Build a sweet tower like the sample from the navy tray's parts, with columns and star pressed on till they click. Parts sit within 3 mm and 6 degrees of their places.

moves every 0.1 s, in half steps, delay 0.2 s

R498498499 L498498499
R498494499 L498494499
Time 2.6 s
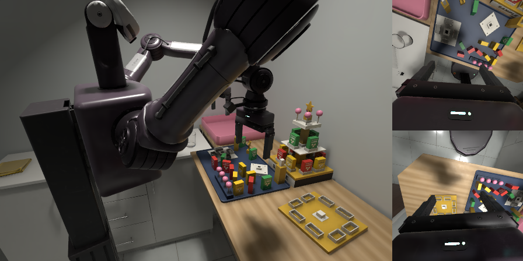C524 R541579387500600500451500587110e518493315 L528580488500600500549500413110e452501487

R498484499e502486505 L496486498e505488498
R496472498e504470506 L496472498e504472500
R496460500e504460506 L496458500e507462499
R496450498e499456506 L496450500e506460496
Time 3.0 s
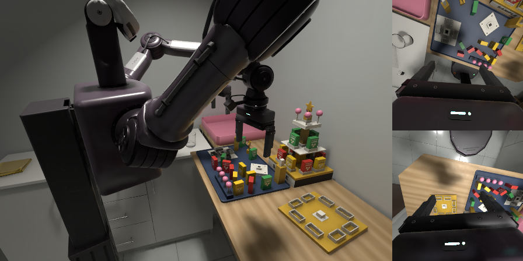C524 R541577387500600500451500587110e518492315 L528578488500600500549500413110e452500486

R498450499e499456506 L498450499e507460494
R498454499e502458505 L498454499e507460494
R498458499e504460506 L498458499e506462496
R497460501e504460506 L498460499e507464499
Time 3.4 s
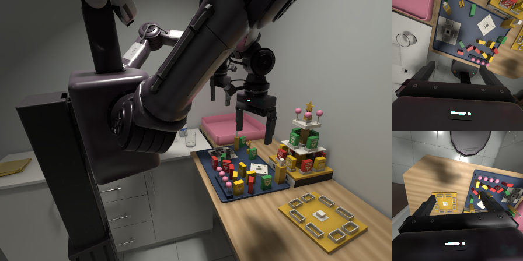C524 R541566387500600500451500587110e518483315 L528567488500600500549500413110e452490486

R496460500e504460506 L496460498e507462499
R496458498e502458505 L496458498e505460498
R496458498e502458505 L496458500e505462498
R496460498e504460506 L496460500e507462499
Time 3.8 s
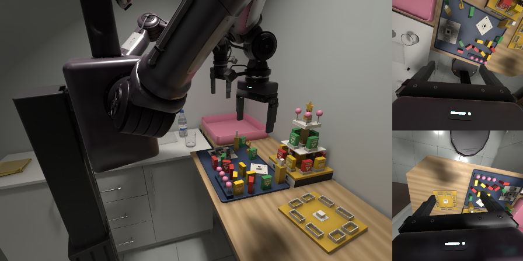C524 R541557387500600500451500587110e518474315 L528558488500600500549500413110e452481486

R498460499e504460506 L496460498e508462497
R498464499e506462507 L498464499e507464499
R497476501e507468508 L498476499e508472502
R497490501e507484508 L496490498e506488501
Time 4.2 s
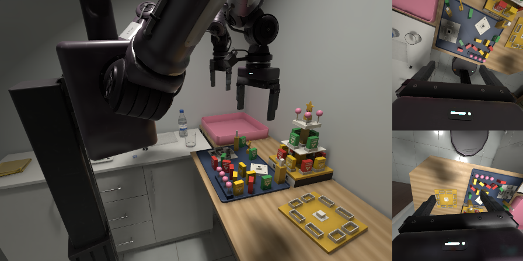C524 R541548387500600500451500587110e518464315 L527549488500600500549500413110e452472486

hold
hold
hold
hold
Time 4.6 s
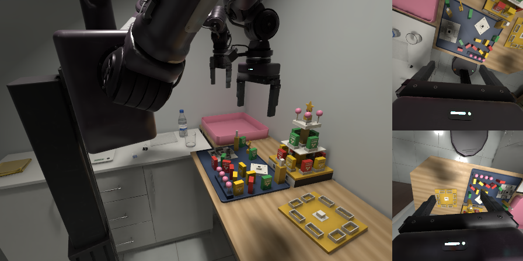C524 R541547388500600500451500587110e519460316 L528548488500600500549500413110e452468487

hold
B502501506
B504502517
L498500504 B507502529
B510503539
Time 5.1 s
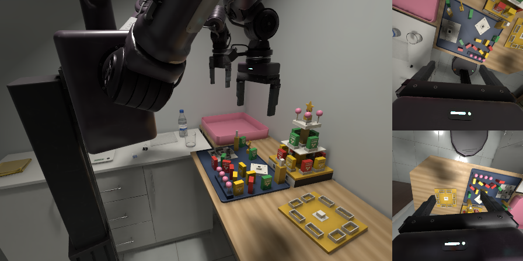C524 R541546389500600500450500587110e519460316 L526547489500600500550500413110e451468487

B513505549
R496498502 B516506558
B517507565
B518507570
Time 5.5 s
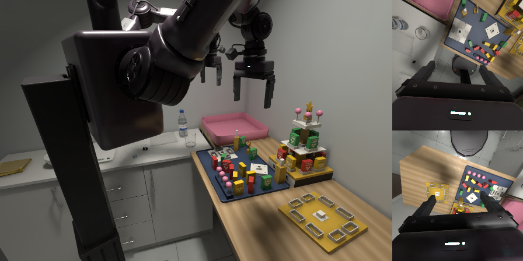C524 R542547408500600500439500579110e529460331 L515547505500600500561500421110e442468492

B519508573
B519508575
B519508575
B519508573
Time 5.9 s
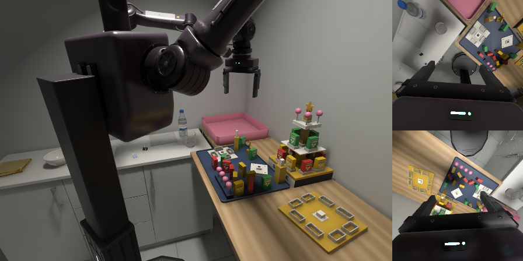C524 R539546439500600500423500564110e542460359 L491547528500600500577500436110e423468499

B518507569
B516506563
B514506556
B512505548
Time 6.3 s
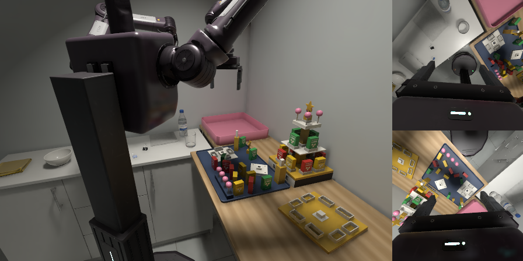C524 R528547469500600500411500545110e550460393 L462547546500600500589500455110e402468502

B510503537
B507502526
B504502515
hold
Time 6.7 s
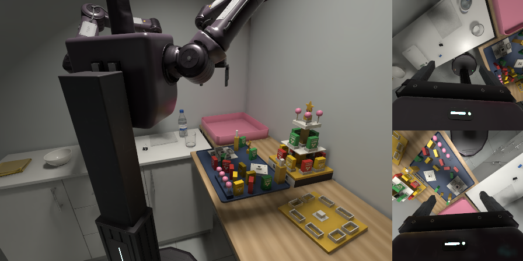C524 R518546486500600500406500533110e550460415 L442547553500600500594500467110e387468501

hold
hold
hold
hold
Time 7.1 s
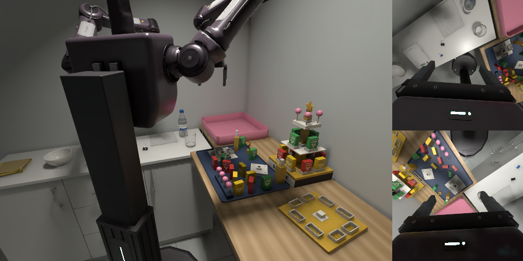C524 R517546487500600500405500531110e550460419 L440547553500600500595500469110e385468501

hold
hold
hold
hold
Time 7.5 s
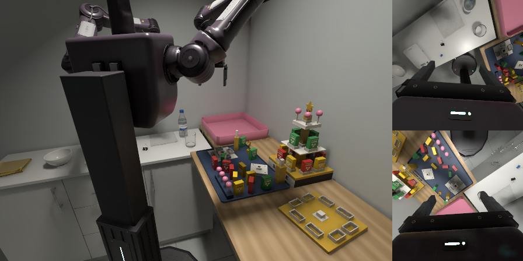C524 R517547488500600500405500531110e550460419 L440547553500600500595500469110e385468501

hold
E487499
E460498
E426496
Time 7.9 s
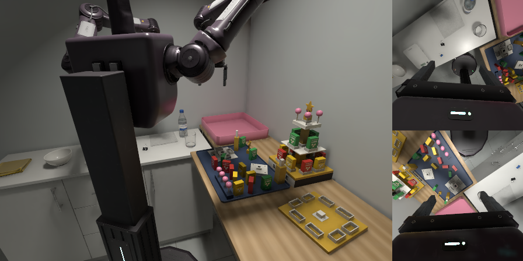C524 R517546487500600500405500531110e550460419 L440547553500600500595500469110e385468501

E396494
E378493
E375492
E388493
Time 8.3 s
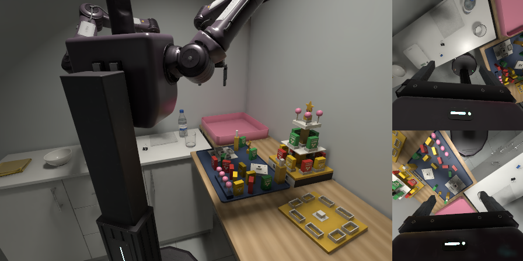C524 R517546488500600500405500531110e550460419 L440547553500600500595500469110e385468501

E416495
hold
hold
hold
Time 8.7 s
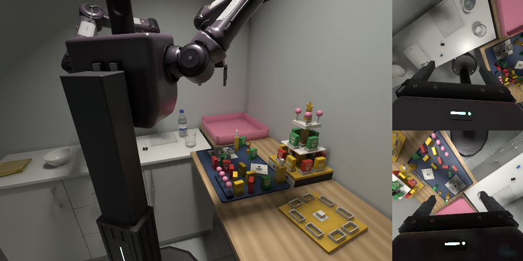C524 R517546487500600500405500531110e550460419 L440547553500600500595500469110e385468501

hold
hold
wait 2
R505512487500500500460
R514530473500500500460
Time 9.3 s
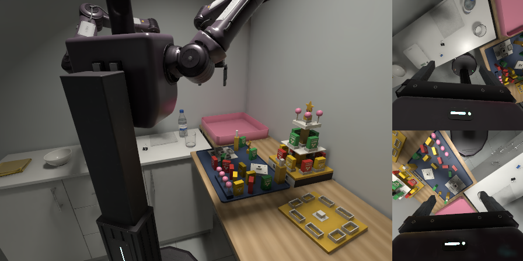C524 R517546487500600500405500531110e550460419 L440547553500600500595500469110e385468501

R523546459500500500460
R531558449500500500460
R535568442500500500460
R536572441500500500460
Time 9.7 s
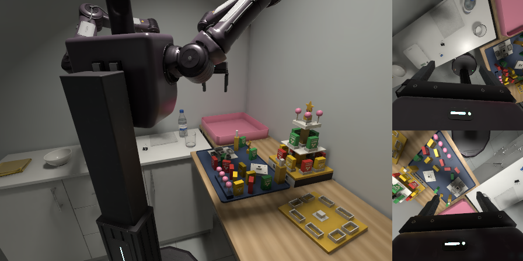C524 R521554481500600500405500531085e554464416 L440547553500600500595500469110e385468501

R534572440501500498472
R533572442
R533574444
R533576444
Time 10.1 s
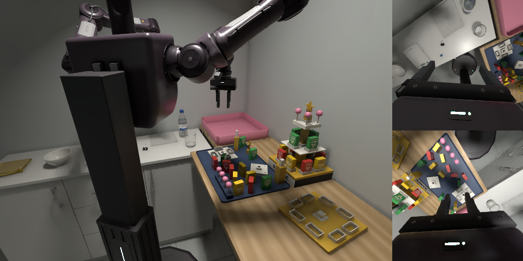C524 R530571469500600500405500531035e563474408 L440547553500600500595500469110e385468501

R533576444
R532576446500502500500e515562457
R531578447e507546458
R531578447
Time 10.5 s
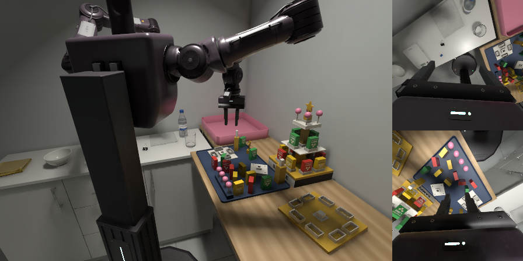C524 R537588457500600500405500531035e570490398 L440547553500600500595500469110e385468501

R528580444
R528580444
R528580444
R529580447
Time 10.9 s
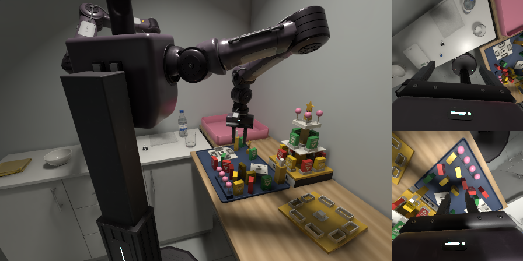C524 R545607446500600500405500532035e570496390 L440547553500600500595500469110e385468501

R529578449
R526574452
R520564461
R514554471
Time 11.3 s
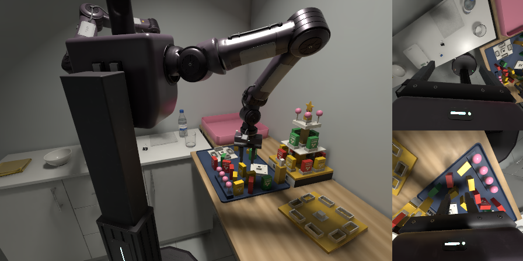C524 R552625435500600500405500532035e570497390 L440547553500600500595500469110e385468501

R507540481
R504528489
R500514494 L496500499
hold
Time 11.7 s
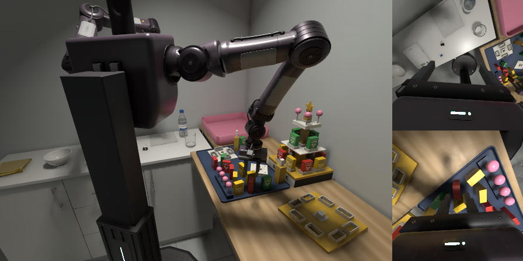C524 R555636430500600500405500532035e571504389 L440547553500600500595500469110e385468501

hold
hold
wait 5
R495496496
hold
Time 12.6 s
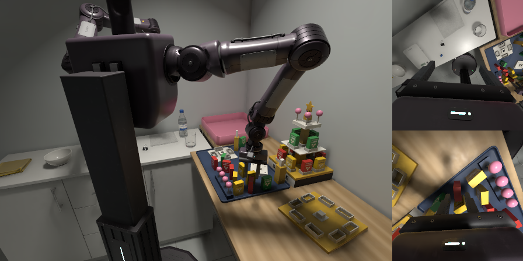C524 R555637429500600500405500532035e571506389 L440547553500600500595500469110e385468501

hold
hold
R498512499
R498526499
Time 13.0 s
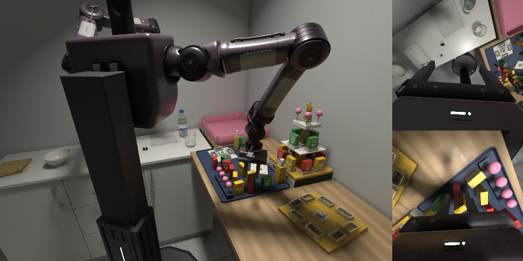C524 R555637429500600500405500532035e571505389 L440547553500600500595500469110e385468501

R498534499
R498536499501500498500
R499534497
R497526497
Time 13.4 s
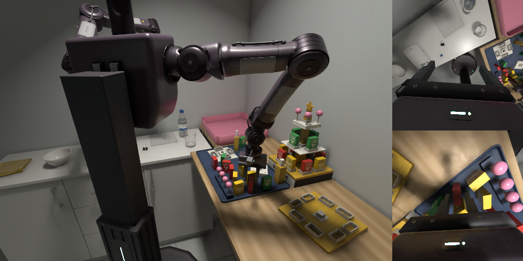C524 R555643429500600500405500532035e572511387 L440547553500600500595500469110e385468501

R496518499
R496514499
hold
hold
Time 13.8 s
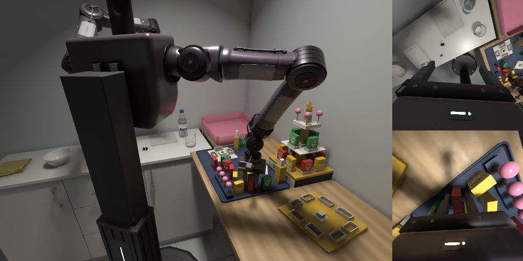C524 R555649429501600500405501532035e571519386 L440547553500600500595500469110e385468501

hold
R499498497500500500483
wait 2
R498498499
hold
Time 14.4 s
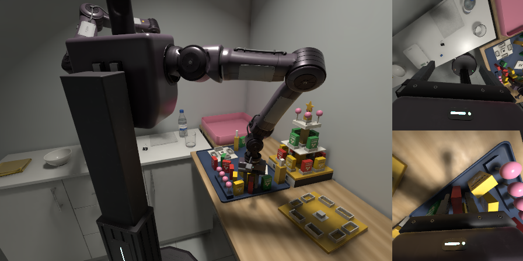C524 R555650429501600500405500532035e571520386 L440547553500600500595500469110e385468501

hold
R498490499
R498474499
R498452499
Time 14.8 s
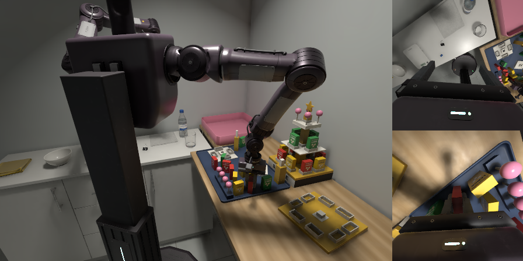C524 R555649429501600500405500532020e571520386 L440547553500600500595500469110e385468501

R498430499
R499414496
R503406491500496500500
R515424476500488500500
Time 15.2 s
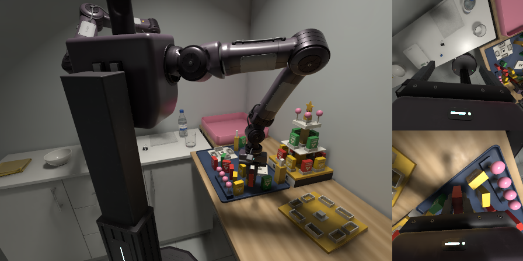C524 R555637429501600500405501532020e572509388 L440547553500600500595500469110e385468501

R531462454500476500500
R546494436500468500500
R553510428500464500500
R556516426500464500500
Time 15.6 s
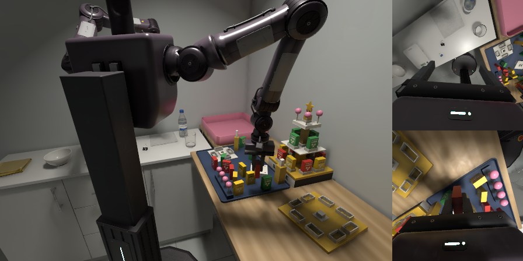C524 R561625422501600500402501520020e567487392 L440547553500600500595500469110e385468501

R556516426500464500500e504500514
R551516427500464500500
R548514430500464500500
R544514437500468500500
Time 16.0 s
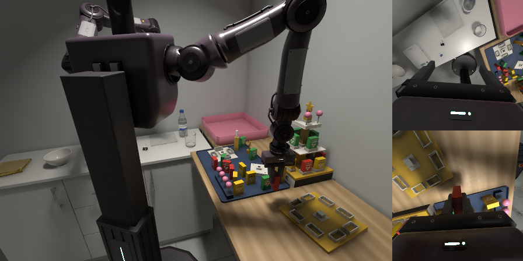C524 R574628406500600500400500492020e566484394 L440547553500600500595500469110e385468501

R539512444500472500500
R532512452498476499500
R526514463499480497500
R519514471501486498500
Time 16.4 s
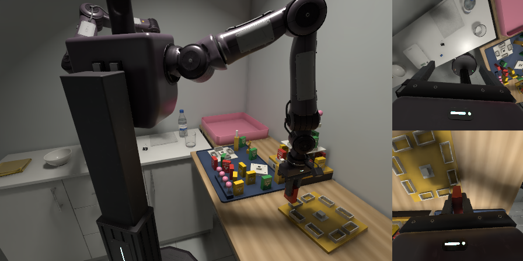C524 R584632393500600500405500468020e568487395 L440547553500600500595500469110e385468501

R511512481500492500500
R507508487500496500500
hold
hold
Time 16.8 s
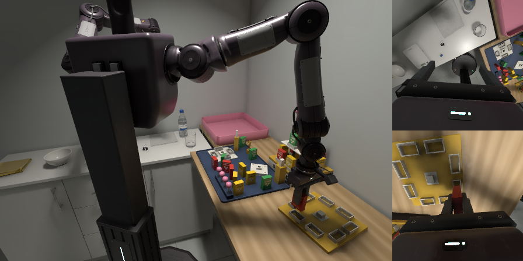C524 R588635388500600500409500459020e569491394 L440547553500600500595500469110e385468501

hold
hold
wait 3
R498514499
R499530497
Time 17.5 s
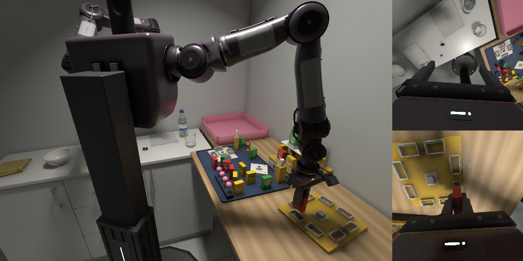C524 R588635387500600500409500459020e570492393 L440547553500600500595500469110e385468501

R499532497
R499524497
R498518499
R496514499
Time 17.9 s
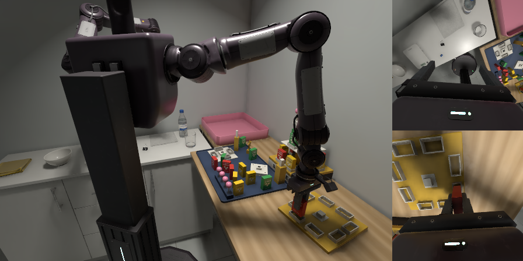C524 R588641387500600500409500459020e571497392 L440547553500600500595500469110e385468501

R498516499
R496520499
R498514499
hold
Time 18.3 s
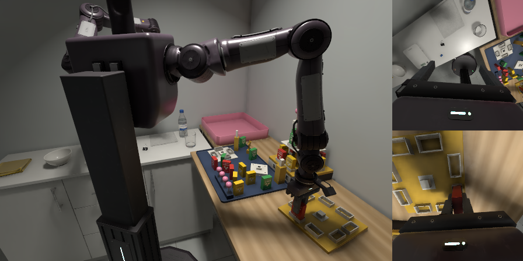C524 R588646387500600500409500459020e571501390 L440547553500600500595500469110e385468501

hold
hold
R496498499500500500515
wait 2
R499498497
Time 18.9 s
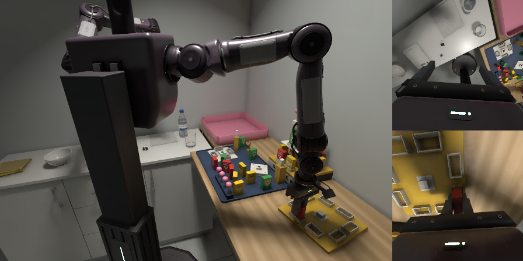C524 R588647387500600500409500459020e571503389 L440547553500600500595500469110e385468501

hold
hold
R496494499
R498476499
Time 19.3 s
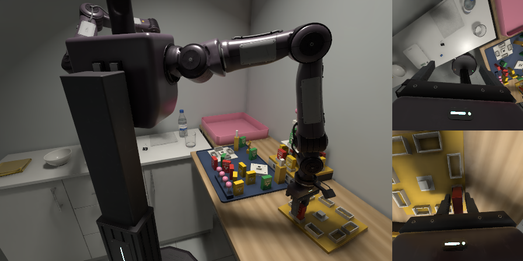C524 R588647387500600500409500459035e571503389 L440547553500600500595500469110e385468501

R497454501
R491436507502502501500
R479430516500506500500
R458450540500514500500
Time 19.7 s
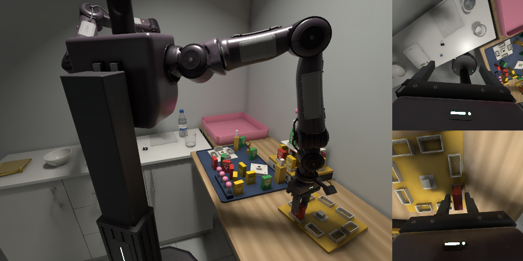C524 R588642387500600500409500459035e571498391 L440547553500600500595500469110e385468501

R438478561500522500500e492472512
R428494572500526500500e497490508
R426498576500526500500
R425500580500526500500
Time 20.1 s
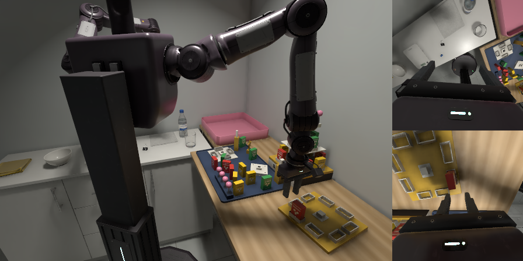C524 R580632396500600500405500469035e568487395 L440547553500600500595500469110e385468501

R423500579500528500500
R423500579500528500500
R422502576500526500500
R424506577500526500500
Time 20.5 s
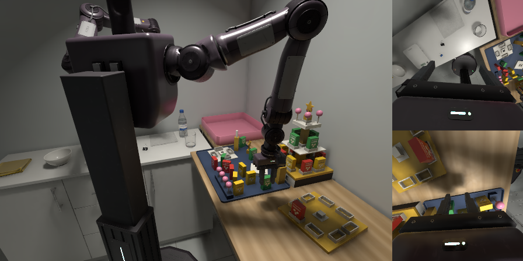C524 R564632413500600500401500490035e569489393 L440547553500600500595500469110e385468501

R429508575500526500500
R439510563500522500500
R451512548500518500500
R465514532500512500500
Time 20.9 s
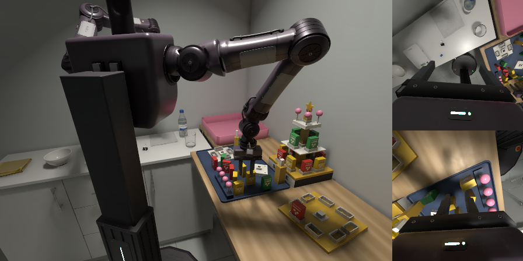C524 R547633431500600500401500510035e571506389 L440547553500600500595500469110e385468501

R479514518500506500500
R487510506
hold
hold
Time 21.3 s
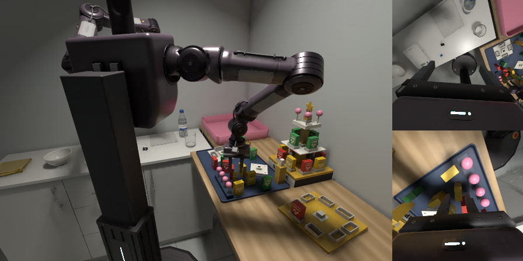C524 R540636439500600500402500520035e571523386 L440547553500600500595500469110e385468501

hold
R499498497
hold
hold
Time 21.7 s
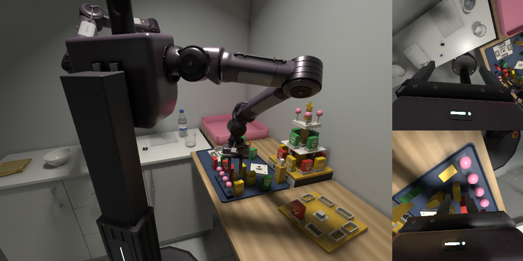C524 R539637439500600500402500520035e571525386 L440547553500600500595500469110e385468501

R500512500501502498500
R502526501
R499536497
R499538497
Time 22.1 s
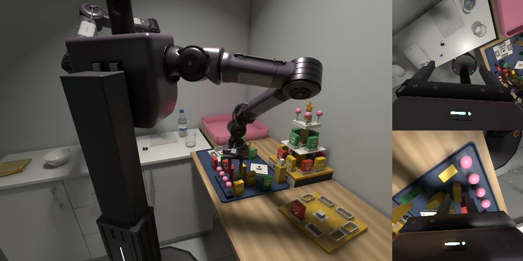C524 R539639440501600500402501521035e570525386 L440547553500600500595500469110e385468501

R499534497
R498528499502500501500
R496522499
R496514499
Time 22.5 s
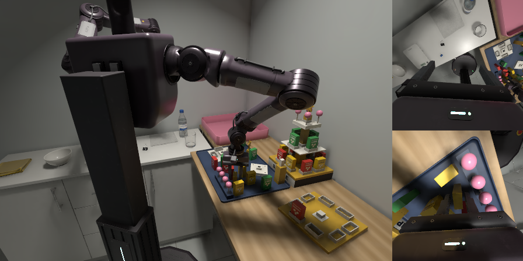C524 R540647440501600500402501521035e569533385 L440547553500600500595500469110e385468501

hold
R499500497
hold
hold
R498498499500500500483
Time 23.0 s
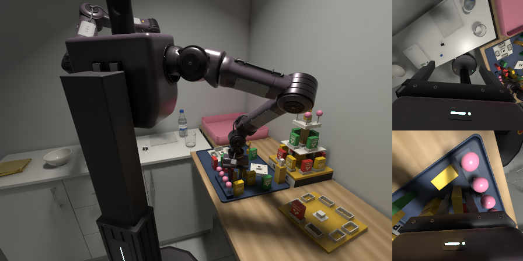C524 R540650439500600501402500521035e568535385 L440547553500600500595500469110e385468501

hold
hold
hold
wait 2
R496496499
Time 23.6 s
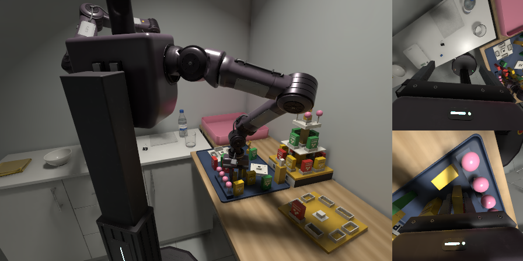C524 R540650440500600501402500521020e568535385 L440547553500600500595500469110e385468501

R496482499
R499464497
R499442496
R500424494
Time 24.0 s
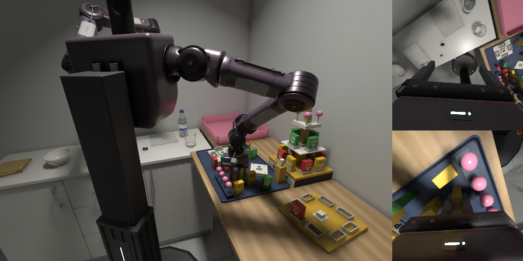C524 R540647440500600501402500521020e568534385 L440547553500600500595500469110e385468501

R505410485501496498500
R510408472500494500500
R517430451500490500500
R525458430500486500500
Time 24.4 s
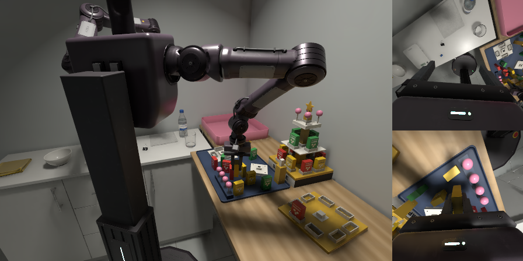C524 R541630437501600501402501519020e572517387 L440547553500600500595500469110e385468501

R536480415500482500500
R547492409500478500500
R554494407500478500500
R556494407500478500500
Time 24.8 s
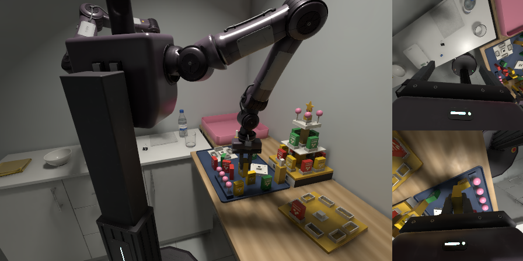C524 R548622422501600501400501507020e567487392 L440547553500600500595500469110e385468501

R559494411500478500500
R562494414500478500500
R565494419500478500500
R570496421498478499500
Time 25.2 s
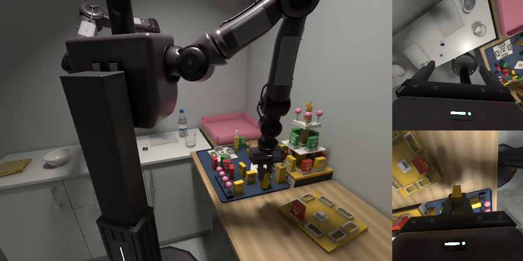C524 R561621402500600501401500490020e563476395 L440547553500600500595500469110e385468501

R574496424498478499500
R574496429500478500500
R571504436500480500500e515526499
R566516445501482498500
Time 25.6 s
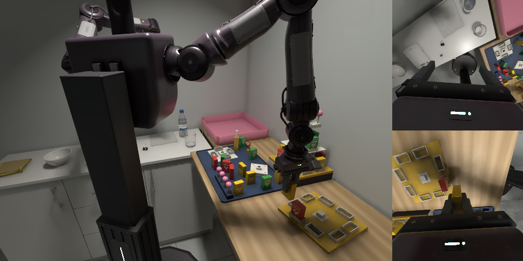C524 R578620385500600500404500473020e563476395 L440547553500600500595500469110e385468501

R553532459501486498500
R535544472498492499500
R523546483498494499500
R515540488
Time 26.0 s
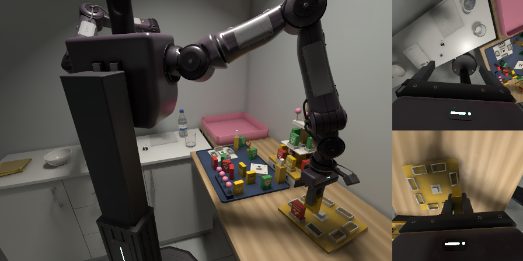C524 R592626374500600500408500461020e567484393 L440547553500600500595500469110e385468501

R510530491501498498500
R504520495
R501508496
R498502499
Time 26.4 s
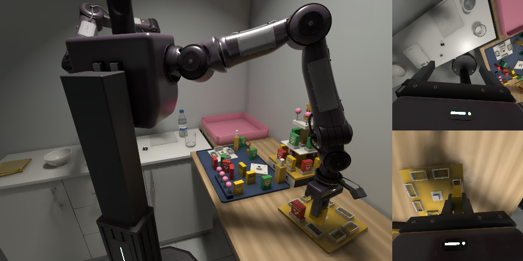C524 R595634372500600500409500459020e569494390 L440547553500600500595500469110e385468501

hold
hold
hold
hold
R499498497500498500500
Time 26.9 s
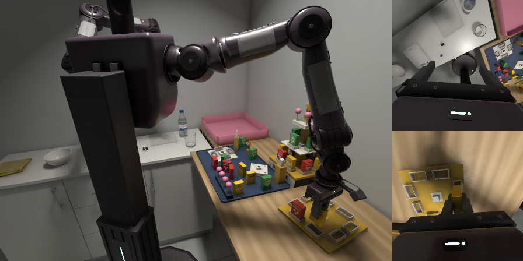C524 R595635372500600500409500459020e570496389 L440547553500600500595500469110e385468501

hold
R496498499500500500500
hold
R498500499
R498514499
R497528497502500501500
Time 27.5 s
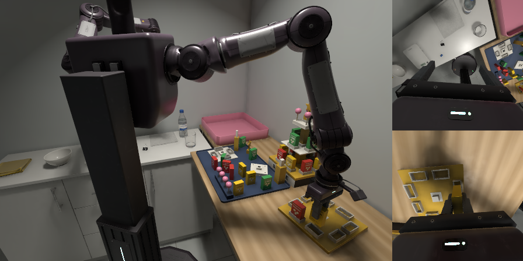C524 R595635372500600500409500458020e570496389 L440547553500600500595500469110e385468501

R497532497
R499526497
R498518499
R496514499
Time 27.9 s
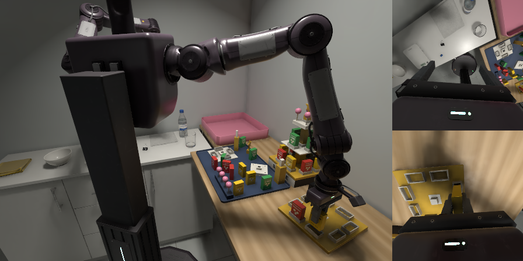C524 R595640371500600501409500458020e570500388 L440547553500600500595500469110e385468501

R496518499
R498520499
R498514499
hold
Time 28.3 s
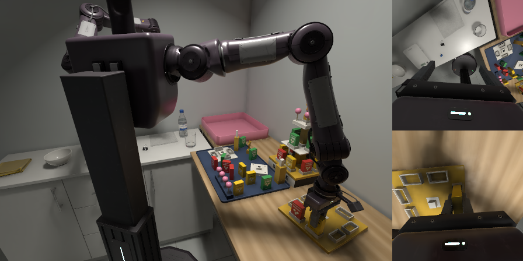C524 R595645371500600501409500458020e571505387 L440547553500600500595500469110e385468501

hold
hold
R496496499500502500538
hold
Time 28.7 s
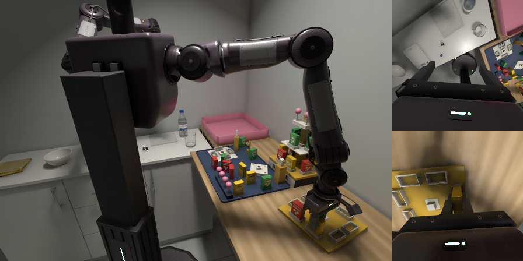C524 R596647371500600501409500458020e571506386 L440547553500600500595500469110e385468501

hold
hold
hold
hold
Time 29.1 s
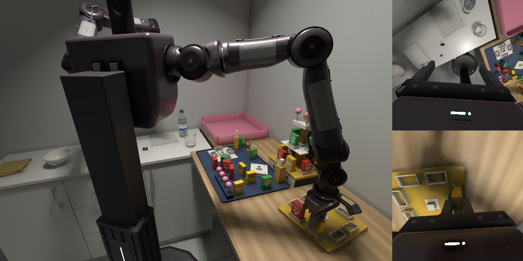C524 R595647371500600501409500459028e571506386 L440547553500600500595500469110e385468501

hold
hold
R498496499
R497482501
R494464506
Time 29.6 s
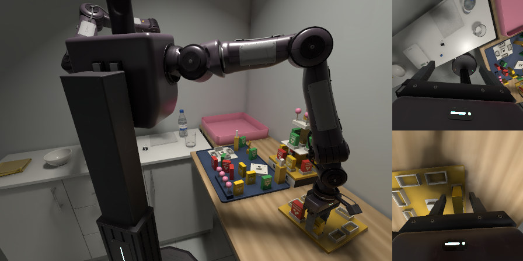C524 R595647371500600501409500459058e571506386 L440547553500600500595500469110e385468501

R486454522
R475452542500502500500
R465456562500504500500
R458462576500506500500
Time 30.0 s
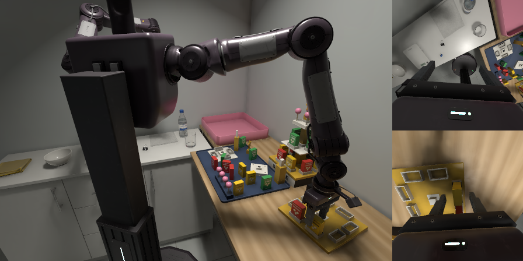C524 R594641374500600501409500459058e570500388 L440547553500600500595500469110e385468501

R453472583500506500500
R453482585500506500500
R453490585500506500500
R452494587500506500500e502500507
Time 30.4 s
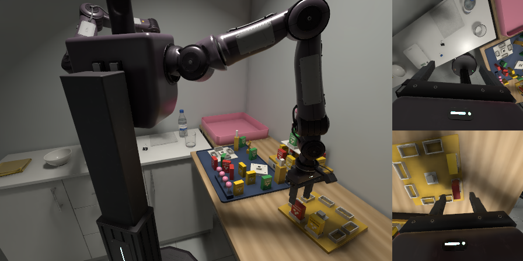C524 R586632390500600500407500463058e568489391 L440547553500600500595500469110e385468501

R452498587500506500500
R452500587500506500500
R454502588500506500500
R453504585500506500500
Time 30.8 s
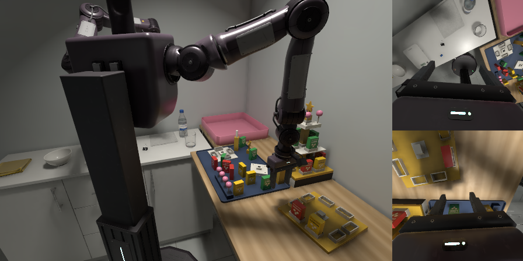C524 R575631410500600500406500467058e568488392 L440547553500600500595500469110e385468501

R453508585500506500500
R457508580500506500500
R464510566
R470512549500504500500
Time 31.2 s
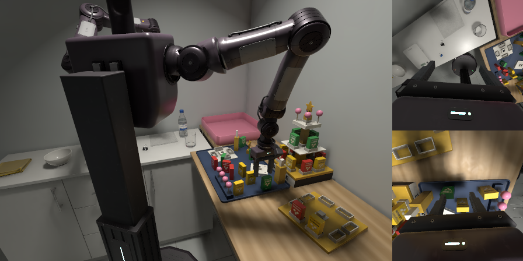C524 R565633429500600500404500471058e571499390 L440547553500600500595500469110e385468501

R478514532
R486514521
hold
hold
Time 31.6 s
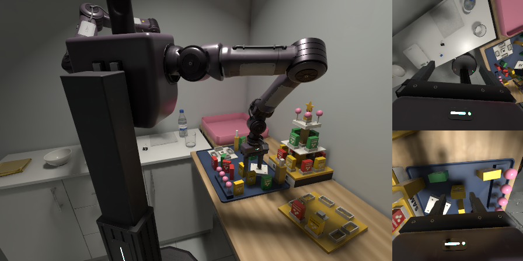C524 R559636441500600500403500475058e572515387 L440547553500600500595500469110e385468501

hold
R496500499
hold
hold
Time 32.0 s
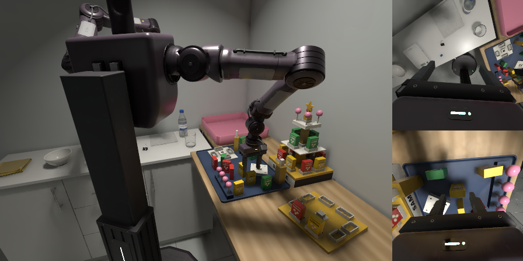C524 R559637442500600500403500474058e571518387 L440547553500600500595500469110e385468501

hold
R498510499
R498526499503502499500
R496536499
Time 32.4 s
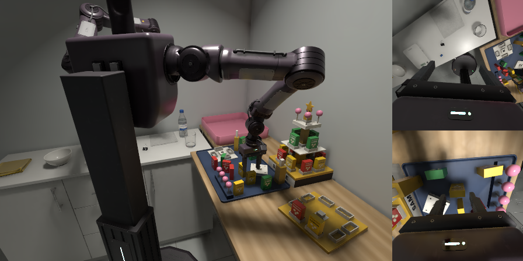C524 R559637443500600500403500474058e571519387 L440547553500600500595500469110e385468501

R497540497
R496536499
R498528499
R498520499
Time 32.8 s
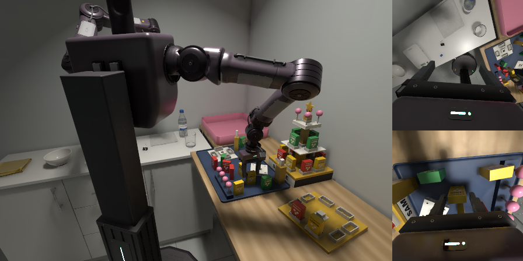C524 R558646443500600501403500475058e570526386 L440547553500600500595500469110e385468501

R498514499
R496506499
hold
hold
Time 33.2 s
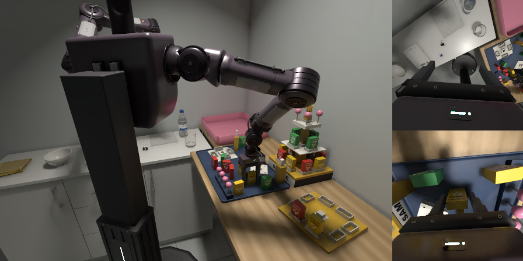C524 R558650443500600501403501475058e569532386 L440547553500600500595500469110e385468501

R499498497
hold
hold
R498498499500500500482
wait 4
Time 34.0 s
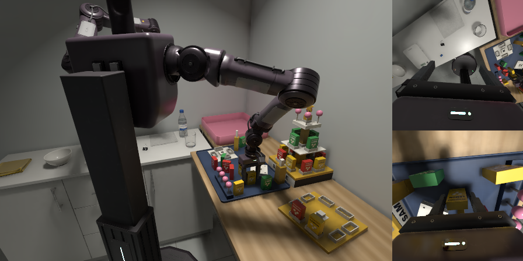C524 R558650443500600501403500475058e569532386 L440547553500600500595500469110e385468501

hold
R497490497
R499474497
R501454496
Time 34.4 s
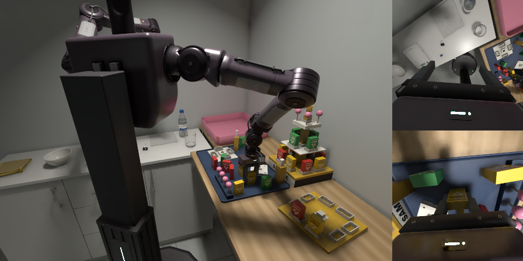C524 R558650443500600501403500475041e569532386 L440547553500600500595500469110e385468501

R502434494
R508418488
R519408477500498500500
R530418462
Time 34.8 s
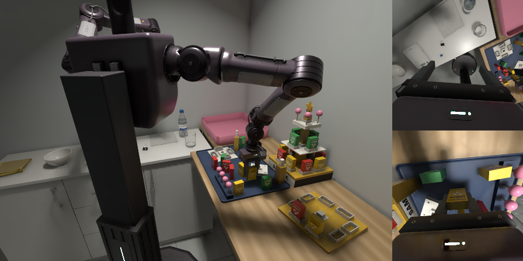C524 R559641442500600501403501475041e571522386 L440547553500600500595500469110e385468501

R543440450499496502500
R556466439499496502500
R566488428500494500500
R572502424500494500500
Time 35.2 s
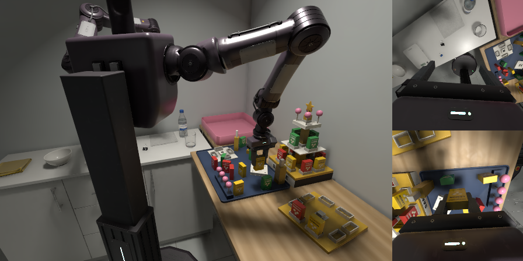C524 R566624435500600501404500474041e569493390 L440547553500600500595500469110e385468501

R574510422500494500500
R572512424
R570512423501496498500
R570512423501494498500
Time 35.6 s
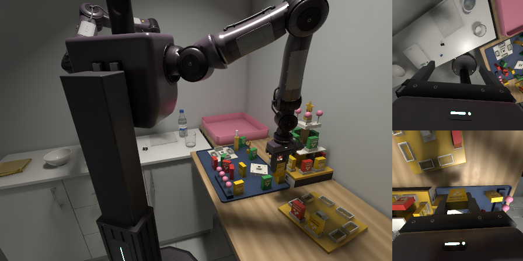C524 R582624419500600501405500469041e566485391 L440547553500600500595500469110e385468501

R570512423498494499500
R569512425498494499500
R569512425500494500500
R568512427500494500500
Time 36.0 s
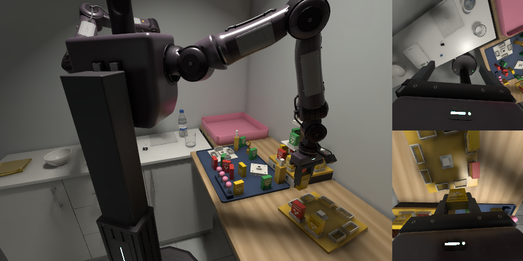C524 R599627402500600500406500466041e567488390 L440547553500600500595500469110e385468501

R566512428
R559510434501496498500
R550508443499496497500
R540510453499496497500
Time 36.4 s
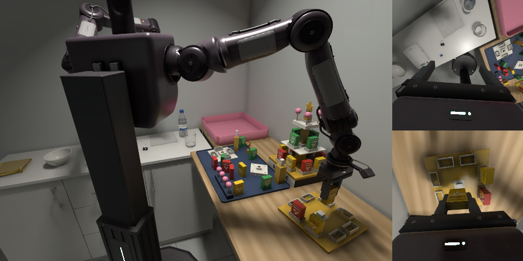C524 R614630386499600500408499462041e570497388 L440547553500600500595500469110e385468501

R532512465
R522512474
R513510481500500500500
R507506487
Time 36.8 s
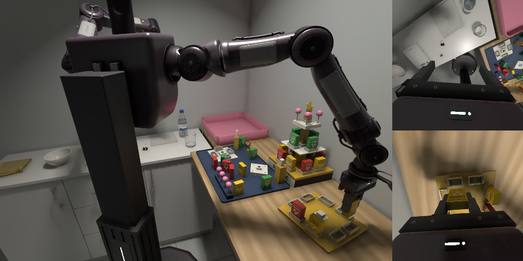C524 R624633375500600500409500459041e571506386 L440547553500600500595500469110e385468501

hold
hold
hold
R496498499
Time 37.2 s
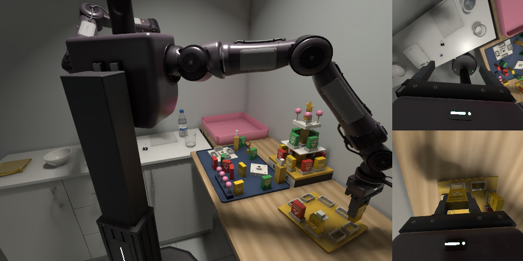C524 R627635373500600500409500459041e571510385 L440547553500600500595500469110e385468501

hold
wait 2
R496514499
R496530499
R496534501
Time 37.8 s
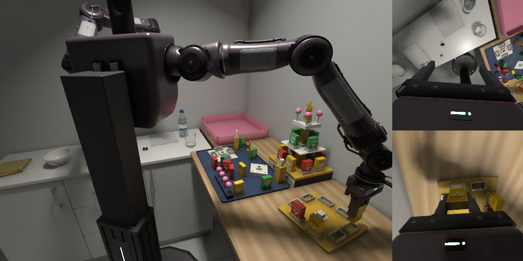C524 R627635373500600500409500459041e571510385 L440547553500600500595500469110e385468501

R498526499
R498518499503500499500
R496512499
R494516498
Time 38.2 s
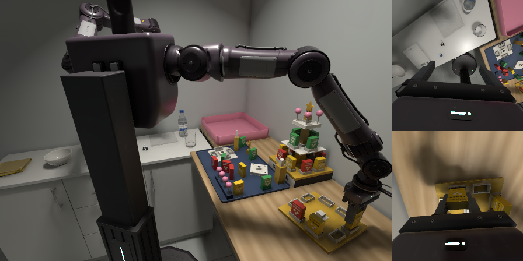C524 R627643373500600500409500459041e571517384 L440547553500600500595500469110e385468501

R498520499
R496514499
hold
hold
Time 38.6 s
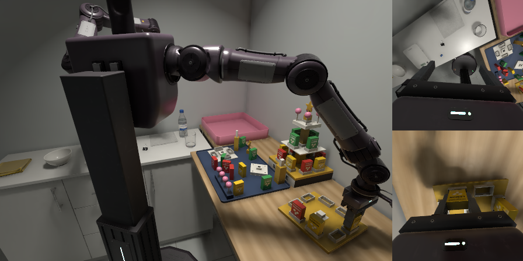C524 R627647373500600501409500459041e570522384 L440547553500600500595500469110e385468501

hold
hold
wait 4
R496496499500498500510
hold
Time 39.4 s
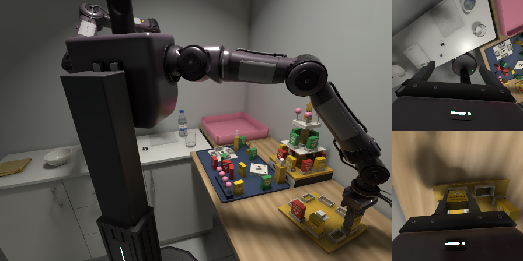C524 R627647373500600501409500459041e570522384 L440547553500600500595500469110e385468501

hold
hold
R496498499
hold
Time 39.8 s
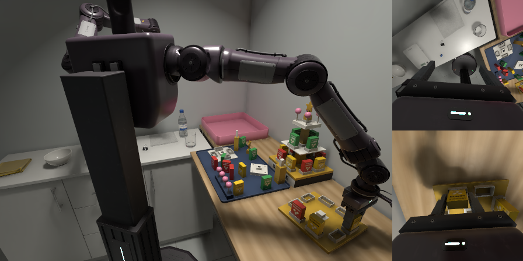C524 R627647373500600501409500458051e570522384 L440547553500600500595500469110e385468501

R496486499
R497466497
R492444499500504500500
R483426507500508500500
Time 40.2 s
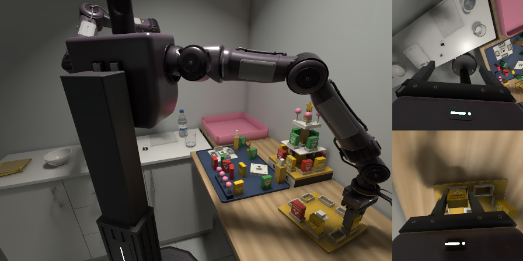C524 R627645373500600501409500458051e570521384 L440547553500600500595500469110e385468501

R467432516500516500500
R446462527500526500500
R433486538500534500500
R430494541500538500500
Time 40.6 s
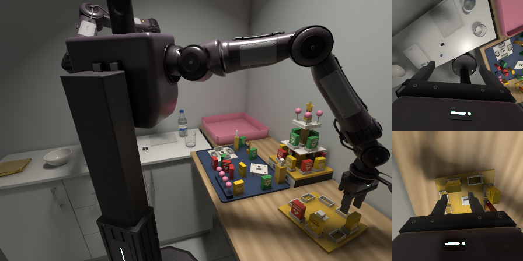C524 R622632376500600501405500467051e571505387 L440547553500600500595500469110e385468501

R431498539500538500500
R429500538499536502500
R428498540499536502500e494478504
R428498542500538500500e494480504
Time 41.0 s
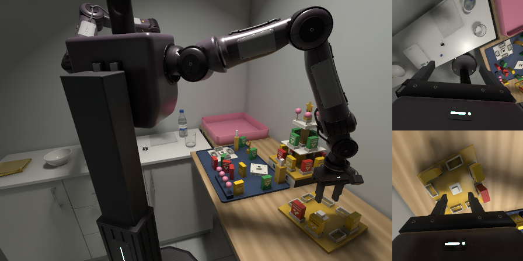C524 R607631385500600500400500496051e569495387 L440547553500600500595500469110e385468501

R428498540500538500500
R430498541502536501500
R430498541500536500500
R429498538500538500500
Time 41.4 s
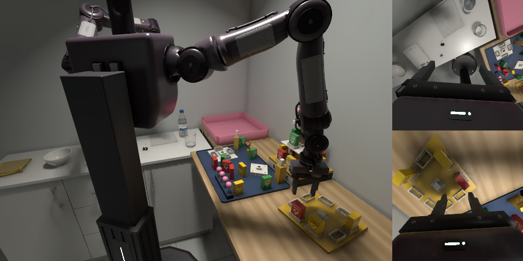C524 R591631394500600500403500524051e567490387 L440547553500600500595500469110e385468501

R431498539500538500500
R430500541500536500500
R428502540500536500500
R428502540500538500500
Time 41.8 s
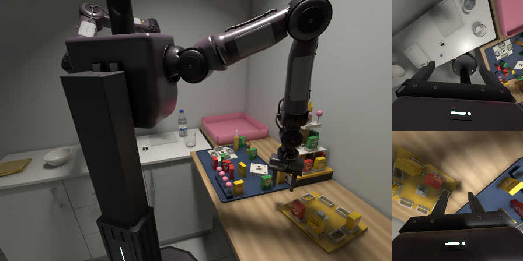C524 R576631404501600500414500551051e566488386 L440547553500600500595500469110e385468501

R428504540500538500500
R430506541500538500500
R428506540502536501500
R431506539502536501500
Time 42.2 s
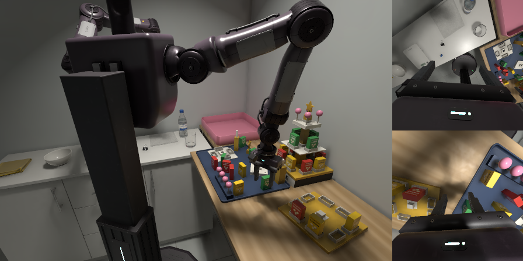C524 R561632413501600500432501574051e567492384 L440547553500600500595500469110e385468501

R437508535500534500500
R444510531500530500500
R455512524500522500500
R469512516500516500500
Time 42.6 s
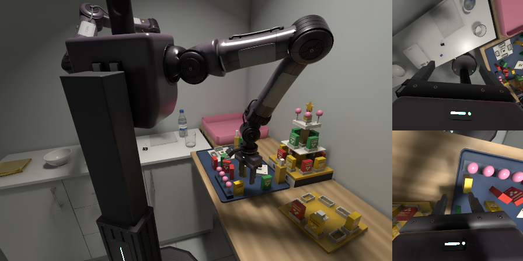C524 R546634421500600500454500589051e569501384 L440547553500600500595500469110e385468501

R480510508500510500500
hold
hold
hold
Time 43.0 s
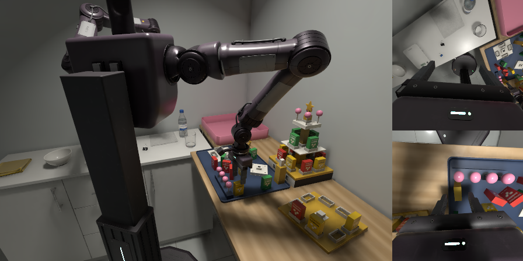C524 R541637425500600500464500593051e571510385 L440547553500600500595500469110e385468501

hold
hold
R498498499
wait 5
R498500499
hold
R499500497
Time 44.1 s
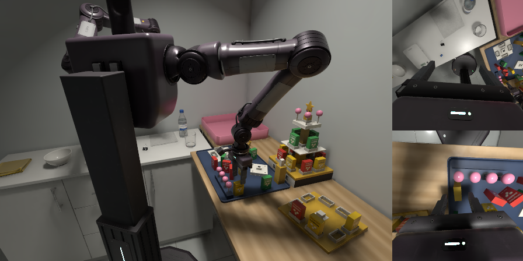C524 R541637425500600500464500593051e571510385 L440547553500600500595500469110e385468501

hold
hold
R498512499500502500500
R499526497500504500500
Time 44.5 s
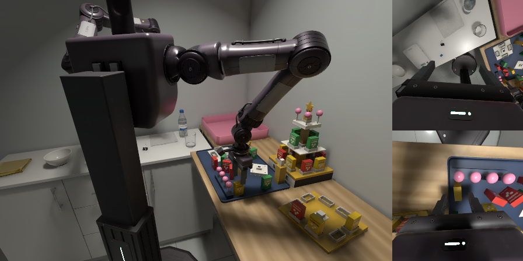C524 R541637425500600500464500593051e571510385 L440547553500600500595500469110e385468501

R499534497
R498538499
R496536499
R497530497
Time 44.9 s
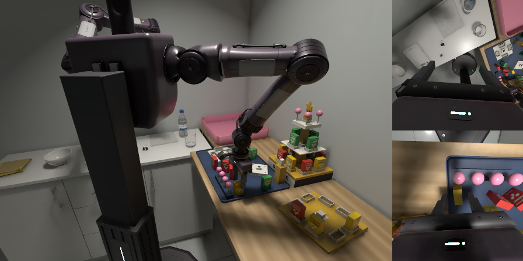C524 R541643425500600500466500594051e571515385 L440547553500600500595500469110e385468501

R499520497
R498512499
R498506499
hold
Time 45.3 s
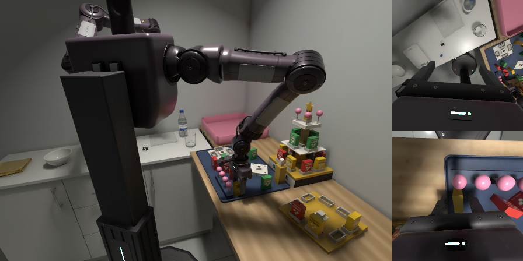C524 R541649425500600500466500594051e571521386 L440547553500600500595500469110e385468501

hold
hold
R498498499501500498467
hold
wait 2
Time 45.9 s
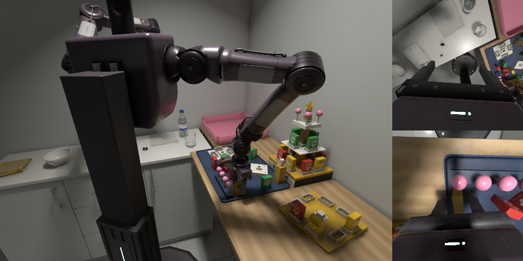C524 R541650425501600500466500594051e571522386 L440547553500600500595500469110e385468501

hold
hold
hold
hold
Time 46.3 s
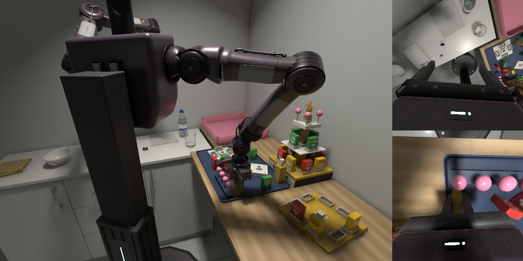C524 R541650425501600500466500594020e571522386 L440547553500600500595500469110e385468501

R498490499
R498474499
R498454499
R496434499
R499418497
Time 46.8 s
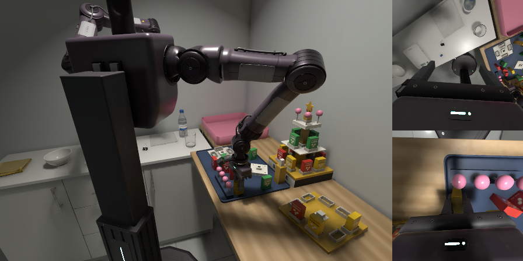C524 R541648425501600500466500594020e571520386 L440547553500600500595500469110e385468501

R504408495
R521424488
R549458475500498500500
R575488467500496500500
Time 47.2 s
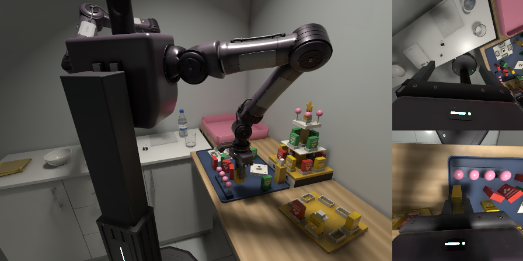C524 R542630425501600500466500594020e570503384 L440547553500600500595500469110e385468501

R588508461499496502500
R593516459499496502500
R596516458500496500500
R591514458500496500500
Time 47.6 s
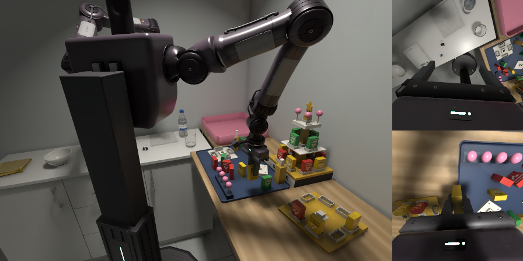C524 R557626418500600500464500593020e566490383 L440547553500600500595500469110e385468501

R584514462500496500500
R576512465
R566510468501498498500
R556512475501498498500
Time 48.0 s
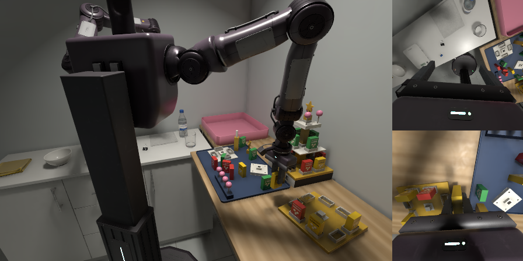C524 R578630410500600500461500592020e566490383 L440547553500600500595500469110e385468501

R543514481500498500500
R531514484
R519512488
R509506493
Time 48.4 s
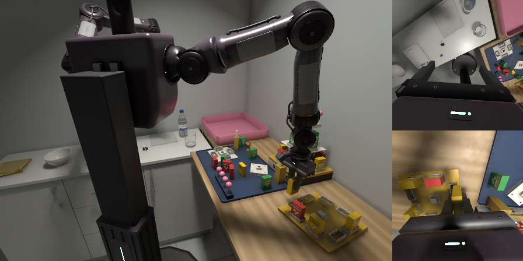C524 R591633404500600500459500591020e567494383 L440547553500600500595500469110e385468501

R501502496
hold
hold
hold
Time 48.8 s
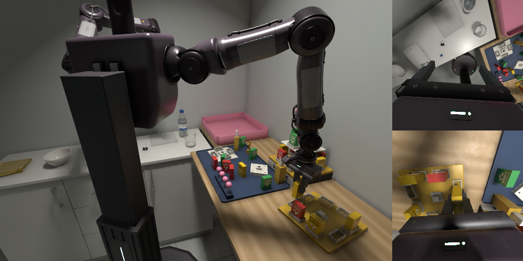C524 R594635403500600500459500591020e568496384 L440547553500600500595500469110e385468501

hold
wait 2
R498514499
R496528499501500498500
R496530499
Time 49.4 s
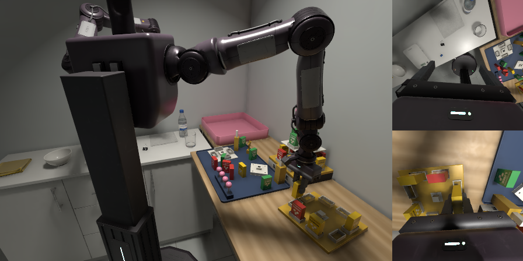C524 R594636403500600500459500591020e568496384 L440547553500600500595500469110e385468501

R498526499
R498520499
R498514499
R498516499
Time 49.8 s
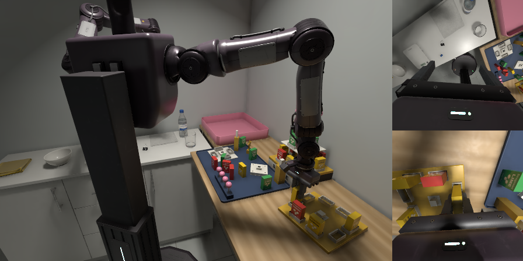C524 R594642403500600500459500591020e570502384 L440547553500600500595500469110e385468501

R498520499
R496514499
hold
hold
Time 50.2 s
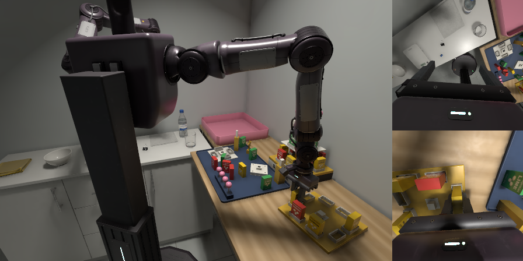C524 R594647403500600500459500591020e570507384 L440547553500600500595500469110e385468501

hold
hold
R498498499500500500515
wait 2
R496498499
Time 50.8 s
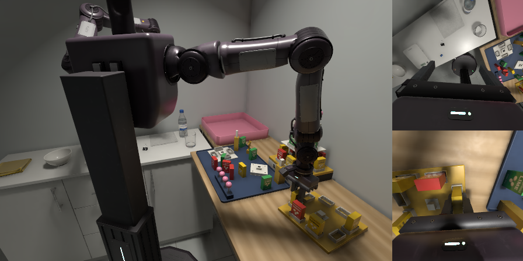C524 R594647403500600500459500591020e570507384 L440547553500600500595500469110e385468501

hold
hold
hold
hold
R498494499
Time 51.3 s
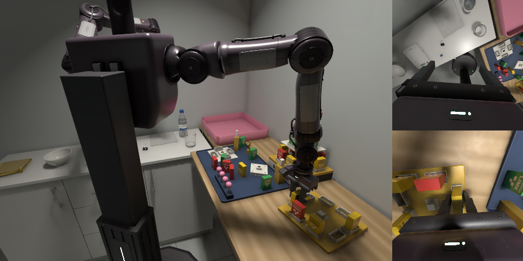C524 R594647403500600500459500591035e570507384 L440547553500600500595500469110e385468501

R498478499
R498458499
R494436504503494499500
R486428514503488499500
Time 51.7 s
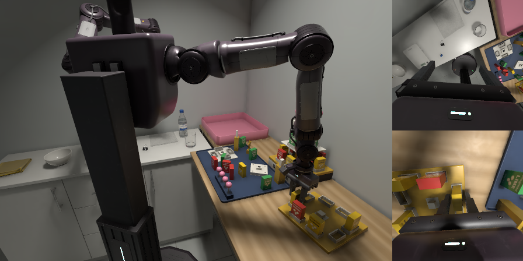C524 R594644403500600500459500591035e570505384 L440547553500600500595500469110e385468501

R475446527506478502500
R468472537508470503500
R466490543508466503500
R467496546510464501500
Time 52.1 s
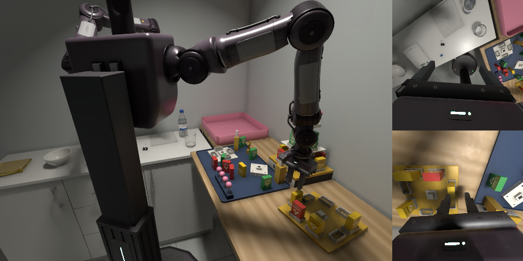C524 R590631408500600503448497585035e567493384 L440547553500600500595500469110e385468501

R465500545510464501500
R463500544511466500500
R461498544509466499500
R463498544509466499500
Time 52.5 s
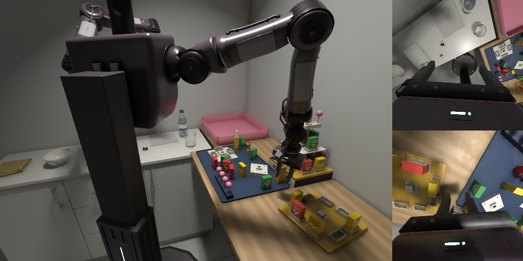C524 R583631418497599510427491567035e567493384 L440547553500600500595500469110e385468501

R463500544511466500500
R465500545511466498500
R465500545511466498500
R465500545511466498500
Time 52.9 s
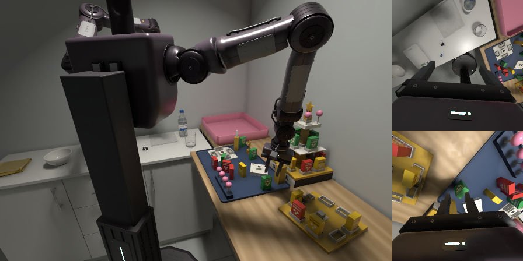C524 R575631428494598516412487545035e568494385 L440547553500600500595500469110e385468501

R463500544512466496500
R463498544513466494500
R463498544513468494500
R465498545513468494500
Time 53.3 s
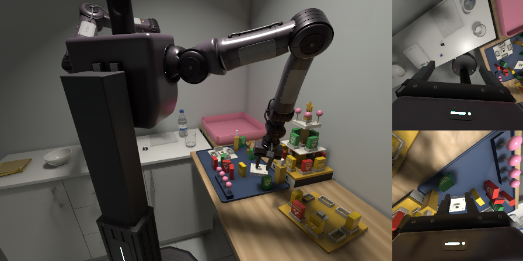C524 R568632439492597523403487519035e569498385 L440547553500600500595500469110e385468501

R464500542510466495500
R464500542511466493500
R466500543513468492500
R466502541513470492500
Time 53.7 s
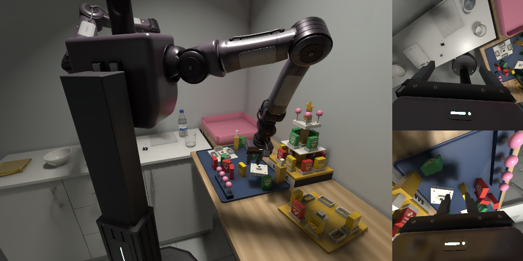C524 R560632449489595529401491492035e570502385 L440547553500600500595500469110e385468501

R470506536511474493500
R475510529508478494500
R482514521506484496500
R487514512505490498500
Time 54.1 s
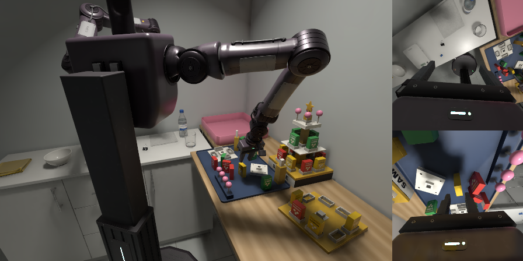C524 R554633458487593535405498470035e571509386 L440547553500600500595500469110e385468501

R492508506
hold
hold
R499498497
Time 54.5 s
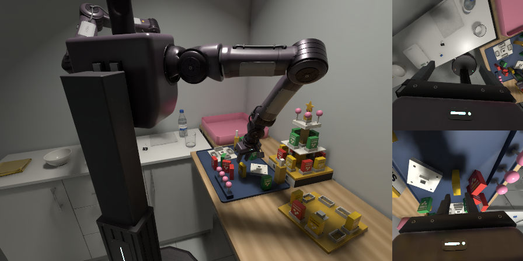C524 R552636460486592537407500464035e571514386 L440547553500600500595500469110e385468501

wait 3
R498512499
R498526499
R498536499
R498542499
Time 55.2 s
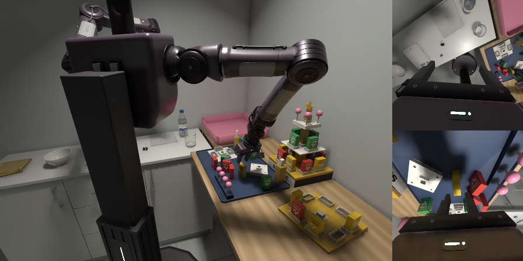C524 R552637460486592537407500464035e571516386 L440547553500600500595500469110e385468501

R496538499
R497530497
R497520497
R498514499
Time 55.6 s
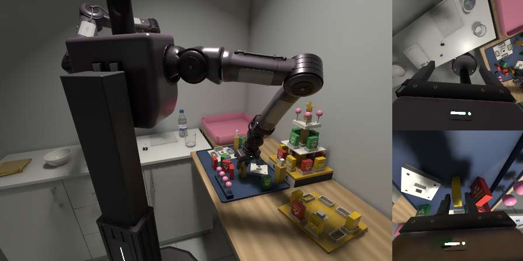C524 R552646460486592537407500464035e571524387 L440547553500600500595500469110e385468501

hold
hold
hold
hold
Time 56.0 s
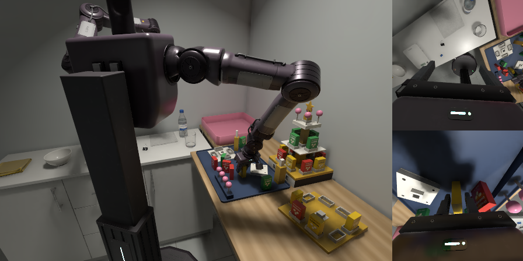C524 R552650460486592537407500464035e570528387 L440547553500600500595500469110e385468501

R498498499500502500483
hold
hold
hold
R497498497
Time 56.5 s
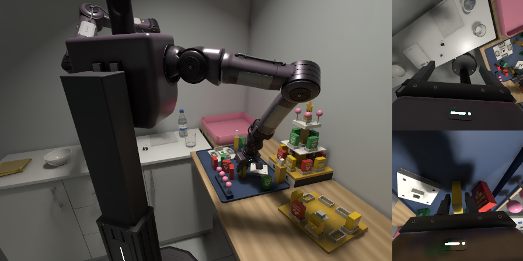C524 R552650461486592537406500465035e570528387 L440547553500600500595500469110e385468501

hold
R499496497
R498482499
R499464497
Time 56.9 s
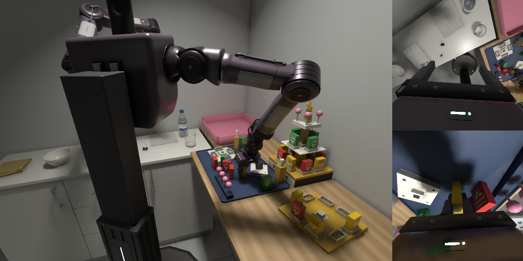C524 R552650460486592537406500465020e570527387 L440547553500600500595500469110e385468501

R503446492
R509432482
R527430461
R542436441500498500500
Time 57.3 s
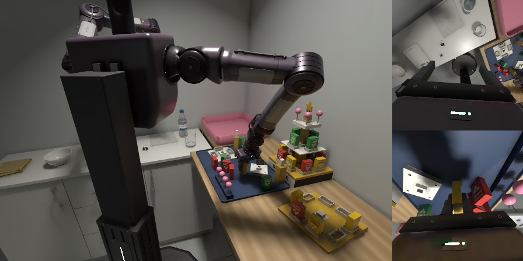C524 R552643460486592537406500465020e571520386 L440547553500600500595500469110e385468501

R552442431
R558446427500498500500
R565458425
R570470427500498500500
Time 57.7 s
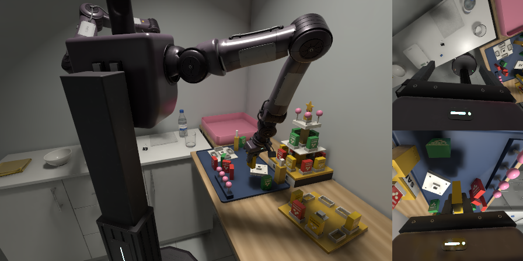C524 R561628449486592536407500464020e569498386 L440547553500600500595500469110e385468501

R576482429
R580490431500496500500
R584492432
R585494435
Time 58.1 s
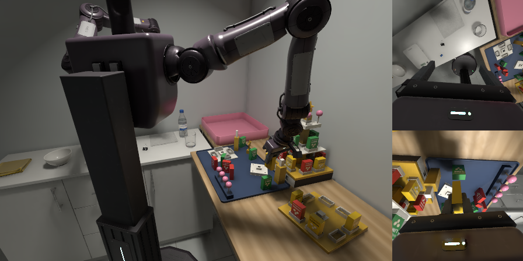C524 R577621433486592536407500463020e566486386 L440547553500600500595500469110e385468501

R585502441500498500500
R587514446
R585526452501498498500
R578534460
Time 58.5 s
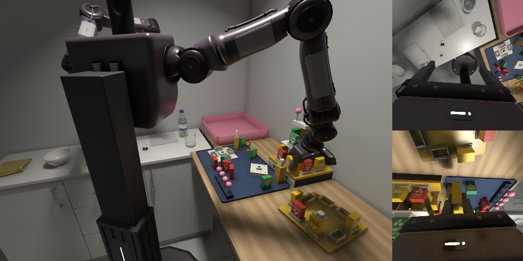C524 R597621418484592536408500461020e566489385 L440547553500600500595500469110e385468501

R570534465
R561528473
R548526479498498499500
R536524483
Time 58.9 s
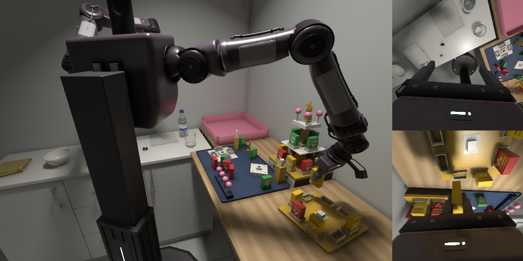C524 R615628409484592536409500460020e570504384 L440547553500600500595500469110e385468501

R524520487501500498500
R513514492
R504506495
hold
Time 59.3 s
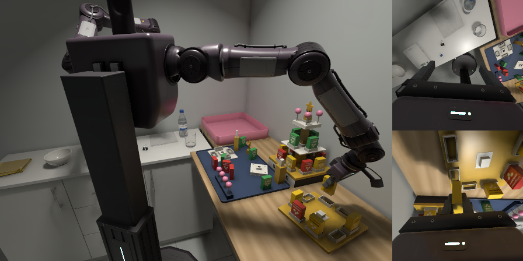C524 R624634406484592536409500459020e571516385 L440547553500600500595500469110e385468501

hold
hold
hold
hold
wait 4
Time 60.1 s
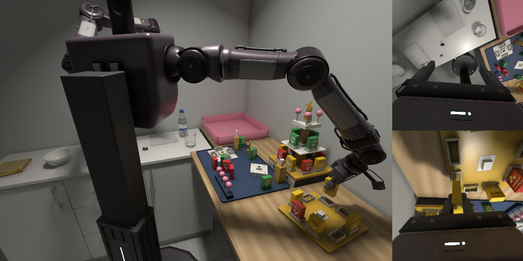C524 R625635406484592536409500459020e571518385 L440547553500600500595500469110e385468501

R494494498
hold
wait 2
R496516499
R496530499
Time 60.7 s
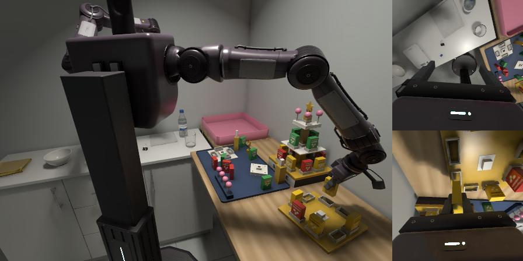C524 R625634406484592536409500459020e571518385 L440547553500600500595500469110e385468501

R496532499498500499500
R497524497
R496518499
R496514499
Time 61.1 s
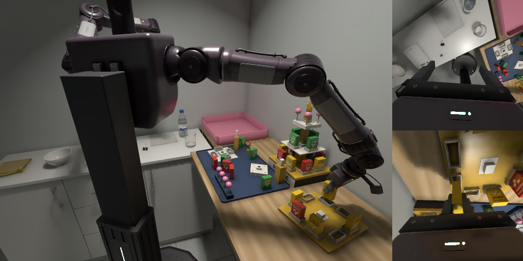C524 R625640406484592535409500459020e570524385 L440547553500600500595500469110e385468501

R494516498
R495520496
R496512499
hold
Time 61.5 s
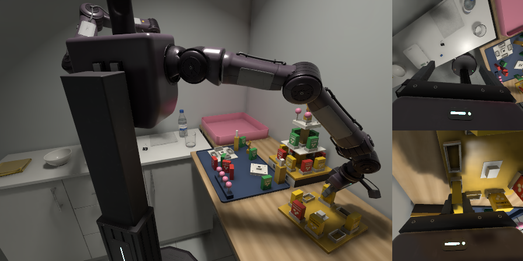C524 R625645406484592535409500459020e570529386 L440547553500600500595500469110e385468501

hold
hold
R495496496500500500516
hold
R496498499
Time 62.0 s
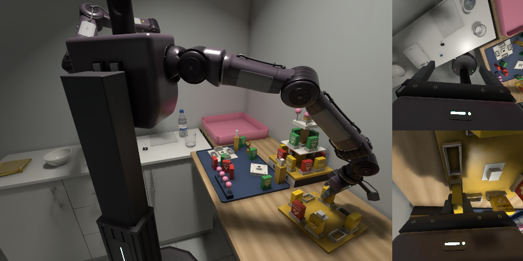C524 R625646406484592535409500459020e570531386 L440547553500600500595500469110e385468501

R496498499
hold
hold
R496486499
R497466497
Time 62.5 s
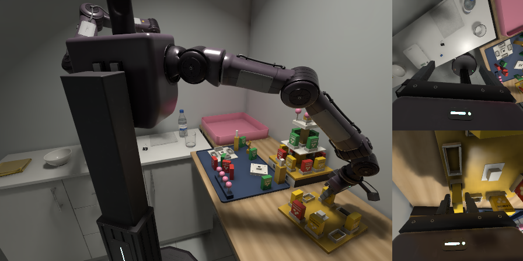C524 R625647406484592535409500459036e570531387 L440547553500600500595500469110e385468501

R492444497
R489424502500502500500
R470430513498506499500
R442456531496510501500
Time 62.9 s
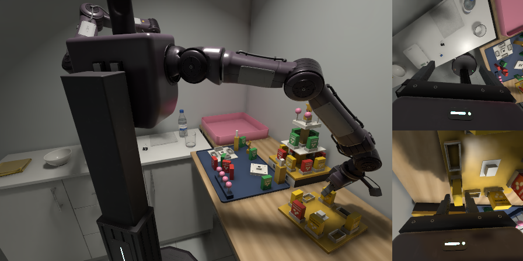C524 R625640406484593535409500459036e570523385 L440547553500600500595500469110e385468501

R419480541496512501500
R411492547494514500500
R407498552494516500500
R407500552496516501500
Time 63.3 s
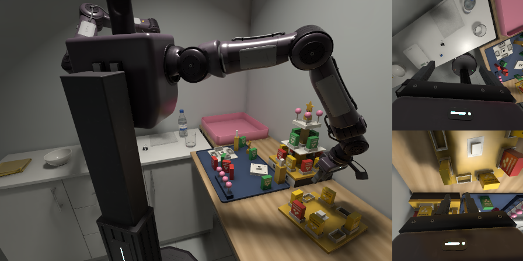C524 R614630412487594533406499465036e570504385 L440547553500600500595500469110e385468501

R406502549494514500500e497476509
R407500552494514500500
R408500550494516500500
R407500552496516501500
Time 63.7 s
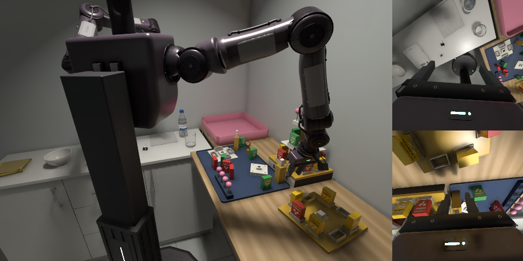C524 R594630424491595530403498477036e569495387 L440547553500600500595500469110e385468501

R408502550494516500500
R408502550494516498500
R409502553496516499500
R407504552496516499500
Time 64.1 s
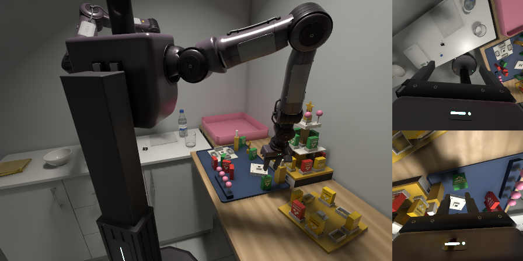C524 R574631435495596526401498490036e569495387 L440547553500600500595500469110e385468501

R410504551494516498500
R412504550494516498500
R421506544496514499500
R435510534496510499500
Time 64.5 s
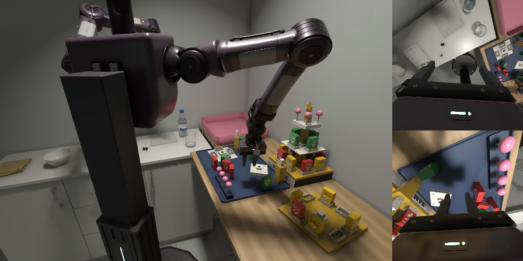C524 R554632447500597523400499503036e571505386 L440547553500600500595500469110e385468501

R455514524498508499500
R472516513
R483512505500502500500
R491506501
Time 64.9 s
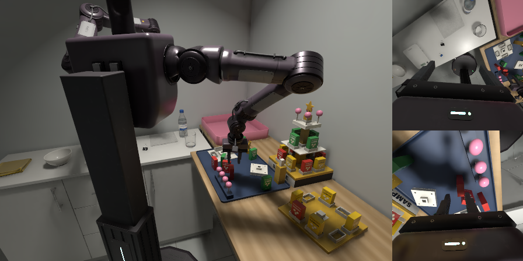C524 R540635455502598520401500511036e571523387 L440547553500600500595500469110e385468501

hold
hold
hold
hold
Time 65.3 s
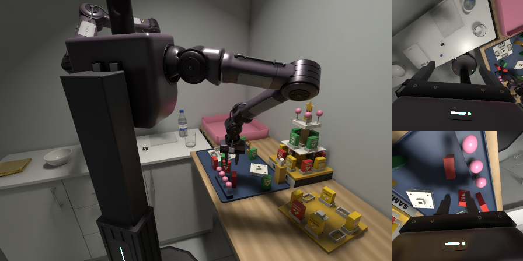C524 R538636456502598520401500512036e571527388 L440547553500600500595500469110e385468501

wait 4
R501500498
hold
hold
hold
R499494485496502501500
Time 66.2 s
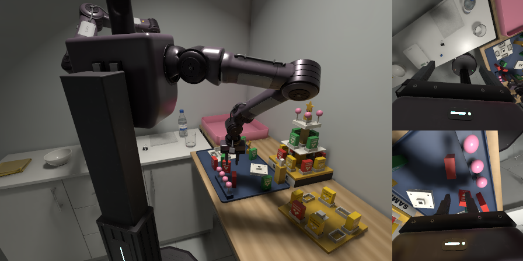C524 R538637456502598520401500512036e571527388 L440547553500600500595500469110e385468501

R498490470489502500500
R499488455485502501500
R500490447482504502500
R499498449482504502500
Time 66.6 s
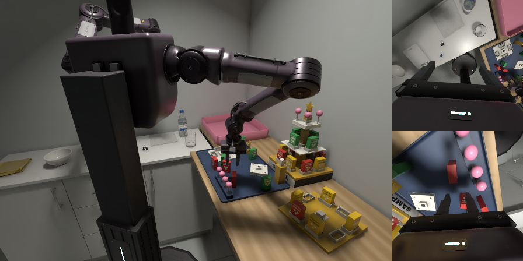C524 R538635452502599514401500513036e571525388 L440547553500600500595500469110e385468501

R500508460484502503500
R498512470489502502500
R498510480494502500500
R498506489
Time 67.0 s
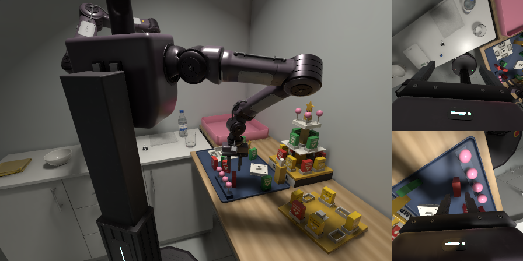C524 R539636442500600502401500516036e571524387 L440547553500600500595500469110e385468501

hold
R499498497500500500500
hold
R498498499
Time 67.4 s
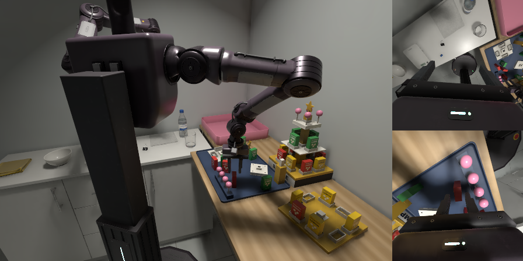C524 R539637440500600500401500516036e571524387 L440547553500600500595500469110e385468501

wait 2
R496512499
R496526501
R496536499
R496538499
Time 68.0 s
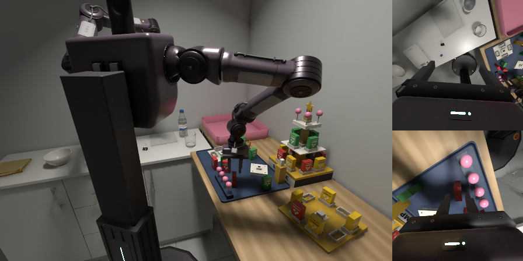C524 R539638440500600500401500516036e571525387 L440547553500600500595500469110e385468501

R498536499
R498528499
R498520499
R497514497
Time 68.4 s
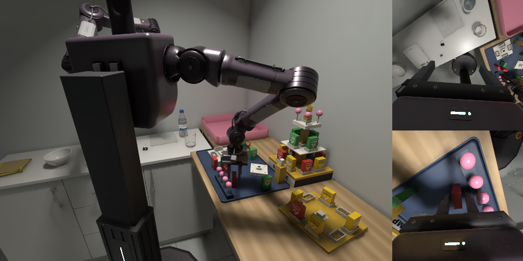C524 R539647440500600500401500516036e570532388 L440547553500600500595500469110e385468501

R499506497
hold
hold
R496498499501498498482
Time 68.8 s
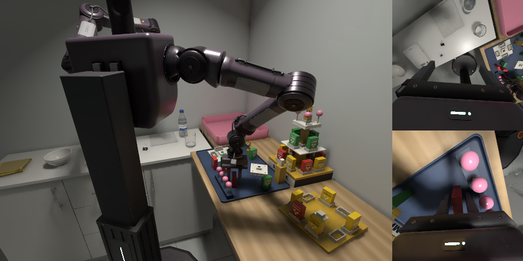C524 R539650440500600500401500516036e569535388 L440547553500600500595500469110e385468501

hold
R496500499500500500500
hold
hold
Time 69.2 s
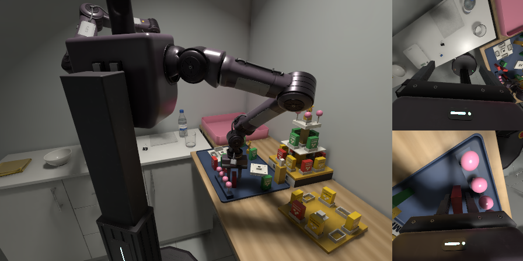C524 R539650440501600500401501515036e569535388 L440547553500600500595500469110e385468501

hold
R499494497
R499480497
R500464500
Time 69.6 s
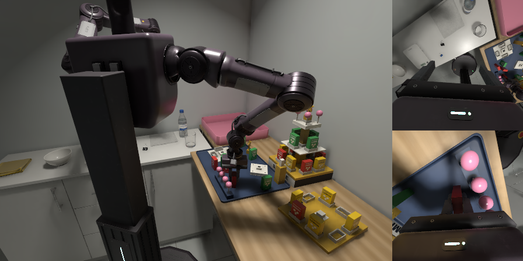C524 R539650440501600500401501516020e569535388 L440547553500600500595500469110e385468501

R506446500500502500500
R516434497502506501500
R544434495500516500500
R571440491500526500500
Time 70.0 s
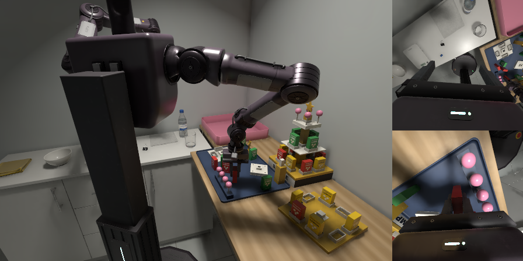C524 R540641440500600501401500517020e570529387 L440547553500600500595500469110e385468501

R585446488500532500500
R589450483500534500500
R591458477500534500500
R593468471500536500500
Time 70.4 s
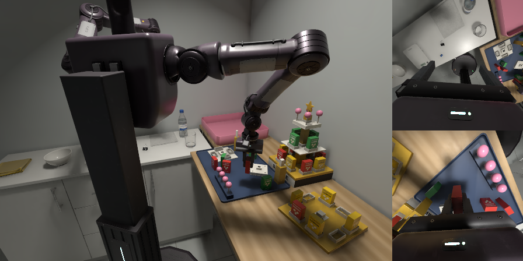C524 R556628438501600501407500537020e571509386 L440547553500600500595500469110e385468501

R590482466500536500500
R590494462500536500500
R588506457500536500500
R585516452500536500500
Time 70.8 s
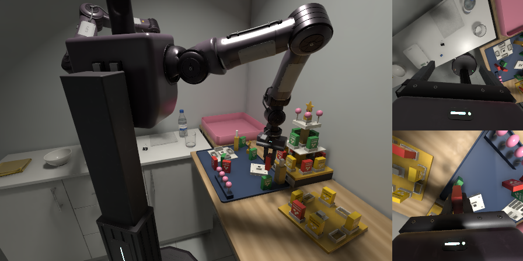C524 R577623432500600500420500561020e568496385 L440547553500600500595500469110e385468501

R580524448500534500500
R572526447501532498500
R560524449501530498500
R550520456498524499500
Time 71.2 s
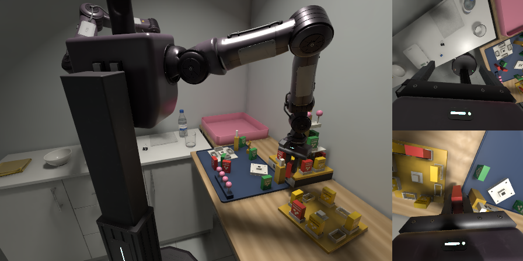C524 R596627421500600500440500580020e569497384 L440547553500600500595500469110e385468501

R539520463498518499500
R530520470501516498500
R521518478501510498500
R509514486500506500500
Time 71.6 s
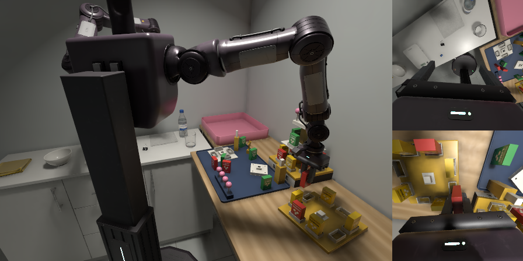C524 R607633413500600500455500589020e570502385 L440547553500600500595500469110e385468501

R503506492
hold
hold
hold
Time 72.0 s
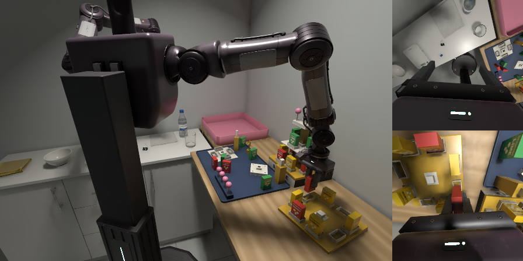C524 R610635410500600500458500591020e570505385 L440547553500600500595500469110e385468501

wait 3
R498514499
R496530499501500498500
R496532499
R499524497
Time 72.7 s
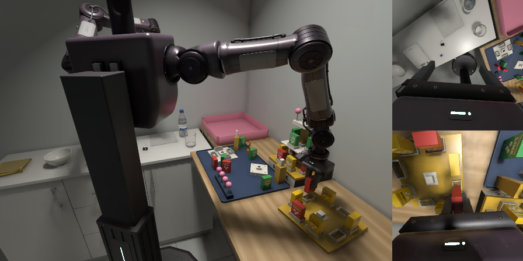C524 R610638410500600500458500591020e571507385 L440547553500600500595500469110e385468501

R496518499
R496514499
R496518499
R496520499
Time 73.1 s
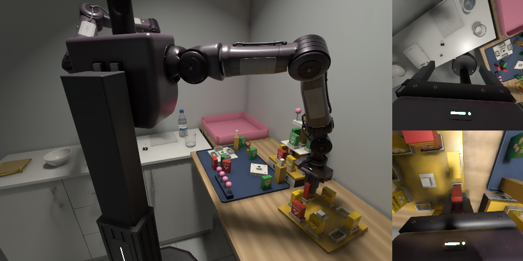C524 R610644410501600500458500591020e571512385 L440547553500600500595500469110e385468501

R498512499
hold
hold
hold
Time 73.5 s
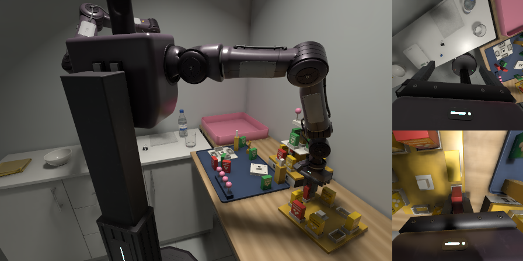C524 R610647410501600500458500591020e571516386 L440547553500600500595500469110e385468501

R497498497
R497498497501500498532
hold
hold
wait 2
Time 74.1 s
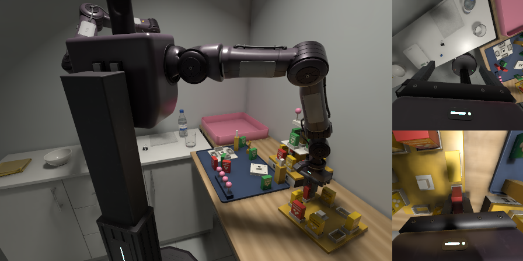C524 R610647410501600501458500591020e571516385 L440547553500600500595500469110e385468501

hold
hold
hold
R498494499
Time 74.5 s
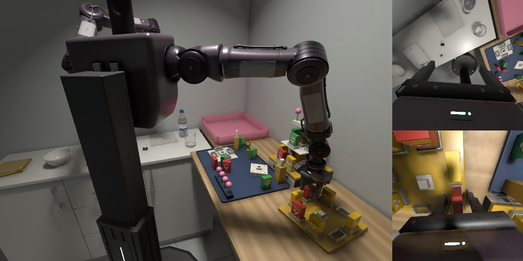C524 R610647410501600501458500591052e571516385 L440547553500600500595500469110e385468501

R497476501
R493456502
R482438509502496501500
R469428521503492499500
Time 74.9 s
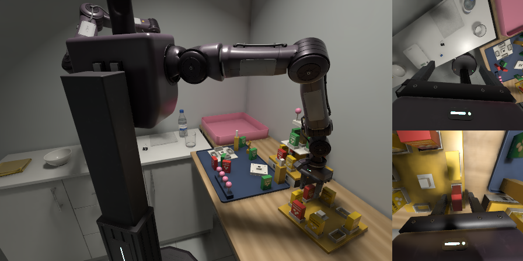C524 R610644410501600501458500591052e571514385 L440547553500600500595500469110e385468501

R449446537503486499500
R429472551504480499500
R420490559505478498500
R416496564506476496500
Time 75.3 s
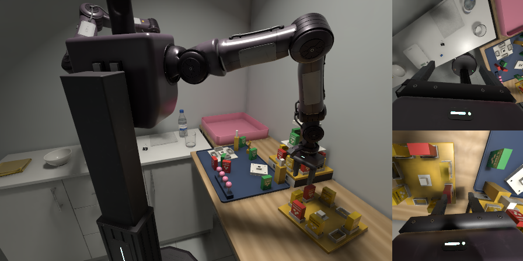C524 R601632417502600503451499587052e569500384 L440547553500600500595500469110e385468501

R413498565506476496500
R413498565505476498500
R414498563505476498500
R411498564506476496500
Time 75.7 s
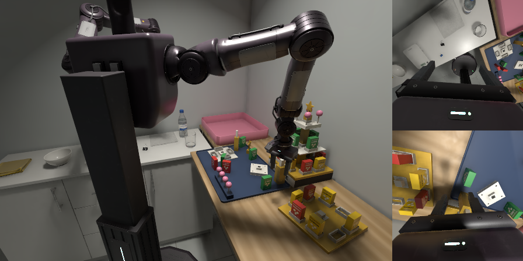C524 R583631431504600507436497577052e569499384 L440547553500600500595500469110e385468501

R413498565504476495500
R413500565504476495500
R413504565504476495500
R416506564505476493500
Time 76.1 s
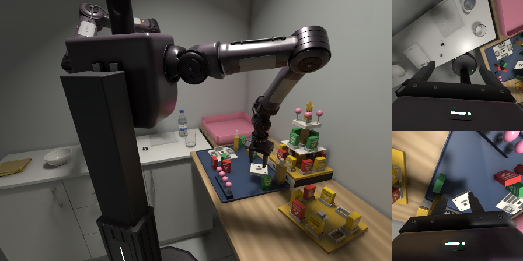C524 R564631446505599511423497563052e571507385 L440547553500600500595500469110e385468501

R416504564506476494500
R417504560504476495500
R429508551504482495500
R445512540504486495500
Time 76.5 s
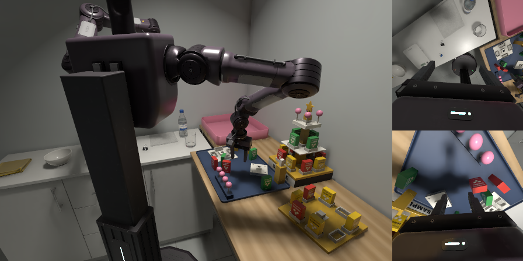C524 R545633460507598516412498548052e571526389 L440547553500600500595500469110e385468501

R463516525501490498500
R478516513501494498500
R490508503
R494500498
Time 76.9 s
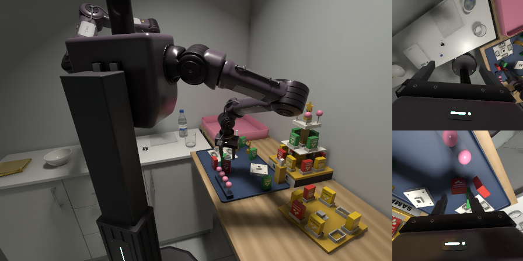C524 R535636469508598518408500539052e568541395 L440547553500600500595500469110e385468501

hold
hold
R498500499
hold
hold
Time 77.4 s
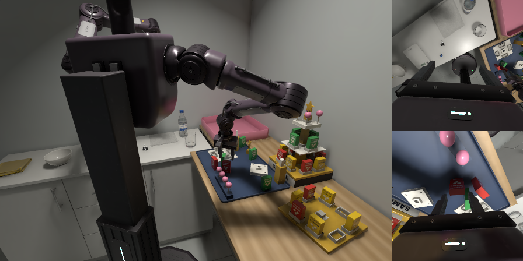C524 R534636469508598519408501538052e568543396 L440547553500600500595500469110e385468501

hold
R499512497
R501526498
R498538499
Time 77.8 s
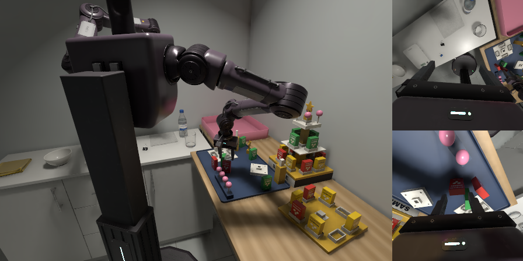C524 R534637469508598519408501538052e568543396 L440547553500600500595500469110e385468501

R498542499
R498538499
R496530499502500501500
R497522497
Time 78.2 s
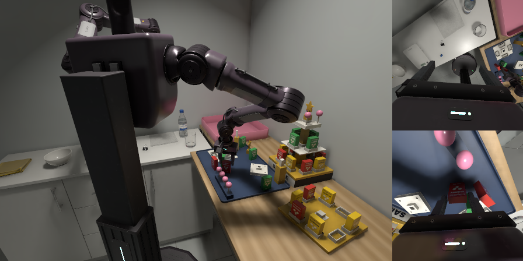C524 R535646469508598518408501538052e566547396 L440547553500600500595500469110e385468501

R499514497
hold
R498500499
hold
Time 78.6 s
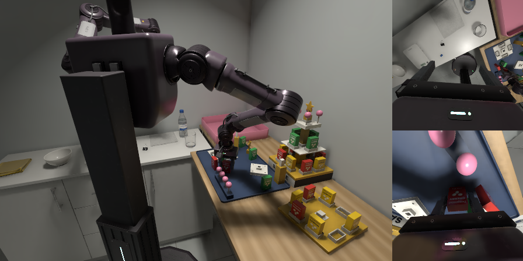C524 R534650469508598519408500538052e565549396 L440547553500600500595500469110e385468501

hold
R498498499500500500488
hold
hold
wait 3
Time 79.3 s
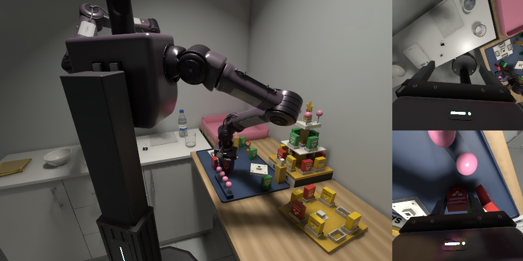C524 R535650469508598519408500538048e565549396 L440547553500600500595500469110e385468501

R496490499
R496472499
R501454496500498500500
R510440491
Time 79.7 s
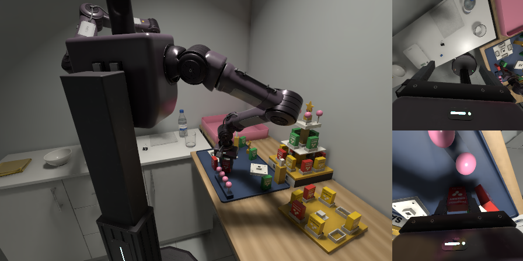C524 R534649469508598519408500538041e565549396 L440547553500600500595500469110e385468501

R526438475501494498500
R548446455501488498500
R563456437500484500500
R570462429499482502500
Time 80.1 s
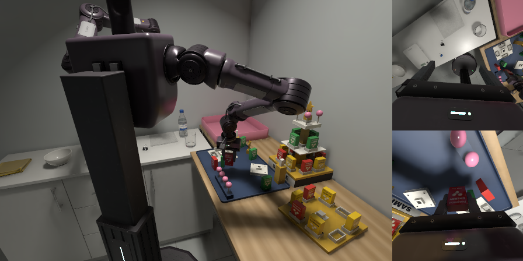C524 R539637465508598520406500535041e569539393 L440547553500600500595500469110e385468501

R570464427500482500500
R570462427500482500500
R569464425500482500500e479390488
R568468422500480500500e474408491
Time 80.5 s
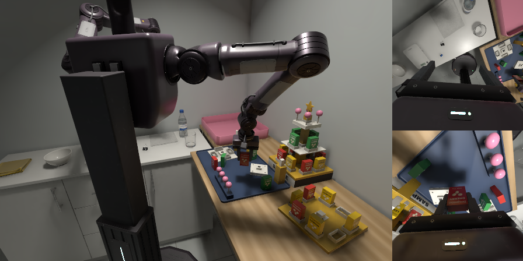C524 R554628450505598520402500522041e571510386 L440547553500600500595500469110e385468501

R567474420500480500500
R566484415500482500500
R567490413500482500500
R563490412498480499500
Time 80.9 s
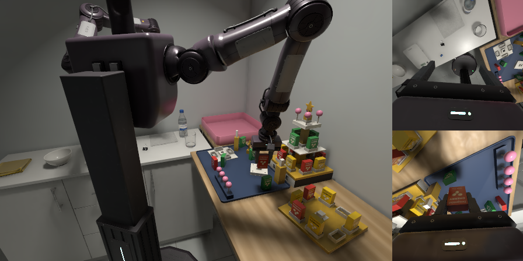C524 R570622433501598521400500507041e566488384 L440547553500600500595500469110e385468501

R561490411499480497500
R559492411501480498500
R556494409500482500500
R554498407500482500500
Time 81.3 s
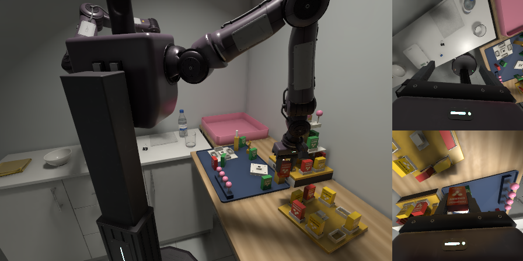C524 R585620414499598520400500491041e562481385 L440547553500600500595500469110e385468501

R552500406500480500500
R551500405500480500500
R547508409499482497500
R542524413499484497500
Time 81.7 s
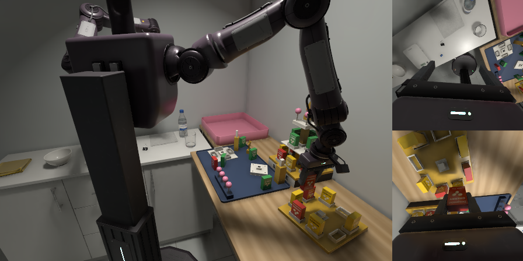C524 R597620393495598520403500476041e563483384 L440547553500600500595500469110e385468501

R534534423500486500500
R527540435500488500500
R523540449500490500500
R516536461499492497500
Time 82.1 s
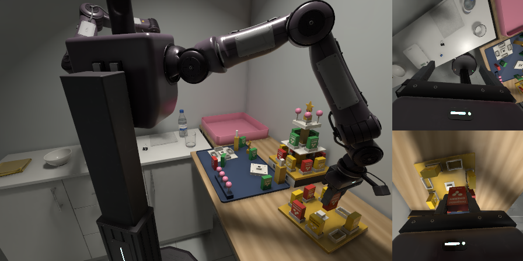C524 R607626375493598519407500464041e567493382 L440547553500600500595500469110e385468501

R510528472499496497500
R505520480500498500500
R501512490500498500500
R499504496
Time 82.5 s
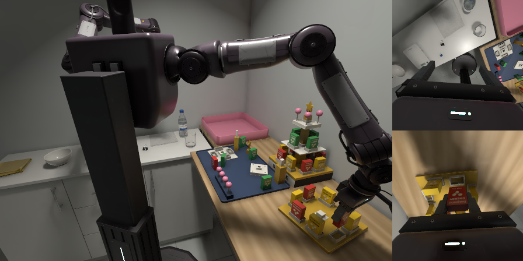C524 R610634367492598518409500460041e569506381 L440547553500600500595500469110e385468501

hold
hold
hold
hold
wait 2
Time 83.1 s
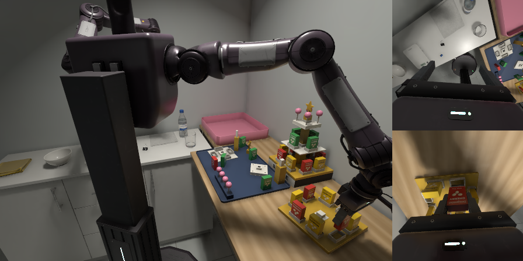C524 R611635366492598518409500459041e570509381 L440547553500600500595500469110e385468501

R496516499
R496532499
R496534499503500499500
R499528497
R498522499
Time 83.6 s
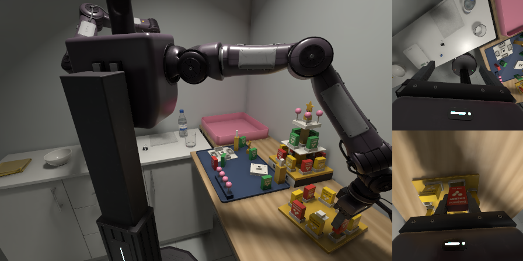C524 R611640366492598518409500459041e570512381 L440547553500600500595500469110e385468501

R498516499
R496516499
R496520499
R498514499
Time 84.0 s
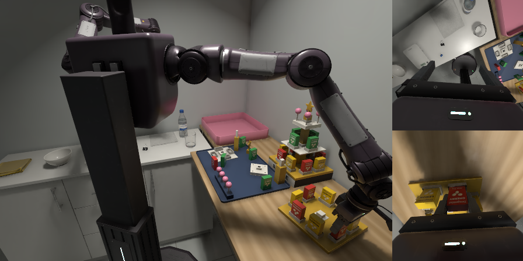C524 R611645366492598519409501459041e570519382 L440547553500600500595500469110e385468501

hold
hold
hold
hold
hold
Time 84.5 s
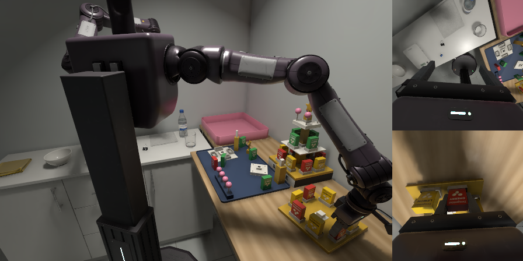C524 R611647366492598519409501459041e570523382 L440547553500600500595500469110e385468501

hold
hold
hold
R496498499500500500510
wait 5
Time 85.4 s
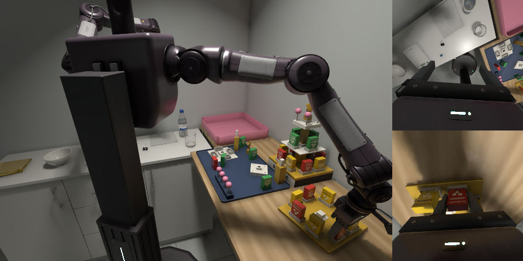C524 R611647366492598519409501459051e570523382 L440547553500600500595500469110e385468501

R498486499
R498466499
R495442502
R489424507
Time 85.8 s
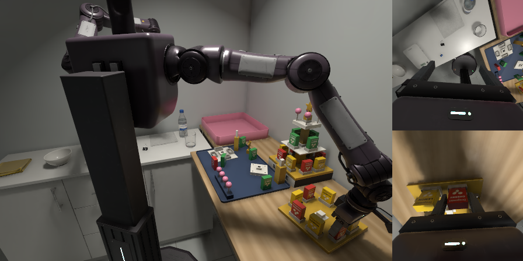C524 R611645366492598519409501459051e570521382 L440547553500600500595500469110e385468501

R474430525500502500500
R452456553
R437480571
R431494580500502500500
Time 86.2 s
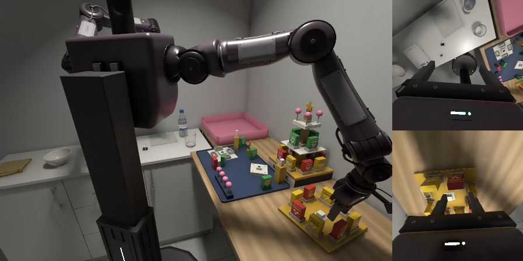C524 R607631371493598519408501460051e569503381 L440547553500600500595500469110e385468501

R430500583
R428500583499502502500
R428498583
R428498583500502500500
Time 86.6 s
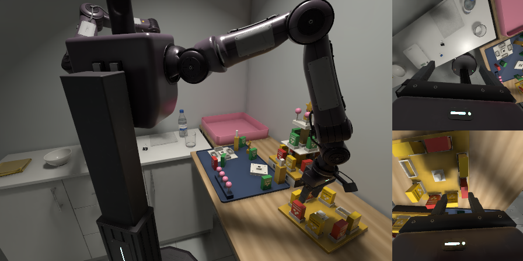C524 R592630389493598519408501461051e567492383 L440547553500600500595500469110e385468501

R428498583500504500500
R428500583
R430500583502502501500
R429500585502502501500
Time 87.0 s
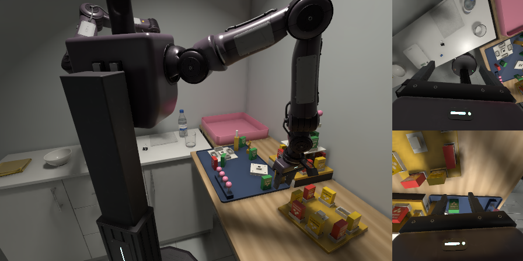C524 R576630408493598518407500463051e566488383 L440547553500600500595500469110e385468501

R430500583500502500500
R428500583500502500500
R428500585500502500500
R428500583500504500500
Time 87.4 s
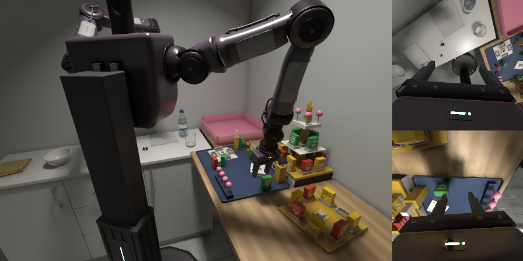C524 R561631427493598519407500464051e567492383 L440547553500600500595500469110e385468501

R428498583
R428498585500502500500
R430500583500502500500
R430502583
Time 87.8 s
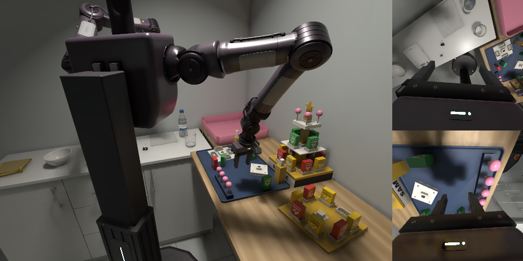C524 R545631446494598519406500466051e570505384 L440547553500600500595500469110e385468501

R429504581500502500500
R430506579
R436508573501502498500
R446512562
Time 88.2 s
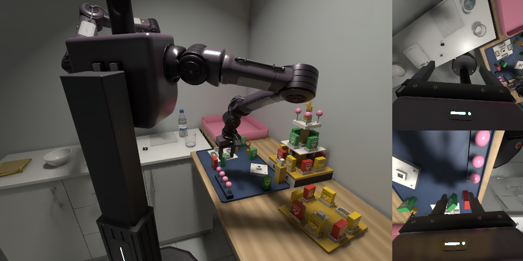C524 R530632464494598519405500468051e571530391 L440547553500600500595500469110e385468501

R459514543500502500500
R474516525
R487512512
R495506502
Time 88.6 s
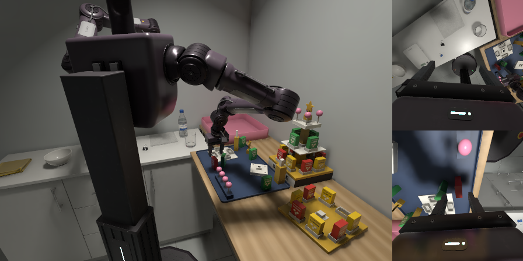C524 R520635477494598519405500469051e566548402 L440547553500600500595500469110e385468501

hold
hold
hold
hold
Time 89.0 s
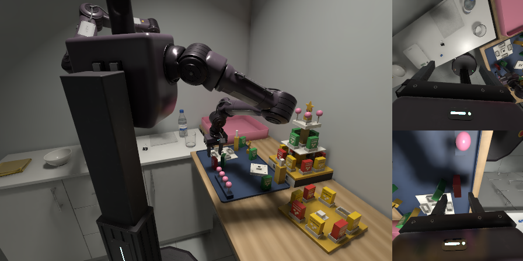C524 R519636478494598519405500469051e565551404 L440547553500600500595500469110e385468501

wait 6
R499500497500500500478
hold
hold
hold
hold
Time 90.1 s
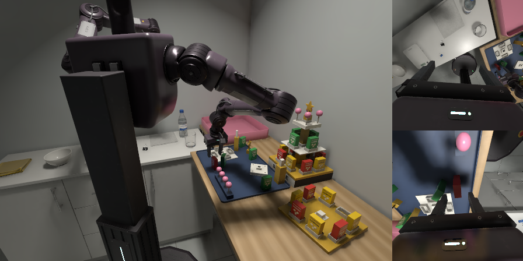C524 R519636478494598519405500469049e565551404 L440547553500600500595500469110e385468501

hold
R498506499
R499518497
R497530497
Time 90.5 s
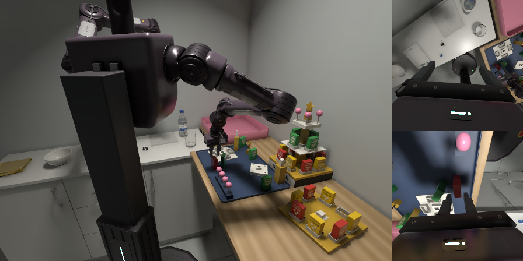C524 R519637478494598519405500469029e565551404 L440547553500600500595500469110e385468501

R499540497
R498540499
R498534499
R499526497
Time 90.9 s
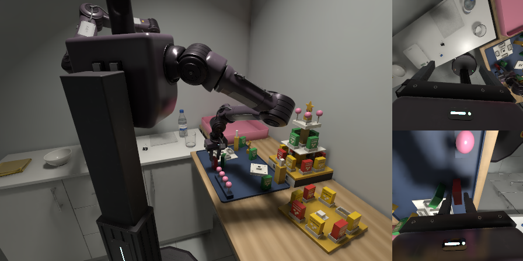C524 R519644478494598519405500469029e564553404 L440547553500600500595500469110e385468501

R499516497
R496508499
hold
R498500499
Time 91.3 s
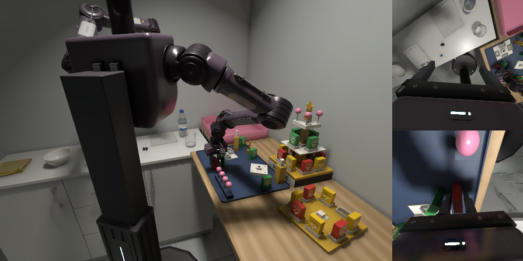C524 R519650478494598519405500469029e562555404 L440547553500600500595500469110e385468501

hold
hold
R499498497500500500489
hold
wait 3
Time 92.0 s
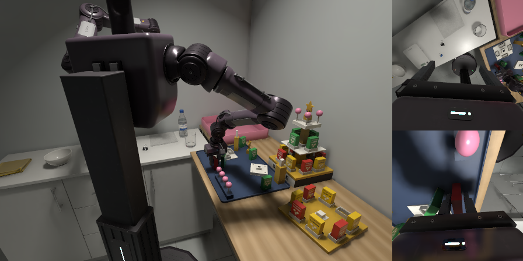C524 R519650478494598519405500469025e562556404 L440547553500600500595500469110e385468501

hold
R498490499
R498474499
R501452496
R504430495
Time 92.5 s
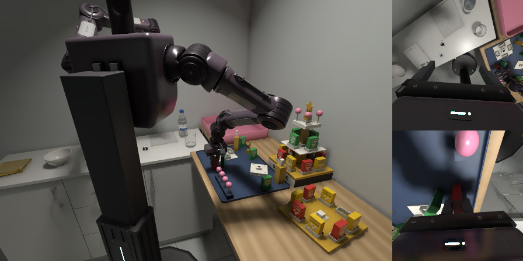C524 R519649478494598519405500469020e562555404 L440547553500600500595500469110e385468501

R512416485
R521408471
R535420455
R551446440500498500500
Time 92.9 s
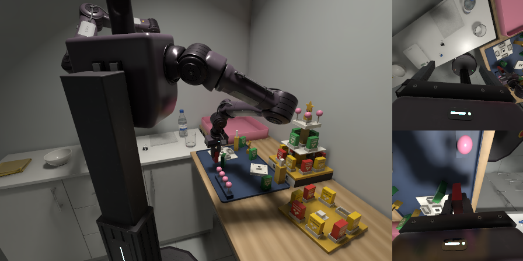C524 R520635476494598519405500469020e566549402 L440547553500600500595500469110e385468501

R561472428
R568488422500498500500
R572494422500496500500
R574496422
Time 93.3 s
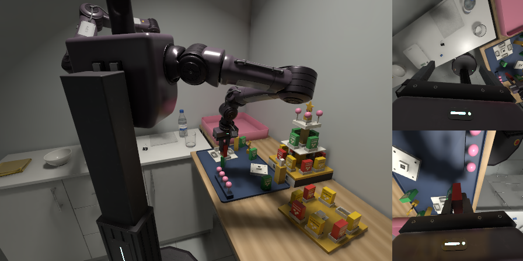C524 R531623464494598519405500469020e571527391 L440547553500600500595500469110e385468501

R576496423500498500500e480394478
R578494424500498500500e476416479
R582494425500498500500e477432488
R582496425500498500500
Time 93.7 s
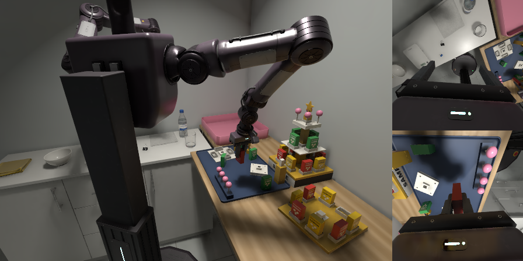C524 R548622447494598519406500466020e569500384 L440547553500600500595500469110e385468501

R581496427500498500500
R582496430500498500500
R584496432500498500500
R585496435501498498500
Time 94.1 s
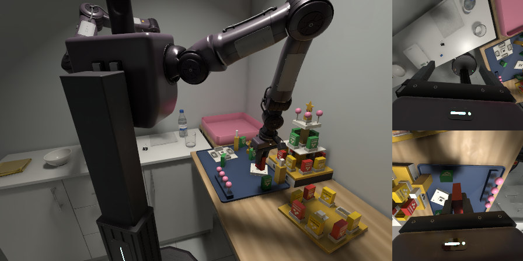C524 R567621431493598519406500465020e564486382 L440547553500600500595500469110e385468501

R585494435501498498500
R587494435500498500500
R588496438498498499500
R587500440498498499500
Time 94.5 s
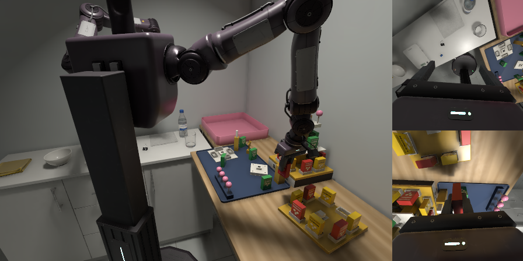C524 R586620416493598519407500463020e563484381 L440547553500600500595500469110e385468501

R588500442500498500500
R591498441501498498500
R590500445501498498500
R583508451
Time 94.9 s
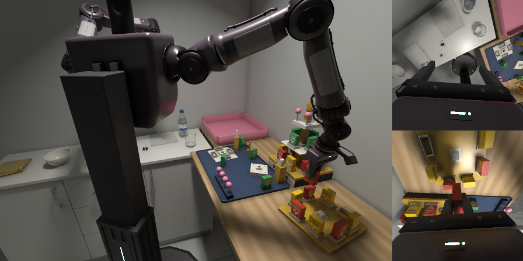C524 R607620403492598518408500461020e565489382 L440547553500600500595500469110e385468501

R568522458498498499500
R551538469
R536546481
R524546487501500498500
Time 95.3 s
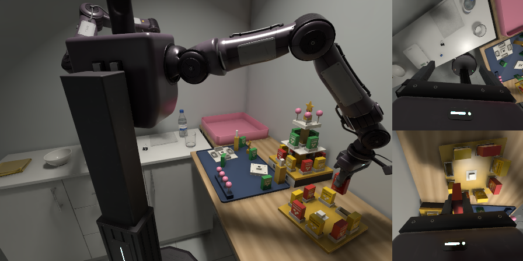C524 R625623392491598518409500460020e569501383 L440547553500600500595500469110e385468501

R512538489
R505526493
R502514494
hold
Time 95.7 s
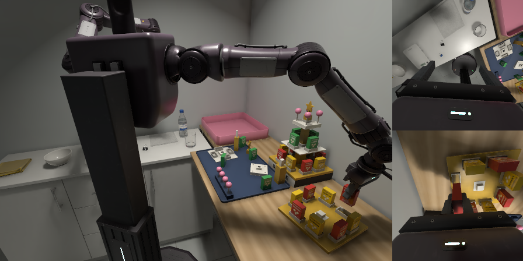C524 R632633389491598518409500459020e571517384 L440547553500600500595500469110e385468501

R494498498
hold
hold
hold
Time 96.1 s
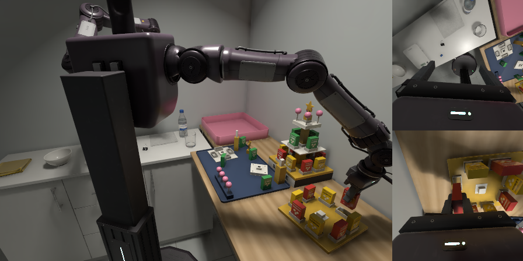C524 R633635389492598518409500459020e571520385 L440547553500600500595500469110e385468501

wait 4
R492496497
hold
hold
hold
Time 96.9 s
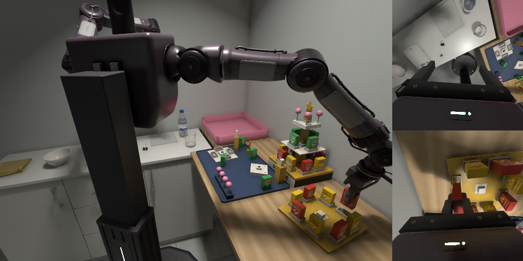C524 R632635389492598518409500459020e571519385 L440547553500600500595500469110e385468501

R494514498
R494530498
R494532500
R496524499
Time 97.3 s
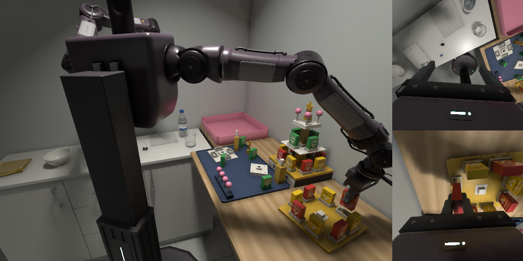C524 R632638389492598518409500459020e571521385 L440547553500600500595500469110e385468501

R494518498
R494514498501502498500
R495516496
R494520498
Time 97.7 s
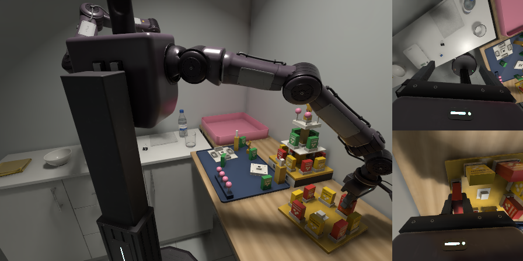C524 R632643389492598518409500459020e570528386 L440547553500600500595500469110e385468501

R494512500
R494502498
hold
hold
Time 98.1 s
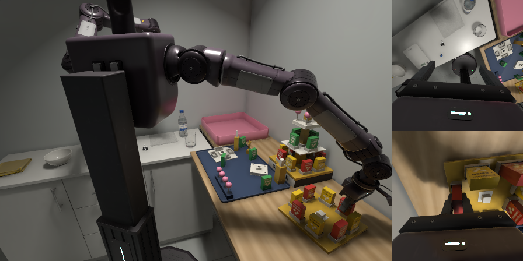C524 R632647389493598519408501460020e569533387 L440547553500600500595500469110e385468501

R494496498500500500510
hold
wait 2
R496494499
R497476497
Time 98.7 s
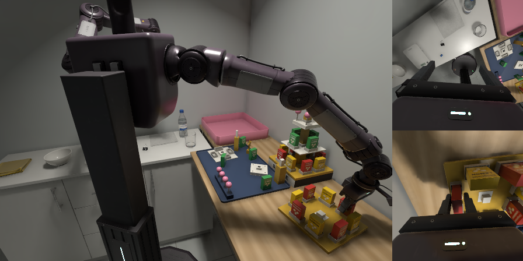C524 R632647389493598519408501460030e569533387 L440547553500600500595500469110e385468501

R497454497
R493430502
R483420513498500499500
R466432537496502499500
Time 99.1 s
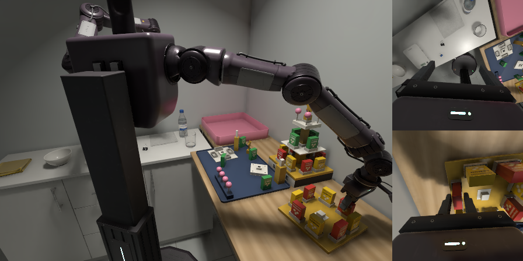C524 R632642389493598518408501460030e570527385 L440547553500600500595500469110e385468501

R451456561494506498500
R441472577492506499500
R437478582492506499500
R436478584492506497500
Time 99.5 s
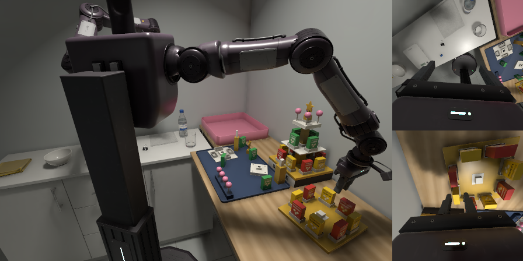C524 R626629397494599516407501462030e570506385 L440547553500600500595500469110e385468501

R437478582492508497500
R437478582492508499500
R436478584492506499500
R437480582492506497500
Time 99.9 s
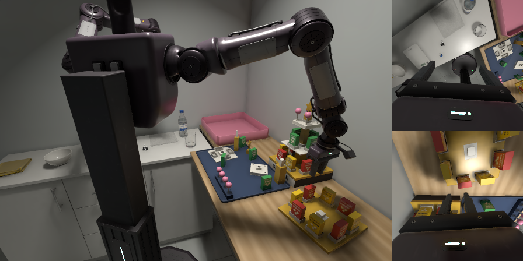C524 R613624416497600510405500467030e569496386 L440547553500600500595500469110e385468501

R440482579492506497500
R449490567492506497500
R459500551494504498500
R472508532496502499500
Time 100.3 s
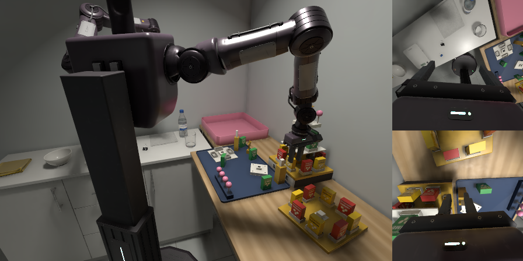C524 R600620434499600503404500472030e569498386 L440547553500600500595500469110e385468501

R483510519498502499500
R489506507
hold
hold
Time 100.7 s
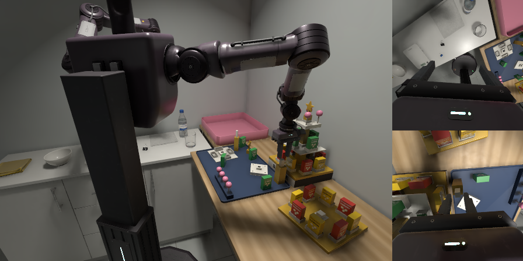C524 R593621443501600500403500475030e571507387 L440547553500600500595500469110e385468501

hold
hold
hold
hold
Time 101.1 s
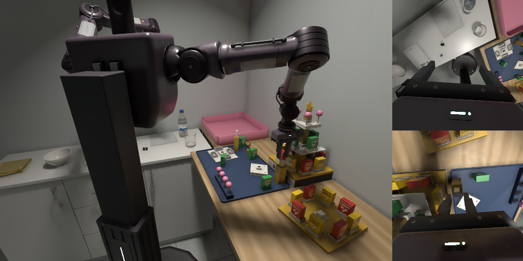C524 R593622443500600500403500475030e571507387 L440547553500600500595500469110e385468501

hold
hold
R499498497
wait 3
R498516499
R498534499
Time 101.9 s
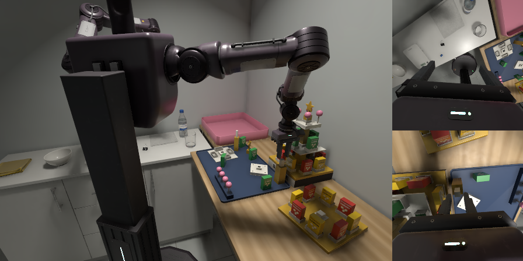C524 R593622443500600500403500475030e571507387 L440547553500600500595500469110e385468501

R499540497
R499536497502498501500
R496530499
R496520499
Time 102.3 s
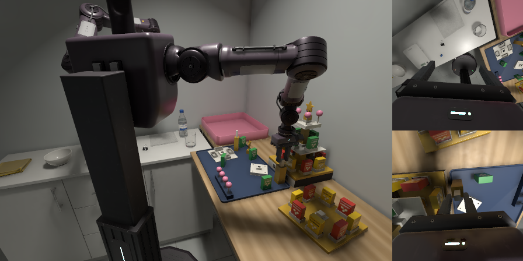C524 R593628443500600500403500475030e572514387 L440547553500600500595500469110e385468501

R497508497
hold
hold
hold
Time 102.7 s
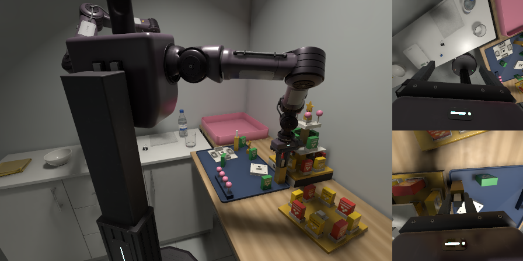C524 R594633443500600501404500474030e572519387 L440547553500600500595500469110e385468501

R498498499500500500470
hold
hold
hold
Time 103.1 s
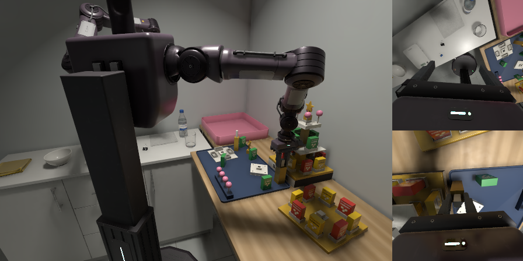C524 R594633443500600500404500474030e572519387 L440547553500600500595500469110e385468501

hold
hold
R497496497
R497482497501500498500
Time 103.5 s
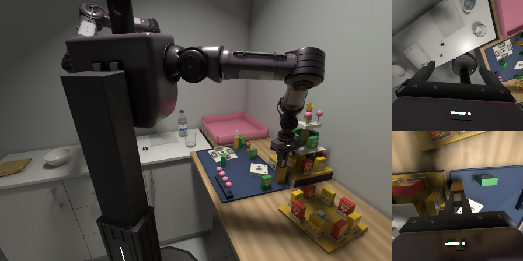C524 R594633443500600500404500474015e572519387 L440547553500600500595500469110e385468501

R499466497
R500446494
R500432487
R506428466500498500500
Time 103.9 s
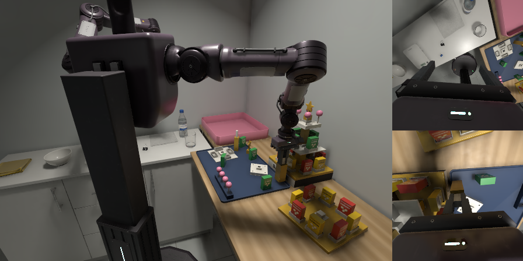C524 R594629443500600501403500474015e572515387 L440547553500600500595500469110e385468501

R513434441500496500500
R520438426500494500500
R521444416499492502500
R523450413500492500500
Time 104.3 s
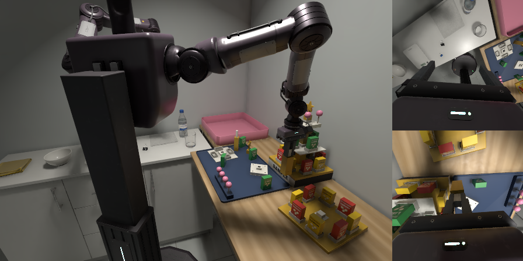C524 R596614434501600500404501472015e569494387 L440547553500600500595500469110e385468501

R523456411500492500500
R525472407500492500500
R525490405498494499500
R523510411498494499500
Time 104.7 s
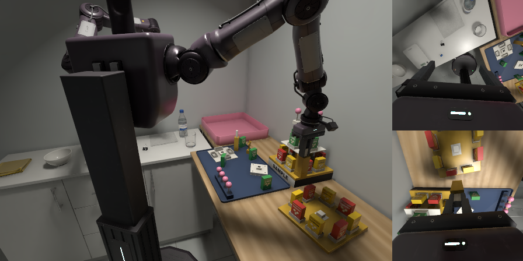C524 R602604415500600500406500466015e561479384 L440547553500600500595500469110e385468501

R521526423500492500500
R516536436500494500500
R514538448
R507536462499498497500
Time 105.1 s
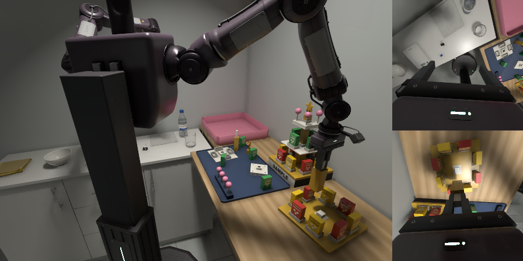C524 R608608396500600500408500461015e560478382 L440547553500600500595500469110e385468501

R504530472
R503524480500498500500
R500516487
R498508493
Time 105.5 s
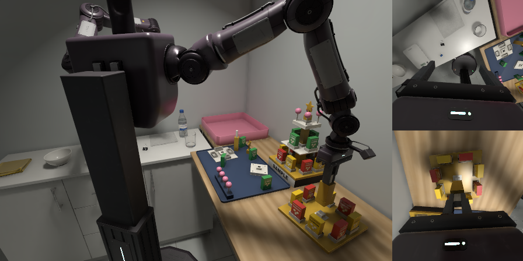C524 R610616389500600500409500460015e563483381 L440547553500600500595500469110e385468501

hold
hold
hold
hold
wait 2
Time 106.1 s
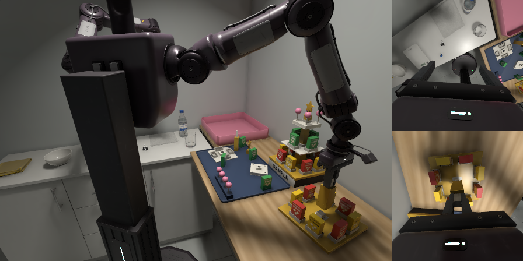C524 R610618388500600500409500459015e564486381 L440547553500600500595500469110e385468501

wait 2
R498514499
R498530499
R498534499
R498528499
R496520499
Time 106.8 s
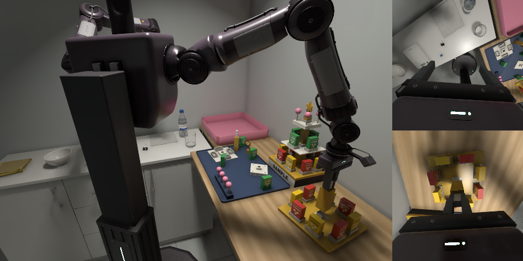C524 R610621388500600500409500459015e565489381 L440547553500600500595500469110e385468501

R496514499
R496516499
R499518497
R499512497
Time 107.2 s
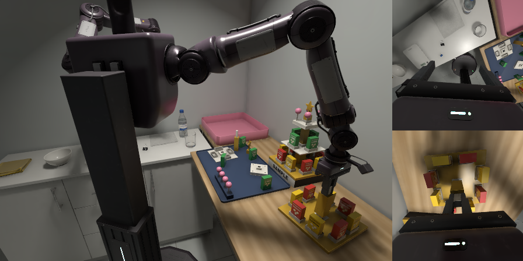C524 R610627388500600500409500459015e567493382 L440547553500600500595500469110e385468501

hold
hold
hold
R496506499
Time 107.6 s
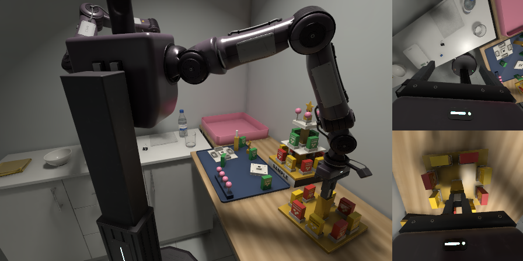C524 R610630388500600500409500459015e567496382 L440547553500600500595500469110e385468501

R496514499
R496520499
R496528499
R496534499
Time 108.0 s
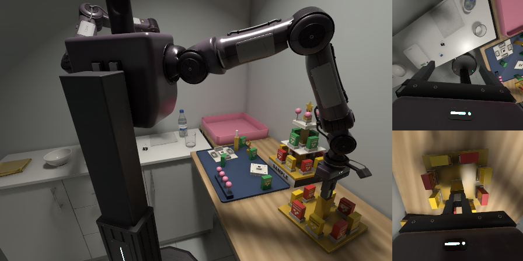C524 R610630388500600500409500459015e568496382 L439547553500600500595500469110e385468501

R497538497
R497540497
R496542499
hold
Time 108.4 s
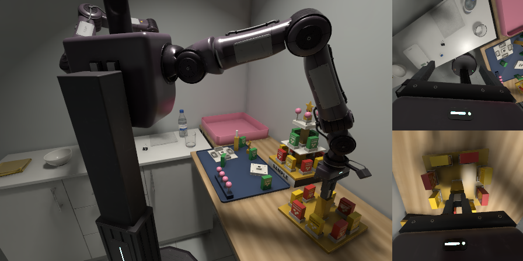C524 R610630388501600500409501459015e568498382 L438548553500600500595500469110e385468501

R496540499
R496532499
R496522499
R496512499
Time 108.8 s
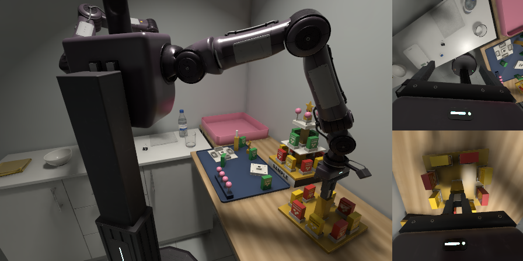C524 R610630388501600500409501459015e568498382 L439548553500600500595500469110e386468501

R497502497
R497498497
R497494497
R497492497
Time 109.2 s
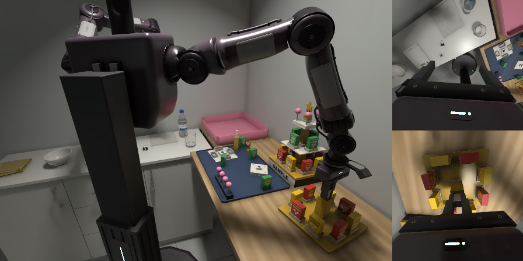C524 R610630388500600500409500459015e568496382 L440547553500600500595500469110e385468501

hold
hold
hold
hold
R498492499499500502533
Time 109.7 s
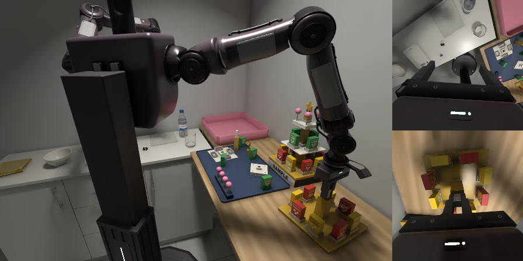C524 R610630388500600500409500459015e567496382 L440547553500600500595500469110e385468501

hold
hold
R496494499
hold
hold
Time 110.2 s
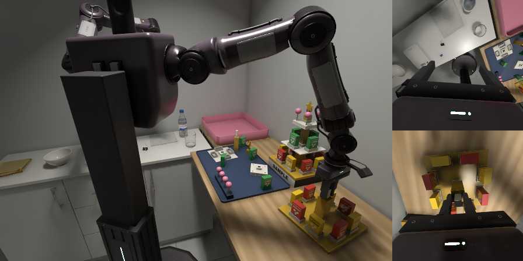C524 R611629388500600500409500459034e567495382 L440547553500600500595500469110e385468501

R497490501
R494472504500498500500
R485464518501492498500
R471468541502486501500
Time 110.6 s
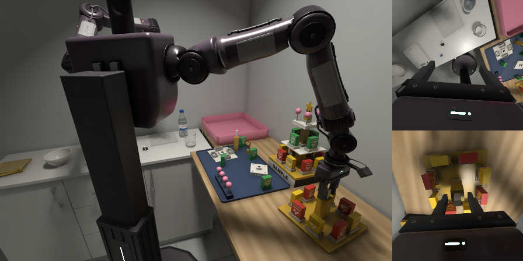C524 R610629388499600500409499459048e567495382 L440547553500600500595500469110e385468501

R457480561500480500500
R449492579500474500500
R444500586500470500500
R443504588500468500500
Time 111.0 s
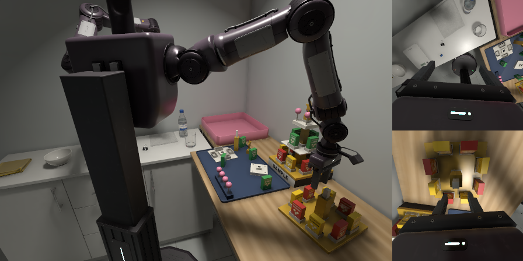C524 R605622397500600500413500450048e565488382 L440547553500600500595500469110e385468501

R443506588500470500500
R441506587500470500500
R441506587502470501500
R441506587502470501500
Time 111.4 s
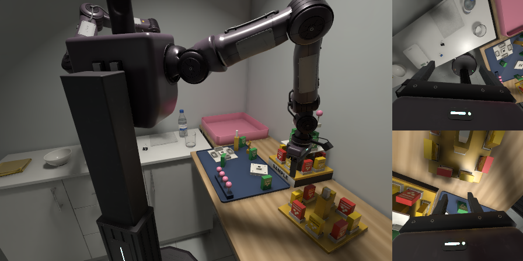C524 R593623416500600500427500431048e566490384 L440547553500600500595500469110e385468501

R443508588500470500500
R443510588500470500500
R443512588500470500500
R443514588501470498500
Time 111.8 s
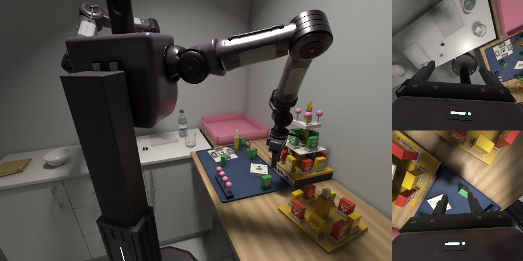C524 R580625436500600500446500416048e570501386 L440547553500600500595500469110e385468501

R444516586501470498500
R444518586500470500500
R441518587500470500500
R441520587500470500500e484582581
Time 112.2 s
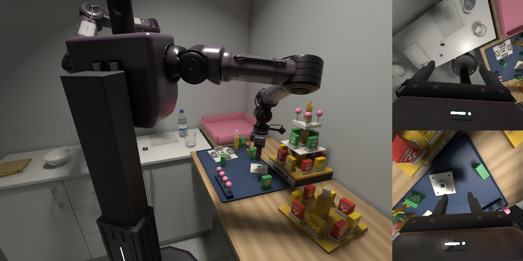C524 R568629456500600500466500406048e571527390 L440547553500600500595500469110e385468501

R442522586500472500500e486550593
R446522587501472498500e487530597
R444524586501470498500e482522600
R445524584500470500500e475518599
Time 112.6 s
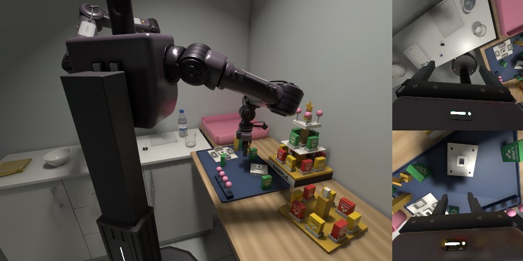C524 R556634476500600500489500401048e568545406 L440547553500600500595500469110e385468501

R445524584500472500500e468516597
R448524581503474499500
R452524574503474499500
R459522562500478500500
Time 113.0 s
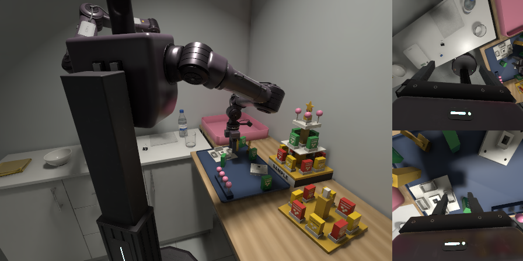C524 R544640495500600499511499401048e562549428 L440547553500600500595500469110e385468501

R467518546500484500500
R477516530501490498500
R488510517503494499500
R495502507
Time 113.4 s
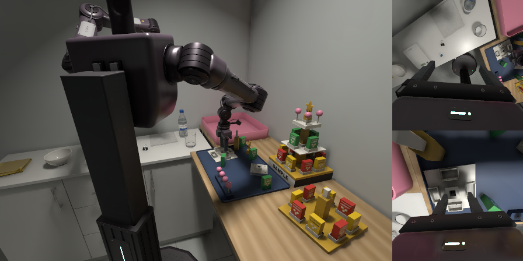C524 R535645510500600499528499404048e553553442 L440547553500600500595500469110e385468501

hold
R499498497500500500500
hold
hold
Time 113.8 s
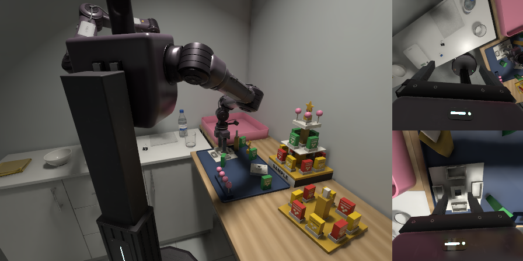C524 R534647513501600500531500405048e552553444 L440547553500600500595500469110e385468501

hold
hold
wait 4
R501500498
hold
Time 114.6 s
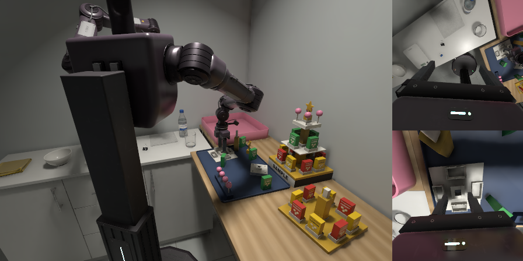C524 R534647512501600500531500405048e551553444 L440547553500600500595500469110e385468501

R499498497
hold
R499500497
R499510497
R499522496
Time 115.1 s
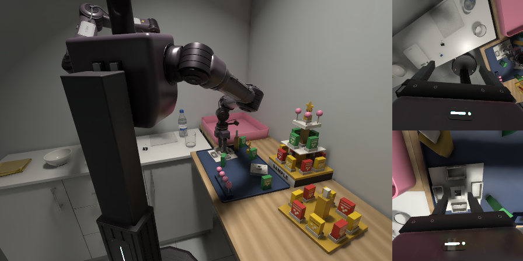C524 R534647512501600500531500405048e551553444 L440547553500600500595500469110e385468501

R499528497
R499526497
R499520497
R499514497
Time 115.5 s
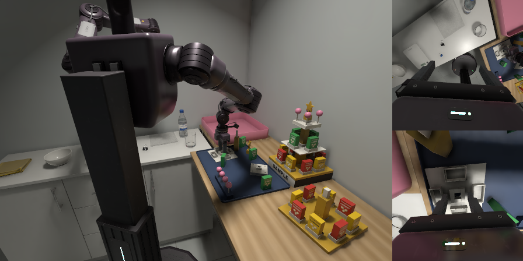C524 R534652512501600500531500405048e550555445 L440547553500600500595500469110e385468501

hold
hold
R499498497
hold
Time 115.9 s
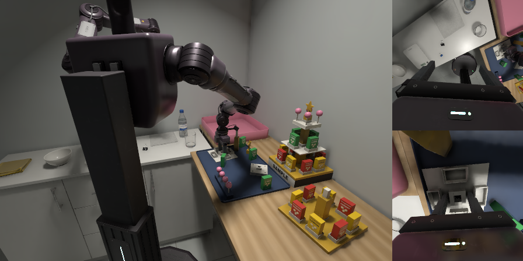C524 R534655512501600500531500405048e549556445 L440547553500600500595500469110e385468501

R499498497499500502484
hold
hold
hold
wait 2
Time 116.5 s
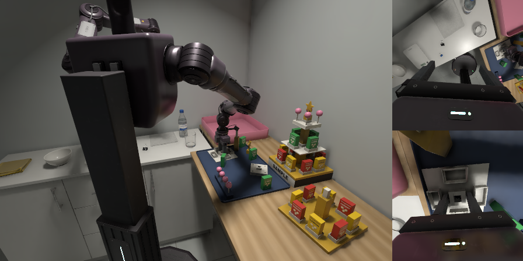C524 R534655512500600500531500405038e549556445 L440547553500600500595500469110e385468501

R499496497
R499482497
R499462497
R499438496
R500422487
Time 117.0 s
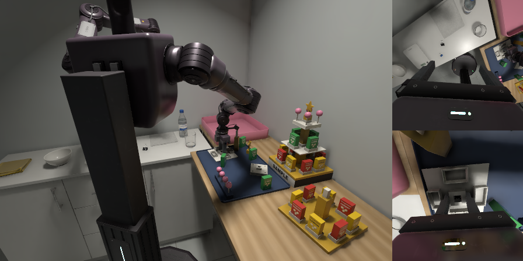C524 R534652512500600500531500405038e549555445 L440547553500600500595500469110e385468501

R504418472e540456484
R505424451500500500500e549440475
R510444423e554438456
R514468401500498500500e552444438
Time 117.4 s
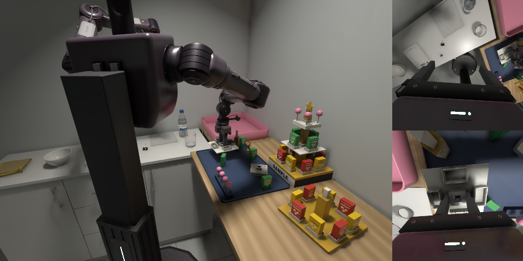C524 R535636508500600501531501405038e556549441 L440547553500600500595500469110e385468501

R517480392e544456424
R521482393499498502500
R527484395
R529484396498498499500
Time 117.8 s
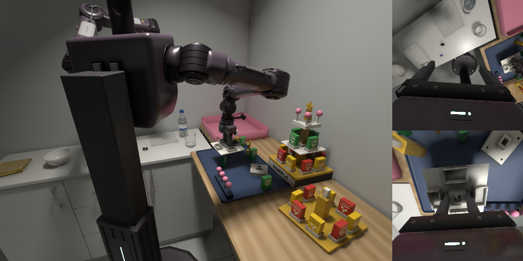C524 R538629487500600501532501405038e568537427 L440547553500600500595500469110e385468501

R532482399498496499500
R535482400
R539482401500498500500
R541482402500498500500
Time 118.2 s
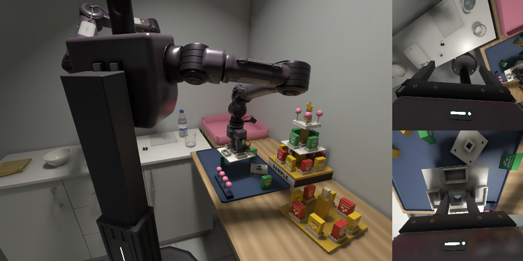C524 R546626464500600500534500406038e573528405 L440547553500600500595500469110e385468501

R547482404500498500500
R550482407500498500500
R554482409500498500500
R557482412500498500500
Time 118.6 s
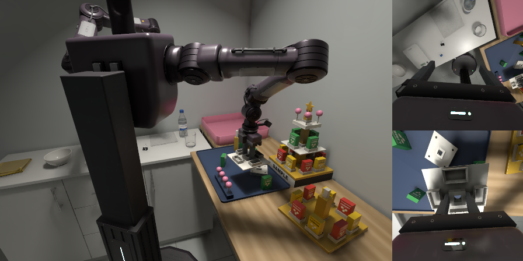C524 R556622443500600500535500406038e571514384 L440547553500600500595500469110e385468501

R561482413500498500500
R564482415498498499500
R567482418498498499500e468464463
R570480421501498498500
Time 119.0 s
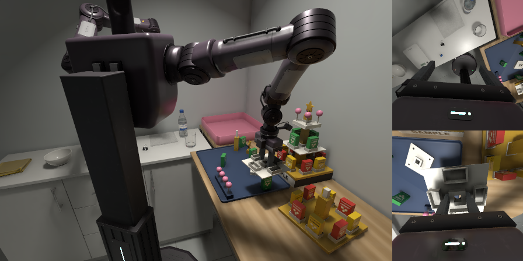C524 R570619423500600500537500407038e563500369 L440547553500600500595500469110e385468501

R574482424501498498500
R573486426500498500500
R573490432500498500500
R573494437498498499500e503504503
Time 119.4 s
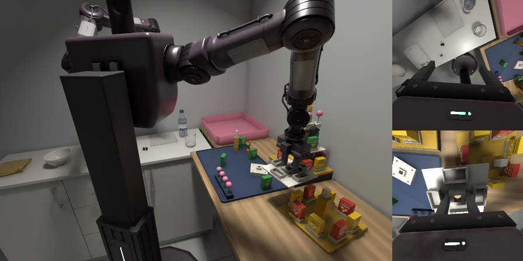C524 R586615406500600500539500408038e556493363 L440547553500600500595500469110e385468501

R566496445
R557498454501498498500
R544502465
R533506473
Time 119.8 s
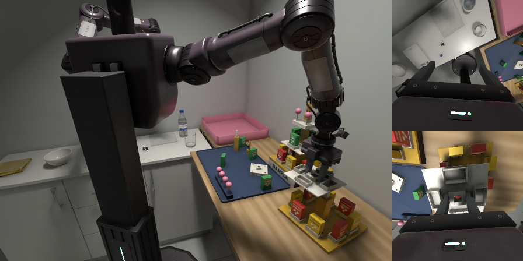C524 R602614393500600500540500408038e556492363 L440547553500600500595500469110e385468501

R523508483
R515506486
hold
R499500497
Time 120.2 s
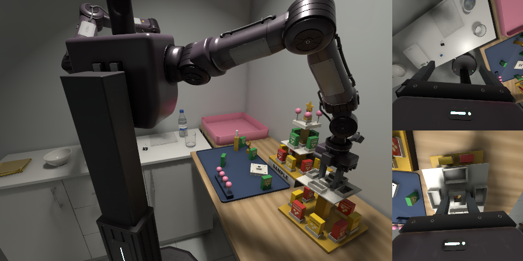C524 R610616388500600500540500409038e558494365 L440547553500600500595500469110e385468501

R496498499500498500500
hold
hold
hold
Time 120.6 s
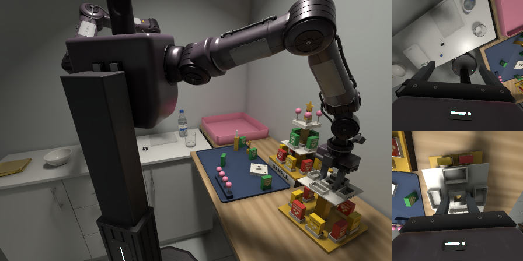C524 R610617388500600500541500409038e559495366 L440547553500600500595500469110e385468501

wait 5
R496496501
hold
hold
hold
R499508497
R499518497
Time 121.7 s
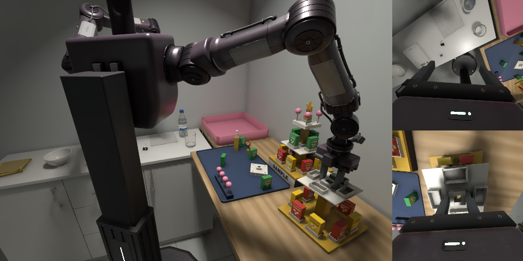C524 R610617388500600500541500409038e559494366 L440547553500600500595500469110e385468501

R498518499
R498514499
R496516499
R496518499
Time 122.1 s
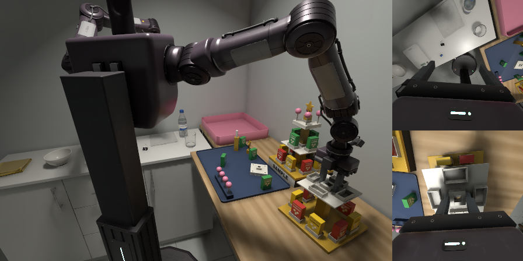C524 R610620388500600500541500409038e560496367 L440547553500600500595500469110e385468501

R496520499
R499520497
R499520497
R497518501
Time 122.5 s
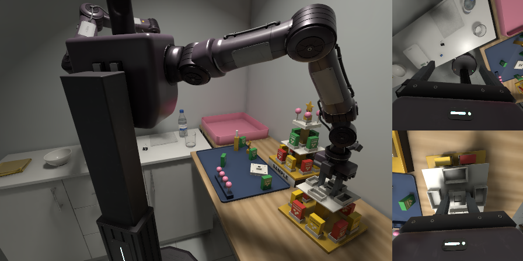C524 R610624388500600500541500409038e562499368 L440547553500600500595500469110e385468501

R496510499
hold
hold
R496498499500500500510
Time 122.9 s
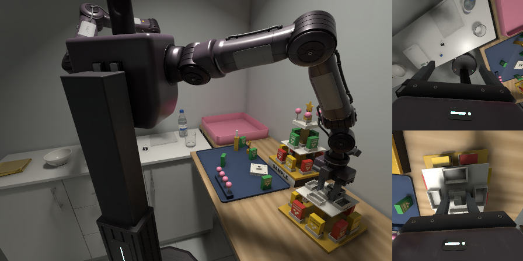C524 R610629388500600500541500409038e563501370 L440547553500600500595500469110e385468501

hold
R498498499
hold
hold
hold
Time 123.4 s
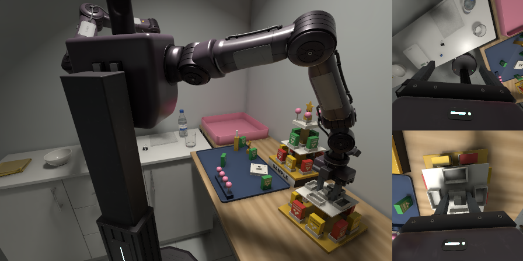C524 R610629388500600500541500409048e563501370 L440547553500600500595500469110e385468501

R496488499
R496468499
R489450507e485482482
R478442520500502500500
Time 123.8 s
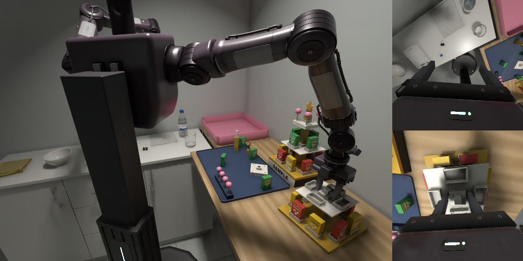C524 R610627388500600500541500409048e563500370 L440547553500600500595500469110e385468501

R464454540500504500500
R446478562500506500500
R435502577500508500500
R433518580500508500500
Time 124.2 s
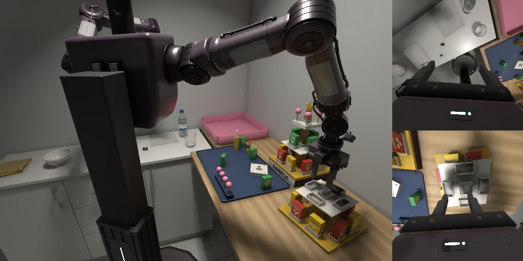C524 R605617395500600500539500408048e559495365 L440547553500600500595500469110e385468501

R436530579500506500500
R435538575500506500500
R436542573500508500500
R437542571500506500500
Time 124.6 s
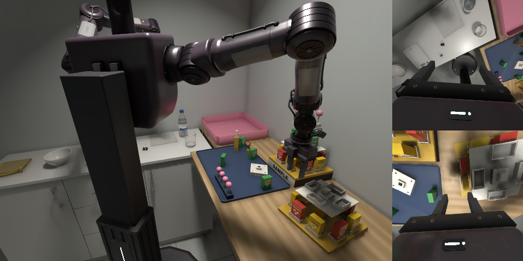C524 R590622412501600500534499406048e561498367 L440547553500600500595500469110e385468501

R444540563502506501500
R454536552
R466532537500504500500
R477528524
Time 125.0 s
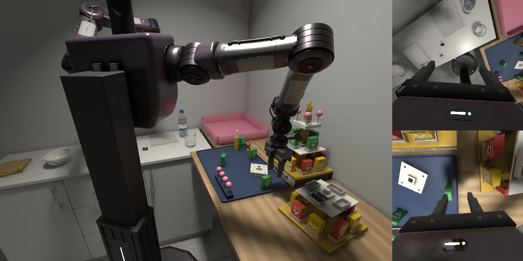C524 R578631427500600500529500404048e567507376 L440547553500600500595500469110e385468501

R487518512
R494506504
hold
hold
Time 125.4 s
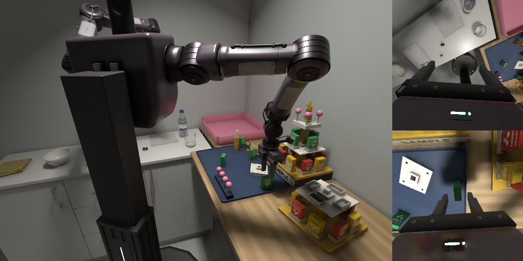C524 R574637433500600500528500404048e570512381 L440547553500600500595500469110e385468501

hold
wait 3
R497512497501502498500
R495526496
R494534498
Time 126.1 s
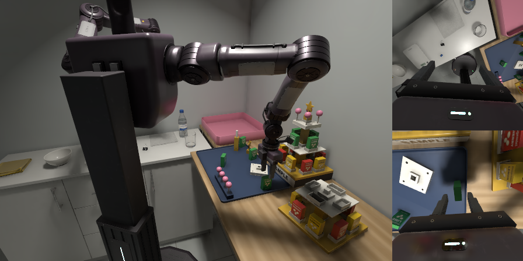C524 R574637433500600500528500404048e570513381 L440547553500600500595500469110e385468501

R498538499
R498536499
R498530499
R498520499
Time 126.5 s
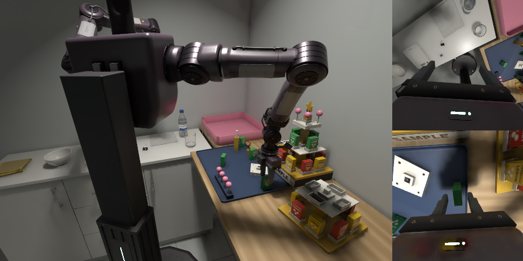C524 R574644432501600500527500404048e571516385 L440547553500600500595500469110e385468501

R497512497
R497506497
hold
hold
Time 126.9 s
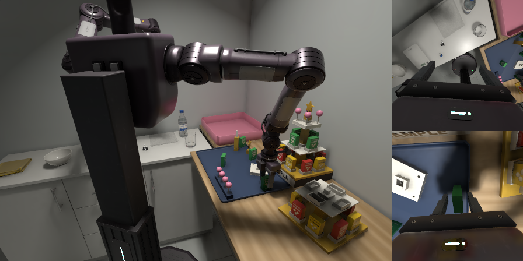C524 R574650432501600500527500404048e571520387 L440547553500600500595500469110e385468501

hold
R498498499500500500470
hold
hold
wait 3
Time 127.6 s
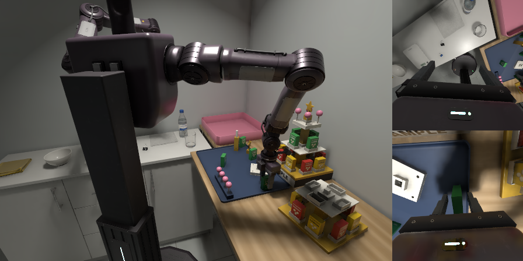C524 R574650432501600500527500404048e572520387 L440547553500600500595500469110e385468501

hold
hold
R498488499
R498474499
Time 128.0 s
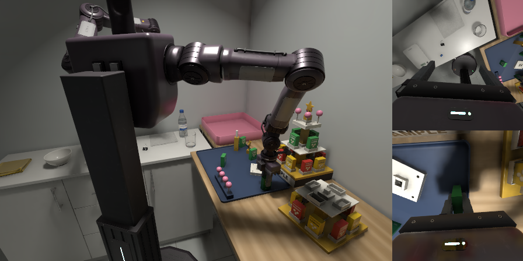C524 R574650432501600500527500404020e572520387 L440547553500600500595500469110e385468501

R499456496502498501500
R501438490502494501500
R504434482500484500500
R510442472500472500500e484468460
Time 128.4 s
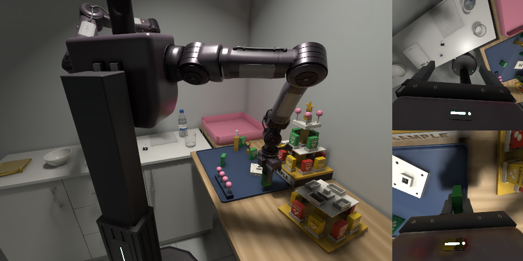C524 R574643432500600501528501404020e571516385 L440547553500600500595500469110e385468501

R515452465500466500500e482468462
R515462463500466500500
R516466461498466499500
R517466464500464500500
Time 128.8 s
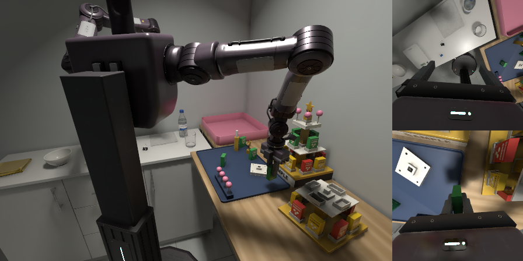C524 R577631426500600501548501412020e567508376 L440547553500600500595500469110e385468501

R513466462500464500500
R513466462500464500500
R515464463500466500500
R515464463500466500500
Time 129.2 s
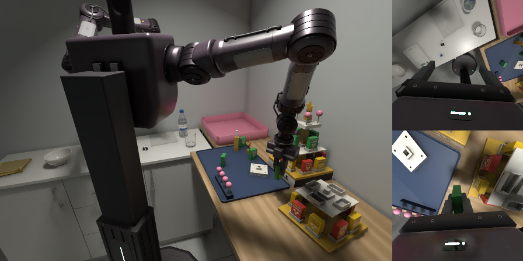C524 R581624418500600501570500429020e563500370 L440547553500600500595500469110e385468501

R515466463500464500500e481478483
R515468465500464500500
R515470463500466500500
R515472463500466500500
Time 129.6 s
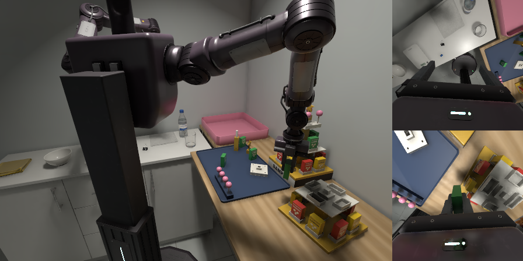C524 R585617410500600501587500450020e558493365 L440547553500600500595500469110e385468501

R515474463500464500500
R515478463500464500500
R515482463500466500500
R515486463500466500500
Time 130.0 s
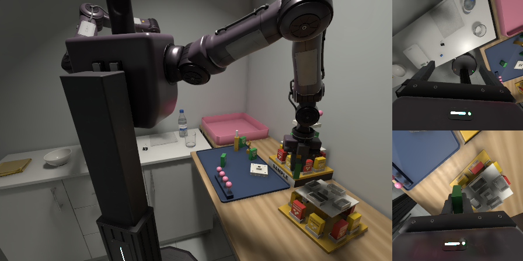C524 R589611402500600500597500476020e554487363 L440547553500600500595500469110e385468501

R513490462500464500500e494490500
R513492462500464500500
R515494465500466500500
R515496465500468500500
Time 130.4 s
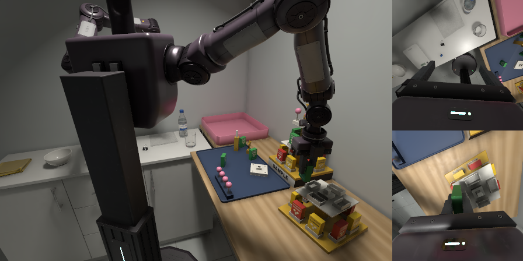C524 R593608394500600500600500503020e551483363 L440547553500600500595500469110e385468501

R511500468500470500500
R510502472501474498500
R508504477501478498500
R505504480500482500500
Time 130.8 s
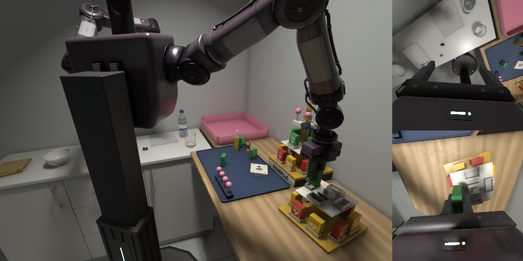C524 R596608387499600500596500527020e551481364 L440547553500600500595500469110e385468501

R503506484500486500500
R502506488500490500500
R501504492
hold
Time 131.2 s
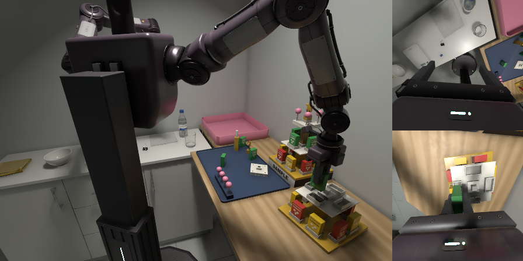C524 R598610383500600500592500539020e552481365 L440547553500600500595500469110e385468501

hold
hold
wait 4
R498514499
R498530499498498499500
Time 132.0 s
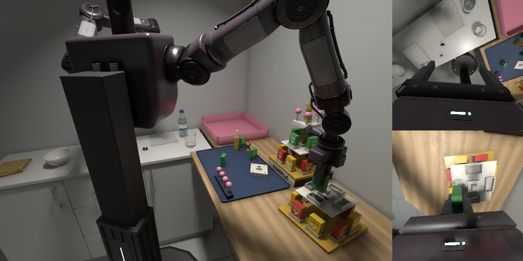C524 R598610382500600500592500540020e553481366 L440547553500600500595500469110e385468501

R498534499
R496528499e513524500
R497520497
R496514499
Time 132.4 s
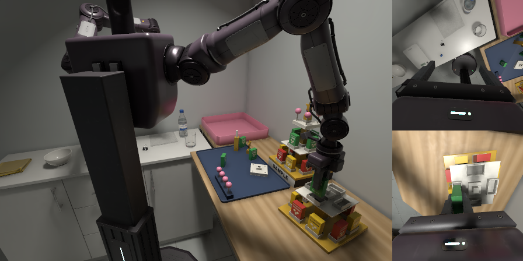C524 R598616382500600500591501541020e555485367 L440547553500600500595500469110e385468501

R497516497
R498520499
R498514499
hold
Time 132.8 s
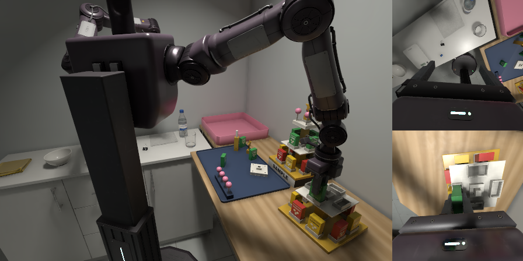C524 R598620382500600499591501541020e557488367 L440547553500600500595500469110e385468501

hold
hold
R496496499501500498516
hold
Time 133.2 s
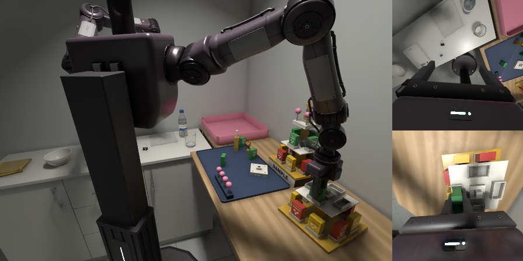C524 R598623382500600499591501541020e558489368 L440547553500600500595500469110e385468501

hold
hold
hold
hold
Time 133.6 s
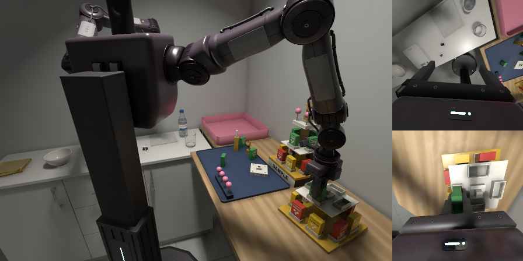C524 R598622382500600500591500541025e558489368 L440547553500600500595500469110e385468501

R498496499
R498478499
R496456499
R494436504500504500500
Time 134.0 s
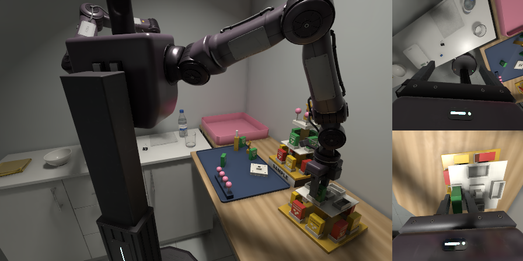C524 R598622382500600500591500541036e558489368 L440547553500600500595500469110e385468501

R493428519500508500500
R488450547501518498500e482484490
R485480573503528497500e499510491
R484502588503534497500e516524502
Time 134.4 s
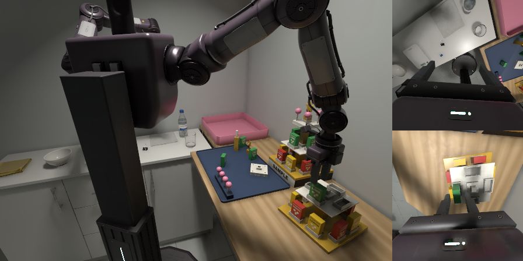C524 R598608386501600499593499537036e552481366 L440547553500600500595500469110e385468501

R482516593503536497500e527536507
R479522594504536495500
R479522594504536495500
R479522594503536497500
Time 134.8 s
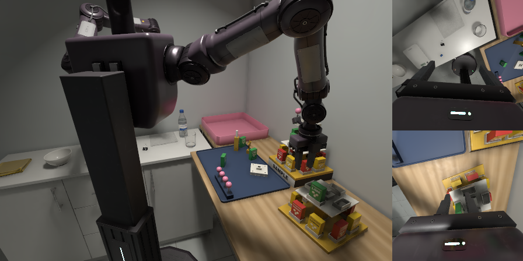C524 R594610406503600502599496511036e554485365 L440547553500600500595500469110e385468501

R477522594505536498500
R480522593506536496500
R480522593506536496500
R480520593506536496500
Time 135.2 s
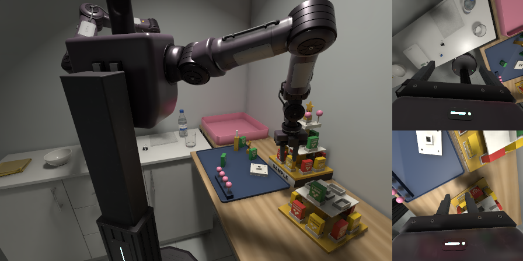C524 R590615427507600503598494483036e562496371 L440547553500600500595500469110e385468501

R480520593505536498500
R480522593505536498500
R480522593506536496500
R480522593508534496500
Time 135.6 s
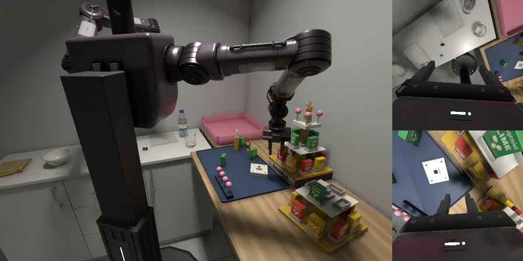C524 R586620448510599505590493456036e569509381 L440547553500600500595500469110e385468501

R479522594508534496500
R480522593507536498500
R480522593507536498500e498556582
R480522593508534496500
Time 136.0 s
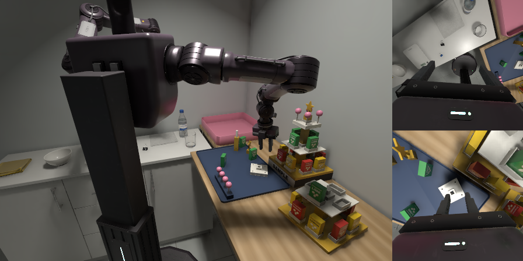C524 R582626469514599507575494434036e573524395 L440547553500600500595500469110e385468501

R479520588510532497500
R481522572507528498500
R487522555505522498500
R491522537504514499500
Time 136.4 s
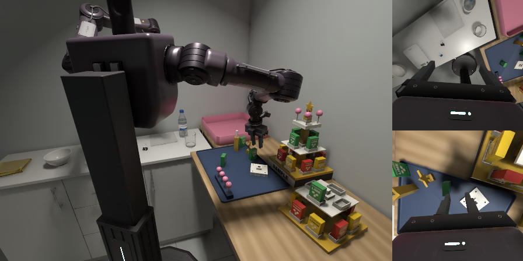C524 R578631490517598509555498416036e571535412 L440547553500600500595500469110e385468501

R495518521504508499500
R495510507
hold
R499498497500500500500
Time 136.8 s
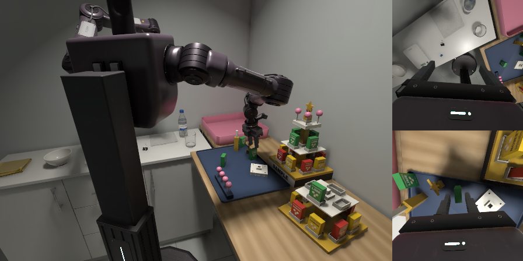C524 R576636497518598509546500411036e568541421 L440547553500600500595500469110e385468501

hold
hold
R496498499
hold
hold
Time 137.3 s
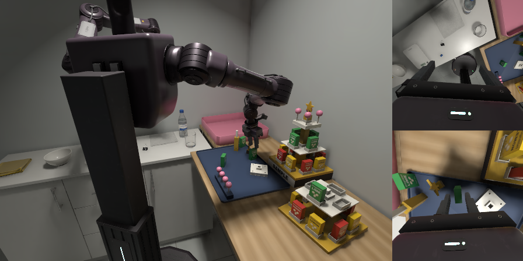C524 R576637497518598509546500411036e568541421 L440547553500600500595500469110e385468501

hold
R497510497
R495526496
R497536497
R498538499500500500500
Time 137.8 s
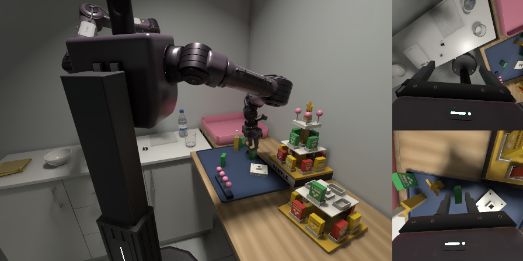C524 R576639497518598509546500411036e568542421 L440547553500600500595500469110e385468501

R496536499
R496530499
R499520497
R497512497
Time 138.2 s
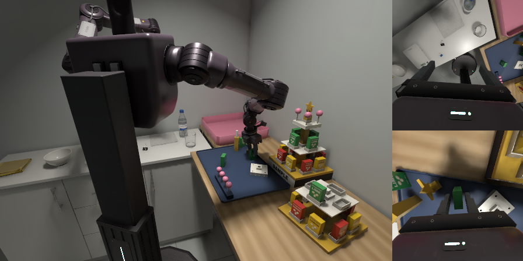C524 R576647497518598509546500411036e566545423 L440547553500600500595500469110e385468501

R496506499
hold
hold
hold
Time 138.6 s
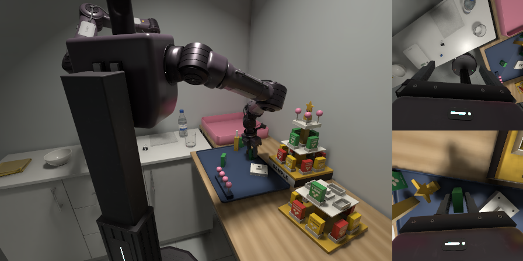C524 R576650497518598509546500411036e565547424 L440547553500600500595500469110e385468501

R499496497500500500482
hold
hold
R496498499
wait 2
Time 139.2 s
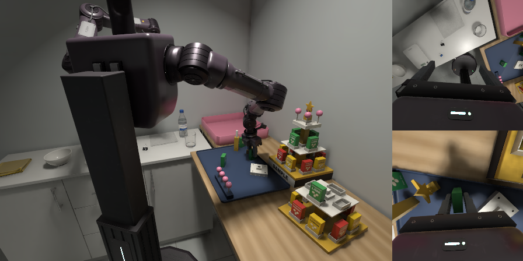C524 R576650497518598509546500411023e565547424 L440547553500600500595500469110e385468501

R496490499
R499474497
R502454494
R500438487
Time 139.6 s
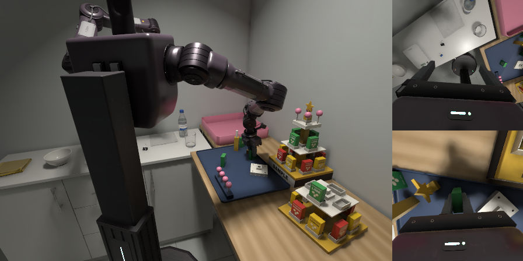C524 R576649497518598509546500411020e565546423 L440547553500600500595500469110e385468501

R507436469
R518444438
R526454416500502500500
R529460406
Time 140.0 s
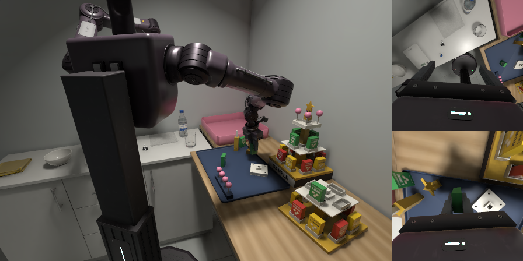C524 R577638494518598509546500411020e569541418 L440547553500600500595500469110e385468501

R528464404
R528464404500502500500
R530466404
R530466403
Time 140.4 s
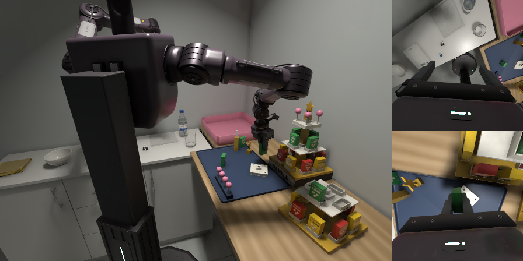C524 R584629474518598509546500411020e573529400 L440547553500600500595500469110e385468501

R528466402499502502500
R528466402
R528466402500502500500
R529468400e469438451
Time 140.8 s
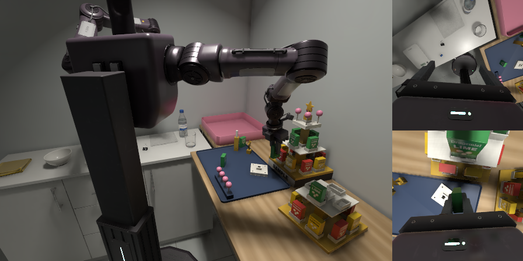C524 R591621452518598509544500410020e571512384 L440547553500600500595500469110e385468501

R530468403
R530466403500502500500
R528466402
R528468402
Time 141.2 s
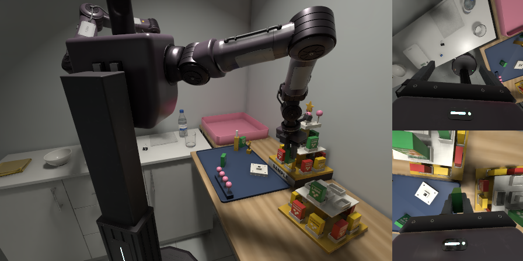C524 R598614431518598509543500410020e563497372 L440547553500600500595500469110e385468501

R529470400
R529474400500502500500e470474477
R530480403
R529486406500502500500
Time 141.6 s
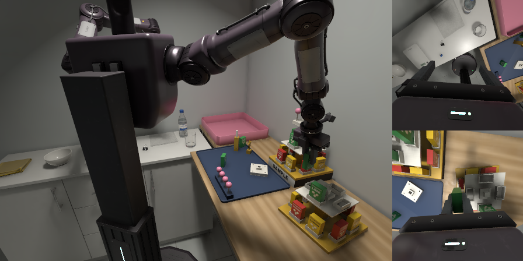C524 R605608409518598508543500410020e555485365 L440547553500600500595500469110e385468501

R524492413
R523500423
R518510438
R512518455
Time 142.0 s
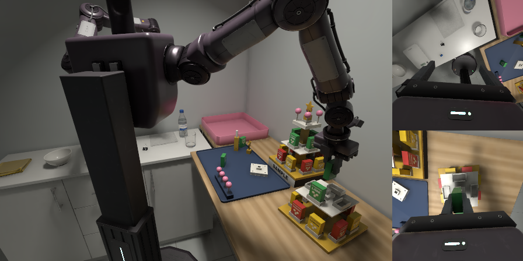C524 R612605388518598508541500409020e550482362 L440547553500600500595500469110e385468501

R507520469
R504516478499502497500
R500510487
hold
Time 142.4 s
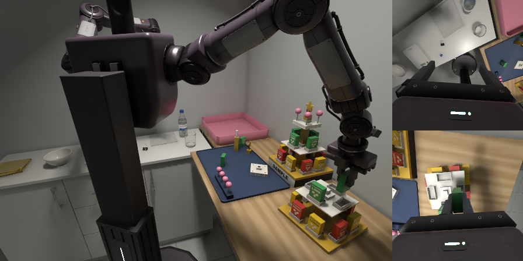C524 R616608377518598508541500409020e551484362 L440547553500600500595500469110e385468501

R499500497500500500500
hold
R496498499
hold
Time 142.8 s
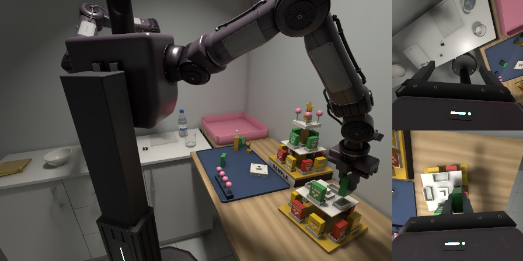C524 R616610376519598508541500409020e552485362 L440547553500600500595500469110e385468501

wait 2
R498512499
R498528499
R498530499
R498524499502500501500
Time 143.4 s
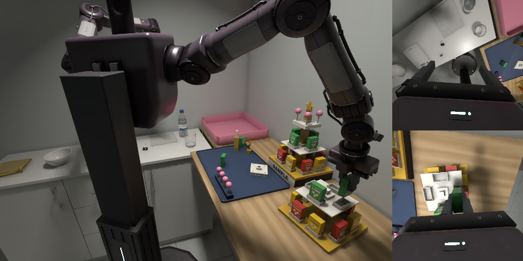C524 R616611376518598508541500409020e552486362 L440547553500600500595500469110e385468501

R496518499
R496514499e506516500
R496518499e508518501
R496520499e511520504
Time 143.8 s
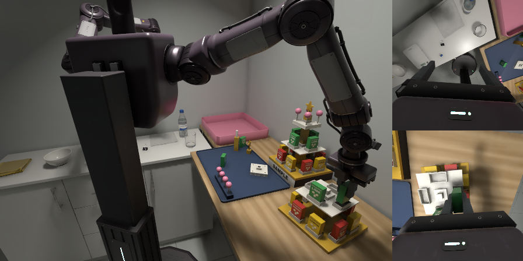C524 R616618376518598508541500409020e555490363 L440547553500600500595500469110e385468501

R498512499
hold
hold
hold
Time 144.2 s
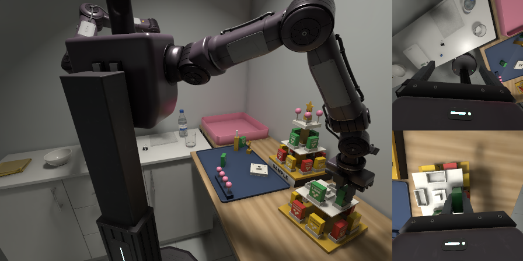C524 R616621376518598509541501409020e556493363 L440547553500600500595500469110e385468501

R499500497
R499504497
hold
hold
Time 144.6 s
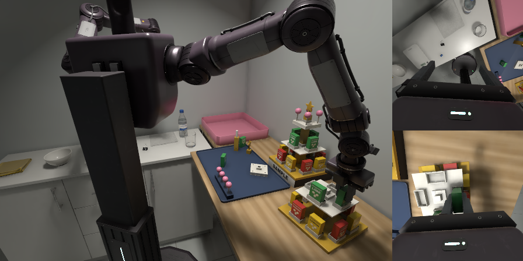C524 R616622376518598508541500409020e557493364 L440547553500600500595500469110e385468501

hold
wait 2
R498498499500500500516
hold
hold
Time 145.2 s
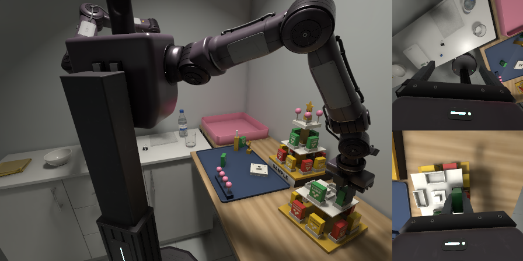C524 R616622376518598508541500409020e557493364 L440547553500600500595500469110e385468501

hold
hold
hold
hold
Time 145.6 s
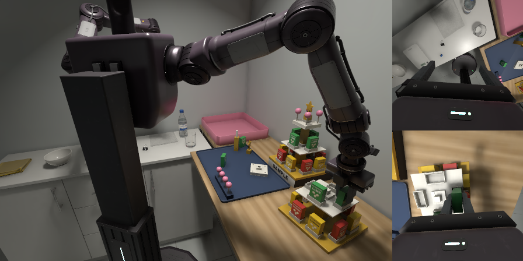C524 R617622376518598508541500409029e557493364 L440547553500600500595500469110e385468501

hold
R498486499
R498466499
R494446500
R490426505
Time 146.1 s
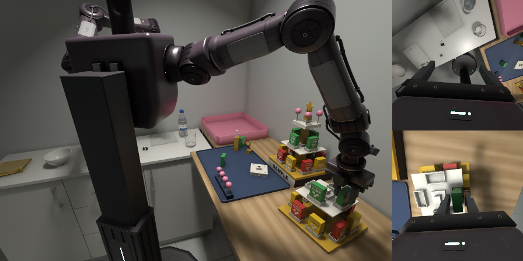C524 R617621376518598508541500409036e557493364 L440547553500600500595500469110e385468501

R477432524500496500500
R459462551499490502500
R444492569499486502500e492488499
R438510580500484500500
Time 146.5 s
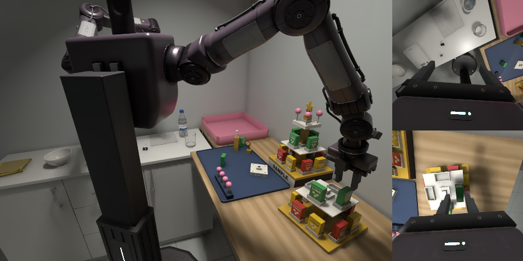C524 R614608378518598508542500409036e550483362 L440547553500600500595500469110e385468501

R435518581500482500500
R433520580499484502500
R433520582500484500500
R433520582500484500500
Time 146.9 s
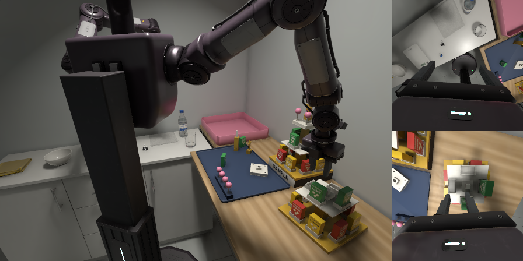C524 R601609396516598510553500415036e550482362 L440547553500600500595500469110e385468501

R433520580500484500500e528534512
R433522580502484501500
R433520582502484501500
R433520580500484500500
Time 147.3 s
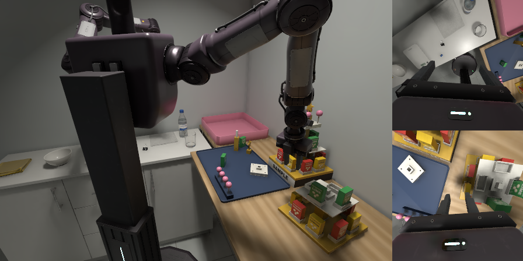C524 R587614414515598511563499422036e555486365 L440547553500600500595500469110e385468501

R433520582500484500500
R433522582500484500500
R433520580500484500500
R433520580500484500500
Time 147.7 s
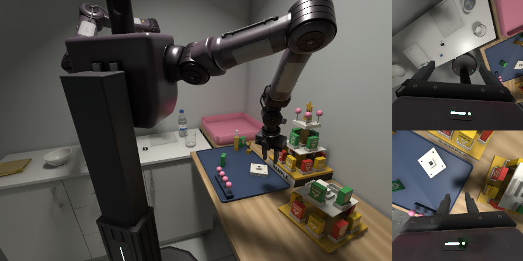C524 R572619433513598513572500430036e562496371 L440547553500600500595500469110e385468501

R433520580503484499500
R435522581503484499500
R435522581500484500500
R433522582500484500500
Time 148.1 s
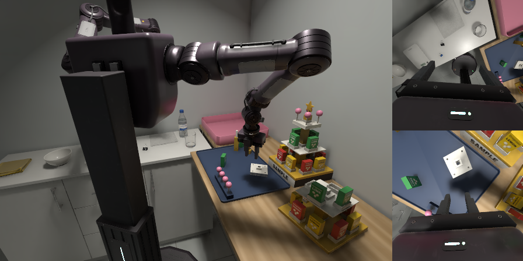C524 R558624451511598515580500440036e570511382 L440547553500600500595500469110e385468501

R433520580501484498500
R436520579501484498500
R444520569503486499500e487558578
R453522555503488499500
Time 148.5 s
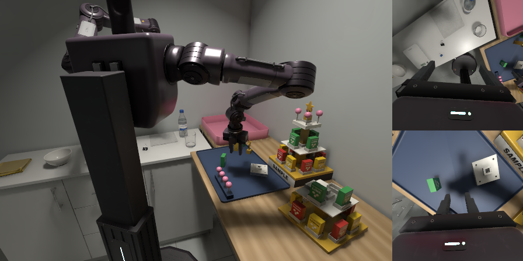C524 R544629469510598517587500450036e572530399 L440547553500600500595500469110e385468501

R465522539500492500500
R477520522500494500500
R488514511
R495506502
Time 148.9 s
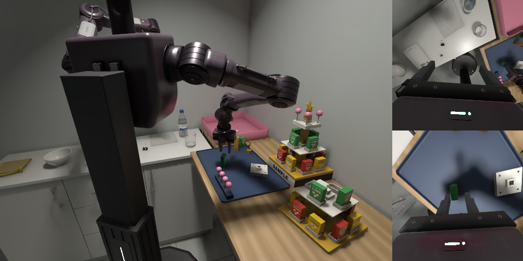C524 R533634482508598518591500458036e569541413 L440547553500600500595500469110e385468501

hold
hold
hold
hold
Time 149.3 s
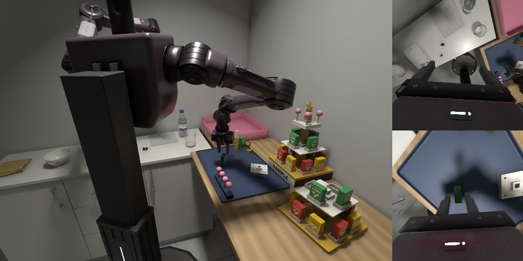C524 R532636484508598518591500460036e568542414 L440547553500600500595500469110e385468501

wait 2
R499512497
R497526497
R497536497
R499540497
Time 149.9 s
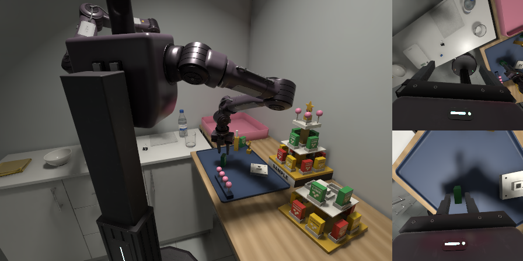C524 R532638484508598518591500460036e568543414 L440547553500600500595500469110e385468501

R499536497
R499530497
R498522499
R498514499
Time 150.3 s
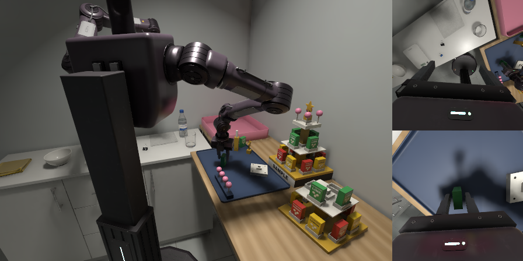C524 R532647484508598518591500460036e567546415 L440547553500600500595500469110e385468501

hold
hold
hold
R498498499500500500482
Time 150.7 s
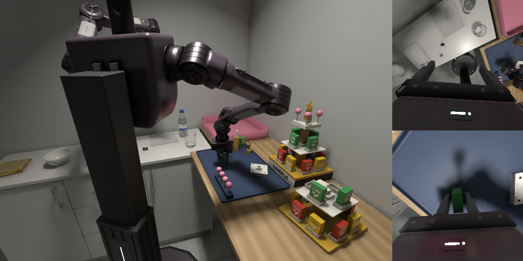C524 R532650484508598518591500460036e566547415 L440547553500600500595500469110e385468501

hold
hold
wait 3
R499492497
R499476497
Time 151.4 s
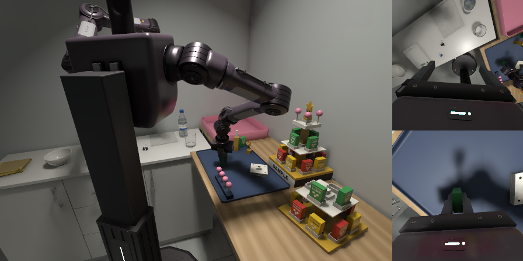C524 R532650484508598518591500460020e566547415 L440547553500600500595500469110e385468501

R501458496500502500500
R505442491
R516438478500504500500
R534444457500510500500
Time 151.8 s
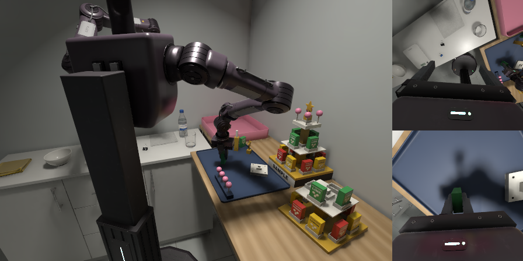C524 R533643483508598518591500459020e567545414 L440547553500600500595500469110e385468501

R549452439500516500500
R560456428500518500500
R561460424500518500500
R562462427500518500500
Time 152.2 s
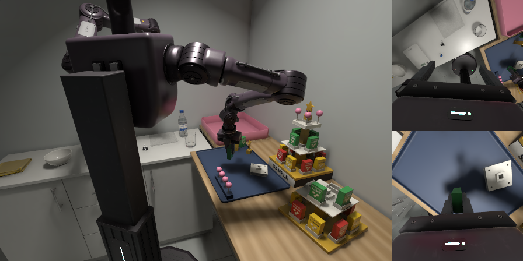C524 R541631473510598518587500451020e571535404 L440547553500600500595500469110e385468501

R561464428500518500500
R560466426500518500500
R561468424500518500500
R563470423500518500500
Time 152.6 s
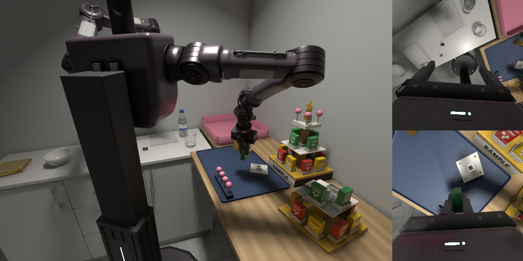C524 R556623457512598516579500439020e572518388 L440547553500600500595500469110e385468501

R563472423498518499500e469440449
R563474423500518500500
R563476425500518500500
R564478421498518499500
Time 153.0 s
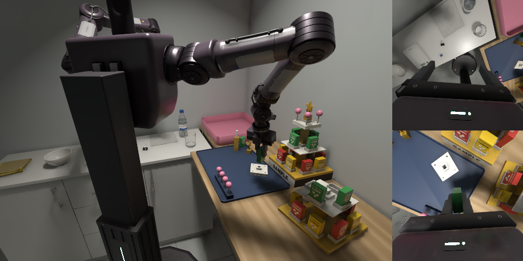C524 R570617440514598514570500429020e566501375 L440547553500600500595500469110e385468501

R563478423500518500500
R563478423500518500500
R563480425500518500500e476478479
R558482427500518500500
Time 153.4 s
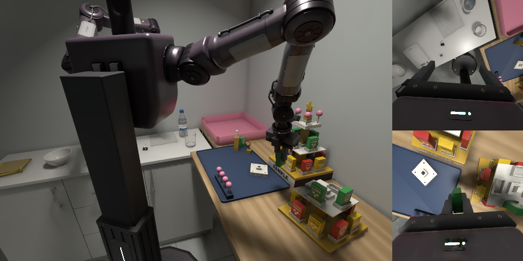C524 R585612423516598512559500420020e558490367 L440547553500600500595500469110e385468501

R553484434501516498500
R544488441499514497500
R536494453498512499500
R528500463500508500500
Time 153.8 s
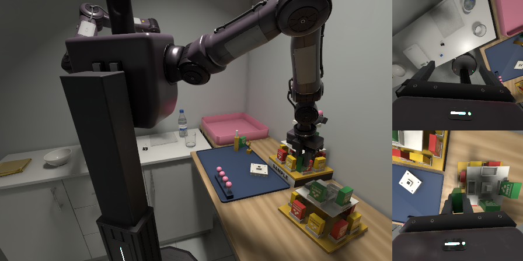C524 R598609408517598510549500413020e553485363 L440547553500600500595500469110e385468501

R519504475500506500500
R512508483
R506506489501502498500
hold
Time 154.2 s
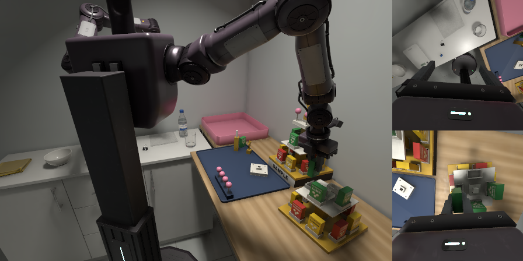C524 R605610401518598508543500410020e552484363 L440547553500600500595500469110e385468501

hold
hold
R496498499
hold
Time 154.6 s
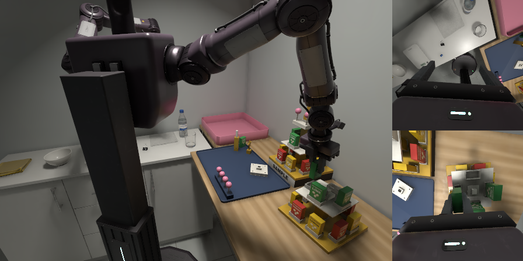C524 R605610400518598509543500410020e553485363 L440547553500600500595500469110e385468501

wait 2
R498514499
R498530499
R498532499
R498526499500498500500
R496520499
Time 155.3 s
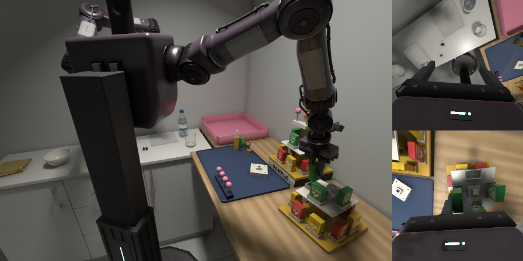C524 R605614400518598509543500410020e555487364 L440547553500600500595500469110e385468501

R496514499
R496516499
R496520499
R498514499
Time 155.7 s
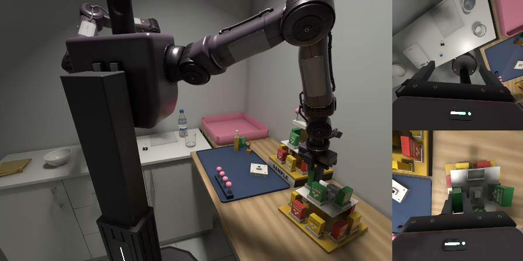C524 R605619400518598509544500410020e557490366 L440547553500600500595500469110e385468501

hold
hold
hold
R496498499500500500516
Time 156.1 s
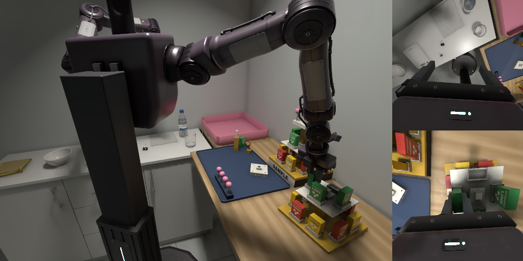C524 R605622400518598509544500410020e559492367 L440547553500600500595500469110e385468501

hold
hold
hold
hold
hold
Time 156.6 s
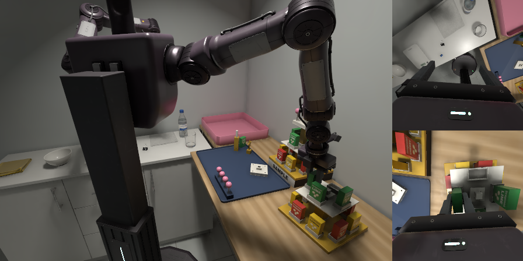C524 R605622400518598509543500410032e559492367 L440547553500600500595500469110e385468501

R496494499
R496476499e491494490
R498454499500502500500e481482483
R496432505500506500500
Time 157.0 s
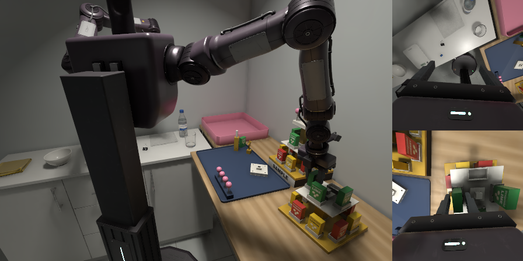C524 R605621400518598509544500410036e558492367 L440547553500600500595500469110e385468501

R493424514502510501500
R488444534504520501500
R484474552507532505500
R485494560507536505500
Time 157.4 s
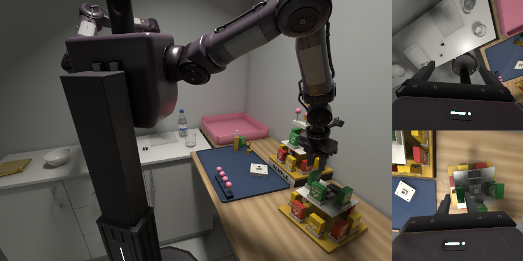C524 R605607403518598508538501407036e552485363 L440547553500600500595500469110e385468501

R485504560508536503500
R483508560508536503500
R481510559508536503500
R479510558508536503500
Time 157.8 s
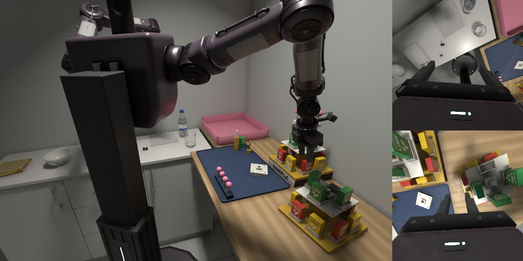C524 R601607416518598509511507401036e555488363 L440547553500600500595500469110e385468501

R481510559507538505500
R481510559507538505500
R483512560508536503500
R483512560508536503500
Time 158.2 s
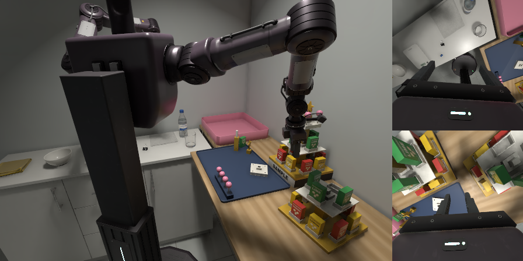C524 R598609430517598509482512402036e560495367 L440547553500600500595500469110e385468501

R481510559508536503500
R482510557505536504500
R482510557507536505500
R481510559508536503500
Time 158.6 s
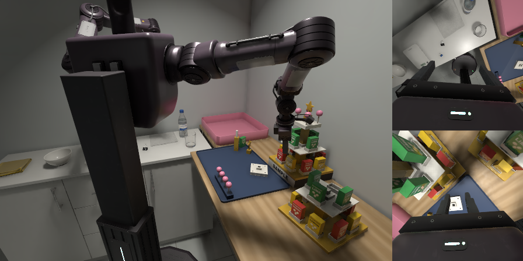C524 R594612443517598510456517412036e566503374 L440547553500600500595500469110e385468501

R481510559508538503500
R481512559507538505500
R484512558507536505500
R483510560508536503500
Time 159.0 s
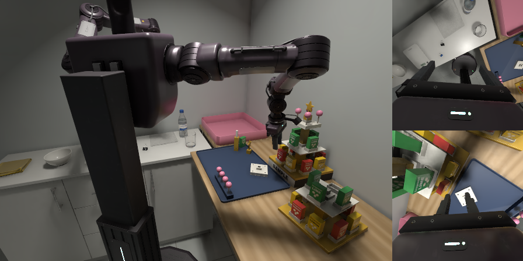C524 R591615457517598510432519429036e570512382 L440547553500600500595500469110e385468501

R481510559506536502500
R481510559507536505500
R481510559507536505500
R482510557508536503500
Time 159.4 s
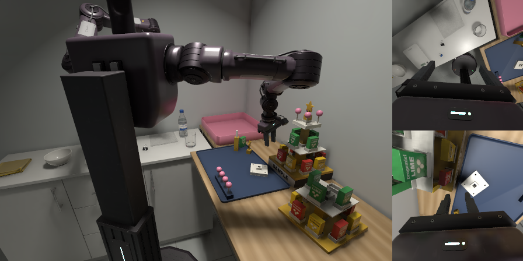C524 R587618471517598510415520452036e573521393 L440547553500600500595500469110e385468501

R481510559508536503500
R481510559507536505500e497528563
R482510557507536505500
R483510560508536503500
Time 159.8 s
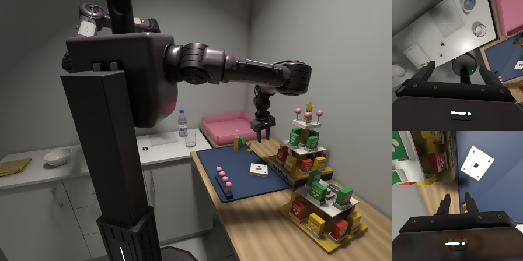C524 R584621484516598511404518479036e573528404 L440547553500600500595500469110e385468501

R482512557506536502500
R482510557507536505500
R481510559507536505500
R481510559508536503500
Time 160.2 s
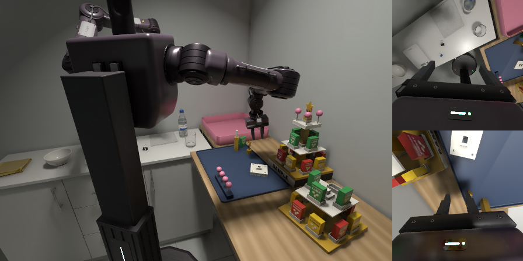C524 R580624497516598511402516507036e571534417 L440547553500600500595500469110e385468501

R481510559508536503500
R482510557507536505500
R482510557507536505500
R482510557507536505500
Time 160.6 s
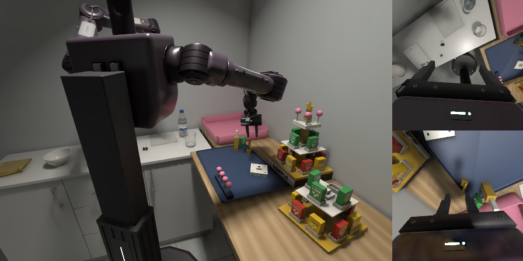C524 R577627511516598511407511536036e566539429 L440547553500600500595500469110e385468501

R483512560508536503500
R482512557508536503500
R481514555507534505500
R485516548505530504500
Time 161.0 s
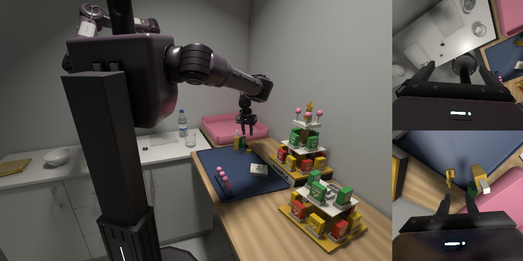C524 R573630525516598512421506561036e559543442 L440547553500600500595500469110e385468501

R488516540506526502500
R491518526504518501500
R492518516502512501500
hold
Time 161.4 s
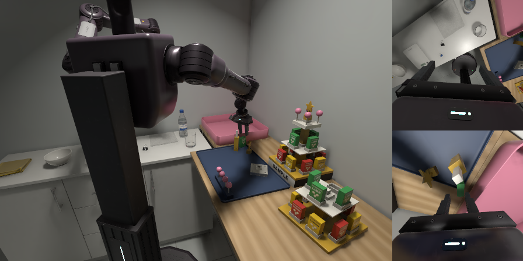C524 R571634535516598512436501577036e549545454 L440547553500600500595500469110e385468501

R496500499
hold
hold
hold
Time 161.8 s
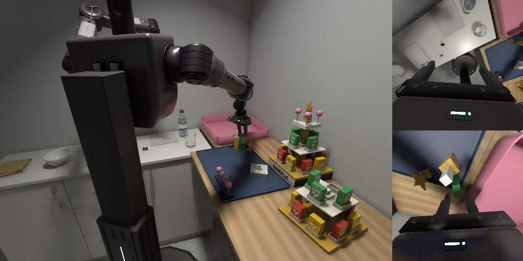C524 R570637537516598511439501579036e545545458 L440547553500600500595500469110e385468501

hold
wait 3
R496496492
hold
R498496493
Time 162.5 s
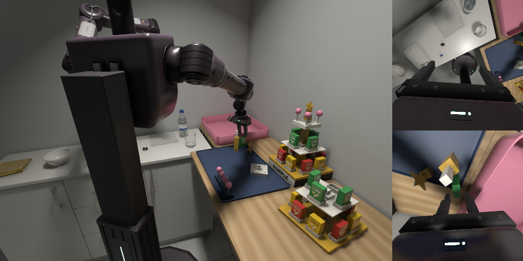C524 R570637537516598512439501579036e545545458 L440547553500600500595500469110e385468501

R498496495502500501500
hold
R497500497
R499510496500502500500
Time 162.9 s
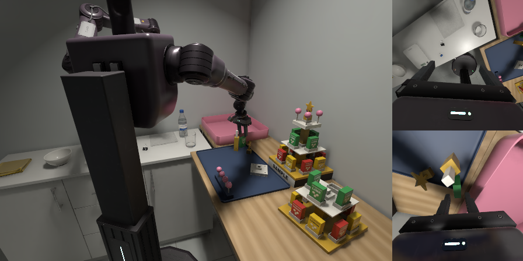C524 R570636537516598512439500579036e546545457 L440547553500600500595500469110e385468501

R500524494
R498534495500502500500
R498538495
R495534496
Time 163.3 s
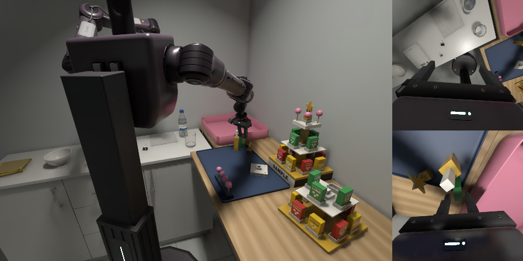C524 R571641536516598512439500580036e544546458 L440547553500600500595500469110e385468501

R496526494
R495516496503500499500
R496510492
R495504490500500500500
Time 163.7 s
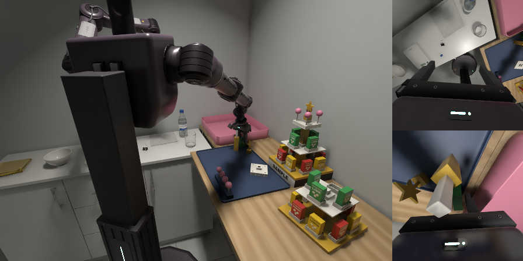C524 R571649537515598512440500580036e535547464 L440547553500600500595500469110e385468501

hold
hold
hold
hold
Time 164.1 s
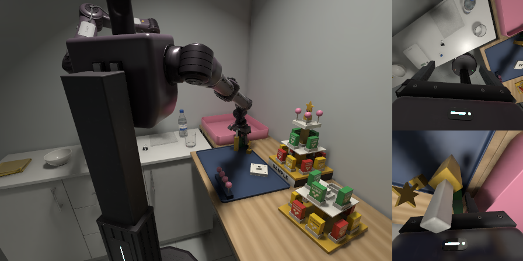C524 R571650537516598512440500580036e532547466 L440547553500600500595500469110e385468501

hold
R495494490500500500482
hold
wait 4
R497486497503500499500
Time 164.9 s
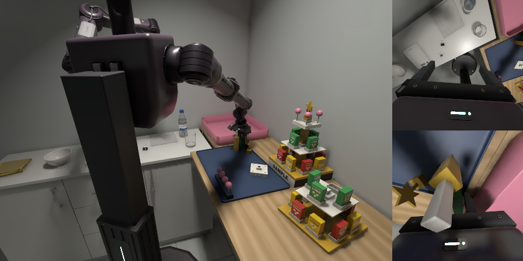C524 R571650537515598512440500580023e532547466 L440547553500600500595500469110e385468501

R497476497e506492500
R496468492e521488495
R494462487498500499500
R492444480
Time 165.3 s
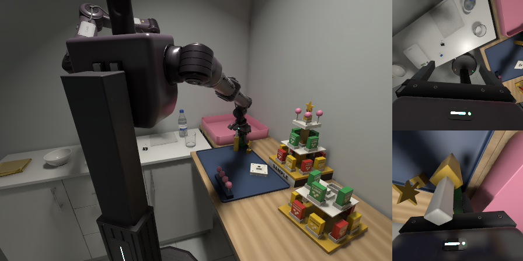C524 R571649537516598513440499580020e533547466 L440547553500600500595500469110e385468501

R496422482500498500500
R500406475502494501500
R500398464499492502500e558462455
R503404455499488502500e553462451
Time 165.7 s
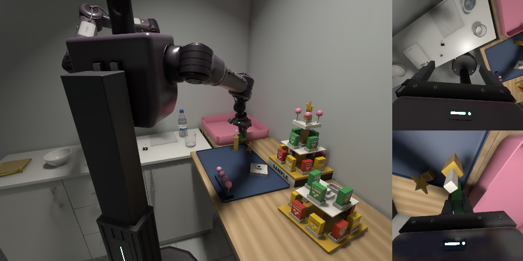C524 R571637535517598512440500580020e548542457 L440547553500600500595500469110e385468501

R506422443500484500500e550468443
R511446421500480500500
R515466404499474502500
R519478394499472502500
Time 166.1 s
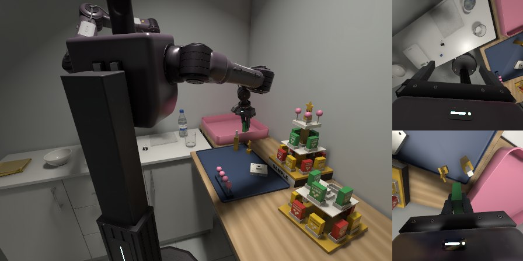C524 R572617525515598514433500574020e562535443 L440547553500600500595500469110e385468501

R521480393500472500500
R522480395500472500500
R523480398499472502500
R523480398499472502500
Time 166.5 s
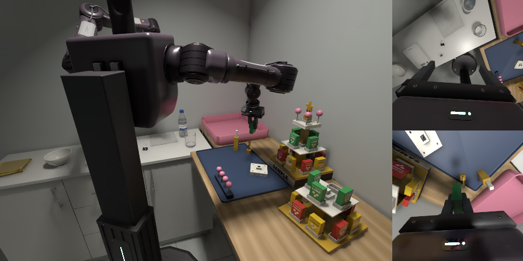C524 R577611503512598517419500559020e572530419 L440547553500600500595500469110e385468501

R526480397500472500500
R528480397500472500500
R530480396500472500500
R532482397498472499500
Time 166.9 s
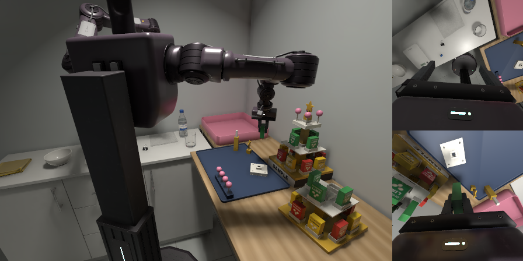C524 R583607480508598519409500540020e573520395 L440547553500600500595500469110e385468501

R534480399498474499500
R535480400500474500500
R535480400499472502500e469462449
R538480399499472502500e469468455
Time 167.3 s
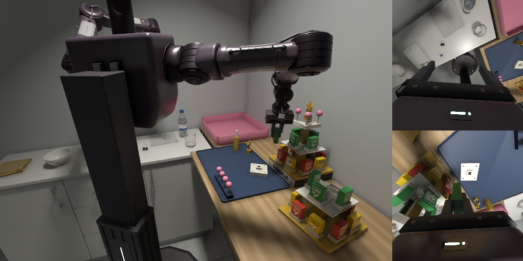C524 R591603457504598519402500520020e568508377 L440547553500600500595500469110e385468501

R540480400500472500500e471472462
R542480400500474500500e474470472
R543480403500474500500
R543482403498472499500
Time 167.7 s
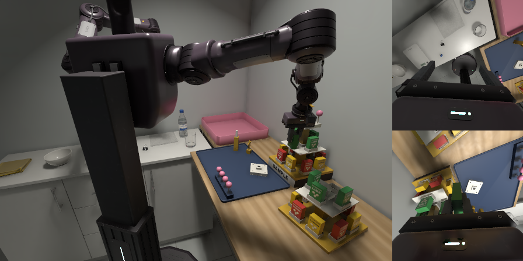C524 R600599435499598520400500499020e560499366 L440547553500600500595500469110e385468501

R544488405500472500500
R542508411500474500500
R541528419501476498500
R535538432501480498500
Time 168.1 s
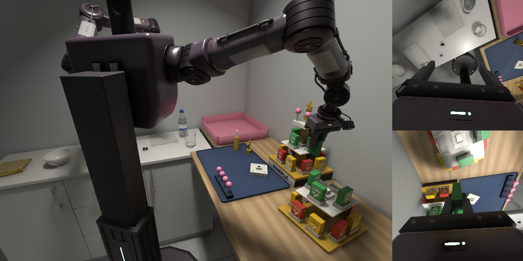C524 R610596414495598519402499478020e556493363 L440547553500600500595500469110e385468501

R529538442498484499500
R520536456498488499500
R513532469501492498500
R507524479501494498500
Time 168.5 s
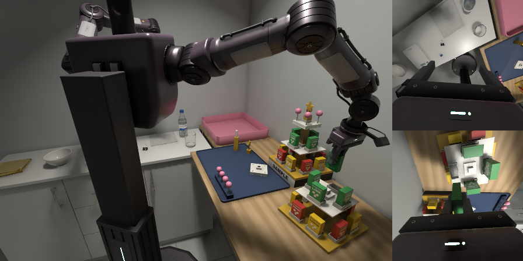C524 R619604398492598518407500463020e560495367 L440547553500600500595500469110e385468501

R503516486
R501506492
hold
hold
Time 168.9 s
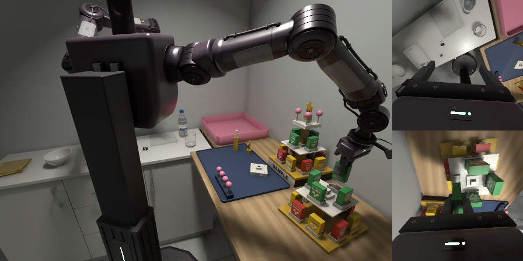C524 R622610393492598518409500458020e562498369 L440547553500600500595500469110e385468501

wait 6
R497500501
hold
hold
R496500499
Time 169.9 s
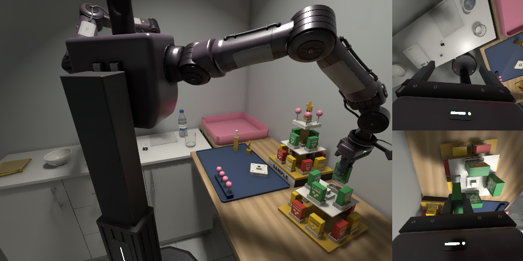C524 R622610393492598518409500458020e562499370 L440547553500600500595500469110e385468501

R496514501500498500500
R497530503
R499534504
R497530503
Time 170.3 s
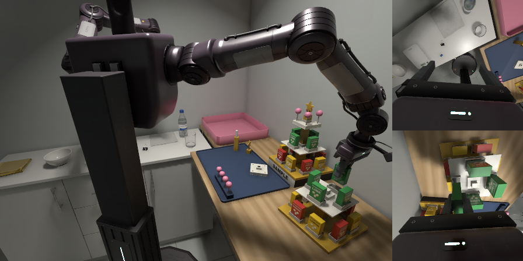C524 R622613394492598518409500458020e563500370 L440547553500600500595500469110e385468501

R497520501
R496514499
R497516497
R496520499
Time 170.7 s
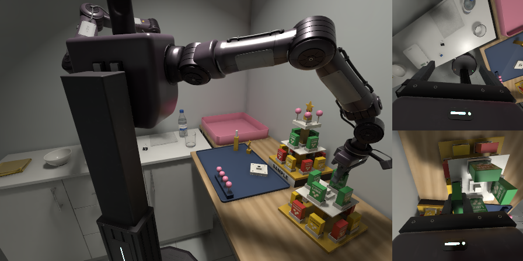C524 R622619395491598518409500458020e565503372 L440547553500600500595500469110e385468501

R496514499
hold
R498498499
hold
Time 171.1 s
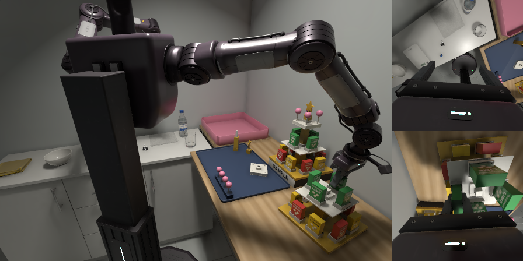C524 R622623394491598518409500458020e566505374 L440547553500600500595500469110e385468501

R496496499500498500500
hold
hold
R498498499500500500510
hold
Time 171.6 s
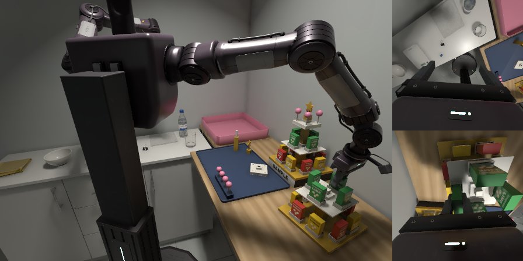C524 R622623394491598518410500457020e566505374 L440547553500600500595500469110e385468501

hold
R496498499
R496496499
R496478499
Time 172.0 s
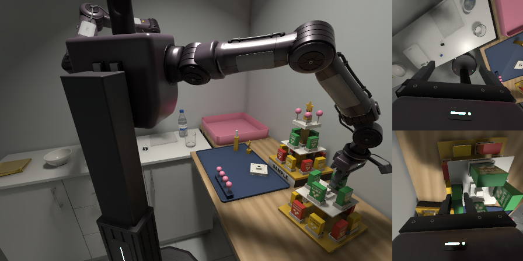C524 R622623395491598518410500457030e566505374 L440547553500600500595500469110e385468501

R496456499
R496434501501502498500
R490424511
R478440537500506500500
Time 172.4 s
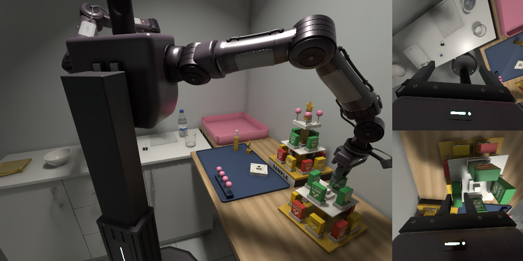C524 R622616395491598518410500457030e565503372 L440547553500600500595500469110e385468501

R467468563502512501500
R459488581502516501500e494506487
R455498590500516500500e499516491
R452502593501516498500
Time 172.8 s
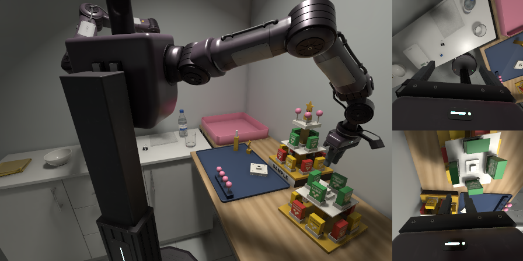C524 R617606405493598519407501463030e561496368 L440547553500600500595500469110e385468501

R450504593503516499500
R450506593502516501500
R453506591502516501500
R453506591503518499500
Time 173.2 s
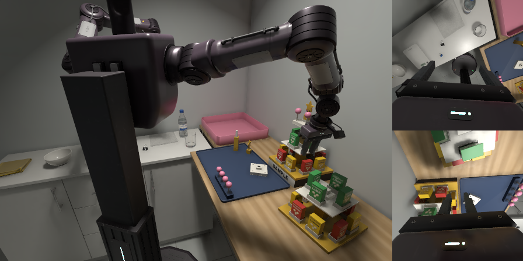C524 R606607426496598520403501475030e561499367 L440547553500600500595500469110e385468501

R453506591503518499500
R452506593502516501500
R453506591502516501500
R453506591503516499500
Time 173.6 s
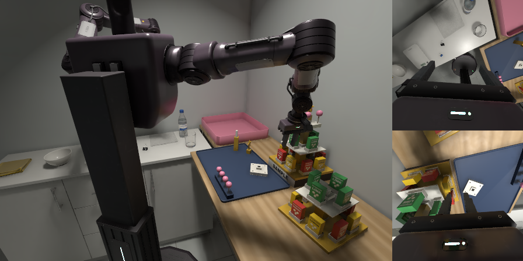C524 R596609447499598522401502489030e565504372 L440547553500600500595500469110e385468501

R451504591503516499500
R451504591503518499500
R452506593503518499500
R453506591503516499500
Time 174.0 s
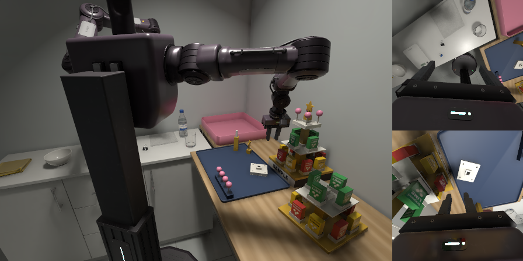C524 R586610467502597523400502502030e570512382 L440547553500600500595500469110e385468501

R453506591504516501500
R453506591504516501500
R453506591504516499500e500534591
R451508589503516499500e493534591
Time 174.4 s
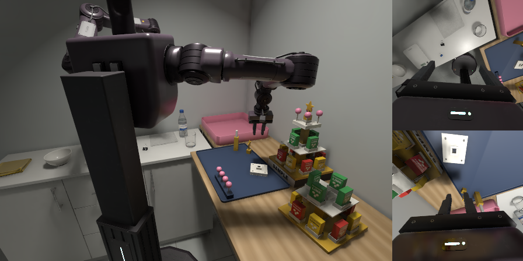C524 R576612488505597525401501515030e573522398 L440547553500600500595500469110e385468501

R453506591504516499500e486536593
R452508587504516499500
R455506584504516499500
R462510571503512499500
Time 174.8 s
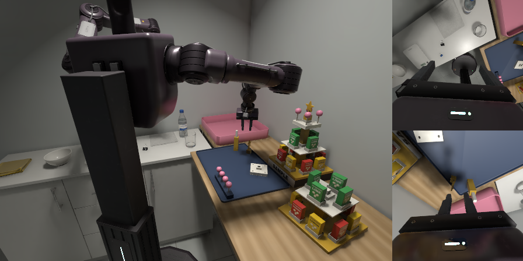C524 R566614509508596526404501527030e572530417 L440547553500600500595500469110e385468501

R470512555503510499500
R479514535
R487512519502504501500
R494508504
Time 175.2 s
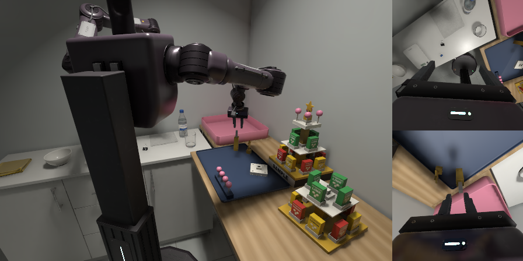C524 R558617524511596527407500536030e567535432 L440547553500600500595500469110e385468501

hold
R499498497
hold
hold
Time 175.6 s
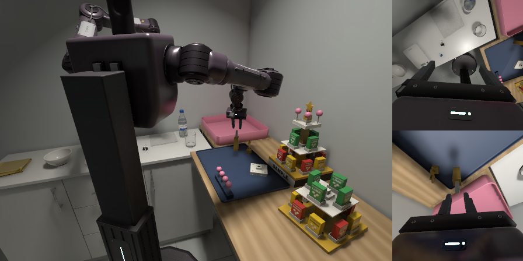C524 R558619526511596527407500537030e565537435 L440547553500600500595500469110e385468501

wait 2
R496512499
R496526499
R496536499
R498538499
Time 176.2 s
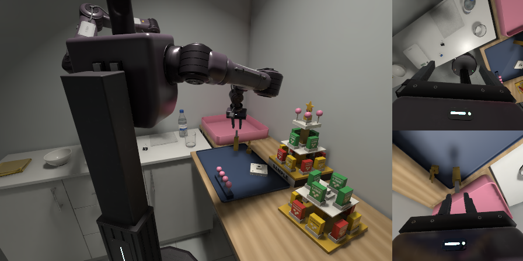C524 R558620526511596528407500537030e565537435 L440547553500600500595500469110e385468501

R498536499
R499530497
R497520497503500499500
R497512497
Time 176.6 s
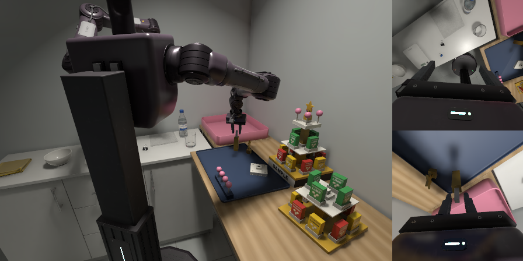C524 R558629526511596527407500537030e563541436 L440547553500600500595500469110e385468501

hold
R498500499
hold
hold
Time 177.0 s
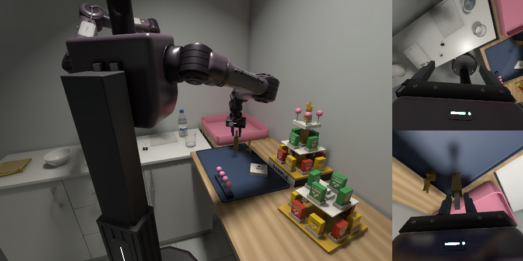C524 R557632526511595528407500537030e563542436 L440547553500600500595500469110e385468501

R498496499500500500471
hold
hold
R497498497
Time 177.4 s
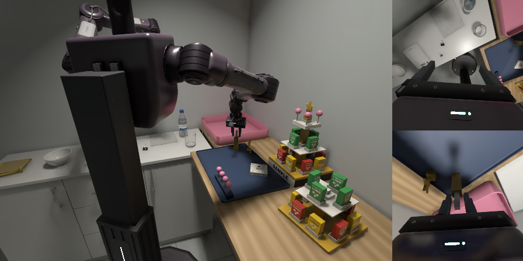C524 R558632526511595528407500537030e563542436 L440547553500600500595500469110e385468501

hold
hold
R499494497
R499482497
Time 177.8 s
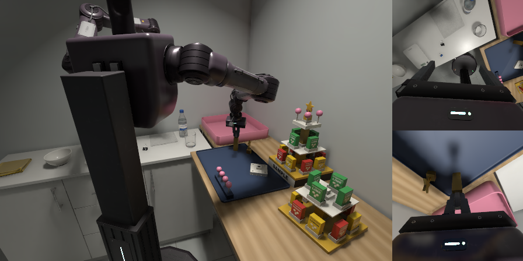C524 R557632526511595528407500537011e563542436 L440547553500600500595500469110e385468501

R501464498e504482506
R503442492
R505426480500498500500
R511420457500494500500
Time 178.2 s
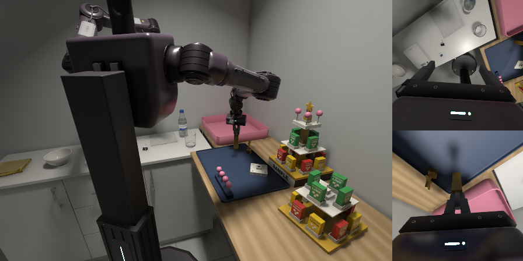C524 R558627526511595528407500537011e564540436 L440547553500600500595500469110e385468501

R521422435500490500500
R527430423499486502500
R530438415497486501500
R533452408498486499500
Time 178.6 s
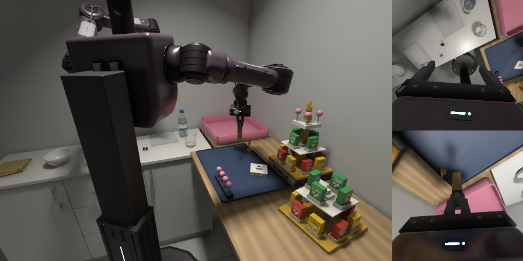C524 R561610516510595529405500532011e570533426 L440547553500600500595500469110e385468501

R534464404500484500500
R534472399499482502500
R533472401500482500500
R534472399500484500500
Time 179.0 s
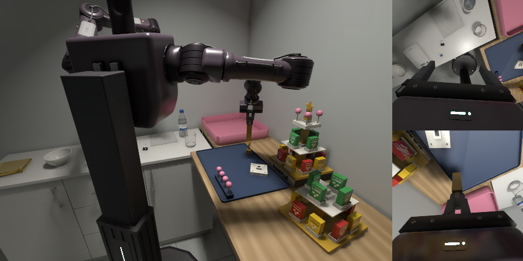C524 R569600495506595530402500520011e574524405 L440547553500600500595500469110e385468501

R533472401500484500500
R535472402500484500500
R535474402498484499500e467464427
R535474402500484500500e461466431
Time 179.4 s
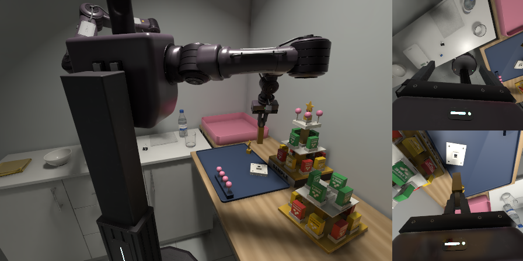C524 R578594473502595530400500507011e570512383 L440547553500600500595500469110e385468501

R535472400500484500500e457464436
R534472399497484501500
R533472401500484500500
R535474402500484500500
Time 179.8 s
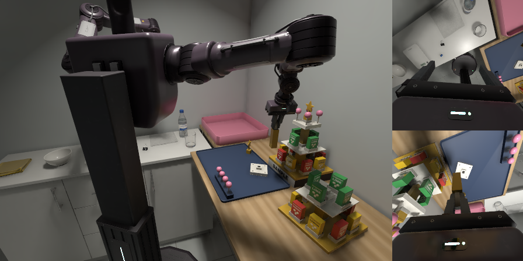C524 R586589451498595530400500495011e561503365 L440547553500600500595500469110e385468501

R535472400500484500500
R534472399498484499500
R533474401498482499500
R535476402500482500500
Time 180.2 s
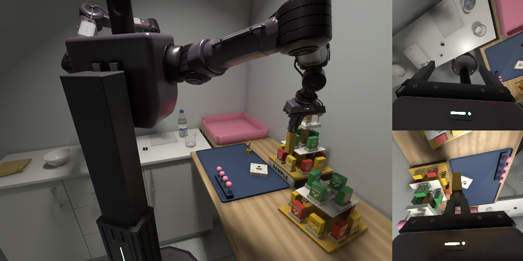C524 R594583429494595530402500482011e551495356 L440547553500600500595500469110e385468501

R535478400500484500500
R533486401500484500500
R531498407500486500500
R525516424498488499500
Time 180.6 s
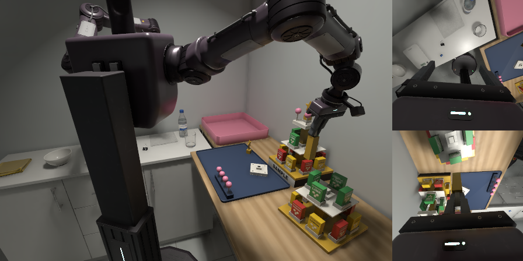C524 R603578407490595528405500469011e545488353 L440547553500600500595500469110e385468501

R518532443498490499500
R512538460501492498500
R507536473
R502528482498498499500
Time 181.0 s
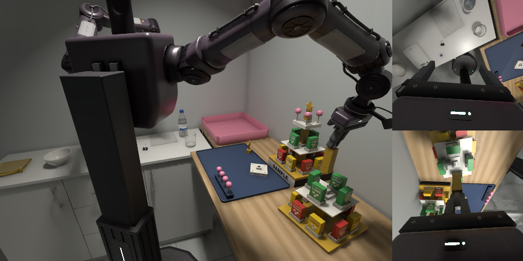C524 R608583392488595527408499461011e547486356 L440547553500600500595500469110e385468501

R500520487498498499500
R498510495
hold
hold
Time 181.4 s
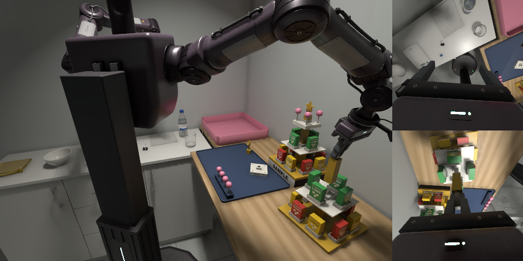C524 R610589389488596527409500459011e549488357 L440547553500600500595500469110e385468501

hold
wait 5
R496516499e507518498
R498532499
R500532500
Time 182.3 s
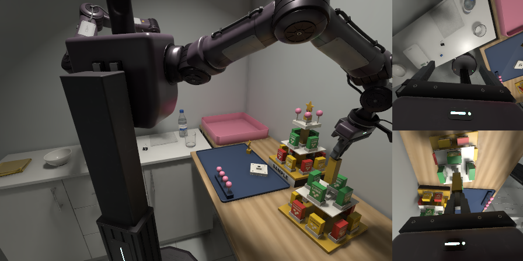C524 R610589389488596527409500459011e549488357 L440547553500600500595500469110e385468501

R498526499
R496520499
R496514499
R496516499
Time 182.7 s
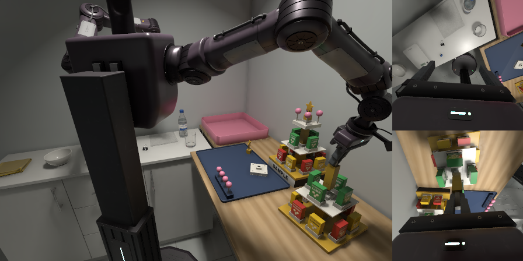C524 R610596389488596527409500459011e551493357 L440547553500600500595500469110e385468501

R497520497
hold
R498502499
hold
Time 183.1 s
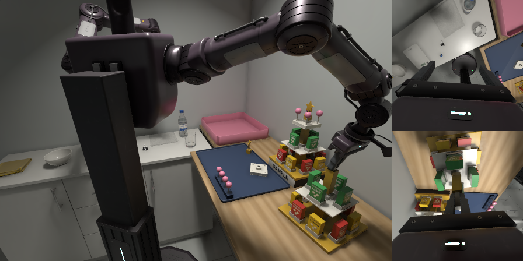C524 R610601389488596527409500459011e552495357 L440547553500600500595500469110e385468501

R496498499
hold
hold
R496506499
R497514497502500501500
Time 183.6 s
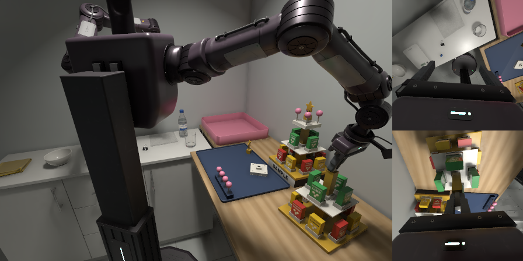C524 R610601389488596527409500459011e552495357 L440547553500600500595500469110e385468501

R496520499
R496528501
R497534501
R497538501
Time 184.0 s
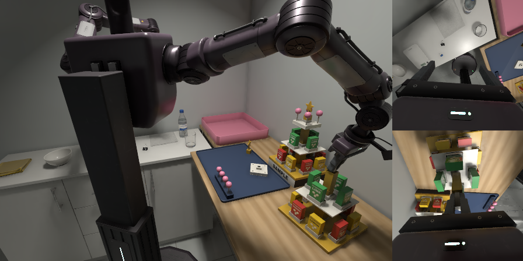C524 R610601389488595528409501460011e552495357 L439547553500600500595500469110e385468501

R497540501
R497542501
hold
hold
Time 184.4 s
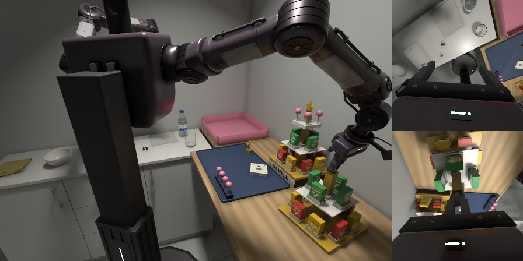C524 R610602389489595528409501460011e553496358 L438548553500600500595500469110e386468501

R498532499
R496522499
R496512499
R497502497
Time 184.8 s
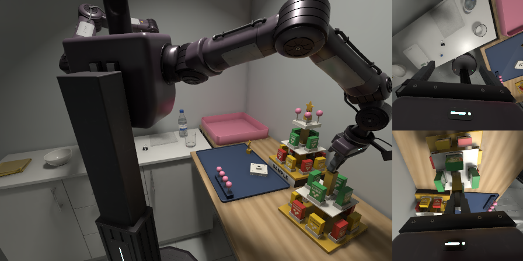C524 R610602389488595528409501460011e553496358 L439548553500600500595500469110e386468501

R497496497
R496492499
hold
hold
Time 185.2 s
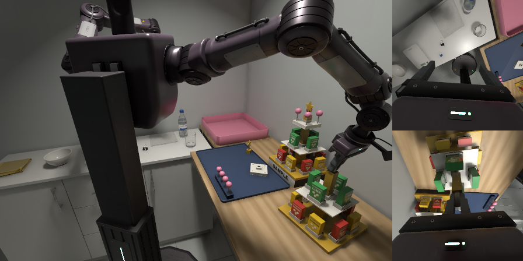C524 R610602389488595528409500459011e552495357 L440547553500600500595500469110e386468501

hold
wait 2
R497492497500500500529
hold
hold
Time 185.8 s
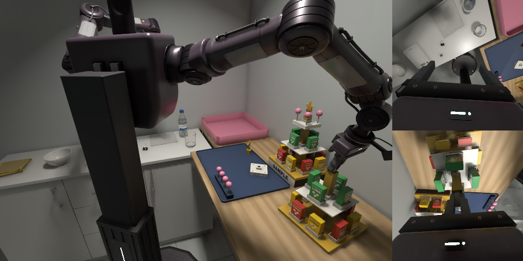C524 R610602389488595528409500459011e552495357 L440547553500600500595500469110e385468501

hold
hold
hold
hold
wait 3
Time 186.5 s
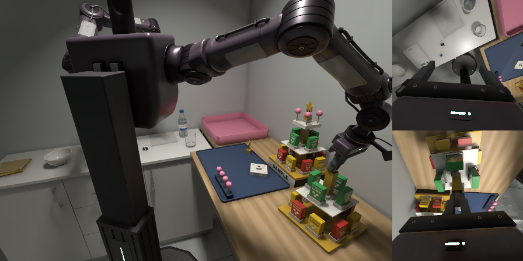C524 R610601389488595528409500460018e552495357 L440547553500600500595500469110e385468501

hold
hold
R496488499
R496468499
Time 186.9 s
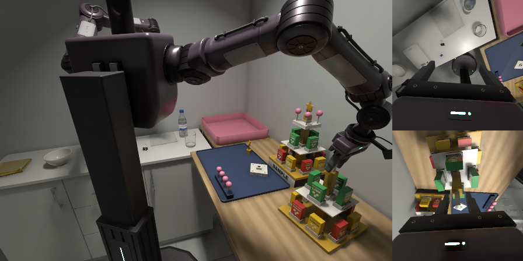C524 R610601388488595528409500459040e552495357 L440547553500600500595500469110e385468501

R495446502500498500500
R490428509499496497500
R484446528498492495500
R475490553496484492500
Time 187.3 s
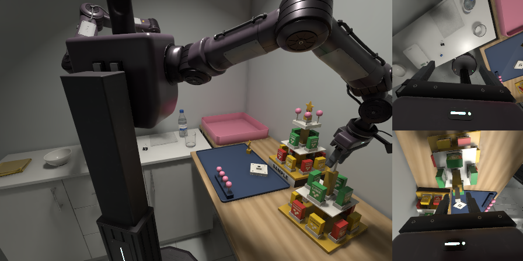C524 R610594389487595528409500459040e550491357 L440547553500600500595500469110e385468501

R468526572496478492500
R466546577496476492500
R464556578494476492500
R462558578494476492500
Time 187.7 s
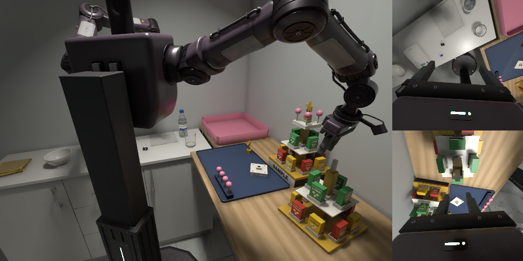C524 R605591399489597524414503449040e549489357 L440547553500600500595500469110e385468501

R462554578495476490500
R462554576495476490500e540538536
R462556576494476492500e544546543
R462556576492476493500
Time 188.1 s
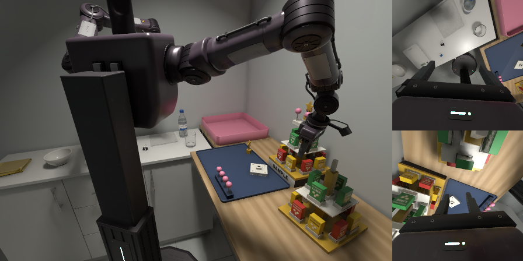C524 R598604417492598518425506434040e556494362 L440547553500600500595500469110e385468501

R464556576492476493500
R464556576494476494500
R462556576494476494500
R462556576494476494500
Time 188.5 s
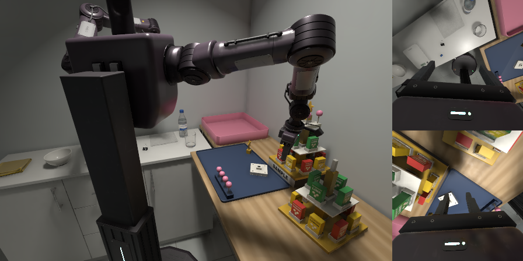C524 R590617435495599511440506421040e565504373 L440547553500600500595500469110e385468501

R464558572494476494500
R466558571494476494500
R469554563493480495500
R474548555495484496500
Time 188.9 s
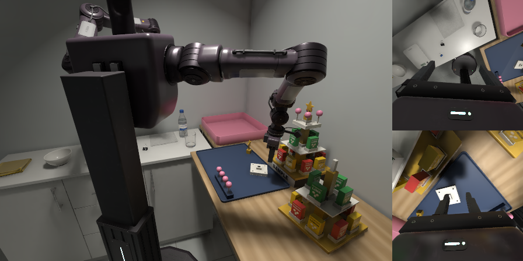C524 R582630452497600505456504410040e572518388 L440547553500600500595500469110e385468501

R482538540497488497500
R485526524499490497500
R489514513
R494506504
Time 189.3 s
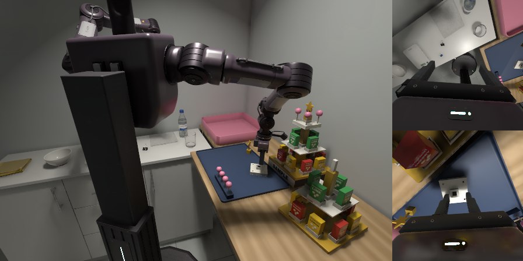C524 R577641464500600501468500405040e573530402 L440547553500600500595500469110e385468501

R498500499500500500500
hold
hold
hold
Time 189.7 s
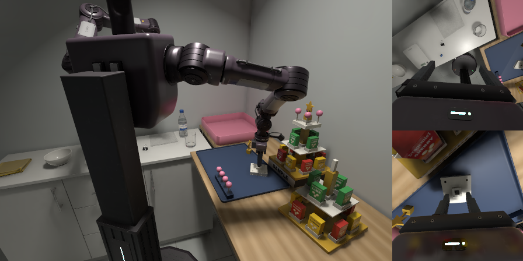C524 R576644466500600500470500405040e572532404 L440547553500600500595500469110e385468501

hold
hold
R497510501
R497522503
R497528501
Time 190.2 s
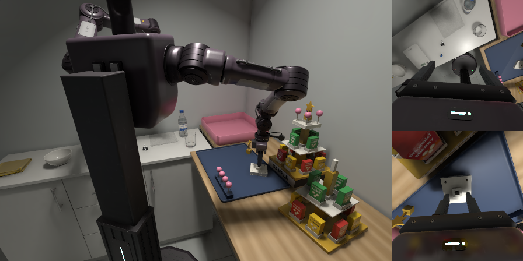C524 R576644466500600500470500405040e572532404 L440547553500600500595500469110e385468501

R498526499e497510520
R497520497
R498512499
hold
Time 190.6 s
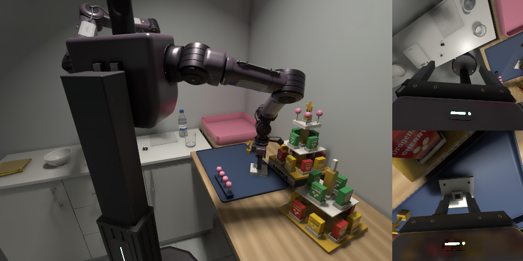C524 R576650467500600500470500405040e572535407 L440547553500600500595500469110e385468501

R496500499
hold
hold
R498496499500500500480
hold
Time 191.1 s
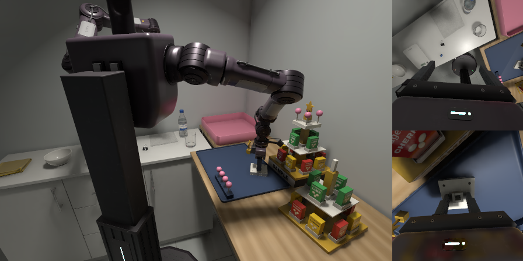C524 R576652467500600500470500405040e571535408 L440547553500600500595500469110e385468501

hold
hold
hold
hold
R499496497
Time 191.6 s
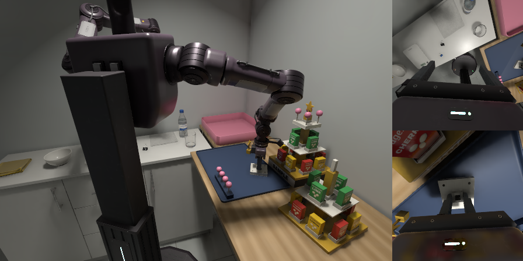C524 R576651467500600500470500405025e571535408 L440547553500600500595500469110e385468501

R499484497
R499466497
R500444494500498500500
R503428486500496500500
R513422464500492500500
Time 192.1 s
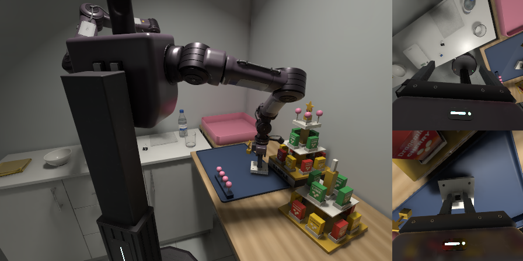C524 R576647467500600500470500404025e572533407 L440547553500600500595500469110e385468501

R521424442500486500500
R527426431500482500500
R528430427500482500500
R529432425500482500500
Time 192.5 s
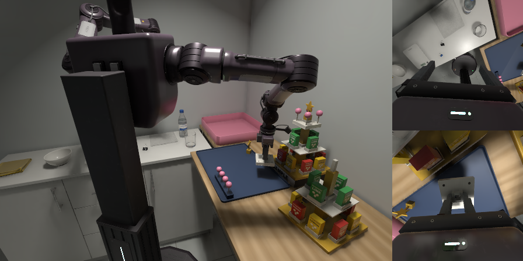C524 R580630458500600501478501402025e573523396 L440547553500600500595500469110e385468501

R529434425498480499500
R529434425497480501500
R531434426499480502500
R531434424500480500500
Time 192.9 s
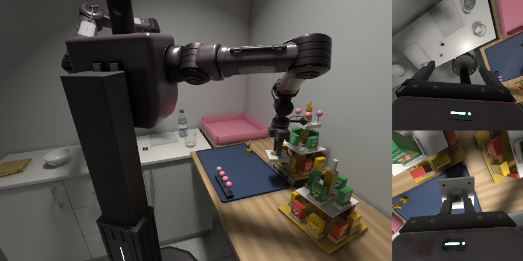C524 R587615441500600500493500400025e569511380 L440547553500600500595500469110e385468501

R530436422500482500500e465464449
R530436422500482500500e464468453
R529436423500480500500e465468462
R529434423500480500500e466470469
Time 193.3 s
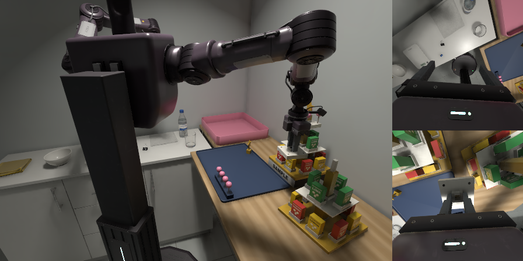C524 R594601424500600500508500400025e562501367 L440547553500600500595500469110e385468501

R529436425500482500500
R529442425500482500500e469458485
R528452427500480500500e475452498
R529468432500482500500e483464500
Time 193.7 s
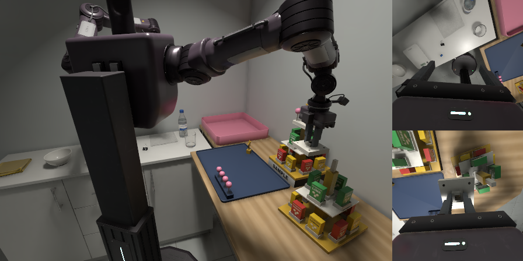C524 R602587407500600500523500403025e553493359 L440547553500600500595500469110e385468501

R524486438499484497500
R520498450499488497500
R514504460500490500500
R508508471500494500500
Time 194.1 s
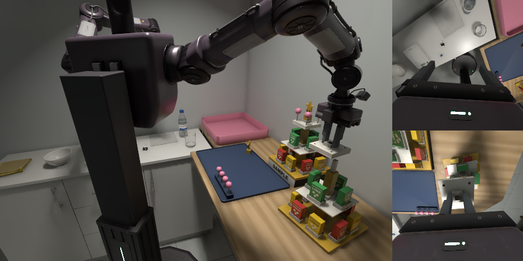C524 R608582393500600500536500407025e548485358 L440547553500600500595500469110e385468501

R505508480500496500500
hold
R497500497
R496498499
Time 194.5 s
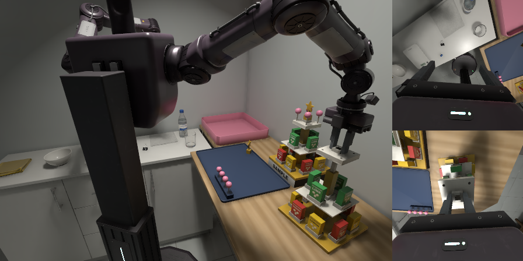C524 R610584388500600500540500408025e548484358 L440547553500600500595500469110e385468501

hold
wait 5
R496506499
R494514498500498500500
R496516499
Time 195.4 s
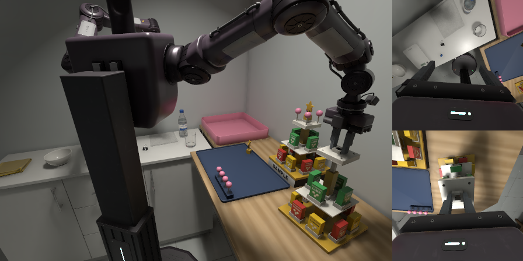C524 R610584388500600500540500408025e548485358 L440547553500600500595500469110e385468501

R496514499
R498518499
R498524499
R498528499
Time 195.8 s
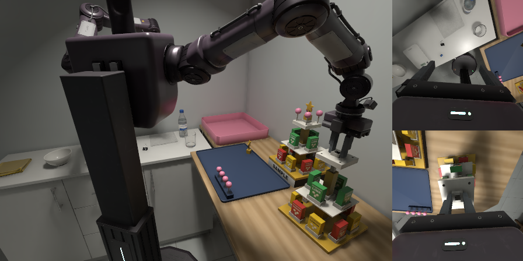C524 R610587388500600500541500409025e549486358 L440547553500600500595500469110e385468501

R498528499
R498528499
R498524499
R498514499
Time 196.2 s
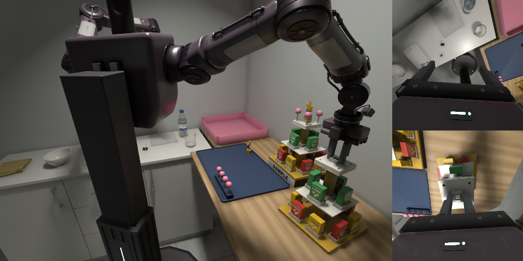C524 R610594388499600500541500409025e551488359 L440547553500600500595500469110e385468501

hold
hold
hold
R498498499500500500510
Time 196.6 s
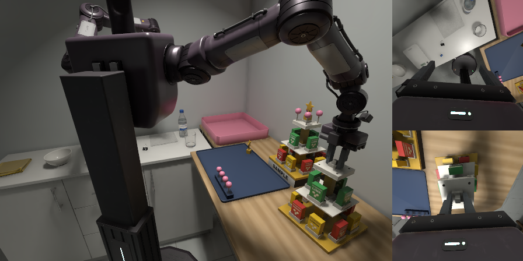C524 R610598388500600500541500409025e552489360 L440547553500600500595500469110e385468501

hold
hold
hold
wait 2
R497488497
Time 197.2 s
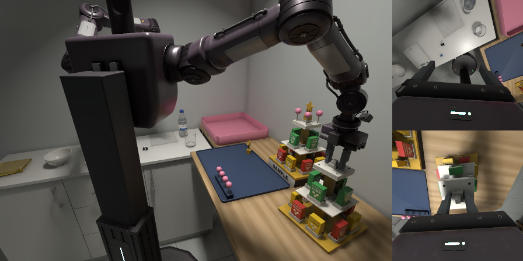C524 R611598388499600500541500409035e552489360 L440547553500600500595500469110e385468501

R495468496
R494454506501498498500e489492494
R489448524
R483458547503494499500
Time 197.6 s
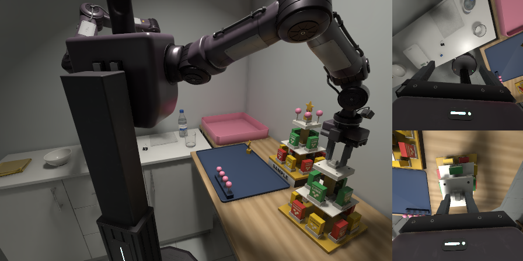C524 R610593388500600500541500409035e551488359 L440547553500600500595500469110e385468501

R476484574503490499500
R474508592503490499500
R472520596503490499500
R471524594503488499500
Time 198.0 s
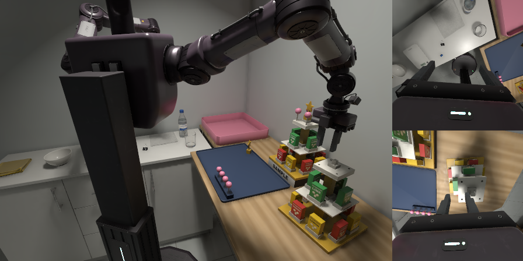C524 R607587401501600501546501411035e550487359 L440547553500600500595500469110e385468501

R471526594503488497500
R471526594503490497500
R469526593503490497500
R471526594503488497500
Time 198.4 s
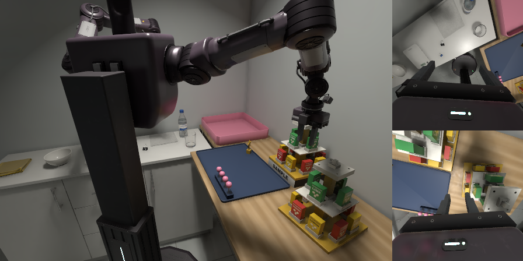C524 R601593423502600503553502415035e557492365 L440547553500600500595500469110e385468501

R473526594503488497500
R471526594501490496500
R471526594501488496500
R471528594503488497500
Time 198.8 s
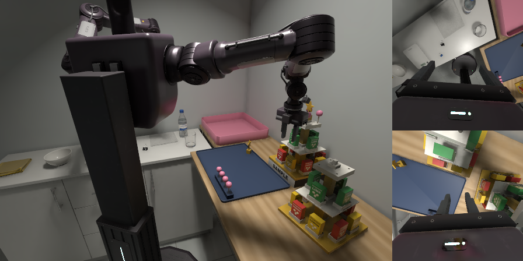C524 R595599444504600505560502420035e566502375 L440547553500600500595500469110e385468501

R472532592503490497500
R472534590503490497500
R472538590503488497500
R473540588501490496500e504558580
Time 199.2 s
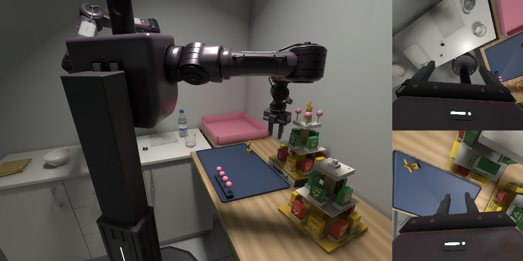C524 R589607465505600507567502426035e572516388 L440547553500600500595500469110e385468501

R471540587501490496500
R472538590503490497500
R471542587503490497500
R474540586501490496500
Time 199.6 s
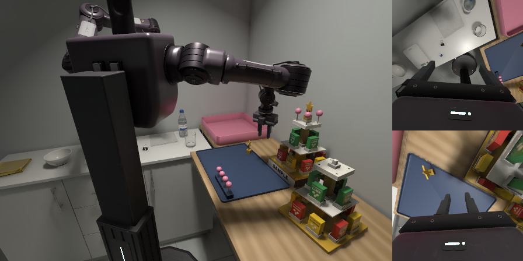C524 R584616486506599509573501431035e573529405 L440547553500600500595500469110e385468501

R474538584501490496500
R475534576503490497500
R480530563503492497500
R485524548503494497500
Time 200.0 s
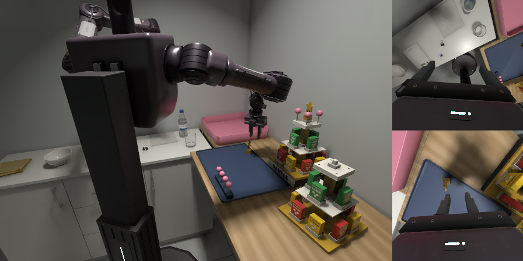C524 R578626505508599510578501437035e568539424 L440547553500600500595500469110e385468501

R487520529501496496500
R492512516
hold
hold
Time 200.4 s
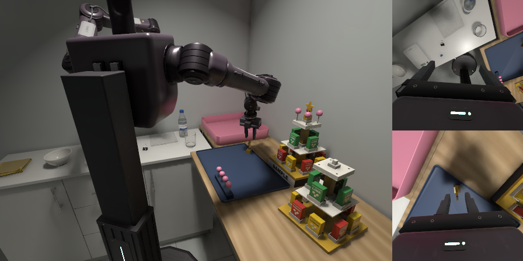C524 R575631515509599512580500441035e563542434 L440547553500600500595500469110e385468501

hold
hold
hold
hold
hold
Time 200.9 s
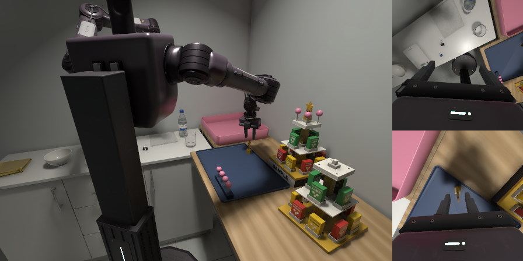C524 R575632515509599512580500441035e563543435 L440547553500600500595500469110e385468501

R496514499
R496534499
R497550497
R497554497
R496550499502500501500
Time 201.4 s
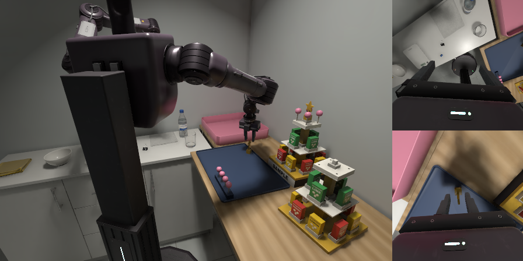C524 R575637515509599512580500441035e562544436 L440547553500600500595500469110e385468501

R499540497
R498528495
R497516497500500500500
R496508499
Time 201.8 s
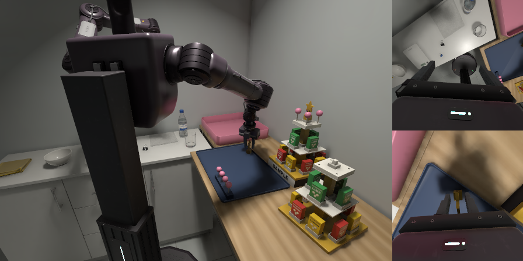C524 R575648515509599512580500441035e558548438 L440547553500600500595500469110e385468501

hold
hold
R499496497
hold
hold
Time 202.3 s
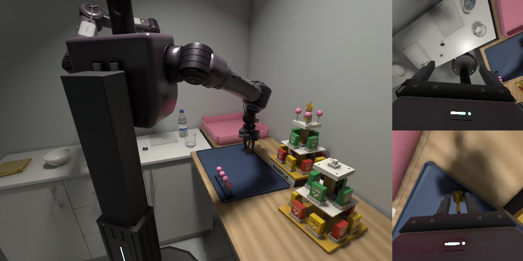C524 R575650515508599512580500441035e557549439 L440547553500600500595500469110e385468501

hold
R499496497
hold
hold
hold
R497496497500500500465
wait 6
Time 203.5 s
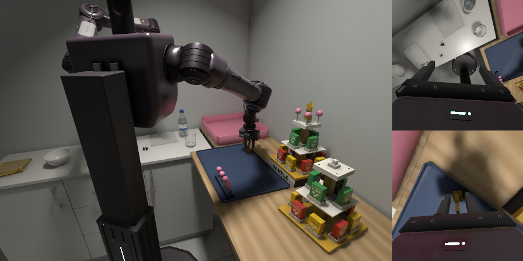C524 R575650515508599512580500441029e557549439 L440547553500600500595500469110e385468501

hold
R496488499
R496474499
R498454493
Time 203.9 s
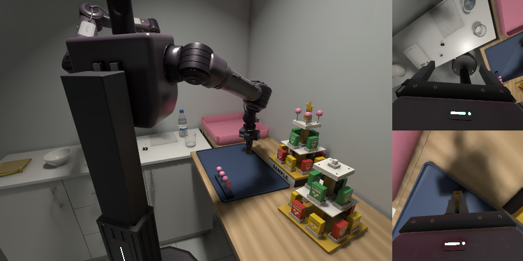C524 R575650515508599512580500441005e557549439 L440547553500600500595500469110e385468501

R498434487500498500500
R505428468500492500500
R513432441500486500500
R520438420500482500500
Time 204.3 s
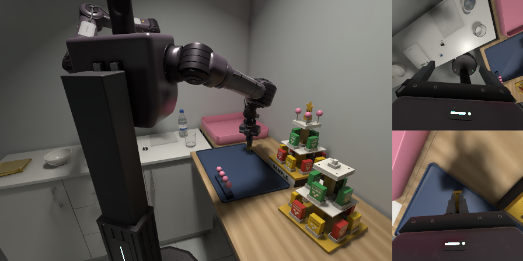C524 R576640514509599512581500441005e561546435 L440547553500600500595500469110e385468501

R521444412499480502500
R521444410499478502500
R521446410500478500500
R521446410500478500500
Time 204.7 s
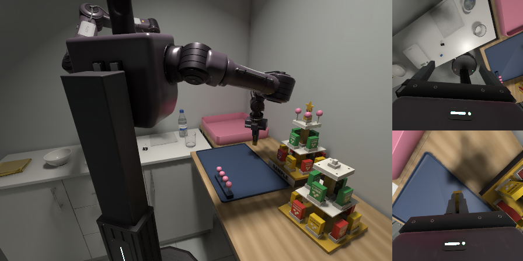C524 R580626498507599513588500452005e570537418 L440547553500600500595500469110e385468501

R522446408499478502500
R522446408499478502500
R522448408500478500500
R523450406500478500500
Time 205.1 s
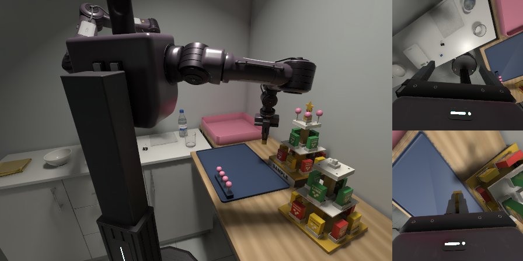C524 R585614478505599515595500468005e573524398 L440547553500600500595500469110e385468501

R523452406500478500500
R523452406500478500500
R523452406500478500500e467446444
R523454404500478500500e464456447
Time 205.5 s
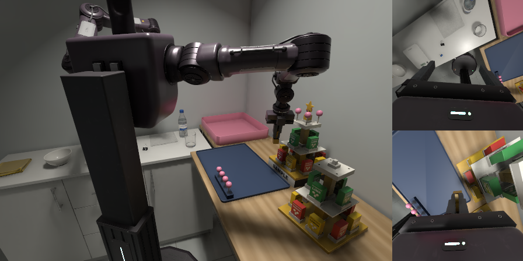C524 R591604458502599515599500485005e569508380 L440547553500600500595500469110e385468501

R523456404500478500500
R523456404498476499500
R521454404498476499500
R523454404500478500500
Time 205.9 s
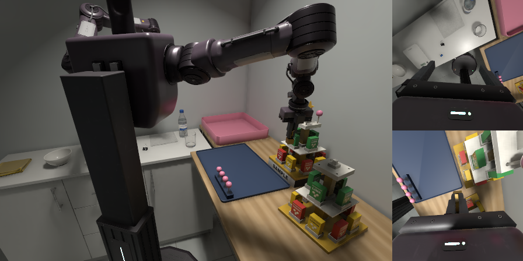C524 R597594437500599516600500502005e560496367 L440547553500600500595500469110e385468501

R523454404500478500500
R523456406500478500500
R521458410500478500500e475472493
R519462417500480500500e484478498
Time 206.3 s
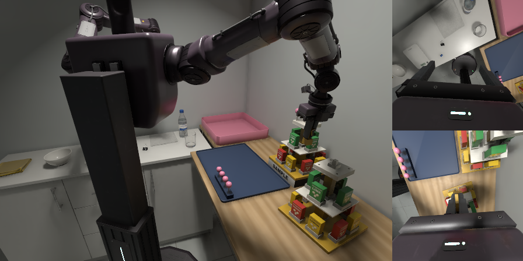C524 R603584415497599515598500520005e550486360 L440547553500600500595500469110e385468501

R518470426498482499500
R514484437498486499500
R509496452500490500500
R506504466500492500500
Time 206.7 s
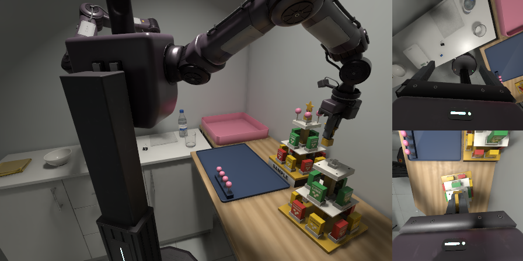C524 R608576397495599514594500535005e545480359 L440547553500600500595500469110e385468501

R504506478500494500500
R500506487
R498502493
hold
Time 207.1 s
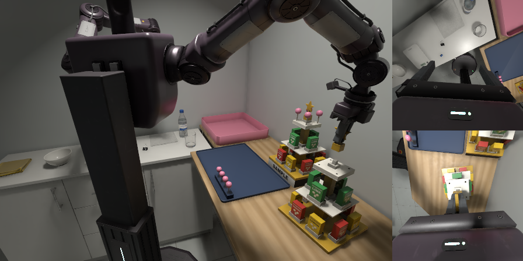C524 R610576389494599514591500541005e545478359 L440547553500600500595500469110e385468501

hold
hold
hold
hold
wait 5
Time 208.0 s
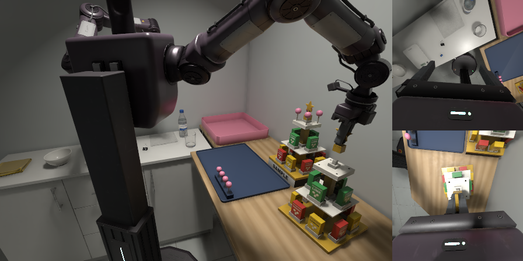C524 R610577389494599514591500541005e545479359 L440547553500600500595500469110e385468501

R496500501
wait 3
R496514499
R496532499
R496536499
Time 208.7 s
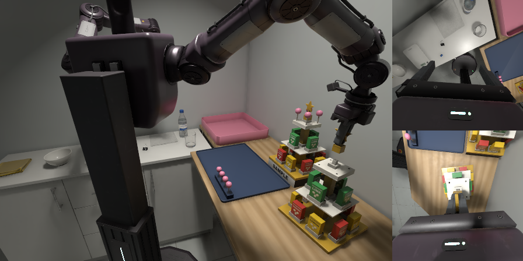C524 R610577389494599514591500541005e545479359 L440547553500600500595500469110e385468501

R496528499
R498520499
R496514499
R496514499
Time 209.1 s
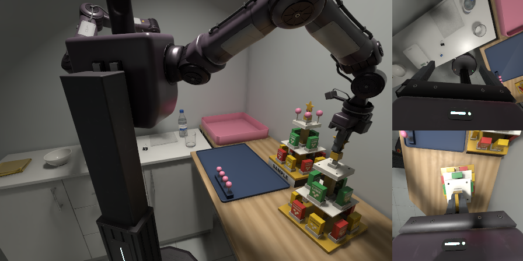C524 R610584389494599514591500541005e547481359 L440547553500600500595500469110e385468501

R496518499
R496512499
hold
hold
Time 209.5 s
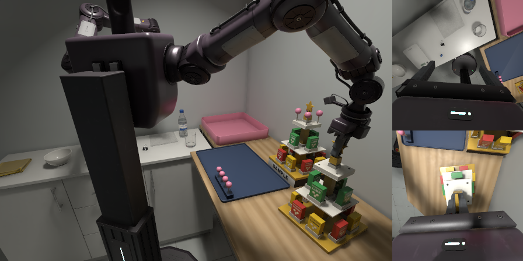C524 R610588389494599514591500541005e548483359 L440547553500600500595500469110e385468501

R498506499500500500500
R499512497498500499500e510514501
R497520497
R497528497
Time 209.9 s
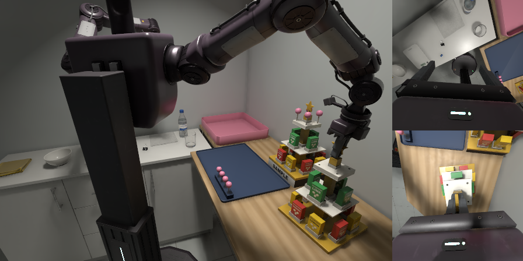C524 R610589389494599513591500541005e549483360 L440547553500600500595500469110e385468501

R499534497
R499536497
R499540497
R499542497
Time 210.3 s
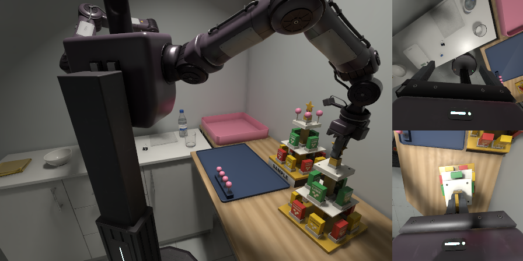C524 R610589389495599513591499541005e549484359 L439548553500600500595500469110e385468501

hold
R499540497
R499532497
R499522497
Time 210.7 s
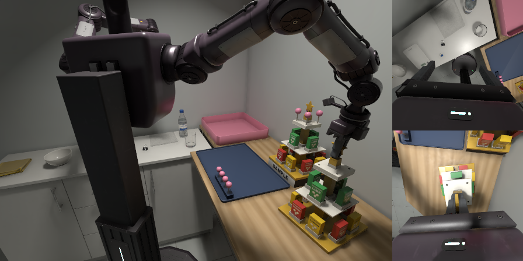C524 R610589389496599513591499540005e550485360 L438548553500600500595500469110e386468501

R499512497
R497502497
R497498497
R497494497
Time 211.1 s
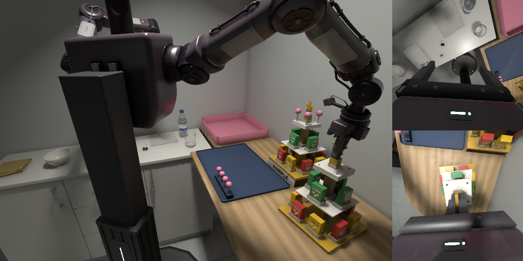C524 R610589389494599513591500541005e549484360 L440547553500600500595500469110e386468501

R497492497
hold
hold
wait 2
R497492497498500499533
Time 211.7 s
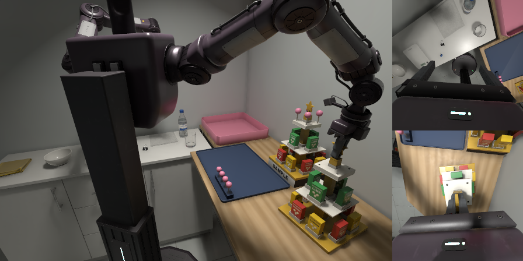C524 R610589389494599513591500541005e548484359 L440547553500600500595500469110e385468501

hold
hold
hold
hold
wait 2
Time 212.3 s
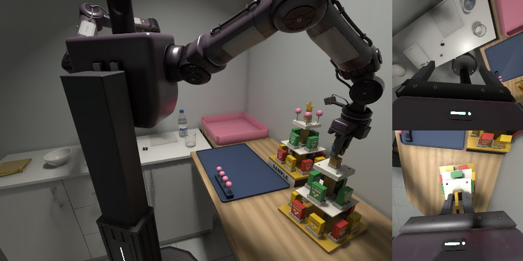C524 R610588388495599513591500541029e548483359 L440547553500600500595500469110e385468501

hold
R496488499
R494468500
R490444503
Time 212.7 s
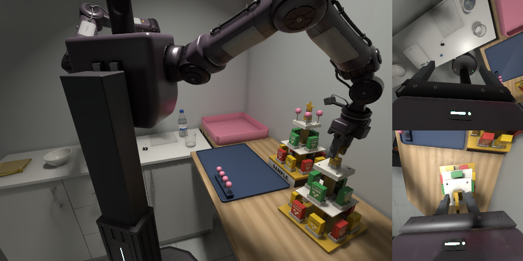C524 R610588388494599512591500541038e548483359 L440547553500600500595500469110e385468501

R485420507e477472498
R471428517
R453462530498502499500
R439502540496504499500
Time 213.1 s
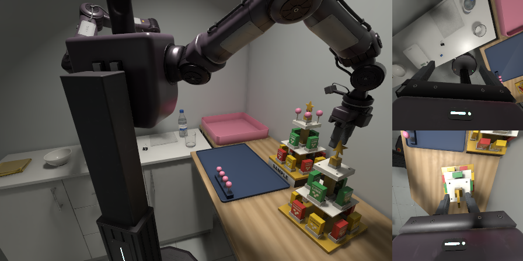C524 R609576389495599512591500541038e544478359 L440547553500600500595500469110e385468501

R430534547498504499500
R427550550498504499500
R427554550496504501500e508526488
R424554552496504499500
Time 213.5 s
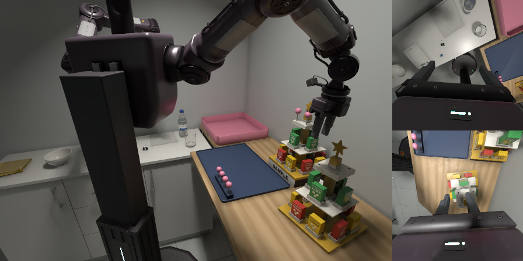C524 R596575398496599510592500539038e539477355 L440547553500600500595500469110e385468501

R424554552498504499500
R425554550498504499500
R425554550498504499500
R425554550498504499500
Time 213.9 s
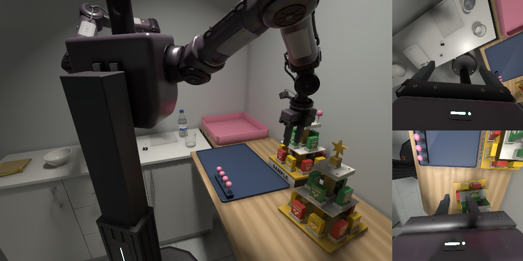C524 R580588410496600508593501536038e541482354 L440547553500600500595500469110e385468501

R424554552496504499500e555540530
R425552550496504499500e559548538
R427552550498504499500e562552547
R425554550498504499500e564560559
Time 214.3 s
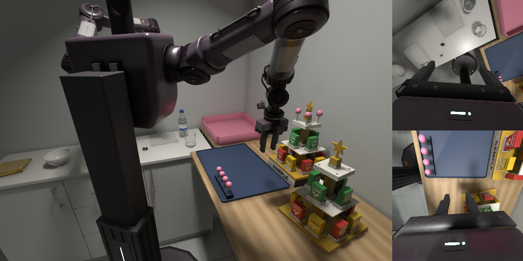C524 R564601421497600505595501532038e550488358 L440547553500600500595500469110e385468501

R424554552497504497500
R427554550497504497500
R427552550498504499500
R425552550498504499500
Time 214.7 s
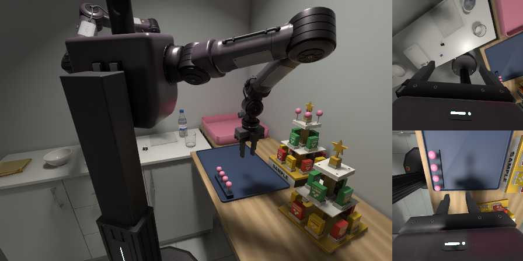C524 R548613433499600503596500529038e564502371 L440547553500600500595500469110e385468501

R428552549498504499500
R433550544499504497500
R445544536499504497500
R459536526498502499500
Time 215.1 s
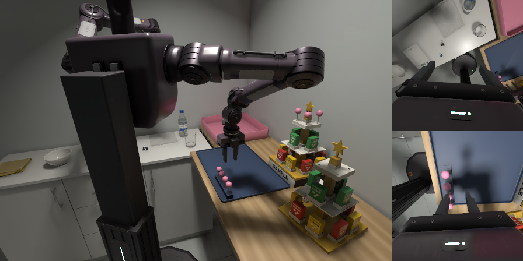C524 R532625445499600501597500526038e572521391 L440547553500600500595500469110e385468501

R471528515
R485518507
R493508502
hold
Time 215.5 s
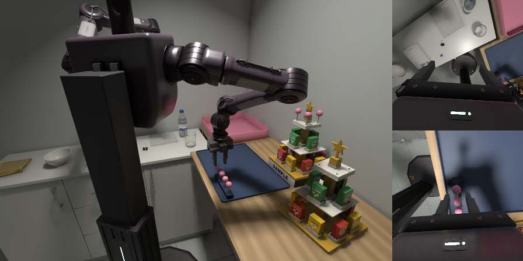C524 R523634451500600500597500524038e572534403 L440547553500600500595500469110e385468501

hold
hold
hold
hold
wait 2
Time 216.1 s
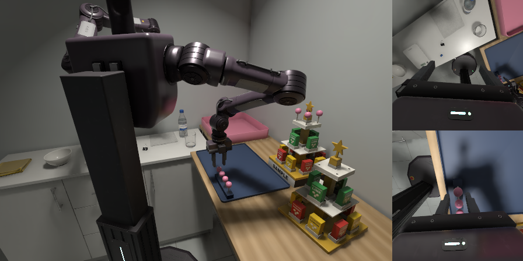C524 R522635452500600500597500525038e571535404 L440547553500600500595500469110e385468501

hold
R499498497
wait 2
R500518500
R500536500
R498542499500502500500
R496540499
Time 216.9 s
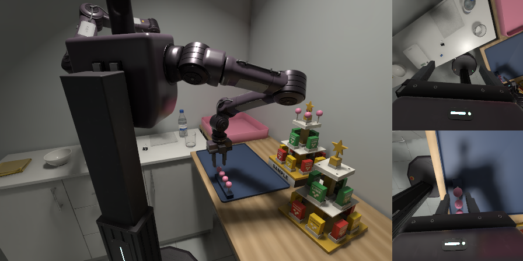C524 R523637452500600500597500525038e571536404 L440547553500600500595500469110e385468501

R498530499500500500500
R498520499
hold
hold
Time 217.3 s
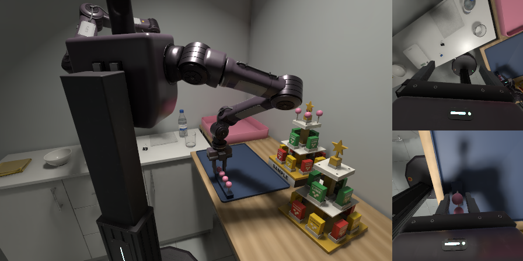C524 R523645452500600500597500524038e570540406 L440547553500600500595500469110e385468501

R498498499
hold
R498500499500500500481
hold
R499498497
hold
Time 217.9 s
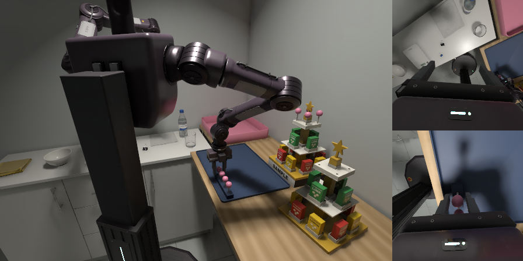C524 R523647452500600500597500524038e570540406 L440547553500600500595500469110e385468501

hold
hold
R498496499
R498484499
R498466499
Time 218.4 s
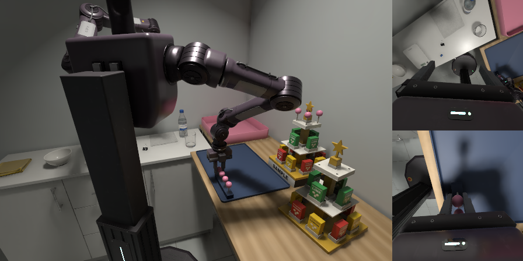C524 R523647452500600500597500524025e570540406 L440547553500600500595500469110e385468501

R501444496
R505428493500502500500
R517416481500510500500
R531414466500518500500
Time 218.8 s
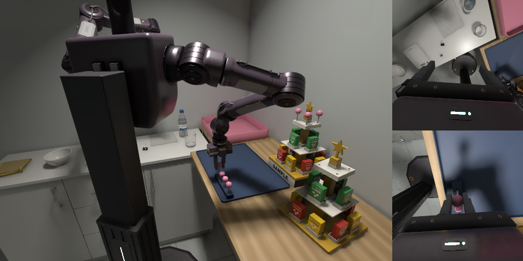C524 R523637452500600500597500524025e571537404 L440547553500600500595500469110e385468501

R548428453500524500500
R563444442498530499500
R570452436500534500500
R570454436500534500500e463412408
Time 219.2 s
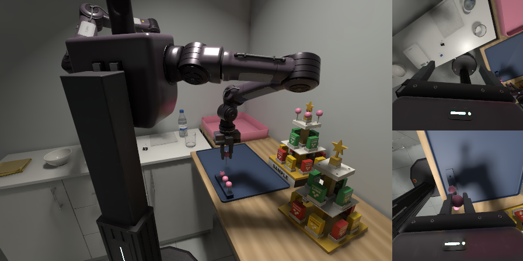C524 R532620444500600500600500509025e572522392 L440547553500600500595500469110e385468501

R568456435500534500500e452424415
R569456437500534500500
R570456436500534500500
R570456436500534500500
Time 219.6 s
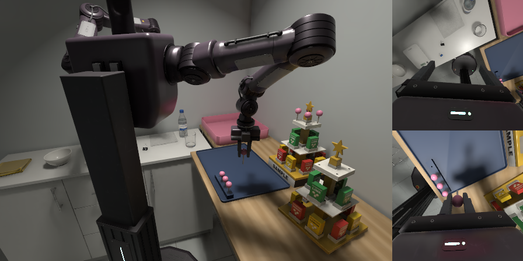C524 R548610429500600500598500482025e564502371 L440547553500600500595500469110e385468501

R570456436500534500500
R570456436498534499500e447472458
R570454436498534499500
R568454435500534500500
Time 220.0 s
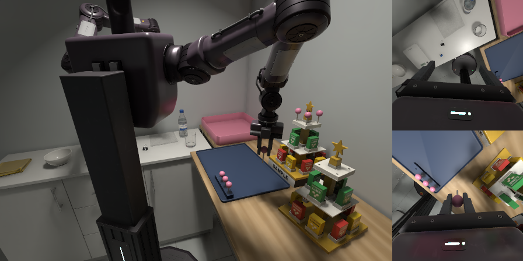C524 R564601415499600500590501457025e550489358 L440547553500600500595500469110e385468501

R570456436500534500500
R570456436499532497500
R570456436499532497500
R568458435500534500500e494496498
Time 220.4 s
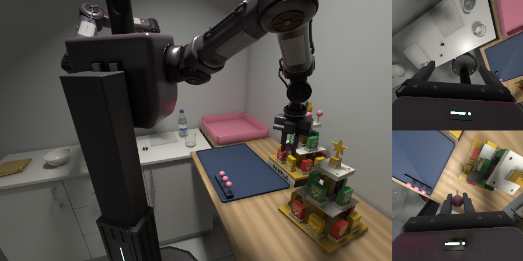C524 R580591401499600500576501435025e540484352 L440547553500600500595500469110e385468501

R567466437500534500500e504502501
R564476440498532499500e514502509
R555484445498528499500
R546492455498524499500
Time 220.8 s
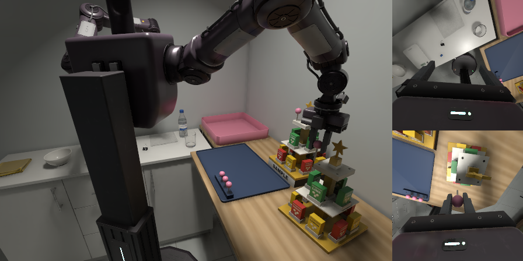C524 R596583387500600501557501418025e538482351 L440547553500600500595500469110e385468501

R532504469501516498500
R520514480501510498500
R508516488
R502514494498502499500
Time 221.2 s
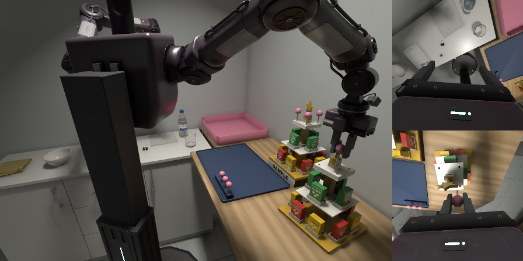C524 R606583379500600500543500410025e541483353 L440547553500600500595500469110e385468501

R499508497
hold
hold
hold
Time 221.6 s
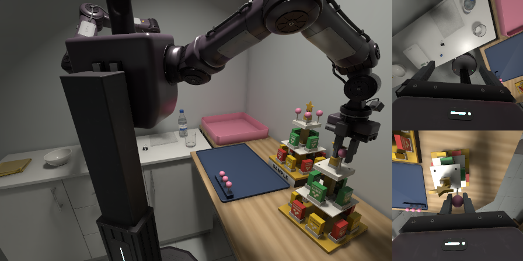C524 R607585378500600500542500409025e543484354 L440547553500600500595500469110e385468501

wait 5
R497506497
R497514497
R496510499
hold
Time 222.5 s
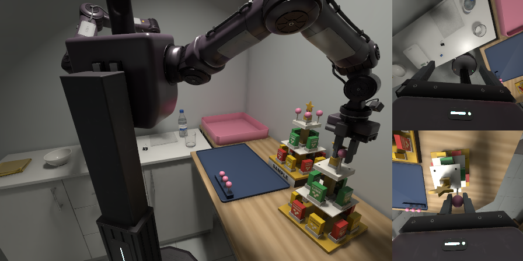C524 R607586378500600500542500409025e543484354 L440547553500600500595500469110e385468501

R496498499
hold
hold
hold
hold
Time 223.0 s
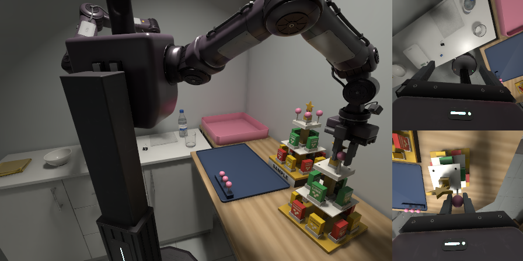C524 R606588378500600499542499409025e543485354 L440547553500600500595500469110e385468501

R498502499
R498504499501500498500
R496504499
R495504496
hold
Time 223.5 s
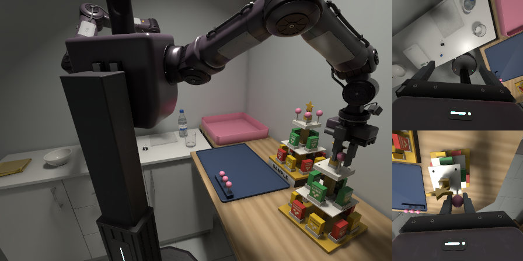C524 R607589378501600500542499409025e543485354 L440547553500600500595500469110e385468501

R498502499
R498506499501500498500
R496508499502500494500
R494508498503500492500
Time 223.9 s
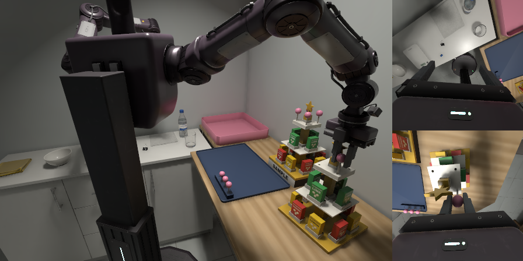C524 R607590378501600500542499409025e543485353 L440547553500600500595500469110e385468501

R494508498
R496504499501500498500
hold
hold
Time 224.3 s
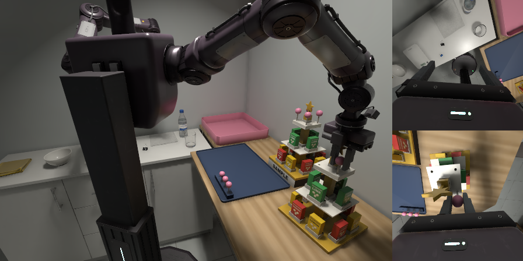C524 R606592378504600501541499409025e542486352 L440547553500600500595500469110e385468501

hold
hold
hold
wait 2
R497498497
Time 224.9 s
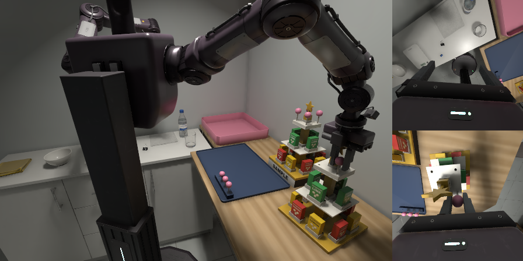C524 R606592378505600501541499409025e542486352 L440547553500600500595500469110e385468501

hold
R496498499
hold
hold
R496498499500500500510
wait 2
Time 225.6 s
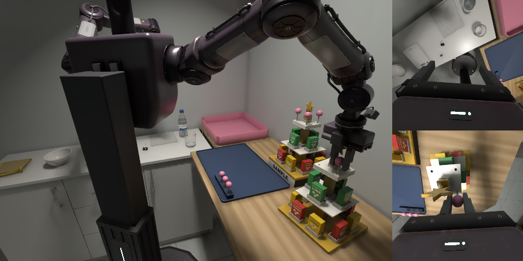C524 R606592378505600501541499409025e542486352 L440547553500600500595500469110e385468501

hold
hold
R497498497500500500492
hold
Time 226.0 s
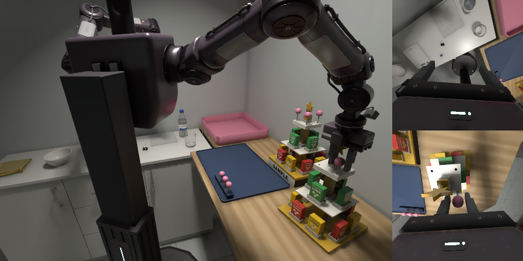C524 R606592378504600501541499409035e542486352 L440547553500600500595500469110e385468501

R498498499
hold
hold
hold
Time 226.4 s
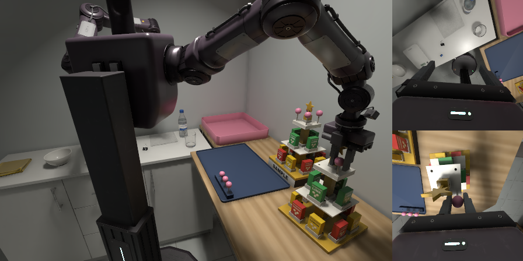C524 R606592378504600501541499409027e542486352 L440547553500600500595500469110e385468501

R496498499501500498511
hold
hold
hold
hold
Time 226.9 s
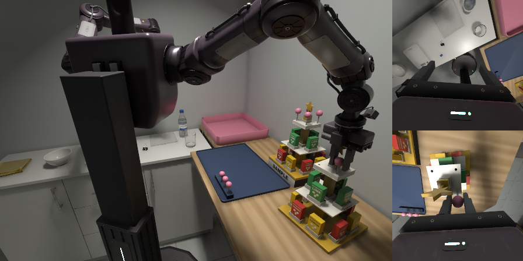C524 R606592378505600501541499409027e541486352 L440547553500600500595500469110e385468501

hold
R496486499
R496466499
R493448502500498500500e488486498
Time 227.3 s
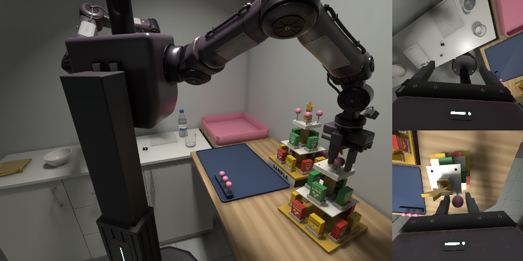C524 R606592378505600501541499409038e541486352 L440547553500600500595500469110e385468501

R484436509500496500500e480482495
R464448523500490500500
R440480542499482502500
R427512557499478502500
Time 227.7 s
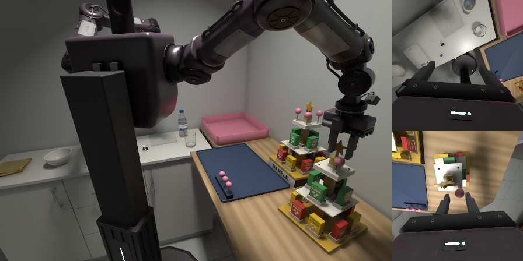C524 R604580379505600501544499410038e537482351 L440547553500600500595500469110e385468501

R424534560499478502500
R424544558499478502500e506516496
R425548556500478500500e513520498
R425548556500478500500e520516503
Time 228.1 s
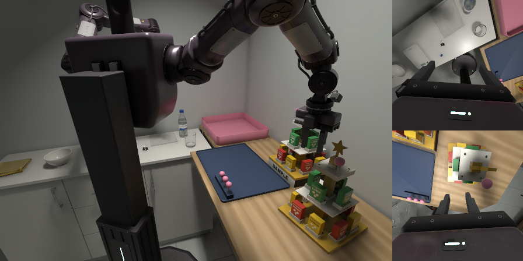C524 R588584392504600501558498418038e533481349 L440547553500600500595500469110e385468501

R423548555499478502500e534518512
R422548557499478502500e543522517
R424548558500478500500e549526524
R427550557500478500500e558532533
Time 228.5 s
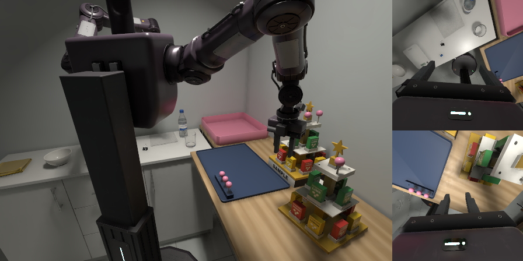C524 R572595405503600500571498430038e538485350 L440547553500600500595500469110e385468501

R426552554499478502500
R426552554499478502500
R426554554499478502500
R427554555500478500500
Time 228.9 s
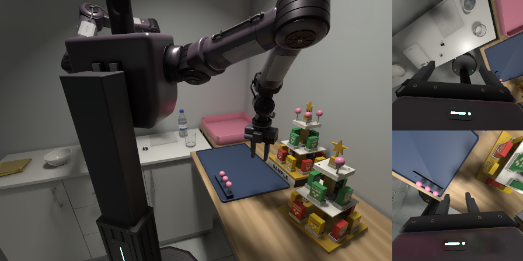C524 R555607418502600500582498443038e550491357 L440547553500600500595500469110e385468501

R428556553500478500500
R430556554499480502500
R431554552499480502500
R437550546502482501500
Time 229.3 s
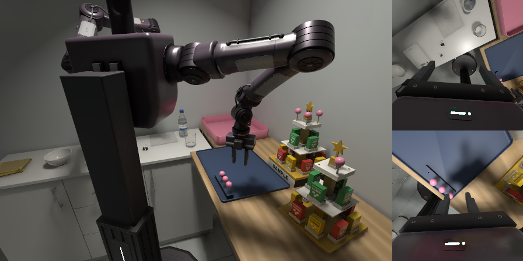C524 R540620430501600500590499457038e566505373 L440547553500600500595500469110e385468501

R446546538502484501500
R460538528500488500500
R472530518500492500500
R484518509
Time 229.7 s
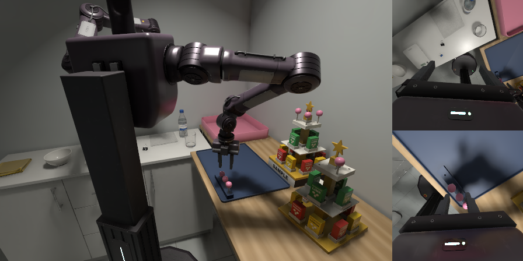C524 R527631440500600500595500470038e572523391 L440547553500600500595500469110e385468501

hold
R497500497
hold
hold
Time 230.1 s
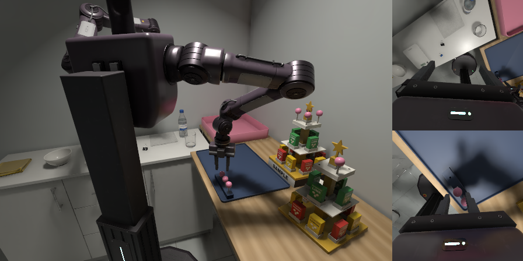C524 R525635442500600500596500472038e572528397 L440547553500600500595500469110e385468501

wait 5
R500500500
hold
hold
hold
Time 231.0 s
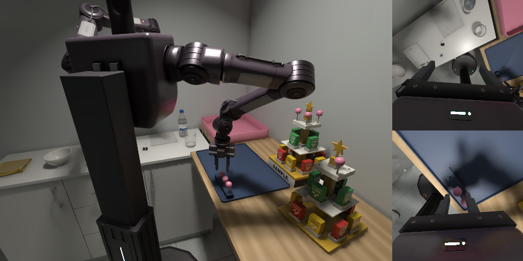C524 R525635442500600500596500472038e572528397 L440547553500600500595500469110e385468501

R500510500
R499524502
R499532502499500502500
R500534500
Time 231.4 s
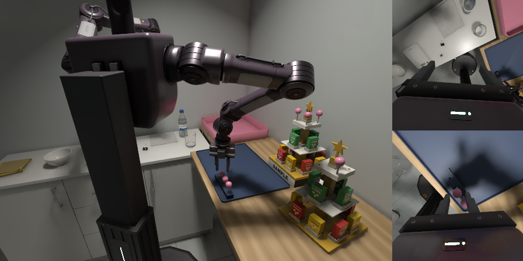C524 R525637442500600500596500472038e572528397 L440547553500600500595500469110e385468501

R498532499
R497526497
R499518497e499506515
R498512499
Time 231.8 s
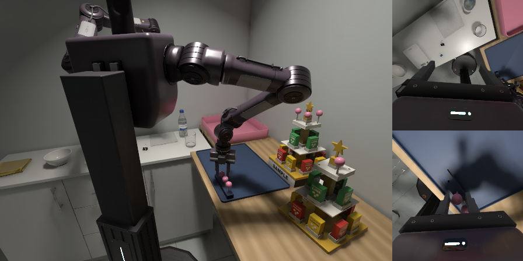C524 R525644443499600500596500472038e572532399 L440547553500600500595500469110e385468501

R497506501
hold
hold
R499498497
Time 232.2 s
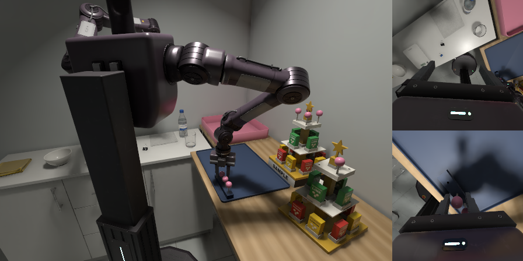C524 R525647443499600500596500472038e572533401 L440547553500600500595500469110e385468501

R499498497500500500482
hold
hold
hold
hold
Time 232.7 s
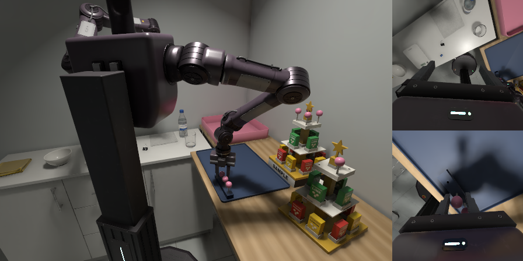C524 R525647442499600500596501472038e572533401 L440547553500600500595500469110e385468501

hold
R498496499
R498482499
R498466499
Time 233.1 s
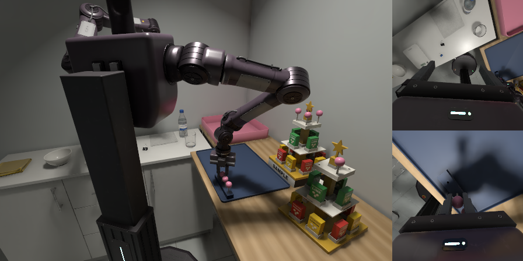C524 R525647442499600500596501472025e572533401 L440547553500600500595500469110e385468501

R505448498
R515434499501502498500
R544432503501510498500
R568436505498516499500
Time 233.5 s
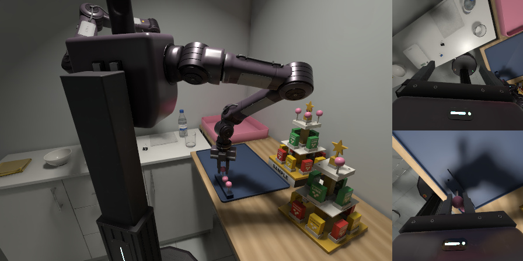C524 R527638443499600500596500472025e572529398 L440547553500600500595500469110e385468501

R582440502498518499500
R587444499500520500500
R589446495500522500500
R586444490500522500500
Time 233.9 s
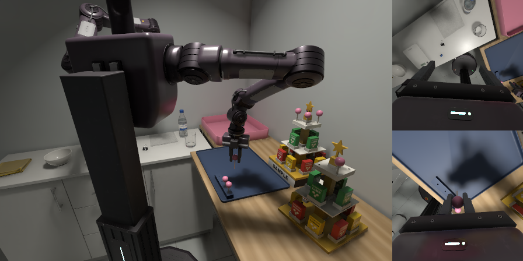C524 R542624444500600500592500460025e572518388 L440547553500600500595500469110e385468501

R584444483500520500500
R586446478501522498500
R586448473501524498500e480484461
R584448466500524500500
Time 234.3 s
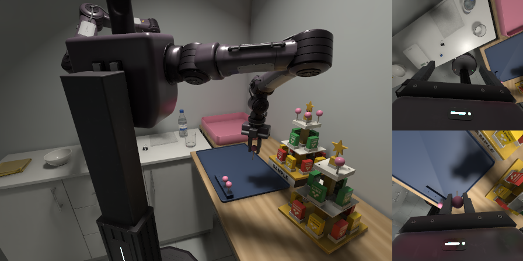C524 R562612441500600500584500446025e568509377 L440547553500600500595500469110e385468501

R582450459498522499500
R580452454498522499500
R576454448500524500500e483472481
R572456441501524498500e481458487
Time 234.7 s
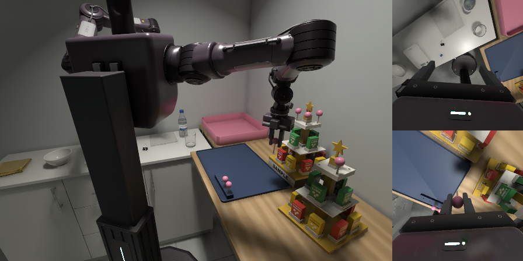C524 R582601433500600500573500431025e563505368 L440547553500600500595500469110e385468501

R568456433501524498500e481450493
R565456432500524500500e483458494
R559458430501522498500
R552464431501520498500
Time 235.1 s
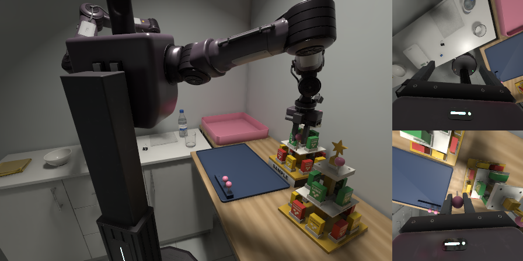C524 R598591420500600500558500419025e558496364 L440547553500600500595500469110e385468501

R544472435498518499500
R536480441498514499500
R526492452500512500500
R517502464500508500500
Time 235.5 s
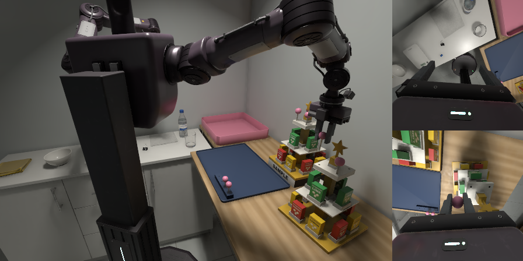C524 R610584405500600500546500411025e554490362 L440547553500600500595500469110e385468501

R509506474500506500500
R504506482
R501504490
hold
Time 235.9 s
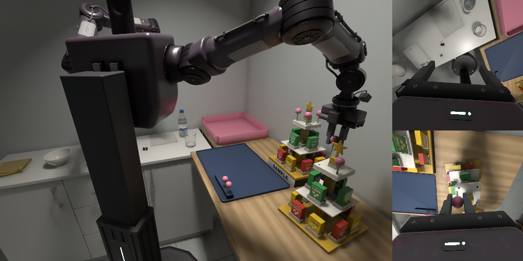C524 R614585398500600500540500409025e554490361 L440547553500600500595500469110e385468501

hold
hold
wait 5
R498508499497500497500
R498516499495500496500
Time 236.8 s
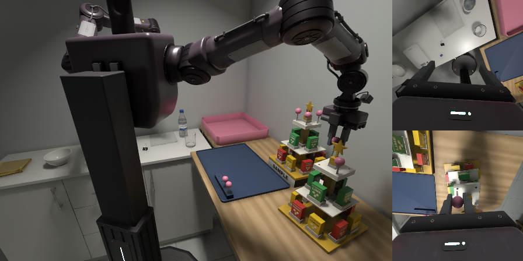C524 R614585397500600500540500409025e554490361 L440547553500600500595500469110e385468501

R498512499496500499500
hold
hold
hold
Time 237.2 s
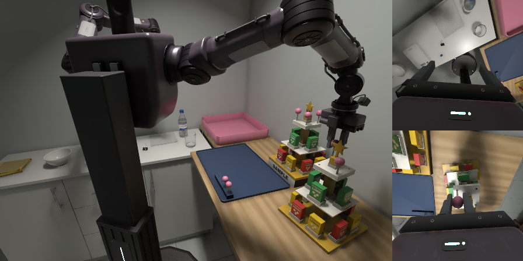C524 R615588398501600497540497409025e555490362 L440547553500600500595500469110e385468501

hold
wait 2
R496502499
R496504499
R496504499
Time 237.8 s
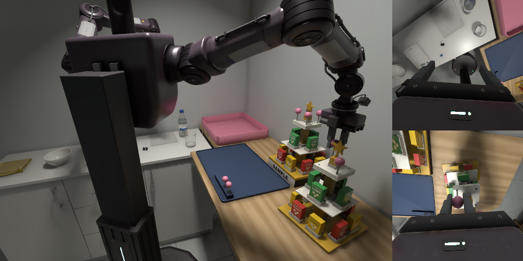C524 R615588397501600497540497409025e555490362 L440547553500600500595500469110e385468501

R496502499
R496502499
R496504499501500498500
R496506499501500496500
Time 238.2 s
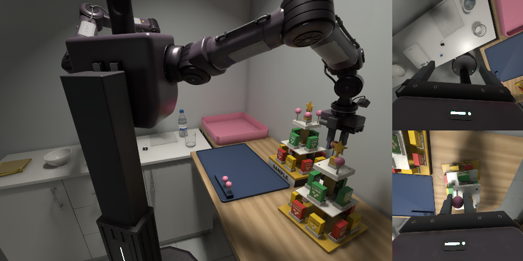C524 R615589397501600497540497409025e555491362 L440547553500600500595500469110e385468501

R494508498502500494500
R495508496502500494500
R497506497501500496500
R496504499
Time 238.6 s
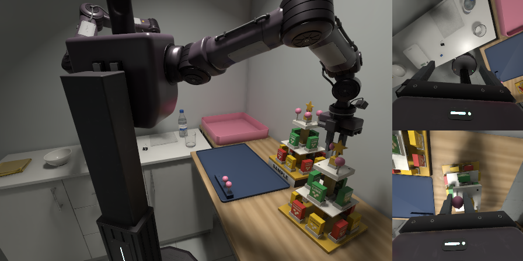C524 R614591398504600498540497409025e554491361 L440547553500600500595500469110e385468501

R498500499501500498500
hold
hold
R496498499
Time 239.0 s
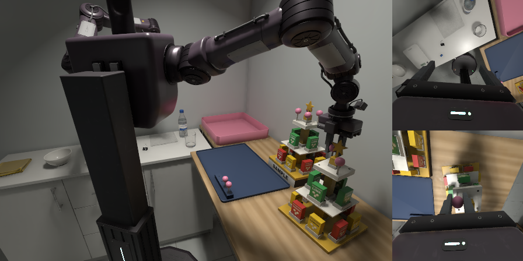C524 R614592397506600499540497408025e553491361 L440547553500600500595500469110e385468501

hold
hold
R496498499500500500510
R496498499500500500503
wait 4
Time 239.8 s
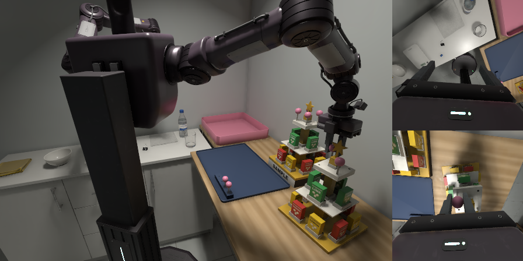C524 R614592397506600499540497408031e553491361 L440547553500600500595500469110e385468501

hold
hold
hold
hold
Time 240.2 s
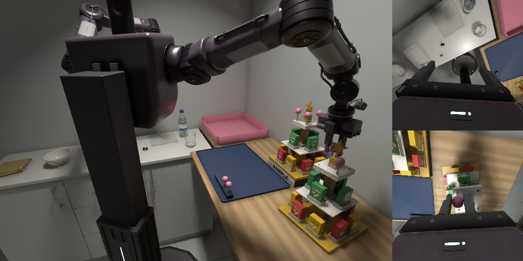C524 R614592397506600499540497408028e553491361 L440547553500600500595500469110e385468501

hold
R497498497500500500511
hold
hold
R498498499
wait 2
R496486499
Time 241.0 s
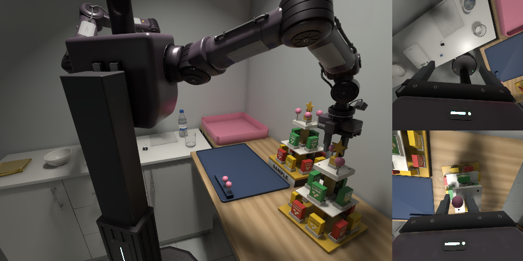C524 R614592397506600499540497408039e553491361 L440547553500600500595500469110e385468501

R496466499
R494442500e488490492
R489418500500498500500e484482492
R476416507500494500500e477460500
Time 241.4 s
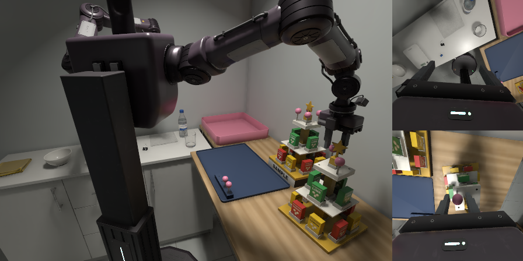C524 R614587397506600499540497409039e553490360 L440547553500600500595500469110e385468501

R457436512500488500500e474456501
R439476523499484502500
R425522531499480502500
R419552531499476502500
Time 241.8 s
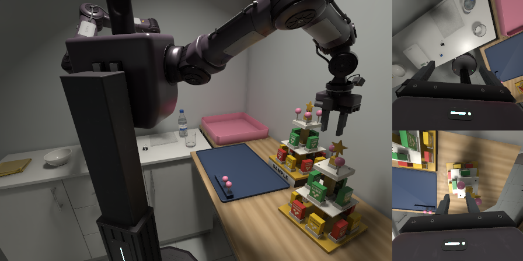C524 R608572400506600499546496411039e546482358 L440547553500600500595500469110e385468501

R417562530499476502500
R415562529499476502500
R415562531499476502500
R415560531501478503500e518520504
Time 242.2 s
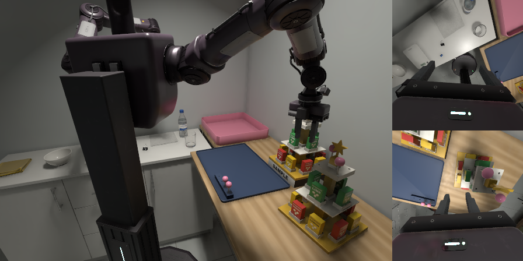C524 R590584407505600499561496421039e544482356 L440547553500600500595500469110e385468501

R417560532501478503500e525522509
R417560532499476502500e536526519
R417562530499476502500
R418562533499476502500
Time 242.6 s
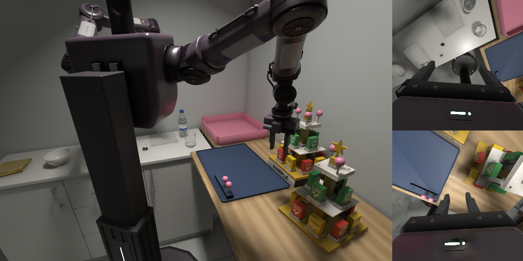C524 R572598414503600499574497433039e547486356 L440547553500600500595500469110e385468501

R417560532499476502500
R417560530502478501500
R417562530502478501500
R417562530499476502500
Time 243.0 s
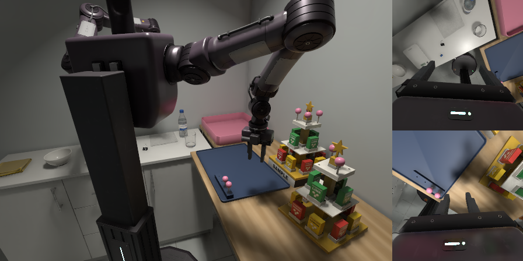C524 R554612422502600499585498448039e557493364 L440547553500600500595500469110e385468501

R419560531499478502500
R429554528500480500500
R439548521502482501500
R454542516502488501500
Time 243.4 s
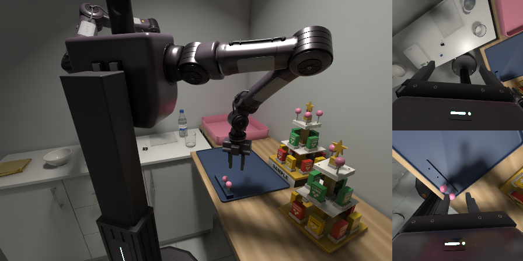C524 R536626429501600499593499463039e568508378 L440547553500600500595500469110e385468501

R469532508500492500500
R483520505
hold
hold
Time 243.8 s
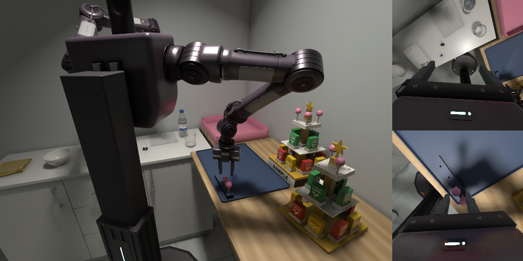C524 R528635432501600500596499472039e572521388 L440547553500600500595500469110e385468501

hold
hold
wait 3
R498518499
R497536501
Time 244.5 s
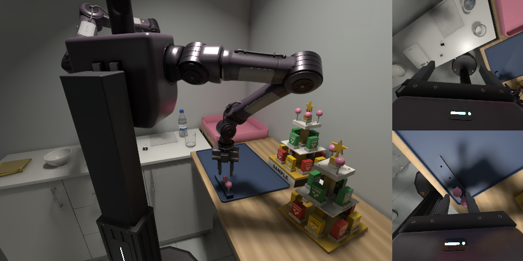C524 R528635432501600500596499472039e572522389 L440547553500600500595500469110e385468501

R497542501501498503500
R498540499
R497532497500500500500
R496520499
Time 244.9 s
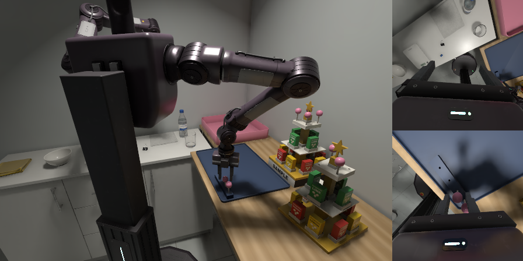C524 R528643433500600500596500472039e572526391 L440547553500600500595500469110e385468501

R498508499
hold
hold
R498500499500500500481
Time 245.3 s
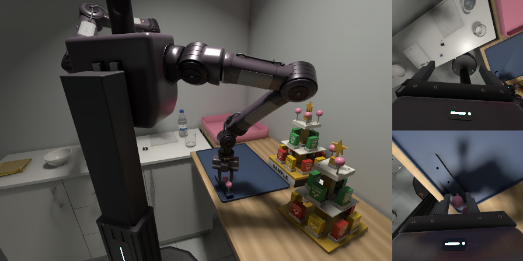C524 R527647433500600500596500472039e572529393 L440547553500600500595500469110e385468501

hold
R499498497
hold
hold
hold
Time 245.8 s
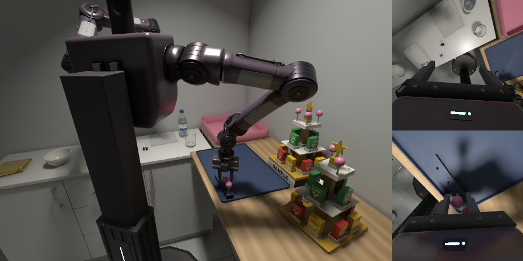C524 R528647433500600500596500472037e572529393 L440547553500600500595500469110e385468501

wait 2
R496496499
R496482499
R498464499
R501442496500502500500
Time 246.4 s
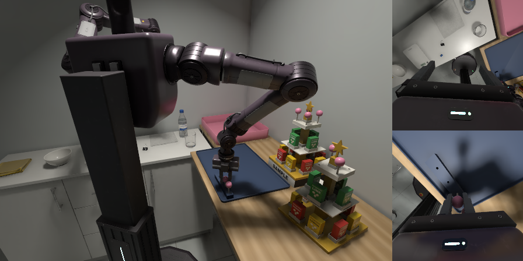C524 R528647433500600500596500472025e572529393 L440547553500600500595500469110e385468501

R510426491501504498500
R526418482501510498500
R544416471500516500500
R560424462500522500500e464412421
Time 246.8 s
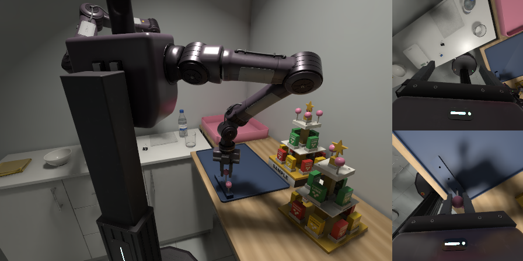C524 R529635432500600500596500471025e572520388 L440547553500600500595500469110e385468501

R570434457500526500500
R574438454499526502500
R576440453500526500500
R576442455500528500500
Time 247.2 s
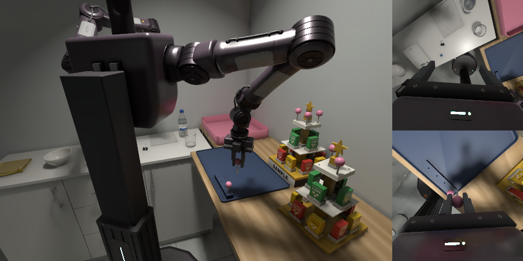C524 R542618425500600500590500456025e564501371 L440547553500600500595500469110e385468501

R577442455500528500500e443460457
R577442455498526499500e449470463
R576442453498526499500e456474474
R576442453500526500500e464478481
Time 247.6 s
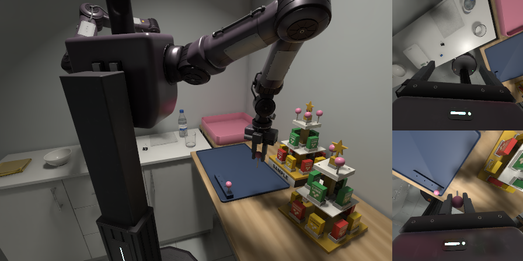C524 R559605415500600500579500438024e550487358 L440547553500600500595500469110e385468501

R576442455500526500500
R576442455501528498500
R576442455499528497500
R571444455498526499500
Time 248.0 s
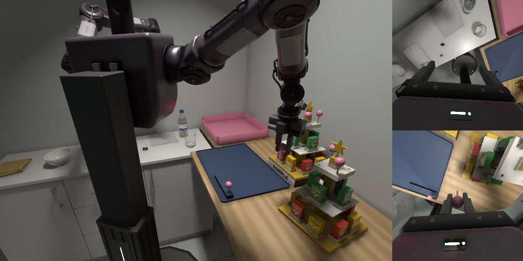C524 R577592405500600500565500424024e541481354 L440547553500600500595500469110e385468501

R568450458500524500500
R557468465500520500500
R544488471498516499500
R525512483e518516504
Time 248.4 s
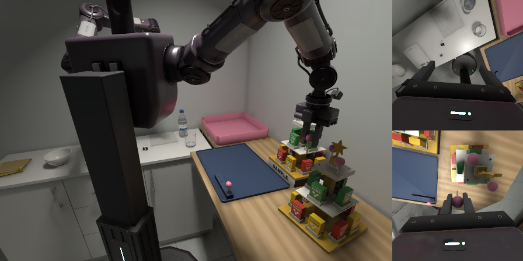C524 R593580395500600500548500412024e539478354 L440547553500600500595500469110e385468501

R507530492501504498500e515520499
R499530496
R496522499
R496510499
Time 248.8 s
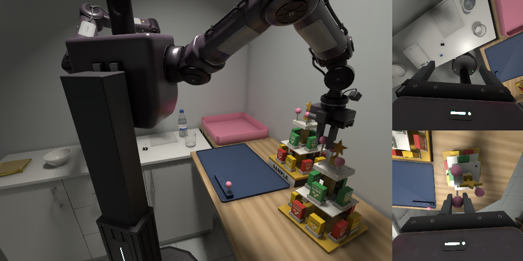C524 R600582391500600500540500409024e542480355 L440547553500600500595500469110e385468501

hold
hold
hold
hold
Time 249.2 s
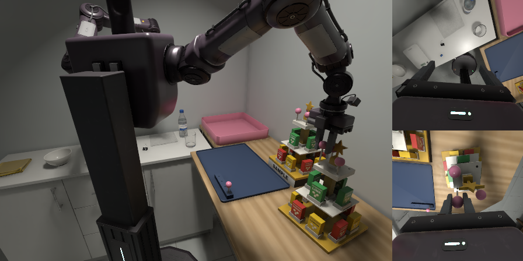C524 R600585391501600500540500408024e543481355 L440547553500600500595500469110e385468501

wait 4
R498510499498500499500
R500518500496500499500
R500512500
hold
hold
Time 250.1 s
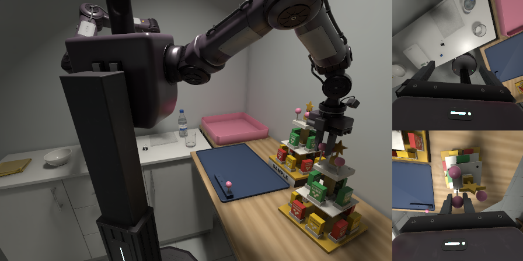C524 R600587391501600499540498408024e544482356 L440547553500600500595500469110e385468501

hold
hold
hold
hold
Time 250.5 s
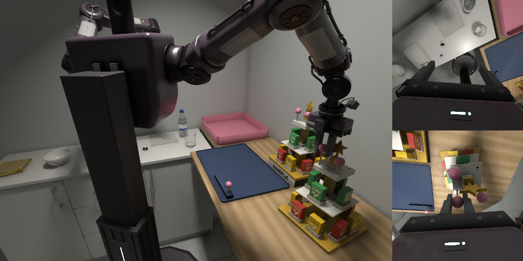C524 R601588391501600498540498408024e544482356 L440547553500600500595500469110e385468501

R498502499
R496504499
R497504497
R497504497
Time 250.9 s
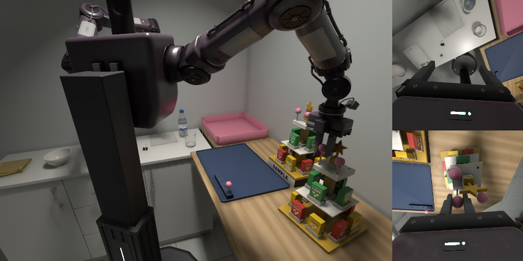C524 R601588391501600498540498408024e545482356 L440547553500600500595500469110e385468501

R496502499
R496502499
R496506499501500496500
R496508499502500494500
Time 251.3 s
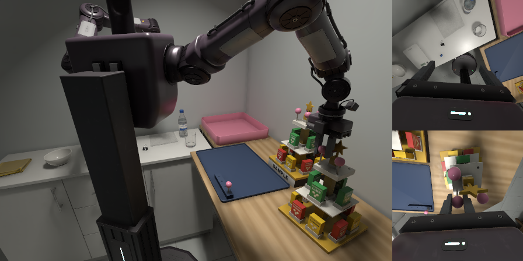C524 R601589391501600498540498408024e545483356 L440547553500600500595500469110e385468501

R494508498502500494500
R495508496502500494500
hold
R498500499
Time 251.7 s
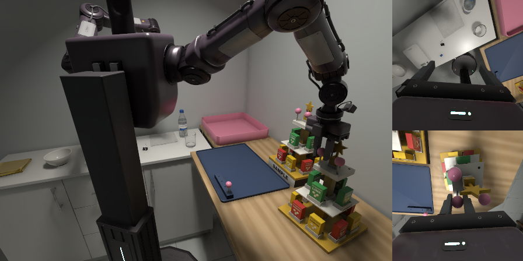C524 R600592391505600499540498408024e544483355 L440547553500600500595500469110e385468501

hold
hold
hold
hold
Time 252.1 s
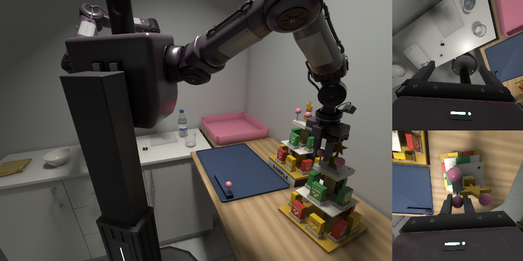C524 R600592391505600500540498408024e544483355 L440547553500600500595500469110e385468501

R496498499500500500510
R496498499500500500503
hold
hold
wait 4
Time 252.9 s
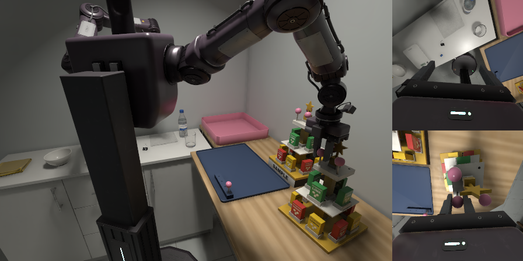C524 R600592391505600500540498408026e544483355 L440547553500600500595500469110e385468501

hold
R497498497500500500511
hold
hold
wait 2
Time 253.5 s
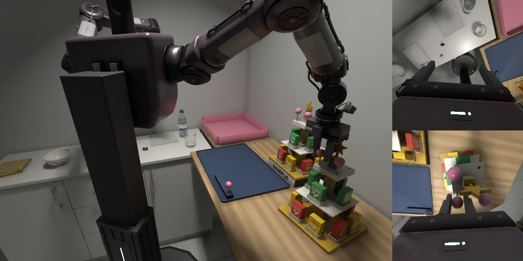C524 R600592391505600500540498408034e544483355 L440547553500600500595500469110e385468501

hold
R498486499
R498466499
R490448503
R478434507500498500500
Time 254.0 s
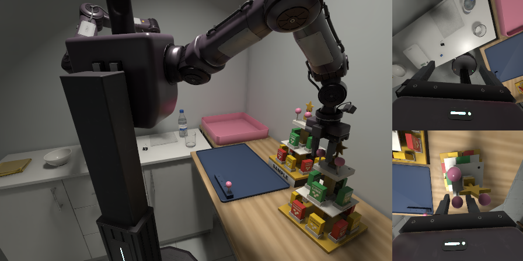C524 R600591391505600500540498408038e543483355 L440547553500600500595500469110e385468501

R456446516500494500500e469484487
R428480530499490502500e473496482
R415516536499488502500
R415544536499488502500
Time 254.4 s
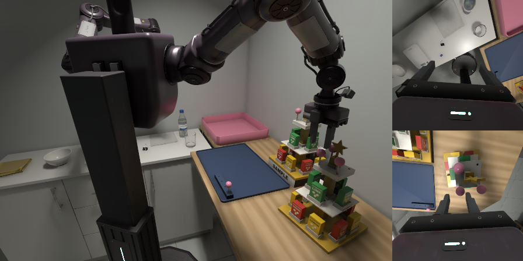C524 R596579393505600500542497409038e537478353 L440547553500600500595500469110e385468501

R418562534501488503500
R420568533501490503500
R423568532499490502500
R423568532499488502500
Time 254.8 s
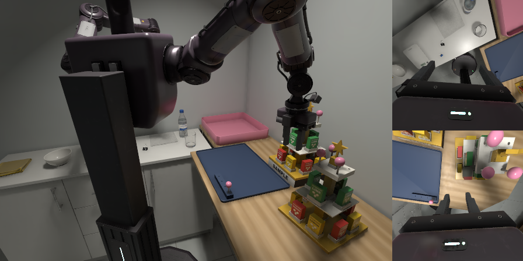C524 R577588401504600500550498414038e535480351 L440547553500600500595500469110e385468501

R420568533501488503500e550536520
R421566531502490501500e554542528
R423566532500490500500e563546537
R423568532499490502500
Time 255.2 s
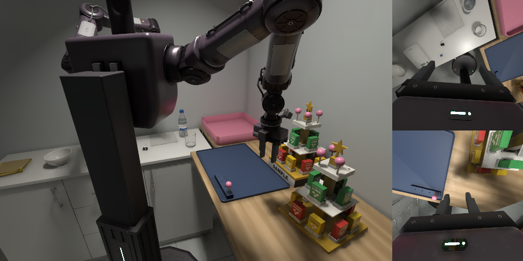C524 R561604409502600500558498418038e544486354 L440547553500600500595500469110e385468501

R425570533501490503500
R425568531502490501500
R434562525500490500500
R443554522499492502500
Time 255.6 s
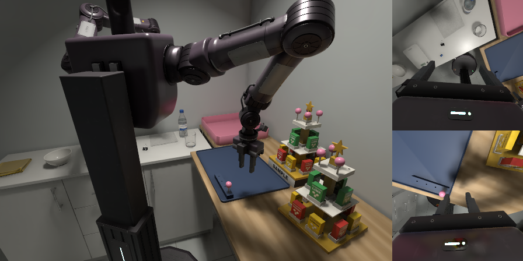C524 R544619416501600500564499423038e559497365 L440547553500600500595500469110e385468501

R456544516500494500500
R471534509502496501500
R484522503502498501500
hold
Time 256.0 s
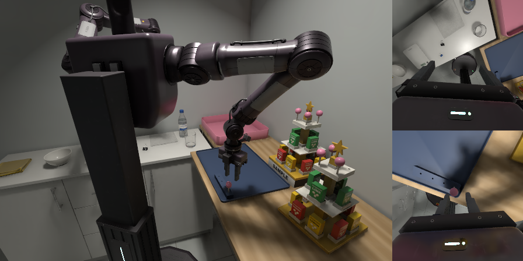C524 R532632422501600499568499427038e569512379 L440547553500600500595500469110e385468501

R496500499
hold
hold
hold
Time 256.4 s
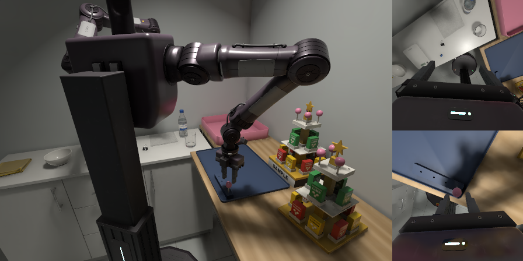C524 R530635422501600500569500428038e570514381 L440547553500600500595500469110e385468501

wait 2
R498516499499500502500
R499536502
R497542501
R497540501
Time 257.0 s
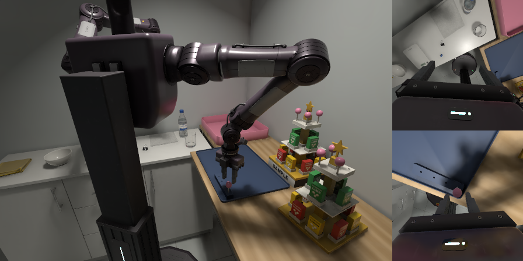C524 R530637423500600500569500428038e570515382 L440547553500600500595500469110e385468501

R498530499
R497520497
R497510497
hold
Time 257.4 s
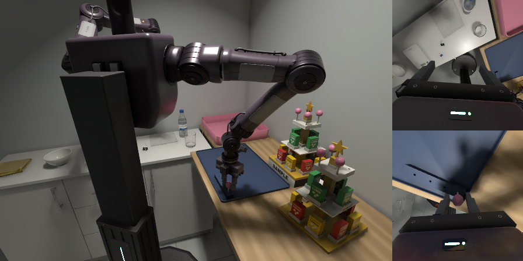C524 R530645423499600500569500428038e571521387 L440547553500600500595500469110e385468501

hold
hold
R498498499500500500481
hold
hold
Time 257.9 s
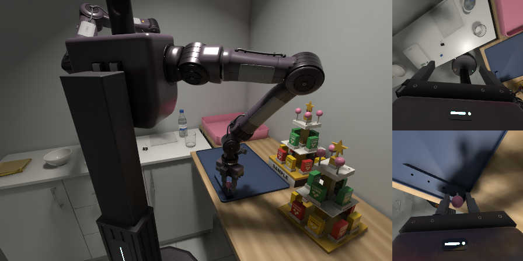C524 R530647423500600500569500428038e571522388 L440547553500600500595500469110e385468501

hold
hold
hold
R498490499
R498474499
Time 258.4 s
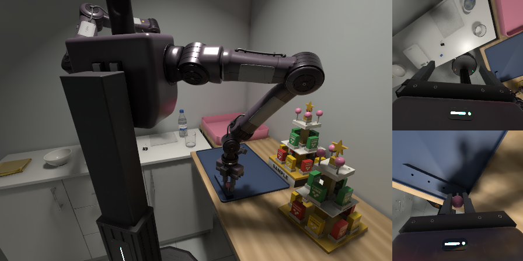C524 R530647423499600500569500428025e571522388 L440547553500600500595500469110e385468501

R501452498
R508434496
R524424487500502500500
R547420476500506500500e464426428
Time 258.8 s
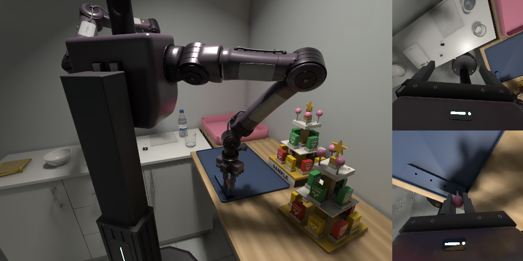C524 R530641423499600500569500428025e571518385 L440547553500600500595500469110e385468501

R562420469500508500500e448424418
R569424467500508500500e440430424
R572426466500508500500e437438437
R571426468500508500500e438448448
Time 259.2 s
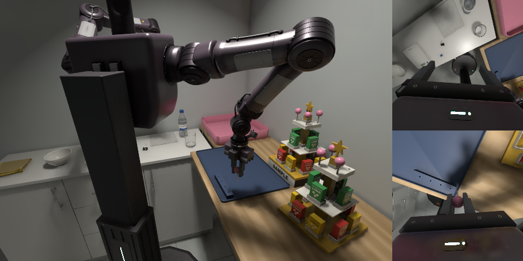C524 R540624419499600500566500425025e563502369 L440547553500600500595500469110e385468501

R571424468498508499500e440456453
R571424468498508499500
R569426467500508500500
R569426467501508498500
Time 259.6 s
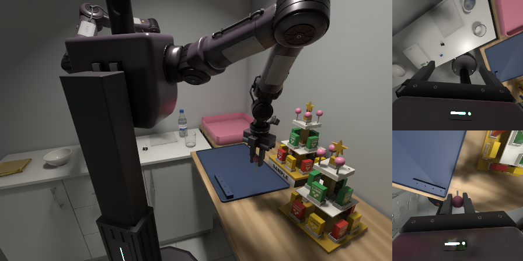C524 R556607412499600500562500421025e548489356 L440547553500600500595500469110e385468501

R571426468501508498500
R571426468500508500500
R569426467500508500500e487486500
R569426467500508500500
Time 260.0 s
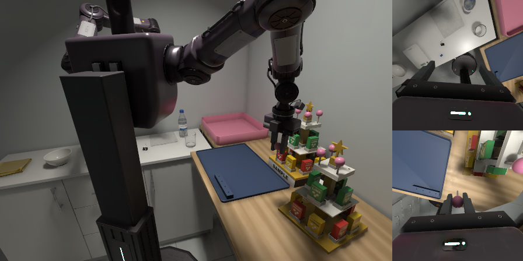C524 R572591405500600500557500418025e538482351 L440547553500600500595500469110e385468501

R572426466500508500500
R572426466498508499500
R573430467499510497500
R577438464501510498500
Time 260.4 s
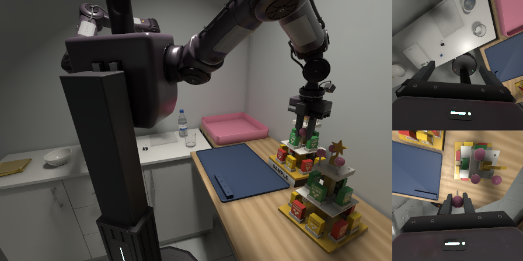C524 R588574398499600500551501414025e535478352 L440547553500600500595500469110e385468501

R579456462500508500500
R579480462498508499500
R568514469499508497500e544502539
R549550477501506498500e539516527
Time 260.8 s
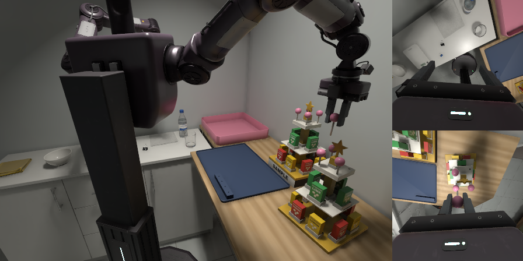C524 R606561390500600500545500411025e540474359 L440547553500600500595500469110e385468501

R528570482501504498500
R515574488
R506566494
R504554495
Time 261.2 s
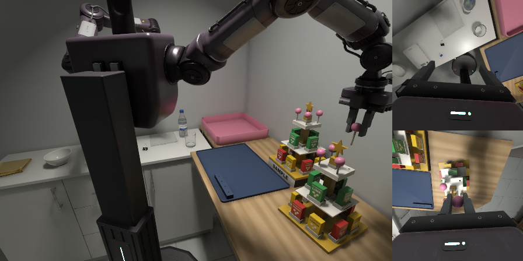C524 R618570385500600500541500409025e548477364 L440547553500600500595500469110e385468501

R501542496500502500500
R501530498
R498516499
R496504499
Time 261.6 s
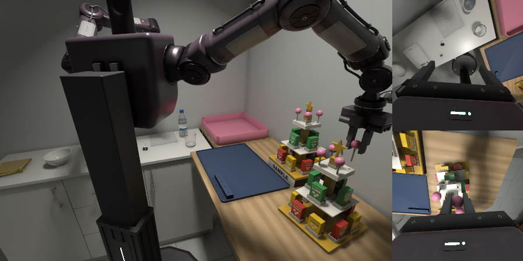C524 R620583384500600500540500408025e553483365 L440547553500600500595500469110e385468501

hold
hold
hold
hold
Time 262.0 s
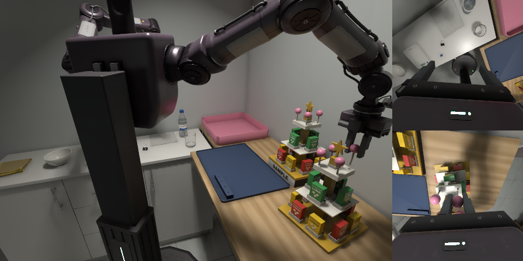C524 R620585384500600500540500408025e553484365 L440547553500600500595500469110e385468501

hold
hold
hold
hold
hold
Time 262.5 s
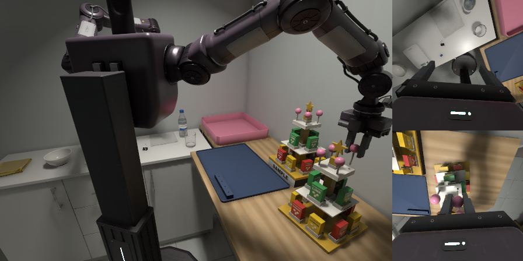C524 R620585384500600500540500408025e553484365 L440547553500600500595500469110e385468501

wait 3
R496506499498500499500
R497514497
R497512497498500499500
R498502499
hold
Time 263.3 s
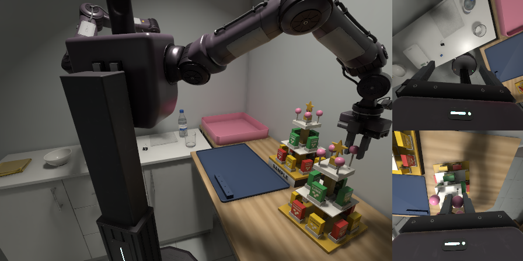C524 R620587384500600499540499408025e554484365 L440547553500600500595500469110e385468501

hold
hold
hold
hold
R498502499
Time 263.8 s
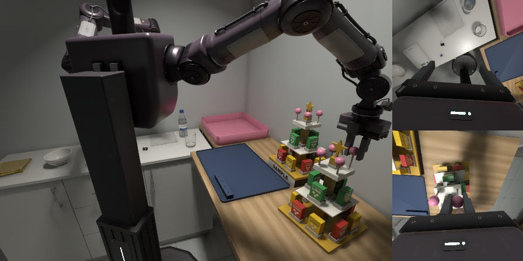C524 R620588384500600499540499408025e554485365 L440547553500600500595500469110e385468501

R496506499
R496506499
hold
R497502497
R497502497
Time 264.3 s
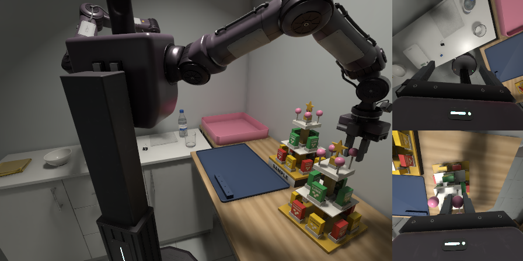C524 R620589384500600499540499408025e554485365 L440547553500600500595500469110e385468501

R498506499499500504500
R498508499498500506500
R498510499498500506500
R498508499
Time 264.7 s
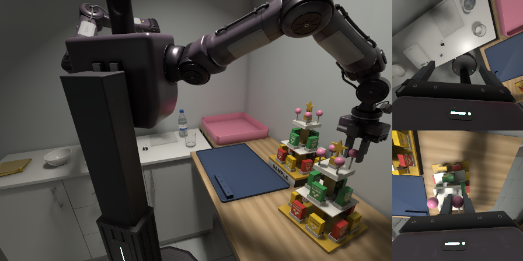C524 R620590384499600498540499408025e555486366 L440547553500600500595500469110e385468501

hold
R496498499500500500500
hold
hold
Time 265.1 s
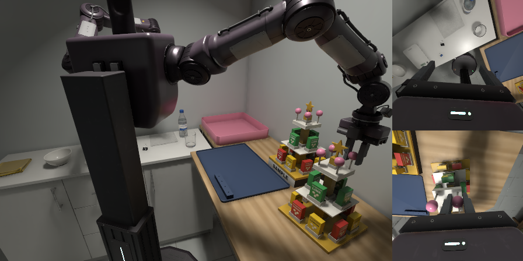C524 R621592384496600497540499408025e557487368 L440547553500600500595500469110e385468501

hold
hold
hold
hold
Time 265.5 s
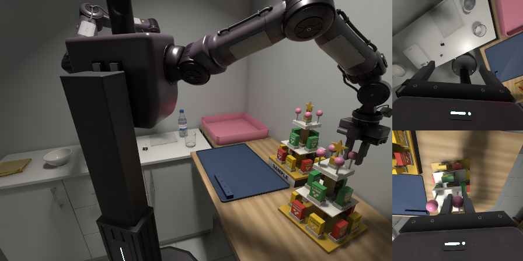C524 R621592384496600497540499408025e557487368 L440547553500600500595500469110e385468501

R499498497
hold
hold
hold
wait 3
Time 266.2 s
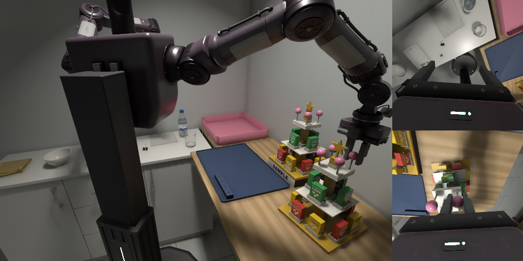C524 R621592384496600497540499408025e558487368 L440547553500600500595500469110e385468501

hold
R496498499501500498510
R496498499501500498503
R499498497500500500500
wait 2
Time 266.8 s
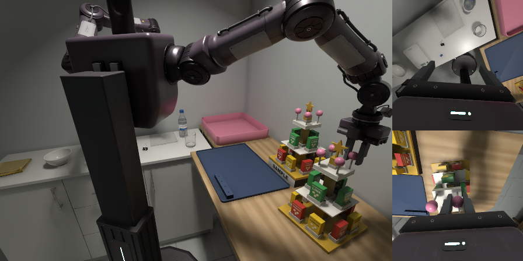C524 R621592384497600498540499408025e557487368 L440547553500600500595500469110e385468501

R496498499
hold
hold
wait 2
R496498499500500500510
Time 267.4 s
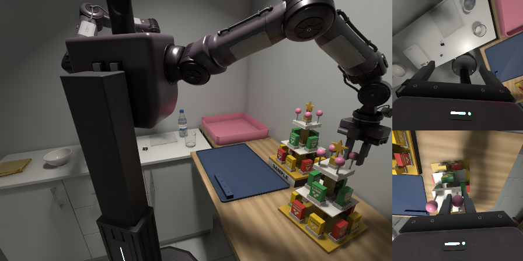C524 R621592384496600497540499408028e557487368 L440547553500600500595500469110e385468501

hold
hold
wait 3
R498488499
R498468499
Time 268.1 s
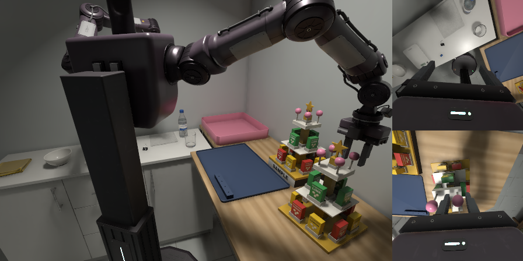C524 R621592384496600497540499408038e557487368 L440547553500600500595500469110e385468501

R494442498
R491420497501500498500
R482414491501500496500e467464484
R467422486504500495500
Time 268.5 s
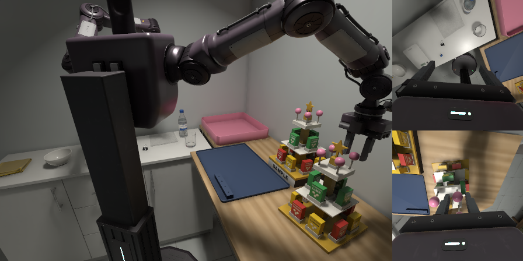C524 R621585384496600497540499408038e556484368 L440547553500600500595500469110e385468501

R454450480505500491500
R444486474507500487500
R447518477508498490500
R461540484506498494500
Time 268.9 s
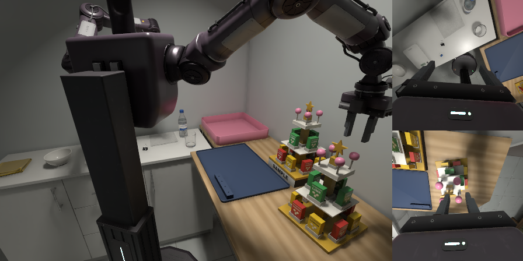C524 R615570381501600499540499408038e544476361 L440547553500600500595500469110e385468501

R478546490504500495500
R489538496
R494524500
R494508498
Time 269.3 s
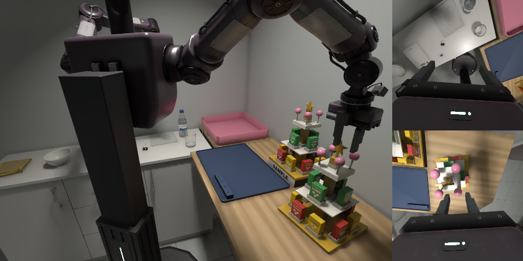C524 R606577377508600504541501409038e535478352 L440547553500600500595500469110e385468501

hold
hold
hold
hold
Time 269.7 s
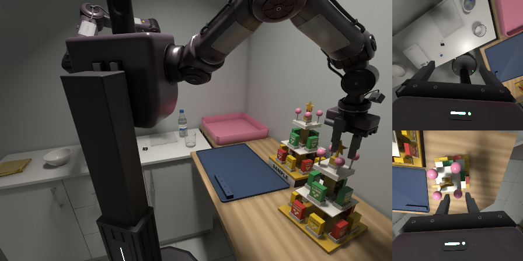C524 R606580377508600504540500409038e535479351 L440547553500600500595500469110e385468501

hold
hold
hold
hold
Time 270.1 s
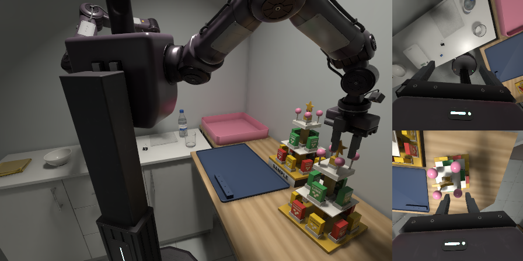C524 R606580377508600504541501409038e535479351 L440547553500600500595500469110e385468501

R496510499501500498500
R498524499
R500534500501500498500
R501538498
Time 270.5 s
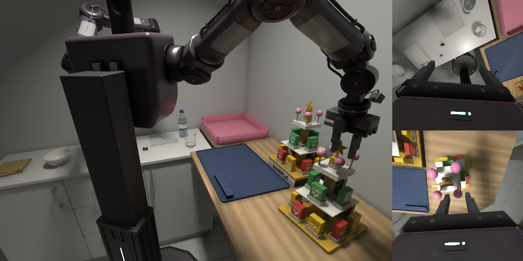C524 R606581377508600504541501409038e535479351 L440547553500600500595500469110e385468501

R498534499e513520498
R496526499e510520497
R496518499
R497512497
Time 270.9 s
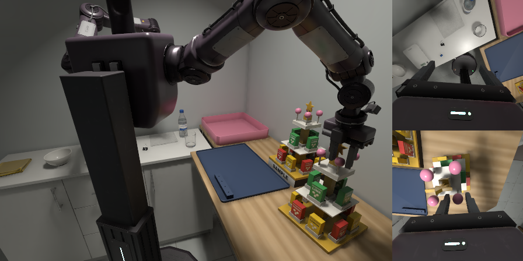C524 R606589378509600505541501409038e538483351 L440547553500600500595500469110e385468501

hold
R496500499
hold
hold
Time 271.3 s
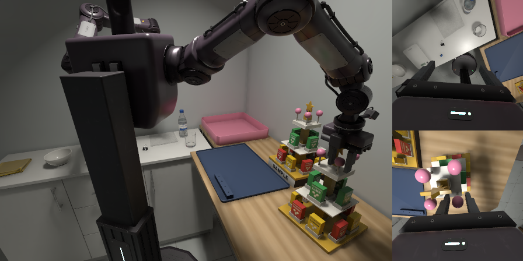C524 R606592377509600504541500409038e539485351 L440547553500600500595500469110e385468501

R498498499500500500482
hold
hold
hold
hold
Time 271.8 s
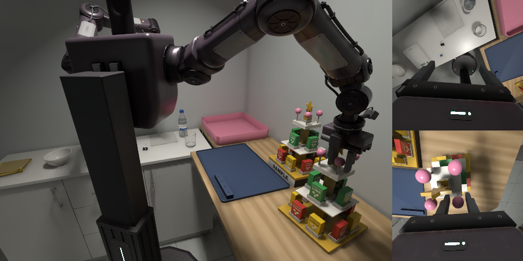C524 R606593378509600504541500409035e539485351 L440547553500600500595500469110e385468501

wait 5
R496498499499500502500
R498498499498500506500
R500498500497500509500
R500498500496500511500
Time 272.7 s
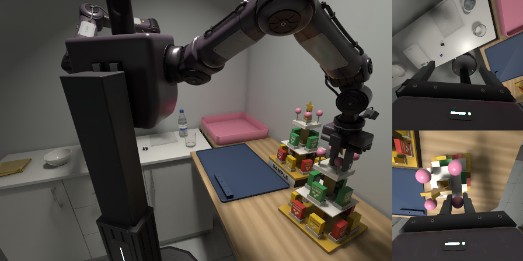C524 R606593378508600504541501409025e539485351 L440547553500600500595500469110e385468501

R500498500496500511500
R500498500497500509500
R498496499497500508500
hold
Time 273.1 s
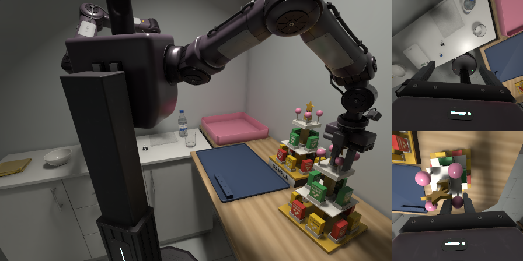C524 R607593378500600501540501409025e544485355 L440547553500600500595500469110e385468501

R499498497499500502500
hold
hold
hold
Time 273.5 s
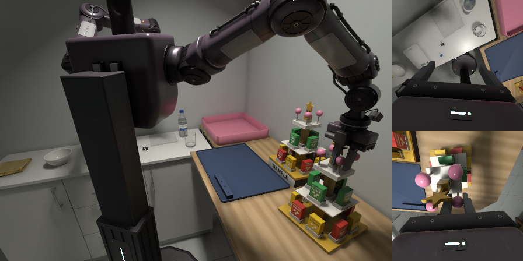C524 R607592378496600500540502409025e547485357 L440547553500600500595500469110e385468501

R496498499
hold
hold
R496498499500500500510
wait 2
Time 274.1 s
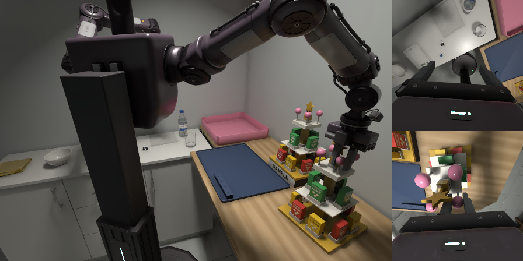C524 R607592378496600500540502409025e547485357 L440547553500600500595500469110e385468501

hold
R498498499501500498503
R498498499501500498493
R496498499500500500500
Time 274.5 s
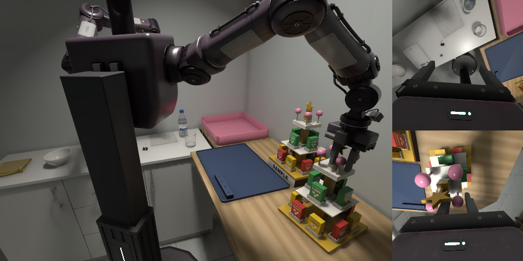C524 R607592378496600500540502409035e547485357 L440547553500600500595500469110e385468501

hold
hold
hold
hold
R496498499500500500505
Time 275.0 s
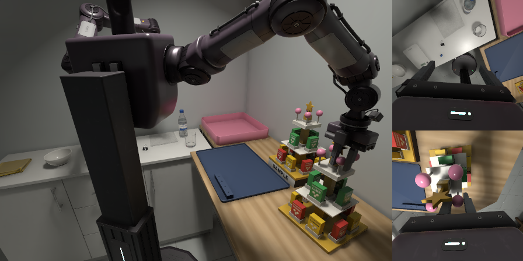C524 R607592378496600500540502409028e547485357 L440547553500600500595500469110e385468501

hold
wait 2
R498486499
R499466497
R496440499
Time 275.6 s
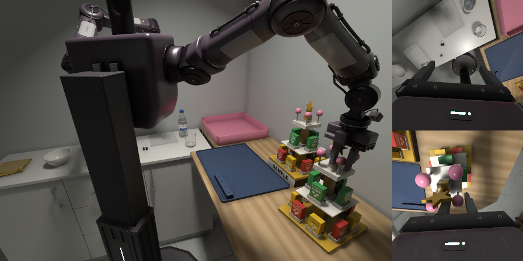C524 R607592378496600500540502409033e547485357 L440547553500600500595500469110e385468501

R497416501
R502410513501500498500
R509422533
R519452555499502497500e520498520
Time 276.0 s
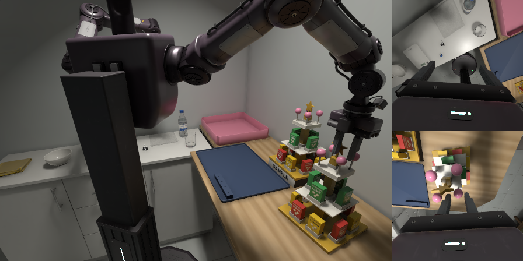C524 R607580378496600500540501409033e543480357 L440547553500600500595500469110e385468501

R528490571499502496500
R525522566
R514542543501502498500
R505546521
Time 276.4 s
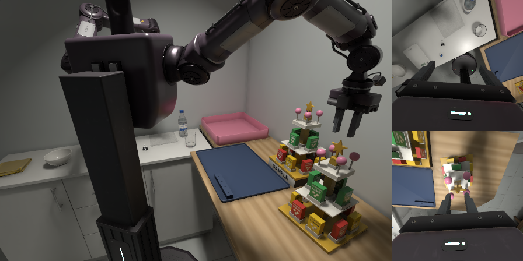C524 R611569390499600500540500408033e546478361 L440547553500600500595500469110e385468501

R499538508
R497522503501500498500
R496508501
hold
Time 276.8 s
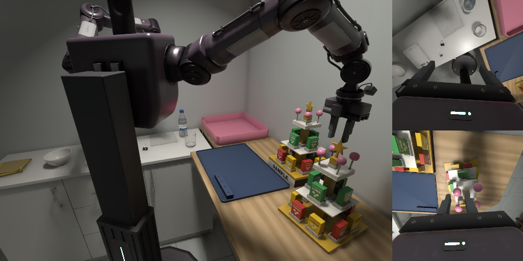C524 R614579397499600500539500408033e552483364 L440547553500600500595500469110e385468501

hold
hold
hold
hold
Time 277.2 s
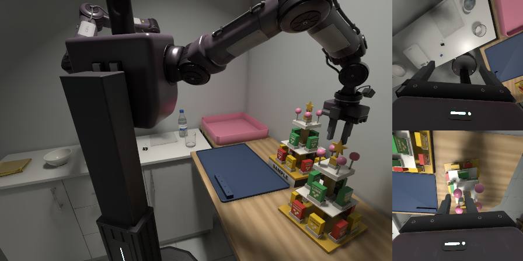C524 R614580397500600500539500408033e552483364 L440547553500600500595500469110e385468501

hold
hold
R498512499
R498526499
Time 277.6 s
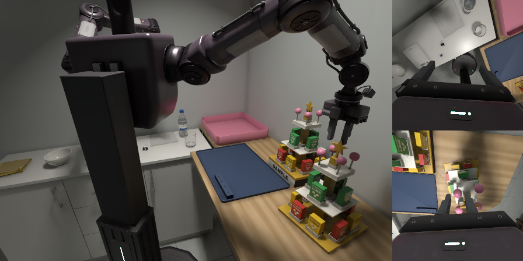C524 R614580397500600500539500408033e552483364 L440547553500600500595500469110e385468501

R498532499
R497530497
R497524497
R496514499
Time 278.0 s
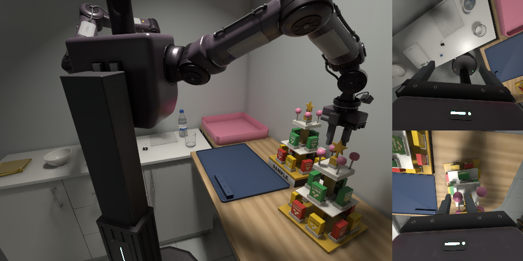C524 R614586397500600500539500408033e553485364 L440547553500600500595500469110e385468501

R496506499
hold
R496498499
hold
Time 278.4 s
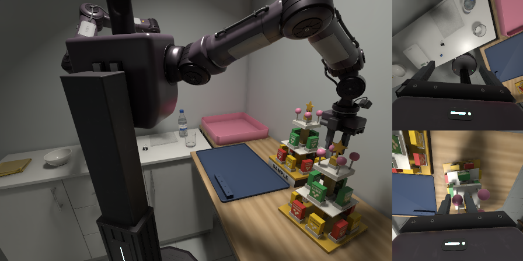C524 R614589397500600500539500408033e554486364 L440547553500600500595500469110e385468501

R496498499500500500495
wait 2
R496498501
hold
R497498501
R497498501
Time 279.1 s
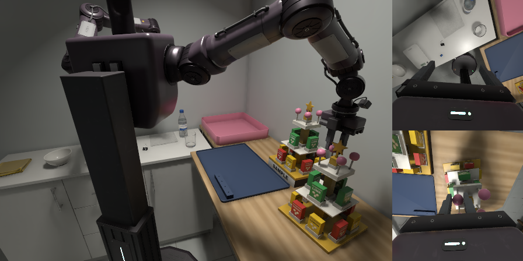C524 R614589397500600500539500408028e554486364 L440547553500600500595500469110e385468501

R496498501
hold
hold
hold
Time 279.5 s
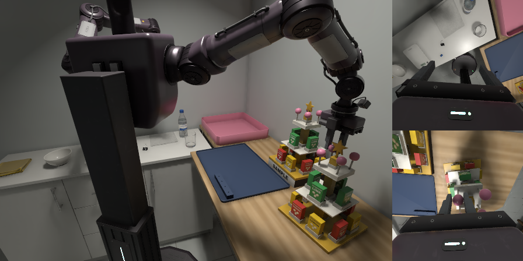C524 R614589398500600500539500408028e554487364 L440547553500600500595500469110e385468501

hold
R498498499500500500510
hold
R496498499
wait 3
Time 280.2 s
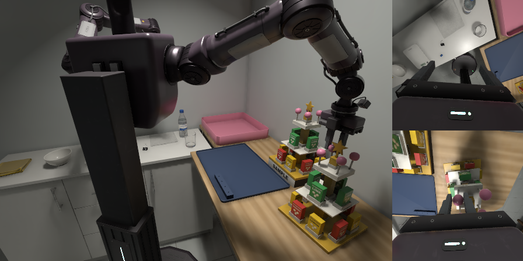C524 R614589398500600500539500408028e555487365 L440547553500600500595500469110e385468501

hold
hold
R496488499
R496470499
R495448496
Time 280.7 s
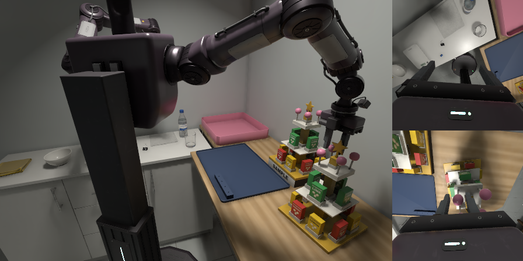C524 R614589398500600500539500408038e554487365 L440547553500600500595500469110e385468501

R493424495501500498500
R482420491503500497500e470474483
R465432485504500495500e458478470
R455460478503500492500
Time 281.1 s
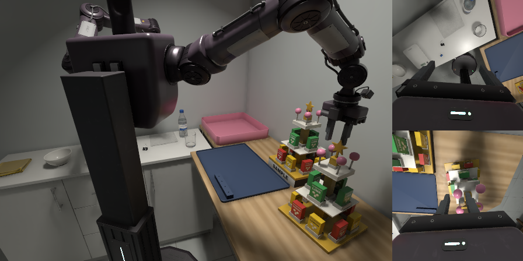C524 R613579398500600500539500408038e551482363 L440547553500600500595500469110e385468501

R448494473503500492500
R453522477505500493500
R469540487504500495500
R481544493
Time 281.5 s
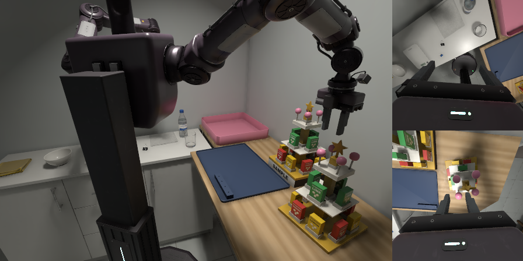C524 R604570393505600502539500408038e539478355 L440547553500600500595500469110e385468501

R489536496
R492522497501500498500
R494508498
hold
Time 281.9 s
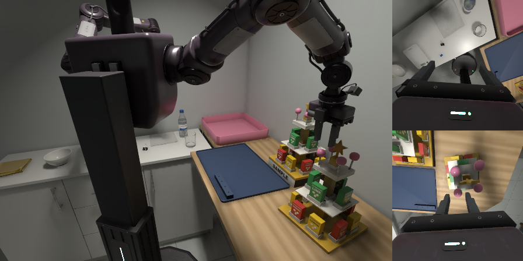C524 R600579391507600504539501408038e536480351 L440547553500600500595500469110e385468501

hold
hold
hold
hold
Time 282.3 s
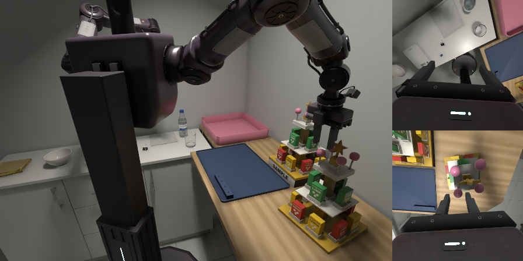C524 R599580391508600504539501408038e536481351 L440547553500600500595500469110e385468501

hold
hold
hold
R498510499
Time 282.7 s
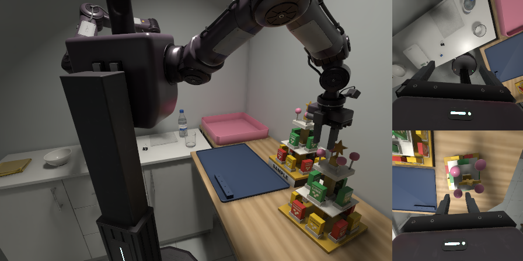C524 R600580391508600504539501408038e536481351 L440547553500600500595500469110e385468501

R500524500502500501500
R500534500
R499536497
R499532497
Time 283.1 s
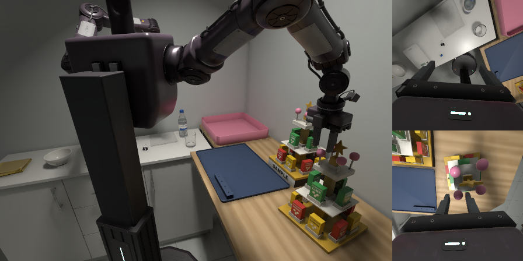C524 R600584391508600505539502408038e537482351 L440547553500600500595500469110e385468501

R496526499
R494518498
R496512499
hold
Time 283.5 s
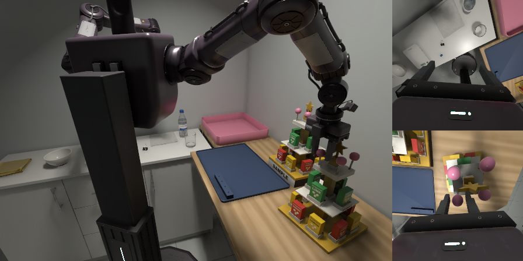C524 R600591391508600505539502408038e540484351 L440547553500600500595500469110e385468501

hold
hold
hold
R496498499500500500482
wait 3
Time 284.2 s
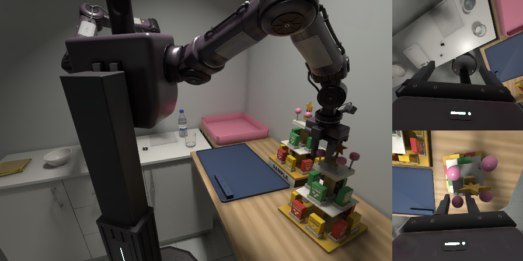C524 R600592391508600505539502408038e540485352 L440547553500600500595500469110e385468501

hold
hold
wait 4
R498498499499500502500
R498498499498500506500
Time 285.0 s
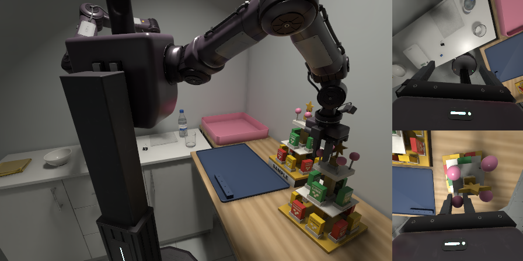C524 R600592391508600505539502408024e540485352 L440547553500600500595500469110e385468501

R498498499498500506500
R496496499497500503500
R496496499
hold
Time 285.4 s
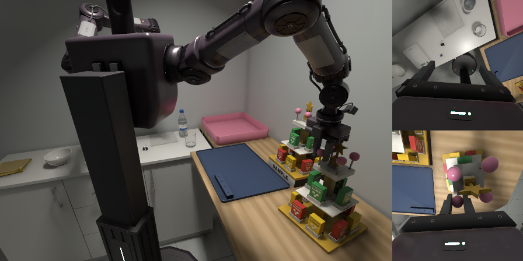C524 R600592391504600504539502408024e542485353 L440547553500600500595500469110e385468501

hold
hold
hold
R496498499502500501510
R496498499502500501503
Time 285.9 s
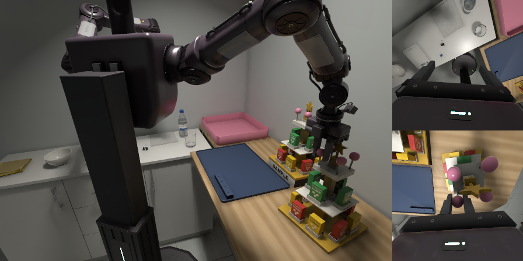C524 R600592391504600503539501408024e543485353 L440547553500600500595500469110e385468501

R496498499500500500500
hold
hold
hold
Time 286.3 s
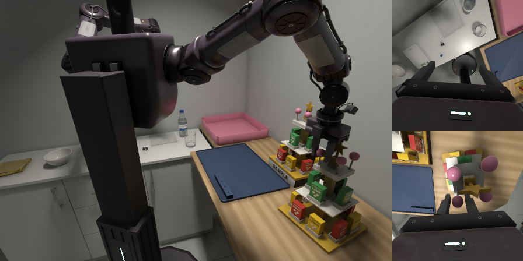C524 R600592391504600503539502408034e543485353 L440547553500600500595500469110e385468501

hold
R499498497
hold
hold
hold
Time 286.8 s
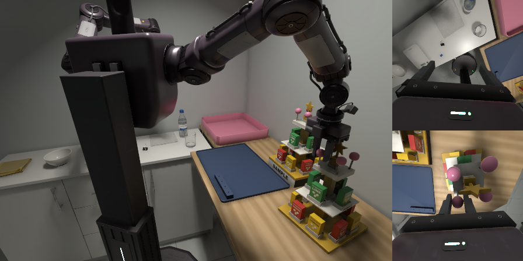C524 R600592391504600503539501408027e543485353 L440547553500600500595500469110e385468501

R496498499500500500511
Re504508499
hold
hold
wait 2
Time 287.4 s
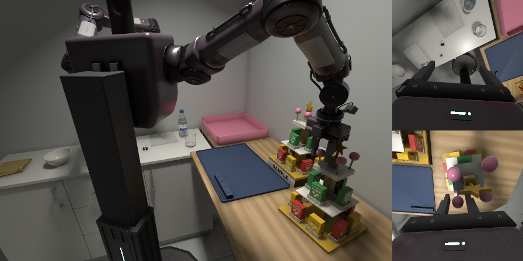C524 R600592391504600503539501408038e543486353 L440547553500600500595500469110e385468501

R498490499
R498472499
R496456499
R494446498501498498500
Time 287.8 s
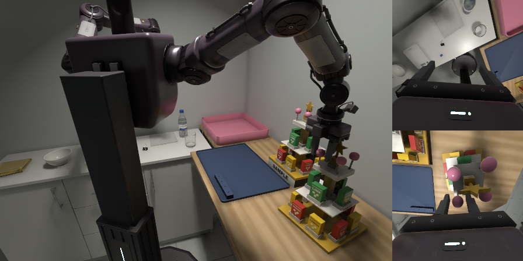C524 R600591392504600503539501408038e543485353 L440547553500600500595500469110e385468501

R494454498499498496500
R495472496500498494500
R497488497502498494500
hold
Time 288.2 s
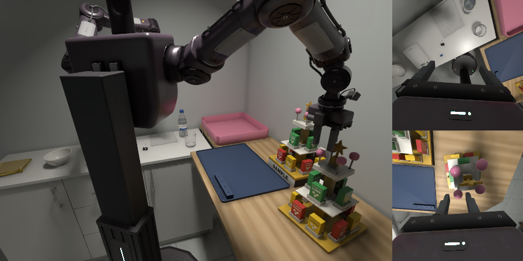C524 R600581391506600503540500408038e538481352 L440547553500600500595500469110e385468501

hold
hold
hold
hold
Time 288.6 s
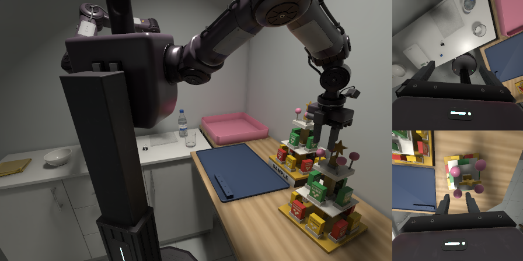C524 R600580391508600504540500409038e536481351 L440547553500600500595500469110e385468501

hold
hold
R496498499
hold
hold
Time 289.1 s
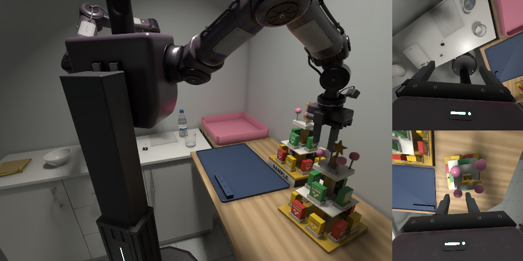C524 R600580391508600504540500409038e536481351 L440547553500600500595500469110e385468501

R496510499
R496524499
R496532499
R499536497500500500500
R499532497
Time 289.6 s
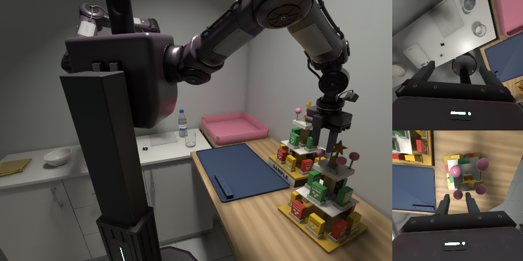C524 R599584391508600504540501409038e537482351 L440547553500600500595500469110e385468501

R496526499e515518501
R496518499500500500500
R496512499
R496506499
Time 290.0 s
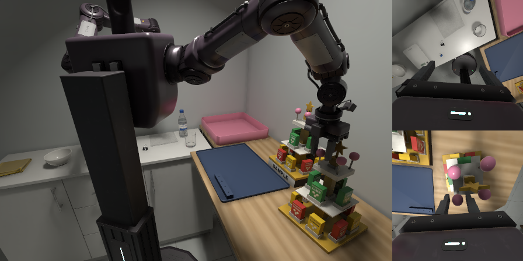C524 R600591391507600504540501408038e540485351 L440547553500600500595500469110e385468501

hold
hold
R496498499500500500481
hold
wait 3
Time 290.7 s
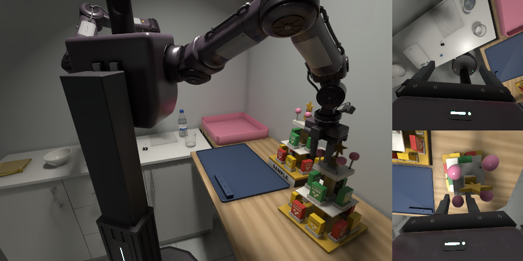C524 R599592391507600504540501409038e541486351 L440547553500600500595500469110e385468501

hold
hold
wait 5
R498498499499500502500
R498498499498500506500
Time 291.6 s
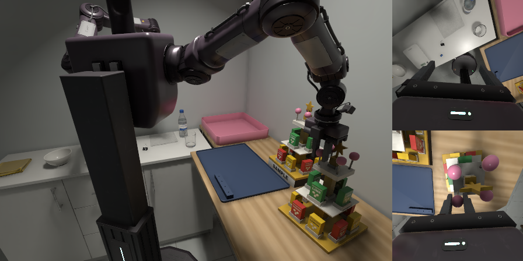C524 R599592391507600504540501409024e541486351 L440547553500600500595500469110e385468501

R501498498497500509500
R500498500498500512500
R500498500499500510500
R498498499497500508500
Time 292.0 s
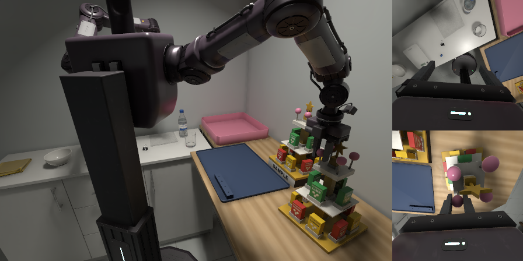C524 R600592391502600502540501408024e543486353 L440547553500600500595500469110e385468501

R498496499498500506500
R498496499499500504500
R496498499
hold
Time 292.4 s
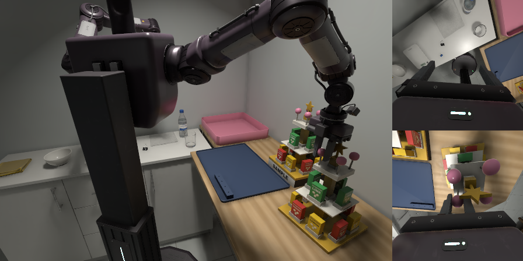C524 R600592392496600501540502408024e547486356 L440547553500600500595500469110e385468501

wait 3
R498498499500500500510
R498498499500500500503
hold
R497498497
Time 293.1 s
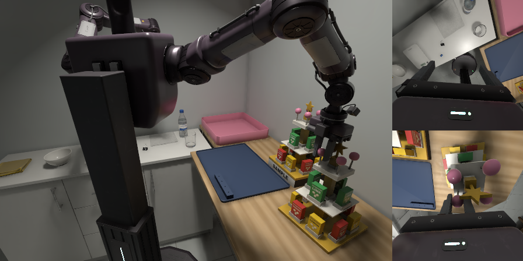C524 R600592392495600500540502408024e547486356 L440547553500600500595500469110e385468501

hold
hold
hold
hold
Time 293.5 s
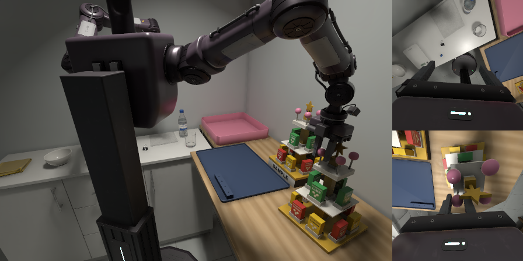C524 R600592392495600500540502408027e547486356 L440547553500600500595500469110e385468501

hold
R496498499500500500506
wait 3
R498498499
hold
R496486499
R496466499
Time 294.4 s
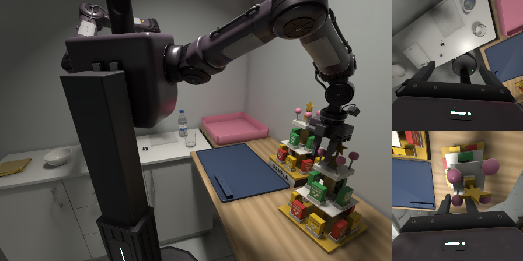C524 R600592392495600500540502408033e547486357 L440547553500600500595500469110e385468501

R499442497500498500500
R498416499502494501500
R500412500502484501500
R503426503501472498500
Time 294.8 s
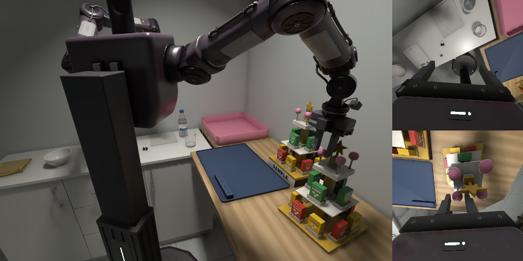C524 R600585392495600500541502409033e545484356 L440547553500600500595500469110e385468501

R507450505501466498500e498484512
R507474505503464499500
R509488505503464499500
R509494503501464498500
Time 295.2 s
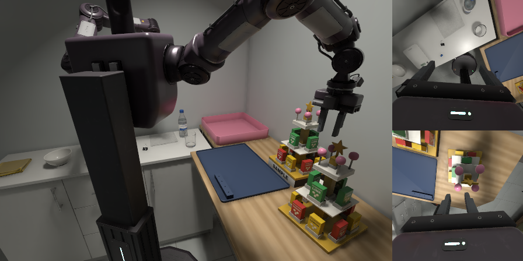C524 R601569392496600500557502418033e542477357 L440547553500600500595500469110e385468501

R507498505501462498500
R505500504503462499500
R505500504503464499500
R508500503501464498500
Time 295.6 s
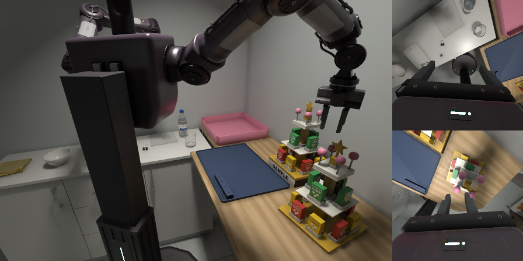C524 R604568394497600500578503438033e542475360 L440547553500600500595500469110e385468501

R508500503501464498500
R507502505501464498500
R507502505501464498500
R507504505501464498500
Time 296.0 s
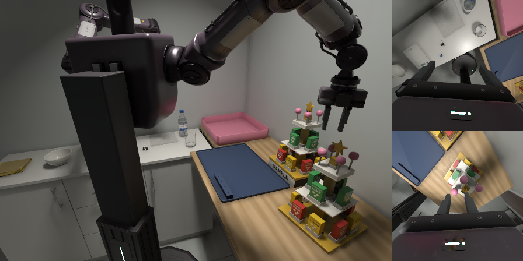C524 R606568395498600500593502462033e544474362 L440547553500600500595500469110e385468501

R505504504500462500500
R505504504500462500500
R508504503501464498500
R508506503503464499500e510504508
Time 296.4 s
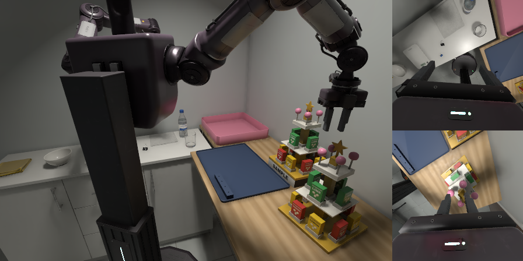C524 R608570396498600500600502490033e545472365 L440547553500600500595500469110e385468501

R508508503501464498500
R508508503501464498500
R505516504501468498500
R503526503501474498500
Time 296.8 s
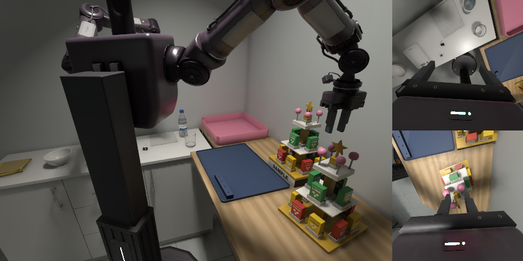C524 R611571397499600500598501519033e547472368 L440547553500600500595500469110e385468501

R501532503500480500500
R500532500500490500500
R499524497
R497508497501500498500
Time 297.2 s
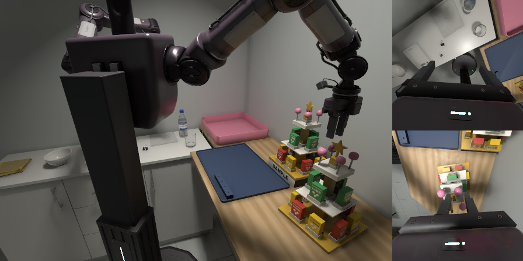C524 R612577398500600500592500539033e549473370 L440547553500600500595500469110e385468501

hold
hold
hold
hold
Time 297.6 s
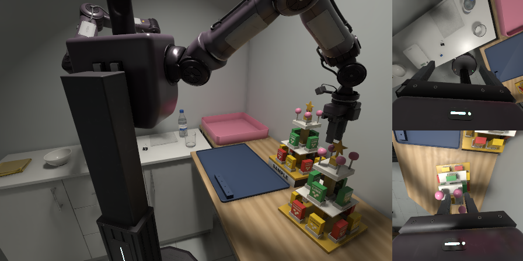C524 R612580398500600500592500540033e550474370 L440547553500600500595500469110e385468501

R498500499
hold
hold
hold
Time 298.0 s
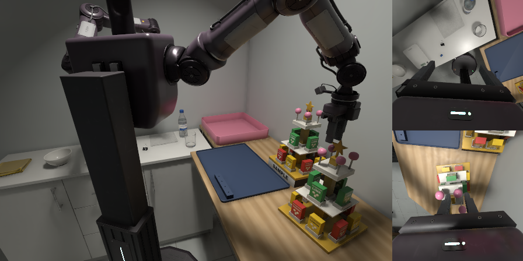C524 R612580398500600500592500540033e550474370 L440547553500600500595500469110e385468501

R496512499
R498526499
R498532499
R498530499
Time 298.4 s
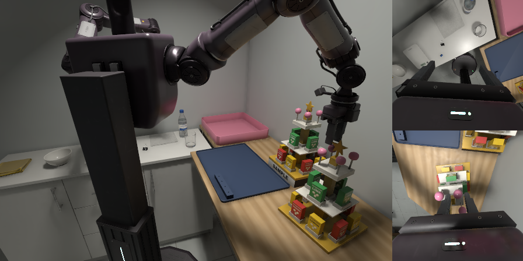C524 R612582398500600500592500540033e551475370 L440547553500600500595500469110e385468501

R498524499
R496516499
R496506499
hold
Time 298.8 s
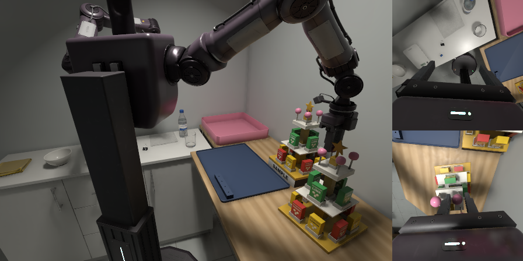C524 R613589399500600500592500540033e553478370 L440547553500600500595500469110e385468501

hold
hold
R499498497500498500494
R501498498
R500498500
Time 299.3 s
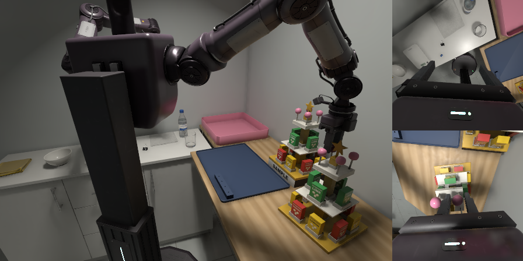C524 R612589399500600500592500540033e554478370 L440547553500600500595500469110e385468501

R500498500
R502498501
R502498501
R502498501
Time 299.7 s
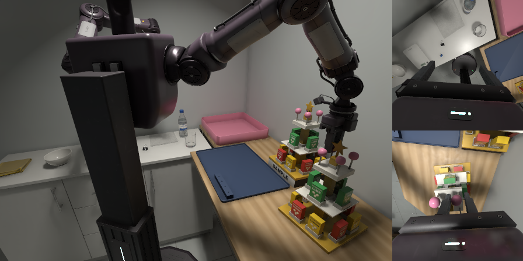C524 R613589399500600500591500541027e554479371 L440547553500600500595500469110e385468501

hold
R501498498
R501498498
R498498499
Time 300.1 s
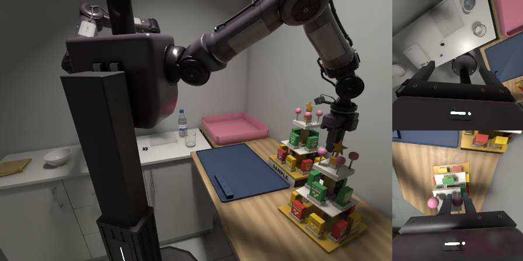C524 R614590399500600500591500541027e555479371 L440547553500600500595500469110e385468501

hold
hold
R496498499500500500508
hold
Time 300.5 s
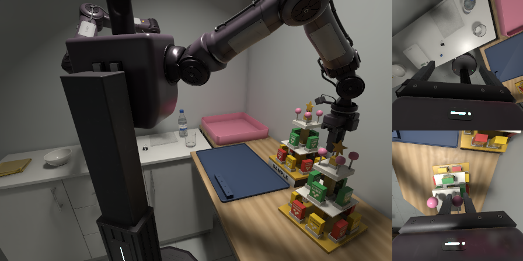C524 R615590399500600500591500541027e555479371 L440547553500600500595500469110e385468501

hold
hold
R498496499
R498480499
R496458499e491488497
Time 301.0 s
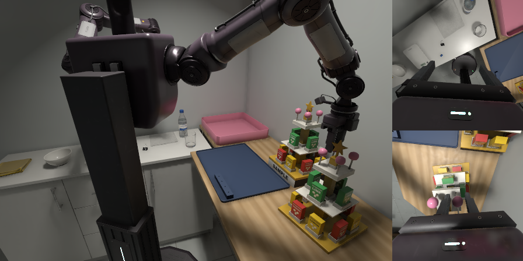C524 R615590399500600500591500541035e555479372 L440547553500600500595500469110e385468501

R492436499e483478494
R485424501
R461440507
R435466517
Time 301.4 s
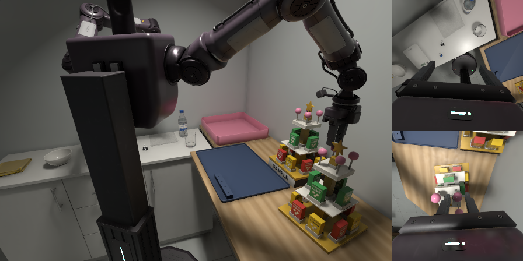C524 R614581400500600500591500541035e552476370 L440547553500600500595500469110e385468501

R415486523
R405500523
R402506525e469502468
R401508527e477522458
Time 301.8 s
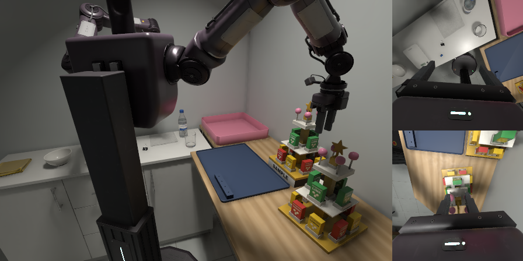C524 R602573403500600500591500541035e543470366 L440547553500600500595500469110e385468501

R404512525e486538455
R411516524e494540464
R423518519e498528480
R437518516e505526485
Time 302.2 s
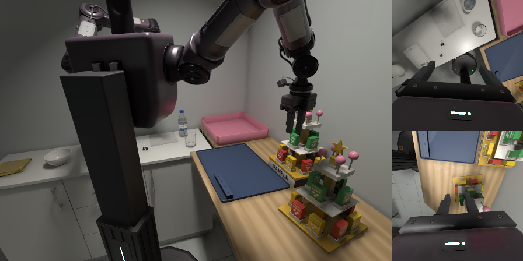C524 R580575409500600500591500541035e537473356 L440547553500600500595500469110e385468501

R453512513e509532486
R467508509e509524493
R482504502
hold
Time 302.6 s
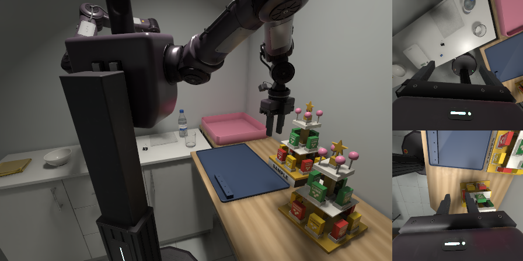C524 R567579413500600500591500541035e536480352 L440547553500600500595500469110e385468501

R496498499
R496498499
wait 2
R505496493500508500497
R512494485500516500500
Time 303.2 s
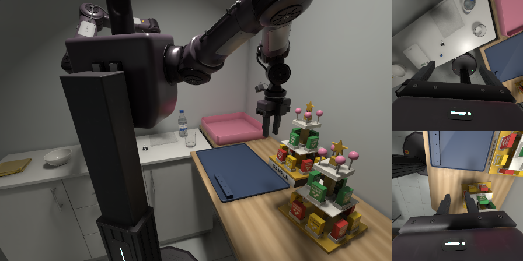C524 R565580414500600500591500541035e537481351 L440547553500600500595500469110e385468501

R518492479500524500500
R524490475500530500500
R529488472501534498500
R530488470501536498500
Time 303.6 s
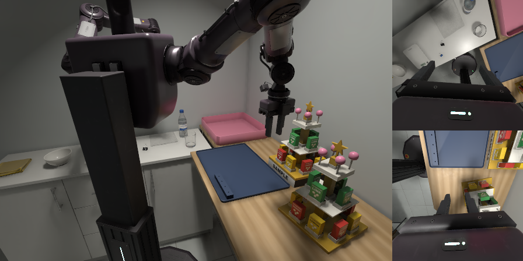C524 R567579411499600500595501530032e535480351 L440547553500600500595500469110e385468501

R530490470500536500500
R530490470498536499500
R530492470498536499500
R529494472500534500500e505508498
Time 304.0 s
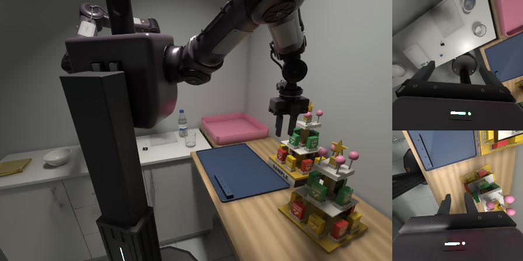C524 R575577405500600500600500503032e533480349 L440547553500600500595500469110e385468501

R529494472500534500500
R530496470500536500500
R530498470500536500500
R530498470501536498500
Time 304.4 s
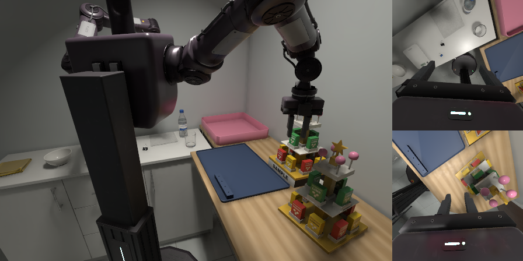C524 R582575399499600500597501476032e533481349 L440547553500600500595500469110e385468501

R530498470499536497500
R530500470498536499500
R530502470500536500500
R531504473501534498500
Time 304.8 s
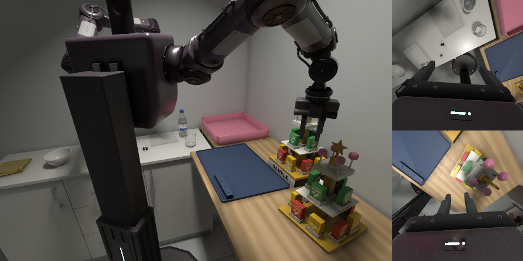C524 R589575393500600500587500450032e534481349 L440547553500600500595500469110e385468501

R529504472501534498500
R530504470500536500500
R529504472500536500500e520516505
R526506473498532499500e518518502
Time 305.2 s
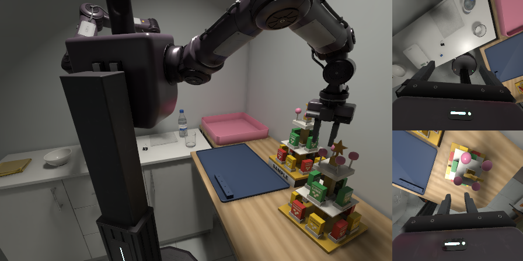C524 R597576387500600500570500428032e536483350 L440547553500600500595500469110e385468501

R523508476498528499500
R518510479500524500500
R514510484501518498500
R508508490501512498500
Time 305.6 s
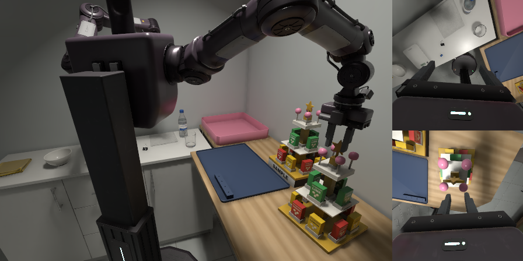C524 R603578381499600500550500413032e540486350 L440547553500600500595500469110e385468501

R502504494
hold
hold
hold
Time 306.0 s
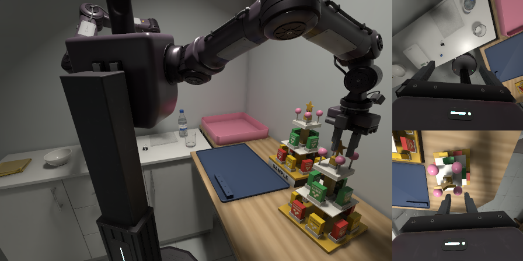C524 R606580379500600500541500409032e541487351 L440547553500600500595500469110e385468501

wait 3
R497512497
R496526499
R498532499500502500500
R498530499
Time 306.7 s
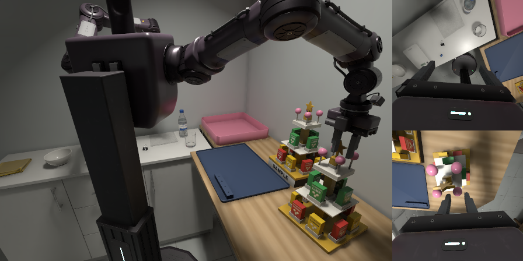C524 R606582379500600500541500409032e541487351 L440547553500600500595500469110e385468501

R498524499
R496514499
R496506499
hold
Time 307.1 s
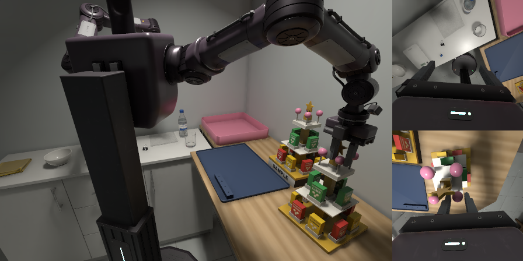C524 R606589379500600500540500408032e543490351 L440547553500600500595500469110e385468501

hold
hold
R497498497500500500495
R498498495
hold
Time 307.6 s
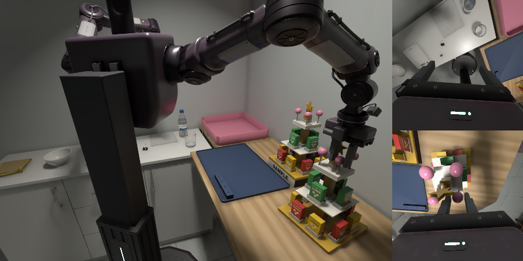C524 R606589379500600500540500408032e543490351 L440547553500600500595500469110e385468501

R499498496
hold
R497498497
R497498497
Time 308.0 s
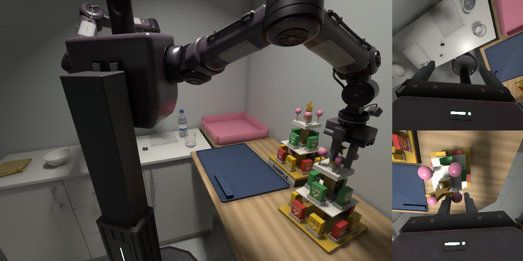C524 R606589378500600500540500408027e543490351 L440547553500600500595500469110e385468501

hold
R499498497
hold
hold
hold
R496498499500500500508
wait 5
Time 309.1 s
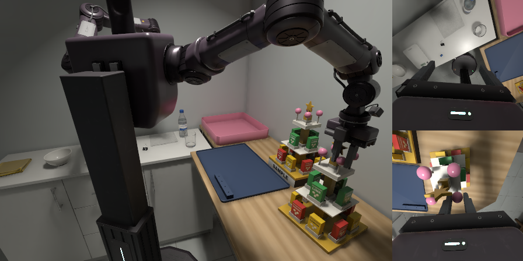C524 R607589378500600500540500408027e543490351 L440547553500600500595500469110e385468501

R496488499
R496470499
R493450502
R487436508
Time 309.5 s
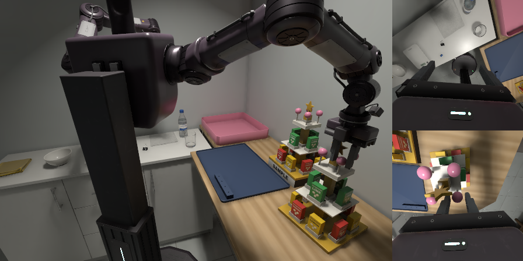C524 R607588378500600500540500408035e543489351 L440547553500600500595500469110e385468501

R469440521e478466503
R447456541e473470497
R431474556
R425486562
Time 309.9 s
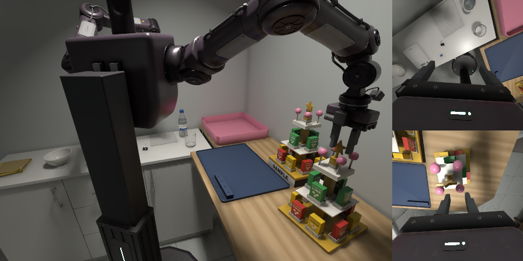C524 R604576380500600500540500408035e539483351 L440547553500600500595500469110e385468501

R422496564
R422504564
R423510562
R424516560
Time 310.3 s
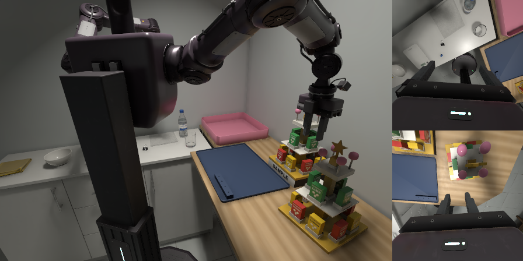C524 R588573394500600500540500408035e533482348 L440547553500600500595500469110e385468501

R432518554e517520500
R443518546
R456514533
R468510525
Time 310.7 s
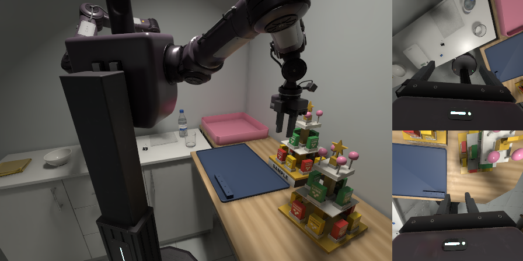C524 R572576407500600500540500408035e534485347 L440547553500600500595500469110e385468501

R480506514
hold
hold
R496498499
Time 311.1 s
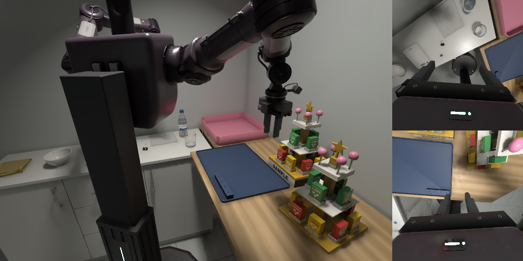C524 R565579413500600500540500408035e537486349 L440547553500600500595500469110e385468501

hold
hold
hold
hold
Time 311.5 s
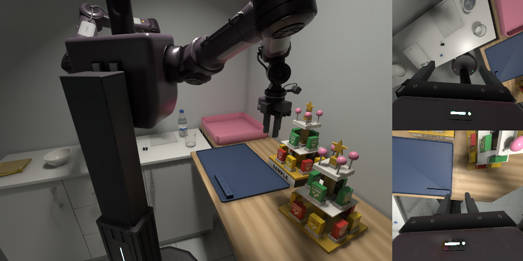C524 R565579414500600500540500408035e538486349 L440547553500600500595500469110e385468501

hold
hold
hold
hold
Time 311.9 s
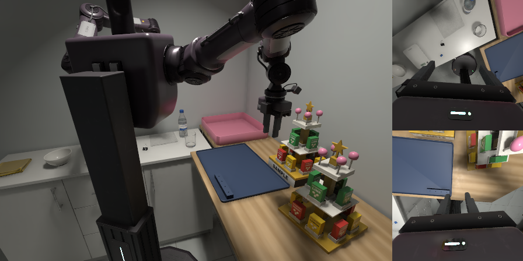C524 R565579414499600500540500408035e538486349 L440547553500600500595500469110e385468501

done
